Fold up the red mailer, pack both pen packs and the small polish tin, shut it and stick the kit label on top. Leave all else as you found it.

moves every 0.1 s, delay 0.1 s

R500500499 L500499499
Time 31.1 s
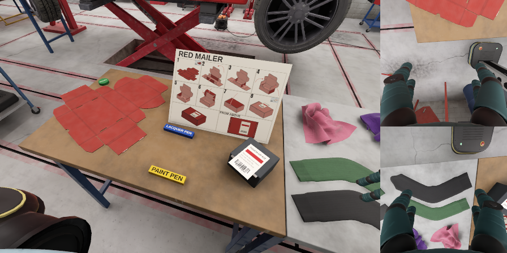C549 R611596282500600500407500537111t519434631i519566631m481566631r481434631e627550208 L361575329500600500593500463112t519566631i519434631m481434631r481566631e386527257 E522548

B501502501
B504508503
L500500499 B509518506
B514527509
B518535511
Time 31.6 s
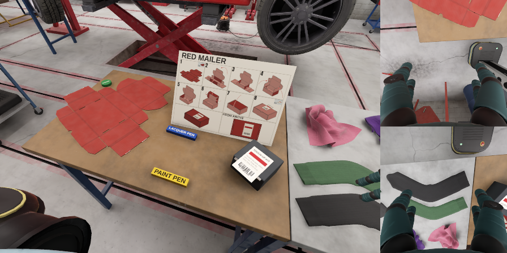C548 R610596283500600500407500537111t519434631i519566631m481566631r481434631e625550209 L361574329500600500593500463112t519566631i519434631m481434631r481566631e384528258 E522548

B521543514
B524550516
B526555518
B528559520
B530562521
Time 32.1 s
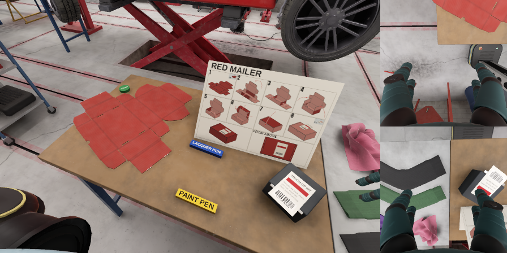C549 R610596282500600500407500537111t519434631i519566631m481566631r481434631e626550208 L361575329500600500593500463112t519566631i519434631m481434631r481566631e385527257 E522548

B532564521
B532565521
B531565521
R500499498 B530563521
B529559520
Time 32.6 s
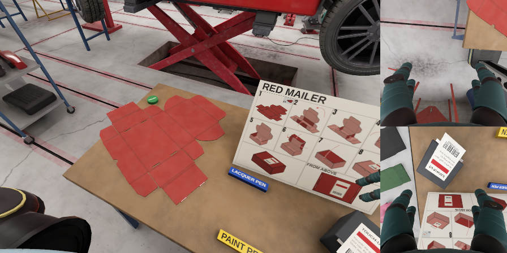C549 R611596282500600500407500537111t519434631i519566631m481566631r481434631e627550207 L361575329500600500593500463112t519566631i519434631m481434631r481566631e386527256 E522548

B527555519
B524549516
B521542514
B517535511
B513527509
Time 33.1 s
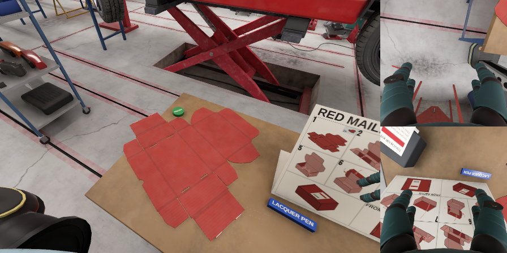C549 R611596282500600500407500537111t519434631i519566631m481566631r481434631e627550207 L362575329500600500593500463112t519566631i519434631m481434631r481566631e386527256 E522548

B509518506
B505509503
hold
hold
hold
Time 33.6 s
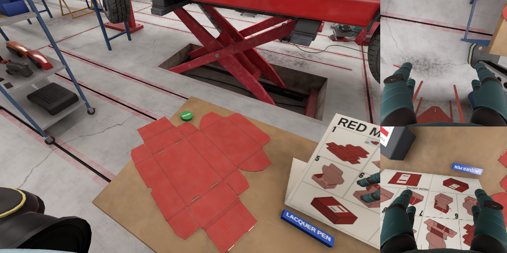C549 R611596282500600500407500537111t519434631i519566631m481566631r481434631e627550207 L362575329500600500593500463112t519566631i519434631m481434631r481566631e386527256 E522548

hold
hold
hold
hold
hold
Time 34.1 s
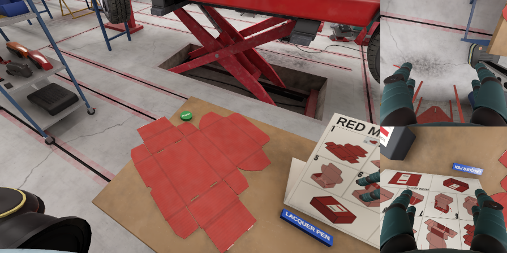C549 R611596282500600500407500537111t519434631i519566631m481566631r481434631e627550208 L362575329500600500593500463112t519566631i519434631m481434631r481566631e386527257 E522548

hold
E504509
E510524
E515536
E514532
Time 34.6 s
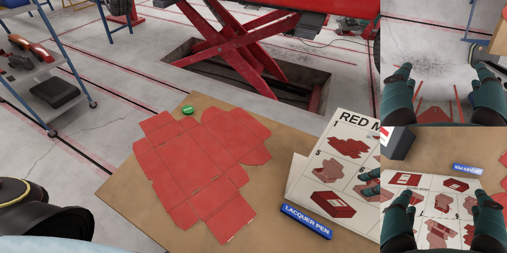C553 R612594280500600500408500540111t519434631i519566631m481566631r481434631e626548205 L365574334500600500592500460112t519566631i519434631m481434631r481566631e387526261 E524552

hold
hold
hold
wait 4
L503501501501500499500
L511507507502500496500
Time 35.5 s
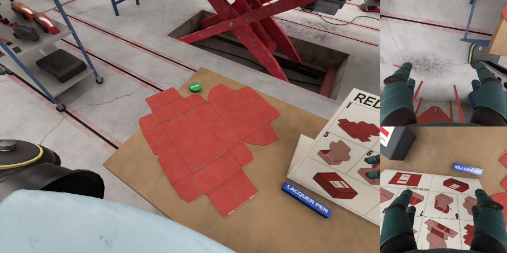C557 R614593277500600500410500543111t519434631i519566631m481566631r481434631e625547202 L368572339500600500590500457112t519566631i519434631m481434631r481566631e388525266 E526556

L525516517505500490500e498506506
L543526529508500483500e497511511
L563533539511499475500e497514512
L585536546513496467500e496519517
L604534549513491459500e496523520
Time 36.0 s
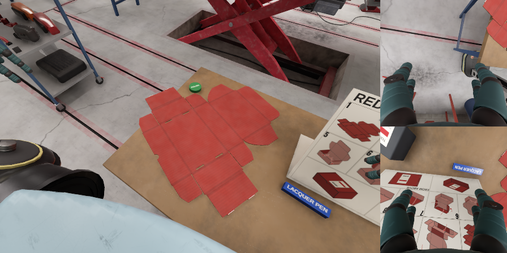C557 R614593277500600500410500543111t519434631i519566631m481566631r481434631e625547202 L385581350521597509589485456112t519566631i519434631m481434631r481566631e386529271 E526556

L620528549509484452500e497528523
L630519547503477445500e499531527
L633511544495470440500
L627507540483463438500
L617512534470457439500
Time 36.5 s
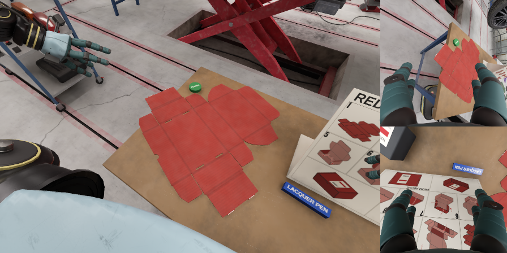C557 R614593277500600500410500543111t519434631i519566631m481566631r481434631e625547202 L438591372575558531565427479112t519566631i519434631m481434631r481566631e386543283 E526556

L606526524455454444500
L596547509441453452500
L588562494431454462500
L580561485431458475500
L572546480436463487500
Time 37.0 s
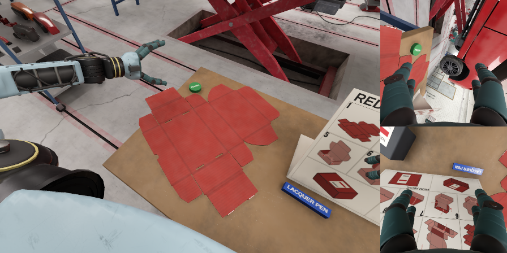C557 R614593277500600500410500543111t519434631i519566631m481566631r481434631e625547201 L481606380576533556486424563112t519566631i519434631m481434631r481566631e394559298 E526556

L565532471443470498500e537511541
L557524456447477507500e540502540
L547517442453482515500e542494538
L533511432457487521500e542488534
L518505428463491526500e540486529
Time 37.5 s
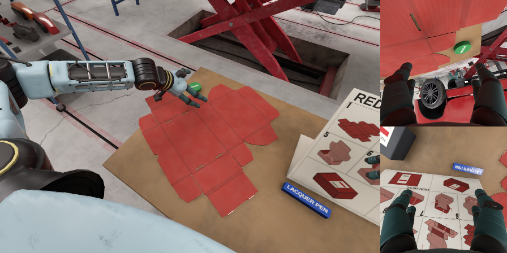C557 R613593277500600500410500543111t519434631i519566631m481566631r481434631e625547201 L505619367556571543454484587112t519566631i519434631m481434631r481566631e406561312 E526556

L505498430470495528500e537482524
L495493437476497529500e534481520
L488490446482499527500e531481516
L485490458486499524500e525484512
Re500499501 L485490469490500520500e520487508
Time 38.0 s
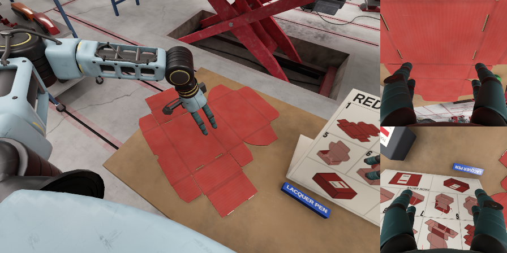C557 R613593277500600500410500543111t519434631i519566631m481566631r481434631e624547201 L506620336516598508447502585112t519566631i519434631m481434631r481566631e423553323 E526556

L488492479494500514500e516492506
Re500501502 L493495489497500508500e508495503
L497497495
L498499499499500501500
L499499500
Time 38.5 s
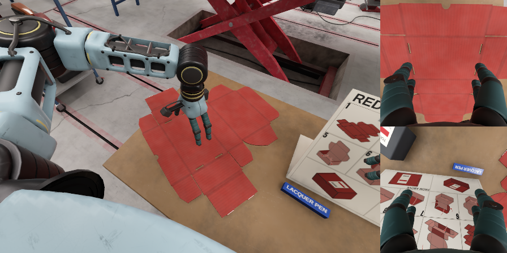C557 R613593277500600500410500543111t519434631i519566631m481566631r481434631e625547201 L502617329500600500446500584112t519566631i519434631m481434631r481566631e427550324 E526556

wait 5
L499499499
hold
hold
L499513499
L500528499
L501543499
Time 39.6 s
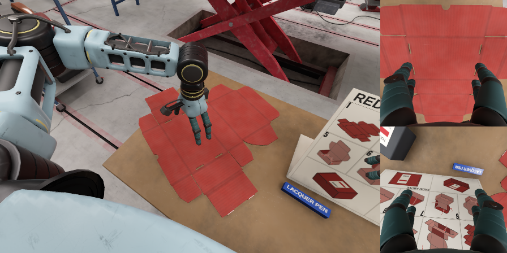C557 R613593277500600500410500543111t519434631i519566631m481566631r481434631e625547201 L502619329500600500446500584112t519566631i519434631m481434631r481566631e427552324 E526556

L501549500
L501545500
L500536500
L500521499
hold
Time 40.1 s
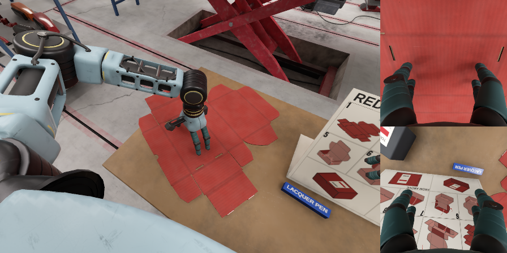C557 R613593277500600500410500543111t519434631i519566631m481566631r481434631e624547201 L503636329500600499446500584112t519566631i519434631m481434631r481566631e430558325 E526556

L499502499
hold
hold
hold
L499502499
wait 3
Lr500499500
L498502497t500499500
L495502492r500498501
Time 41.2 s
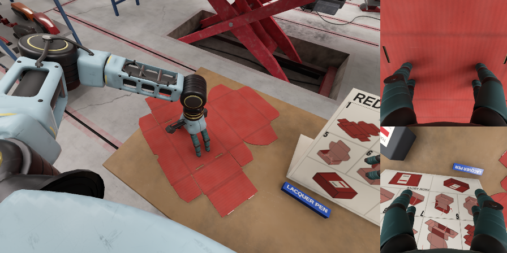C557 R613593277500600500410500543111t519434631i519566631m481566631r481434631e625547201 L503638329500600500446500584112t519567631i519434631m481434631r481567631e430559325 E526556

L492502485
L489502479t500498501
L487502475
L486502473r500497501
L486503471500499501500
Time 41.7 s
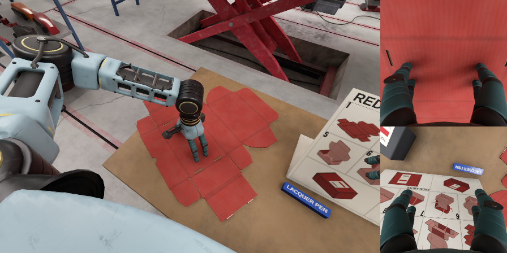C557 R613593277500600500410500543111t519434631i519566631m481566631r481434631e624547201 L500638323500600500446500584112t518566631i519434631m481434631r481567631e426560323 E526556

L486503470500496501500r500497501
L485503470499492500500
L485503471499488500500
L486503473500485500500
L487502475500482501500t501498501
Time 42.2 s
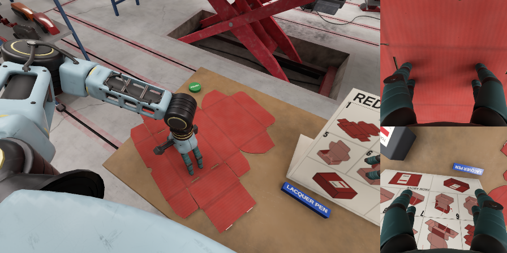C557 R613593277500600500410500543111t519434631i519566631m481566631r481434631e624547201 L495638312501600500440500580112t518566631i519434631m481434631r481566631e422561322 E526556

L489503479499481501500r500498501
L492503485499482501500
L495503491499483500500m500502501
L497502495499485500500
L498502497500488500500
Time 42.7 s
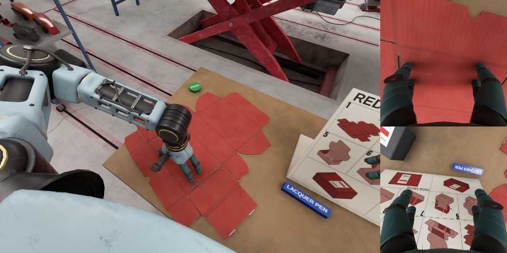C557 R613593277500600500410500543111t519434631i519566631m481566631r481434631e625547201 L492638305500600500422500562112t519566631i519435631m481433631r481566631e420562320 E526556

hold
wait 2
Lm500503501
hold
L502493502
L507482507r500499501
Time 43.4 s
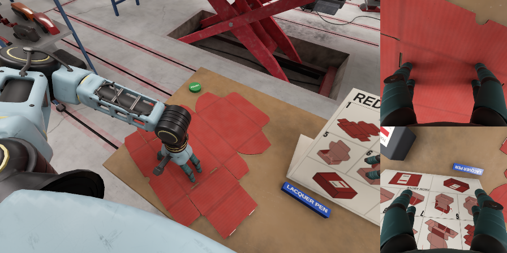C557 R614593277500600500410500543111t519434631i519566631m481566631r481434631e625547202 L492638304500600500416500555112t519566631i519434631m481434631r481566631e420563320 E526556

L519477518501500499500
L534482531503503497500t500501500m500499500r500501500
L546491541505506495500r500501499
L552496546507508494500
L553498548508508493500e538498511
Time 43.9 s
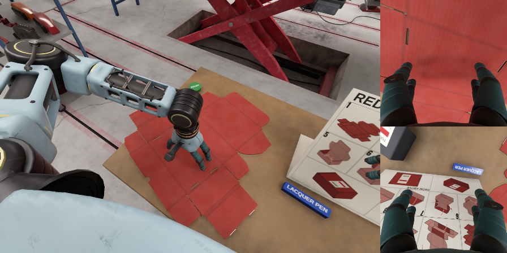C557 R613593277500600500410500543111t519434631i519566631m481566631r481434631e625547201 L504632315503600503418501558112t519566632i519434631m481434631r481565632e430561324 E526556

L553498548508508493500
L553498548508508492500
L553498548508509492500
L554499548509509492500
L553499548509509492500
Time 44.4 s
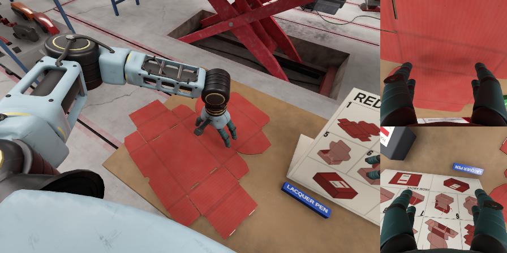C557 R613593277500600500410500543111t519434631i519566631m481566631r481434631e624547201 L525631334513599511425502566112t519566632i519434631m481434631r481566631e443561327 E526556

L553498548509508492500e544503498
L553498548508508492500
L553499549508507493500
L553502549506506495500
L544509541
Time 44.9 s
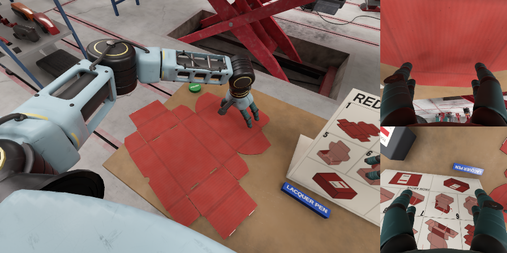C557 R613593276500600500410500543111t519434631i519566631m481566631r481434631e624547201 L548631355524595519434501575112t519566632i519434631m481434631r481566631e462563326 E526556

L528519526503501498500
L513522512
hold
L499506501
Lt500499500
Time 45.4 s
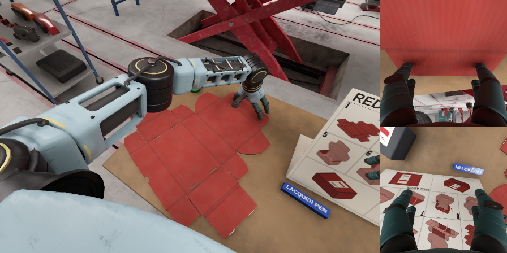C557 R613593277500600500410500543111t519434631i519566631m481566631r481434631e624547201 L561637367527594522436500577112t519567631i519434631m481434631r481566631e480568319 E526556

Lt500499500
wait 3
L499504500
Lt500499500
L496505502i500501501
L491505505500497500500t500498500
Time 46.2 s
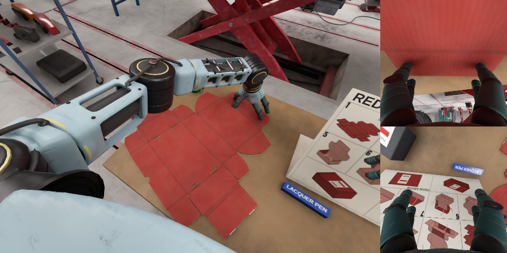C557 R613593277500600500410500543111t519434631i519566631m481566631r481434631e625547202 L561637367527594522436500577112t519567631i519433631m481434631r481566631e481568319 E526556

L485505508500495500500i500502501
L479505511500492499500
L475506512500491499500
L471507513500490499500i500505502
L470507513500489500500t502501501i500506502
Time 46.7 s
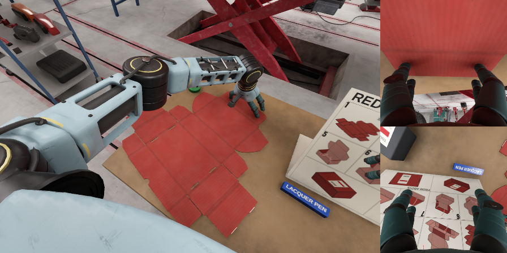C557 R613593277500600500410500543111t519434631i519566631m481566631r481434631e624547202 L556637370526593525431500572112t517565631i519431630m481434631r481566631e476568321 E526556

L468507512499488500500
L468508512499488500500i500508503
L468508511499489500500
L470509509500490499500t503500500i500509503
L473509507500492499500
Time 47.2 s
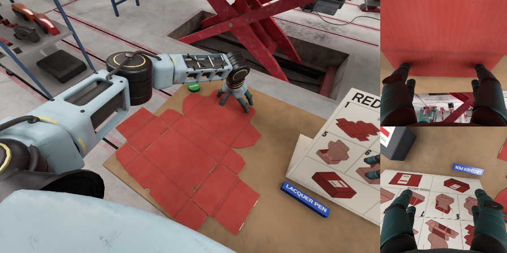C557 R613593277500600500410500543111t519434631i519566631m481566631r481434631e624547202 L543637376521593529419499559112t517566631i519431630m481434631r481566631e465568325 E526556

L479509505499494499500t504500500i500510504
L485509504499496500500i500510504
Li500511504
Lt504499500i500511504
Li500512504
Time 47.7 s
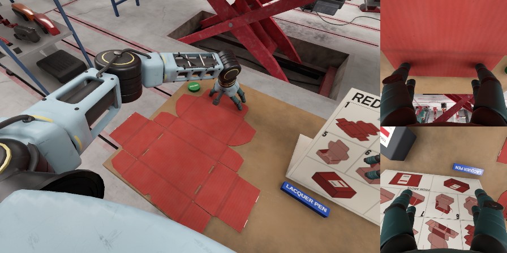C557 R613593277500600500410500543111t519434631i519566631m481566631r481434631e624547202 L538637377519593530416500554112t518567631i519431630m481434631r481566631e462568326 E526556

Lt504498500i500513504
L497498501
L495494501i500514505
L491487500498499500500i500514505
L485480497495500503500t500499501
L479476493491501506500t498500500i500499500
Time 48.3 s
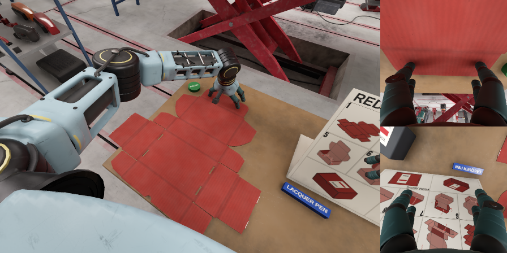C557 R613593277500600500410500543111t519434631i519566631m481566631r481434631e624547201 L537635376518594529415500553106t522565631i519443634m481434631r481566631e459566325 E526556

L474477491488502508500t497501500i500492497
L471480491485503510500i500490497
L469483492484503511500
L471485492485502510500
L476488492487502508500
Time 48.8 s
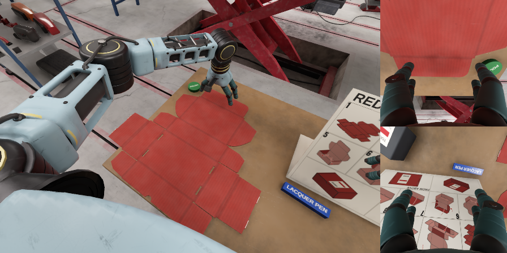C557 R613593276500600500410500543111t519434631i519566631m481566631r481434631e624547201 L526626373507599510417500556112t519566631i519435632m481434631r481566631e457562327 E526556

L483491494491501506500
hold
hold
hold
hold
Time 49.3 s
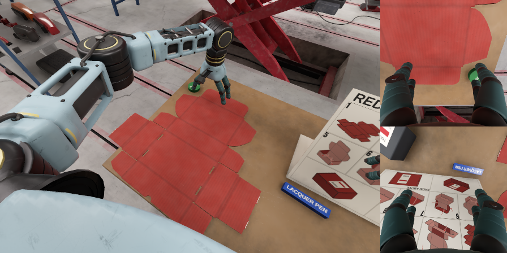C557 R613593276500600500410500543111t519434631i519566631m481566631r481434631e624547201 L520623371500600500418500557112t519566631i519434632m481434631r481566631e457561327 E526556

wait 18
R499497499t500512500i500488500m500488500r500512500 L498498499t500488500i500511500m500512500r500488500
R499496499 L498496499
Rt500511500i500489500m500489500r500511500 Lt500489500i500510499r500489500
Rt500510499i500490499m500490499r500510499 L499497499t500489500i500509499m500509499r500489500
Rt500511498i500490499m500490499r500510499 Lt500489498i500510499m500510499r500489499
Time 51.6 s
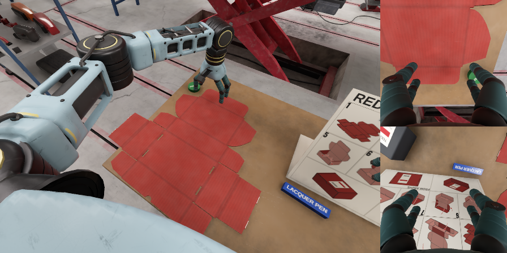C557 R613592276500600500410500543091t519447631i519554632m481554632r481446632e624547201 L520623371500600500418500557092t519554631i519445632m481446632r481554631e457560327 E526556

R499499500t500511494i500489496m500489496r500511496 Lt500489495i500511497m500510498r500489496
Rt500514485i500488488m500488488r500512488 Lt500487487i500512491m500511491r500489489
Rt500516483i500483482m500483482r500517482 Lt500484483i500515485m500514485r500483482
Rt500513486i500485484m500485484r500515484 Lt500487485i500515483m500516483r500485484 E499501
Rt500509491i500489488m500489488r500511488 Lt500491489i500512486m500513486r500489487 E498505
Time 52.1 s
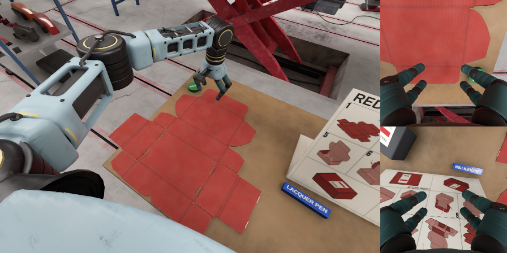C557 R613592277500600500410500543055t519466618i519537622m481537622r481463622e624547201 L520622371500600500418500557057t519535620i519461624m481461625r481538623e457560327 E526556

Rt500508495i500491492m500491492r500509492 Lt500492494i500509490m500509490r500492492 E496508
Rt500509498i500492496m500492496r500508496 Lt500491497i500509494m500508494r500492495 E497508
Rt500503499i500492498m500492498r500508498 Lt500496499i500509497m500509497r500491498
Rt500504499i500496499m500496499r500504499 Lt500496500i500504499m500503499r500496499
Ri500498499m500498499r500502499 Lt500499500i500501500m500501499r500499500
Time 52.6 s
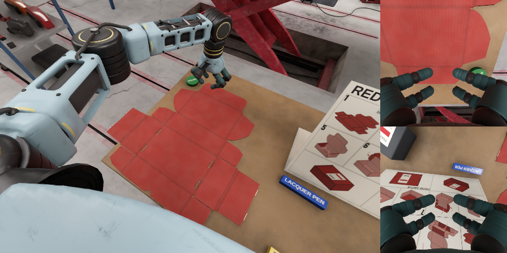C559 R613592278500600500409500542025t519480609i519522610m481522610r481478610e625546203 L518622372500600500417500556027t519520609i519477609m481477610r481522609e456560327 E525557

Rt500503499i500498498m500498498r500502498 Lt500497499i500502499m500502498r500498499
Lm500503498
Rt500502499i500498499m500498499r500502499 Lm500503499
R498499499t500502499i500497499m500497499r500503499 Lt500498500i500503499m500503499r500497499
R495500501501499501500t500503499i500495498m500495498r500505498 Lt500496499i500505498m500505498r500495498
R487503504502497505500t500499501i500500501m500500501r500500501 Lt500500501i500501500m500500501r500499500
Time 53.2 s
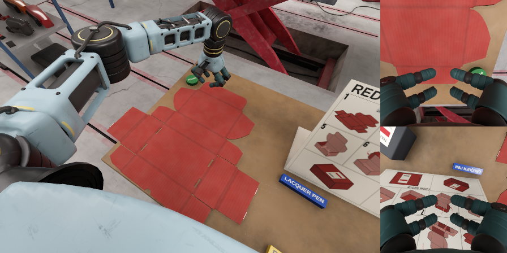C559 R613592278500600500409500542017t519484608i519517608m481517608r481483608e625546203 L518622372500600500417500556019t519517608i519482608m481482608r481518608e456560327 E525558

R474507510504494512500 Lt500502501i500499501m500500502r500501501
R458511516506492519500 Li500498502
R443511522509491527500 Lm500499501
R429509527512491534500i500501501m500501501r500499501
R417502531516493541500e500508514
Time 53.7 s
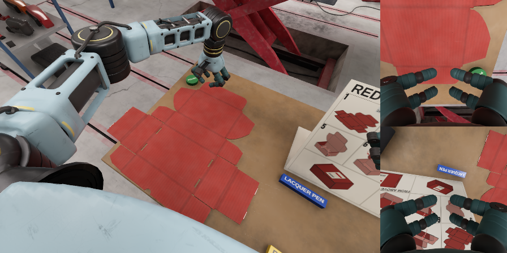C559 R597595285476597506408475532019t519483609i519518609m481518609r481482609e625548207 L518622372500600500417500556020t519518609i519482609m481482609r481517609e456560327 E525558

R411493535518497547500e501510514
R411481541520504551500e500513516
R420471549520512553500e500516518
R435465560520521551500e498521523
R454464572520529546500e496523529
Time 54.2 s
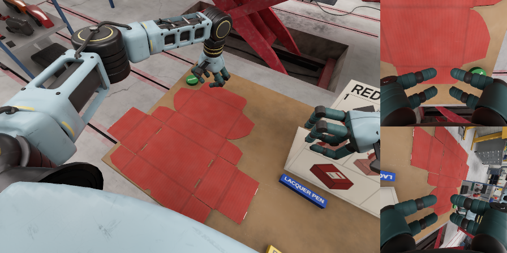C559 R559589302421555529448416518019t519482609i519518609m481518609r481482609e625553214 L518622372500600500417500556020t519518609i519482609m481482609r481517609e456560327 E525558

R472470583520536536500e493526536
R485482590519540523500e488529545
R490498590515542508500
R487515582507540493500e474534557
R480530566497533481500e467534557
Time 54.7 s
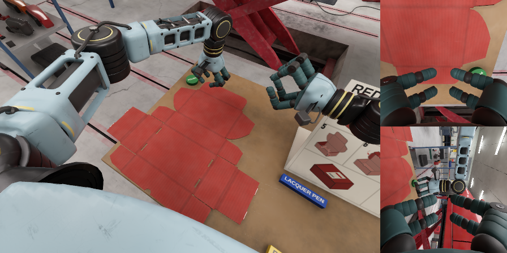C559 R548579340435510575491401506019t519482609i519518609m481518609r481482609e619564234 L518622372500600500417500556020t519518609i519482609m481482609r481517609e456559327 E525558

R473546546486524473500e462533553
R471558524476513468500e460532546
R477563505470504467500e462529536
R491562488465496469500e467525526
R507557475462491473500e474521516
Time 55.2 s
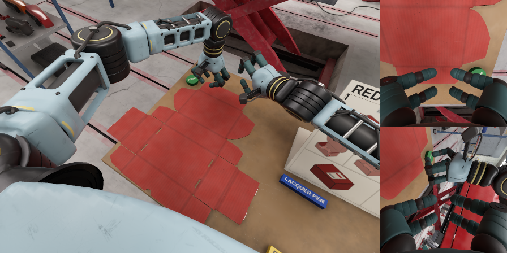C559 R541598356466543584461413530019t519482609i519518609m481518609r481482609e607575250 L518622371500600500417500556020t519518609i519482609m481482609r481517609e456559326 E525558

R522548467462487479500e482517508
R532539462465485484500e489514502
R535530461469485490500e495511498
R533522463474486495500e498509496
R528514468479488498500e499506497
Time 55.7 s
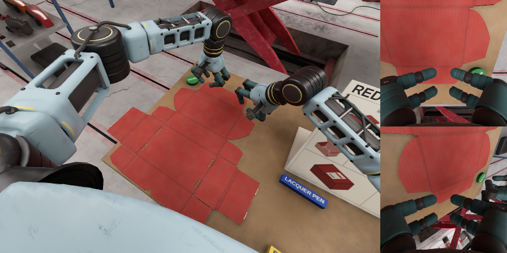C559 R549619342475587544431453555019t519482609i519518609m481518609r481482609e600583252 L518622371500600500417500556020t519518609i519482609m481482609r481517609e456559326 E525558

R521509475484490500500e499504498
R513504484490494500500e499501500
R506502492495497500500e498500501
hold
hold
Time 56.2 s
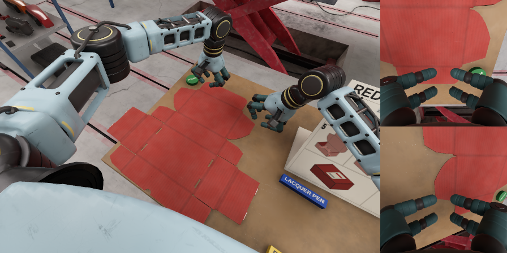C559 R557624332472594520423466553019t519482609i519518609m481518609r481482609e600585250 L518622371500600500417500556020t519518609i519482609m481482609r481517609e456559326 E525558

hold
hold
hold
R500499498
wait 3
R500499499 L487500502497500496500
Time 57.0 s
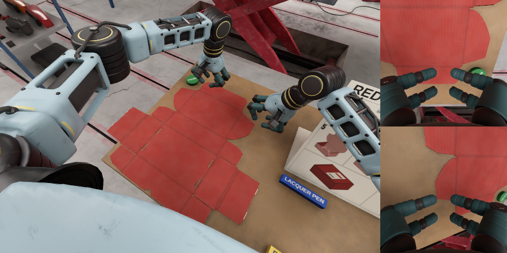C559 R557624332472594520423466554019t519482609i519518609m481518609r481482609e600585250 L518622371500600500417500556020t519518609i519482609m481482609r481517609e456560326 E525558

L474501505495501493500
L460502509492501489500
L452502511491501487500
L448503512490500486500e462505497
L448503512490500486500
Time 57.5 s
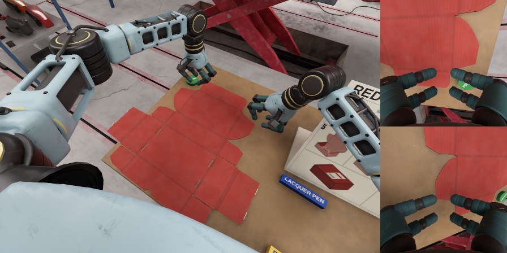C559 R557624332472594520423466554019t519482609i519518609m481518609r481482609e601585250 L503623375515598489419519556020t519518609i519482609m481482609r481518609e441562326 E525558

L457502510491500488500
L467501508493501490500
L481501504
L491500501
hold
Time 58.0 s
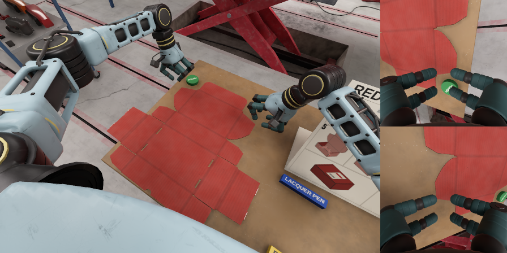C559 R557624332472594520423466554019t519482609i519518609m481518609r481482609e601585250 L491624378528594480423534554020t519518609i519482609m481482609r481518609e434563324 E525558

L500499498
hold
hold
hold
L501499498
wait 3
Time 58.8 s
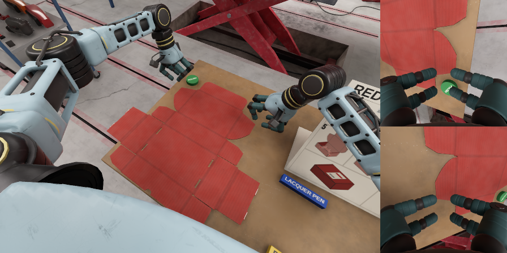C559 R557624332472594520423466554019t519482609i519518609m481518609r481482609e600585250 L490624378528594480423534554020t519518609i519482609m481482609r481518609e434563324 E525558

R500511500 L500511498500499500500
R499523501 L499523498
R499533502500499500500 L498533499
R499535502 L498534500
R499535501 L498535499500499500500
R499534500 L499533498
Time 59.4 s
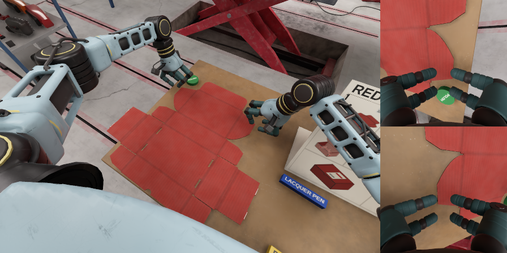C559 R557635333472594519422466553019t519482609i519518609m481518609r481482609e598588250 L490635378528594480423534553020t519518609i519482609m481482609r481518609e437569324 E525558

R499526499 L500526498
R500517499 L501517498
R500508499 L500508498
Rt500499501
Rt500498502 Lt500502502r500502502
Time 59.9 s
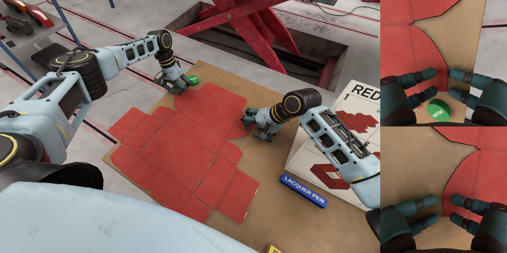C559 R557643334472594520422466553018t519484607i519518609m481518609r481484607e596591250 L490643379528594481422534553019t519516607i519482609m481482609r481516607e440572324 E525558

Rt500497503r500497503 Lt500502503r500503503
Lt500503503
R499503499t500496504 L501503498t500503504r500504504
R499496500r500496504 L499496500t500504504
R499490500t500495504 L498490500t500504504r500504504
R498494500r500496504 L498494500r500504504
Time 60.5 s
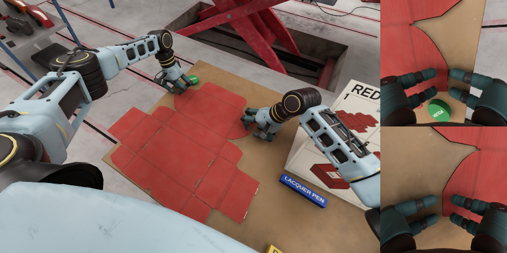C559 R557642334472594519422466553019t519483609i519518609m481518609r481482609e596590251 L490642379528594481422534553020t519517609i519482609m481482609r481517609e440571324 E525558

R496500501r500499501 L501501497r500502501
R493504502t500501499r500501499 L505504494t500499499r500499499
R491504504t500502498r500502498 L508504491t500498498e503500501
R491503505t500502499 L509503492r500499499
R492502505r500501499 L508502494
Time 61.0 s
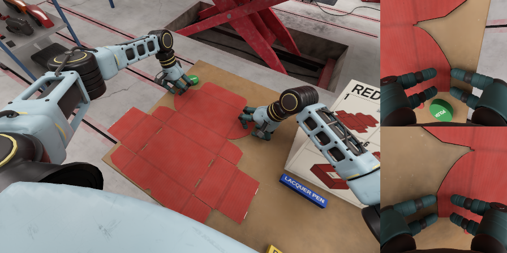C559 R554642335472594519422466553020t519482609i519518609m481518609r481482609e594590252 L491642378528594481422534553020t519518609i519482609m481482609r481518609e439571324 E525558

R495499503t500501500 L506499496
R496496502 L505496496
R496492502501500501500 L505492496499500499500
R495487503501500502500 L506487495499500498500t500499500i500501500m500501500r500499500
R492481504502500504500t500504499r500503499 L509480493498500496500t500497498i500504498m500503498r500496498
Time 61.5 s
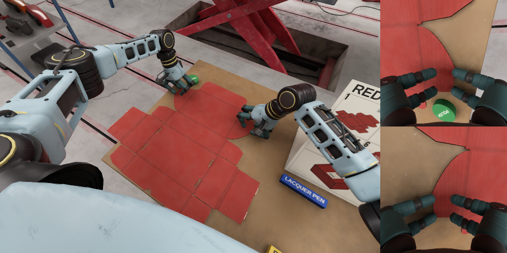C559 R553640336472594519422466553022t519480610i519518609m481518609r481480610e594590252 L492641377528594480422534553023t519521610i519482609m481482609r481521610e438570323 E525558

R488476505503500505500 L512476490497500495500t500495497i500505498m500505498r500493497
R483476509505500506500t500504498i500498499m500498499r500504498 L517476487496500494500m500504498r500492496
R478479513505500507500t500506496i500495497m500495497r500507496 L523480484495501493500i500502499
R474485516506500508500t500506497 L527487481494501492500r500493497
R471492518505500508500i500497498m500497498 L529495480494501492500
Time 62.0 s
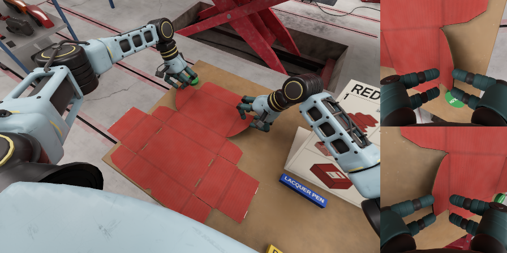C558 R549629341464590524425457551017t519481607i519515607m481515607r481482607e593588256 L497629375536590476425543551016t519518607i519486607m481486607r481518607e436568325 E525558

R471502518504500507500i500498499m500498499 L528504480495500493500t500497500i500501499m500501499r500496500
R472509518t500502500r500503499 L526511482496500495500t500499501i500502499m500502499r500497500
R474515516502501502500t500500501i500498499m500498499r500502500 L522515484i500501500m500501500
R477518514t500492504i500505503m500505503r500496504 L519518487t500509505i500495503m500495503r500505504e504505499
R481521511t500488506 L516518488t500511505e503505499
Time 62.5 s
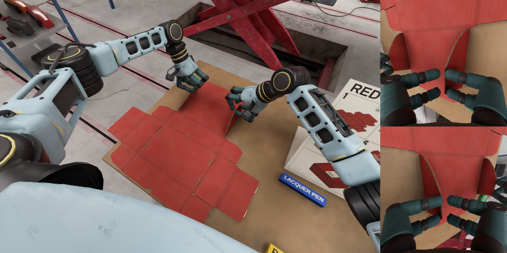C559 R539629347459587527428451549006t519490605i519513606m481513606r481487606e588588260 L507630368540587472428549549008t519511606i519487607m481487606r481513606e437569325 E525558

R485514509502500501500t500490504 L515512488t500508503i500495502r500505503
R488515505t500494503r500497502 L512513487t500505502r500504503
R491516504i500501500m500501500 L510516490t500503501m500499500r500503502
R493517503t500498501 L507517493
R496515502t500499501 L505515496t500500501r500500499
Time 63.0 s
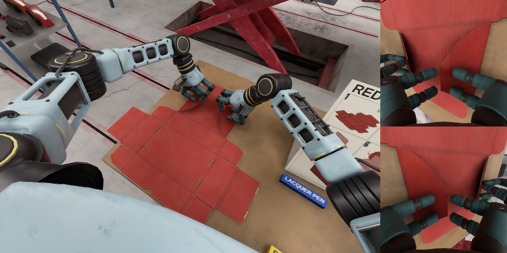C559 R533637350458587527428450549023t519479610i519518609m481518609r481482609e580589262 L513637363541587471428550549023t519521610i519482609m481482609r481519610e439572323 E525558

R498511501 L503511497
R499507500t500500501 L502507498t500499501
R500500499t500500502 L501500499t500500501
R501491499r500499500 L499492500r500500501
R505482496499501499500 L495482503501500501500t500501502
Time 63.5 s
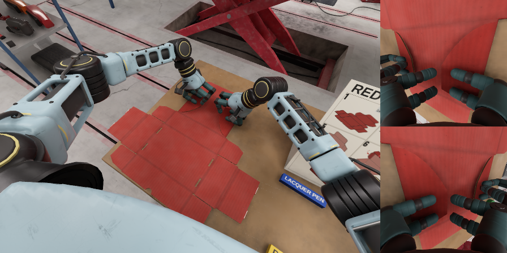C559 R533639350459587527428450549021t519481609i519518609m481518609r481483609e579589263 L513639363541587472428550549020t519518609i519482609m481482609r481518608e441573324 E525558

R509475493498501497500e513490500 L490475506502499503500
R515475488498500495500 L485474508503500504500
R517478486497500495500t500501500 L483477510503500504500
R515477489497500495500 L487477508503500504500
R509475491497500496500 L490475504503500505500t500499499
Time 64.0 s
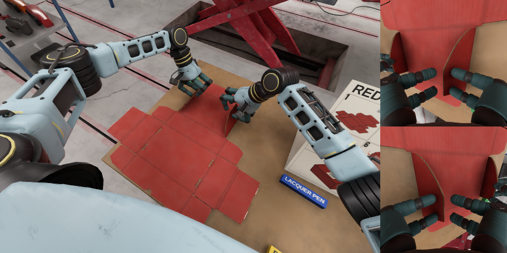C559 R538629346464590525426456551021t519481610i519518609m481518609r481482609e586586261 L507629366536590475426544550021t519519610i519482609m481482609r481518609e436568324 E525558

R504480482497499497500t500501499 L483481496503500504500
R501489468498500498500 L471489489502500503500
R500499452498500498500 L457498482502500502500e458493488
R500504443498500498500 L449503478501500502500
R500512439498499498500 L445511477501500502500
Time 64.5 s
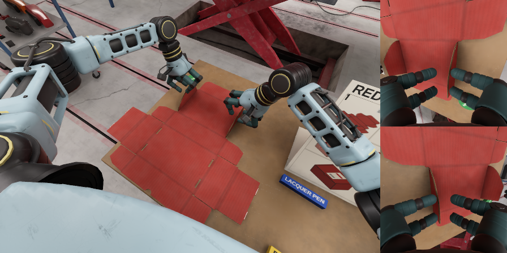C559 R539624335468592523424461552020t519482610i519518609m481518609r481482609e591587257 L497624363533592478424539552020t519518609i519482609m481482609r481518609e427565322 E525558

R502519440498499498500 L445519479501501503500
R503528444497499498500 L448527481501501503500
R503533448497500498500 L452532484
R503532456 L461530486501500502500
R503525466498500499500 L470524490
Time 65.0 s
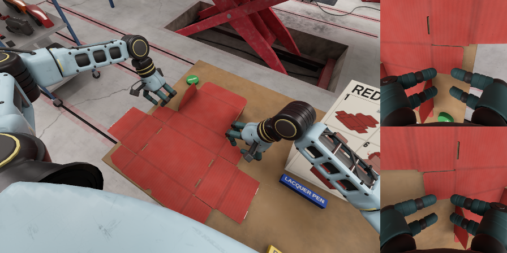C559 R540636310471594520423465553020t519482610i519518609m481518609r481482609e602595238 L473636355529593480423536552020t519518609i519482609m481482609r481518609e407564311 E525558

R502515479 L482514493
R501507490 L492507496500500501500
hold
hold
L500499499
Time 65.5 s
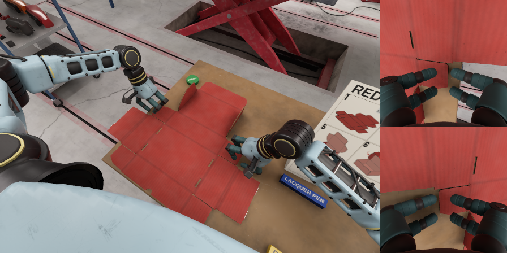C559 R541640304471594519422466553020t519482610i519518609m481518609r481482609e603596234 L468640353528594480422535553020t519518609i519482609m481482609r481518609e405564309 E525558

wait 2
R500501500 L501500500
R499505501 L503504499
R497509502 L505509497
R494509503 L507509495
R492505504 L508505493
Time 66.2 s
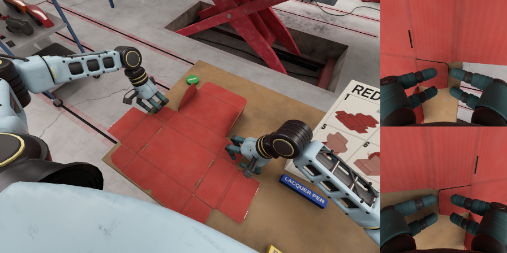C559 R540641305471594519422466553020t519482610i519518609m481518609r481482609e602596235 L469642353528594480422535553020t519518609i519482609m481482609r481518609e406565309 E525558

R492502504 L509501493
R493501504 L508501493
R494499503 L506499495
R495497503r500501501 L506497495
R495492503501500501500t500503500 L506492495499501499500
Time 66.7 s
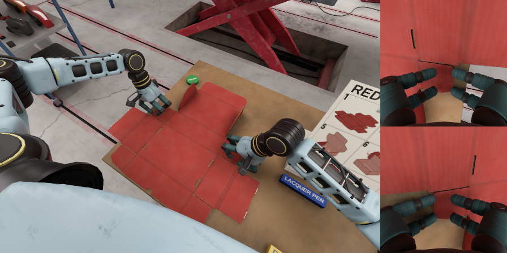C559 R538642307472594518422466553022t519479610i519518609m481518609r481480609e601597237 L471642352528594481422534553022t519520610i519482609m481482609r481521609e406565310 E525558

R495487503502500502500r500503500 L507487495498500498500t500496499r500496499
R492480504503500503500t500505498r500505499 L509480493498500496500
R488475506504500505500t500507497r500507498 L513475490497500495500t500493497r500493498
R482474510505500506500t500508496r500508497 L519475486496501494500t500492497r500492497
R476477514505500508500t500510496r500509497 L524479482495501493500t500491496r500490497
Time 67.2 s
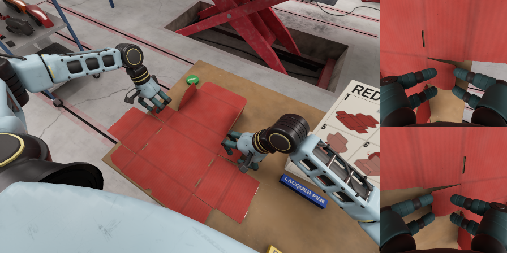C559 R537635308469593521423463552025t519477611i519518609m481518609r481477611e601595238 L472634351531593479423537552025t519523611i519482609m481482609r481523611e404563309 E525558

R471485518505500508500t500510496r500510497 L529487479494501492500t500491497r500490497
R469494520505500508500t500508498 L530496478493500492500t500493500e504501504
R469503520504501507500t500504500e485506513 L529505479494500493500
R471509519503501505500t500499502r500499503 L526510481496500495500t500503503r500501504
R474514517t500494504r500495505 L523513483t500508505r500505505
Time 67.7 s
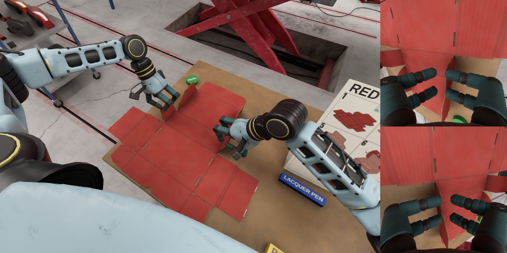C558 R526626316460588526427452549009t519493604i519518609m481518609r481489606e595596246 L483627345539588473427547549008t519506604i519482609m481482609r481511606e405562312 E525558

R477516515t500489506r500494503 L520515484t500512506r500506503
R480514512t500490504 L519512486t500508503
R484513508r500495501 L517513486500500499500t500504501r500505501
R487516505t500497500 L514516488t500501500
R490519505 L511519491r500503500
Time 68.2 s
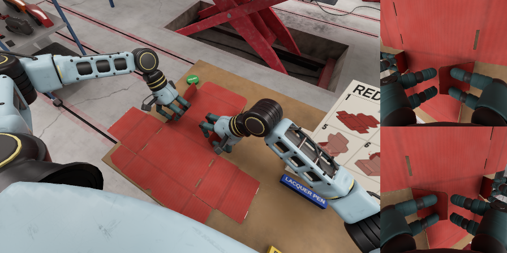C559 R517633321459587527428451549020t519481609i519518609m481518609r481483609e589598249 L492633338541587471428550549021t519518610i519482609m481482609r481517609e409565312 E525558

R493518505 L508519494
R496516503t500501500 L505516495
R498512501 L503511497
hold
R500499498r500499501 L500498499r500501502
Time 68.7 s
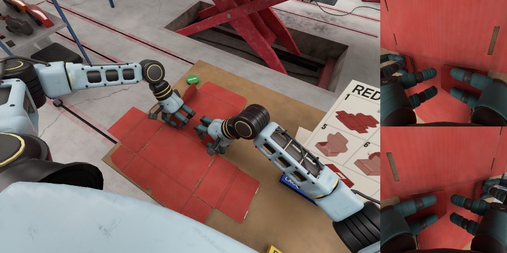C559 R515639323459587528428450549019t519483608i519518609m481518609r481483608e586599249 L494639336541587472428550549019t519517608i519482609m481482609r481518608e411568313 E525558

R502489498 L498489500
R506479495500500499500t500498502r500498502 L494480503501500501500
R512472491499500497500 L489473506502500503500
R516473486497500496500 L484473510503500504500r500500501
R519476485497500495500 L482476512503500505500
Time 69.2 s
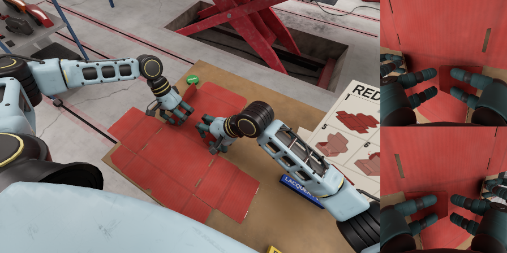C559 R517633321460588527427452549020t519482610i519518609m481518609r481482609e590597249 L492633338539588473427548549020t519518609i519482609m481482609r481519610e408565311 E525558

R516476489496500495500 L485476510503500505500r500499500
R511475493497500495500 L491475506503500505500r500499499
R505480496t500500499 L496480502
hold
hold
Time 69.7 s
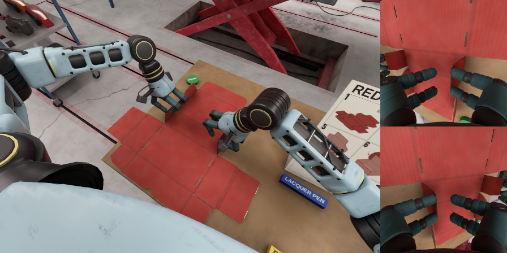C559 R522623317466591523425459551020t519481609i519518609m481518609r481482609e592593251 L487623341534591477424541551020t519518609i519482609m481482609r481518609e406561311 E525558

hold
hold
hold
hold
hold
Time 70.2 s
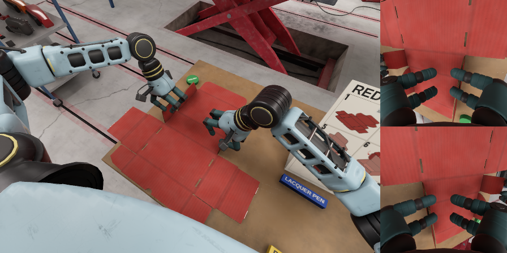C559 R522623317466591523424459551020t519482609i519518609m481518609r481482609e592593251 L487623341534591476424541551020t519518609i519482609m481482609r481518609e406561311 E525558

R505498487499500500500 L490498492501500501500
R509497474499499499500 L479496486502499502500
R514495460499499498500 L466493478
R516495452499499498500 L460492474502498503500
R518494448498499498500 L456492473502498503500
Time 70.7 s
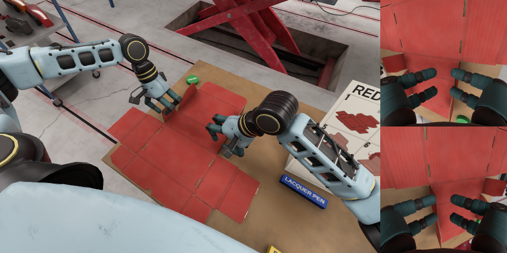C559 R525622310467592522424460551020t519482609i519518609m481518609r481482609e596594247 L481622338532592478423539551020t519518609i519482609m481482609r481518609e401559306 E525558

R518495447497498498500 L456493474
R519495448497498497500 L462493478501499503500
R518495449 L471495482
R516496456498499498500 L483496488
R513497465498499498500 L492498494500500501500
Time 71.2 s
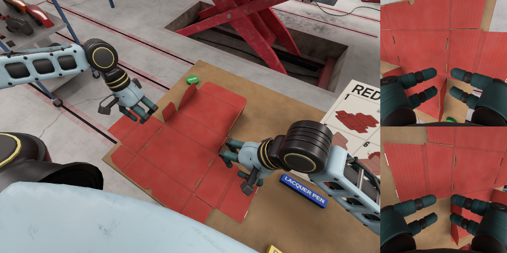C559 R533620289470593520422464550020t519482609i519518609m481518609r481482609e607593233 L464619328530594482421535550020t519518609i519482609m481482609r481518609e389551291 E525558

R508498479
L500500500
hold
hold
hold
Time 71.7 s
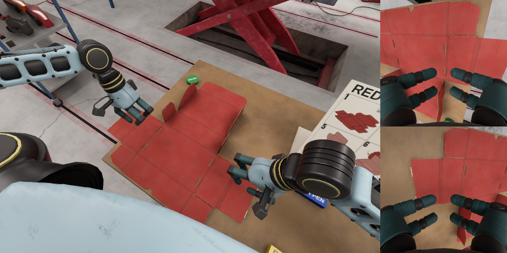C559 R536619280471594518421466550020t519482609i519518609m481518609r481482609e610591227 L461619327529594481421534550020t519518609i519482609m481482609r481518609e388550289 E525558

B499501500
B492505498
B480512496
B466520494
B456526492
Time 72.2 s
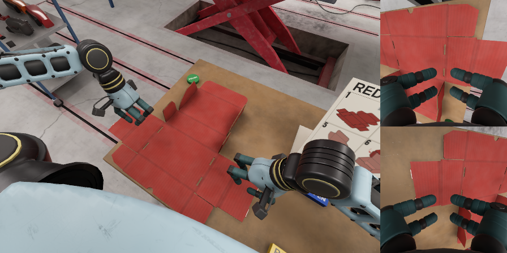C559 R535619280471594518421466551020t519482609i519518609m481518609r481482609e606591224 L461619326528594481420534550020t519518609i519482609m481482609r481518609e384550286 E525558

B452529491
B456527492
B465521494
B478513496
hold
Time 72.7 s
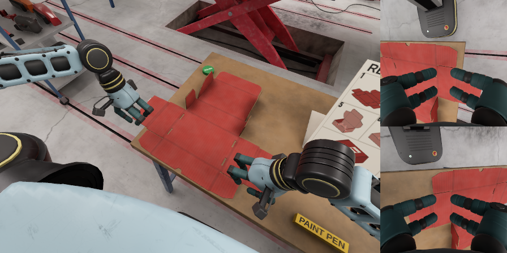C558 R537619281472594518420466550020t519482609i519518609m481518609r481482609e612591229 L462619328529594482421535550020t519518609i519482609m481482609r481518609e390551291 E525558

R504501501
hold
hold
hold
hold
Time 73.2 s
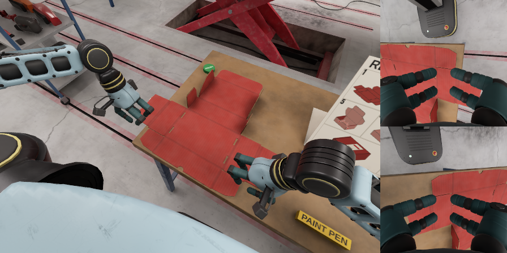C559 R536619280471594518421466550020t519482609i519518609m481518609r481482609e610591227 L461619327529594481421534550020t519518609i519482609m481482609r481518609e388550289 E525558

hold
hold
hold
E491499
E478498
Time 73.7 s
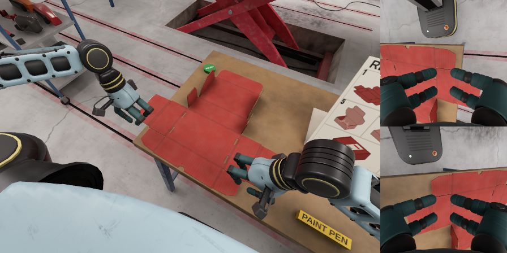C559 R536619280471594518421466550020t519482609i519518609m481518609r481482609e610591227 L461619327529594481421534550020t519518609i519482609m481482609r481518609e388550289 E525558

E471498
E477499
hold
hold
hold
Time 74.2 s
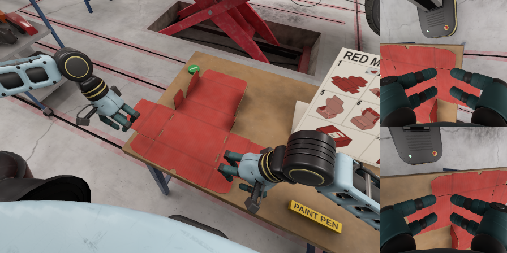C558 R530619284470594515416466542020t519482609i519518609m481518609r481482609e610591239 L451619322531594485416534541020t519518609i519482609m481482609r481518609e383551277 E519557

hold
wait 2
R500520500 L503519498
R501540501 L504539498
R502556500500499500500 L504555499500499500500
R504556499 L501555500
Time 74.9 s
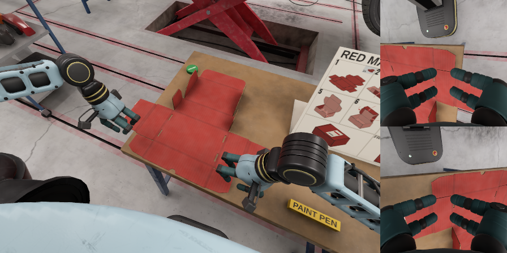C558 R530627284469594515416466542020t519482609i519518609m481518609r481482609e610594235 L452627322531594484416535541020t519518609i519482609m481482609r481518609e384553280 E519557

R504540498 L500539499
L499520498
hold
hold
R501500499
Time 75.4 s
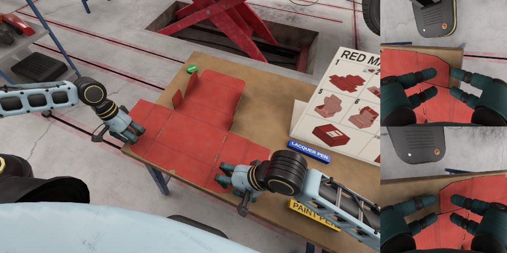C558 R531640284469594515415466541020t519482609i519518609m481518609r481482609e610595231 L452640322531594485415534540020t519518609i519482609m481482609r481518609e385556282 E519557

hold
R500500500 L500499500
R499501500 L500500499
R497505500 L501504499
R496509501 L503509497
R493509502 L507509496
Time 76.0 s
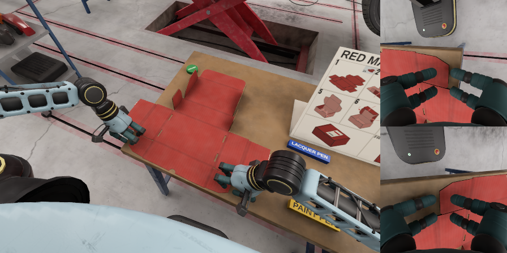C558 R531641285469594515415466541020t519482609i519518609m481518609r481482609e609596232 L452641322531594485415534540020t519518609i519482609m481482609r481518609e385556282 E519557

R491505503 L510505494
R491502503 L510501495
R492501503t500500501 L508501495
R493499503r500500501 L507499496r500500501
R494497502 L506497496
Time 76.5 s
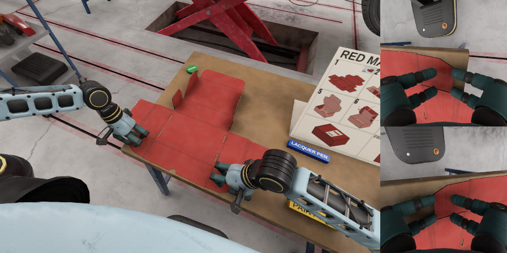C558 R528642286470594514415467541022t519480609i519518609m481518609r481480609e606598235 L454642321530594485415534540022t519520609i519482609m481482609r481520609e386557284 E519557

R494493502501500502500t500503501r500502501 L506492496500500498500
R494488502502500503500r500503500 L507487496499500497500t500497499r500496500
R491481504502500504500t500505499r500505499 L510480495498500496500t500495498
R487475505503500505500t500507498r500507498 L514475492498500495500t500493497r500493498
R481474508504500507500t500509497r500508497 L521475488497500494500t500492497r500491497
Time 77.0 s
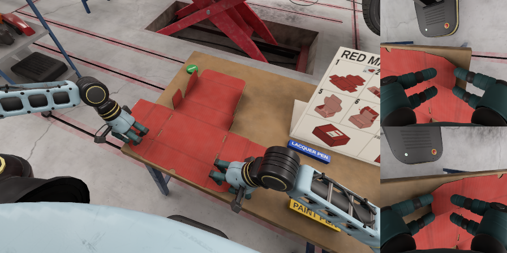C558 R526636287467593515416464541026t519476612i519518609m481518609r481476612e607597235 L456636320533593485416537540026t519524611i519482609m481482609r481524611e385555282 E519557

R475477511504500508500t500511496r500510496 L526479486496500492500t500490496
R469484514504500509500t500512495r500511495 L532486483495501491500t500490496r500489497
R465493516504500510500t500511497r500510497 L534496482494501490500t500492499r500491499
R465502516504500508500 L533505483495500492500
R467509515503501505500r500500503 L529511485497499494500r500501503
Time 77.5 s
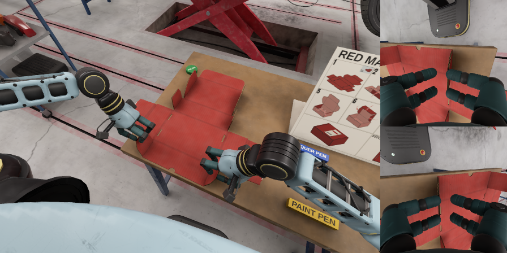C558 R516627293457588520420452538008t519493604i519518609m481518609r481487606e601599243 L466627316542589479420546538010t519508604i519482609m481482609r481509604e385556284 E519557

R471513513t500493504r500496502 L525514486498499496500t500507505r500506506
R475516511t500488506r500495502 L522515488t500511506r500507504
R479513509502500501500t500490504 L521512489t500509504r500506502
R483513506t500492503r500497501 L519513489t500505501r500506501
R486517505501500501500t500494502 L516517490t500502500r500505501
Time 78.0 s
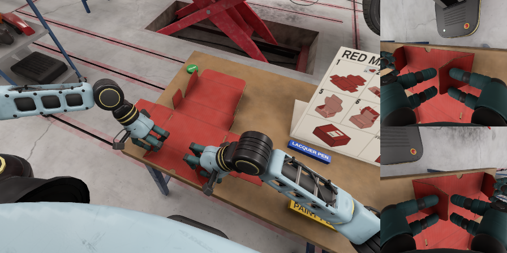C558 R506632296455587521421451537019t519483609i519518609m481518609r481483609e594603246 L477632310545587478421550537020t519518610i519482609m481482609r481517609e389560288 E519557

R489519505 L512519493r500502500
R492519503 L508518495
R495516501 L505516497
R498512500 L503511498
Rt500500501 L502507498
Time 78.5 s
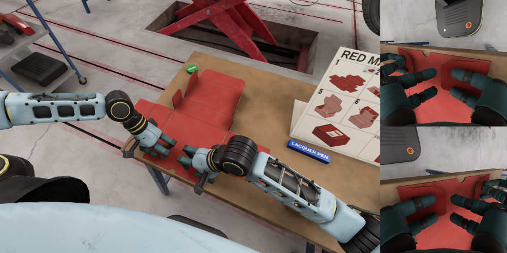C558 R502639298455587521422450537021t519481608i519518609m481518609r481482609e591605246 L480639309545587478422550537020t519518609i519482609m481482609r481518608e391564290 E519557

R501500499 L501498499
R502490499r500498502 L499489500r500501502
R507480496500500499500t500498503 L494479502501500501500t500502502r500501503
R512473493499500497500t500499502 L488473504502500503500r500500501
R518473489498500495500 L483474507503500504500
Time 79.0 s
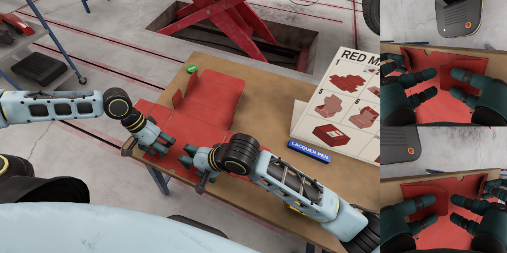C558 R504634297456587521421452538021t519481610i519518609m481518609r481482609e592603246 L478634309544588479421548537020t519518609i519482609m481482609r481518609e389561289 E519557

R521478488498500494500 L480477508503500505500
R518488490500501492500t499501500 L484476507502500505500
R513498492502501490500t500501499 L492474506502501506500t500499500
R509505493504502487500t500501498 L510479509500501509500
R507507493506502484500 L526486515498502512500e529514541
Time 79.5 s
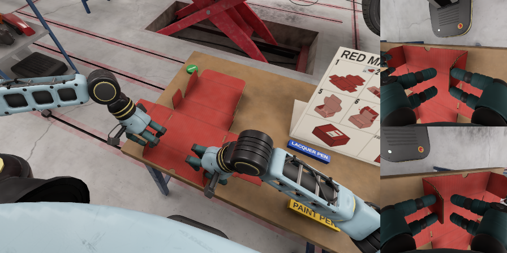C558 R511630294468592522416461538020t518481610i519518609m481518609r481482609e595601248 L473624313536592482417540539020t519518610i519482609m481482609r481518609e388557287 E519557

R507508493507502482500 L542494523495502516500
R508508494507502482500 L551499528495503519500
R508508493506502482500 L556507528494503521500
R508508493506502483500 L556516527495503521500
R506506493505502485500 L551527523495503522500
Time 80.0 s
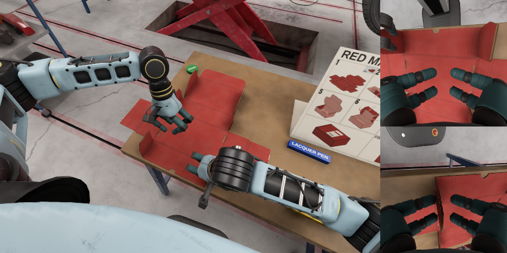C558 R514634291493595532410481538020t519482609i519518609m481518609r481482609e589600253 L492625324509596472411520540020t519518610i519482609m481482609r481518609e416567312 E519557

R504505494505502489500t500505500i500495500m500495500r500505499 L544536519495503521500
R502503496503501493500 L529538512496503518500
Rt500505500i500495500m500495500r500505500 L516535505497502513500
Rt500505500i500495500m500495500r500505500 L505527501499501508500
Rt500505500i500495500m500495500r500505500 L500519499
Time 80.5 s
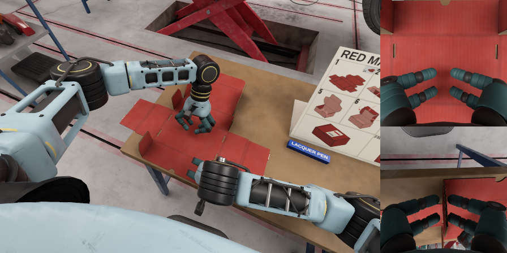C558 R515635290503593536409488539009t519487609i519513609m481513609r481487609e586601255 L504639330484592465410501543020t519518610i519482609m481482609r481518609e443573318 E519557

Rt500505500i500495500m500495500r500505500 L499513499e504502499
Rt500505500i500495500m500495500r500505500 L499509499
Rt500505500i500495500m500495500r500505500 L499509499
Rt500500499i500499499m500500499r500501499
Rt500503496i500493494m500494494r500506494 Lm500500502r500500502
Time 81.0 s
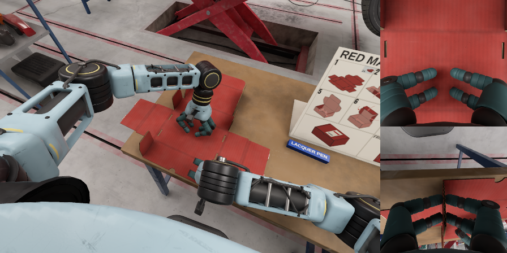C558 R516635291503593536409488539000t519493610i519508610m481508610r481492610e587601256 L504641330484593467410500543020t519518610i519482609m481482607r481518607e445573319 E519557

Rt500507493i500487488m500488489r500512489 Lm500500503
Rt500510492i500484486m500485487r500515486 Lr500500504
Rm500487489 Lm500499504
Rt500508494i500486488r500514488
Lm500499505r500500504
R501498501
Lr500500504
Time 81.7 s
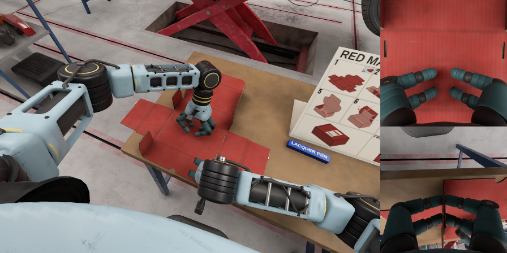C558 R516635291503593536409488539000t519494607i519507608m481506607r481493608e587601256 L504641331484593468410500543020t519518610i519482609m481483608r481518608e445573319 E519557

Lr500500504
R500499500
hold
Lm500498505
R500498502497500501500
R501496504492500504500
R503494507485501507500
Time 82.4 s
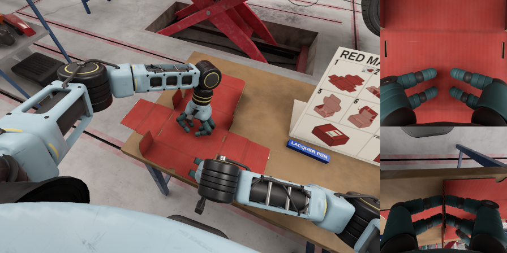C558 R516635291503594535409488539000t519494607i519507608m481506608r481493608e587601256 L504641331484593468410500543020t519518610i519482609m481483609r481518609e444573319 E519557

R505492510478501511500 L499509499
R506492513471500514500e503495505
R507492517466500517500e505488511 Lm500497505
R509493519462500519500e504481518
R510495521459501520500e500481520
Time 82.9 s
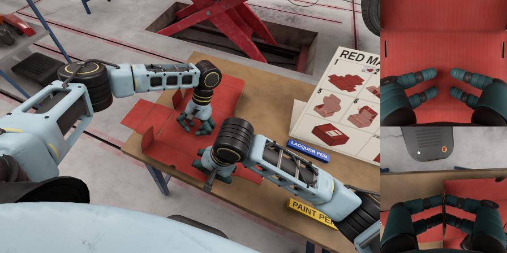C558 R517633294488599502411488543000t519494607i519507608m481506607r481493608e588599257 L504641331484593468410500543020t519518610i519482609m481483609r481518609e445573320 E519557

R510497522458501521500e493482521 Lm500496504
R510501522459501521500e487481525 Lr500501503
R509504521461501520500e479482526 Lm500495504
R509506519465501518500e471482527
R507506515472501514500e469486523
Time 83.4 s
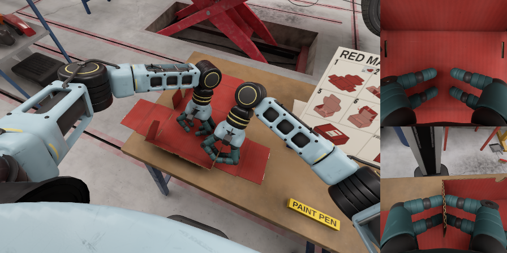C558 R520631300462576447414491549000t519494607i519507608m481506608r481493608e585591267 L504641331484593468410500543020t519518610i519482609m481483609r481518609e445573320 E519557

R505505510482501509500e475490515
R502502504496501502500
R499499497512501494500 Lm500495505r500502504
R497497491525500487500
R494496487534500483500
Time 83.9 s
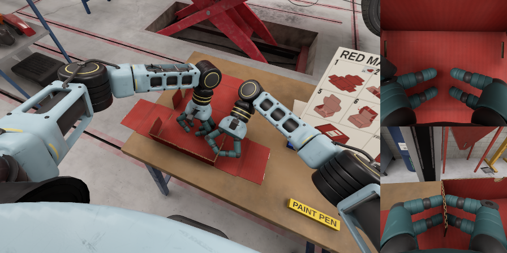C558 R521631303454558433415493552000t519494607i519507608m481506608r481493608e578587272 L504641331484593468410500543020t519518610i519482609m481482609r481517609e445573319 E519557

R493497485536500482500t500504497i500493494m500493494r500507494
R493498486533501484500t500500501i500500501m500501500r500499500
R495499489528501487500t500498500i500502500m500502500r500498500 Lr500503504
R496498492524500489500t500496500i500504500m500504500r500496500
R497493493521500490500t500490500i500510500m500510500r500490500e510490500
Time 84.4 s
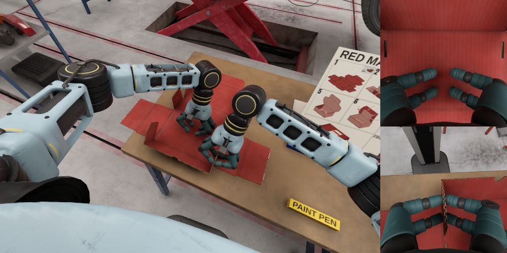C558 R519631298473592473413488547000t519492608i519509609m481509609r481491609e594586265 L504641331484593468409500543020t519518610i519482609m481482609r481517609e445573319 E519557

R496484492518500491500t500482501i500518500m500518500r500483500 Lm500494505
R495476489516500492500t500486501i500514500m500514500r500486500 L499506499
R493472486514500493500t500492501i500509500r500491500 L499501500498501500500
R491476486512494494500m500503500 L499494501m500494506
R488486489508484494500i500501501 L499487500r500504504
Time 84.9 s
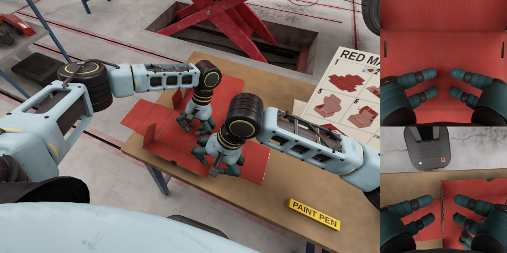C558 R517622293485599499411487544033t519475609i519525609m481525609r481476609e595580267 L504640331484593467410500543020t519518610i519482609m481482610r481517610e444573319 E519557

R485495491505474494500 L500485499
R483499491503469494500 L499488498m500501498r500499498
R483500492502467495500 Lm500504496r500498497
R484500493502467495500 Lm500504496r500498497
R484502495502468495500 Lm500503497r500499498
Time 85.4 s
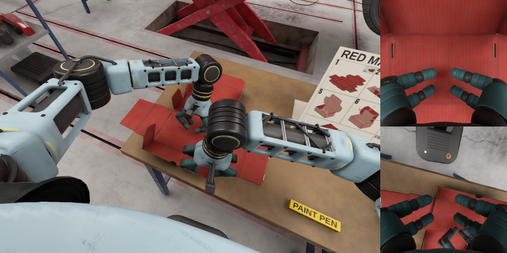C558 R511620290493600502401492510033t519475609i519525610m481525609r481475609e589577272 L504636330484593466410500543020t519518610i519482609m481479612r481519611e443571319 E519557

R484503497503468495500
R484505500503468495500
R484506503503467495500
R485507505503467494500
R487507507503468495500
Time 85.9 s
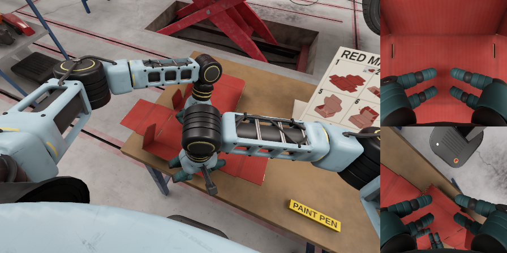C558 R504622289499600504407501462034t519475609i519525610m481525609r481475609e580574277 L504636330484593466410500543020t519518610i519482609m481482609r481518609e443571319 E519557

R488507508503468495500
R489508508503468495500
R490508509503467495500
R490508509503468495500
R492506507503473496500
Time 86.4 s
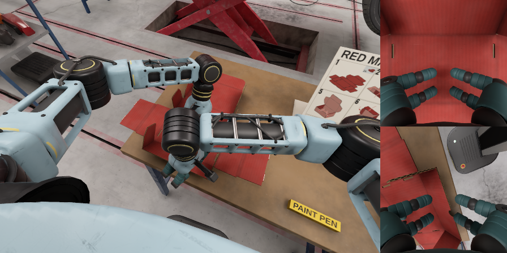C558 R499625293505600509436510423034t519475609i519525610m481525609r481475609e572570280 L504636330484593466410500543020t519518610i519482609m481482609r481518609e443571319 E519557

R495504504
hold
hold
hold
R500500498500500500500
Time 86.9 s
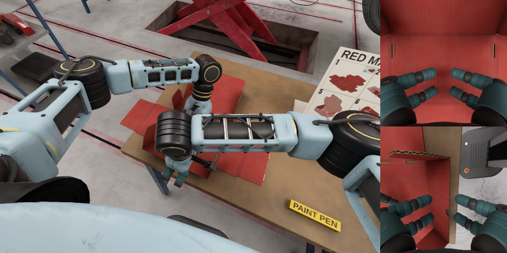C558 R497627295506599512457514411034t519475609i519525610m481525609r481475609e569569281 L504636330484593466410500543020t519518610i519482609m481482609r481518609e443571319 E519557

hold
hold
R500499498500499500500 L499499498 B501501498
R500499497 L498499497500499500500 B501502495
R499499496500498500500 L497500496 B502503492
R498500495500498500500 L495500495500498500500 B502504490
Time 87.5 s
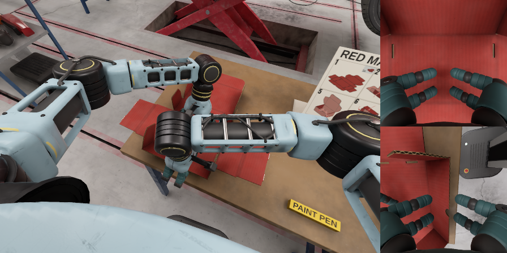C558 R497627295506599512458514411034t519475609i519525610m481525609r481475609e569569281 L503636330484593466410500543020t519518610i519482609m481482609r481518609e443571319 E519557

R497500494500497500500 L494499495500497501500 B503505489
R496500493500497500500 L492499494500496500500 B504506486
R496500492500496500500 L491499493500496500500 B504507484
R496500491500496500500 L491500492500496500500 B504508482
R496500490500495500500 L490500491500495500500 B505509481
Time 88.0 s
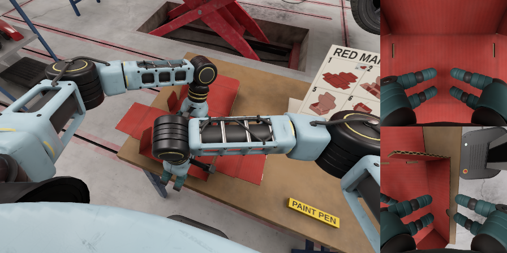C558 R495627293506599513461514409034t519475609i519525610m481525609r481475609e568569281 L501636328486593465408500539020t519518610i519482609m481482609r481518609e439571318 E519557

R495499489500495500500 L489499490500495500500 B506509479
R495499489500495500500 L488500490500495500500 B506509477
R495499489500495500500 L488500489500495501500 B506510476
R496500488500494500500 L489499488500494501500 B506510476
R496500487500494500500 L488499488500494500500 B506510476
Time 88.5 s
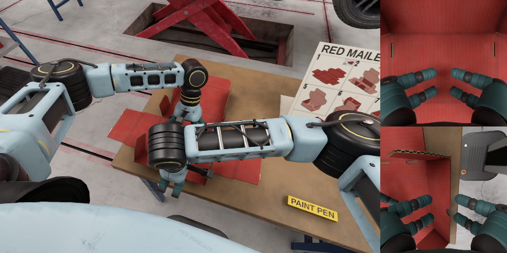C558 R493627289505599513468514406034t519475609i519525610m481525609r481475609e567569281 L496636324488593465405500532020t519518610i519482609m481482609r481518609e432572317 E519557

R496500487500494500500 L488499488500494500500 B506510475
R496499487500494501500 L488500487500494500500e484497496 B506511475
R496500487500494500500 L489500487499494500500 B506511476
R496500487500494500500 L489500487499494500500 B506510477
R497500487500495500500 L489499487499495500500 B506509477
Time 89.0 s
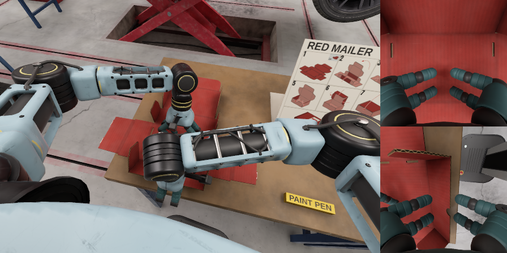C558 R491627284503599513477514404034t519475609i519525610m481525609r481475609e566569281 L491636319491593464403500524020t519518610i519482609m481482609r481518609e424571315 E519557

R498499488500495500500 L490499487500495500500 B506509478
R498499488500495500500 L492499488500495500500 B505509479
R497499489500495500500 L492499489500495500500 B505508480
R497500490500496500500 L492499490500496500500 B504508482
R499500491500496500500 L494499490500496500500 B504507485
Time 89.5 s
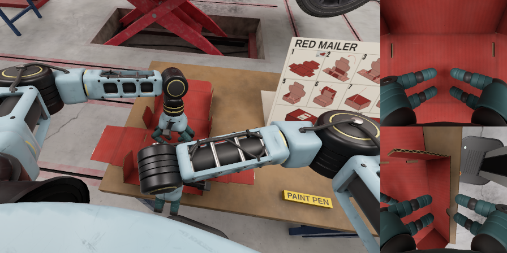C558 R490627279502599514485514402034t519475609i519525610m481525609r481475609e564569281 L486636314495593463401500515020t519518610i519482609m481482609r481518609e417570312 E519557

R499500492500497500500 L495500492 B503506487
R499499493500497500500 L496500493500497501500 B503504489
R500499494 L497499494 B502504491
R501500495500498500500 L498499495500498501500 B502503493
L498499496
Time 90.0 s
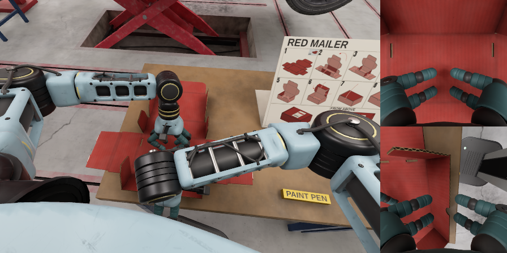C558 R489627276502599514489514402034t519475609i519525610m481525609r481475609e563569281 L484636311496593463401500511020t519518610i519482609m481482609r481518609e414570311 E519557

R500500498
hold
hold
hold
hold
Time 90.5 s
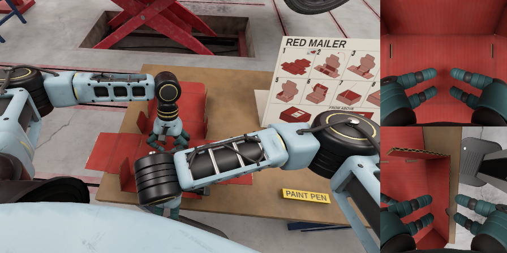C558 R489627276502599514490514401034t519475609i519525610m481525609r481475609e563569282 L484636311496593463401500510020t519518610i519482609m481482609r481518609e414570310 E519557

E508498
E525494
E540491
E540491
hold
hold
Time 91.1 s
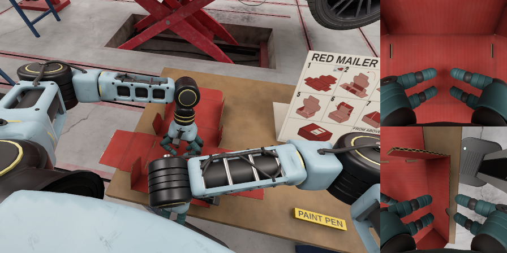C556 R496628276504599513476514404034t519475609i519525610m481525609r481475609e570570272 L495637312491593464403500524020t519518610i519482609m481482609r481518609e426571321 E527555

hold
hold
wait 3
L503495508499500500500
L506491518
L510490533497500501500
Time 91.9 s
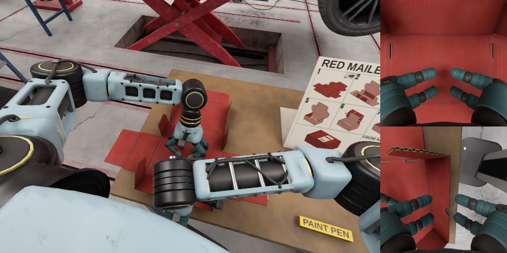C556 R497628276504599513474514405034t519475609i519525610m481525609r481475609e571570270 L498637312490593464404500527020t519518610i519482609m481482609r481518609e429571323 E529555

L511493544497500501500
L512496550496500501500
L512498553497500501500
L511499552497500501500
R501501498 L511499552498500501500
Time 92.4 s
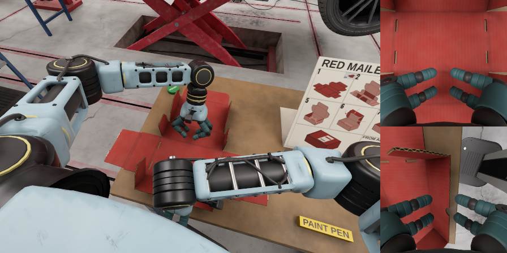C556 R497628276504599513474514405034t519475609i519525610m481525609r481475609e571570270 L502634331489590458404500527020t519518610i519482609m481482609r481518609e438571326 E529555

R502506499 L511500552498499501500
R503513500 L511504550498499501500
R503518499499500501500 L508511537498500501500
R502519499 L505517521
R501518500498500501500 L501518507
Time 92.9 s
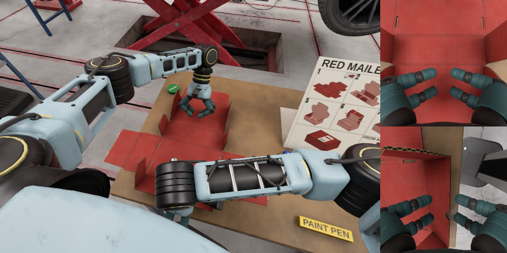C556 R497631277504599513474514404034t519475609i519525610m481525609r481475609e571572269 L506635352488588453403500526020t519518610i519482609m481482609r481518609e458571327 E529555

R501516504498500501500 L500516501501500500500
R503514508497500501500 L499512499
R504510510 L500510499
R504506508498500501500 L501508499
R502503505
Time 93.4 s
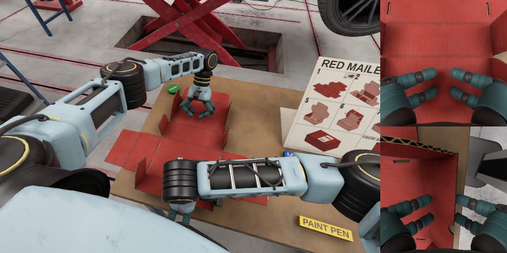C556 R499639280503600509474510404034t519475609i519525610m481525609r481475609e573575269 L507641355488588454403500526020t519518610i519482609m481482608r481518608e464573326 E529555

L500507500
R500500501500500500500 Lm500499502r500499502
Lm500499503r500499503
Rt500505500i500496499m500495500r500505500
R501495501 Lm500498504r500500504
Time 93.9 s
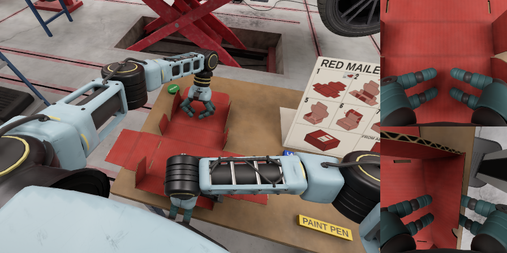C556 R499639281502600509474509404034t519475609i519525610m481525609r481475609e573575269 L507641356488588455403500526020t519518610i519482609m481483607r481518607e464573327 E529555

R501489501t500505500i500496499m500495500r500505500
R501483502t500505500i500495500m500495500r500505500 Lm500498504
R501478503t500505500i500495500m500501500r500505500 Lr500501504
R501475505t500505500i500495500m500501500r500505500 Lm500497504
R502472506t500505500i500495500r500505500 Lr500501504
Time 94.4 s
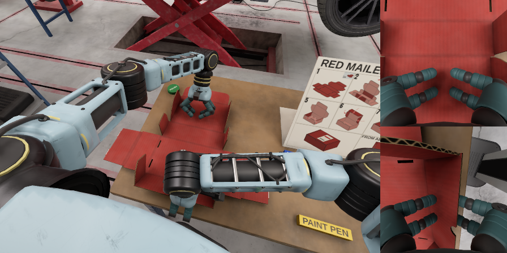C556 R499633281502600509474509404019t519484609i519519609m481520609r481483609e574572270 L507641356488588455403500526020t519518610i519482609m481483608r481518608e464573327 E529555

R502472507t500505500i500501500r500505500 Lm500497504
R503473508t500505500r500505500
R503476510t500505500r500505500 Lr500501505
R503479511t500505500r500505500 Lm500496505
R504483513t500505500r500505500
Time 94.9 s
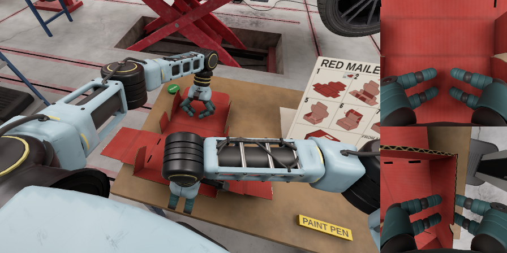C556 R500623284502600509474509404013t519490609i519519610m481521609r481489609e575568271 L507641356488588455403500526020t519518610i519482609m481483608r481517608e464573327 E529555

R505485516t500504500i500499499r500505500 Lr500502504
R506484521t500500499i500497498m500498499r500501499 Lm500496504r500502504
R507484525t500502497i500491495m500492496r500505496
R508485529498500501500t500506494i500485490m500486491r500509491 Lm500495504
R509488530494500501500t500508492i500483487m500483488r500512488 Lr500503504
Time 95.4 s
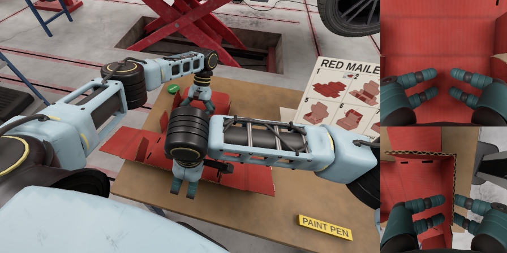C556 R502615291502600509474509404007t519495608i519518609m481519609r481494608e575564272 L507641356488589455403500526020t519518610i519482609m481483609r481517609e464573327 E529555

R509490531483500505500t500506495i500488491m500488492r500509492
R509494529472500508500t500507496i500489493m500489494r500510493
R508497526467500510500i500489495m500490496
R507500522469500509500t500505497i500492496m500492497r500508495e475503505
R506498518480500506500t500501498i500497498m500497498r500502497e480495505 Lm500494504r500504504
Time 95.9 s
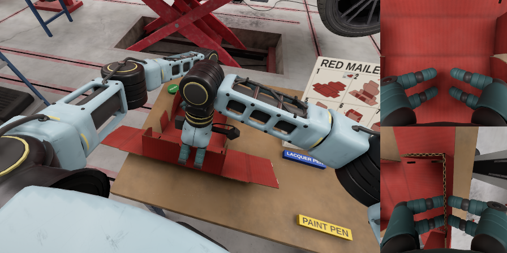C556 R505611302495598481474480405000t519498606i519512605m481513605r481499605e572565273 L507641356488589455403500526020t519518610i519482609m481483609r481517609e464573327 E529555

R505496517t500498499i500500499m500501499r500498499e486491504
R506494519500500500500t500496499i500502499m500503499r500496499e491490503
R507495521504500499500t500495499i500504499m500504499r500495499
R508495524507500498500t500483502i500515507m500515508r500479502
R508495526510501497500t500484503i500517508m500518509r500480503 Lr500505504
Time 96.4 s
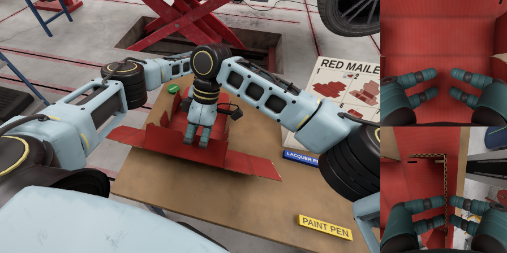C556 R507608310491594466475465410007t519494605i519517606m481518606r481494605e565561274 L507641356488589455403500526020t519518610i519482609m481483609r481517609e464573327 E529555

R509494529513500496500t500485503i500518508m500518509r500484503 Lm500494504
R510494532516500496500t500491502i500512505m500513506r500492502
R510495534518500495500i500510503m500511503 Lm500493505
R511496536521500494500m500508502 Lr500505505
R511497537523500493500i500505499m500506500
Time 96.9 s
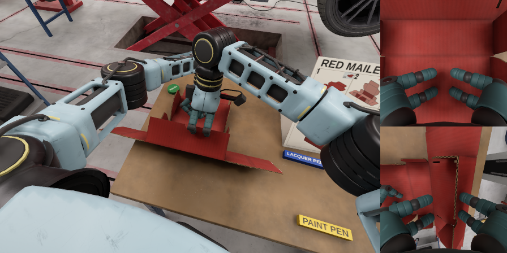C556 R510605323496599486474486405043t519475609i519534617m481535618r481476609e564556275 L507641356488588455403500526020t519518610i519482609m481483609r481517609e464573327 E529555

R512499538525500493500i500503498m500504499 Lr500506505
R512504537526500492500i500502498
R511507534527500492500m500505499 Lm500492505
R509509528525500492500i500505500m500506501e512496498
R508509522521500494500
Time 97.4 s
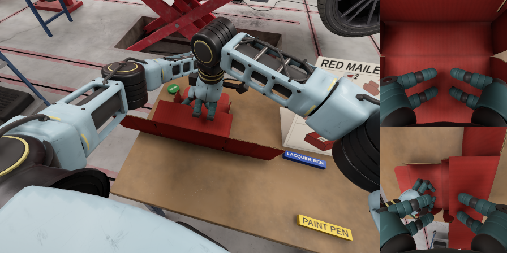C556 R514603338505598517474518405039t519475610i519530614m481530614r481475609e566553275 L507641356488588455403500526020t519518610i519482609m481483609r481517609e464573327 E529555

R506510514515500496500m500509503 Lr500507505
R504512507509500497500m500510504
R502513503 Lr500507506
R502514501i500509503m500512505
R502513500i500510504 Lm500491506
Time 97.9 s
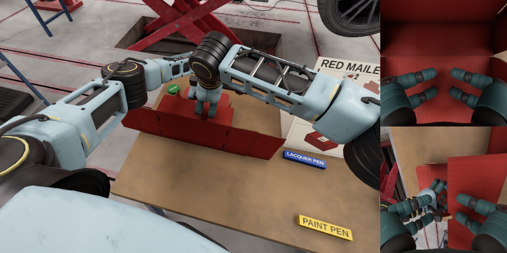C556 R516604344510592537475538411036t519475610i519527612m481526612r481475609e568552274 L507641356488588455403500526020t519518610i519482609m481483609r481517609e464573327 E529555

Ri500512505m500516506 Lr500508506
Ri500513505m500518506
Ri500515506m500520507
Ri500516506m500521507
Ri500517506m500523507 L498505498t500506499i500495500m500485505r500515505
Ri500518506m500524507 L492493501t500509501i500492501m500479506r500520506
Ri500519506m500525507 L484478504497500501500m500478506r500522506e483488506
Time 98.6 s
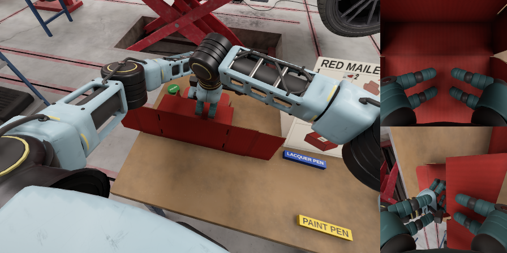C556 R516604344510592537475538411035t519475610i519526612m481525612r481475609e568552274 L507641356488588455403500526024t519520609i519480609m481480609r481519609e464573327 E529555

Ri500519506m500526507 L479464505494500502500i500495501m500482504r500518504
Ri500520507m500527507 L477455504491500503500m500497499r500502499
L475455502487500504500m500503496r500497496
Ri500520506m500527506 L471459500485500504500m500504496r500496496e501483504
Ri500521506 L465467496484500505500m500503497r500497497e496477504
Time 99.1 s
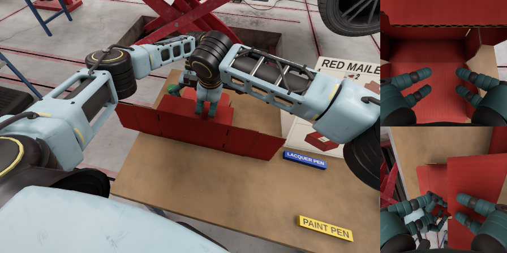C556 R516604344510593536475538411037t519475610i519528613m481527613r481475609e568552273 L496624357485581444403500526036t519526611i519474610m481472612r481528612e458566329 E529555

R501513497m500527505 L460475491484500505500r500499499e489473505
Ri500522506m500528505 L459489481484500505500e480481504
L462501473484500505500e477490502
L472512469485500504500e482501501
Ri500523506m500529504 L483518470486500504500e492509499
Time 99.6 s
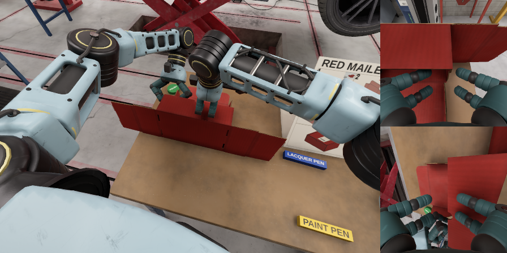C556 R516604344510593536475538411037t519475610i519528613m481528614r481475609e568552273 L480619349480565427404500526036t519526611i519474610m481474611r481527611e449558330 E529555

L490522471487500504500e498515498
L493522473489500504500e499518498
Rm500529504 L496515481492500502500
Ri500523506 L498507489496500501500
Rm500530504
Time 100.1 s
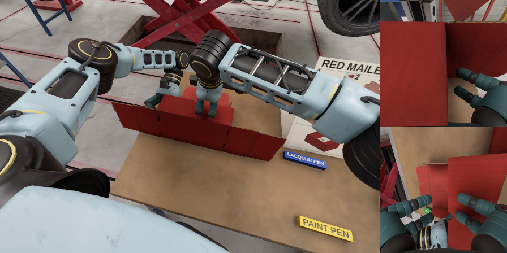C556 R516604344510593536475537411037t519475610i519529613m481528614r481475609e568552273 L477626339478553418404500526036t519526611i519474610m481474611r481527611e448564329 E529555

Lt500496499i500504499m500503499r500497499
hold
Lm500503499
Ri500524505m500531503 Lt500494499i500505499m500503499r500497499
Li500506499m500506499
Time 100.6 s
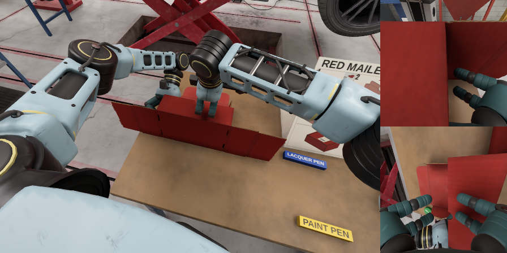C556 R516604344510593536475537411038t519475610i519529613m481528614r481475609e568552273 L477627339478553418404500526028t519522610i519478609m481477610r481524610e448564329 E529555

Lt500495499r500494499
R501514496502499499500m500531503 Lt500495500i500505500m500505500
Lt500495500i500505500m500505500r500495500
Lt500495500i500505500m500505500r500495500
Rm500531503 Lt500495500i500505500m500505500r500495500
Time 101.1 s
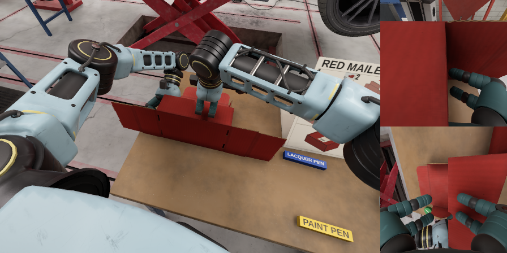C556 R516604344510593536475538411038t519475610i519529613m481529614r481475609e568552273 L477627339478553418404500526013t519514609i519485609m481483609r481518609e448564329 E529555

Lt500495500i500505500m500505500r500495500
Lt500497500i500505500m500505500r500495500
Lt500501500i500505500m500505500r500495500
Li500505500m500505500r500495500
Rm500532502 Li500505500m500505500r500495500
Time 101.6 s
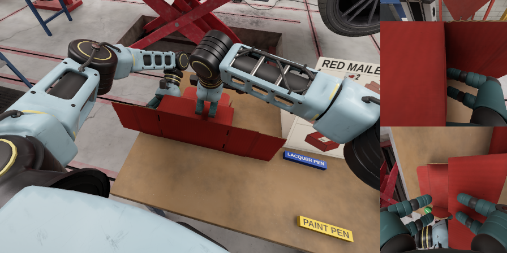C556 R516604344510593536475538411038t519475610i519529613m481529614r481475609e569552273 L477627339478553418404500526003t519512609i519492609m481491609r481510609e448564329 E529555

L501500499m500505500r500495500
Lt500497498i500502498m500502498r500497498
Lt500493495i500507493m500508492r500492492
Lt500490492i500512488m500513487r500486487
Lt500490492i500513487m500515486r500485486
Li500513489m500514488r500486488
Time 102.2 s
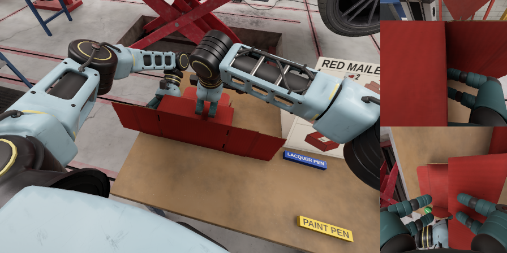C556 R516604344510593536475538411038t519475610i519529613m481529613r481475609e569552273 L477627339478553418404500526000t519510608i519496607m481494608r481507608e448564329 E529555

Lt500492494
Li500512490
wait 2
R500506492500505502500t500505500i500496499m500498499r500505500
R500498488498511505500i500493497m500493497
R502488484497517508500i500492496m500492496
R504478482496521510500t500504500i500493497m500492497r500504500 L500499499502500500500
R509475477495523511500t500501499i500502500m500502500r500501499 L498497495508500498500
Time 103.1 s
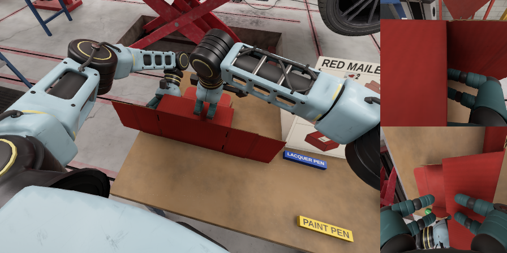C556 R516602340509594532460533414027t519480609i519523611m481523611r481480609e570551272 L477626339478553418404500526000t519509607i519496607m481494608r481507608e447563328 E529555

R514478474494525511500t500505498i500498498m500498498r500507497 L496495491515500496500
R519483472493525511500t500501500i500497499m500496499r500501500 L496494489521500494500
R522487471493525512500t500502499i500493497m500493497r500504499 L495495490523500493500
R524490471492524512500t500504498i500491495m500490495r500506497e532504488 L495496493523500493500
R525491472492524512500t500499500i500499500m500499500r500498501e532505486 L494497496523499493500
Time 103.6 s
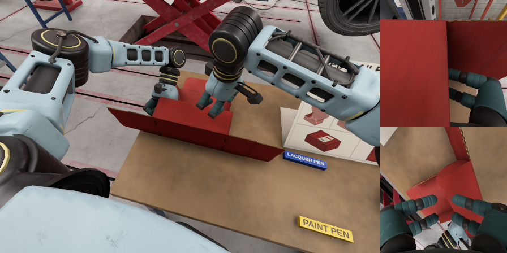C556 R523594330502598522428517433019t519483608i519518608m481518608r481484608e582552269 L475626336481573434404500527000t519509607i519497607m481494608r481507608e430555326 E529555

R526492472492524512500t500498501e532506484 L494499499523499493500
R526495473493525512500e532509482 L493501500523499493500
R528499475493525512500r500498501 L492501501523500494500
R530504478492525512500 L492502501523500494500
R532511484492524512500 L493503502522500494500
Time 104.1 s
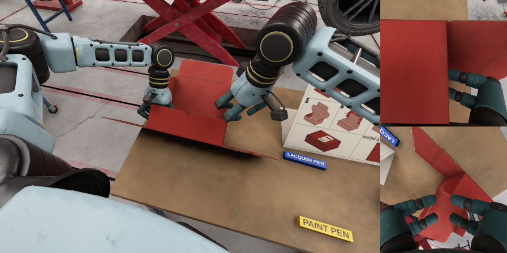C556 R534591319490599514407496462019t519482609i519518609m481518609r481482609e596555261 L472626337490592463403500526000t519509607i519497607m481494608r481507608e414551319 E529555

R532517489492524512500 L493505503522500493500
R531521494493524512500 L493506504523500493500t500492495m500514487r500486487
R530523496493524512500 L492507504523500494500
R530523497493524511500 L493508503523500494500
R529523497493524511500 L493509503523500494500
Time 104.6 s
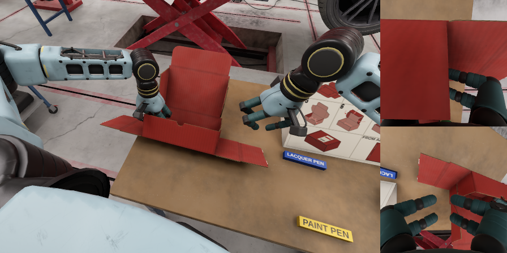C556 R547599316476597509403476499020t519482609i519518609m481518609r481482609e606564250 L469629340499600495403500526000t519509607i519497607m481494608r481507608e402553309 E529555

R525520498494520509500 L494509503523500493500
R519515498496516507500 L494510502523500493500
R511509499498509504500 L495511501523500493500
L495513499523500494500
L497516498523500494500
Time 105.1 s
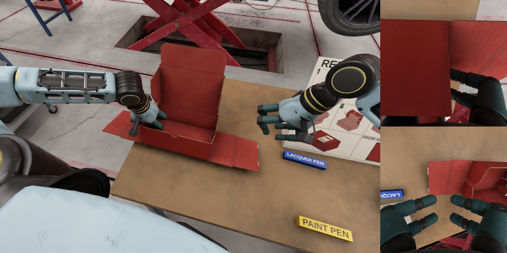C556 R555606316467594509409466525020t519482609i519518609m481518609r481482609e610568245 L466634343508595529403500526000t519509607i519497607m481494608r481507608e394555299 E529555

L497518496522500494500
L499514496516500495500
hold
hold
R500500499
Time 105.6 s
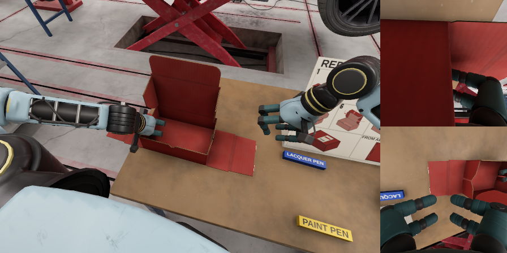C556 R555606316467594509409466525020t519482609i519518609m481518609r481482609e610568245 L466638343515584551404501526000t519509607i519497607m481494607r481507607e392556296 E529555

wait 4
R500500498
hold
hold
hold
R499511499
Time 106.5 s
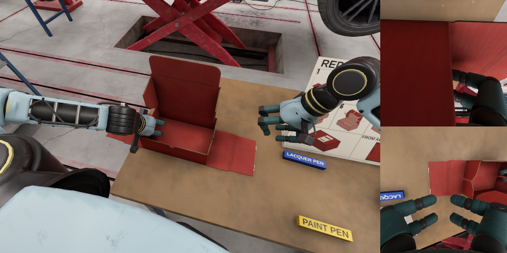C556 R555606315467594509409466525020t519482609i519518609m481518609r481482609e610568245 L466638343515585551404501526000t519509607i519497607m481494607r481507607e392556296 E529555

R499523498500501500500
R499536497e500512495
R499542496
R499545496500501500500
R499546495500502501500
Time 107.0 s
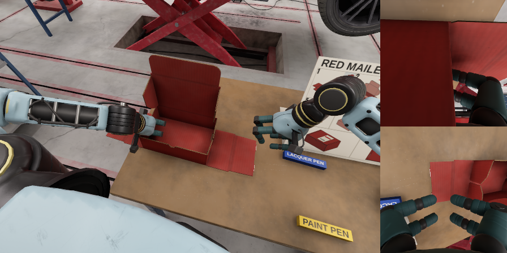C556 R555618315467594509409466525020t519482609i519518609m481518609r481482609e610572243 L466638343515585551404501527000t519509607i519497607m481494607r481507607e392556296 E529555

R499547495
R499546496501502500500
R499539496
R499530497
R498522499
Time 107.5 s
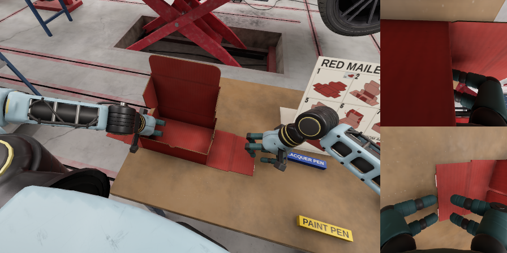C556 R555637314467594510410466527020t519482609i519518609m481518609r481482609e608580240 L466638343515585551404501527000t519509607i519497607m481494607r481507607e392556296 E529555

R495517500
R492511502
R490506502
R490502502
R490501502
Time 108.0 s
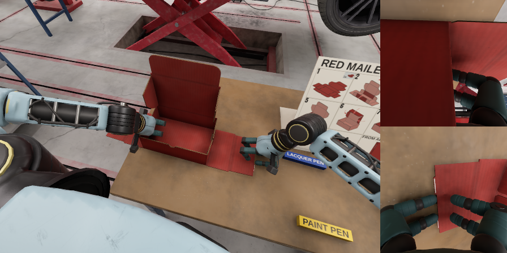C556 R552643314467594510410466527019t519482608i519518609m481518609r481483608e606583242 L466638343515585551404501526000t519509607i519497607m481494607r481507607e392556296 E529555

R493499501r500499501
R494496501t500500501
R495491501500500501500t500501501
R494485501501500502500
R491478502501500504500e503492502
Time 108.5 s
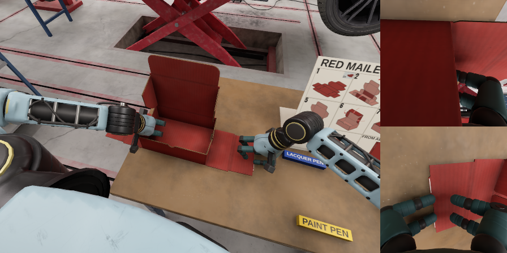C556 R550641315467594510410466528022t519480610i519518609m481518609r481480610e605583243 L466638343515585551404501526000t519509607i519497607m481494607r481507607e392556296 E529555

R486473503502500505500t500503499
R482471505502500507500t500504499r500502499
R477472506502500508500
R474477508503500510500r500503499
R473481508503500511500t500501498i500504500m500504500r500498499
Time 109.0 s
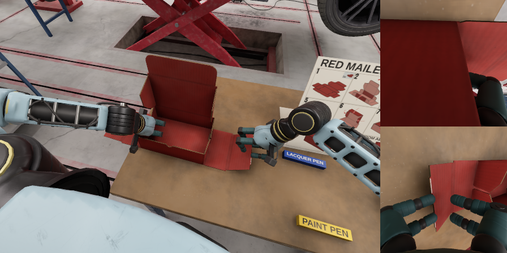C556 R544629317458590513414456526021t519481609i519518609m481518609r481482609e605580244 L466638343514585551403501526000t519510607i519497607m481494607r481507607e392556296 E529555

R481482506504501511500t500499499r500496500
R496481503503501510500t500497501r500494501
R520489501504501511500
R540500501504500512500t500498501r500498501
R546516505504500513500
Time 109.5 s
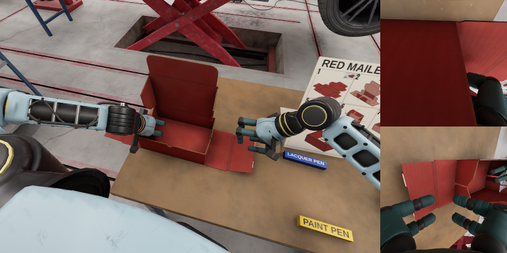C556 R543623318446583517421444525026t519479609i519522609m481522609r481478609e607581242 L466638342515585551404501526000t519509607i519497606m481494607r481507607e393556296 E529555

R539523508504500512500
R523520507503500508500
R511511504
hold
hold
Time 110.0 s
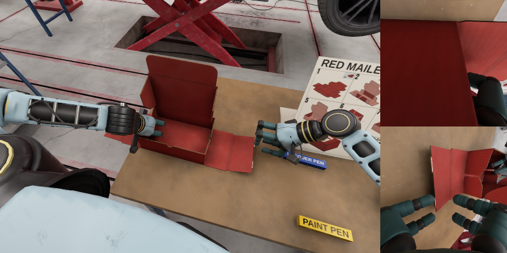C556 R555630321436574520429433522027t519478609i519522609m481522609r481477609e608585236 L466638342515585551404501526000t519509607i519497606m481494607r481507607e392556296 E529555

Lt500492495i500511492
R499502499
R497513500
R494524500
R489525502
R485518504t500505500i500495500m500495500r500505500
R483511504
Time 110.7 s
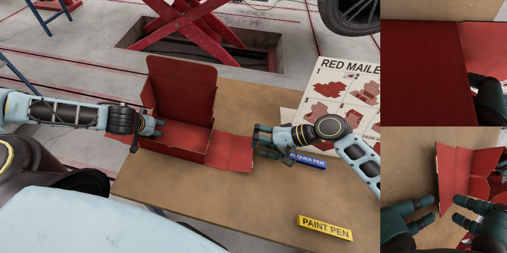C556 R554636321436574520429433522027t519478609i519522609m481522609r481477609e606588236 L466638342515585551404501526000t519509607i519497607m481494607r481507607e392556296 E529555

R485507504t500505500m500495500r500505500e494501507
R490504502t500505500i500495500m500495500r500505500
Rt500499500i500495500m500495500r500505500
Rm500495500r500505500
R500500500i500495500m500495500r500505500
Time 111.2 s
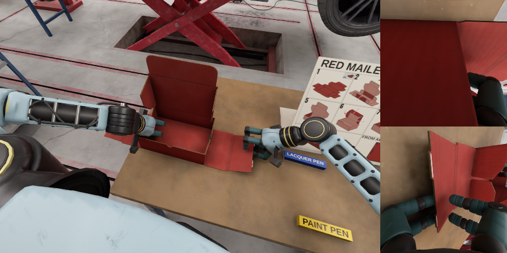C556 R548639323436574520429433522014t519484609i519514609m481514609r481485609e604589239 L466638342515585551404501526000t519509607i519497607m481494607r481507607e392556296 E529555

Ri500495500m500495500r500505500
Ri500495500m500495500r500505500
Ri500495500m500495500r500505500
Ri500495500m500495500r500500499
Ri500499500m500499500r500501499
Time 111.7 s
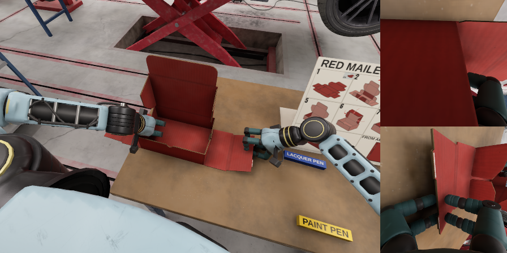C556 R548639323436574520429433522010t519482609i519508609m481508609r481490610e604589239 L466638342515585551404501526000t519509607i519497607m481494607r481507607e392556296 E529555

Rt500503498i500497497m500497497r500505496
Rt500506496i500494494m500494494r500510493
Rt500507496i500492493m500491492r500512491
hold
hold
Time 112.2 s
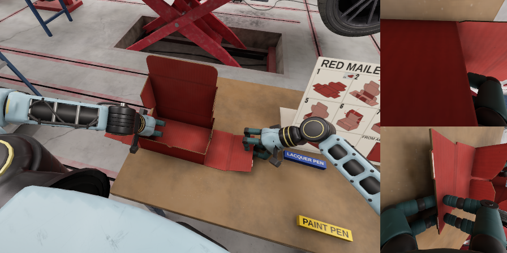C556 R548639323436574520429433522003t519487606i519506607m481507608r481491609e604589239 L466638342515585551404501526000t519509607i519497607m481494607r481507607e393556296 E529555

Rt500501499
R499493500500500498500
R493478502498500494500
R486465504497500490500r500510492 Lm500514487r500487489
R480457506497500488500m500493494
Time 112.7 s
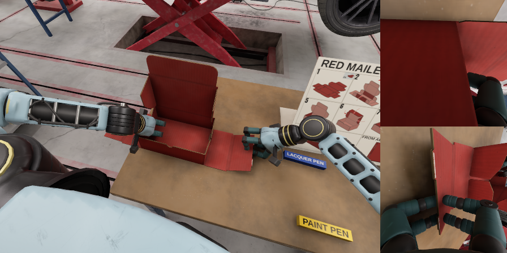C556 R547637323438576519428435523001t519488606i519505607m481506608r481491609e604588240 L466638342515585551404501526000t519509607i519497607m481494607r481507607e392556296 E529555

R474458508497500488500
R468461509496499488500
R464466511496499488500r500509494
R460472512496499487500
R458478513496499487500e466475538
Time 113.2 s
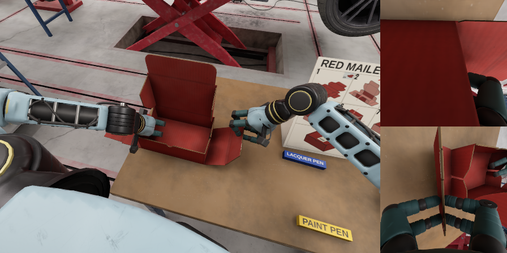C556 R535619327454588514417452527001t519488606i519505607m481506608r481492607e597576255 L466638342515585551404501526000t519509607i519497607m481494607r481507607e392556296 E529555

R454484513496499488500e459476538
R453491514496499488500
R451499515497499488500
R456504513497499490500i500496496m500494495r500508497
R469506509498499494500t500495502i500504499m500502498r500500501
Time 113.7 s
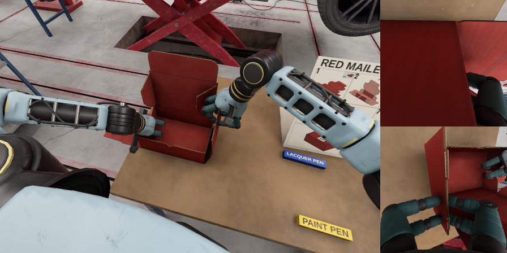C556 R518613333470595510410468529001t519488606i519506608m481507609r481491606e582568268 L466638343514585551403501526000t519509607i519497607m481494607r481507607e392556296 E529555

R482505505499499499500t500488504i500515502m500514501r500488504
R488502503501499503500t500487505i500517502m500517501r500484506
R489502502502499506500t500490503i500517502m500517501r500482506
R489504503502499507500i500510501m500510501r500485504
R488506502502500509500m500504500
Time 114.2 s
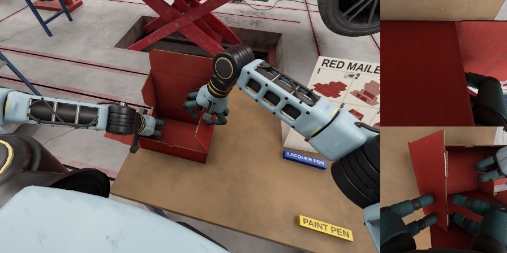C556 R509614335474596509408472529030t519475610i519522611m481523611r481478610e572566271 L466638342515585551403501526000t519509607i519497607m481495607r481507607e393556296 E529555

R487508500503500510500t500499501r500499500
R485509496504500512500r500500499
R484511491504500512500
R484514488504500512500
R487515487503500510500
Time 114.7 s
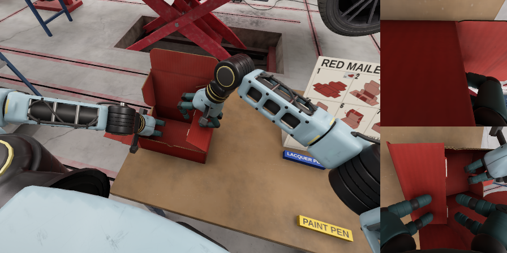C556 R503617334459590513414457526036t519474610i519526611m481526611r481474610e575573269 L466638342515585551403501526000t519509607i519497607m481495607r481507607e392556296 E529555

R491515488502500507500
R494514491r500499501
R497512494t500497502
hold
hold
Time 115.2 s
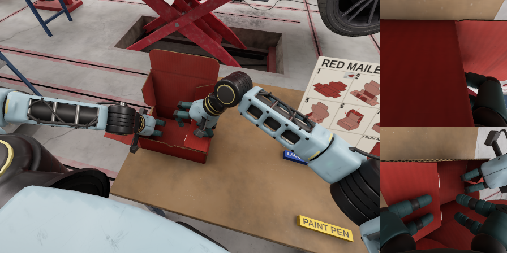C556 R499621331453587515417451525036t519474610i519526611m481526611r481474610e577578266 L466637342515585551403501526000t519509607i519497607m481495607r481507607e393556296 E529555

hold
Rr500498501
hold
hold
R506497494501499502500
R514488487501498504500t500497501e523498491
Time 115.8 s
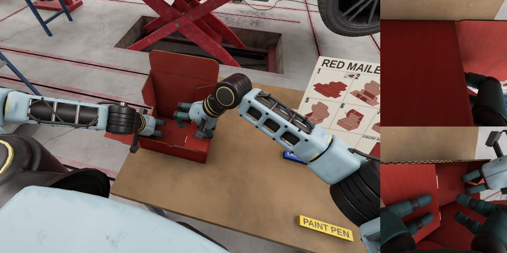C556 R499621330453587515417451525036t518474611i519526611m481526611r481474610e578578266 L466638343515585551403501526000t519509607i519497607m481495607r481507607e393556296 E529555

R529483476502498507500r500498501 Lt500492494r500487490
R544483467502499510500t500499500r500499500
R556493463503499512500t500501499r500501500
R561505467504499514500
R558518474504499517500
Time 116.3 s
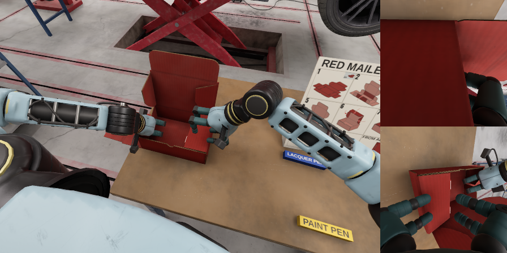C556 R514616319443580517423440522037t518473611i519526611m481526611r481473611e599582251 L466638342515585551403501526000t519509607i519497607m481495607r481507607e393556296 E529555

R550529482505499520500
R533534489506500522500
R514535496506500523500
R494524501506500521500
R479509505505501518500
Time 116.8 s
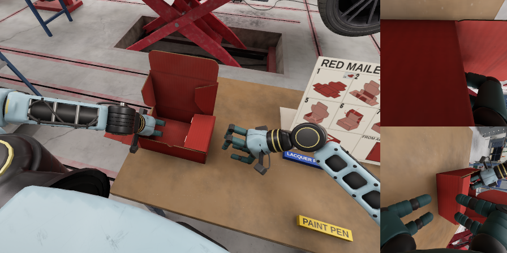C556 R529627314421558522445418516036t518474611i519526611m481526611r481474611e603594232 L466638343515585551403501526000t519509607i519497607m481495607r481507607e392556296 E529555

R471496508503501509500
R469491509500501499500e491497519
R469491508497500488500
R471494508494500480500
R475498506493500474500
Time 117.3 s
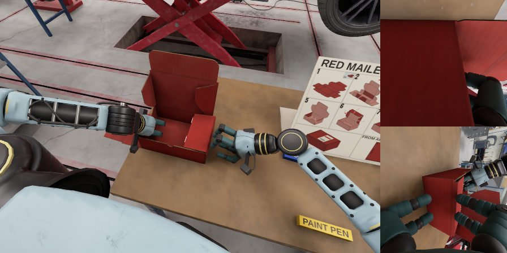C556 R516626317419554523448416515036t518474611i519526611m481526611r481474611e599594240 L466638343515585551403501526000t519509607i519497607m481495607r481507607e392556296 E529555

R481501505492500472500
R489503503492500472500
R495504502493500474500
R499503501495501480500
R500502500497500488500r500500499
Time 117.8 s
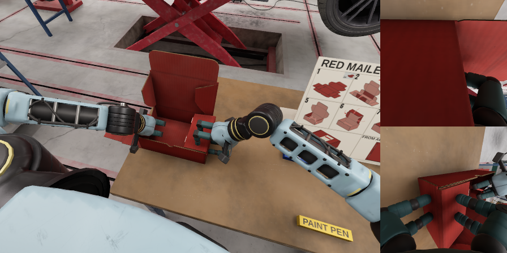C556 R511628319444581516422442522037t518474611i519526611m481526610r481474611e593584254 L466638343515585551403501526000t519509607i519497607m481495607r481507607e393556296 E529555

R500502500
Rm500501501
hold
Lm500513488r500487491
R500503499498500495500i500501501
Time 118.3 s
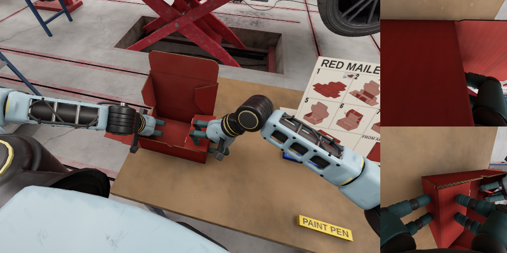C556 R511628319453587514416451523036t519474611i519526610m481526610r481474610e591581258 L466638343515585551403501526000t519509607i519497607m481495607r481507607e393556296 E529555

R499505499496500488500
R499508499494500481500m500501501
R499510499493500478500
R500513499493500478500
R501515499494500479500r500501499
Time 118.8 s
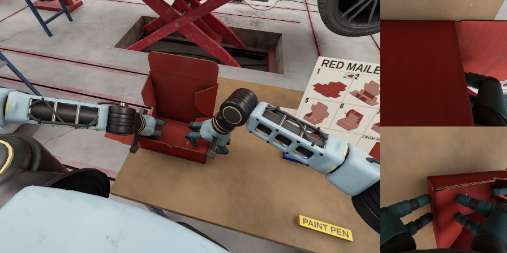C556 R511631319472596508408471526037t519474611i519527611m481526611r481474610e585578263 L466638343515585551403501526000t519509607i519497606m481495607r481507607e393556296 E529555

R503517498494500480500t500501500i500499500m500499500
R504518498494500481500t500503498i500495498m500495498r500504498
R505518498496500486500r500505499
R505516498498500492500t500503498i500495498m500495498r500504498
R505514498t500503498i500496497m500495498r500505498
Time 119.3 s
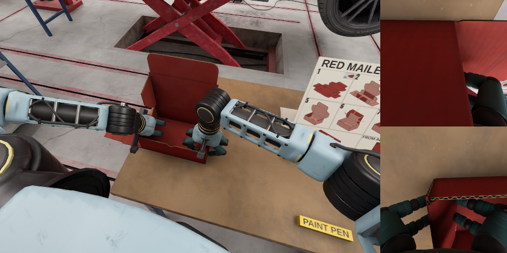C556 R513638318499600500404499527030t518476609i519523609m481522609r481478609e572574269 L466638342515585551403501526000t519509607i519497606m481495607r481507607e393556296 E529555

R504513498t500503499i500496498r500504498
R504511498t500503499m500496499e500501500
R504509498i500497499r500503499
R504507498t500502499i500497499m500496499r500503499
R504506498t500502499i500497499m500496499r500503499
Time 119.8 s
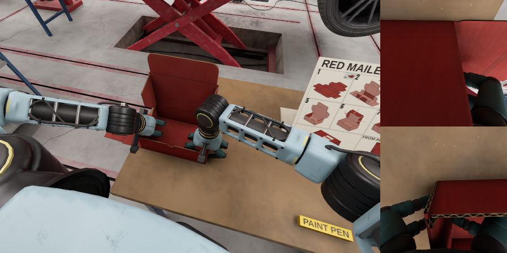C556 R514642318500600500404500527022t518480607i519519607m481519607r481483607e572575269 L467638342515585551403501526000t519509607i519497606m481495607r481507607e393556296 E529555

R504505498t500502499i500497499m500496499r500503499
R504504498t500502499i500496499m500496499
Ri500497499r500502499
hold
hold
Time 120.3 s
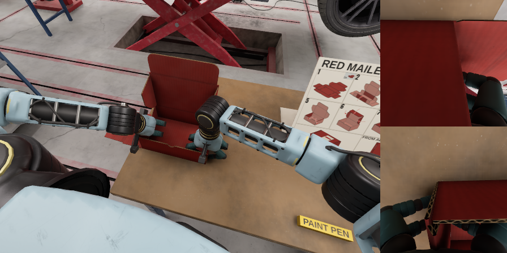C556 R515643318500600500404500527019t518482607i519517606m481518606r481484606e573575269 L467638342515585551403501526000t519509607i519497606m481495607r481507607e393556297 E529555

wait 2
Rt500503498i500494497m500493497r500505497
R504503499i500493497r500506497
Rt500506497i500491496m500490496r500509496
R503502499t500506497i500491496m500490496
Rr500509496
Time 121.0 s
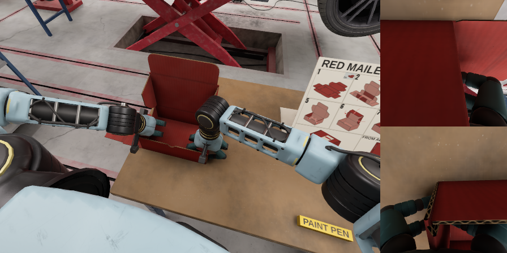C556 R515643318501600500404501527013t518485607i519515605m481515606r481486605e572575269 L467638342515585551404501526000t519509607i519497606m481495607r481507607e393556297 E529555

R502502499500500501500i500492495m500491495r500509495
R502504499500500500500t500505497m500490494r500509494
R502505499499500499500i500491494m500490493r500510493
R502507499499500497500t500505496
R502508499498500496500t500505496i500491493m500490492r500510493
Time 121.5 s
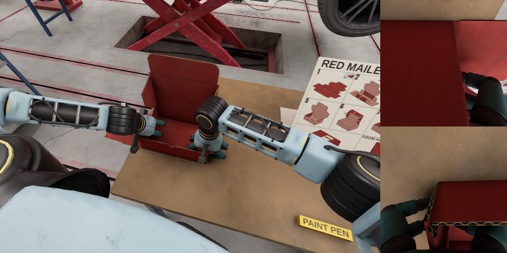C556 R515643318503600500404502527011t518486606i519513606m481513606r481487605e572575269 L467638342515585551403501526000t519509607i519497606m481495607r481507607e393556297 E529555

Rm500490493r500510493
Rt500505496
Ri500492494
hold
hold
R501503499500500502500
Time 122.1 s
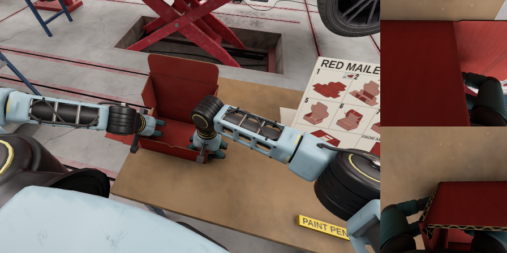C556 R515643318507600499404507528008t518487606i519511605m481512605r481488605e569575270 L466638343515585551404501526000t519509607i519497606m481495607r481507607e393556297 E529555

R501500499501500504500
R500499499501500506500
R500498499502500507500
hold
hold
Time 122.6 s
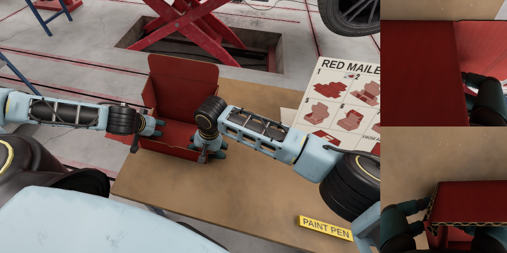C556 R515643318502600500404502528008t518487606i519511605m481512606r481488605e572575269 L466638342515585551404501526000t519509607i519497606m481495607r481507607e393556296 E529555

Rm500491492r500510493
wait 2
R500498500t500503498i500495496m500494495r500507496
R500497500t500501499i500498498m500496497r500505498
R500496500t500500499i500500499m500498498r500503499
Rt500499500i500500499m500499498r500502499
R499497500i500500499r500501499
Rt500499501i500500499m500499498
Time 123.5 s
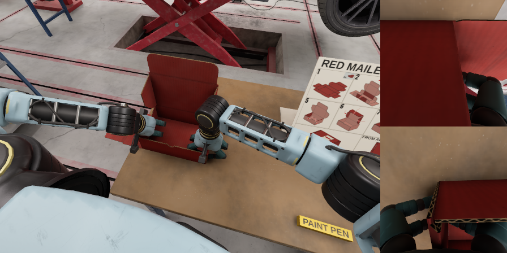C556 R515642318501600500404501528012t518485607i519513606m481514607r481487607e572575269 L466638342515585551404501526000t519509607i519497606m481495607r481507607e393556296 E529555

R500499499i500501500r500501499
Rm500499499r500501499
Rt500499500m500499499
Rt500501499i500499500r500502499
Rt500504496i500494496m500493495r500507495
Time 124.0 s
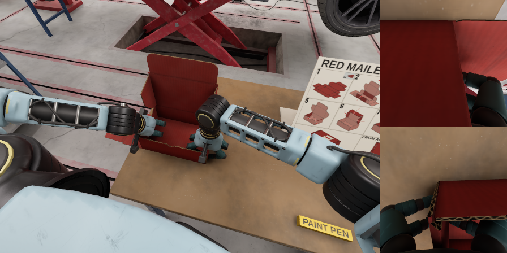C556 R515642318500600500404500528015t519484608i519515606m481515607r481486607e573575268 L466638342515585551404501526000t519509607i519497606m481495607r481507607e393556296 E529555

Rt500508494i500489492m500488491r500512491
R501499499i500489492r500512491
R501499499t500509495i500489493m500488492r500513491
Ri500491495m500490493r500512492
Rm500490494
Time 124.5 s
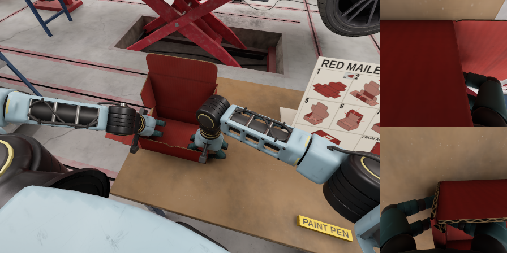C556 R515642318500600500404500528005t519488606i519509604m481510605r481489605e573575268 L466638342515585551404501526000t519509607i519497606m481495607r481507607e393556296 E529555

Rt500506496
Rm500490493
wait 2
R500502499
R501504499
R501506499499500499500
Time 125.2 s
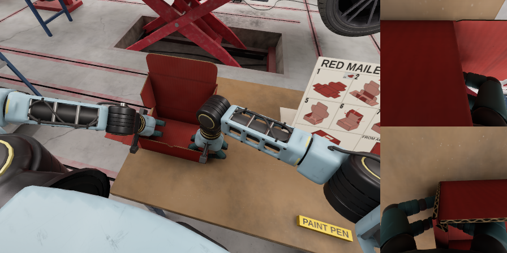C556 R515642318500600500404500528004t519488606i519509605m481510606r481489606e573575268 L466638342515585551404501526000t519509607i519497606m481495607r481507607e392556296 E529555

R501506499499500497500
R501506499499500495500
R501508500498499494500
hold
hold
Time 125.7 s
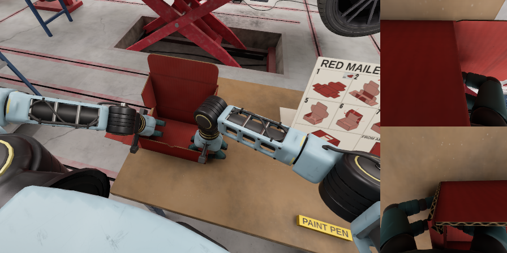C556 R516643318504600499404504527003t519489606i519509605m481509605r481490605e571575269 L466638343515585551403501526000t519509607i519497606m481495607r481507607e393556297 E529555

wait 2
R500509499t500503498i500496497m500494496r500507496
R500510499t500501500i500498499m500497498r500504498
R500510500500500501500t500500501i500500501m500499499r500502499
R499510500501500504500t500499501i500502501m500500501r500501500
R499512500501500505500t500499501i500502502m500501501r500500501
R499514500t500499501i500503502m500502502
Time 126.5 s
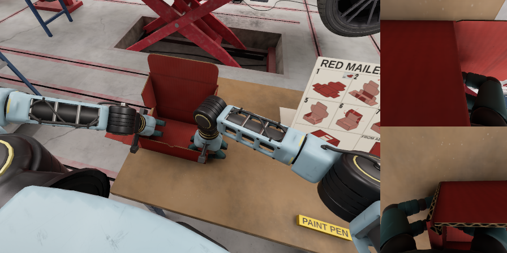C556 R515643318503600500404503527005t519488606i519510605m481510605r481489605e571576270 L466638343515585551403501526000t519509607i519497606m481495607r481507607e393557297 E529555

R500514500500500502500t500499501r500500501
hold
Ri500502501m500501501
Rm500501501r500501501
hold
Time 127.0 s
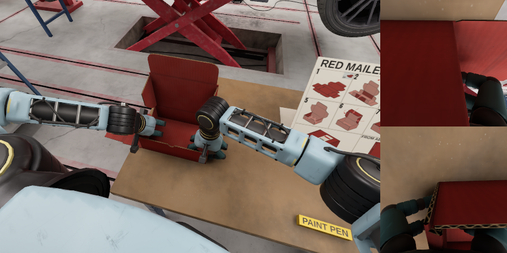C556 R515644319500600500404500527011t519485608i519512607m481512607r481486607e572576269 L466638343515585551403501526000t519509607i519497606m481495607r481507607e393557297 E529555

Rm500501500
R500514499r500501500
R500515500m500501500
hold
R500515500
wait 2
R501516499498500497500
R502516499497500493500
hold
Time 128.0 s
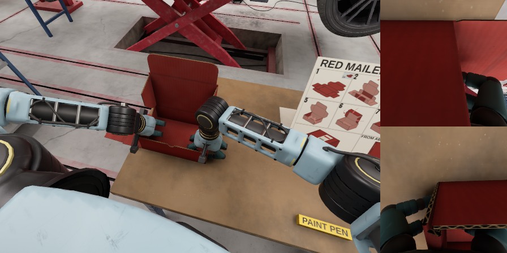C556 R515644319503600499404503527012t519485608i519513607m481513607r481486608e570576270 L466638343515585551403501526000t519509607i519497606m481495607r481507607e393557298 E529555

Rm500499500
hold
Rr500502499
hold
hold
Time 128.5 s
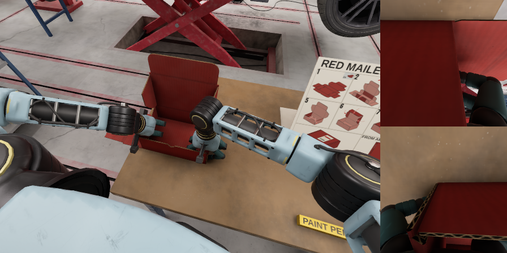C556 R515645319507600498404507527013t519484608i519513606m481512606r481485608e568576270 L466638343515585551403501526000t519509607i519497606m481495607r481507607e393557297 E529555

R504512499501500505500
R505512499503500509500
R505512499503501510500
hold
R506513499501501506500
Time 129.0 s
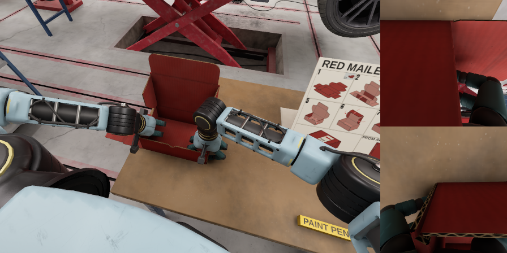C556 R515644318503600500404503527014t519483609i519513607m481512607r481483609e571576269 L467638343515585551404501526000t519509607i519497606m481495607r481507607e394557297 E529555

hold
hold
R505514499499500500500
R505514499498501494500
R505513499498501494500 Lt500492495m500514486
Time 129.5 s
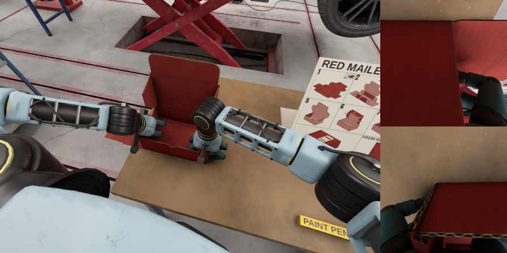C556 R515645318508600498404508527013t519484608i519513606m481511606r481484608e568576270 L467638343515585551403501526000t519509607i519497606m481495607r481507607e394557297 E529555

hold
hold
R503511500500500502500
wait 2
R503505500501500505500t500502500i500501504r500504499
R503500500502500509500t500503499m500501503
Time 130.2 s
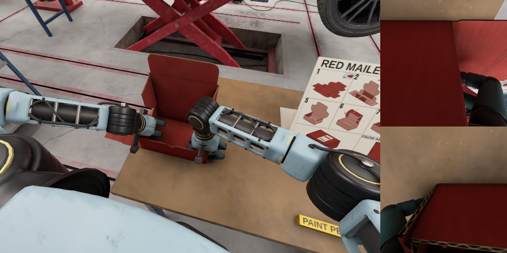C556 R515645318511599498404511527011t519484608i519511603m481510604r481485608e567576270 L466638343515585551403501526000t519509607i519497606m481495607r481507607e393557297 E529555

R503497500502501510500
R504495500502501510500i500501502e520499496
R503496499r500506497
Rm500499499
Rm500498498
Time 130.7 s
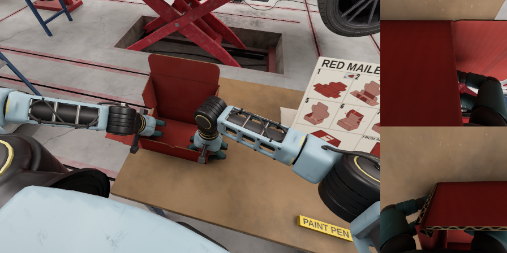C556 R515643318503600499404503527011t519484609i519512607m481512607r481485610e571575269 L466638342515585551404501526000t519509607i519497606m481495606r481507607e393556296 E529555

Rr500504497
R500501500m500497498
Lm500513487
R500498500
R500496500
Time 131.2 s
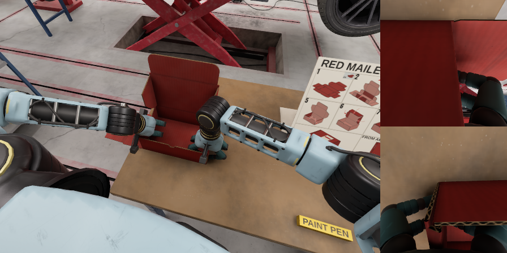C556 R515643318501600500404501527010t519485609i519512607m481511607r481486609e572575269 L466638342515585551403501526000t519509607i519497606m481495606r481507607e393556296 E529555

Rt500501499m500498498
Rr500503498
Rt500501500
hold
hold
R500499500501500502500t500504497i500496497m500495495r500507495
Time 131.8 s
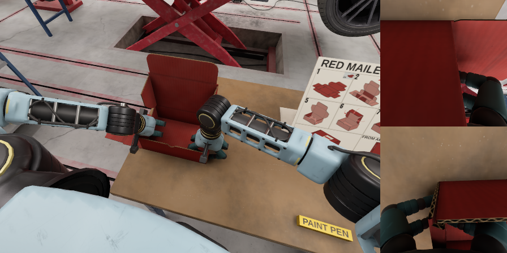C556 R515642318500600500404500527010t519485609i519512607m481511606r481486609e573575269 L466638342515585551403501526000t519509607i519497606m481495606r481507607e393556296 E529555

R500499500502500504500t500508494i500490493m500490491r500512490
R500499500502500506500t500510493i500488491m500488489r500515488
R499500500502500507500t500508495i500491494m500489491
Rr500513490
R499500500501500503500
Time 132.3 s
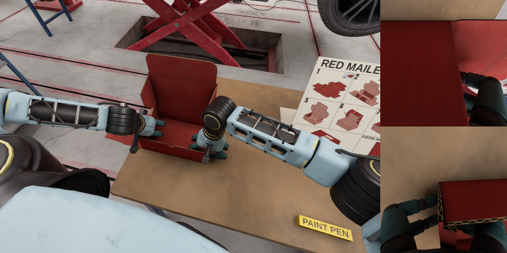C556 R515642318493600502404492527004t519488607i519508605m481509604r481489607e576576267 L466638342515585551404501526000t519509607i519497606m481495606r481507607e392556296 E529555

hold
hold
R500502499499500498500
R501505499498500495500
R501508499498500493500
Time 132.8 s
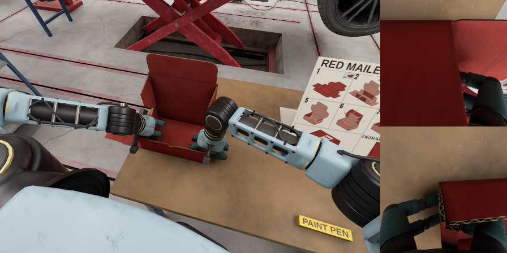C556 R515643318494600501404494527003t519488607i519508605m481509604r481489607e576577267 L466638342515585551403501526000t519509607i519497606m481495606r481507607e392556296 E529555

R501509499499500493500
R501511499499501495500
R501513499499501496500
Rt500507495m500491495
hold
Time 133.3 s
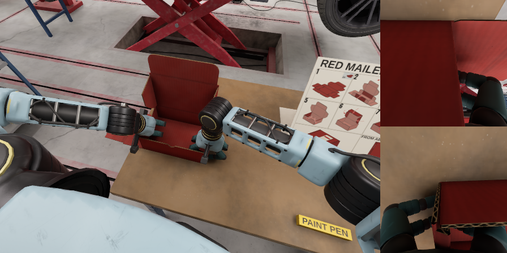C556 R516644318498600501404498527003t519489606i519508604m481509604r481490607e573576269 L466638343515585551403501526000t519509607i519497606m481495606r481507607e393557297 E529555

R500513499
hold
R500513499499500497500
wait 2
Rt500505497i500494497m500493497r500510493
Rt500504497i500495497m500494497r500509493
Ri500496498m500495498r500508494
hold
Rt500503498i500496499m500495499r500507495
hold
Ri500497499
Rm500496499r500506496
Rt500502499i500498500m500497500r500505497
Ri500499500r500504497
Rt500501500i500499501m500498501r500504498
Ri500499501r500503498
Ri500499501m500498501
hold
Ri500499500m500498500
Rt500501500r500502499
Rt500500501i500500501m500499500
Rr500501500
Ri500501501m500500501
hold
Rr500501500
Rt500499500
Lm499513488r499486490
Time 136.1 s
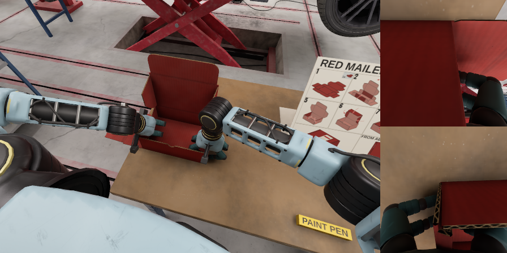C556 R516644318498600501404498527008t519487608i519511607m481511607r481489607e573576269 L466638343515585551403501526000t519509607i519497606m481495606r481507607e393557297 E529555

hold
R499510500i500501500m500500501r500499500
R499508500
Ri500501501m500501500
Rt500501500i500500501m500499500r500501500
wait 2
R499506499
R499504499
Ri500499500
Rr500501500
hold
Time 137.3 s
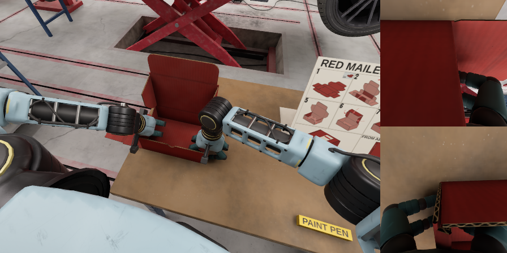C556 R516643318499600500404499527008t519487608i519512608m481512608r481489607e573576268 L466638343515585551403501526000t519509607i519497606m481495607r481507607e392556297 E529555

hold
R499502500499500497500t500502500i500498499m500497499r500503499
R499500500499500496500t500502499
R499499500498500493500t500502499i500497498m500496498r500504498
R498500500498500491500t500502499
R498500500498500492500
Ri500498499
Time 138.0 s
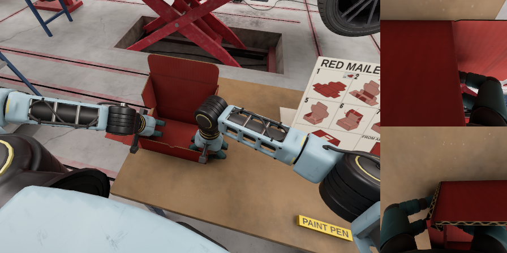C556 R516643318505600499404505527006t519488608i519510607m481511608r481489608e571575269 L466638342515585551403501526000t519509607i519497606m481495607r481507607e392556296 E529555

hold
Ri500499500
Rr500505497
hold
R499502500500500501500
R499504500501500502500
R499507500501500503500
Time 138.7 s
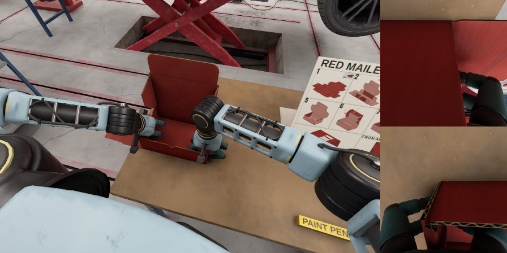C556 R516643318507600498404508527006t519488609i519510607m481510608r481489608e569575270 L466638342515585551404501526000t519509607i519497606m481495607r481507607e392556296 E529555

R499510499501500503500i500500501m500498499r500504497
R499512499
R500514499i500499499r500503498
hold
hold
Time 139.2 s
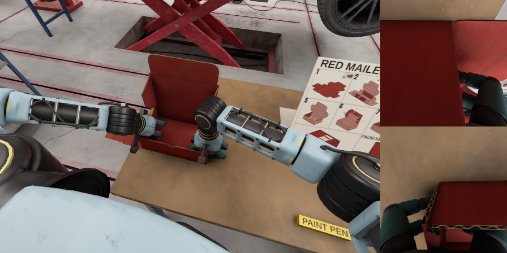C556 R516644318505600499404505527006t519487608i519510608m481510607r481488608e570576270 L466638343515585551403501526000t519509607i519497606m481495607r481507607e393557297 E529555

hold
R500506499500500502500
R500500499501500504500
R500498500502500508500
R500499500503500511500t500502499m500499499r500504499
R500503500503500510500
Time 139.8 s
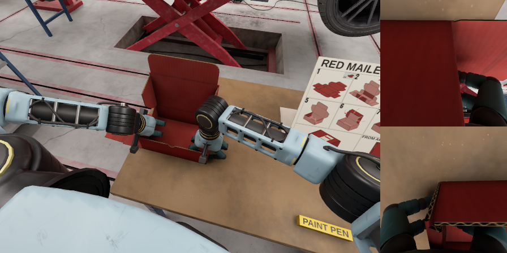C556 R516643318500600500404500527006t519487609i519510607m481510608r481488608e574576268 L466638342515585551404501526000t519509607i519497606m481495607r481507607e393556296 E529555

R500506499
R500509499501500501500
R500512499500500499500
R500511499499500498500
hold
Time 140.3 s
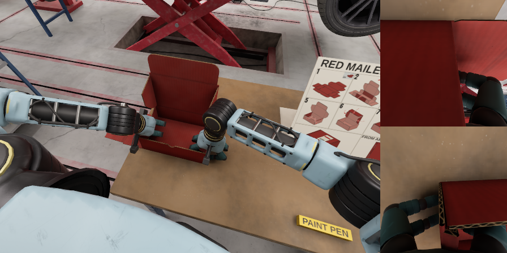C556 R516644318494600502404493527006t519488608i519510607m481511607r481489607e576578267 L466638343515585551403501526000t519509607i519497606m481495607r481507607e393556297 E529555

hold
hold
R500512500499500498500i500500501m500499500r500502500
R500514500499500496500r500501500
hold
Rm500499500
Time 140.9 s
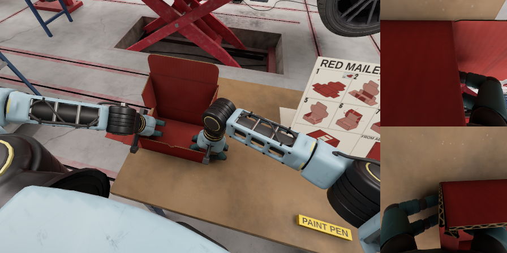C556 R516644319495600502404494527006t519488608i519511607m481511607r481489608e575578268 L466638343515585551403501526000t519509607i519497607m481495607r481507607e393557297 E529555

Rt500500501i500501500
R499514499m500499500
Re494501502
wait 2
Rr500500501
R499513500m500499500
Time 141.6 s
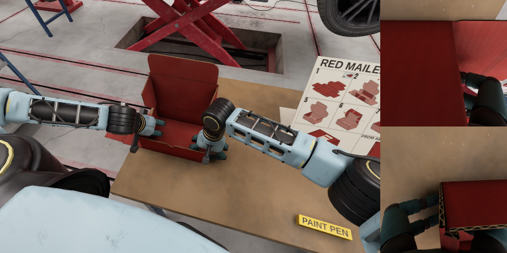C556 R516644319495600502404495527008t519488609i519512608m481511608r481489608e575577268 L466638343515585551404501526000t519509607i519497607m481495607r481507607e392557297 E529555

R499510500498500496500m500499500r500501500
R499506500498500495500t500499500i500501500m500501500r500499499
R498503500498501494500t500498500i500502500m500502500r500498499
R498501500498501494500i500502500m500502500
R497500500498500493500
R497500500498500493500t500499500
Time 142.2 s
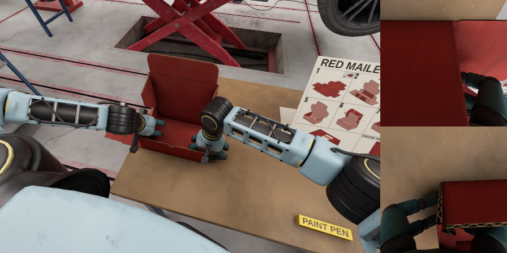C556 R516643318499600501404499527011t519486609i519514608m481514609r481487607e573576269 L466637343515585551404501526000t519509607i519497606m481495607r481507607e392556297 E529555

hold
R499501499m500500499
hold
Rr500501500
hold
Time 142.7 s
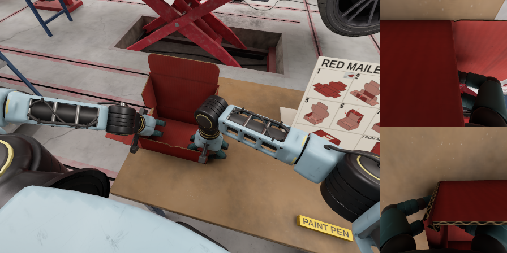C556 R515643318503600499404503528013t519485609i519514608m481515608r481486608e571575269 L466638342515585551404501526000t519509607i519497606m481495607r481507607e392556296 E529555

Ri500496501m500496501r500499501
R500500499500500500500
R501500499500500502500i500496501m500501501
R501499499501500505500i500495500
R501499499502500507500i500499500m500499500
R501500499502500507500t500502499i500498498m500495498r500503499
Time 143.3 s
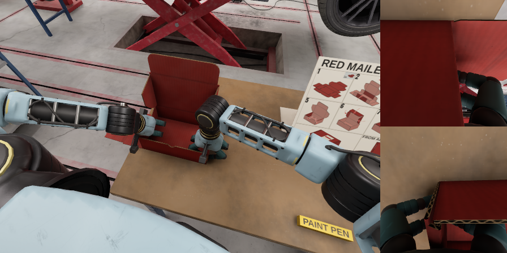C556 R516643318500600500404500528009t519485609i519510610m481514609r481485609e574576268 L466638342515585551404501526000t519509607i519497607m481495607r481507607e393556296 E529555

R501500499502500506500
hold
R500501500t500502499i500498498r500502499
R500504500i500498499
R500508500
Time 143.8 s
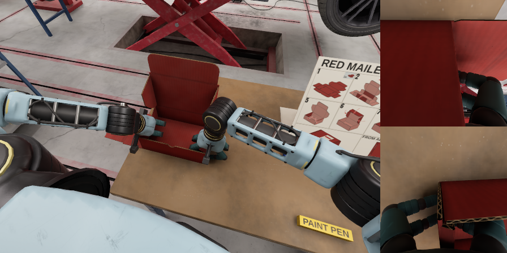C556 R515643318494600502404493527007t519486608i519510608m481510608r481487608e576577267 L466638342515585551404501526000t519509607i519497606m481495607r481507607e393556296 E529555

R500511500t500501500
R501513500499500499500
R501513499
hold
hold
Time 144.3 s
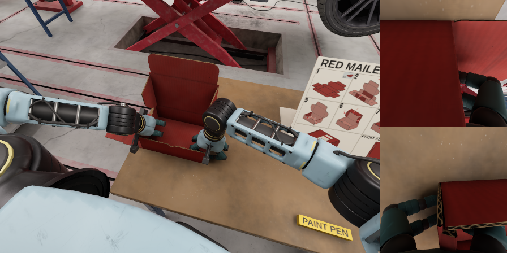C556 R515644318494600502404493527006t519487608i519509608m481510608r481488608e576577268 L466638343515585551404501526000t519509607i519497607m481495607r481507607e393557297 E529555

R500515500499500497500
R500516500499500495500m500499500
R500517500
hold
Rr500500501
Ri500499500
Rm500499500
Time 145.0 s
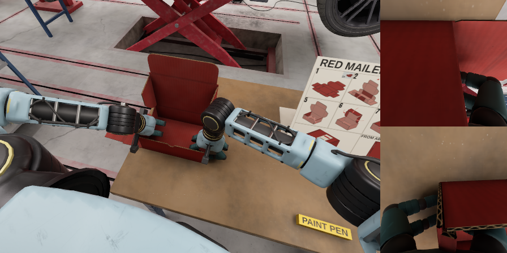C556 R515644319495600502404494527006t519487608i519510608m481510608r481487608e574577268 L466638343515585551403501526000t519509607i519497607m481495607r481507607e393557298 E529555

R500516499t500499500
R500511499t500499500i500499500m500499500
R500505500i500501500m500501500r500499500
R499501500t500499500i500502500m500502500r500498500
R499499500
R499499500499500497500r500500499
R499500500499500496500
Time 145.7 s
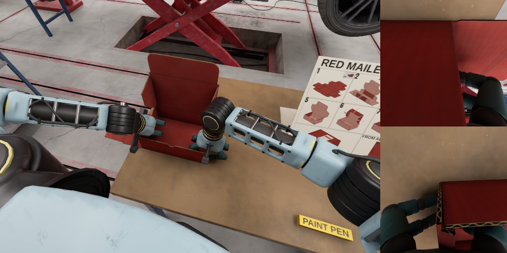C556 R515643318496600502404496527010t519486608i519512609m481513609r481486609e574577268 L466637343515585551404501526000t519509607i519497607m481495607r481507607e392556296 E529555

R499503499498500495500t500501500
R500506499498500494500
R500506499498500494500
Lt500492496i499511492m499513488r499486489
R499506500
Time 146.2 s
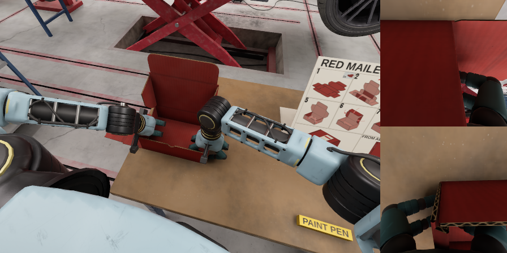C556 R516643318501600500404501527009t519487608i519512609m481513608r481486608e572576269 L466638343515585551403501526000t519509607i519497607m481495607r481507607e392556297 E529555

hold
Ri500499499
Rt500504501i500501500m500501500r500504501
hold
Rt500504501i500500501
Rt500500499r500500501
Rt500502498i500496498m500496498r500503498
Rt500505496i500492494m500492495r500507495
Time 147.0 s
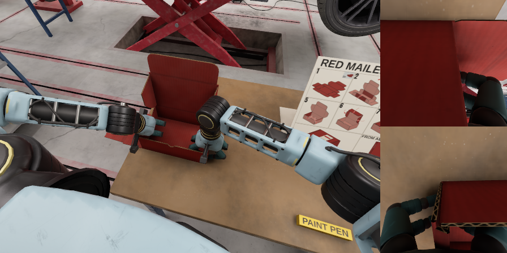C556 R516643318502600500404502527007t519489609i519512609m481513608r481489609e572576269 L466638343515585551404501526000t519509607i519497607m481495607r481507607e392556297 E529555

Rt500507495i500489492m500489493r500510492
Rr500509493
hold
Ri500492494
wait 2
R497502500500500499500t500503498i500496497m500496497r500504497
R497500500500500500500t500500501i500499500m500499500r500499500
R496499500500500501500t500498500i500502500m500502500r500498500
R497499500500500502500t500496500i500504500m500504500r500496500
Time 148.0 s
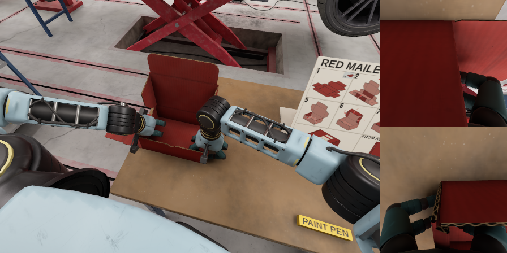C556 R516643318501600500404501527005t519489609i519511608m481511608r481490609e572576269 L466638343515585551404501526000t519509607i519497607m481495607r481507607e392556297 E529555

R497500500t500497499i500504499m500504499r500497499
R498502500
R499506499499500497500
R500511499499500495500t500500499
R500511499t500500499
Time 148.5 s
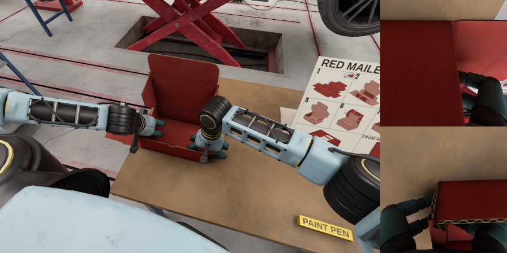C556 R515643318499600500404499527013t519485609i519515608m481515607r481485608e572576269 L466638343515585551404501526000t519509607i519497607m481495607r481507607e392556297 E529555

Rt500500499
hold
R499510499499500498500
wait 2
R500510500499500497500t500504501i500496501m500497502r500504501
R500510499499500496500
R500510499499500495500t500502501i500501501m500499501r500504501
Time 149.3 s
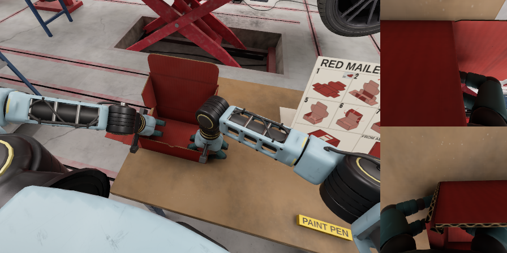C556 R515643318501600500404501527013t519485608i519515608m481515608r481486608e571576269 L466638343515585551404501526000t519509607i519497607m481495607r481507607e392556297 E529555

R500510499498500495500t500500499i500499499m500499499r500501499
Rt500503497i500494496m500495496r500505496
Rt500505495i500489493m500490493r500509493
Rt500506496i500489493m500490493r500509493
Ri500491493
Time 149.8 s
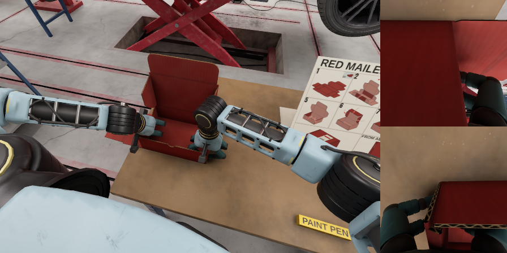C556 R516643318504600499404504527006t519488607i519511608m481512607r481489608e570576270 L466638343515585551404501526000t519509607i519497607m481495607r481507607e392556297 E529555

Rt500506497i500492494m500492495r500510493
R499509500t500505497i500493495m500494496r500508494
R499505500500500501500t500504498i500495497m500495498r500507496
R499501500501500504500t500503498i500496497m500497498r500505496e508499498
R499498500502500507500t500503499i500497498m500497499r500505497
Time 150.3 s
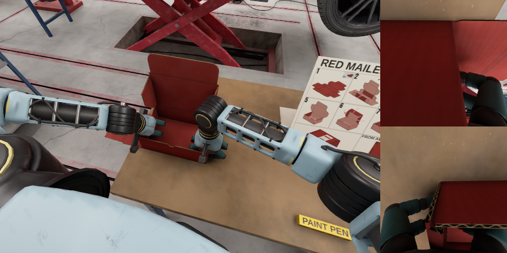C556 R516643318502600499404503527004t519489608i519510607m481510607r481489609e571576269 L466638343515585551404501526000t519509607i519497607m481495607r481507607e393556297 E529555

R499496499502500508500m500498499r500504497
R499496499502500507500t500503499i500498499
Rt500502498
Rm500498498r500504497
Ri500498498
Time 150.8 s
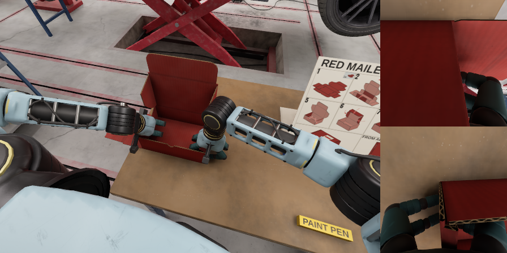C556 R515642318495600502404494527005t519489608i519510608m481511608r481489609e576576267 L466638342515585551404501526000t519509607i519497607m481495607r481507607e392556296 E529555

Rt500502499r500503498
Rt500503498i500497497m500497497r500505496
R500500500500500501500t500506496i500491494m500492494r500510493
Rt500510493i500487489m500487489r500515488
R501500499501500501500i500487489m500487489
R501501499
R501505499500500500500i500487489m500487489
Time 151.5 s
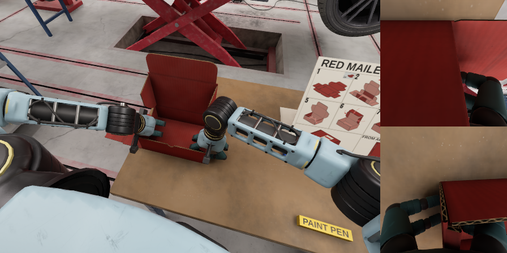C556 R516642318493600502404493527003t519490607i519509607m481510607r481491608e576576267 L466638342515585551404501526000t519509607i519497607m481495607r481507607e393556296 E529555

R501510499499500498500t500508494
R501513499499500496500
R501514499498500493500
R502515499498500492500
R502515499497500491500
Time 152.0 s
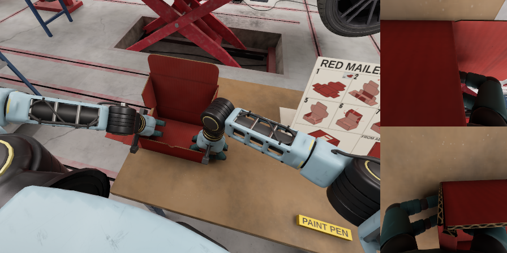C556 R516644318497600501404497527003t519491606i519510606m481510606r481491607e574577269 L466638343514585551403501526000t519509607i519497607m481495607r481507607e393557298 E529555

hold
Lt500492494m499513488r499486489
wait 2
Rt500505497i500490494m500490494r500509493
R501516499498500493500t500503498i500493496m500493496r500506495
Rt500501499i500494498m500495498r500504497
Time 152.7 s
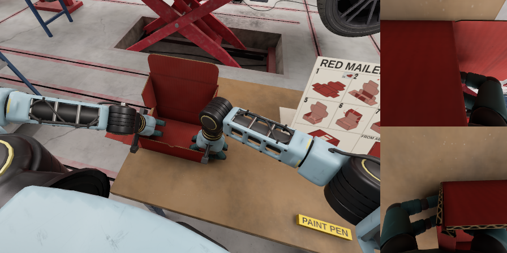C556 R516644319498600501404498527003t519491606i519510606m481511606r481492607e573577269 L466638343515585551404501526000t519509607i519497607m481495607r481507607e393557298 E529555

Rt500501500i500496499m500496499r500503498
Rt500500501i500496499m500497499r500502499
Rt500500501i500497500m500497500r500501500
Ri500497500m500498500
R500515500i500498500m500498500r500500499
R499510500i500499500m500499500r500500499
R498505500498500495500t500499500i500501500m500501500r500499500
R497502500t500498499i500502499m500502499r500498500
R496499500498500494500
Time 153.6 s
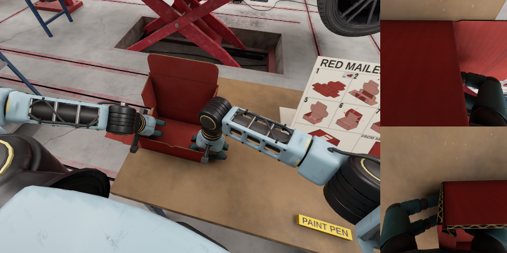C556 R516643318500600500404500527008t519489607i519514607m481514607r481490607e573576269 L466638343515585551404501526000t519509607i519497607m481495607r481507607e392556297 E529555

R496499500t500499500
R497499500498500493500
R498500500
hold
hold
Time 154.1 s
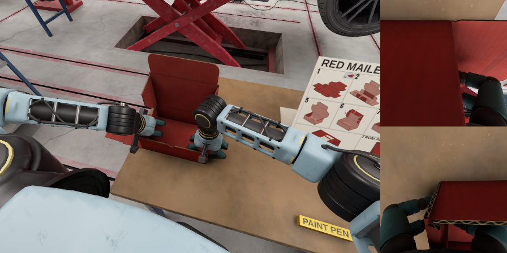C556 R516643318506600498404506527011t519487608i519515607m481515606r481487608e570575269 L466638342515585551404501526000t519509607i519497607m481495607r481507607e392556296 E529555

Rt500501499r500502499
hold
Ri500499500r500503498
R501501499t500502498
R502501499
Rr500503498
Rr500503498
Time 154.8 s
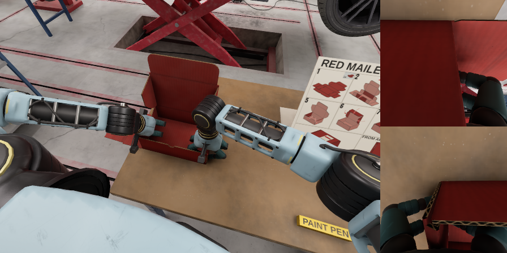C556 R516643318507600498404507527010t519488607i519514607m481515606r481488608e570575269 L466638342515585551404501526000t519509607i519497607m481495607r481507607e393556296 E529555

hold
hold
R501501499501500502500
R501502499501500504500
R501507499501500504500
R501512499
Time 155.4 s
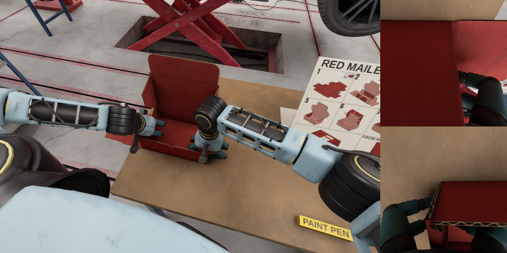C556 R516643317505600499404505527010t519488607i519514607m481515606r481489607e571575269 L466638342515585551404501526000t519509607i519497607m481495607r481507607e393556296 E529555

R501512499t500501500
R502512499500500500500
R503511499499500499500
R503511499499500498500
R503511499
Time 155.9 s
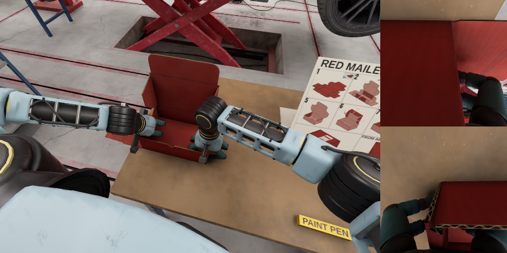C556 R516644318505600499404505527009t519488607i519514607m481515606r481489607e571576270 L466638343515585551404501526000t519509607i519497607m481495607r481507607e393556297 E529555

R503511499500500499500
R503511499499500498500
R504511499m500499500
hold
hold
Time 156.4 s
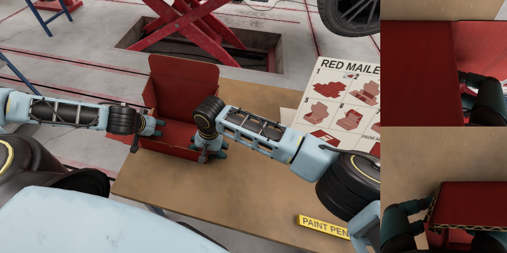C556 R517644318508600498404508527010t519489607i519515607m481515606r481490607e570576270 L466638343515585551404501526000t519509607i519497607m481495607r481507607e393557297 E529555

R503511499499500499500t500500501m500499501
R504511499499500498500i500498500r500501500
Rm500498501
R504511498499501497500m500498500
R505511498499501497500t500499500
R505511498499500497500
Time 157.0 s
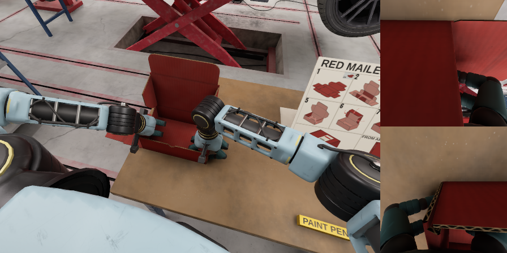C556 R517644318510600498404510527010t519488608i519515607m481515607r481490607e569575270 L466638343515585551404501526000t519509607i519497607m481495607r481507607e393556297 E529555

R505511498499500497500
R505511498499500497500
R506511498499500496500m500498499r500499500
hold
R506510498499500498500i500497499m500498499 Lt500492496i499511492m499513488r499487490
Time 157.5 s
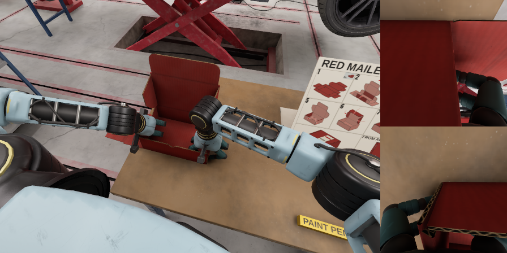C556 R518644318513599497405513527011t519488608i519514607m481515607r481489607e568575270 L467638343515585551404501526000t519509607i519497607m481495607r481507607e394556297 E529555

hold
Ri500498500
Rm500498500
hold
Ri500498501
R505504499500500503500r500501500
R504500499501500506500
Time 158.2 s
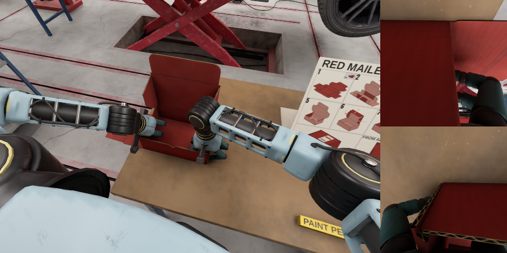C556 R518644317515599496405515527010t519488608i519513606m481514606r481489607e567575270 L467638342515585551404501526000t519509607i519497607m481495607r481507607e394556297 E529555

R503497500502500508500m500499501e515498498
R501495500502501508500r500501500
R500496500502501506500t500501499i500499500
hold
Ri500500499r500501499
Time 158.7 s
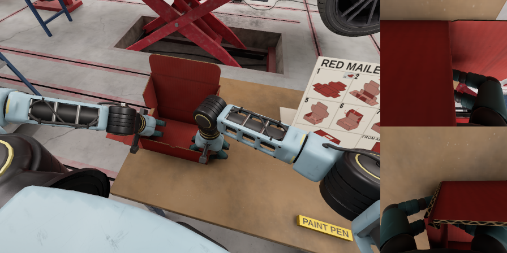C556 R517643317507600498404507528009t519488607i519513608m481514607r481489608e571574269 L466638342515585551404501526000t519509607i519497607m481495607r481507607e393556296 E529555

Rm500500499
Lt500492495i499511491m499513488r499487490
Ri500500499
hold
R500500500i500500499
R500501500m500500499r500501498
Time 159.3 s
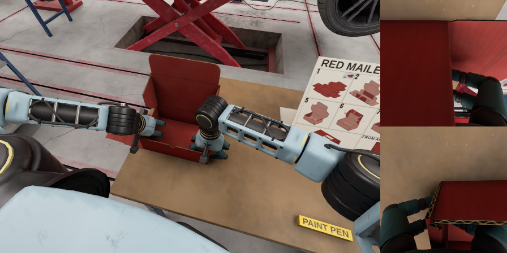C556 R517643317506600499404506528010t519488607i519514607m481514607r481488608e571574269 L466638342515585551404501526000t519509607i519497607m481495607r481507607e393556296 E529555

hold
Rr500502498
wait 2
Rt500499501i500501502m500501502r500500501
Rt500501500i500498500m500498500r500502499
Rt500503499i500495499m500495499r500505498
Rt500504498i500494497m500495498r500506497
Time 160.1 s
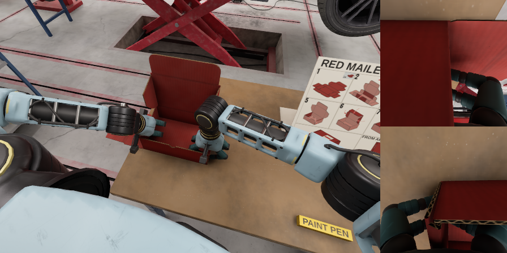C556 R517643317506600499404506528010t519487608i519514607m481515607r481488608e571575269 L466638342515585551404501526000t519509607i519497607m481495607r481507607e393556296 E529555

hold
R499500500t500502499i500498499m500499500r500504498
Rt500501500i500500501m500500501r500502499
Ri500501501m500501502r500501500
Rt500500501m500502501
Ri500502501m500502501r500501500
Rr500501500
Rr500500501
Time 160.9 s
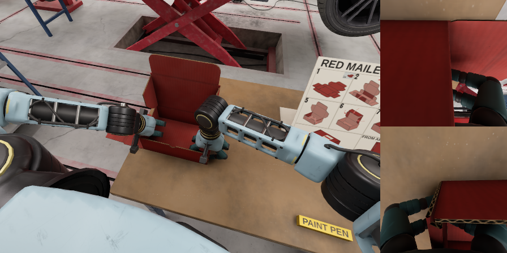C556 R517643317506600499404506528008t519488609i519512608m481514608r481489608e571574269 L466638342515585551404501526000t519509607i519497607m481495607r481507607e392556297 E529555

hold
Rt500499500
Rt500500499
Rt500501500r500500499
Rt500501500
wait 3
Rt500502499i500497499m500497499r500504498
Rt500504497i500495497m500495497r500506496
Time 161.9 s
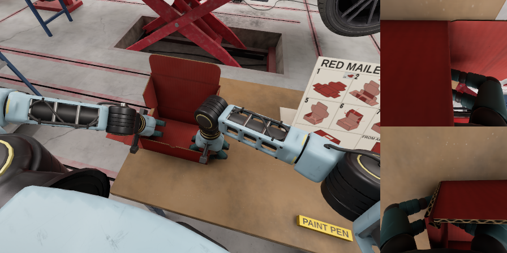C556 R517643317506600499404506528009t519488609i519513608m481514608r481488609e571574269 L466638342515585551404501526000t519509607i519497607m481495607r481507607e393556297 E529555

Ri500494497m500494497r500507496
Rt500504498
Rt500502499i500498499m500498499r500504498
Rt500502500i500499500m500499500r500503499
Rt500501500i500500501m500500501r500502499
Ri500501501m500501501
Rr500501499
Rt500500499i500501500m500501500
Rt500501500
R499501500t500501500i500501500m500501500r500501500
R499503500i500499500m500499500r500502499
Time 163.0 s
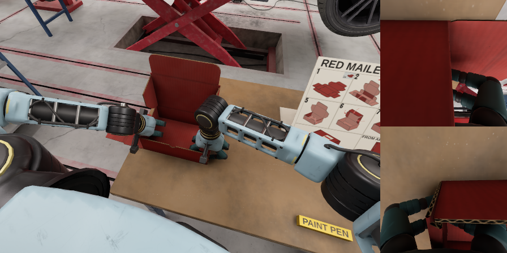C556 R517643317506600499404506528007t519488609i519512608m481513608r481489609e571575269 L466638342515585551404501526000t519509607i519497607m481495607r481507607e392556297 E529555

R499505500500500501500t500501499
R499506500
R499508500
R500510500t500501500m500501500r500501500
R500511500m500501500
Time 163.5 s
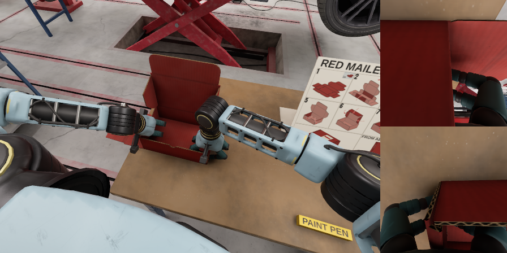C556 R517643318505600499404505528007t519488608i519511608m481512608r481489608e571575269 L466638343515585551404501526000t519509607i519497607m481495607r481507607e393556297 E529555

Ri500499499m500499499r500502499
Rt500502499r500503499
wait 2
R500512499
R500513499
R500514499500499501500
R500516500
hold
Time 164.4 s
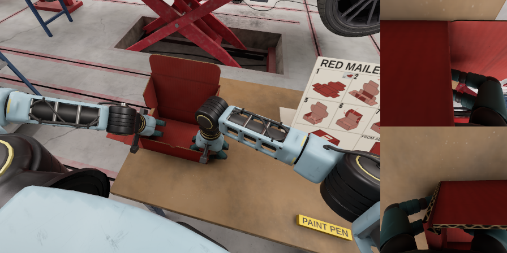C556 R517644318505600499404505528007t519488608i519511608m481512608r481489609e571575270 L466638343515585551404501526000t519509607i519497607m481495607r481507607e393557298 E529555

Li499511491m499513489r499487490
R500516499 Li499511491m499513489r499487490
Li499511491m499513489r499487490
Li499512490m499513488r499487490
Li499512490m499513488r499487490
Li499511491m499513489r499487490
Li499511491m499513489r499487490
R500512499 L499504501i499511491m499513489r499487490
R500507499 L499503501i499512490m499513488r499487490
R500504499 L499501501i499512490m499513488r499487490
R500502500 L498500501i499511490m499513488r499487490
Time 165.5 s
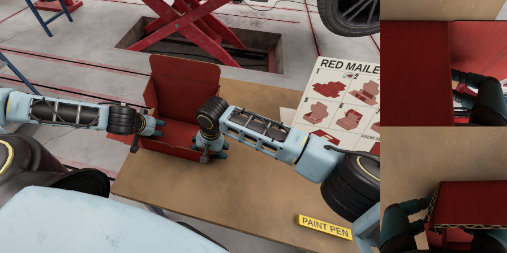C556 R517643318504600499404504527007t519488609i519511608m481512608r481489609e572575269 L466638343515585551404501526000t519509607i519497607m481495607r481507607e393556297 E529555

L499499501i499511491m499513489r499487490
R500502499 L499498501i499512491m499513489r499487490
Li499512491m499513489r499487490
Li499512490m499513488r499486490
Li499512489m499513488r499486489
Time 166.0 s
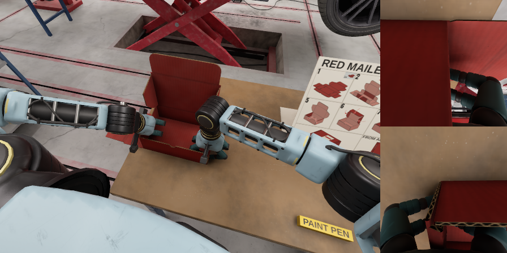C556 R517643317504600499404504527007t519488609i519511608m481512608r481489609e572575268 L466637342514585551403501526000t519509607i519496607m481494607r481507607e392556296 E529555

Rr500502498
Ri500501500m500500501
hold
Rt500501500r500502499
Ri500499500 L500500500
Rm500500499
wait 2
R500503499t500502499i500498499m500498499r500504498
R500504499t500503498i500497498
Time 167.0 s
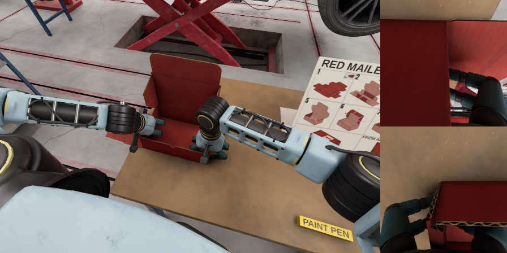C556 R517643317504600499404504527007t519488609i519512608m481513608r481489609e572575268 L466637342514585551403500526000t519509607i519496607m481494607r481507607e393556296 E529555

R500506499
R500509499
R500511499
R501513499m500499499 L500501500
R501514499
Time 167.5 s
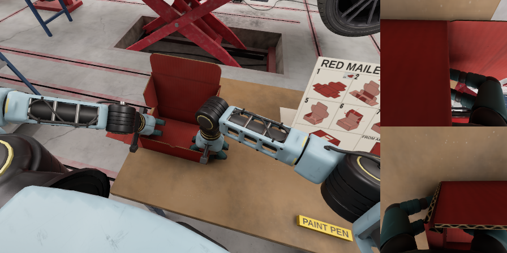C556 R517644318504600499404504527005t519489608i519511607m481511608r481489608e572575269 L466637343514585551403500526000t519509607i519496607m481494607r481507608e393556296 E529555

R501515499
hold
hold
L501500500
hold
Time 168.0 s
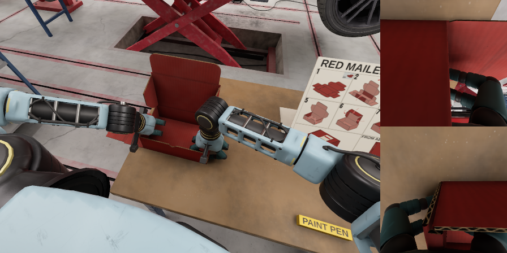C556 R517644318505600499404505527005t519489608i519510607m481511607r481489608e571576269 L466637343514585551403500526000t519509607i519496607m481494607r481507608e393556297 E529555

hold
hold
hold
hold
hold
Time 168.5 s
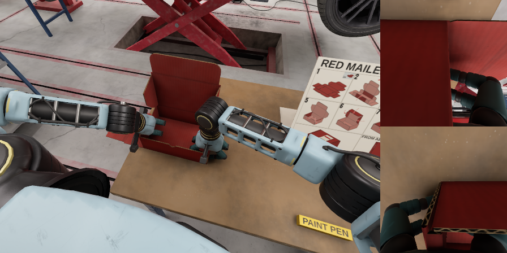C556 R517644318505600499404505527005t519489608i519510607m481511607r481489608e571576269 L466637343514585551403500526000t519509607i519496607m481494607r481507608e393556297 E529555

hold
R500505500 L500499500
R500498500t500505497i500495497m500495497r500508495 L501498500
R507497498t500508494i500490492m500490492r500513490 L508498498
R516497495t500510492i500487489m500487489r500516487 L517498495
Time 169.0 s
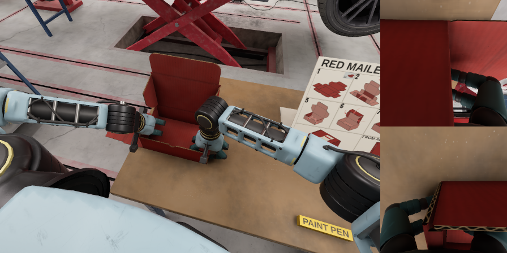C556 R517644318505600499404505527005t519489608i519510607m481511607r481490608e571575269 L466637343514585551403501526000t519509607i519496607m481494607r481507608e393556296 E529555

R526498491 L526498491
R532498489500500501500t500509493m500488490r500514488 L533499488
R534499489e530496489 L535499488
R535499489 L536500488
R535500489 L535500489i499512490m499513488r499486489
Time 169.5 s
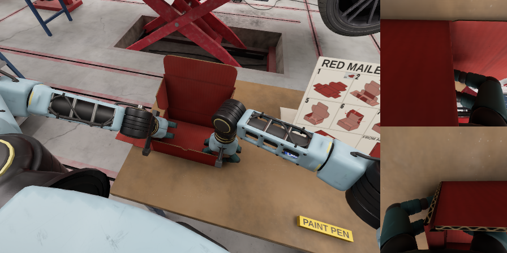C556 R528643314504600499404504527003t519490608i519510607m481510607r481491608e581575265 L478637339514585551403500526000t519509607i519496607m481494607r481507608e399558306 E529555

R535500489 L535500489i499512490m499513488r499486489e537504531
R535500489 L535500489i499512490m499513488r499486489e538503529
R535499489 L535500489i499512490m499513488r499486488e540502527
R535499489 L535499488i499512490m499513488r499486488e539504523
R533499489 L534499489i499512490m499513488r499486488
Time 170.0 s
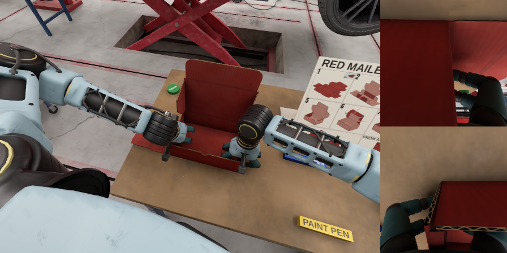C556 R545643309504600499404504527003t519490608i519509607m481510607r481491608e596573257 L494637334514585551403500526000t519509607i519496607m481494607r481507608e418559321 E529555

R528500490 L529500490i499512490m499513488r499486488
R522500492 L522500492i499512490m499513488r499486488
R513501495 L513502495i499512490m499513488r499486488
R506503497 L506503497i499512490m499513488r499486488
Li499512490m499514488r499486488
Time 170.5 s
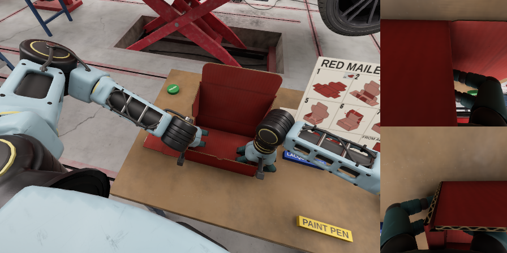C556 R553644307504600499404504527003t519490608i519509607m481510607r481491608e601573252 L502637332514585551403500526000t519509607i519496607m481494607r481507608e427561325 E529555

Li499512490m499513488r499486488
Li499512490m499513488r499486488
Li499512490m499514488r499486488
Li499512490m499514488r499486488
Lt500494496i499509493m499511491r499489491
R499500499501500503500t500508494i500488490m500489491r500513489 Lt500498499i500503498m500504497r500496497
R498499500502500506500 Lt500501500i500499500m500499500r500501500
R497499500503500510500i500489491m500490492r500513490 Lt500503500i500497500m500497500r500503500
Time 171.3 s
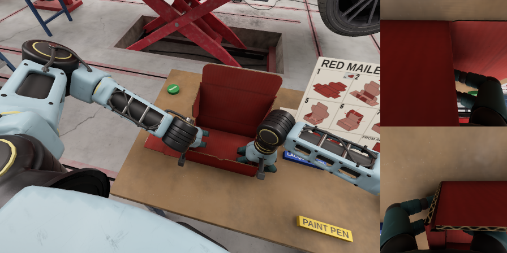C556 R554644307504600499404504527003t519490608i519509607m481510607r481491608e602573252 L503637332514585551403501526000t519510608i519496607m481494608r481508608e428562325 E529555

R497499500503500512500t500507495r500512490 Lt500505500i500495500m500495500r500505500
R498502499 Lt500512500i500484500m500487500r500512500
R500505499501500506500 Lt500511501i500485501m500487501r500512501
R500508499 Lt500505501i500490501m500491501r500507501
R500510499 L500500499500500501500t500500501i500496501
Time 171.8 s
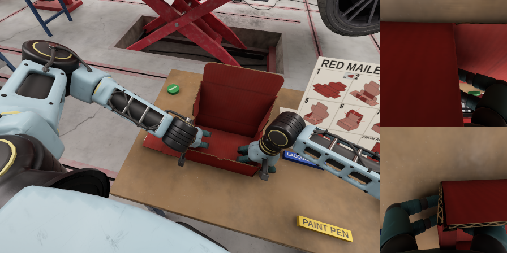C556 R552644308492600502404492527003t519490607i519510607m481510607r481491608e605575249 L503638332514585551403501526025t519522608i519481608m481481609r481520609e428562325 E529555

L499498496495500502500
Ri500490492m500490492 L498494492489500503500t500499500
L497486488484500504500
L495478484482500505500
L494470483481500506500
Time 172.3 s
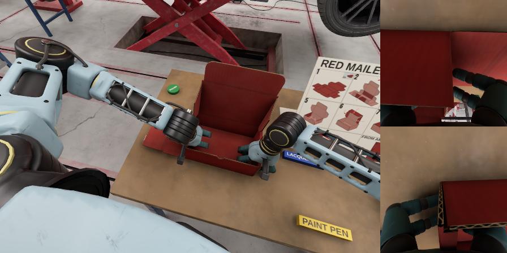C556 R553644308492600503404491527003t519490607i519510607m481510607r481491607e605575249 L502634328510592537403500526024t519521609i519480609m481480609r481520609e426559326 E529555

L489465485480501505500t500499500
R500510499500500500500 L476468493483501501500t500498499i500504498m500504498r500496498
L461476503486501496500t500498500i500502500m500502500r500498500
L451489514489501493500t500497499i500505498m500505498r500495498
L448501522489501491500t500494497i500508496m500508496r500492496
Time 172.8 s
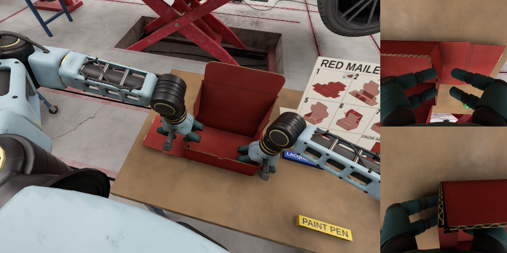C556 R553644308492600503404491527003t519490607i519510607m481510607r481491607e605575249 L490623326512598515404507527019t519518608i519483608m481482608r481517608e409554316 E529555

L450509527490501491500t500500501i500499501m500500501r500501501
L451514530490501491500i500497502r500503502
L454519529491501491500t500503502
L458525528491501491500
L469537520491502491500
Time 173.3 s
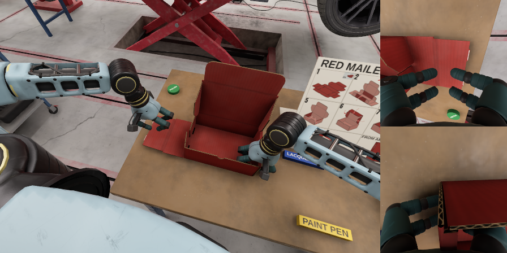C556 R553644308492600503404491527003t519490607i519510607m481510607r481491607e605575249 L470629338526597500407525526020t519518609i519482609m481483609r481518609e394555299 E529555

L481544512491502492500
L492535505494501495500
hold
L500505501
hold
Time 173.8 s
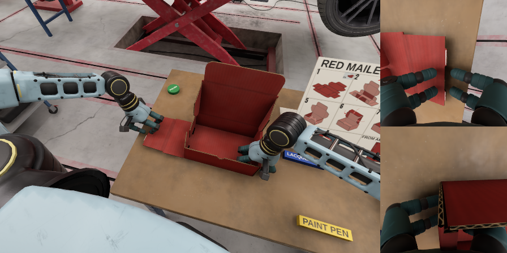C556 R553644308492600503404491527003t519490607i519510607m481510607r481491607e605575249 L465641341533594491409534525020t519518609i519482609m481482609r481518609e395556301 E529555

hold
hold
hold
L501499500
L502499500
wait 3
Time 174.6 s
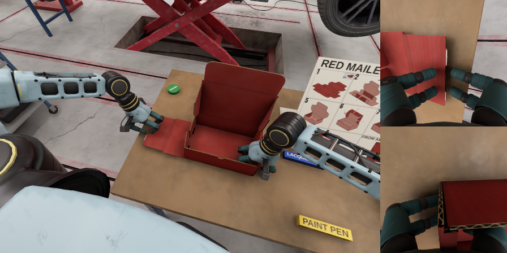C556 R553644308492600503404491527003t519490607i519510607m481510607r481491607e605575249 L465641341533594491409534525020t519518609i519482609m481482609r481518609e395556301 E529555

R500510499499500498500
R500510499499501495500
hold
R500509499499501497500
hold
hold
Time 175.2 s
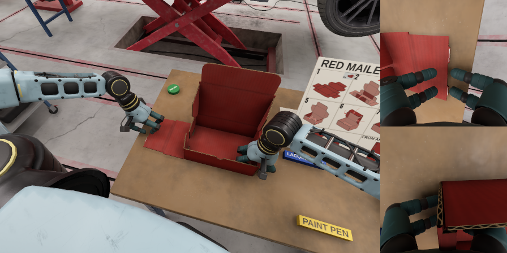C556 R553644308496600501404496528003t519490607i519510607m481510607r481491607e604574251 L465641341533594491409534525020t519518609i519482609m481482609r481518609e395556301 E529555

hold
L499500499
L498501498
L500505498500499500500
L503510498
L508509498
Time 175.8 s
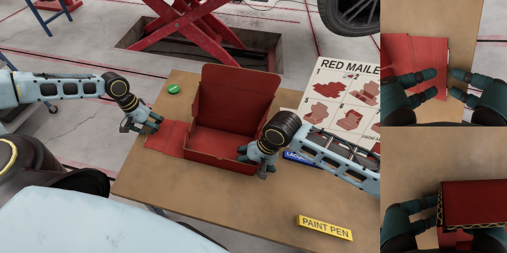C556 R553644308496600501404496528003t519490607i519510607m481510607r481491607e604574251 L465642340533594492409534524020t519518609i519482609m481482609r481518609e395556300 E529555

L510506497
L511502497
L510502497
L508499498
L506497498t500500501
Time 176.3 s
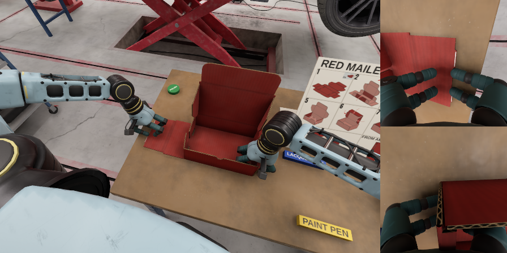C556 R553644308496600501404496528003t519490607i519510607m481510607r481491607e604574251 L468643339533594492409534524020t519518608i519482609m481482609r481518608e397556303 E529555

L506492498499500498500
L507486498t500499500i500501500m500501500
L510478498499500496500t500497498i500503499m500503499r500495498
L514473496499500495500t500495497i500505498m500505498r500493496
L520472494498500493500i500504498m500504498r500493496
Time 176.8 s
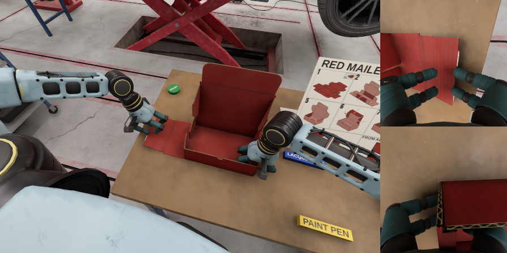C556 R554644308496600501404496528003t519490607i519510607m481510607r481491607e605574250 L470637339536593491410537524021t519522610i519484608m481485608r481521610e396555300 E529555

L526474493497500492500
L531480491497501490500
L531485491497500489500t500498501r500497500
L521485494497500489500t500501501r500501501
L506484500497500489500t500505501i500498500m500498500r500505501
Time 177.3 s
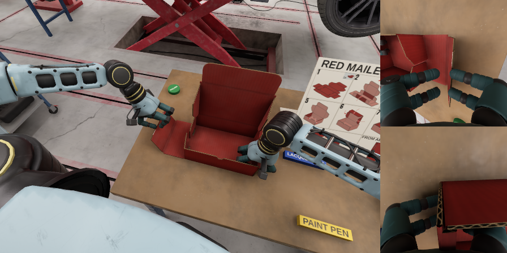C556 R553644308496600501404496528003t519490607i519510607m481510607r481491607e604574251 L480626336547587487416549522014t519516607i519486607m481487607r481516607e395555301 E529555

L484491512497500488500t500506501i500497500m500497500r500507501
L468501523497500487500t500503501i500493501m500492501r500504501
L466516529497499487500r500502501
L473523528497499488500i500495501m500494501r500501501
L485519520499500492500t500500501i500497501m500497501
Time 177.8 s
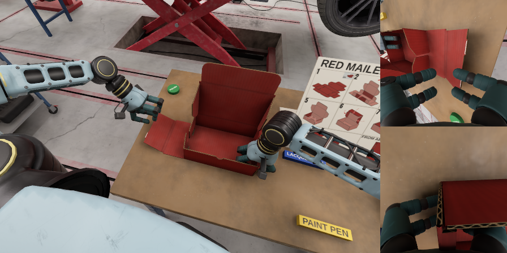C556 R553644308496600501404496528003t519490607i519510607m481510607r481491607e604574251 L471626343561578484425563520025t519522608i519481608m481480608r481521608e393554297 E529555

Li500498501
L499503503m500499501
hold
hold
L501509500
L502516500
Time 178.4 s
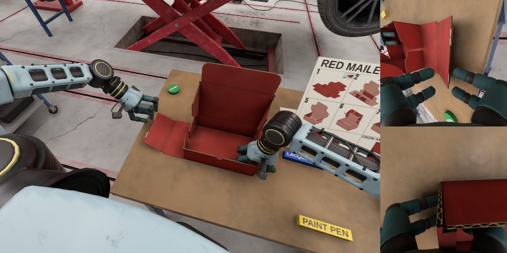C556 R553644308496600501404496528003t519490607i519510607m481510607r481491607e604574250 L468630347565574483428567520027t519522609i519478609m481478609r481522608e395556300 E529555

L507519498
L513516497499499500500t500495500i500504501m500505500r500496501
L516512496
L515509496t500495500i500505500m500505500r500495500
L510505497t500495500i500505500m500505500r500495500
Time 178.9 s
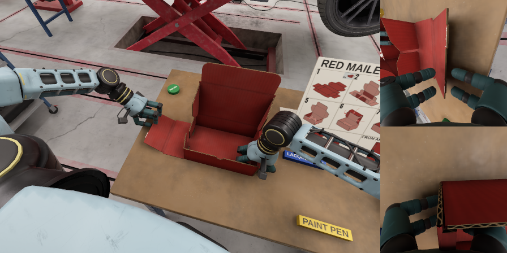C556 R553644308496600501404496528003t519490607i519510607m481510607r481491607e604574250 L472637346565574483428567519020t519518609i519481609m481482609r481519609e397557303 E529555

Lt500495500i500505500m500505500r500495500
Lt500495500i500505500m500505500r500495500
Lt500495500i500505500m500505500r500495500
Lt500495500i500505500m500505500r500495500
Lt500495500i500505500m500505500r500495500
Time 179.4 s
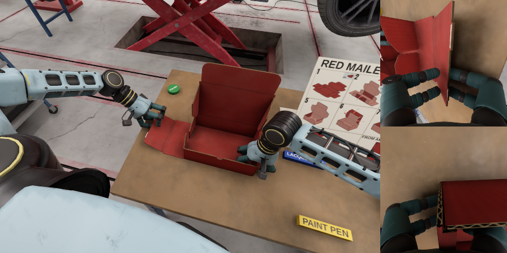C556 R553644308496600501404496528003t519490607i519510607m481510607r481491607e604574250 L474638346565574483428567519006t519510609i519488609m481488609r481512609e398557304 E529555

Lt500495500i500505500m500505500r500495500
Lt500500499i500505500m500499500r500495500
Lt500498499i500502499m500502499r500499499
Lt500496496i500505495m500506495r500496496
Lt500493495i500509492m500510493r500492493
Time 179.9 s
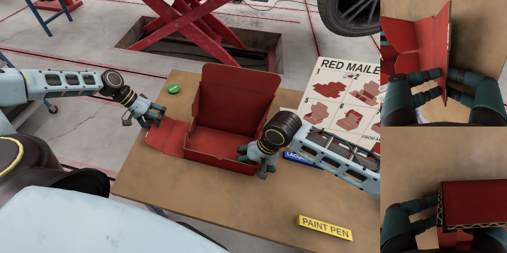C556 R553644308496600501404496528003t519490607i519510607m481510607r481491607e604574250 L474638346565574483428567518000t519508610i519492610m481491609r481508610e398557304 E529555

Lt500493494i500510491m500510492r500491492
Li500509493m500509493
L501498500501500501500
L506486499501500505500m500509494r500492494
L512472497502500509500
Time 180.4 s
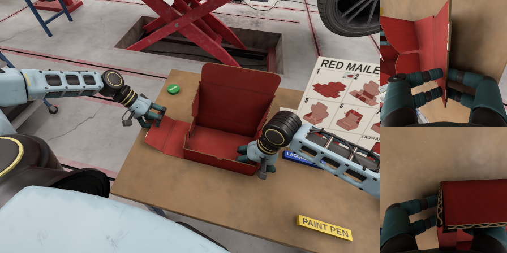C556 R553644308496600501404496528003t519490607i519510607m481510607r481491607e604574251 L474638346565574483428567519000t519507608i519492608m481492608r481507608e397557304 E529555

L520462495503500512500
L525461493504500512500
L530463492504500513500
L534467492503500512500
L538471490503500513500t500495498m500509493r500494496
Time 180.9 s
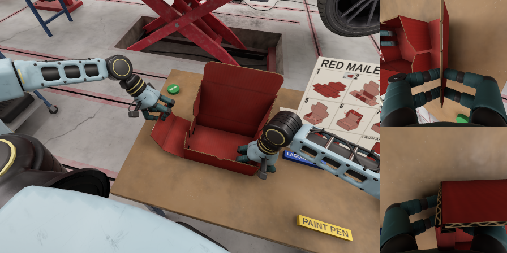C556 R553644308496600502404495528003t519490607i519510607m481510607r481491607e604574250 L481624344553584487419554522000t519506607i519492609m481492609r481506607e397555304 E529555

L542477489503500512500
L545483488503500512500e534494533
L547490488503500512500i500510491m500511491e541493536
L549497487503499512500e548492535
L548503487503499511500t500496499i500509492m500509492r500495498e551494532
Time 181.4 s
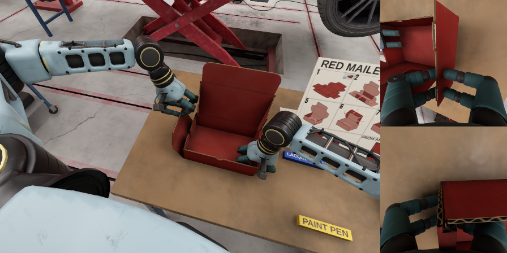C556 R553644308496600501404496528003t519490607i519510607m481510607r481491607e604575251 L500614339534594492409535525000t519507607i519490611m481490611r481506607e413552319 E529555

L537506490502499508500t500499500i500504497m500504497r500499500
L524506494t500501501i500500499m500500499r500501501
L513504497499499499500t500504501i500499499m500499499r500504501
L511503497498500495500t500505501i500497498m500497498r500506501
L512503497497500493500t500516502i500486496m500486496r500518502
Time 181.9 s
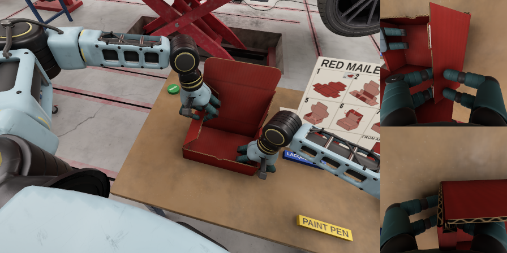C556 R553644308496600502404496528003t519490607i519510607m481510607r481491607e604574250 L511615336524597494406525525005t519508606i519487613m481487613r481507606e424551325 E529555

L513504496497500491500t500518504i500483497m500484497r500522504
L513507494497500490500t500521504i500485498m500485497r500523504
L511509490497500489500t500516503i500495500m500495500
L510512486497500488500t500512502i500499501m500499501r500503501
L508513482496500488500m500499501
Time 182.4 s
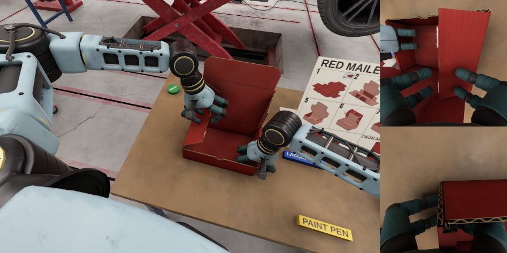C556 R553644308496600502404496528003t519490607i519510607m481510607r481491607e604574250 L517616333537592491411539524036t519527611i519474610m481474610r481527611e422554324 E529555

L505514482497500490500r500500499
L502513484497500492500
L500513488
L500511492
L500508496
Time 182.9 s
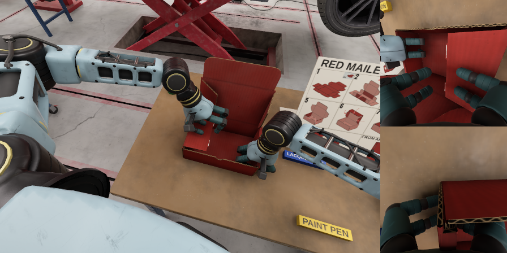C556 R553644308496600502404496528003t519490607i519510607m481510607r481491607e604574250 L518621327548587488416550522038t519527611i519473611m481474611r481526610e418557322 E529555

hold
Lt500509500r500500501
hold
hold
L491492496500500498500
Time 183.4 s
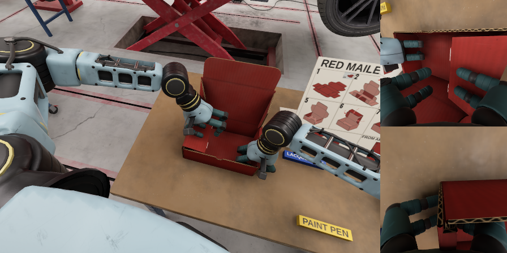C556 R553644308496600502404496528003t519490607i519510607m481510607r481491607e604574251 L518622326548587487416550522038t519527611i519473611m481474611r481526611e418557322 E529555

L479484493499500496500t500509499
L459481491498500493500t500506499
L443485493497500490500t500501499
L434497499496500487500t500500499
L434509505495500485500
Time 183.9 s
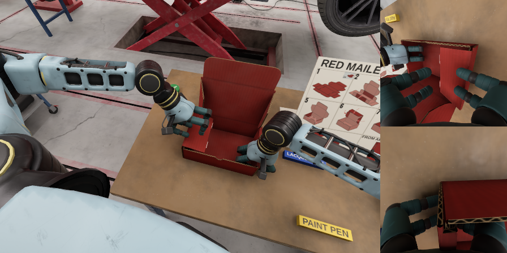C556 R553644308496600502404496528003t519490607i519510607m481510607r481491607e604574250 L504617323556582486421558521037t519527611i519473611m481474611r481526611e405556312 E529555

L443522509494501482500t500499500
L456531510494501480500t500500501
L477534507494500478500t500500501
L495531503495499478500
L513517498496499481500
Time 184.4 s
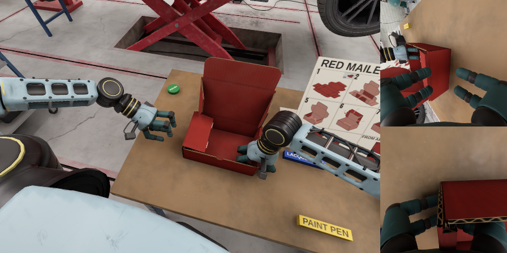C556 R553644308496600502404496528003t519490607i519510607m481510607r481491607e604574250 L485628326579558479444581515037t519526611i519473611m481474611r481526611e393555296 E529555

L525503494497499485500
L532493491499500495500t500500499
L533491490501500505500
L531492491504500516500
L528495492506500523500
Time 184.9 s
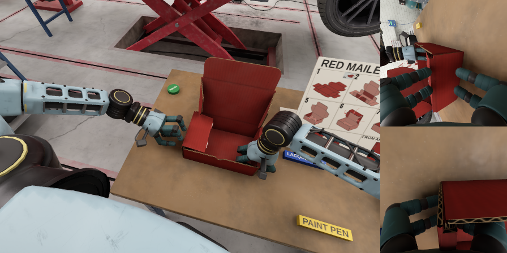C556 R553644308496600502404496528003t519490607i519510607m481510607r481491607e604574250 L496627323583552478450586513037t519526611i519473611m481474611r481526611e396557301 E529555

L523498495508500526500e517495522
L518501497508500527500
L511504500508499527500
L506505501507499525500
L504504501505499517500
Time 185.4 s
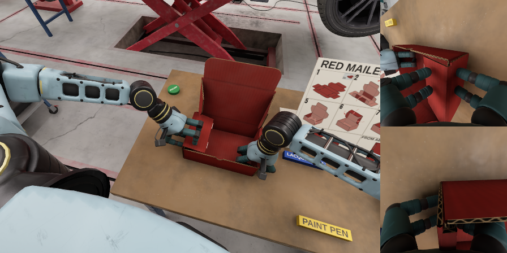C556 R553645308496600502404496528003t519490607i519510607m481510607r481491607e604575250 L503629321554583485420556521037t519526611i519473611m481474611r481527611e405556312 E529555

Lr500500499
hold
hold
hold
L502503500502500508500
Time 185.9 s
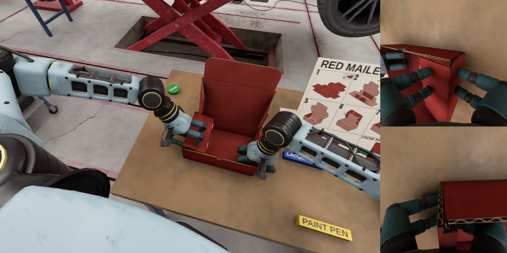C556 R553645308496600502404496529003t519490607i519510607m481510607r481491607e604575250 L503629322548587487416550522037t519526611i519473611m481474611r481526611e407555314 E529555

L502505500504500516500t500500501e524493519
L502508500506500522500
L501510500506500523500
L500514500506499523500
L499516500506499521500r500499500
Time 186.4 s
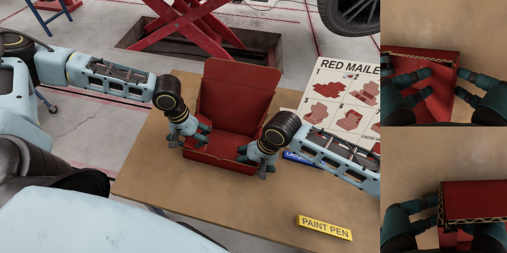C556 R553644308496600502404496528003t519490607i519510607m481510607r481491607e604574251 L503631322526596493407527525037t519527611i519473611m481474611r481526610e416553321 E529555

L497519501505500520500t500498499i500504499m500504499r500496499
L495520501504500518500t500497498i500505498m500505498r500495498
L495518501503500512500i500505498
L496515500t500497498i500504497m500505497r500495497
L496512500t500497498i500504498m500505498r500495498
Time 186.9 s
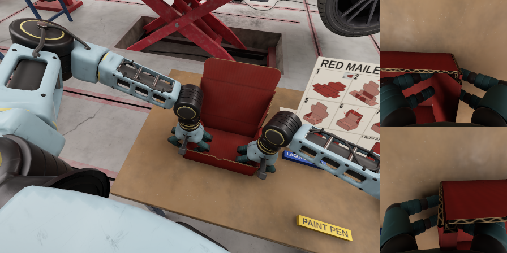C556 R553644308496600502404496528003t519490607i519510607m481510607r481491607e603574250 L501639322501600500403501525030t519524610i519478609m481478609r481522609e430552327 E529555

L495509500500500501500t500496498i500504498m500505498r500495498
L496507500i500504499r500496499
Lt500498499m500504500r500496499
Li500503499m500504500r500497499
Lt500499499i500503499r500497499
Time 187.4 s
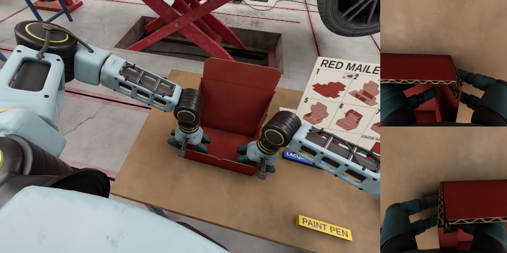C556 R553644308496600502404496528003t519490607i519510607m481510607r481491607e603574251 L500641323500600501403500525022t519520607i519482607m481482606r481517607e431554328 E529555

R500500500500500500500 L500500500500500500500t500498499i500504498m500504499r500496498
hold
Lt500499499i500503499
hold
hold
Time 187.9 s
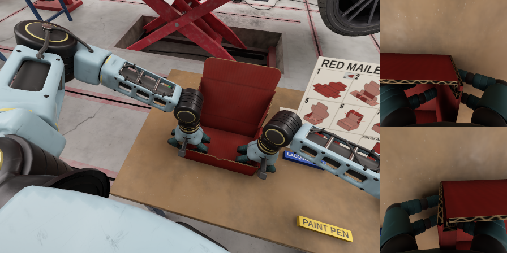C556 R552644308496600502404496528003t519490607i519510608m481511607r481491608e603574250 L500641322500600501403500525020t519519607i519483607m481483606r481517607e431553327 E529555

R500505497 L497502498499500501500
R501509495500499499500 L495504497499501502500
L494504497
R501509495 L495504498500501503500
L496504499
L497503499500500502500r500499500
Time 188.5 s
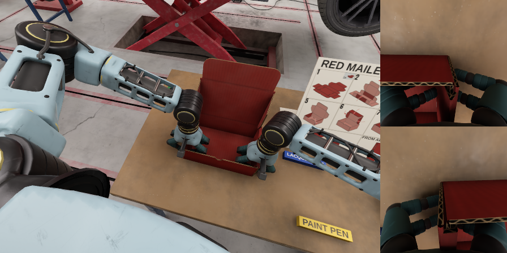C556 R553644308496600501404496528003t519491607i519510608m481511607r481491607e604574250 L499642322498600501403498526020t519519607i519483607m481483606r481515605e431554327 E529555

hold
L498502499
R500500499500500500500 L500500499500500500500
hold
hold
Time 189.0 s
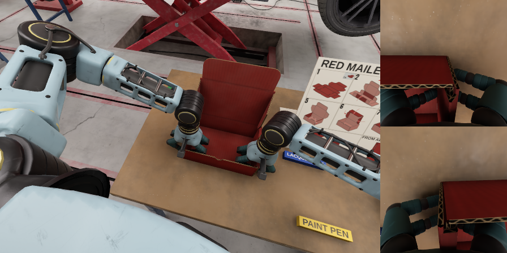C556 R552644308496600501404496528003t519491607i519510608m481511607r481491607e603574250 L499642322497600501404497526019t519519607i519484606m481484605r481515606e432554327 E529555

hold
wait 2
R501505498 L498501500
R502508496 L497502500
R502509496
L497502500501499501500
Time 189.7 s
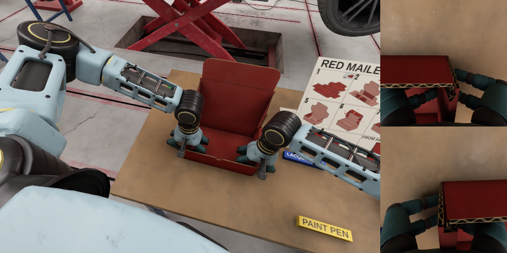C556 R553644308496600501404496528003t519491607i519510608m481511607r481491607e604575250 L499642322497600501404497526019t519519607i519484606m481484606r481514606e432554327 E529555

L498502500
hold
hold
hold
hold
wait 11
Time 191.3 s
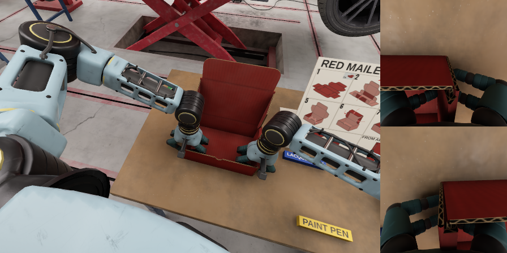C556 R553644308496600501404496528003t519491607i519510608m481511607r481491607e604575250 L499642322496600502403496525019t519519607i519484606m481484605r481514606e433554328 E529555

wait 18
L499500500t500498499i500503499m500503499r500498499
Lt500494496i500508495m500508495r500493495
Lt500493495i500510493m500511493r500491493
Lt500492495i500512493m500513493r500490494
Lt500492495i500512493m500513493r500489494
Li500510494m500511494
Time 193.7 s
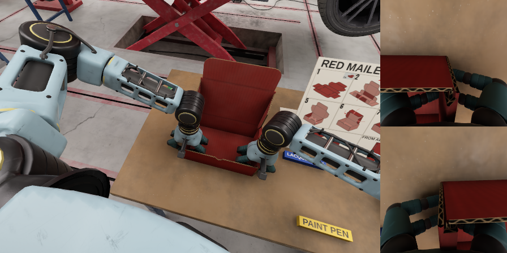C556 R553644308496600501404496528003t519491607i519510608m481511607r481491607e604574250 L499642322496600502403495525010t519514606i519488604m481488604r481511603e433554327 E529555

hold
L500500499t500496497r500491495
Lt500497497
hold
hold
L500501499
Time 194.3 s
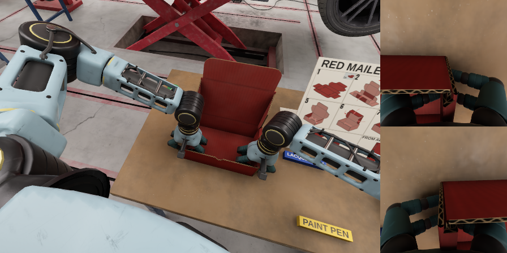C556 R553644308496600501404496528003t519491607i519510608m481511607r481491607e604574250 L499642322496600502403496525005t519511606i519490605m481490605r481510603e433554327 E529555

L499503499
L499505500
L499506500
L499507500r500492496
L499508500
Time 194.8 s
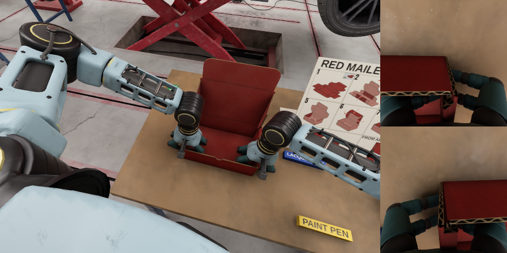C556 R553644308496600501404496528003t519491607i519510608m481511607r481491607e604575250 L498643322496600502403496525004t519511605i519491604m481490604r481509603e433554328 E529555

L499508500
L499508500499501500500i500507495m500508495
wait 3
L499509500t500499498i500504497m500505497r500495499
L499511500t500500499i500502499m500503499r500497500
L499512500t500501500i500501500m500502500r500498501
L498513500t500501500i500500501m500501501r500499502
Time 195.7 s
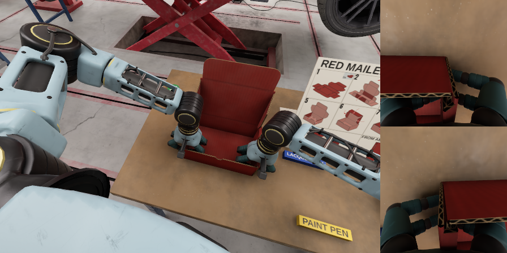C556 R553644308496600501404496528003t519491607i519510608m481511607r481491607e604575251 L499643323496600502403496525005t519512606i519490604m481490604r481510603e433555328 E529555

L498514500t500502500i500499501m500500501r500499502
L498515500i500499502m500500502
Lt500501501i500499502m500499502r500499501
hold
Lt500499500i500501500m500502500r500497500
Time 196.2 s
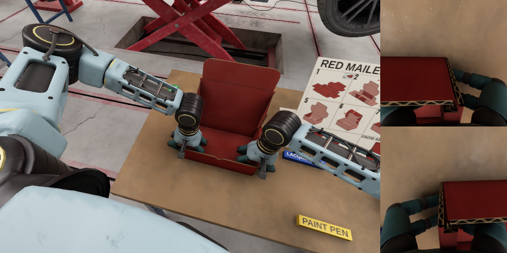C556 R553644309496600501404496528003t519491607i519510608m481511607r481491607e604575251 L499644323496600502403496525009t519514606i519489605m481489605r481511605e433555328 E529555

Lt500498500i500502500
Lr500496500
Lm500502500
hold
R500501501 L500501501500500500500
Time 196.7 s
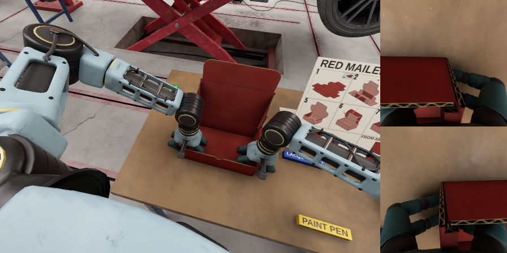C556 R553644308496600502404496528003t519491607i519511608m481511607r481491607e604575251 L499644323496600502403496526007t519513607i519490606m481489606r481511606e433555329 E529555

Lr500497499
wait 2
L500502500
hold
R501504499 L500506500499500500500
R501508499 L499510500
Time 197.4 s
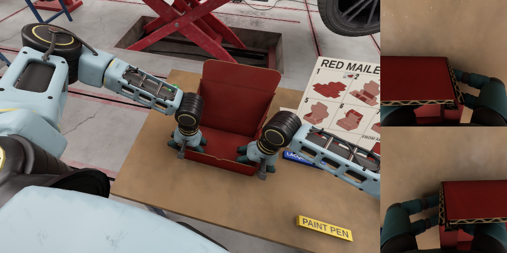C556 R552644308497600501404496528003t519491607i519511608m481511607r481491607e603574250 L498644323496600502403495525007t519513607i519489607m481489607r481511607e433555328 E529555

R502510499 L499513500
L499514500499501500500
R502510499499500500500
hold
L499514500499500500500
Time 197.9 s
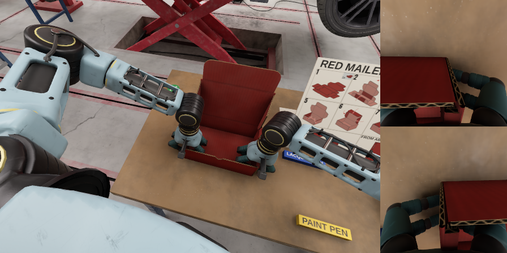C556 R553645309496600501404496528003t519491607i519511608m481511607r481491607e604575251 L499645323496600502403496526007t519513607i519490606m481490606r481511607e433556329 E529555

hold
hold
R501501502 L501501502500500500500
hold
hold
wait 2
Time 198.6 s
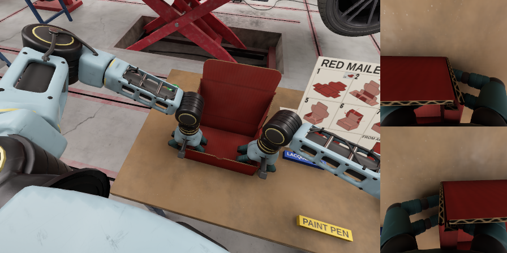C556 R553644308497600501404496528003t519491607i519511608m481511607r481491607e603575250 L499644323496600502403496526007t519513607i519490606m481489607r481511607e433555328 E529555

hold
R500500499500500500500 L500500499500500500500
hold
hold
hold
R500499499 L500499499
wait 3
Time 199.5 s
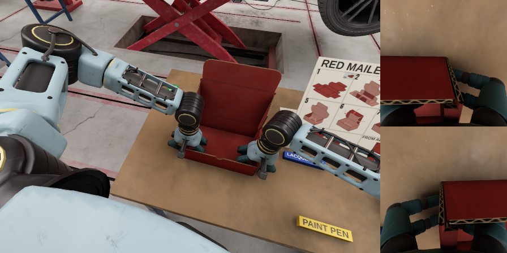C556 R553644308497600501404496528003t519491607i519511608m481511607r481491608e603574249 L499644322496600502403496525007t519513607i519490607m481489607r481511608e432555327 E529555

Rt500505496i500490493m500491493r500509493 Lr500497498
Rt500502498i500496497m500496497r500504497 Li500501500m500501499r500499499
Rt500499500i500501500m500501500r500499500 Lt500501500i500499500m500499500r500501500
Rt500497500i500503500m500503500r500497500 Lt500503500i500497500m500497500r500503500
Rt500496500i500505500m500504500r500496500 Lt500505500i500495500m500495500r500505500
Rt500490500i500509500m500510500r500489500 Lt500507501i500492501m500491501r500509501
Rt500491501i500509500 Lt500505501i500493501m500493501r500507501
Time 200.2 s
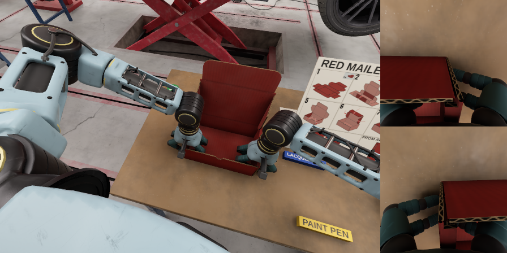C556 R553644308496600501404496528014t519485608i519516608m481516608r481486608e603574250 L499644322496600502403496526016t519518607i519485607m481484608r481516608e432555327 E529555

Ri500505500m500505500 Lt500503501i500494501m500495501
Rt500498501m500501501r500497501 Lt500501501i500497501
R500495498 L499496499499500500500i500498501
R500487498 L498490498m500499501
R500472498 L499476498
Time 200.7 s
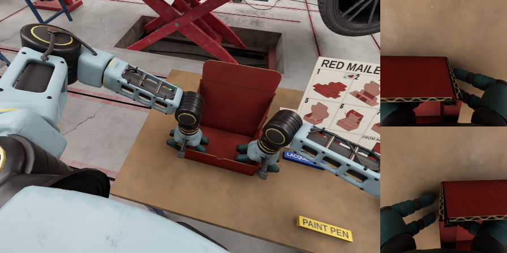C556 R553643307496600501404496528025t519479609i519521609m481521609r481479609e603574249 L498643322496600501403496526025t519521609i519480608m481480608r481521609e432555327 E529555

R500459499 L500461498
R501450498i500500501 L499450499
R504448497 L496447499
R514453492 L485451499
R524460486 L473458500
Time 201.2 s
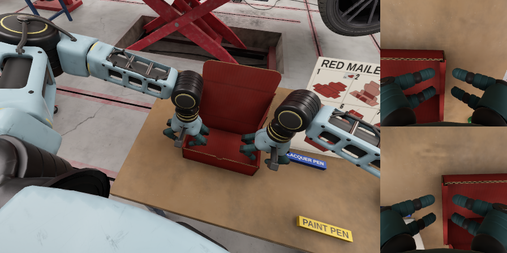C556 R554623307497600502404496528026t519479609i519521609m481521609r481479609e607566248 L497623322497600501403497526025t519521609i519479609m481479609r481521609e425548324 E529555

R528470483 L468468500
R525478484 L471476499
R517487490 L481486499
R509494495 L490493499
hold
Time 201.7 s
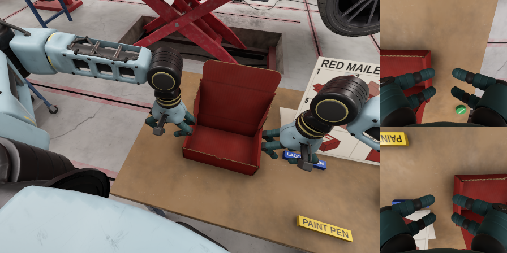C556 R563614302497600502404496528025t519479609i519521609m481521609r481479609e613562242 L487614323497600501403497526025t519521609i519479609m481479609r481521609e413547318 E529555

hold
L500500499
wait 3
R500499498 L499500498
hold
hold
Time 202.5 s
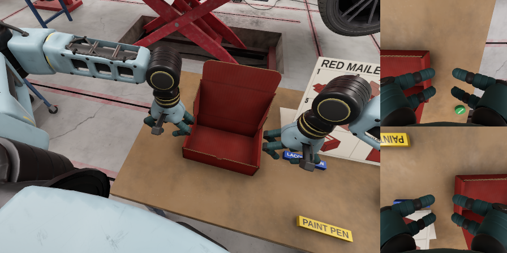C556 R564613301497600501404497528025t519479609i519521609m481521609r481479609e613562241 L486614322496600501403496526025t519521609i519479609m481479609r481521609e412547317 E529555

hold
L500499499
hold
Lt500501502i500499502m500499501r500501502
Lt500509511i500491511m500492510r500509511
Lt500523519i500476520m500476520r500524520
Lt500537519i500467520m500467520r500534520
Lt500535511i500464513m500464513r500536513
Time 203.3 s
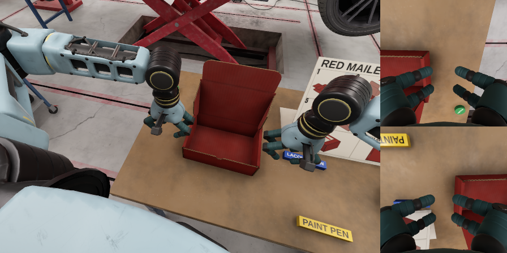C556 R564613301497600501404497528025t519479609i519521609m481521609r481479609e613562241 L486614322496600501403496526043t519530620i519471619m481471618r481529619e412547318 E529555

Li500477505m500477505r500523505
Lt500510500i500485500m500485500r500514500
hold
hold
Rt500499501i500501501m500501501r500499501 Li500499500
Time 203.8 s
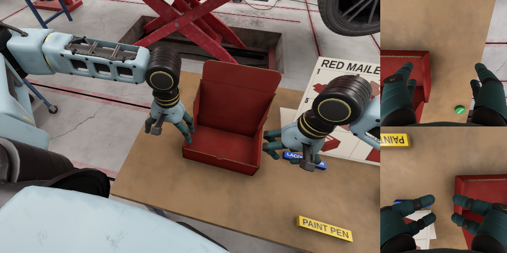C556 R564613301497600501404497528025t519479609i519521609m481521609r481479609e613562241 L486614322496600501403496526112t519566631i519434631m481434631r481565631e412547317 E529555

Rt500491510i500508510m500509510r500492510 Lr500501500
Rt500477520i500524520m500524520r500476520
Rt500463520i500533520m500534520r500467520
Rt500465512i500536513m500536513r500464513
Ri500523505m500523505r500477505
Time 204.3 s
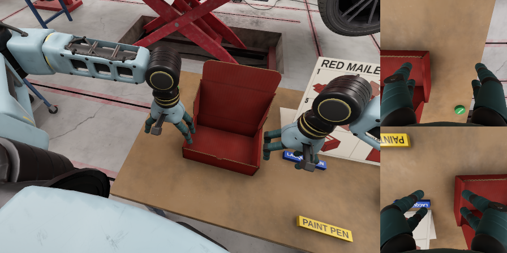C556 R564613301497600501404497528080t519450630i519546629m481546629r481454629e613562241 L486614322496600501403496526112t519566631i519434631m481434631r481566631e412547317 E529555

Rt500490499i500515500m500514500r500485500
hold
Rt500499500m500503500
Ri500501500r500499500 E495500
E476500
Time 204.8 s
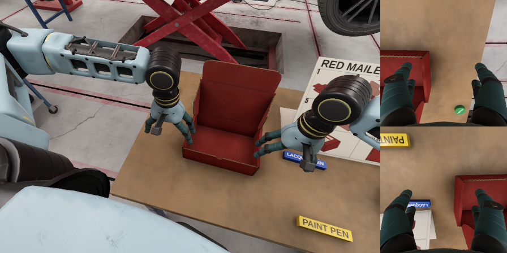C556 R563613302497600501404497528111t519434631i519566631m481566631r481434631e613562242 L486614322496600501403496525112t519566631i519434631m481434631r481566631e412547317 E528555

E452499
E437499
E444499
hold
hold
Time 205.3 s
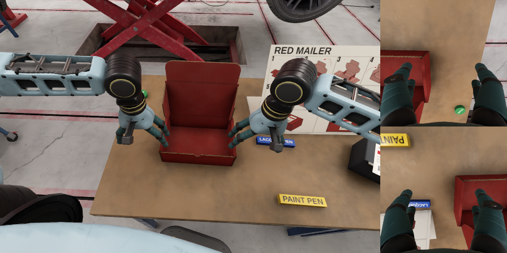C556 R545613314497600500400497505111t519434631i519566631m481566631r481434631e608562267 L465614316496600500400496502112t519566631i519434631m481434631r481566631e394547294 E515555

hold
hold
hold
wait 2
R506501494500493500500t500512500i500488500m500488500r500512500e505496496
R512502489500486500500 Le501496501
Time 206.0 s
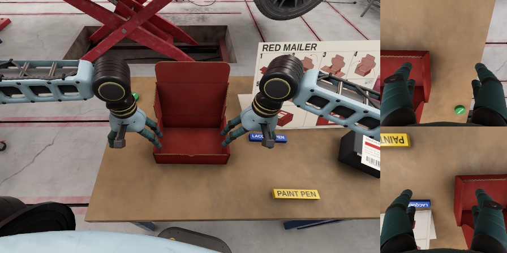C556 R542614315497600500400497501111t519434631i519566631m481566631r481434631e606562271 L462614315496600500400496499112t519566631i519434631m481434631r481566631e392547291 E513555

R519504483500479500500t500511500i500489500r500511500
R522504480501475500500t500510499i500490499m500490499r500510499
R524505478501473500500t500511500i500490500m500490500r500511500
R524505477501472499500t500511500i500489500m500489500r500511500
R524505477500472499500t500512500i500489500m500489500r500512500
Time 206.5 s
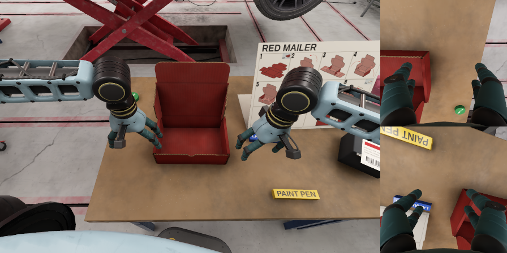C556 R551616307497600500407497465075t519456631i519547631m481547631r481454631e615561261 L462614315496600500400496499112t519566631i519434631m481434631r481566631e392546291 E513555

R523506477500472499500t500511500i500489500m500489500r500511500
R523505478500472499500t500510500i500489500m500489500r500511500
R523505478500472499500t500505500i500491500m500490500r500505500
R524505478500472499500t500503500i500495500m500495500r500505500
R524505478500472499500t500502499i500497499m500497499
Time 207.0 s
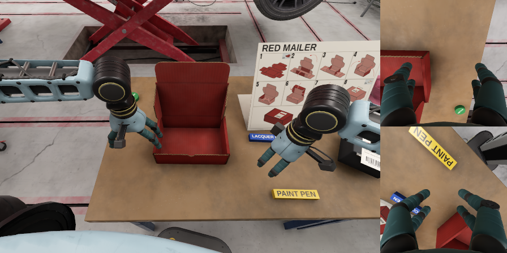C556 R562618298498600500429498429049t519468631i519533632m481533632r481466631e622561250 L462614315496600500400496499112t519566631i519434631m481434631r481566631e392546291 E513555

R524505478500472499500t500508498i500490498m500490498r500512498
R523505478500472499500t500503499i500496499m500496499r500504499
R523505477500472499500t500499500i500500501m500501500r500501500
R523505477500471500500t500496501i500503501m500504501r500496501
R523505478500471500500
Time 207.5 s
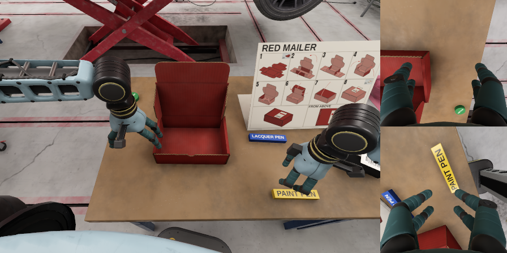C556 R572621289499600500464499407043t519470631i519530631m481530631r481471631e627559236 L462614315496600500400496499112t519566631i519434631m481434631r481566631e392546291 E513555

R523505478501472499500r500498500
R520505482501477499500i500501500
R515503485500482499500
R509502491500489500500
hold
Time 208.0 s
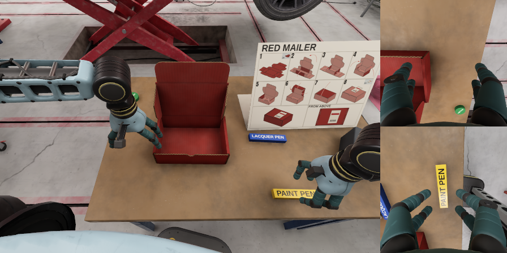C556 R580623282500600500497500400045t519469631i519531631m481531631r481469631e628557224 L462614315496600500400496499112t519566631i519434631m481434631r481566631e392546291 E513555

R501500499500499500500
hold
hold
hold
hold
R499510501
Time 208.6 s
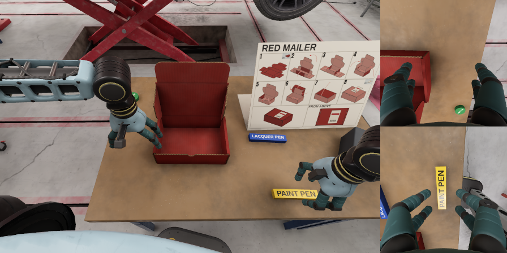C556 R580623282500600500497500400045t519469631i519531631m481531631r481469631e628557223 L462614315496600500400496499112t519566631i519434631m481434631r481566631e392546291 E513555

R498521503
R498534503500500499500
R498539503
R499536501
R499528500
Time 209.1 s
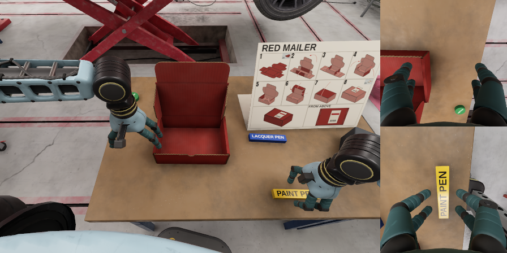C556 R580634283500600499497499400045t519469631i519531631m481531631r481469631e628560227 L462614315496600500400496499112t519566631i519434631m481434631r481566631e392546291 E513555

R500516499
hold
hold
Rt500505500i500495500m500495500r500505500
hold
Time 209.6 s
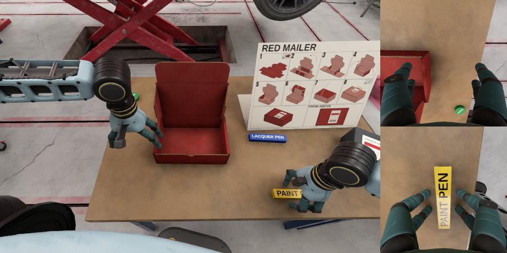C556 R580640284500600500497500400045t519469631i519531631m481531631r481469631e628562228 L462614315496600500400496499112t519566631i519434631m481434631r481566631e392546291 E513555

Ri500495500
Rt500505500i500495500m500495500r500505500
Rt500505500i500495500m500495500r500505500
Rt500505500i500495500m500495500
Rt500505500i500495500m500495500r500505500
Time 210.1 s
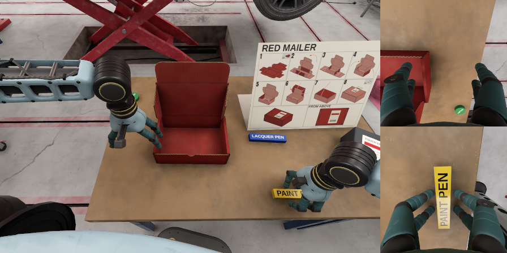C556 R580640284500600500497500400030t519477631i519524631m481526631r481476631e628562228 L462614315496600500400496499112t519566631i519434631m481434631r481566631e393546291 E513555

Rt500505500i500495500m500495500r500505500
Rt500505500i500495500m500494500
Rt500505500i500494500r500505500
Rt500499500i500499500m500494500r500505500
Rt500499500m500494500
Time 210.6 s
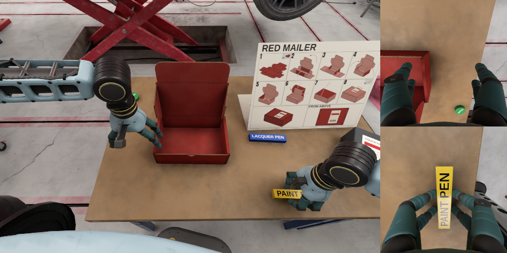C556 R580639284501600500497500400023t519482631i519521632m481521632r481481631e628562229 L462614315496600500400496499112t519566631i519434631m481434631r481566631e393546291 E513555

Rt500503499i500494498m500496499r500503499
Rt500508498i500489497m500491497r500508497
Rt500511497i500485495m500486495r500513495
Ri500485495m500485495
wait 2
R500484499m500487496 L513498492
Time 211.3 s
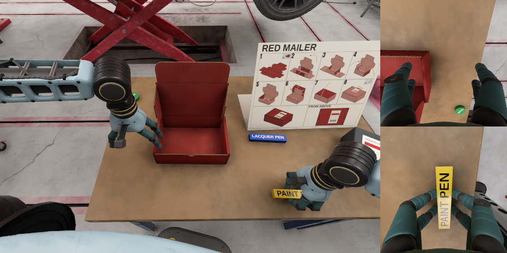C556 R580639284500600500498500400020t519483631i519520631m481520631r481483631e628562228 L462614315496600500400496499112t519566631i519434631m481434631r481566631e392546291 E513555

R499466499 L527495484
R498446500501502500500 L539492475
R494438501500504500500 L537490472
R479441507500508500500e499487520 L508492480
R462452513499511500500 L473495494
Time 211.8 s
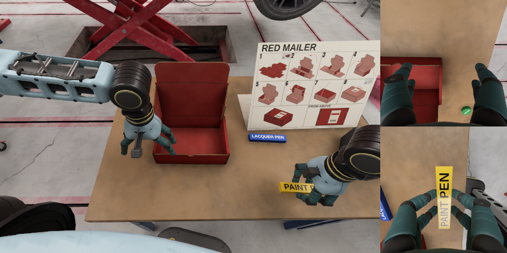C556 R578622284500600501494501400020t519483631i519520631m481520631r481483631e628559226 L473612307496600500400496499112t519566631i519434631m481434631r481566631e400544298 E513555

R445470519500513500500 L446498510
R436484523500514500500 L438500520
R432495524500514500500 L446500533
R433499524500514501500e462507571 L458500544
R433500524500514501500e455505567 L470500555e501497501
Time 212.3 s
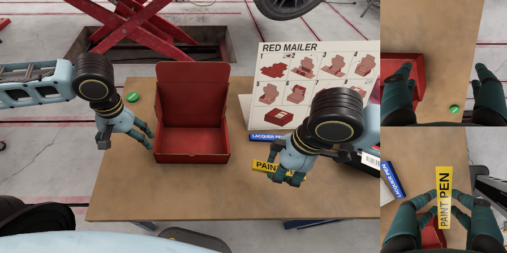C556 R552612294501600500473500404020t519483631i519520631m481520631r481483631e619559257 L453611316497600499400497499112t519566631i519434631m481434631r481566631e387549282 E513555

R434500525500514501500e450504560 L478500560
R433500526500514501500e445504554 L481499563
R434500526501514501500e444503546 L480499561
R435500529501514501500 L478499549501500501500
R438499533501514501500 L479499534
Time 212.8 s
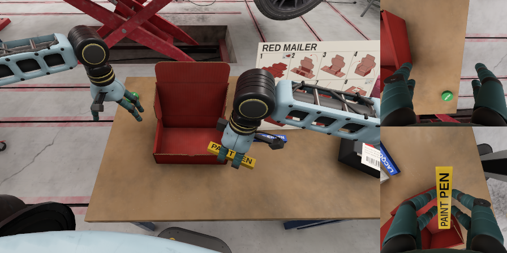C556 R523612305501600499454500411020t519483631i519520631m481520631r481483631e595560279 L443611341497600499400497499112t519566631i519434631m481434631r481566631e391546288 E513555

R441499538501514501500 L485499518
R444502541502514501500
R449512541502514501500
R455526537502513501500
R470544526501511501500
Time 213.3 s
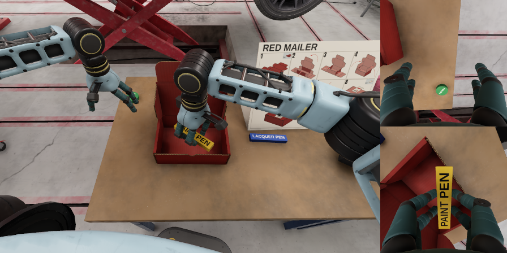C556 R499616322501600499437500423020t519483631i519520631m481520631r481483631e568562288 L439611346496600499400496499112t519566631i519434631m481434631r481566631e391546289 E513555

R484556515502508500500e472522498
R496556505e486522496
R501546501
R502532500
R501520499501500501500t500507498i500489497m500490497r500509497
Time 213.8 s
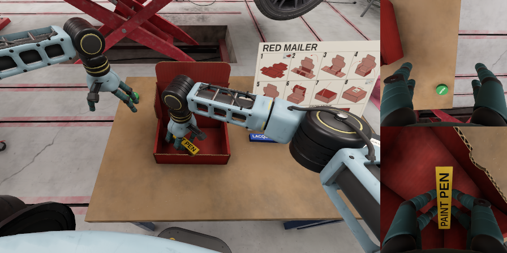C556 R495636326501600500431500427020t519483631i519520631m481520631r481483631e560570287 L439611346496600500400496499112t519566631i519434631m481434631r481566631e391546289 E513555

R501510499t500502499i500496499m500497499r500503499
Rt500499500i500501500m500501500r500499500
Rt500497500i500503500m500503500r500497500
Rt500495500i500506500m500505500r500495500
Rt500494500i500506500m500506500r500495500
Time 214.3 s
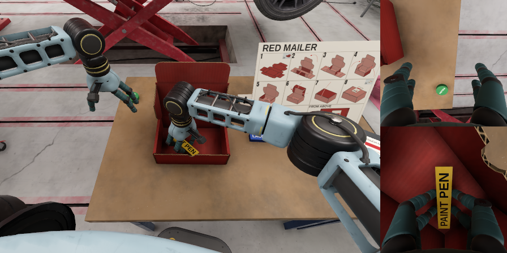C556 R495639326500600500431500427025t519480631i519521631m481521631r481479631e560571287 L439611346496600500400496499112t519566631i519434631m481434631r481566631e391547289 E513555

Rt500493500i500506500m500506500r500495500
Ri500506500m500506500r500495500
Rt500496500
Ri500503500m500503500r500498500
Rt500503499i500495499m500495499r500505499
Rt500507499i500489498m500489498r500511498
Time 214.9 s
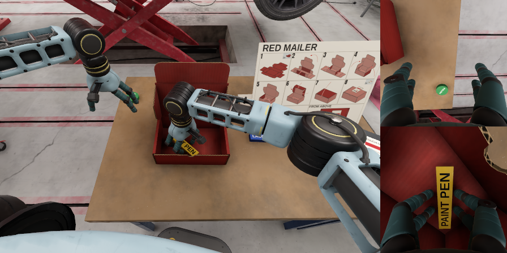C556 R495639326500600500431501427036t519474631i519526630m481527630r481475631e560571287 L439611346496600500400496499112t519566631i519434631m481434631r481566631e391547289 E513555

Rt500510498i500485497m500485497r500514497
hold
Ri500494499m500493499r500507498
Rt500502500i500498500m500497500r500504499
Rt500500501i500500501m500499500r500502500
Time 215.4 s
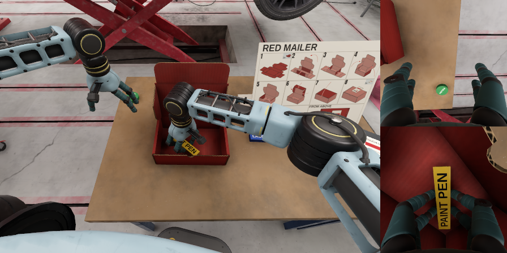C556 R495639326500600500431501427022t519480630i519518629m481519630r481481630e560571287 L439611346496600500400496499112t519566631i519434631m481434631r481566631e391546289 E513555

Rt500497501i500504501m500504501r500497501 L501498499
Ri500505501r500497501
Ri500504501
Rt500498501r500497501
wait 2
R502484499t500498500i500503500m500502500r500497500
R502465499t500495500i500505500m500504500r500495500
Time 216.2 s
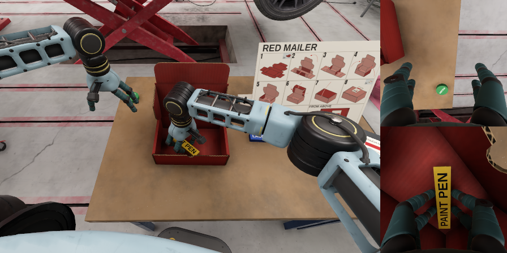C556 R495639326501600500431501427028t519478631i519522631m481523631r481478631e560571287 L439610346496600500400496499112t519566631i519434631m481434631r481566631e392546289 E513555

R503444497500498500500t500493500i500508500m500507500r500492500
R507436493500495500500t500493500i500507500m500507500r500493500 L501499498
R520442480500490500500e530474502
R535456468499487500500r500497500e546480497
R547475457499486500500
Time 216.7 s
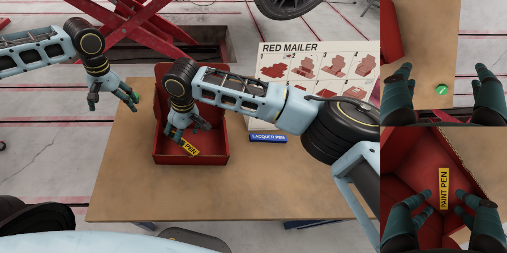C556 R497618324500600501435501424043t519470631i519530631m481530631r481471631e566563288 L439611346496600499400496499112t519566631i519434631m481434631r481566631e392546289 E513555

R554488452499486500500
R557497451499485499500
R560501455499485499500
R563504473498485499500
R567508494498485499500
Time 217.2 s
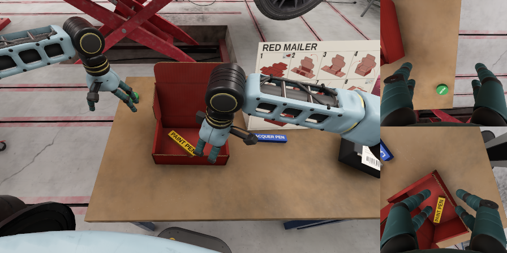C556 R521612304500600502454501411045t519469631i519530631m481531631r481469631e597561278 L439610346496600499400496499112t519566631i519434631m481434631r481566631e391546289 E513555

R566510517498485499500
R564512532499485499500
R561513540500485499500e520497481
R560513542500485499500e514497486
R560513543500485499500e509499490
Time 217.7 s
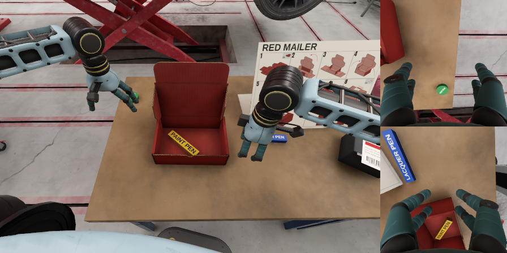C556 R548617314500600500475500403045t519469631i519530631m481531631r481469631e610560267 L439610346496600499400496499112t519566631i519434631m481434631r481566631e391546289 E513555

R559512542501486500500e506500493
R551510536501488500500
R540508528501491499500
R524504516501494499500
R511502507
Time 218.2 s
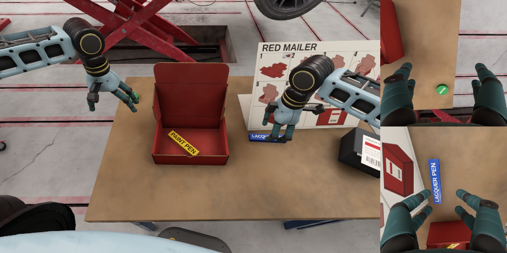C556 R568621329500600499492499400045t519469631i519530631m481531631r481469631e611561265 L439611346496600500400496499112t519566631i519434631m481434631r481566631e391546289 E513555

hold
hold
hold
R500507501
R500515502
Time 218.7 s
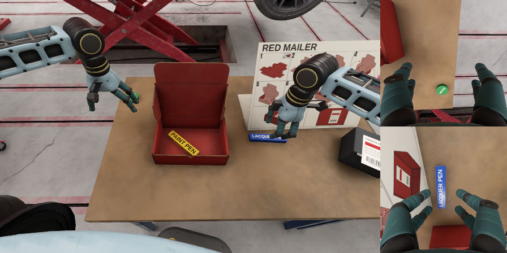C556 R571622331500600500495500400045t519469631i519530631m481531631r481469631e611561266 L439610346496600500400496499112t519566631i519434631m481434631r481566631e391546289 E513555

R501524503
R501528503
R501531502500501500500
R500530501
R500526500
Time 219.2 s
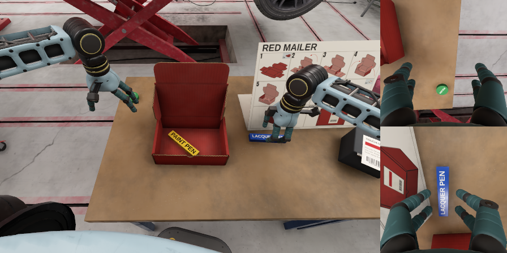C556 R571631332500600500495500400045t519469631i519530631m481531631r481469631e609565267 L439610346496600500400496499112t519566631i519434631m481434631r481566631e391546289 E513555

R500519499
R501512499501500500500
hold
hold
Rt500505500i500496500m500496500r500505500
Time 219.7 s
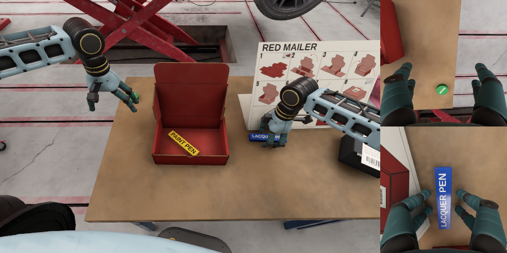C556 R571639333500600500494500400045t519469631i519530631m481531631r481469631e608568267 L439610346496600500400496499112t519566631i519434631m481434631r481566631e391546289 E513555

hold
Ri500496500
R500500498t500505500i500496500m500496500r500505500
Rt500505500i500496500m500496500
Rt500505500i500496500r500505500
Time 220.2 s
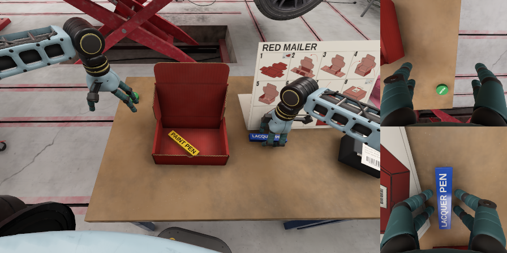C556 R571639333500600500494500400035t519475631i519526631m481526631r481474631e608568267 L439611346496600499400496499112t519566631i519434631m481434631r481566631e391546289 E513555

Rt500505500i500496500m500496500r500504500
Rt500505500i500496500m500496500r500504500
Rt500505500i500496500r500504500
Rt500505500i500496500m500496500r500504500
Rt500500501i500496500r500504500
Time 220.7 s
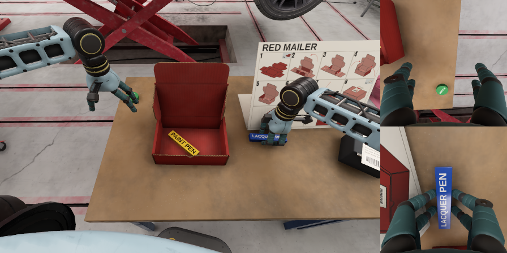C556 R571639333500600500494500400024t519481631i519521631m481521631r481480631e608568267 L439610346496600500400496499112t519566631i519434631m481434631r481566631e391546289 E513555

Rt500499500i500501500m500501500r500504500
Rt500503499i500496499m500497499r500504499
Rt500507497i500491497m500491497r500508497
Rt500510497i500486496m500486496r500512496
Ri500487496
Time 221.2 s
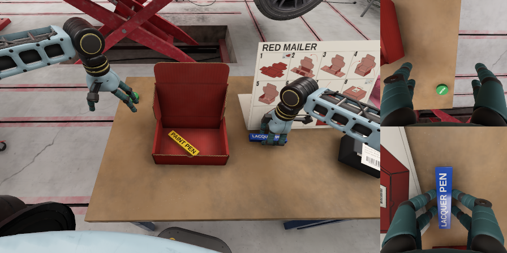C556 R571639333500600500494500400022t519482631i519521631m481521631r481482631e608568267 L439610346496600500400496499112t519566631i519434631m481434631r481566631e391546289 E513555

Rr500511496
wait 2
R500483499
R500465499
R499445500500502500500e505476501
R496436501500505500500
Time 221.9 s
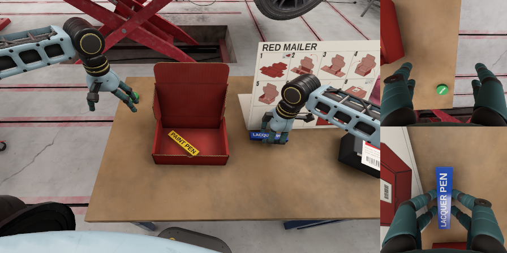C556 R571632333500600500494500400021t519483631i519520631m481520631r481483631e610564266 L439611346496600499400496499112t519566631i519434631m481434631r481566631e391546289 E513555

R484440509500508500500
R471452512500511500500
R462471495499512500500
R461487469499513500500
R467496445500513500500e513501487
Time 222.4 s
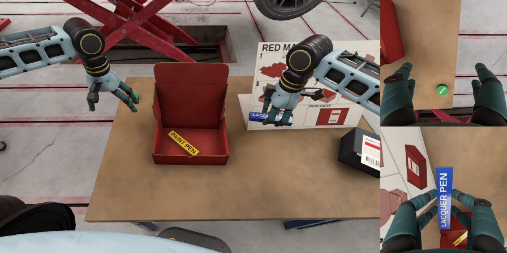C556 R561612334501600500480500402020t519483631i519520631m481520631r481483631e607558271 L439611346496600499400496499112t519566631i519434631m481434631r481566631e391546288 E513555

R472499434500513500500e518500482
R469500435500513501500
R459501443499513501500
R446501459499513501500
R436501474499513501500
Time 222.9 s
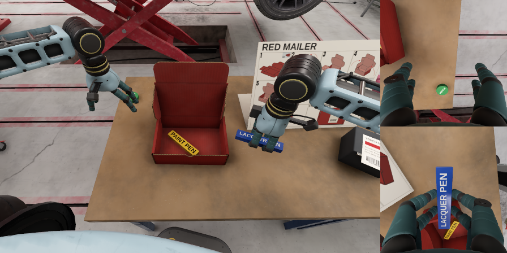C556 R546611309501600501461501408020t519483631i519520631m481520631r481483631e609558269 L439610346496600500400496499112t519566631i519434631m481434631r481566631e391546289 E513555

R431501490499513501500
R431500505499513501500
R440500525499513500500e444500534
R451502542500513501500e444499528
R463512552501513501500e449500521
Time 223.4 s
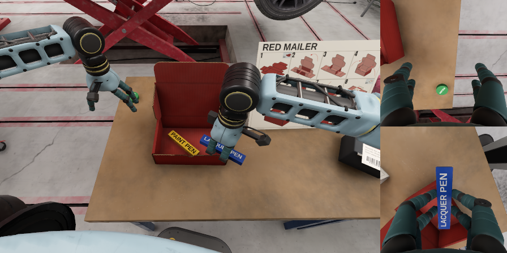C556 R519612310501600500444500417020t519483631i519520631m481520631r481483631e587560283 L439610346496600500400496499112t519566631i519434631m481434631r481566631e391546289 E513555

R472525551501512501500e454510514
R483544538501510501500e466518507
R492556522501508501500
R499557508
R501547502
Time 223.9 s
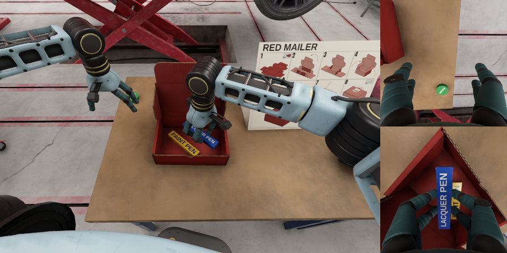C556 R509624326501600498432499426020t519483631i519520631m481520631r481483631e574564287 L439611346496600500400496499112t519566631i519434631m481434631r481566631e392546289 E513555

R502532500
R501520499502500500500t500505498i500490497m500491497r500508497
R501510499t500502499i500497499m500497499r500503499
R501504499t500499500i500501500m500501500r500499500
Rt500497500i500503500m500503500r500497500
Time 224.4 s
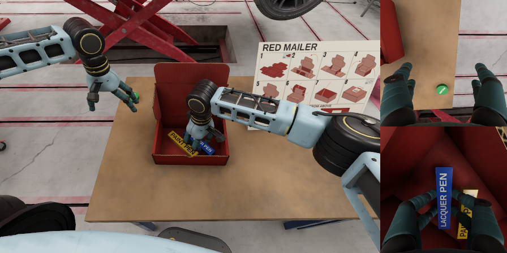C556 R509638327500600500431500427022t519482631i519520631m481520631r481482631e572571286 L439610346496600500400496499112t519566631i519434631m481434631r481566631e391546289 E513555

Rt500495500i500505500m500505500r500495500
Rt500493500i500506500m500506500r500494500
Rt500493500i500507500m500507500r500493500
Ri500507501m500506501
Rt500496501m500505501r500495501
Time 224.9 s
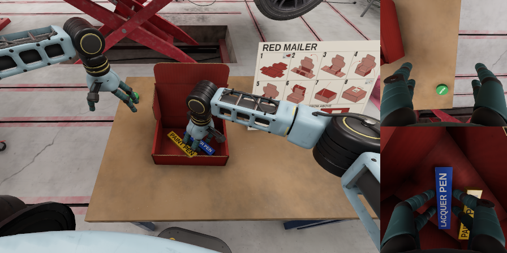C556 R509639327500600500431501428035t519475631i519526630m481526630r481476631e572571286 L439611346496600499400496499112t519566631i519434631m481434631r481566631e391546289 E513555

Ri500503501m500503501r500497501
Rt500503499i500495499m500496499r500505499
Rt500507499i500489498m500489498r500512498
Rt500510497i500486496m500486496r500515496
Rt500508498i500488497m500488497r500512497
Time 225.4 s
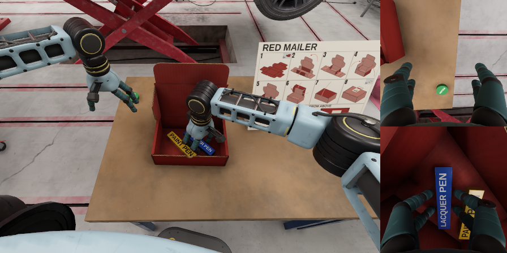C556 R509639327500600500431501427029t519477630i519522630m481522630r481479630e572571286 L439611346496600500400496499112t519566631i519434631m481434631r481566631e391546289 E513555

Rt500496502i500505502m500505502r500493502
Rt500494502i500508502m500507502r500492502
R501497499t500493502i500509502m500508502r500491502 L501500501t500494500i500506500m500507500r500494500
R501484499i500505501m500506502r500493501 L501504515t500488500i500512500m500513500r500488500
R501467499i500501500 L501509532500501499500t500488500i500512500r500488500
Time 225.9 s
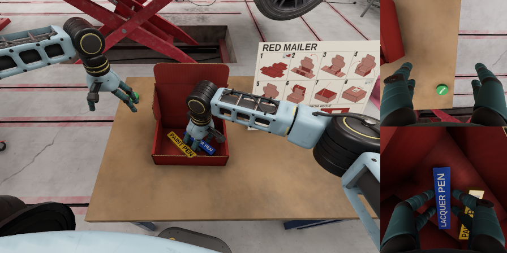C556 R509638327501600500431501427033t519475631i519525631m481524631r481476631e572571286 L439611346496600500400496499112t519565631i519435631m481435631r481565631e391546289 E513555

R501448497t500501500i500499500m500499500r500501500 L500514549t500489500i500511500m500512500r500489500
R503439493e509471504 L500518559501501498500t500489500i500511500m500512500r500489500
R509442479 L500519564501501498500t500488500i500511500m500512500r500489500
R517452464 L500519565501501498500t500496500i500510500m500505500r500490500e554511538
R529469453 L501516556t500496500i500504500m500505500r500496500
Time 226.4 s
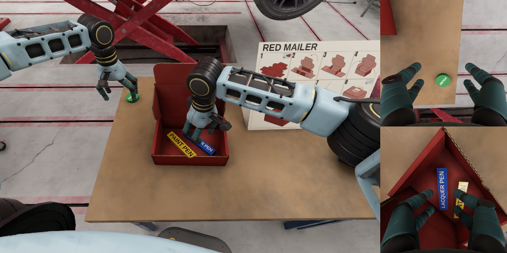C556 R510619325500600501431501427035t519474632i519526631m481526631r481474631e577562286 L439617366498600498400498500077t519546631i519452631m481454631r481548631e403548301 E513555

R540483453 L502511543502501499500t500498500i500504500r500496500
R552493471 L502506525t500496500i500504500m500506500r500496500
R560497493 Lt500498500i500502500m500502500r500498500
R563499514 Lt500497500i500505500m500505500r500495500
R562500524 Lt500501500i500500499m500499500r500501500
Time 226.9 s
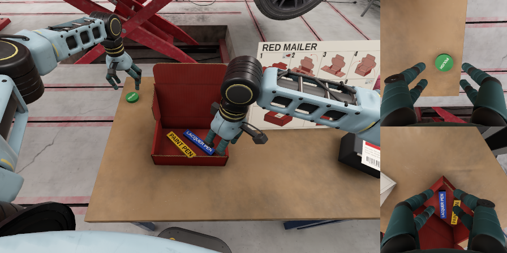C556 R526611311500600501431501427035t519474632i519525631m481526631r481474631e596559278 L439622383500600499400500501065t519541631i519459631m481460631r481541631e420553310 E513555

R554500525 Lt500501500i500499500r500501500
R542500520
R525500511
R511500504
R503499500
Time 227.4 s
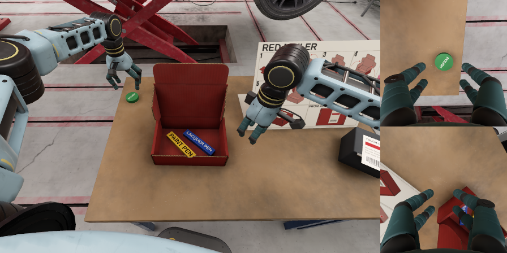C556 R547611320500600500431500427035t519474632i519525631m481526631r481474631e606559271 L439622384500600499400500501066t519541631i519459631m481459631r481541631e420553310 E513555

hold
hold
R500500499 L500507498
L500515498
L500524498
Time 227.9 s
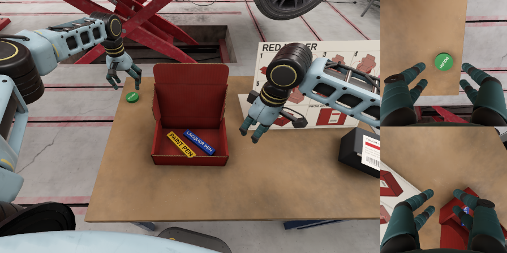C556 R548611321501600500431501427035t519474632i519525631m481526631r481474631e606559271 L439623384500600499400500501066t519541631i519459631m481459631r481541631e420554311 E513555

L500528498
L500530498
L499530497
L500525498
L500520498
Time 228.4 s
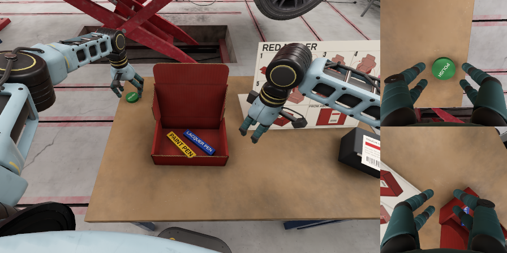C556 R548611321501600500431501427035t519474632i519525631m481526631r481474631e606559271 L438634383500600499400500501066t519541631i519459631m481459631r481541631e422559311 E513555

L500511498
hold
hold
Lt500495500i500505500m500505500r500495500
hold
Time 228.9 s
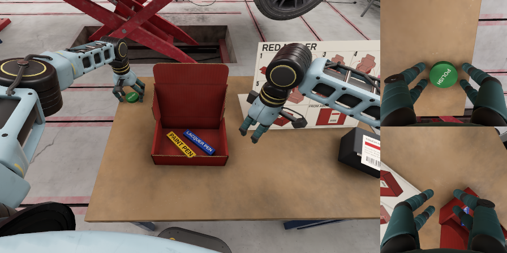C556 R548611321501600500431501427035t519474632i519525631m481526631r481474631e606559271 L438639384500600500400500501066t519541631i519459631m481459631r481541631e424562311 E513555

hold
Lt500495500i500505500m500505500r500495500
Lt500495500i500505500m500505500r500495500
Lt500495500m500505500r500495500
Lt500495500i500505500m500505500r500495500
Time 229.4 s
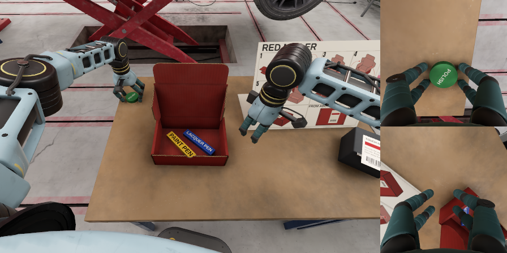C556 R548611321501600500431501427035t519474632i519525631m481526631r481474631e606559271 L438639384500600500400500501055t519534631i519463631m481464631r481536631e424562311 E513555

Lt500495500i500505500m500505500r500495500
Lt500495500i500505500m500505500r500495500
Lt500495500i500505500m500501500r500495500
Lt500494500i500505500m500499500r500495500
Lt500494500i500505500r500495500
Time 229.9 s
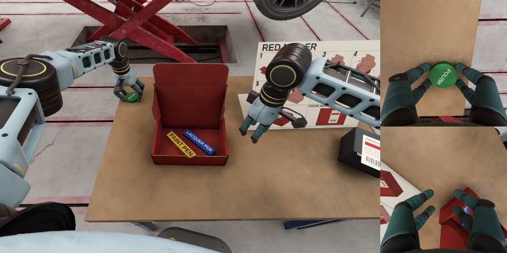C556 R548611321501600500431501427035t519474632i519525631m481526631r481474631e606559271 L438639384500600500400500501045t519529631i519468631m481468631r481532631e424562312 E513555

Lt500494500i500505500r500495500
Lt500494500i500506500r500495500
Lt500494500r500495500
Lt500499500i500501500r500494500
Lt500498500i500502500m500501500r500499500
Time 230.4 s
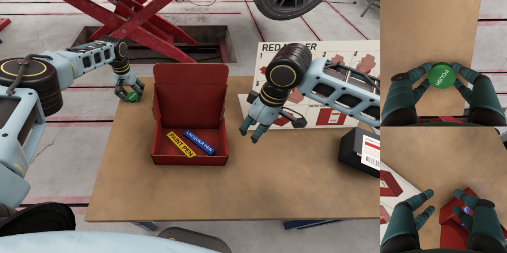C556 R548611321501600500431501427035t519474632i519525631m481526631r481474631e606559271 L438639384500600499400500501035t519523632i519471632m481466631r481526631e424562312 E513555

Lt500495498i500508498m500507499r500495498
Lt500492497i500513497m500512498r500490497
Lt500490497i500516496m500515497r500486496
hold
hold
L500485499
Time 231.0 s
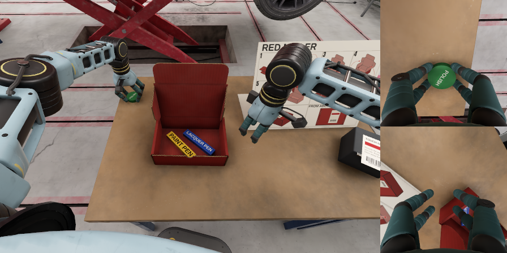C556 R548611321501600500431501427035t519474632i519525631m481526631r481474631e606559271 L438639384500600500400500501031t519520631i519473631m481468631r481525631e424562311 E513555

L500467499e493481500
L501446498e487470498
Re499498501 L500437493
L502439478
L504449461
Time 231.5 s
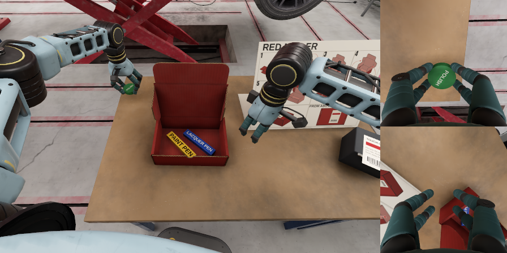C556 R548611320501600500431501427035t519474632i519525631m481526631r481474631e606558271 L439622382500600500400500501031t519520631i519473631m481468631r481525631e416550309 E513555

L506468445
L506483435
L507494430
L508498428
L509499428
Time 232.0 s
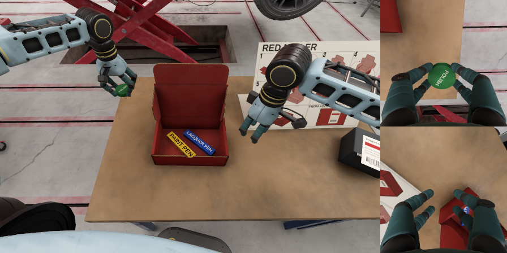C556 R548611321500600500431500427035t519474632i519525631m481526631r481474631e607559271 L441612362500600501400500501030t519520631i519473631m481468631r481525631e399546298 E513555

L510500428
L512499428
L515499429
L517499430
L521499432
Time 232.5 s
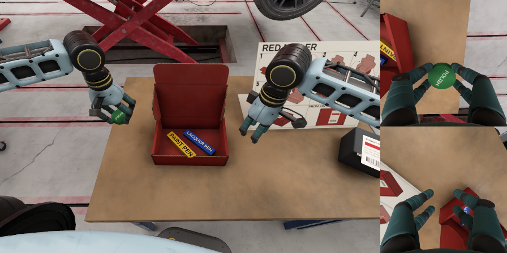C556 R548611321501600500431500427035t519474632i519525631m481526631r481474631e607559271 L446612329500600501400500501030t519520631i519473631m481468631r481525631e385550281 E513555

L532500439499500500500e501498500
L544500448e513490521
L556500462e530483543
L564499476e544480555
L568499490
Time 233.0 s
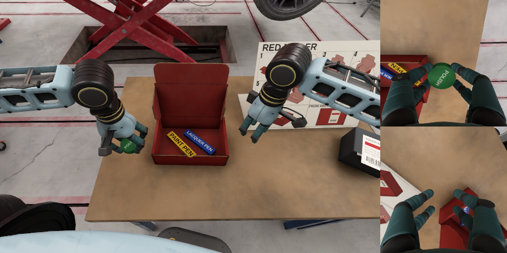C556 R548611321501600500431501427035t519474632i519525631m481526631r481474631e607559272 L460612308499600501400499501030t519520631i519473631m481468631r481525631e388547285 E513555

L569500502
L565500518
L559501532
L552505542e554501526
L546514545e547505520
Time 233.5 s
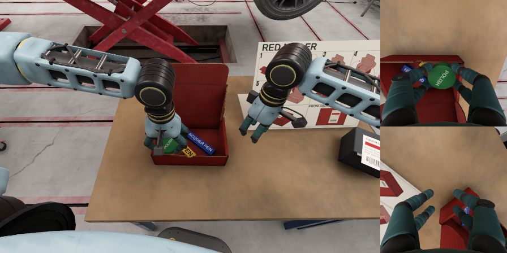C556 R548611321501600500431501427035t519474632i519525631m481526631r481474631e606559271 L489612313498600499400498501030t519520631i519473631m481468631r481525631e418542309 E513555

L534532536
L521547524
L510551511
L503544503
L501530500
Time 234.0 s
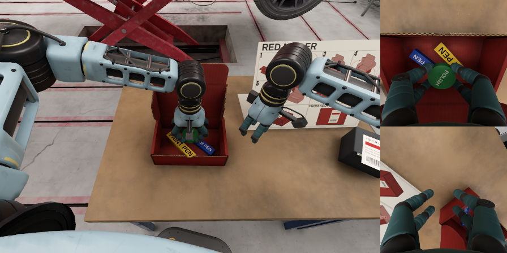C556 R548611321501600500431501427035t519474632i519525631m481526631r481474631e606558271 L501627325499600499400499501030t519520631i519473631m481468631r481525631e429550313 E513555

L500519499t499495499i501510498m501511499r501490498
L500510499t500498499i500504499m500504499r500497499
Lt500501500i500499500m500499500r500501500
Lt500503500i500497500m500497500r500503500
Lt500505500i500495500m500495500r500505500
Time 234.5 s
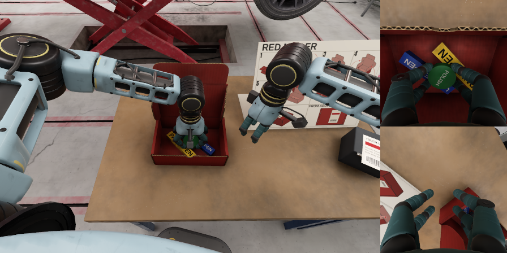C556 R548610321500600500431501427035t519474632i519525631m481526631r481474631e606558271 L501634325500600500400500501033t519521631i519472631m481467631r481527631e430552314 E513555

Lt500513500i500492500m500491500r500508500
Lt500514500i500494500m500491500r500506500
Lt499513500i500498500m500491500r500503500
Lt499508500
Lt499500500m500503500
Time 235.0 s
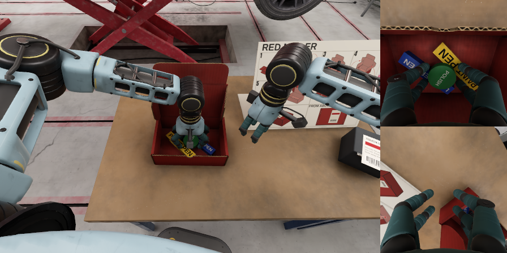C556 R548611321500600500431501427035t519474632i519525631m481526631r481474631e606558271 L501634325500600500400500501054t519537631i519466631m481458631r481533631e430552314 E513555

Lt500496500
hold
Lt500499500i500502500m500502500r500499500
Lt500497500i500507499m500507500r500493499
Lt500494499i500512498m500512499r500488498
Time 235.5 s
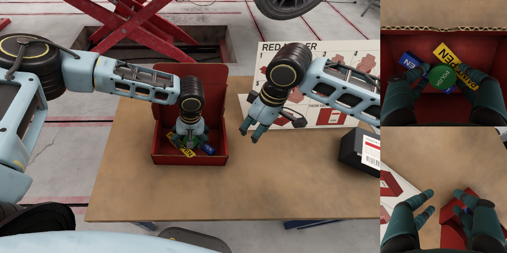C556 R548610321500600500431501427035t519474632i519525631m481526631r481474631e606558271 L501634325500600500400500501051t518535631i519468631m481460631r481532631e430552314 E513555

Lt500490499i500513498m500516499r500487498
Lt500500501i500495501m500503501r500506501
L499500499i500491501m500500501r500508501
Lt500505501i500490501r500508501
Lt500503500i500491501r500504501
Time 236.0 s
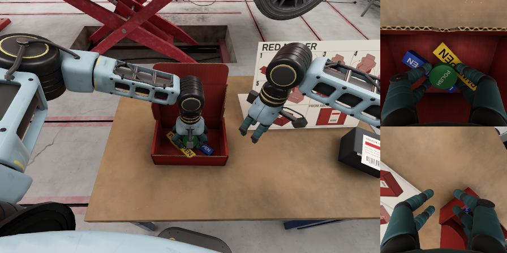C556 R548610321500600500431501427035t519474632i519525631m481526631r481474631e606558271 L501634325500600500400500501045t518531631i519470631m481468631r481532631e430552314 E513555

Lt501503500r500501500
Lr500499500
Lt500501500
R497499492500498501500t500489500i500511500m500511500r500489500 L500492499t500495500i500504500m500504500r500495500
R491499479501493503500t500483500i500518500m500517500r500483500 L500476499i500505500e497485499
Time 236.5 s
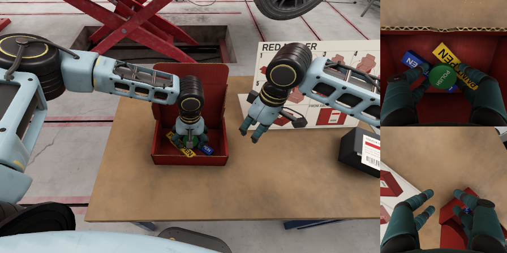C556 R548610321501600500431501427035t519474632i519526631m481526631r481474631e606559271 L501634325500600500400500501052t519534631i519465631m481467632r481533631e430552314 E513555

R488499474502488506500 L499456498501503500500t500495500
R491499480503484508500i500510500 L497439496501510501500t500499500i500502500
R501500501504482509500 L492433490502517502500t500495499i500507499m500508498r500492499
R513500527504480509500 L486432483502523502500t500499500i500502500m500501500r500499500
R522500547504480509500 L479436476502527503500e476471487
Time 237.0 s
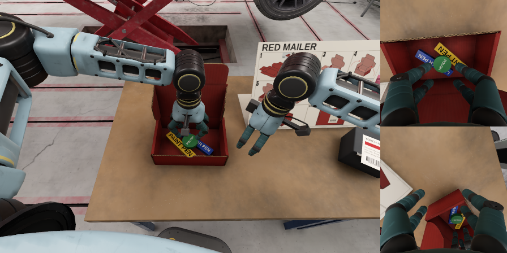C556 R546611317489599503450497414068t519458632i519542631m481542631r481458631e611560267 L499610323499600502402499517038t519526631i519473631m481474631r481526631e424541312 E513555

R525500556504480509500 L474439471502529503500e473473484
R515502547504481508500 L471441468502529503500e472475481
R495505528504481508500 L469442465502529503500m500499500
R474507504505481508500e491506508 L469442464502529504500
R458508482505480509500 L468442464502529504500
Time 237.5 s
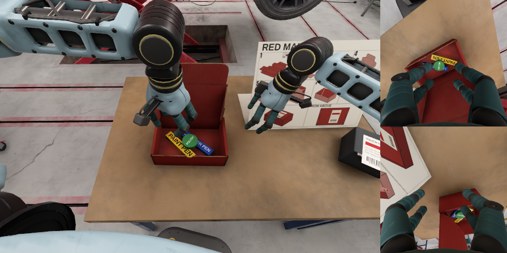C556 R550611334477597502475496403069t519457632i519542631m481542631r481458631e607562269 L488587311498600507415495553039t519528631i519472631m481472632r481528631e414532305 E513555

R457508472505482508500 L475442471501529504500
R463507471503485507500 L487444483501529504500
R475504479502490505500 L507454503501529504500
R487502489 L528472525502529503500e530487512
L544488541502529503500e542492520
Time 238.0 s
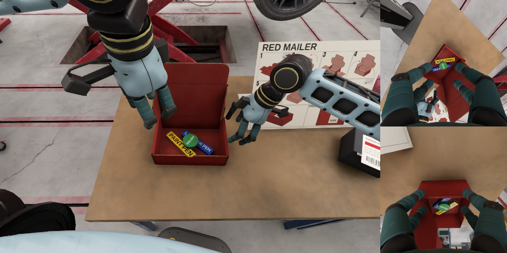C556 R534615324467594501498500400069t519457632i519542631m481542631r481458631e607566270 L484563306497599511449489585039t519528631i519472631m481472631r481528631e412525300 E513555

L551497549502529503500e548496522
L552499551503529503500e551499520
L552500551504529502500
L547500546504526501500
L539501538503522501500
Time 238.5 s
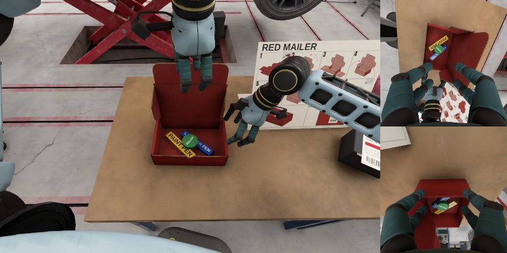C556 R534615324466594501498500400069t519457632i519542631m481542631r481458631e607566269 L505563327498599515489485598040t519528631i519472631m481472631r481528631e432524308 E513555

L526502533503515500500
L514505534
L505507533
L501509528
L500507519501501500500
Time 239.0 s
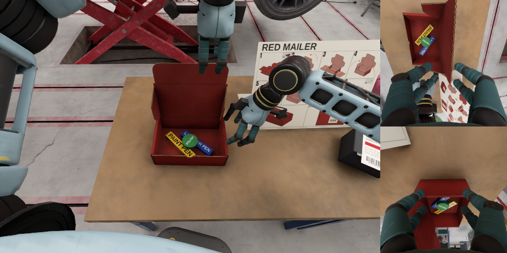C556 R534615324466594501498500400069t519457632i519542631m481542631r481458631e607566269 L512565341500599516502484599040t519528631i519472631m481472631r481528631e441527310 E513555

hold
hold
L499500499
L499500499
hold
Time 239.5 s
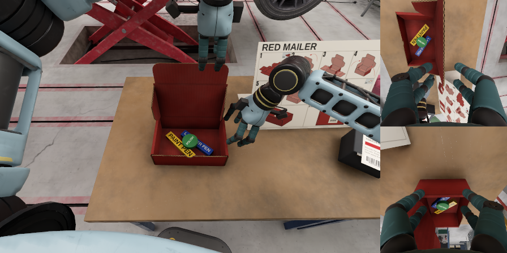C556 R534615324466594501498500400069t519457632i519542631m481542631r481458631e607566269 L512566344500599517502483599040t519528631i519472631m481472631r481528631e441528311 E513555

hold
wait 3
R499506500
R499513500 L499500498t500495500i500506500m500506500r500495500e500497499
R499519500 L499504498
R500519500 L499508498t500495500m500506500r500495500
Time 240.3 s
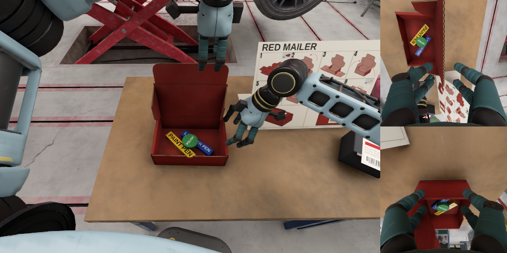C556 R534618324466594501498500400069t519457632i519542631m481542631r481458631e606567269 L512566344500599517502483599033t519524631i519475631m481475631r481525631e441527310 E513555

R500517499 L500514498t500495500i500506500m500506500r500495500
R500513499 L500517499t500495500i500506500m500506500r500495500
R499510499 L499518499t500495500i500506500m500506500r500495500
R500512499r500499500 L499518499t500495500i500506500m500506500r500495500
L500516500t500495500i500506500m500506500r500495500
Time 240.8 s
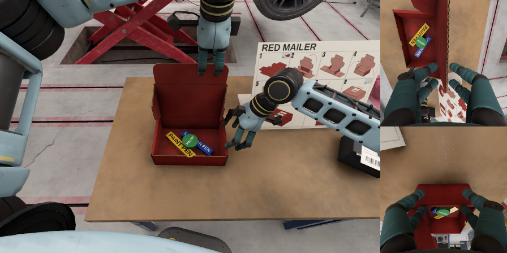C556 R534622325465594501498500400069t519457632i519542631m481543631r481457631e606569269 L512572344500599517502483598019t519518631i519482631m481483631r481519631e441530312 E513555

Rm500501501 L500512501t500495500i500506500m500506500r500495500
L500507501t500495500i500506500m500506500r500495500
Lt500495500i500506500m500506500r500495500
Lt500495500i500506500m500506500r500495500
Rr500498501 Lt500494500i500506500m500506500r500495500
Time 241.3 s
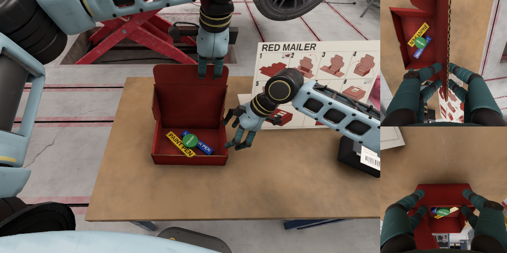C556 R534622325464593501498500400069t519457632i519542631m481543630r481458631e606570269 L513577344500599517502483598002t519510631i519492631m481492632r481511631e440532313 E513555

Lt500499500r500495500
Lt500498499i500502499m500503499r500498499
Rm500501502 Lt500490495i500515492m500515492r500486493
Lt500481490i500526483m500526483r500475485
Lt500476486i500533476m500533476r500468478
Rr500497501 L500500501
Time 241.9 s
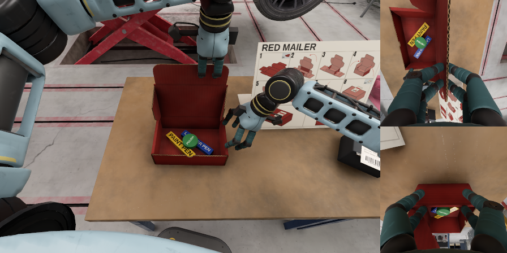C556 R534622325464593501498500400069t519457632i519542631m481543631r481458631e606570269 L513577344500599517503483599000t519507631i519495631m481495631r481508631e440532313 E513555

L500499502t500478487i500531478
Lm500531478
L500499501501500500500
Rr500496501
hold
hold
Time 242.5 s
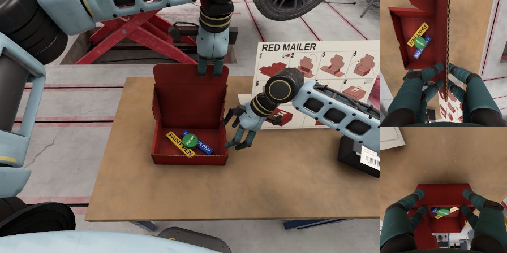C556 R534622325464593501498500400069t519457632i519542631m481543631r481458631e606570269 L513577345500598518503482598000t519507631i519495631m481495631r481508631e440532313 E513555

L500500501508500499500
L500501501516500499500
L500502500522500499500e489491496
Rr500495501 L500503499524500499500
L500503499525500499500
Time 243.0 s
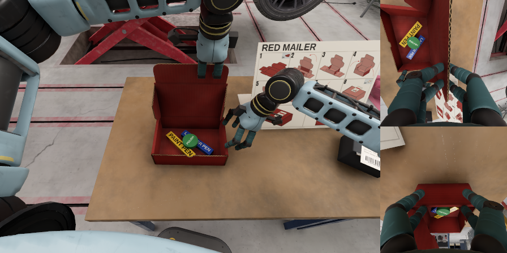C556 R534622325464593501498500400069t519457632i519542631m481543631r481458631e606570270 L513577345501594535503465594000t519508631i519495630m481495631r481508631e437530312 E513555

Rr500495500 L500504500525500499500
L500504500525500499500
L500504500525500499500i500529480m500530479r500468478
L500504501525500499500
L500505502526500499500
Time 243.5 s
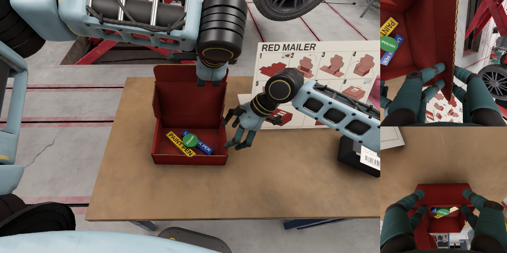C556 R534622326464593501498500400069t519457632i519542631m481542631r481457631e606570270 L513578345502575566502434575000t519509631i519496630m481496630r481509631e436528311 E513555

L500505501526500499500e513496499
L500505499526500499500
L500506499525500499500
L500506499525500499500
Rm500502502 L500507499523500499500i500529481r500467477
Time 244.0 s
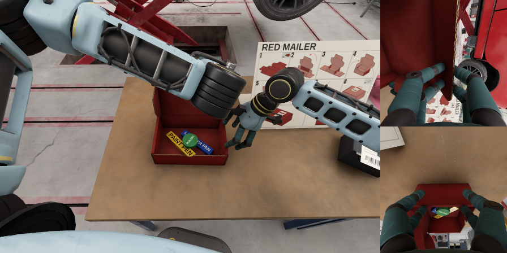C556 R534622326464593501498500400069t519457632i519542631m481543631r481457631e606570270 L513580345502547588502412547000t519509631i519495630m481496630r481509631e443527312 E513555

L500508498521500499500
R499512499r500494500 L500509496516500499500
Rm500502501 L499511494511500499500
L499513494506500500500
L499516495503500500500
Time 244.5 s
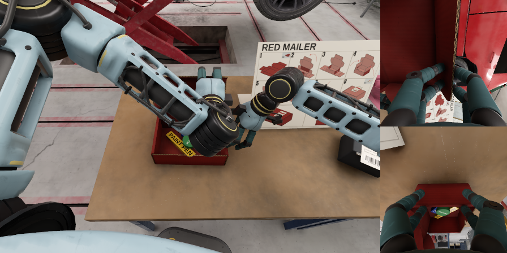C556 R534622326464593500498499400069t519457632i519542631m481543632r481457631e606570270 L513582344503525597501403525000t519509631i519496630m481496630r481509631e449529312 E513555

L500518497t500476486i500527482m500529480r500466476
L500519498
Rm500503501 L500517500
L500516500i500529481m500530479r500468478
hold
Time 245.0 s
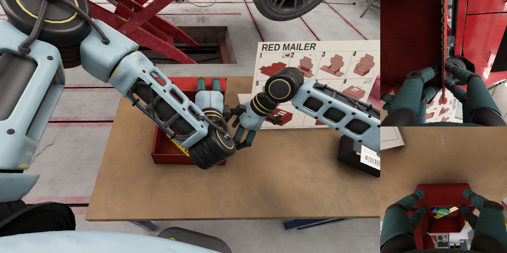C556 R534622326464593500498499400069t519457632i519542631m481542631r481457631e606570270 L513589342503522598501402522000t519507630i519494631m481495631r481507630e454534314 E513555

L500508501t500479488i500531479m500532477r500470479
Rm500504501r500495500 L500505501
Rm500504500
hold
Lt500484492i500525484m500526483r500477486
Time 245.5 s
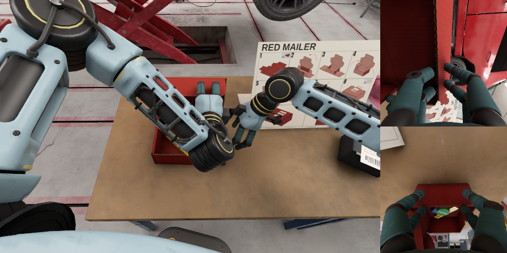C556 R534622326464593500498499400069t519457632i519542631m481542631r481457631e606570270 L513590342503521598501402521000t519507630i519494631m481494632r481507629e454535314 E513555

L500503500t500494498i500509496m500510496r500492496
Rm500504501 L500503499t500501500i500499500m500499500r500501500
L500499492t500503500i500497500m500497500r500503500
L499495485t500505500i500495500m500495500r500504500
L499489478t500518500i500480499m500480498r500518500
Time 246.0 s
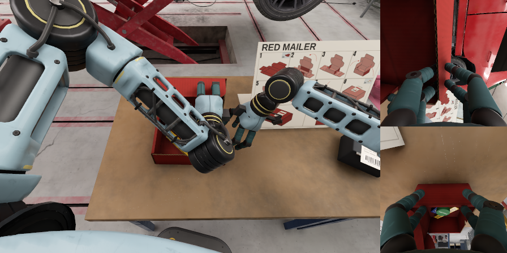C556 R534622326464593501498500400069t519457632i519542631m481543631r481457631e606570270 L513590340503522598501402522002t519510630i519491632m481492632r481510630e455534313 E513555

L499487475t500526500i500474499m500474499r500530499e510489495
L499490482t500530498i500479499r500531498e509489495
Rm500504502r500494501 L499495490t500513500m500488499r500519499e507491496
L499499497t500501501r500502501
Lt500494501r500494501
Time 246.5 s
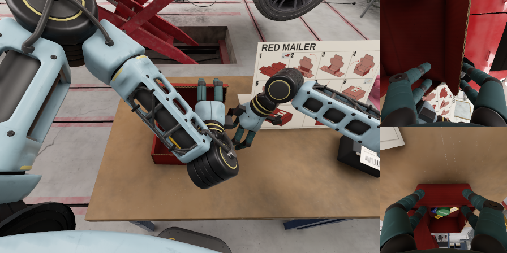C556 R534622326464593501498500400069t519457632i519542631m481543631r481457631e606570270 L512586332503523597501403523056t519539630i519467631m481467631r481541630e457531312 E513555

Lr500493501
L499499500499499500500
L499491495493499500500e494488497
L499482489486499501500e486476493
L499475484479500501500e477465489
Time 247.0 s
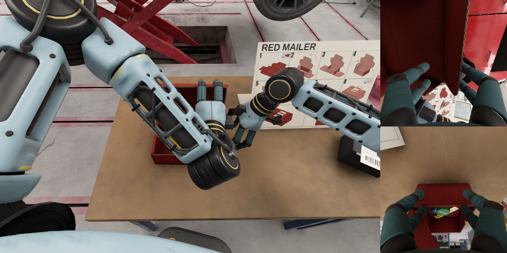C556 R534622326464593500498500400069t519457632i519542631m481543631r481457631e606570270 L512585331502525597501403525052t519534631i519466631m481466631r481535631e457530312 E513555

L499473483473500501500e469468488
L499472486470500501500
L499472491469500501500
L500476505469500500500
Rr500493500 L500483519468500500500
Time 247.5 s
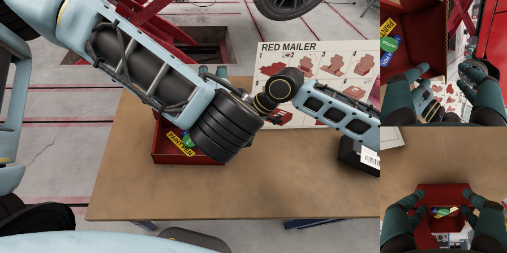C556 R534622326464593500498500400069t519457632i519542631m481543632r481457631e606570270 L512573324501562578502422562052t519534631i519466631m481466631r481534631e441519308 E513555

L501490530468500500500
Rm500504500 L501494534469500500500
L501498535470500500500
L500501534470500500500
L500509531473501500500
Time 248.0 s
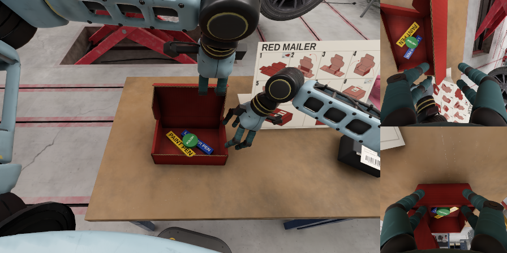C556 R534622326464593501498500400069t519457632i519542631m481543631r481457631e606570270 L513570334501589545502455589052t519534631i519466631m481466631r481534631e436524310 E513555

L500516523478501500500
L499522501487500500500e504511505
L499523478e496506502
L498523463e491503500
Rr500492500 L498523461500500500500e492504500
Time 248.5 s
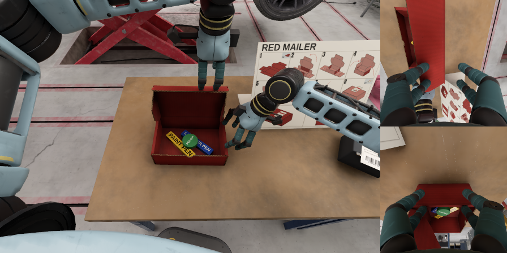C556 R534622325464593501498500400069t519457632i519542631m481544631r481458631e606570269 L513577339501598517502483598052t519534631i519466631m481466631r481534631e438531312 E513555

L498525463m500500501e494509502
L498528466i500499501e497514504
L498531468m500499501e499515504
L499533472e500512503
Rm500504502 L499537475t500500501e502512503
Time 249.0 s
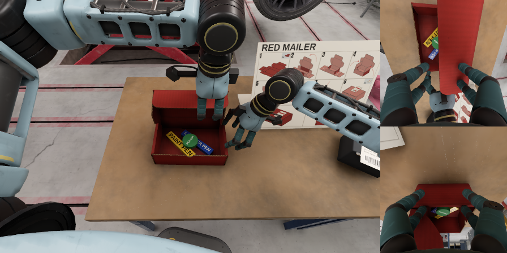C556 R534622326464593501498500400069t519457632i519542631m481543631r481457631e606570270 L512589322501598518502482598052t519534630i519466631m481466631r481534631e436535314 E513555

L499539480e503515504
L499536487499500500500t499501501r500500501
Rr500495500 L499534494500500500500
Rm500506501r500497500 L499528502503500500500t499506501r500505501
Rm500507501 L499523507505500500500t499510502r500509502
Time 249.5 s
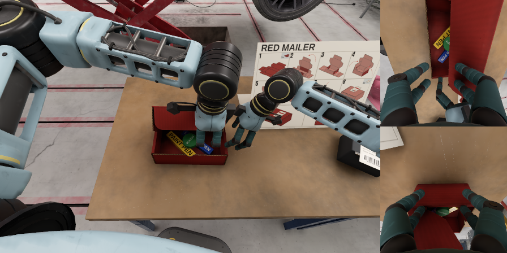C556 R534623326464593500498499400069t519457632i519542631m481541631r481454631e606570271 L512601314501598520502480598045t519526630i519465632m481466632r481527630e437540316 E513555

Rm500505500r500502500 L500518510507500500500t500511501r500511502
Rm500499499r500508501 L501512507509500500500t500508501r500512502
Rm500497499r500512502 L501509507511500500500r500513502
Rm500497499r500516503 L501507508511500500500
Rr500519503 L502506509511500500500r500514502
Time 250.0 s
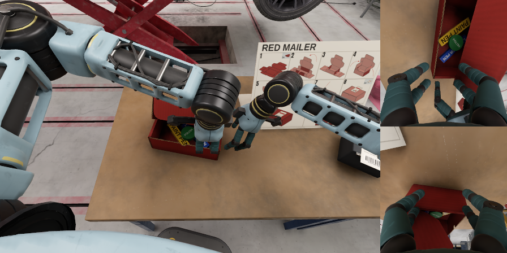C556 R534624326465594504498503400069t519457632i519542631m481545631r481442629e607570269 L512607315501594533502467594054t518536632i519465632m481466632r481529630e439541315 E513555

Rm500499500r500523503 L502505510509500500500t500503500r500515502
Rr500526503 L502507509t500502499r500516501
Rr500528503 L502509509t500501499r500518501
Rr500530502 L502513507500500501500r500519501
Rr500531501 L502516506500500501500t500501500r500521502
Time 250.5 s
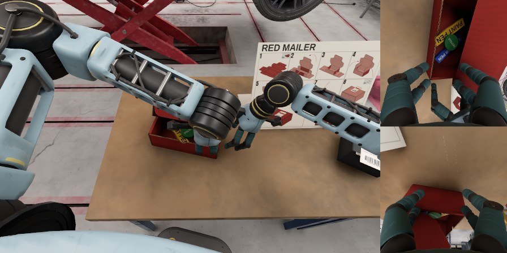C556 R534624326465594504497503400069t519457632i519542631m481543631r481445630e607570270 L512608317501591542502458591055t518536631i519465632m481466632r481527630e440540316 E513555

Rr500532500 L502519504t500501500r500523501
Rr500527499 L502519502501500501500t500498500r500522501
Rr500523499 L501517500500500501500r500522501
Rr500499500 L500512498499500500500r500506500
Rr500485501 L499505495t500499500r500490500
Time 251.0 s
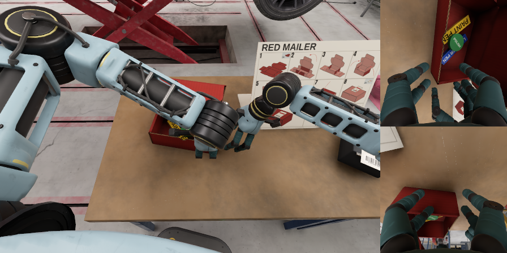C556 R534626325466594501498501400069t519457632i519542631m481543631r481476630e605570268 L512615316501590543502457590054t518535631i519465632m481466632r481549632e442544314 E513555

Rr500482501 Lr500486499
Rr500487500 Lr500488499
Rr500490500
Rr500493500 Lr500497500
Rr500494500
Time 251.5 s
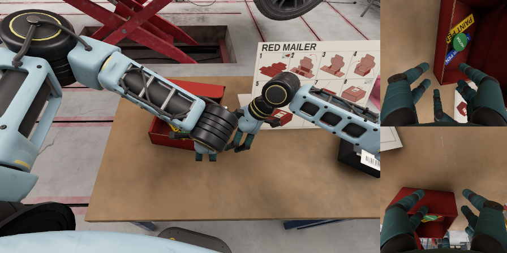C556 R534625324466594501498500400069t519457632i519542631m481543631r481459631e605570269 L512616315501591542502458591053t518535631i519465632m481466632r481536631e442544315 E513555

Rr500496499 L499500499
L498500498
L498500498
Rr500500499
Rr500502501
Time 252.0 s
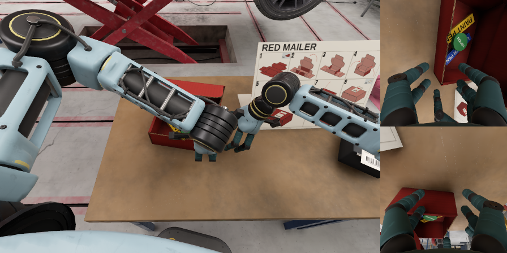C556 R534625324466594501498500400069t519457632i519542631m481543631r481454631e606570269 L512616315501591542502458591053t518535631i519465632m481466632r481534631e442544315 E513555

Rr500503501
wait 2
R501492499500502500500r500501500 L499482498498501500500e495488498
R502485499500504500500 L498463498497502501500
R500478503500506500500 L497448498495503501500
R496478508500506500500 L497445498494503501500
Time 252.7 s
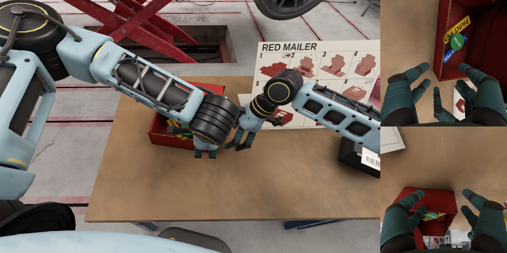C556 R534621325466594502494500400069t519457632i519542631m481543631r481457631e606569268 L511607315501592540504460592053t518535631i519465632m481466632r481534631e439538314 E513555

R491485516500507500500 L497445498493503501500
R487494521500507500500 L497445499493504501500
R489505517500506500500 L497445502493504501500
R493510510500505500500 L498448507493504501500
L501460521493504501500e495490496
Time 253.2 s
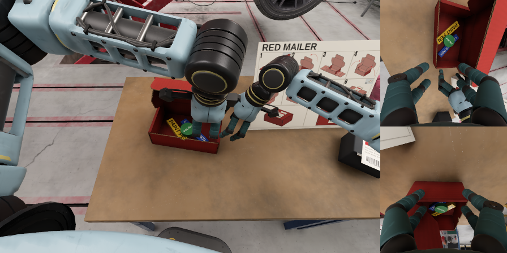C556 R531619332466594505485500401069t519457632i519542631m481543631r481457631e602568273 L510583315502595530509470595053t518535631i519465632m481466632r481534631e434531311 E513555

R499504499 L504473536493504501500e500497499
L505486548493503501500e505503502
L505494553494503500500e509507504
L505504552495503500500
L505510546496503500500
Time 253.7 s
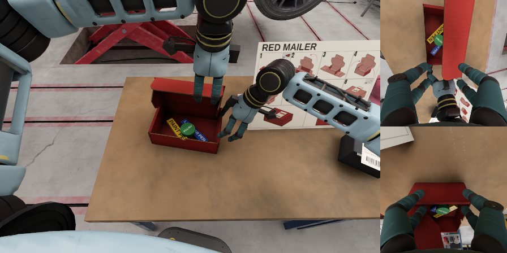C556 R530620332466594505484500401069t519457632i519542631m481543631r481457631e601569273 L512576334503598519515481597053t518535631i519465632m481466632r481534631e436531311 E513555

L503510530
L502506515
hold
hold
hold
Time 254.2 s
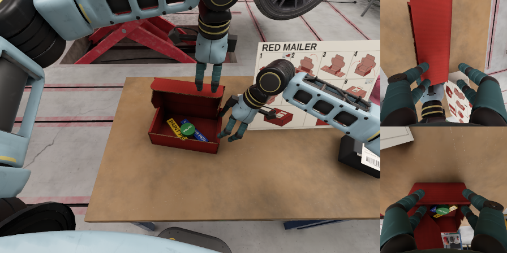C556 R530620332466594505484500401069t519457632i519542631m481543631r481457631e601569273 L513579342503599517516483597053t518535631i519465632m481466632r481534631e438534312 E513555

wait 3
L500499498
hold
hold
L500500499
hold
hold
R500503499500501500500 L500501500500501500500
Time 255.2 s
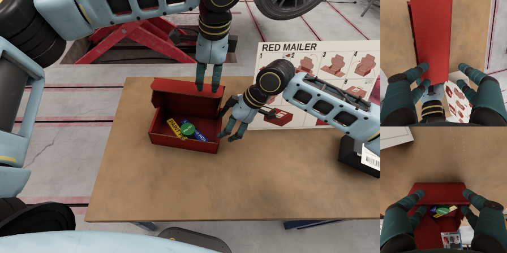C556 R530620332466594505484500401069t519457632i519542631m481543631r481457631e601569273 L513579342503598517516483597053t518535631i519465632m481466632r481534631e438534312 E513555

R500507498500502500500 L501503501500502500500
R500510498 L501506500
R499510499 L500508498
R500512499 L499510495
R500515499 L498512493
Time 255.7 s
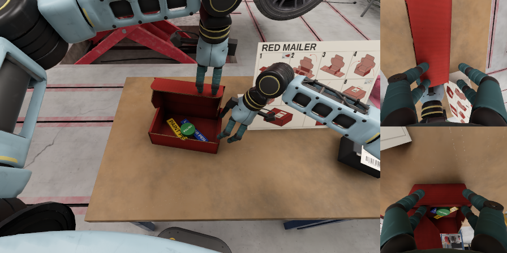C556 R530622332466594506482500402069t519457632i519542631m481543631r481457631e602570273 L514581342503598517518483597053t518535631i519465632m481466632r481534631e438535313 E513555

R500515499 L496517486m500500499
R500515499 L495523479
L494528474e489507500
Rr500501501e498501502 L494531473i500501499
L494535475
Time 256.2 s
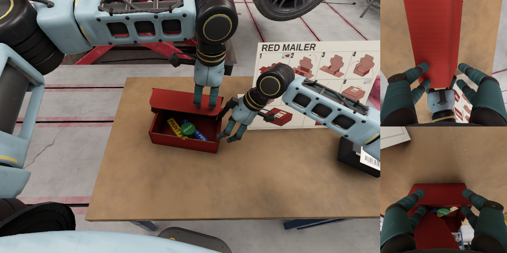C556 R530622333464593507482500402069t519457632i519542631m481543630r481457630e602570273 L512590335503598518518482597053t518535631i519466632m481466631r481534631e436538314 E513555

L495536477
Rm500500502 L497532484500500500500
L498526490501500500500i500499500
Rr500501502 L499520497504500499500t500499500
L499516501506500499500r500499500
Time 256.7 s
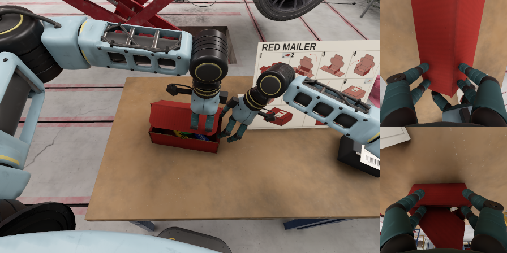C556 R530622333464593506482500402069t519457632i519542631m481543630r481456630e602569274 L511604327503598519518480596053t518535631i519465631m481465631r481535631e433543315 E513555

L500510502
Rm500500503r500502502
L500502502i500501501m500502501
hold
Rm500500502 Li500502501
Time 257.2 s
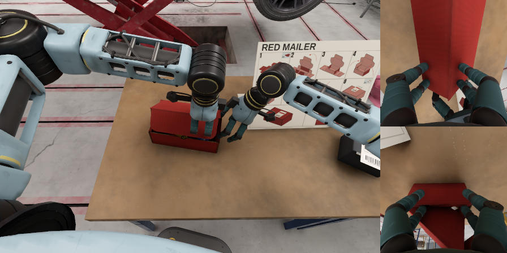C556 R530622333464593506482500402069t519457632i519542631m481543632r481457632e602569274 L511606327504597524518476595054t518534631i519464631m481465631r481535631e433544315 E513555

Rr500502501 Lt501499500m500503500r500498500
Rm500500501
L500502503502500500500i500503500
L500504504505500499500t500499501
L500505505508500498500m500503500r500498501
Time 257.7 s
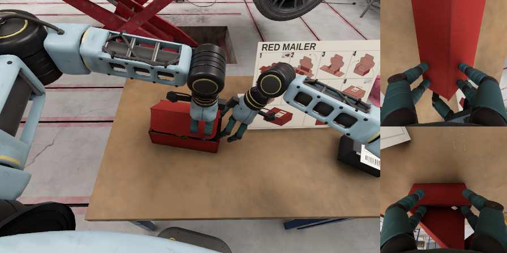C556 R530622333464593506482500402069t519457632i519542631m481543632r481457632e602569274 L511606327504597525518475595053t519534631i519465632m481465631r481534631e433544315 E513555

Rm500500501 L501506506510500498500
Rr500502500 L501505506510501498500i500503499e499497500
L501503505e500497500
L500501503503500499500t500501500r500500499e499498500
Rm500500501 L500501502t500501499e499500500
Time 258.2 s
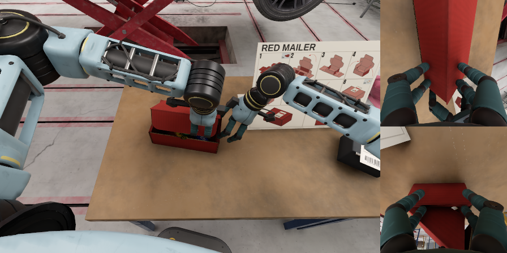C556 R530622333464593506482500402069t519457632i519542631m481543631r481457631e602570274 L511608329507593536518463591051t519533632i519466631m481467631r481533632e433544315 E513555

Rr500503501 Le500500500
Lr500501500
hold
L500501503502500500500m500500499
Rm500499501 L501502504504500499500i500501500
L501504505506500499500
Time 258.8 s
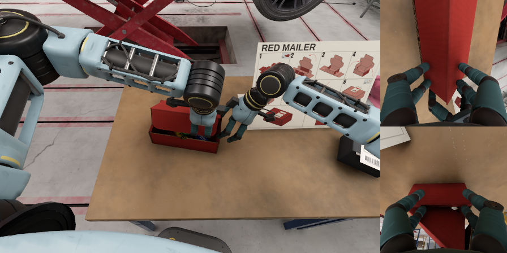C556 R530622333464593506482499402069t519457632i519542631m481543631r481457631e602570274 L511608329507593537517462591051t519534631i519467631m481467631r481534631e433543315 E513555

L501506505
R500515499500500497500 L500506504i500501500
L500505503m500500501
hold
Li500501500m500500501
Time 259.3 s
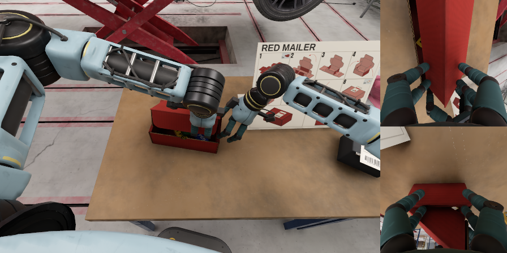C556 R531623333464593506482500402069t519457632i519542631m481543631r481457631e602570274 L511610331507591541517458589052t519534631i519466631m481466631r481534631e433544315 E513555

hold
hold
L500506501
L499510499
L499515497501500500500i500501501
Rr500504502 L499516496
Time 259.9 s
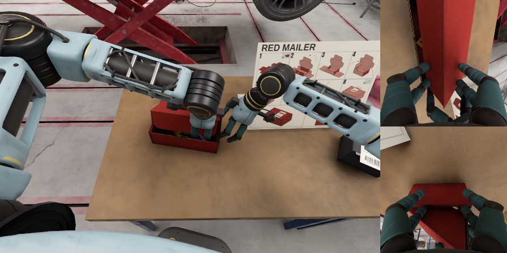C556 R531623333464593506482500402069t519457632i519542631m481543631r481457631e602570274 L511611330507591541517458589052t519534631i519466631m481466631r481534631e433545315 E513555

L499515497
L499512497499500500500
Rr500504501 L499508499
Rm500499502 Lt499499500
Lt500497500i500505499m500505499r500495500
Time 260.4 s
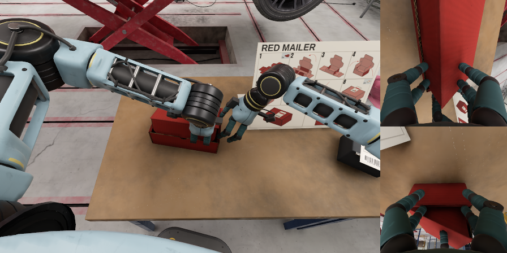C556 R531622333464593507482500402069t519457632i519542631m481543631r481457631e602570274 L511616328507590542517457589055t519535631i519464632m481464632r481535631e434547316 E513555

Lt500494499i500510498m500510498r500490499
hold
Rm500498502
Li500506499m500506499r500493499
Lt500498500i500503500m500502500r500496499
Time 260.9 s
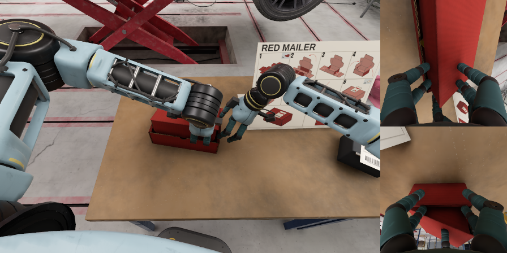C556 R531622333464593507482500402069t519457632i519542631m481544631r481457631e602570273 L511616328507591542516457589048t519532630i519468631m481469630r481532631e434547316 E513555

Lt500500501i500501500m500501501r500498500
R499513499 L499503497497500501500i500499500m500499500r500499500
R499510499 L498504492495500501500
R499507499m500497501 L497508488t500501500r500499500
R499505499 L497511486500500500500r500499500
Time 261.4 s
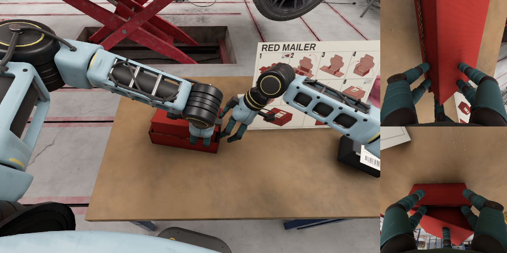C556 R530622333464593506482500402069t519457632i519542631m481544632r481457631e602569273 L511617327507592539517460590051t519534631i519467631m481467631r481534631e434547315 E513555

R499501498r500503500 L496515485503500499500i500499500m500499500
R500498498r500502500 L497516486505501499500r500499500
R503492498 L497516488506501499500t500498500i500501500m500500501r500497500
R507485497m500497500r500501500 L498515489506500499500t500497500i500503500m500502500r500496500
R511477496m500499500r500498500 L499513492t500496500i500504500m500504500r500494500
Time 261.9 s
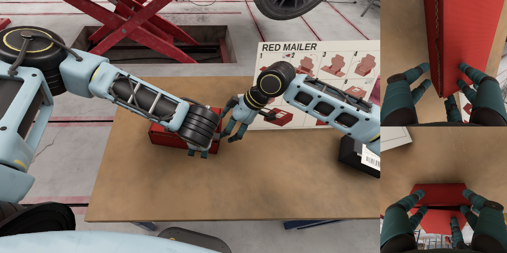C556 R531620331466594506482500402069t519457632i519542631m481541632r481459632e603568272 L509623320508589545517454587052t519535631i519467631m481467631r481536631e435550314 E513555

R514472496m500501499 L499512494
R513470497m500502499 L499512497t500491499i500506499m500506499r500488499
R512471498 L499512498
R507480498 L499512498
L499511498
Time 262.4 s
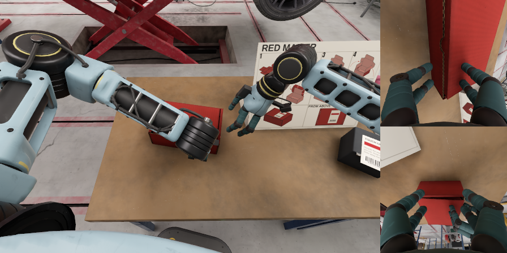C556 R537608331466594507482500402069t519457632i519542631m481543631r481458632e606564271 L509625320509587549515450585050t519540631i519473630m481473630r481540631e436552315 E513555

hold
R500500500 Lr500485499
hold
hold
R500500500
hold
R500500501
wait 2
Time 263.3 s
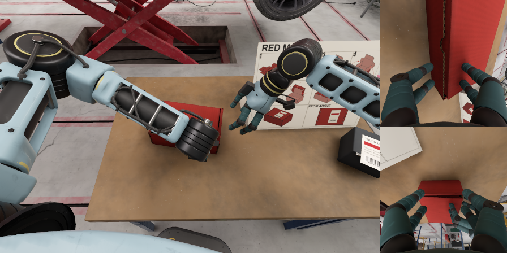C556 R537608331466594506482500402069t519457632i519542631m481543631r481458632e606563271 L509625320509586549515450585050t519540631i519474630m481474630r481540631e436552315 E513555

hold
Re500501500 L499505499e500498500
L499501499
L500496500
L500492500
L500490501
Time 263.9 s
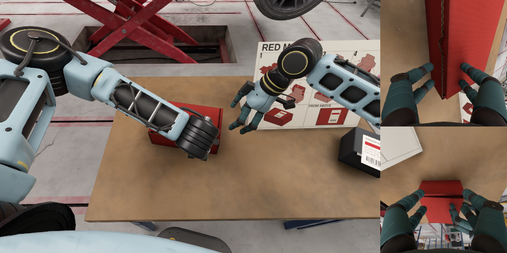C556 R537607331466594506482500402069t519457632i519542631m481543631r481458632e606563270 L509623320509587548516452586044t519534631i519474630m481474630r481534630e436550315 E513555

R500500499 L500489502t500492500i500503500m500504500r500490500
R500500499 L500488503t500497500i500501500m500501500r500496500
L500489503t500506501i500492501m500491501r500508501
L500492502m500489501
Li500492501m500491501r500508501
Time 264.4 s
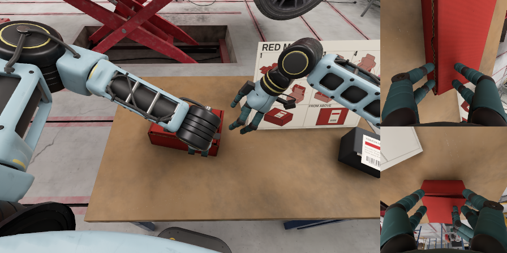C556 R537607331466594506482500402069t519457632i519542631m481543631r481458632e606563270 L509619321508588546516453587042t519530631i519472630m481472630r481528631e434547314 E513555

Lm500496500
Lm500499500
hold
R500499498
hold
R500500498
hold
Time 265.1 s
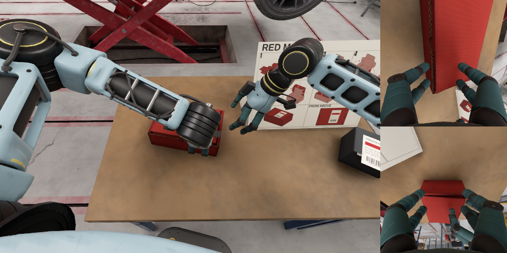C556 R537607330466594506482500402069t519457632i519542631m481543631r481458632e606563270 L510618321508588546516453587051t519534631i519466631m481466631r481534631e434547314 E513555

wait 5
R499499498
hold
hold
hold
R500508499502500502500 L498484499t500508500i500491500m500492500r500509500
R501516499504500504500 L494470501500500499500t500509500m500491500
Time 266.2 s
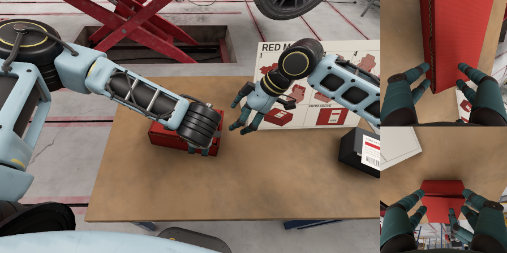C556 R537607330466594506482500402069t519457632i519542631m481543631r481458632e607563270 L510618321508588546516453587051t519534631i519466631m481466631r481534631e434547314 E513555

R502525499507500505500 L479466509496501496500i500492500
R503530499508501506500 L461475517490502494500m500496500
R501533499509501507500 L446487525486503492500
R499534499508500507500 L440495528485504490500
R498534500509500507500 L438501529485504490500
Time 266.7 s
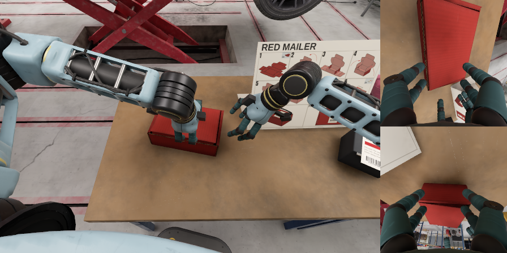C556 R538619330458590516481508402069t519457632i519542631m481543631r481457632e611571263 L496607327516592535516462591069t519543631i519458631m481457631r481542631e409545305 E513555

R498533500509500507500 L439504529485504490500
R499528499508501506500 L440508530485503491500
R499521498506500505500 L442512530485503491500
R499512499 L443517531485504491500
R500506499 L448523530485504491500e491508490
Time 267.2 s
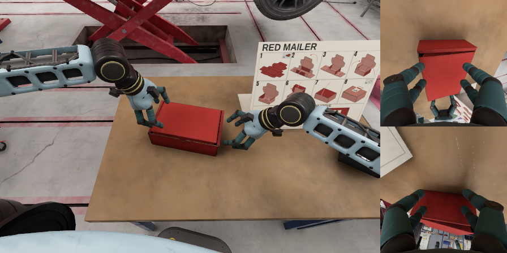C556 R537631331450583525480517403069t519457632i519542631m481543631r481457632e612577258 L471611339532594512516482597069t519543631i519458631m481457631r481542631e390551289 E513555

L462536524485504491500e503510504
L479547515486504491500e512511515
L496548506490503493500
R500499499 L505539501
R496499500 L510523498
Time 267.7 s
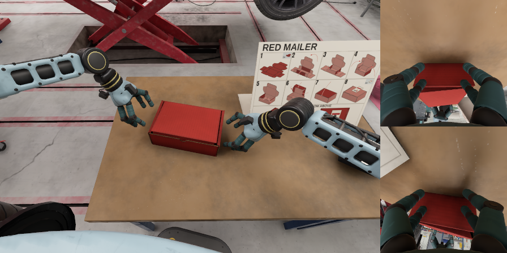C556 R537632331450583525480517404069t519457632i519542631m481543631r481457632e613577257 L459625347544590492520499598069t519543631i519458631m481457631r481542631e393555291 E513555

R492499500 L511510496
R491499501 L509502496
R493499501 L508499497500500500500
R494500501 L507499498
R496500500 L506499498
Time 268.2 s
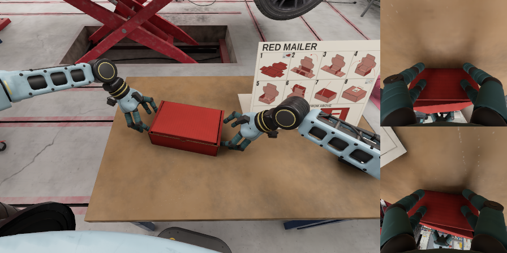C556 R534632331450583525480517404069t519457632i519542631m481543631r481457632e611578259 L463631347544589491521500598069t519543631i519458631m481457631r481542631e395557294 E513555

Lr500501500
R497500499500500501500
hold
hold
Rr500499500 L505499498r500501500
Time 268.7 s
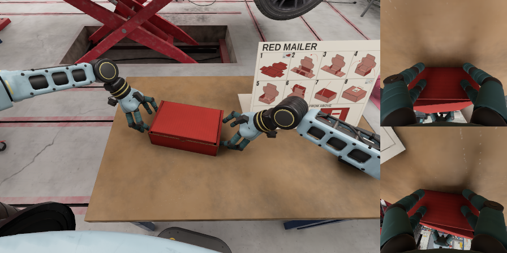C556 R534632332450583525480517404069t519457632i519542631m481543631r481457631e611578259 L464631346544589491520500598069t519543631i519458631m481457631r481542631e395557294 E513555

R495499500r500499499
R495495499498500500500 L506498497498500499500
R495490499496500499500m500501500e496493509 L505496496496500498500
R494483498493500498500 L505493495493500497500r500501500
R493477497490500497500 L504490494490500496500
R493471496487501496500 L503488493486500495500m500498501r500501500
R492466496484501496500r500498501 L503486492483500495500
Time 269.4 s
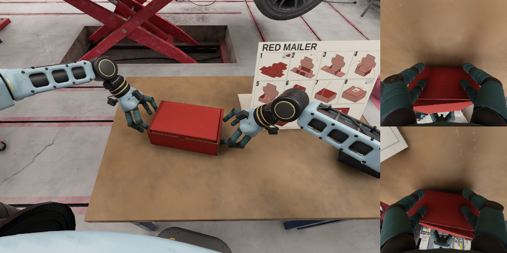C556 R533628331452586519480511403069t519457632i519542631m481543631r481458630e610575262 L463630346546587485521506598069t519543631i519458631m481458631r481543631e396557294 E513555

R492463497482500495500 L504487491481500494500
R492462497480500494500 L504487489480500493500m500498500r500502500
R491464497479500494500 L504490488479500492500
R491467497479501494500m500500501 L504491487479500492500
R490471498479501494500 L505493486480500493500
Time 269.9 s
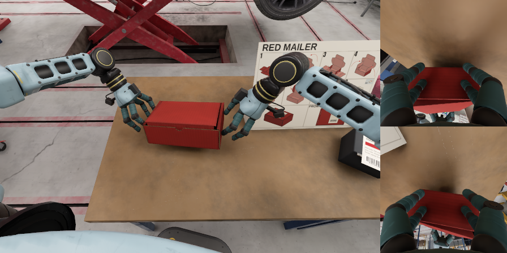C556 R532612329461592493480484403069t519457632i519543631m481543631r481457631e601566274 L463625341554574460523533592069t519543631i519458631m481458631r481543631e401560299 E513555

R491474498480500494500 L505494486480500493500
R491476499481500494500 L506495485481499493500m500497500e511518505
R491479499482501494500 L506496485481499493500e512522505
R491482499483501495500 L506497485482500494500e512523503
R491485499484501495500 L506497486484500494500m500497500e511520503
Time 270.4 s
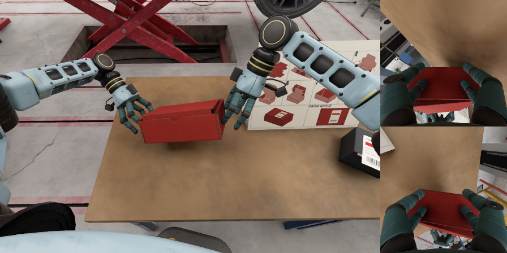C556 R531601329468590469478461411069t519457632i519543631m481542631r481457631e590560282 L463623336560556443526553580069t519543631i519458631m481458631r481543631e404565300 E513555

R492488500487500496500 L507498488487500495500e510517502
R493492499490500497500 L506498490489499496500m500496500e508513501
R494496498494500498500 L506497493e506509501
hold
R496501497
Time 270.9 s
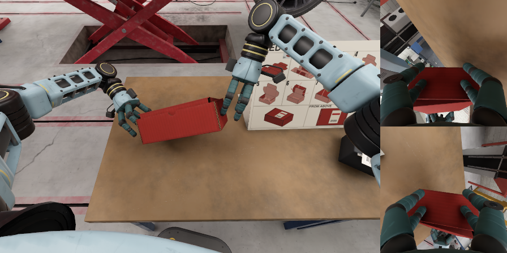C556 R529596329474584452475446420069t519457632i519543631m481542631r481456631e579557286 L463623332563541434530566569069t519543631i519458631m481457631r481543631e407571300 E513555

Rm500502500
Rr500500501 Lm500496501
L506497498
R497504496503501501500m500503500 L506497499503500501500
R497507495506501502500 L506497500506500502500
R498511492510501503500 L505496502511500503500r500503500
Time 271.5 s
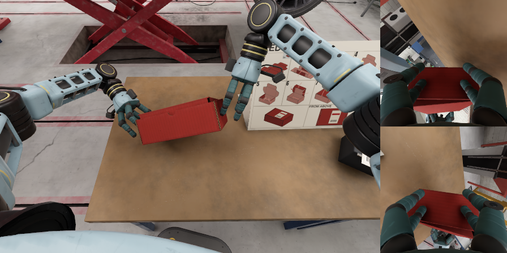C556 R529596329474584453475447419069t519457632i519543631m481543631r481457632e579557286 L463623332562541434530566569069t519543631i519458631m481457631r481542631e407572300 E513555

R499515490514500505500e531508488 L505496503514499504500
R499519489517500506500r500499500 L504496503518499505500
R499523488519500507500 L504497503520500506500r500503500
R499525488520501507500 L504498503521500506500m500497500
R499527489521501507500 L505499503522500506500
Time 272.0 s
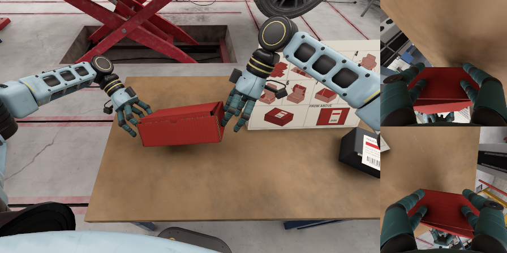C556 R530603326467591473478465409069t519457632i519543631m481544631r481458632e593560280 L462623334559560445525551582069t519543631i519458631m481457632r481543631e401568297 E513555

R499530490521501507500r500499500 L505501502522500506500r500503500
R498531490521500507500 L505502501522500506500
R498534491521500507500r500498500 L506504500521500506500r500503500e488489490
R497535492520500507500m500500501r500497500 L506507499520500506500
R497536493519500507500r500497499 L506509498519500505500
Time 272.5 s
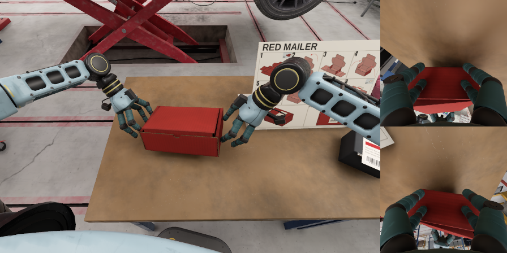C556 R531617323458590504480495402069t519457632i519543631m481544631r481458631e609569266 L461626336551580469522523595069t519543631i519458631m481457631r481543631e393562291 E513555

R496535494517500506500m500500501 L506510497518500505500m500496499
R496531495516500506500 L506510496516500504500
R496526496513501505500 L506509496513500504500
R496519497510501504500 L506506496510500502500r500503500
R496513498508500503500 L506504497506500502500
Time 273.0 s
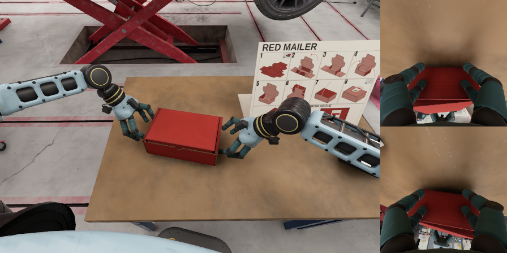C556 R532629322451585521480513403069t519457632i519543631m481544631r481457630e613575258 L461631337545588487521504598069t519543631i519458631m481457631r481543631e390561287 E513555

R496508499m500499501 L505502498
R498504499r500497501 L503501498502500500500m500495501
R500501499m500499500 L500500499
R504499498 L497499499
R508496497 L492495501m500497500
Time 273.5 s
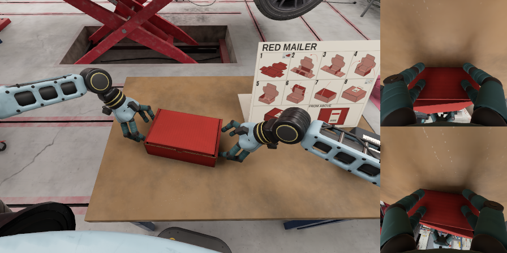C556 R532632322449583525480517404069t519457632i519543631m481543632r481456631e614577255 L461632337544589491521500598069t519543631i519458631m481455631r481544631e389561286 E513555

R512492497r500499500 L488492502m500501500
R510493497r500501500 L490492501m500503500r500499500
Rr500502500 Lm500504500r500498500
hold
R501499499 Lr500498500
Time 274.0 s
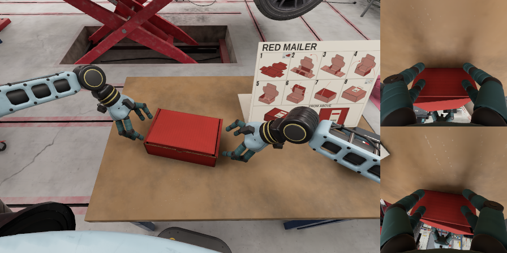C556 R535630321450583525480517404069t519457632i519543631m481543632r481456631e616576253 L458629337544589491521500598069t519543631i519458631m481456631r481544631e388560284 E513555

hold
L501496499t500495500i500506500m500505500r500494500
L501479499501500503500t500489500i500512500m500512500r500488500
L504461498502500506500t500489500i500512500r500488500
L514452493503500511500t500490500i500510500m500511500r500489500
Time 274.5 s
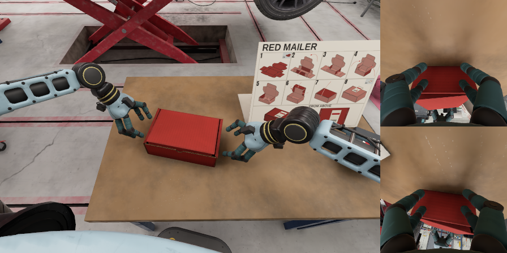C556 R535630321450583525480517404069t519457632i519543631m481543632r481456631e617575253 L458626337543590491521499598056t519536631i519464631m481463631r481537631e388560284 E513555

L527455487505500515500t500494499i500509499m500509499r500491499
L541467482506500517500t500496500i500503500m500504500r500496500e520491528
L550479479506500518500t500492498i500512497m500512497r500488497
L555490478506500518500t500499500i500499500m500501500r500500501
L557497478506500517500m500499500
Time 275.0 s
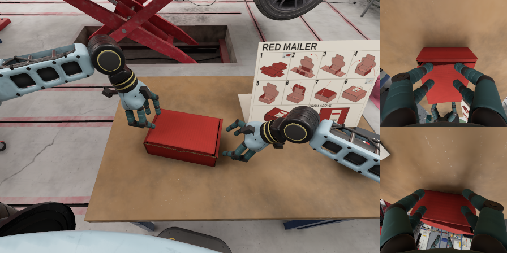C556 R535630321450583525480517404069t519457632i519543631m481543632r481456631e616575253 L474611331519598499521497598032t519525630i519477630m481476630r481523630e396555295 E513555

L557505479505500515500i500495501r500505501
L553512481505500513500
L537515487503500509500
L518516493
L504514497
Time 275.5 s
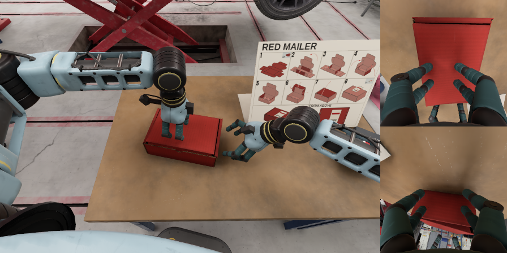C556 R535630321449582525480517404069t519457632i519543631m481543632r481456631e616575253 L492614325501600505522495597039t519527631i519472631m481473631r481528631e415556309 E513555

L499513498
L499512499
L499511499
hold
hold
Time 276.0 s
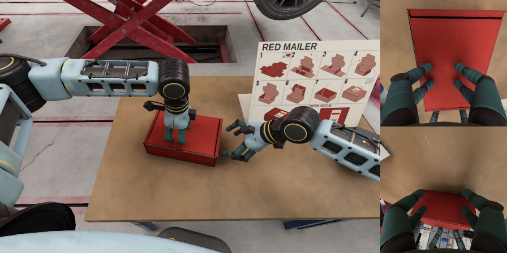C556 R535630321450582525480517404069t519457632i519543631m481543632r481456631e616575253 L493620324501600505522495597039t519527631i519472630m481473630r481528631e417559310 E513555

L500504500i500499501m500498501
hold
hold
R502491498 L500505500
R504481496 L500507499
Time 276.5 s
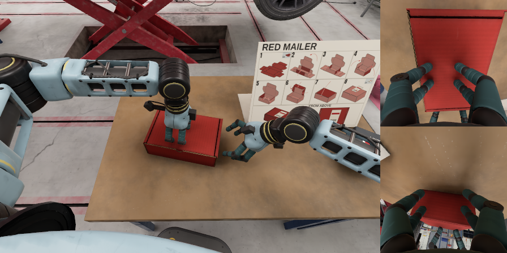C556 R535630321450582525480517404069t519457632i519543631m481543632r481456631e616575253 L493620325501600504522496597039t519527631i519472631m481473631r481528631e417559310 E513555

R506470493e508484495 Li500499501m500498501
R507466492 L499506499
R506468493 L500500500
R505474494 L498492500m500496502
R502484496 L493479502500500500500
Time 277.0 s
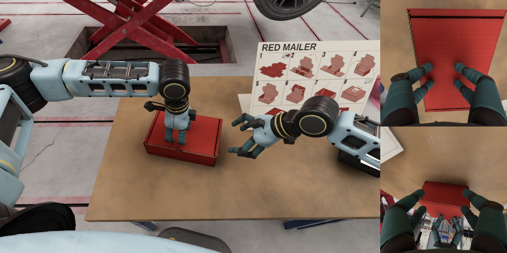C556 R538617318450582526480518404069t519457632i519543631m481543632r481456631e620569250 L493620325501600504522496597039t519527631i519472631m481472631r481528631e417559310 E513555

L485466503498500500500m500498501e489482496
L481458503497500501500m500501499
L480459504496500501500i500501500m500502499
L486470503
R500500500
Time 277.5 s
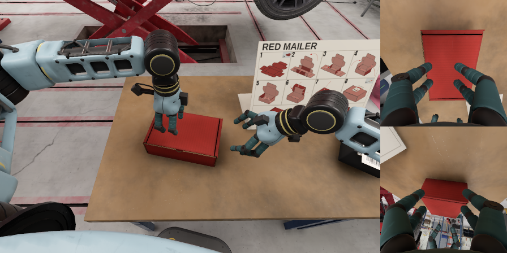C556 R538614318450583525480517404069t519457632i519543631m481543632r481456631e620569250 L486604326500600500522500598040t519527631i519471632m481471631r481528631e412551307 E513555

hold
hold
hold
B499500499
B492503492
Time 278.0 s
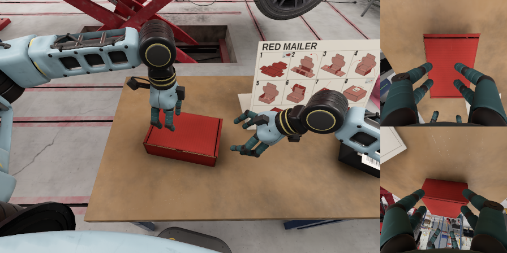C556 R538614318450583525480517404069t519457632i519543631m481543632r481456631e620569250 L486603326500600500522500598040t519527631i519472632m481471631r481528631e412551307 E513555

B480509480
B466515465
B455520454
B447524446
L498499498 B445526444
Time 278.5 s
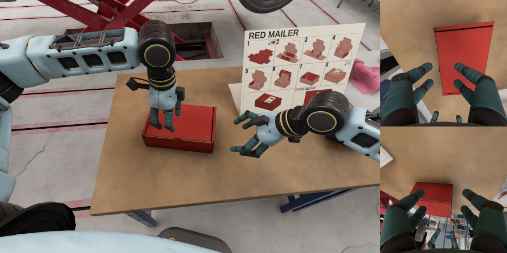C556 R538614317449582526480518404069t519457632i519543631m481543632r481456631e620568249 L485603326500600500522500598040t519527631i519472632m481471631r481528631e411551307 E513555

B448524446
B455520453
B465515464
B479510478
hold
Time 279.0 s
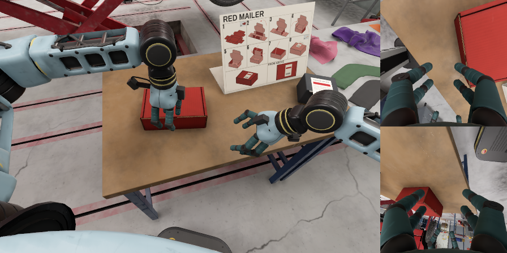C556 R538614319450583526480518404069t519457632i519543631m481543632r481456631e621569253 L486603327500600500522500598040t519527631i519472632m481471631r481528631e412551309 E513555

hold
hold
hold
hold
hold
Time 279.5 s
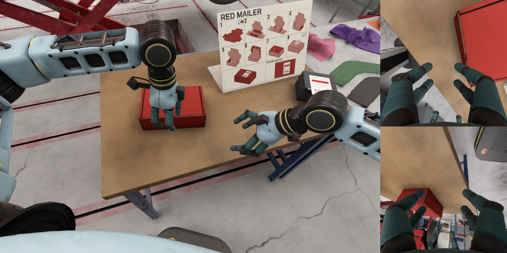C556 R538614318449582525480517404069t519457632i519543631m481543632r481456631e620568249 L486603326500600500522500598040t519527631i519472632m481471631r481528631e411551307 E513555

hold
hold
hold
hold
hold
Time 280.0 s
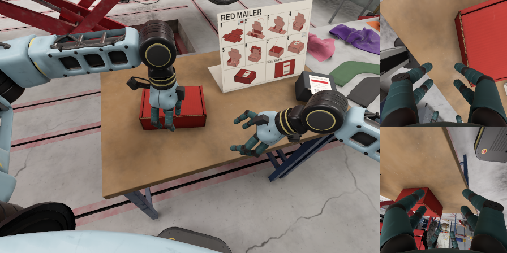C556 R538614318450583525480517404069t519457632i519543631m481543632r481456631e620569249 L486603326500600500522500598040t519527631i519472632m481471631r481528631e412551307 E513555

hold
R515498505504502496500t500503500i500497500m500497500r500503500
R532496512508505492500t500511500i500488500m500489500r500511500
R551493519513507488500r500512500
R560492522516509486500t500511500i500488500m500489500r500512500
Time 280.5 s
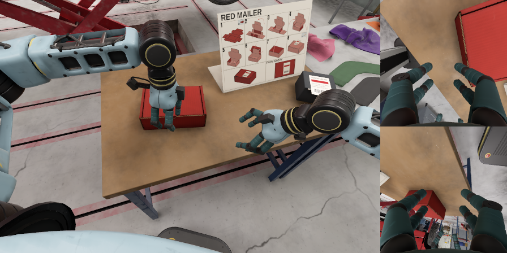C556 R545614321455584531478524405057t519463632i519537631m481537632r481462631e621568248 L486603326500600500522500598040t519527631i519472632m481471631r481528631e412551307 E513555

R565492524517509485500t500512500i500488500m500488500r500512500
R567492525517510484500t500513500i500488500m500488500r500512500
R567492526517510483500t500503499i500496499m500495499r500504499
R567492526517510483500t500511496i500484495m500484495r500516495
R567492526518510483500t500504499i500495499m500495499r500505499
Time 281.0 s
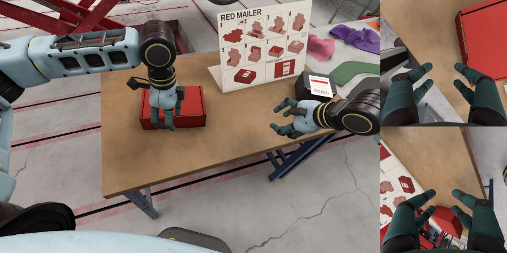C556 R576610334482579559474554420027t519478631i519521630m481522631r481478630e626563236 L486603326500600500522500598040t519527631i519472632m481471631r481528631e412551307 E513555

R568493526518510484500t500512497i500484495m500484495r500516495
R568493526518510484500t500498502i500503502m500502502r500498502
R568492526518510483500t500504499i500493498m500492498r500507498
R567493526518510483500t500495502i500507503m500507503r500494503
R565493525517510484500
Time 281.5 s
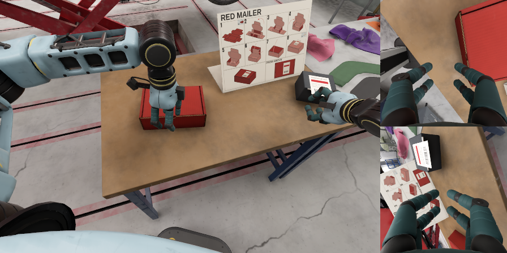C556 R603607345506564576479576438011t519485630i519513629m481513629r481487629e627562232 L486603326500600500522500598040t519527631i519472632m481471631r481528631e411551307 E513555

R555494521515508486500
R543495516511507489500
R525497509507504493500t500499500
R511498504
hold
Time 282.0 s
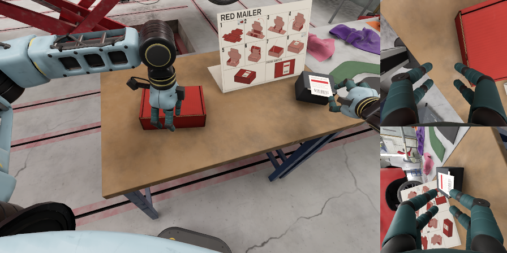C556 R623605353523548585487588454021t519481631i519518631m481519631r481482631e626565232 L486603326500600500522500598040t519527631i519472632m481471631r481528631e411551307 E513555

hold
hold
R500508503505500498500
R500518507510500497500
R500528511516500496500e492526508
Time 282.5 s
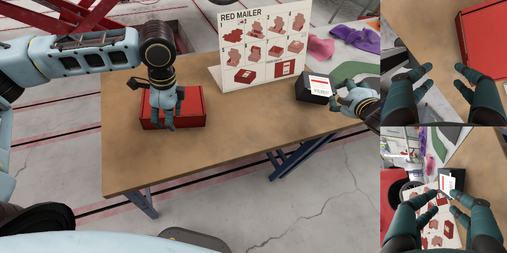C556 R624607354524543587489590459021t519481631i519519631m481519631r481481631e626567233 L486603326500600500522500598040t519527631i519472632m481471631r481528631e412551307 E513555

R499533513519500495500
R499536515520500494500
R500536517520500494500
R503529521517500495500
R505522526513500497500t500505500i500495500m500494500r500505500
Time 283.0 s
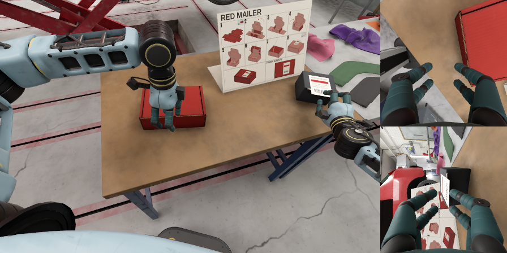C556 R624621362526516595496599485021t519481631i519519631m481519631r481481631e618585238 L486603326500600500522500598040t519527631i519472632m481471631r481528631e411551307 E513555

R505513525508500498500
R504507521t500505500i500495500m500494500r500505500
R503501513t500505500i500495500m500494500r500505500
Rt500505500i500495500m500494500r500505500
R500498501t500505500i500495500m500494500r500505500
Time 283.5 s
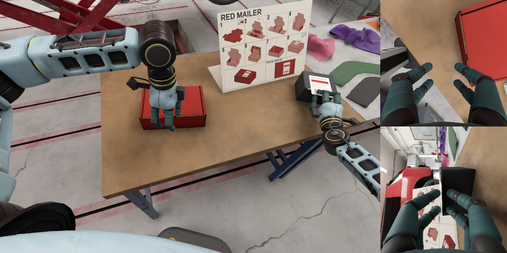C556 R626624370526509596498600492009t519488631i519513631m481512631r481487631e611592245 L486603326500600500522500598040t519527631i519472632m481471631r481528631e412551307 E513555

Rt500505500i500495500m500494500r500505500
Rt500500499i500495500m500495500r500505500
Rt500501500i500497500m500498500r500501500
Rt500506497i500493496m500493496r500508496
Rt500511496i500488493m500487492r500515492
Rt500513494i500484490m500482489r500520489
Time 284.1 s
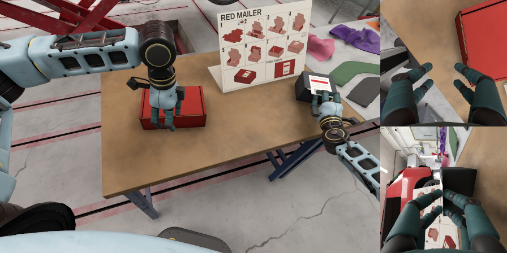C556 R626624370526508596498600492000t519491631i519505630m481505631r481491631e610592246 L486603326500600500522500598040t519527631i519472632m481471631r481528631e412551307 E513555

Ri500485492
Rm500484491
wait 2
R499496498
R499491498499500500500
R499483497498500501500
R499476496497500501500
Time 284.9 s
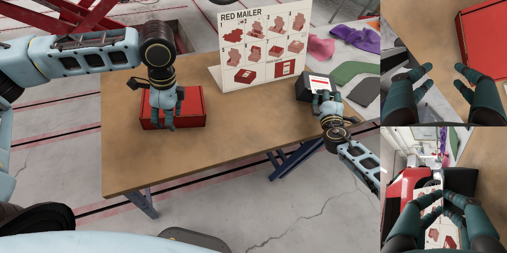C556 R626622370526509596497600491000t519493630i519504629m481504630r481493631e611590245 L486603326500600500522500598040t519527631i519472632m481471631r481528631e411551307 E513555

R498467494495500501500
R497460493494500501500
R497457490493500502500
R496459487493500502500
R497471488495500502500
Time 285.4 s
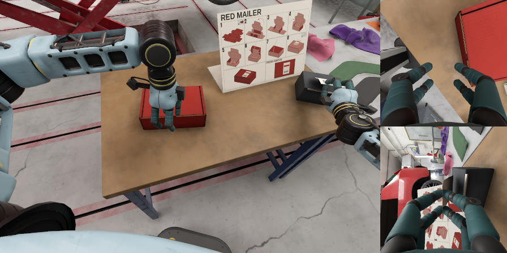C556 R625606367526518595495598483000t519493630i519504629m481504630r481493631e620577241 L486603326500600500522500598040t519527631i519472632m481471631r481528631e411551307 E513555

R498484493
hold
hold
hold
hold
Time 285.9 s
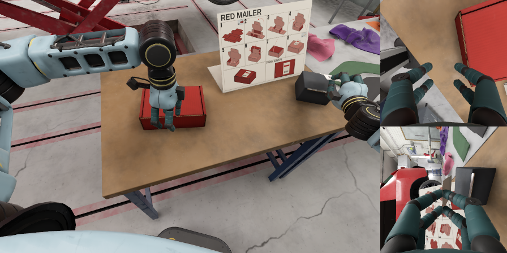C556 R625603366526521594494598480000t519493630i519504629m481504630r481493631e622574239 L486603326500600500522500598040t519527631i519472632m481471631r481528631e411551307 E513555

hold
R498498499
hold
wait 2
R481499497499498500500 L500501515500497500500t500494500i500507499m500506500r500494500
R462499496499497500500 L501502533501495500500t500488500i500513499m500512500r500488500
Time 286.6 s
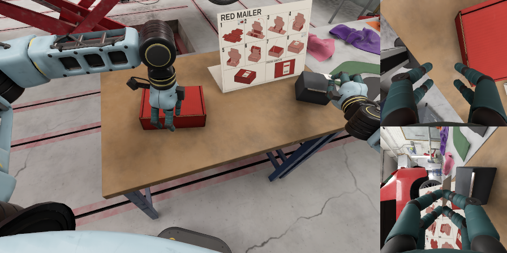C556 R625603366526521594494598480000t519493630i519504629m481504630r481493631e622574240 L486603326500600500522500598040t519527631i519472632m481471631r481528631e411551307 E513555

R442499495499496500500 L503503552501492500500m500512500
R431500495499495500500 L503504562502491500500t500498499i500505499m500505499r500496499
R425500494499495500500 L504504568502489500500t500491497i500516495m500516495r500485495
R423500494499495500500 L504505570502489499500t500497499i500504499m500505498r500495499e535500513
R423499493499494500500 L504504570502489499500t500489497i500515495m500516494r500484495
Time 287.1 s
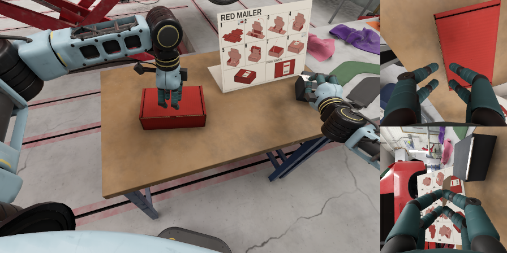C556 R599603363520522595496597478000t519493630i519504629m481504630r481493631e620577243 L487605350500600500509500600010t519514629i519488629m481487629r481514629e423552312 E513555

R423499494499494500500 L504504568503489500500t500502502i500495502m500496502r500503502
R423500493499494500500 L503503558503491500500t500497500i500506499m500506499r500495499
R423500494499494500500e477515530 L502502545503493500500t500505502i500492503m500492503r500507503
R423499493499494500500m500485492 L501501526503496500500m500494502
R423499493499494500500 Lr500506502
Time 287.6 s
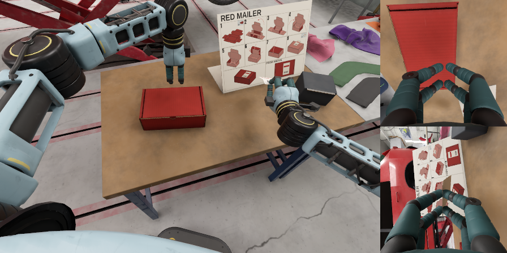C556 R565603361512524596497597476000t519493630i519504629m481504630r481493631e611584254 L488607375500600501496499600006t519512630i519490629m481490629r481510629e440553315 E513555

R423499493499495500500 L499499502502499500500
R423499493499494501500 Li500498501
R423499493499494500500
R424499493499494500500
R424500493499495500500
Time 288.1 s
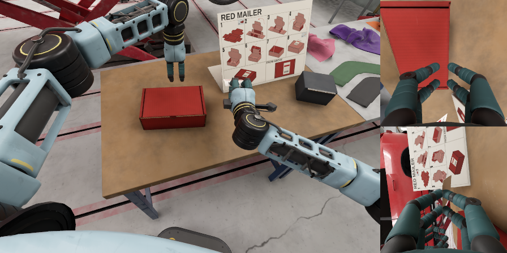C556 R532603358505525597499597475000t519493630i519504629m481504630r481493631e594590267 L489606377500600503495497600014t519515631i519485631m481485631r481514631e441553315 E513555

R424500493499495501500 L500499499
R424500493499494501500
R426499493499494500500
R437499494499495500500
R451499494499496500500
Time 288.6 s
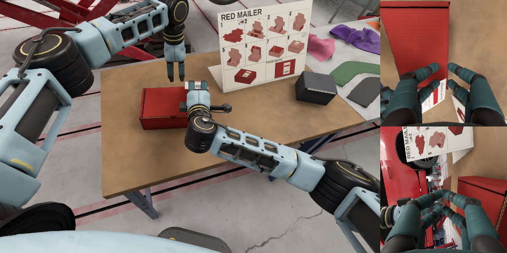C556 R503603356498527596501596473000t519493630i519504629m481504630r481493631e575593274 L489606377500600503495497600014t519515631i519485631m481485631r481515631e441553315 E513555

R472499496
hold
Rr500519489
R501499499
hold
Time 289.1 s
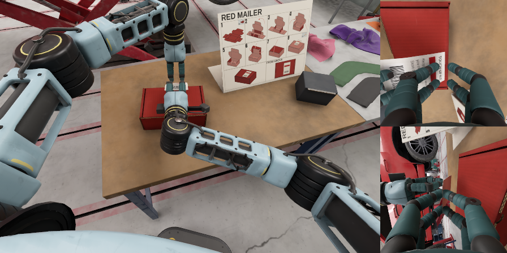C556 R490603354495528596502596472000t519493630i519504629m481504630r481493631e565593276 L489606377500600503495497600014t519515631i519485631m481485631r481515631e441553315 E513555

hold
hold
R502500499
hold
hold
hold
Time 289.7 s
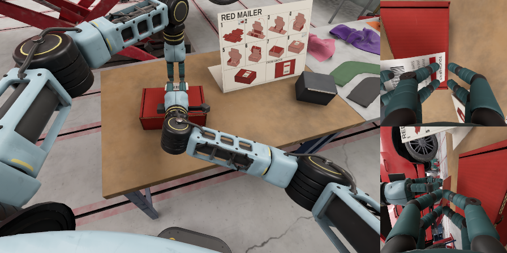C556 R490603355495528596502596472000t519493630i519504629m481504630r481493630e565593276 L489606377500600503495497600014t519515631i519485631m481485631r481515631e441553315 E513555

hold
R501499498500499500500 L500499497
R501501498499499500500 L499499497500499500500
R501510498494499500500 L499500496
R500521498489500500500 L500502495
R500526496488500500500 L501506493
R500525495489500499500i500486493m500486493 L501511491
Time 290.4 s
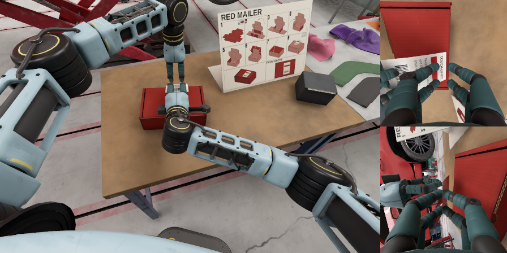C556 R490607354494535593502594465000t519493630i519504629m481504630r481493630e565593275 L489607376500600503494497600014t519515631i519485631m481485631r481515631e440553315 E513555

R501521494491500499500 L500516490
R501516494493500500500 L501520489e494506499
R501511495496500500500 L501521490
R501507497 L501520492
L501518494
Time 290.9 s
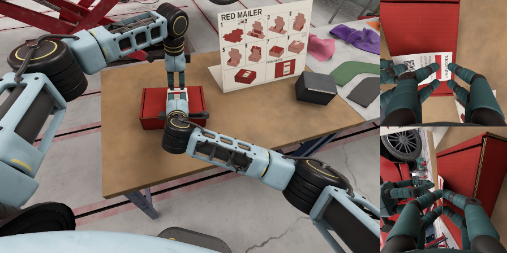C556 R490616352494545589503589455000t519493630i519504630m481504630r481493630e564595274 L489615373500600503494497600014t519515631i519485631m481485631r481515631e437556315 E513555

L500516495
L500513496
L500510497
L500511498
L500511499m500498502
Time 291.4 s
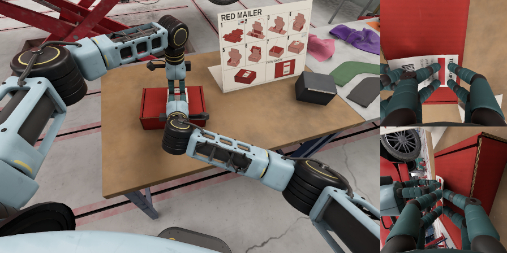C556 R490617353494545589503589455000t519493630i519504630m481504630r481493630e564595275 L489620372500600503494497600011t519515631i519488630m481487630r481515631e436558315 E513555

L500511500i500496502m500496502
Li500495503m500495503
Lt500501501i500494503m500494503r500501501
Li500493503
Lt499502501i500492504m500493504r500502501
Rt500508496i500489494m500489494r500514492 Li500492504m500492504
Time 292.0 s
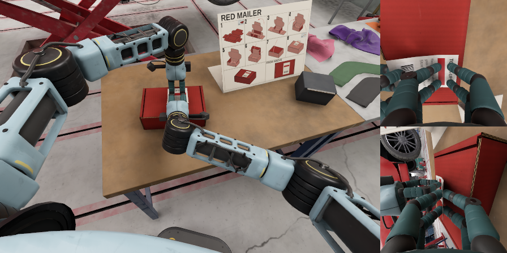C556 R490617353494545589503589455000t519493630i519504630m481504630r481493630e564595275 L489620372500600503494497600009t519514630i519488629m481488629r481514631e437558315 E513555

R501498499t500503499i500496498m500496498r500505498 Lt499503501i500491504r500503501
Rt500499500i500501500m500501500r500499500 Li500490504m500491504
R501497499t500497500i500503500m500503500r500497500 Lt500502501i500489504m500490504
R501496499t500495500i500505500m500505500r500495500 Lm500489504
R500496499t500488500i500512500m500513499r500489500 Lt500503501i500488504r500503501
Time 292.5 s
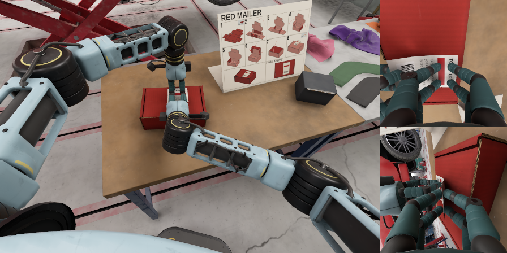C556 R490616353494545589503589455000t519491630i519507630m481508631r481491630e564595275 L489620372500600503494497600010t518514631i519488630m481488630r481515631e437558315 E513555

R500496499t500491501m500513499 Lm500488504
Ri500508501m500511499 Li500487504
Rm500507498 Lm500487504
R500499496i500502501 Lt501503501i500486504
R500499493m500500499 Lm500487504
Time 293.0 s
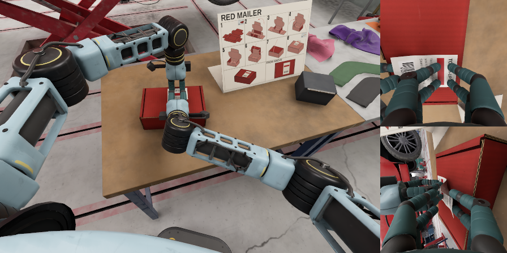C556 R490615353495545589503589455021t519481631i519518631m481525631r481481631e564594275 L489620372500600503494497600012t518515631i519487630m481487630r481515631e437558315 E513555

R501499489m500498499r500500501 Lt501503501
R501499486m500497499 Li500486504m500487504
R501498482m500496499 Lt500502501m500488504r500502501
R500497480m500496499
R500495477m500496500 Lt500499501i500493503m500494503r500499500
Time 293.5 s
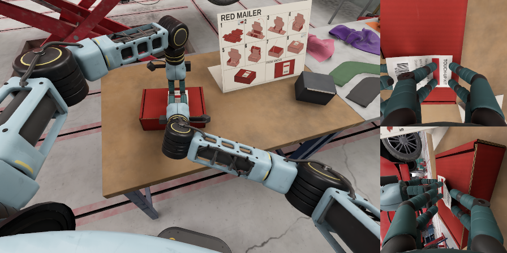C556 R491615348495545589503589455022t519481631i519519631m481522631r481481631e566596274 L489619372500600502494498600024t519517632i519477633m481478633r481517632e437558315 E513555

R500492472m500496499 Lt500498499i500497502m500497502r500498499
R500488466 Li500502501m500503501
R502484467m500498500 Li500505500m500505500
R502481470 Li500505500m500506500
R502478474m500500501 Li500506499m500507499
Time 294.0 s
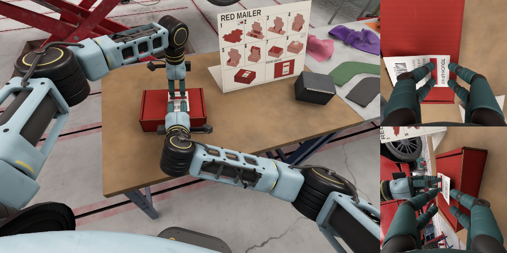C556 R491609336494545589503589455022t519481631i519519631m481519631r481481631e569597274 L489619372501600501494499600023t519515631i519477633m481477634r481515631e437558316 E513555

R501483482 Li500508499m500508499
Li500509499m500509498
Li500510498m500510498
R500500502 Li500511498m500511498
Li500511498m500512497
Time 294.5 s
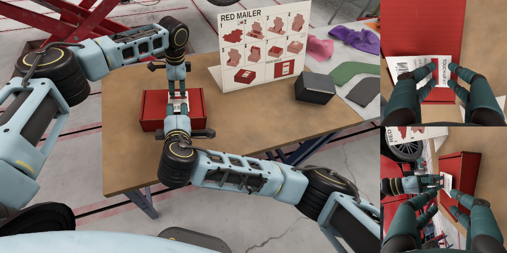C556 R492605331494545589503589455022t519481631i519519631m481519631r481481631e569597274 L489620372500600501494499600020t519515631i519479633m481479633r481515631e437558317 E513555

Li500512497m500512497
Li500510498m500510497
R500501502 Lt499499500m500511497
R499502504 Li500511497
R499503505 Lm500511497r500499500
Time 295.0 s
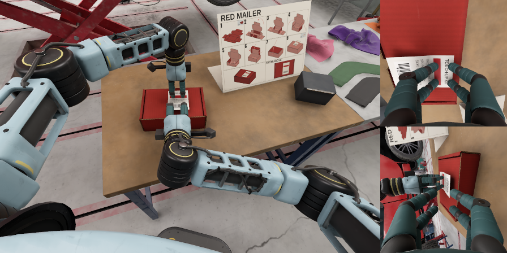C556 R492605331494545589503589455022t519481631i519519631m481519631r481481631e569597274 L489620372500600502494498600016t519515631i519483632m481483632r481516631e437558316 E513555

Lm500506498
Li500510498m500496501
Li500511498m500493502r500500501
hold
Lt500501501i500511497
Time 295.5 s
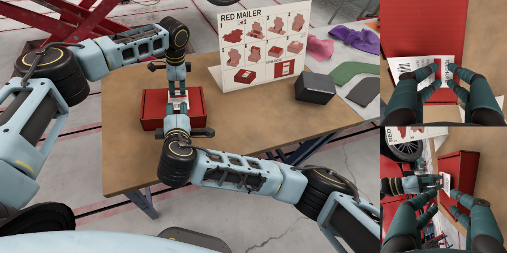C556 R491605332494545589503589455022t519481631i519519631m481519631r481481631e569597274 L489620372500600502493498600015t518514631i519484631m481488631r481515631e437558316 E513555

L499503500i500512497
L499494495m500498500
L500489487
L501486477i500499500
L502491472i500493502
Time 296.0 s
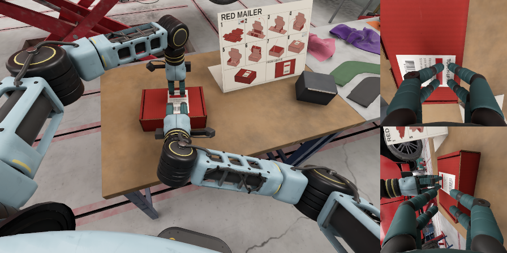C556 R491606330494545589503589455022t519481631i519519631m481519631r481481631e569597271 L489617367500600503494497600006t518515632i519494629m481485631r481515631e433557313 E513555

L501501475i500492502
L501511484i500494501
L501517493
L501515497
hold
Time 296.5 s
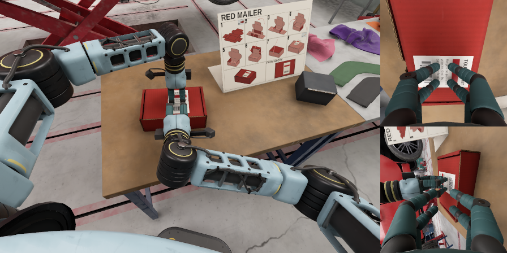C556 R491605331494545589503589455022t519481631i519519631m481519631r481481631e569597272 L489620362500600503494497600013t518515631i519485631m481484631r481514631e429558313 E513555

L501501496r500501500
L501493496r500501500e499494500
L501488489
L501485481t500499499
L501492476
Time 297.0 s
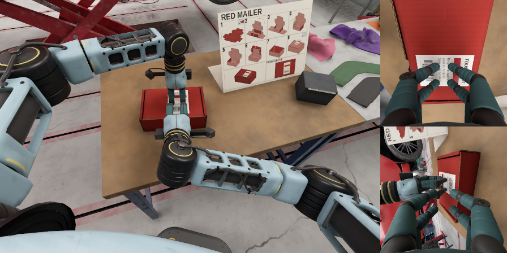C556 R491605330494545589503589455022t519481631i519519631m481519631r481481631e569597272 L490617358500600503494497600014t518515631i519485631m481485631r481515631e427556312 E513555

L501502478
L501512485
R501500500 L501517492
L501514497
hold
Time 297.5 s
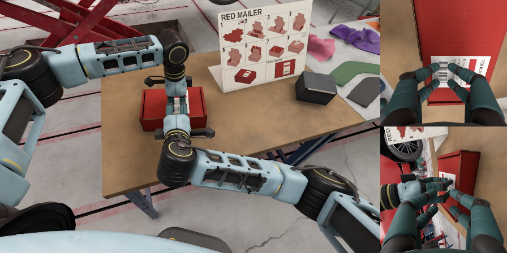C556 R491605331494545589503589455022t519481631i519519631m481519631r481481631e569597272 L490620353500600503494497600014t518515631i519485631m481485631r481515631e425558312 E513555

hold
Li500501500m500502500r500498500
Lt500496499i500506498m500506498r500493498
Lt500493498i500511496m500511496r500488496
Li500511496m500511496
Rt500498500i500502500m500502500r500498500 Lt500502502i500495502m500496502r500504502
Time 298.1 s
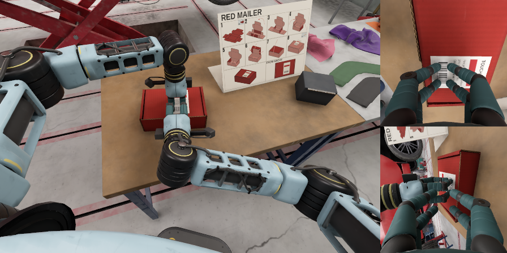C556 R491605331494545589503589455022t519481631i519519631m481519631r481481631e569597272 L490621354500600503494497600007t518513630i519490629m481489629r481511629e425558312 E513555

Rt500486500i500514500m500513500r500486500 L500505497t500504502m500492503r500508503
Rt500481500i500519500m500519500r500481500 L500507497t500505503
L500508499t500505502r500506502
Lm500495502r500506502
L500500500500500500500i500495502m500495502r500506502
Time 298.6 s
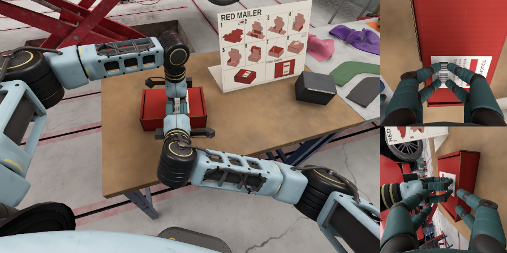C556 R491605331494545589503589455053t519465632i519534632m481534632r481466632e569597273 L490621354500600504494496600009t519513630i519488630m481488630r481512630e425558313 E513555

Lt500505502m500494502r500507502
Li500495502m500494502r500507502
Li500496501
Lm500496501
R511496497 L500496499
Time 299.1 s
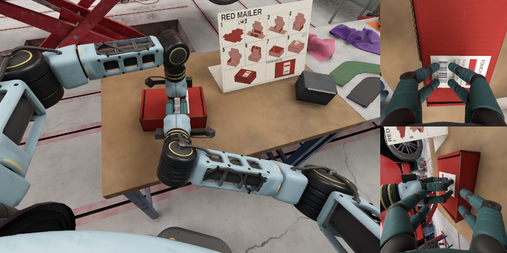C556 R491605331494545589503589455059t519462631i519538631m481538631r481462631e569597272 L490620353500600504494496600016t519516632i519484631m481484631r481517632e425558312 E513555

R533491496 L501485500499500500500
R550487495 L501473501t500512500i500489500m500489500r500511500
R554486495 L501463500499500500500t500521499i500479499m500480499r500520499
R550487495 L493461498t500518499
R544488496 L477464497i500487499
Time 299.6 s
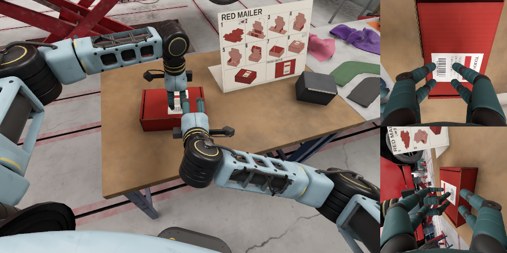C556 R506601329494545589503589455060t519462631i519538631m481538631r481462631e585595268 L490611353500600503494497600045t519532632i519471632m481470632r481530632e424554312 E513555

R539489496 L461469497
R531491497 L450476497e465489485
R522494498 L446481496
R512497498 L445484496
R505499499 L449486496
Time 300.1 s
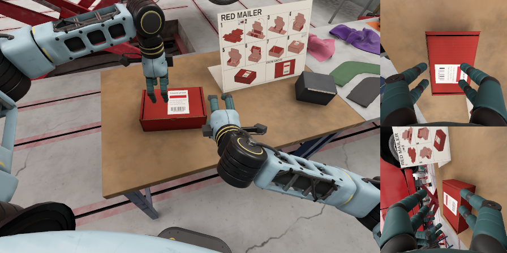C556 R520598329494545589503589455060t519462631i519538631m481538631r481462631e596592263 L475601353500600503494497600060t519538631i519462631m481462631r481538631e412551307 E513555

L457488497
L470492497
L484495498
hold
hold
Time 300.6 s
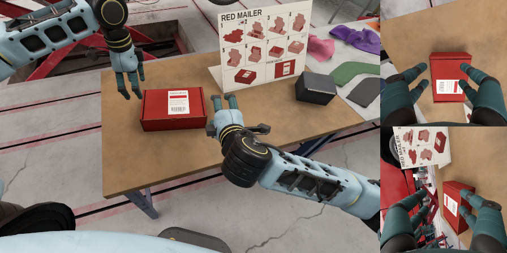C556 R522598329494545589503589455060t519462631i519538631m481538631r481462631e597592263 L458596352500600503494497600060t519538631i519462631m481462631r481538631e401550299 E513555

hold
hold
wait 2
R501499497
R501498496
R501498496
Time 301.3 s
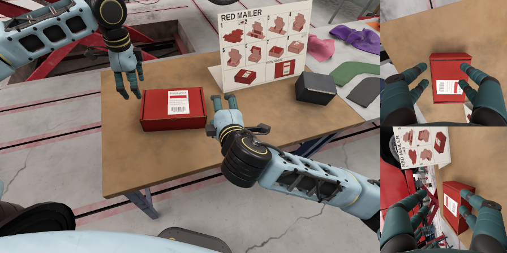C556 R522598328494545589503589455060t519462631i519538631m481538631r481462631e597592263 L458596352500600502494498600060t519538631i519462631m481462631r481538631e401550299 E513555

R501499497
hold
hold
hold
hold
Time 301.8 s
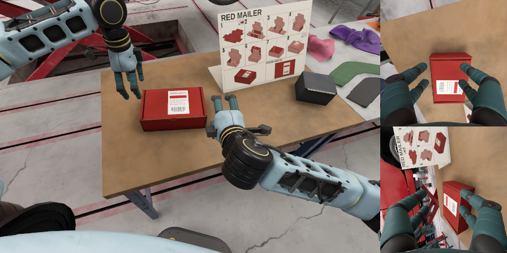C556 R522598328494545589503589455060t519462631i519538631m481538631r481462631e597592263 L458596352500600502494498600060t519538631i519462631m481462631r481538631e401550299 E513555

hold
hold
hold
hold
hold
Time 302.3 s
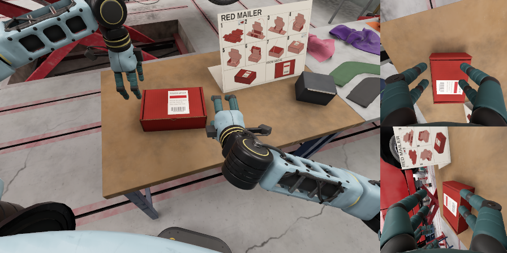C556 R522598328494545589503589455060t519462631i519538631m481538631r481462631e597592263 L458596352500600502494498600060t519538631i519462631m481462631r481538631e401550299 E513555

done
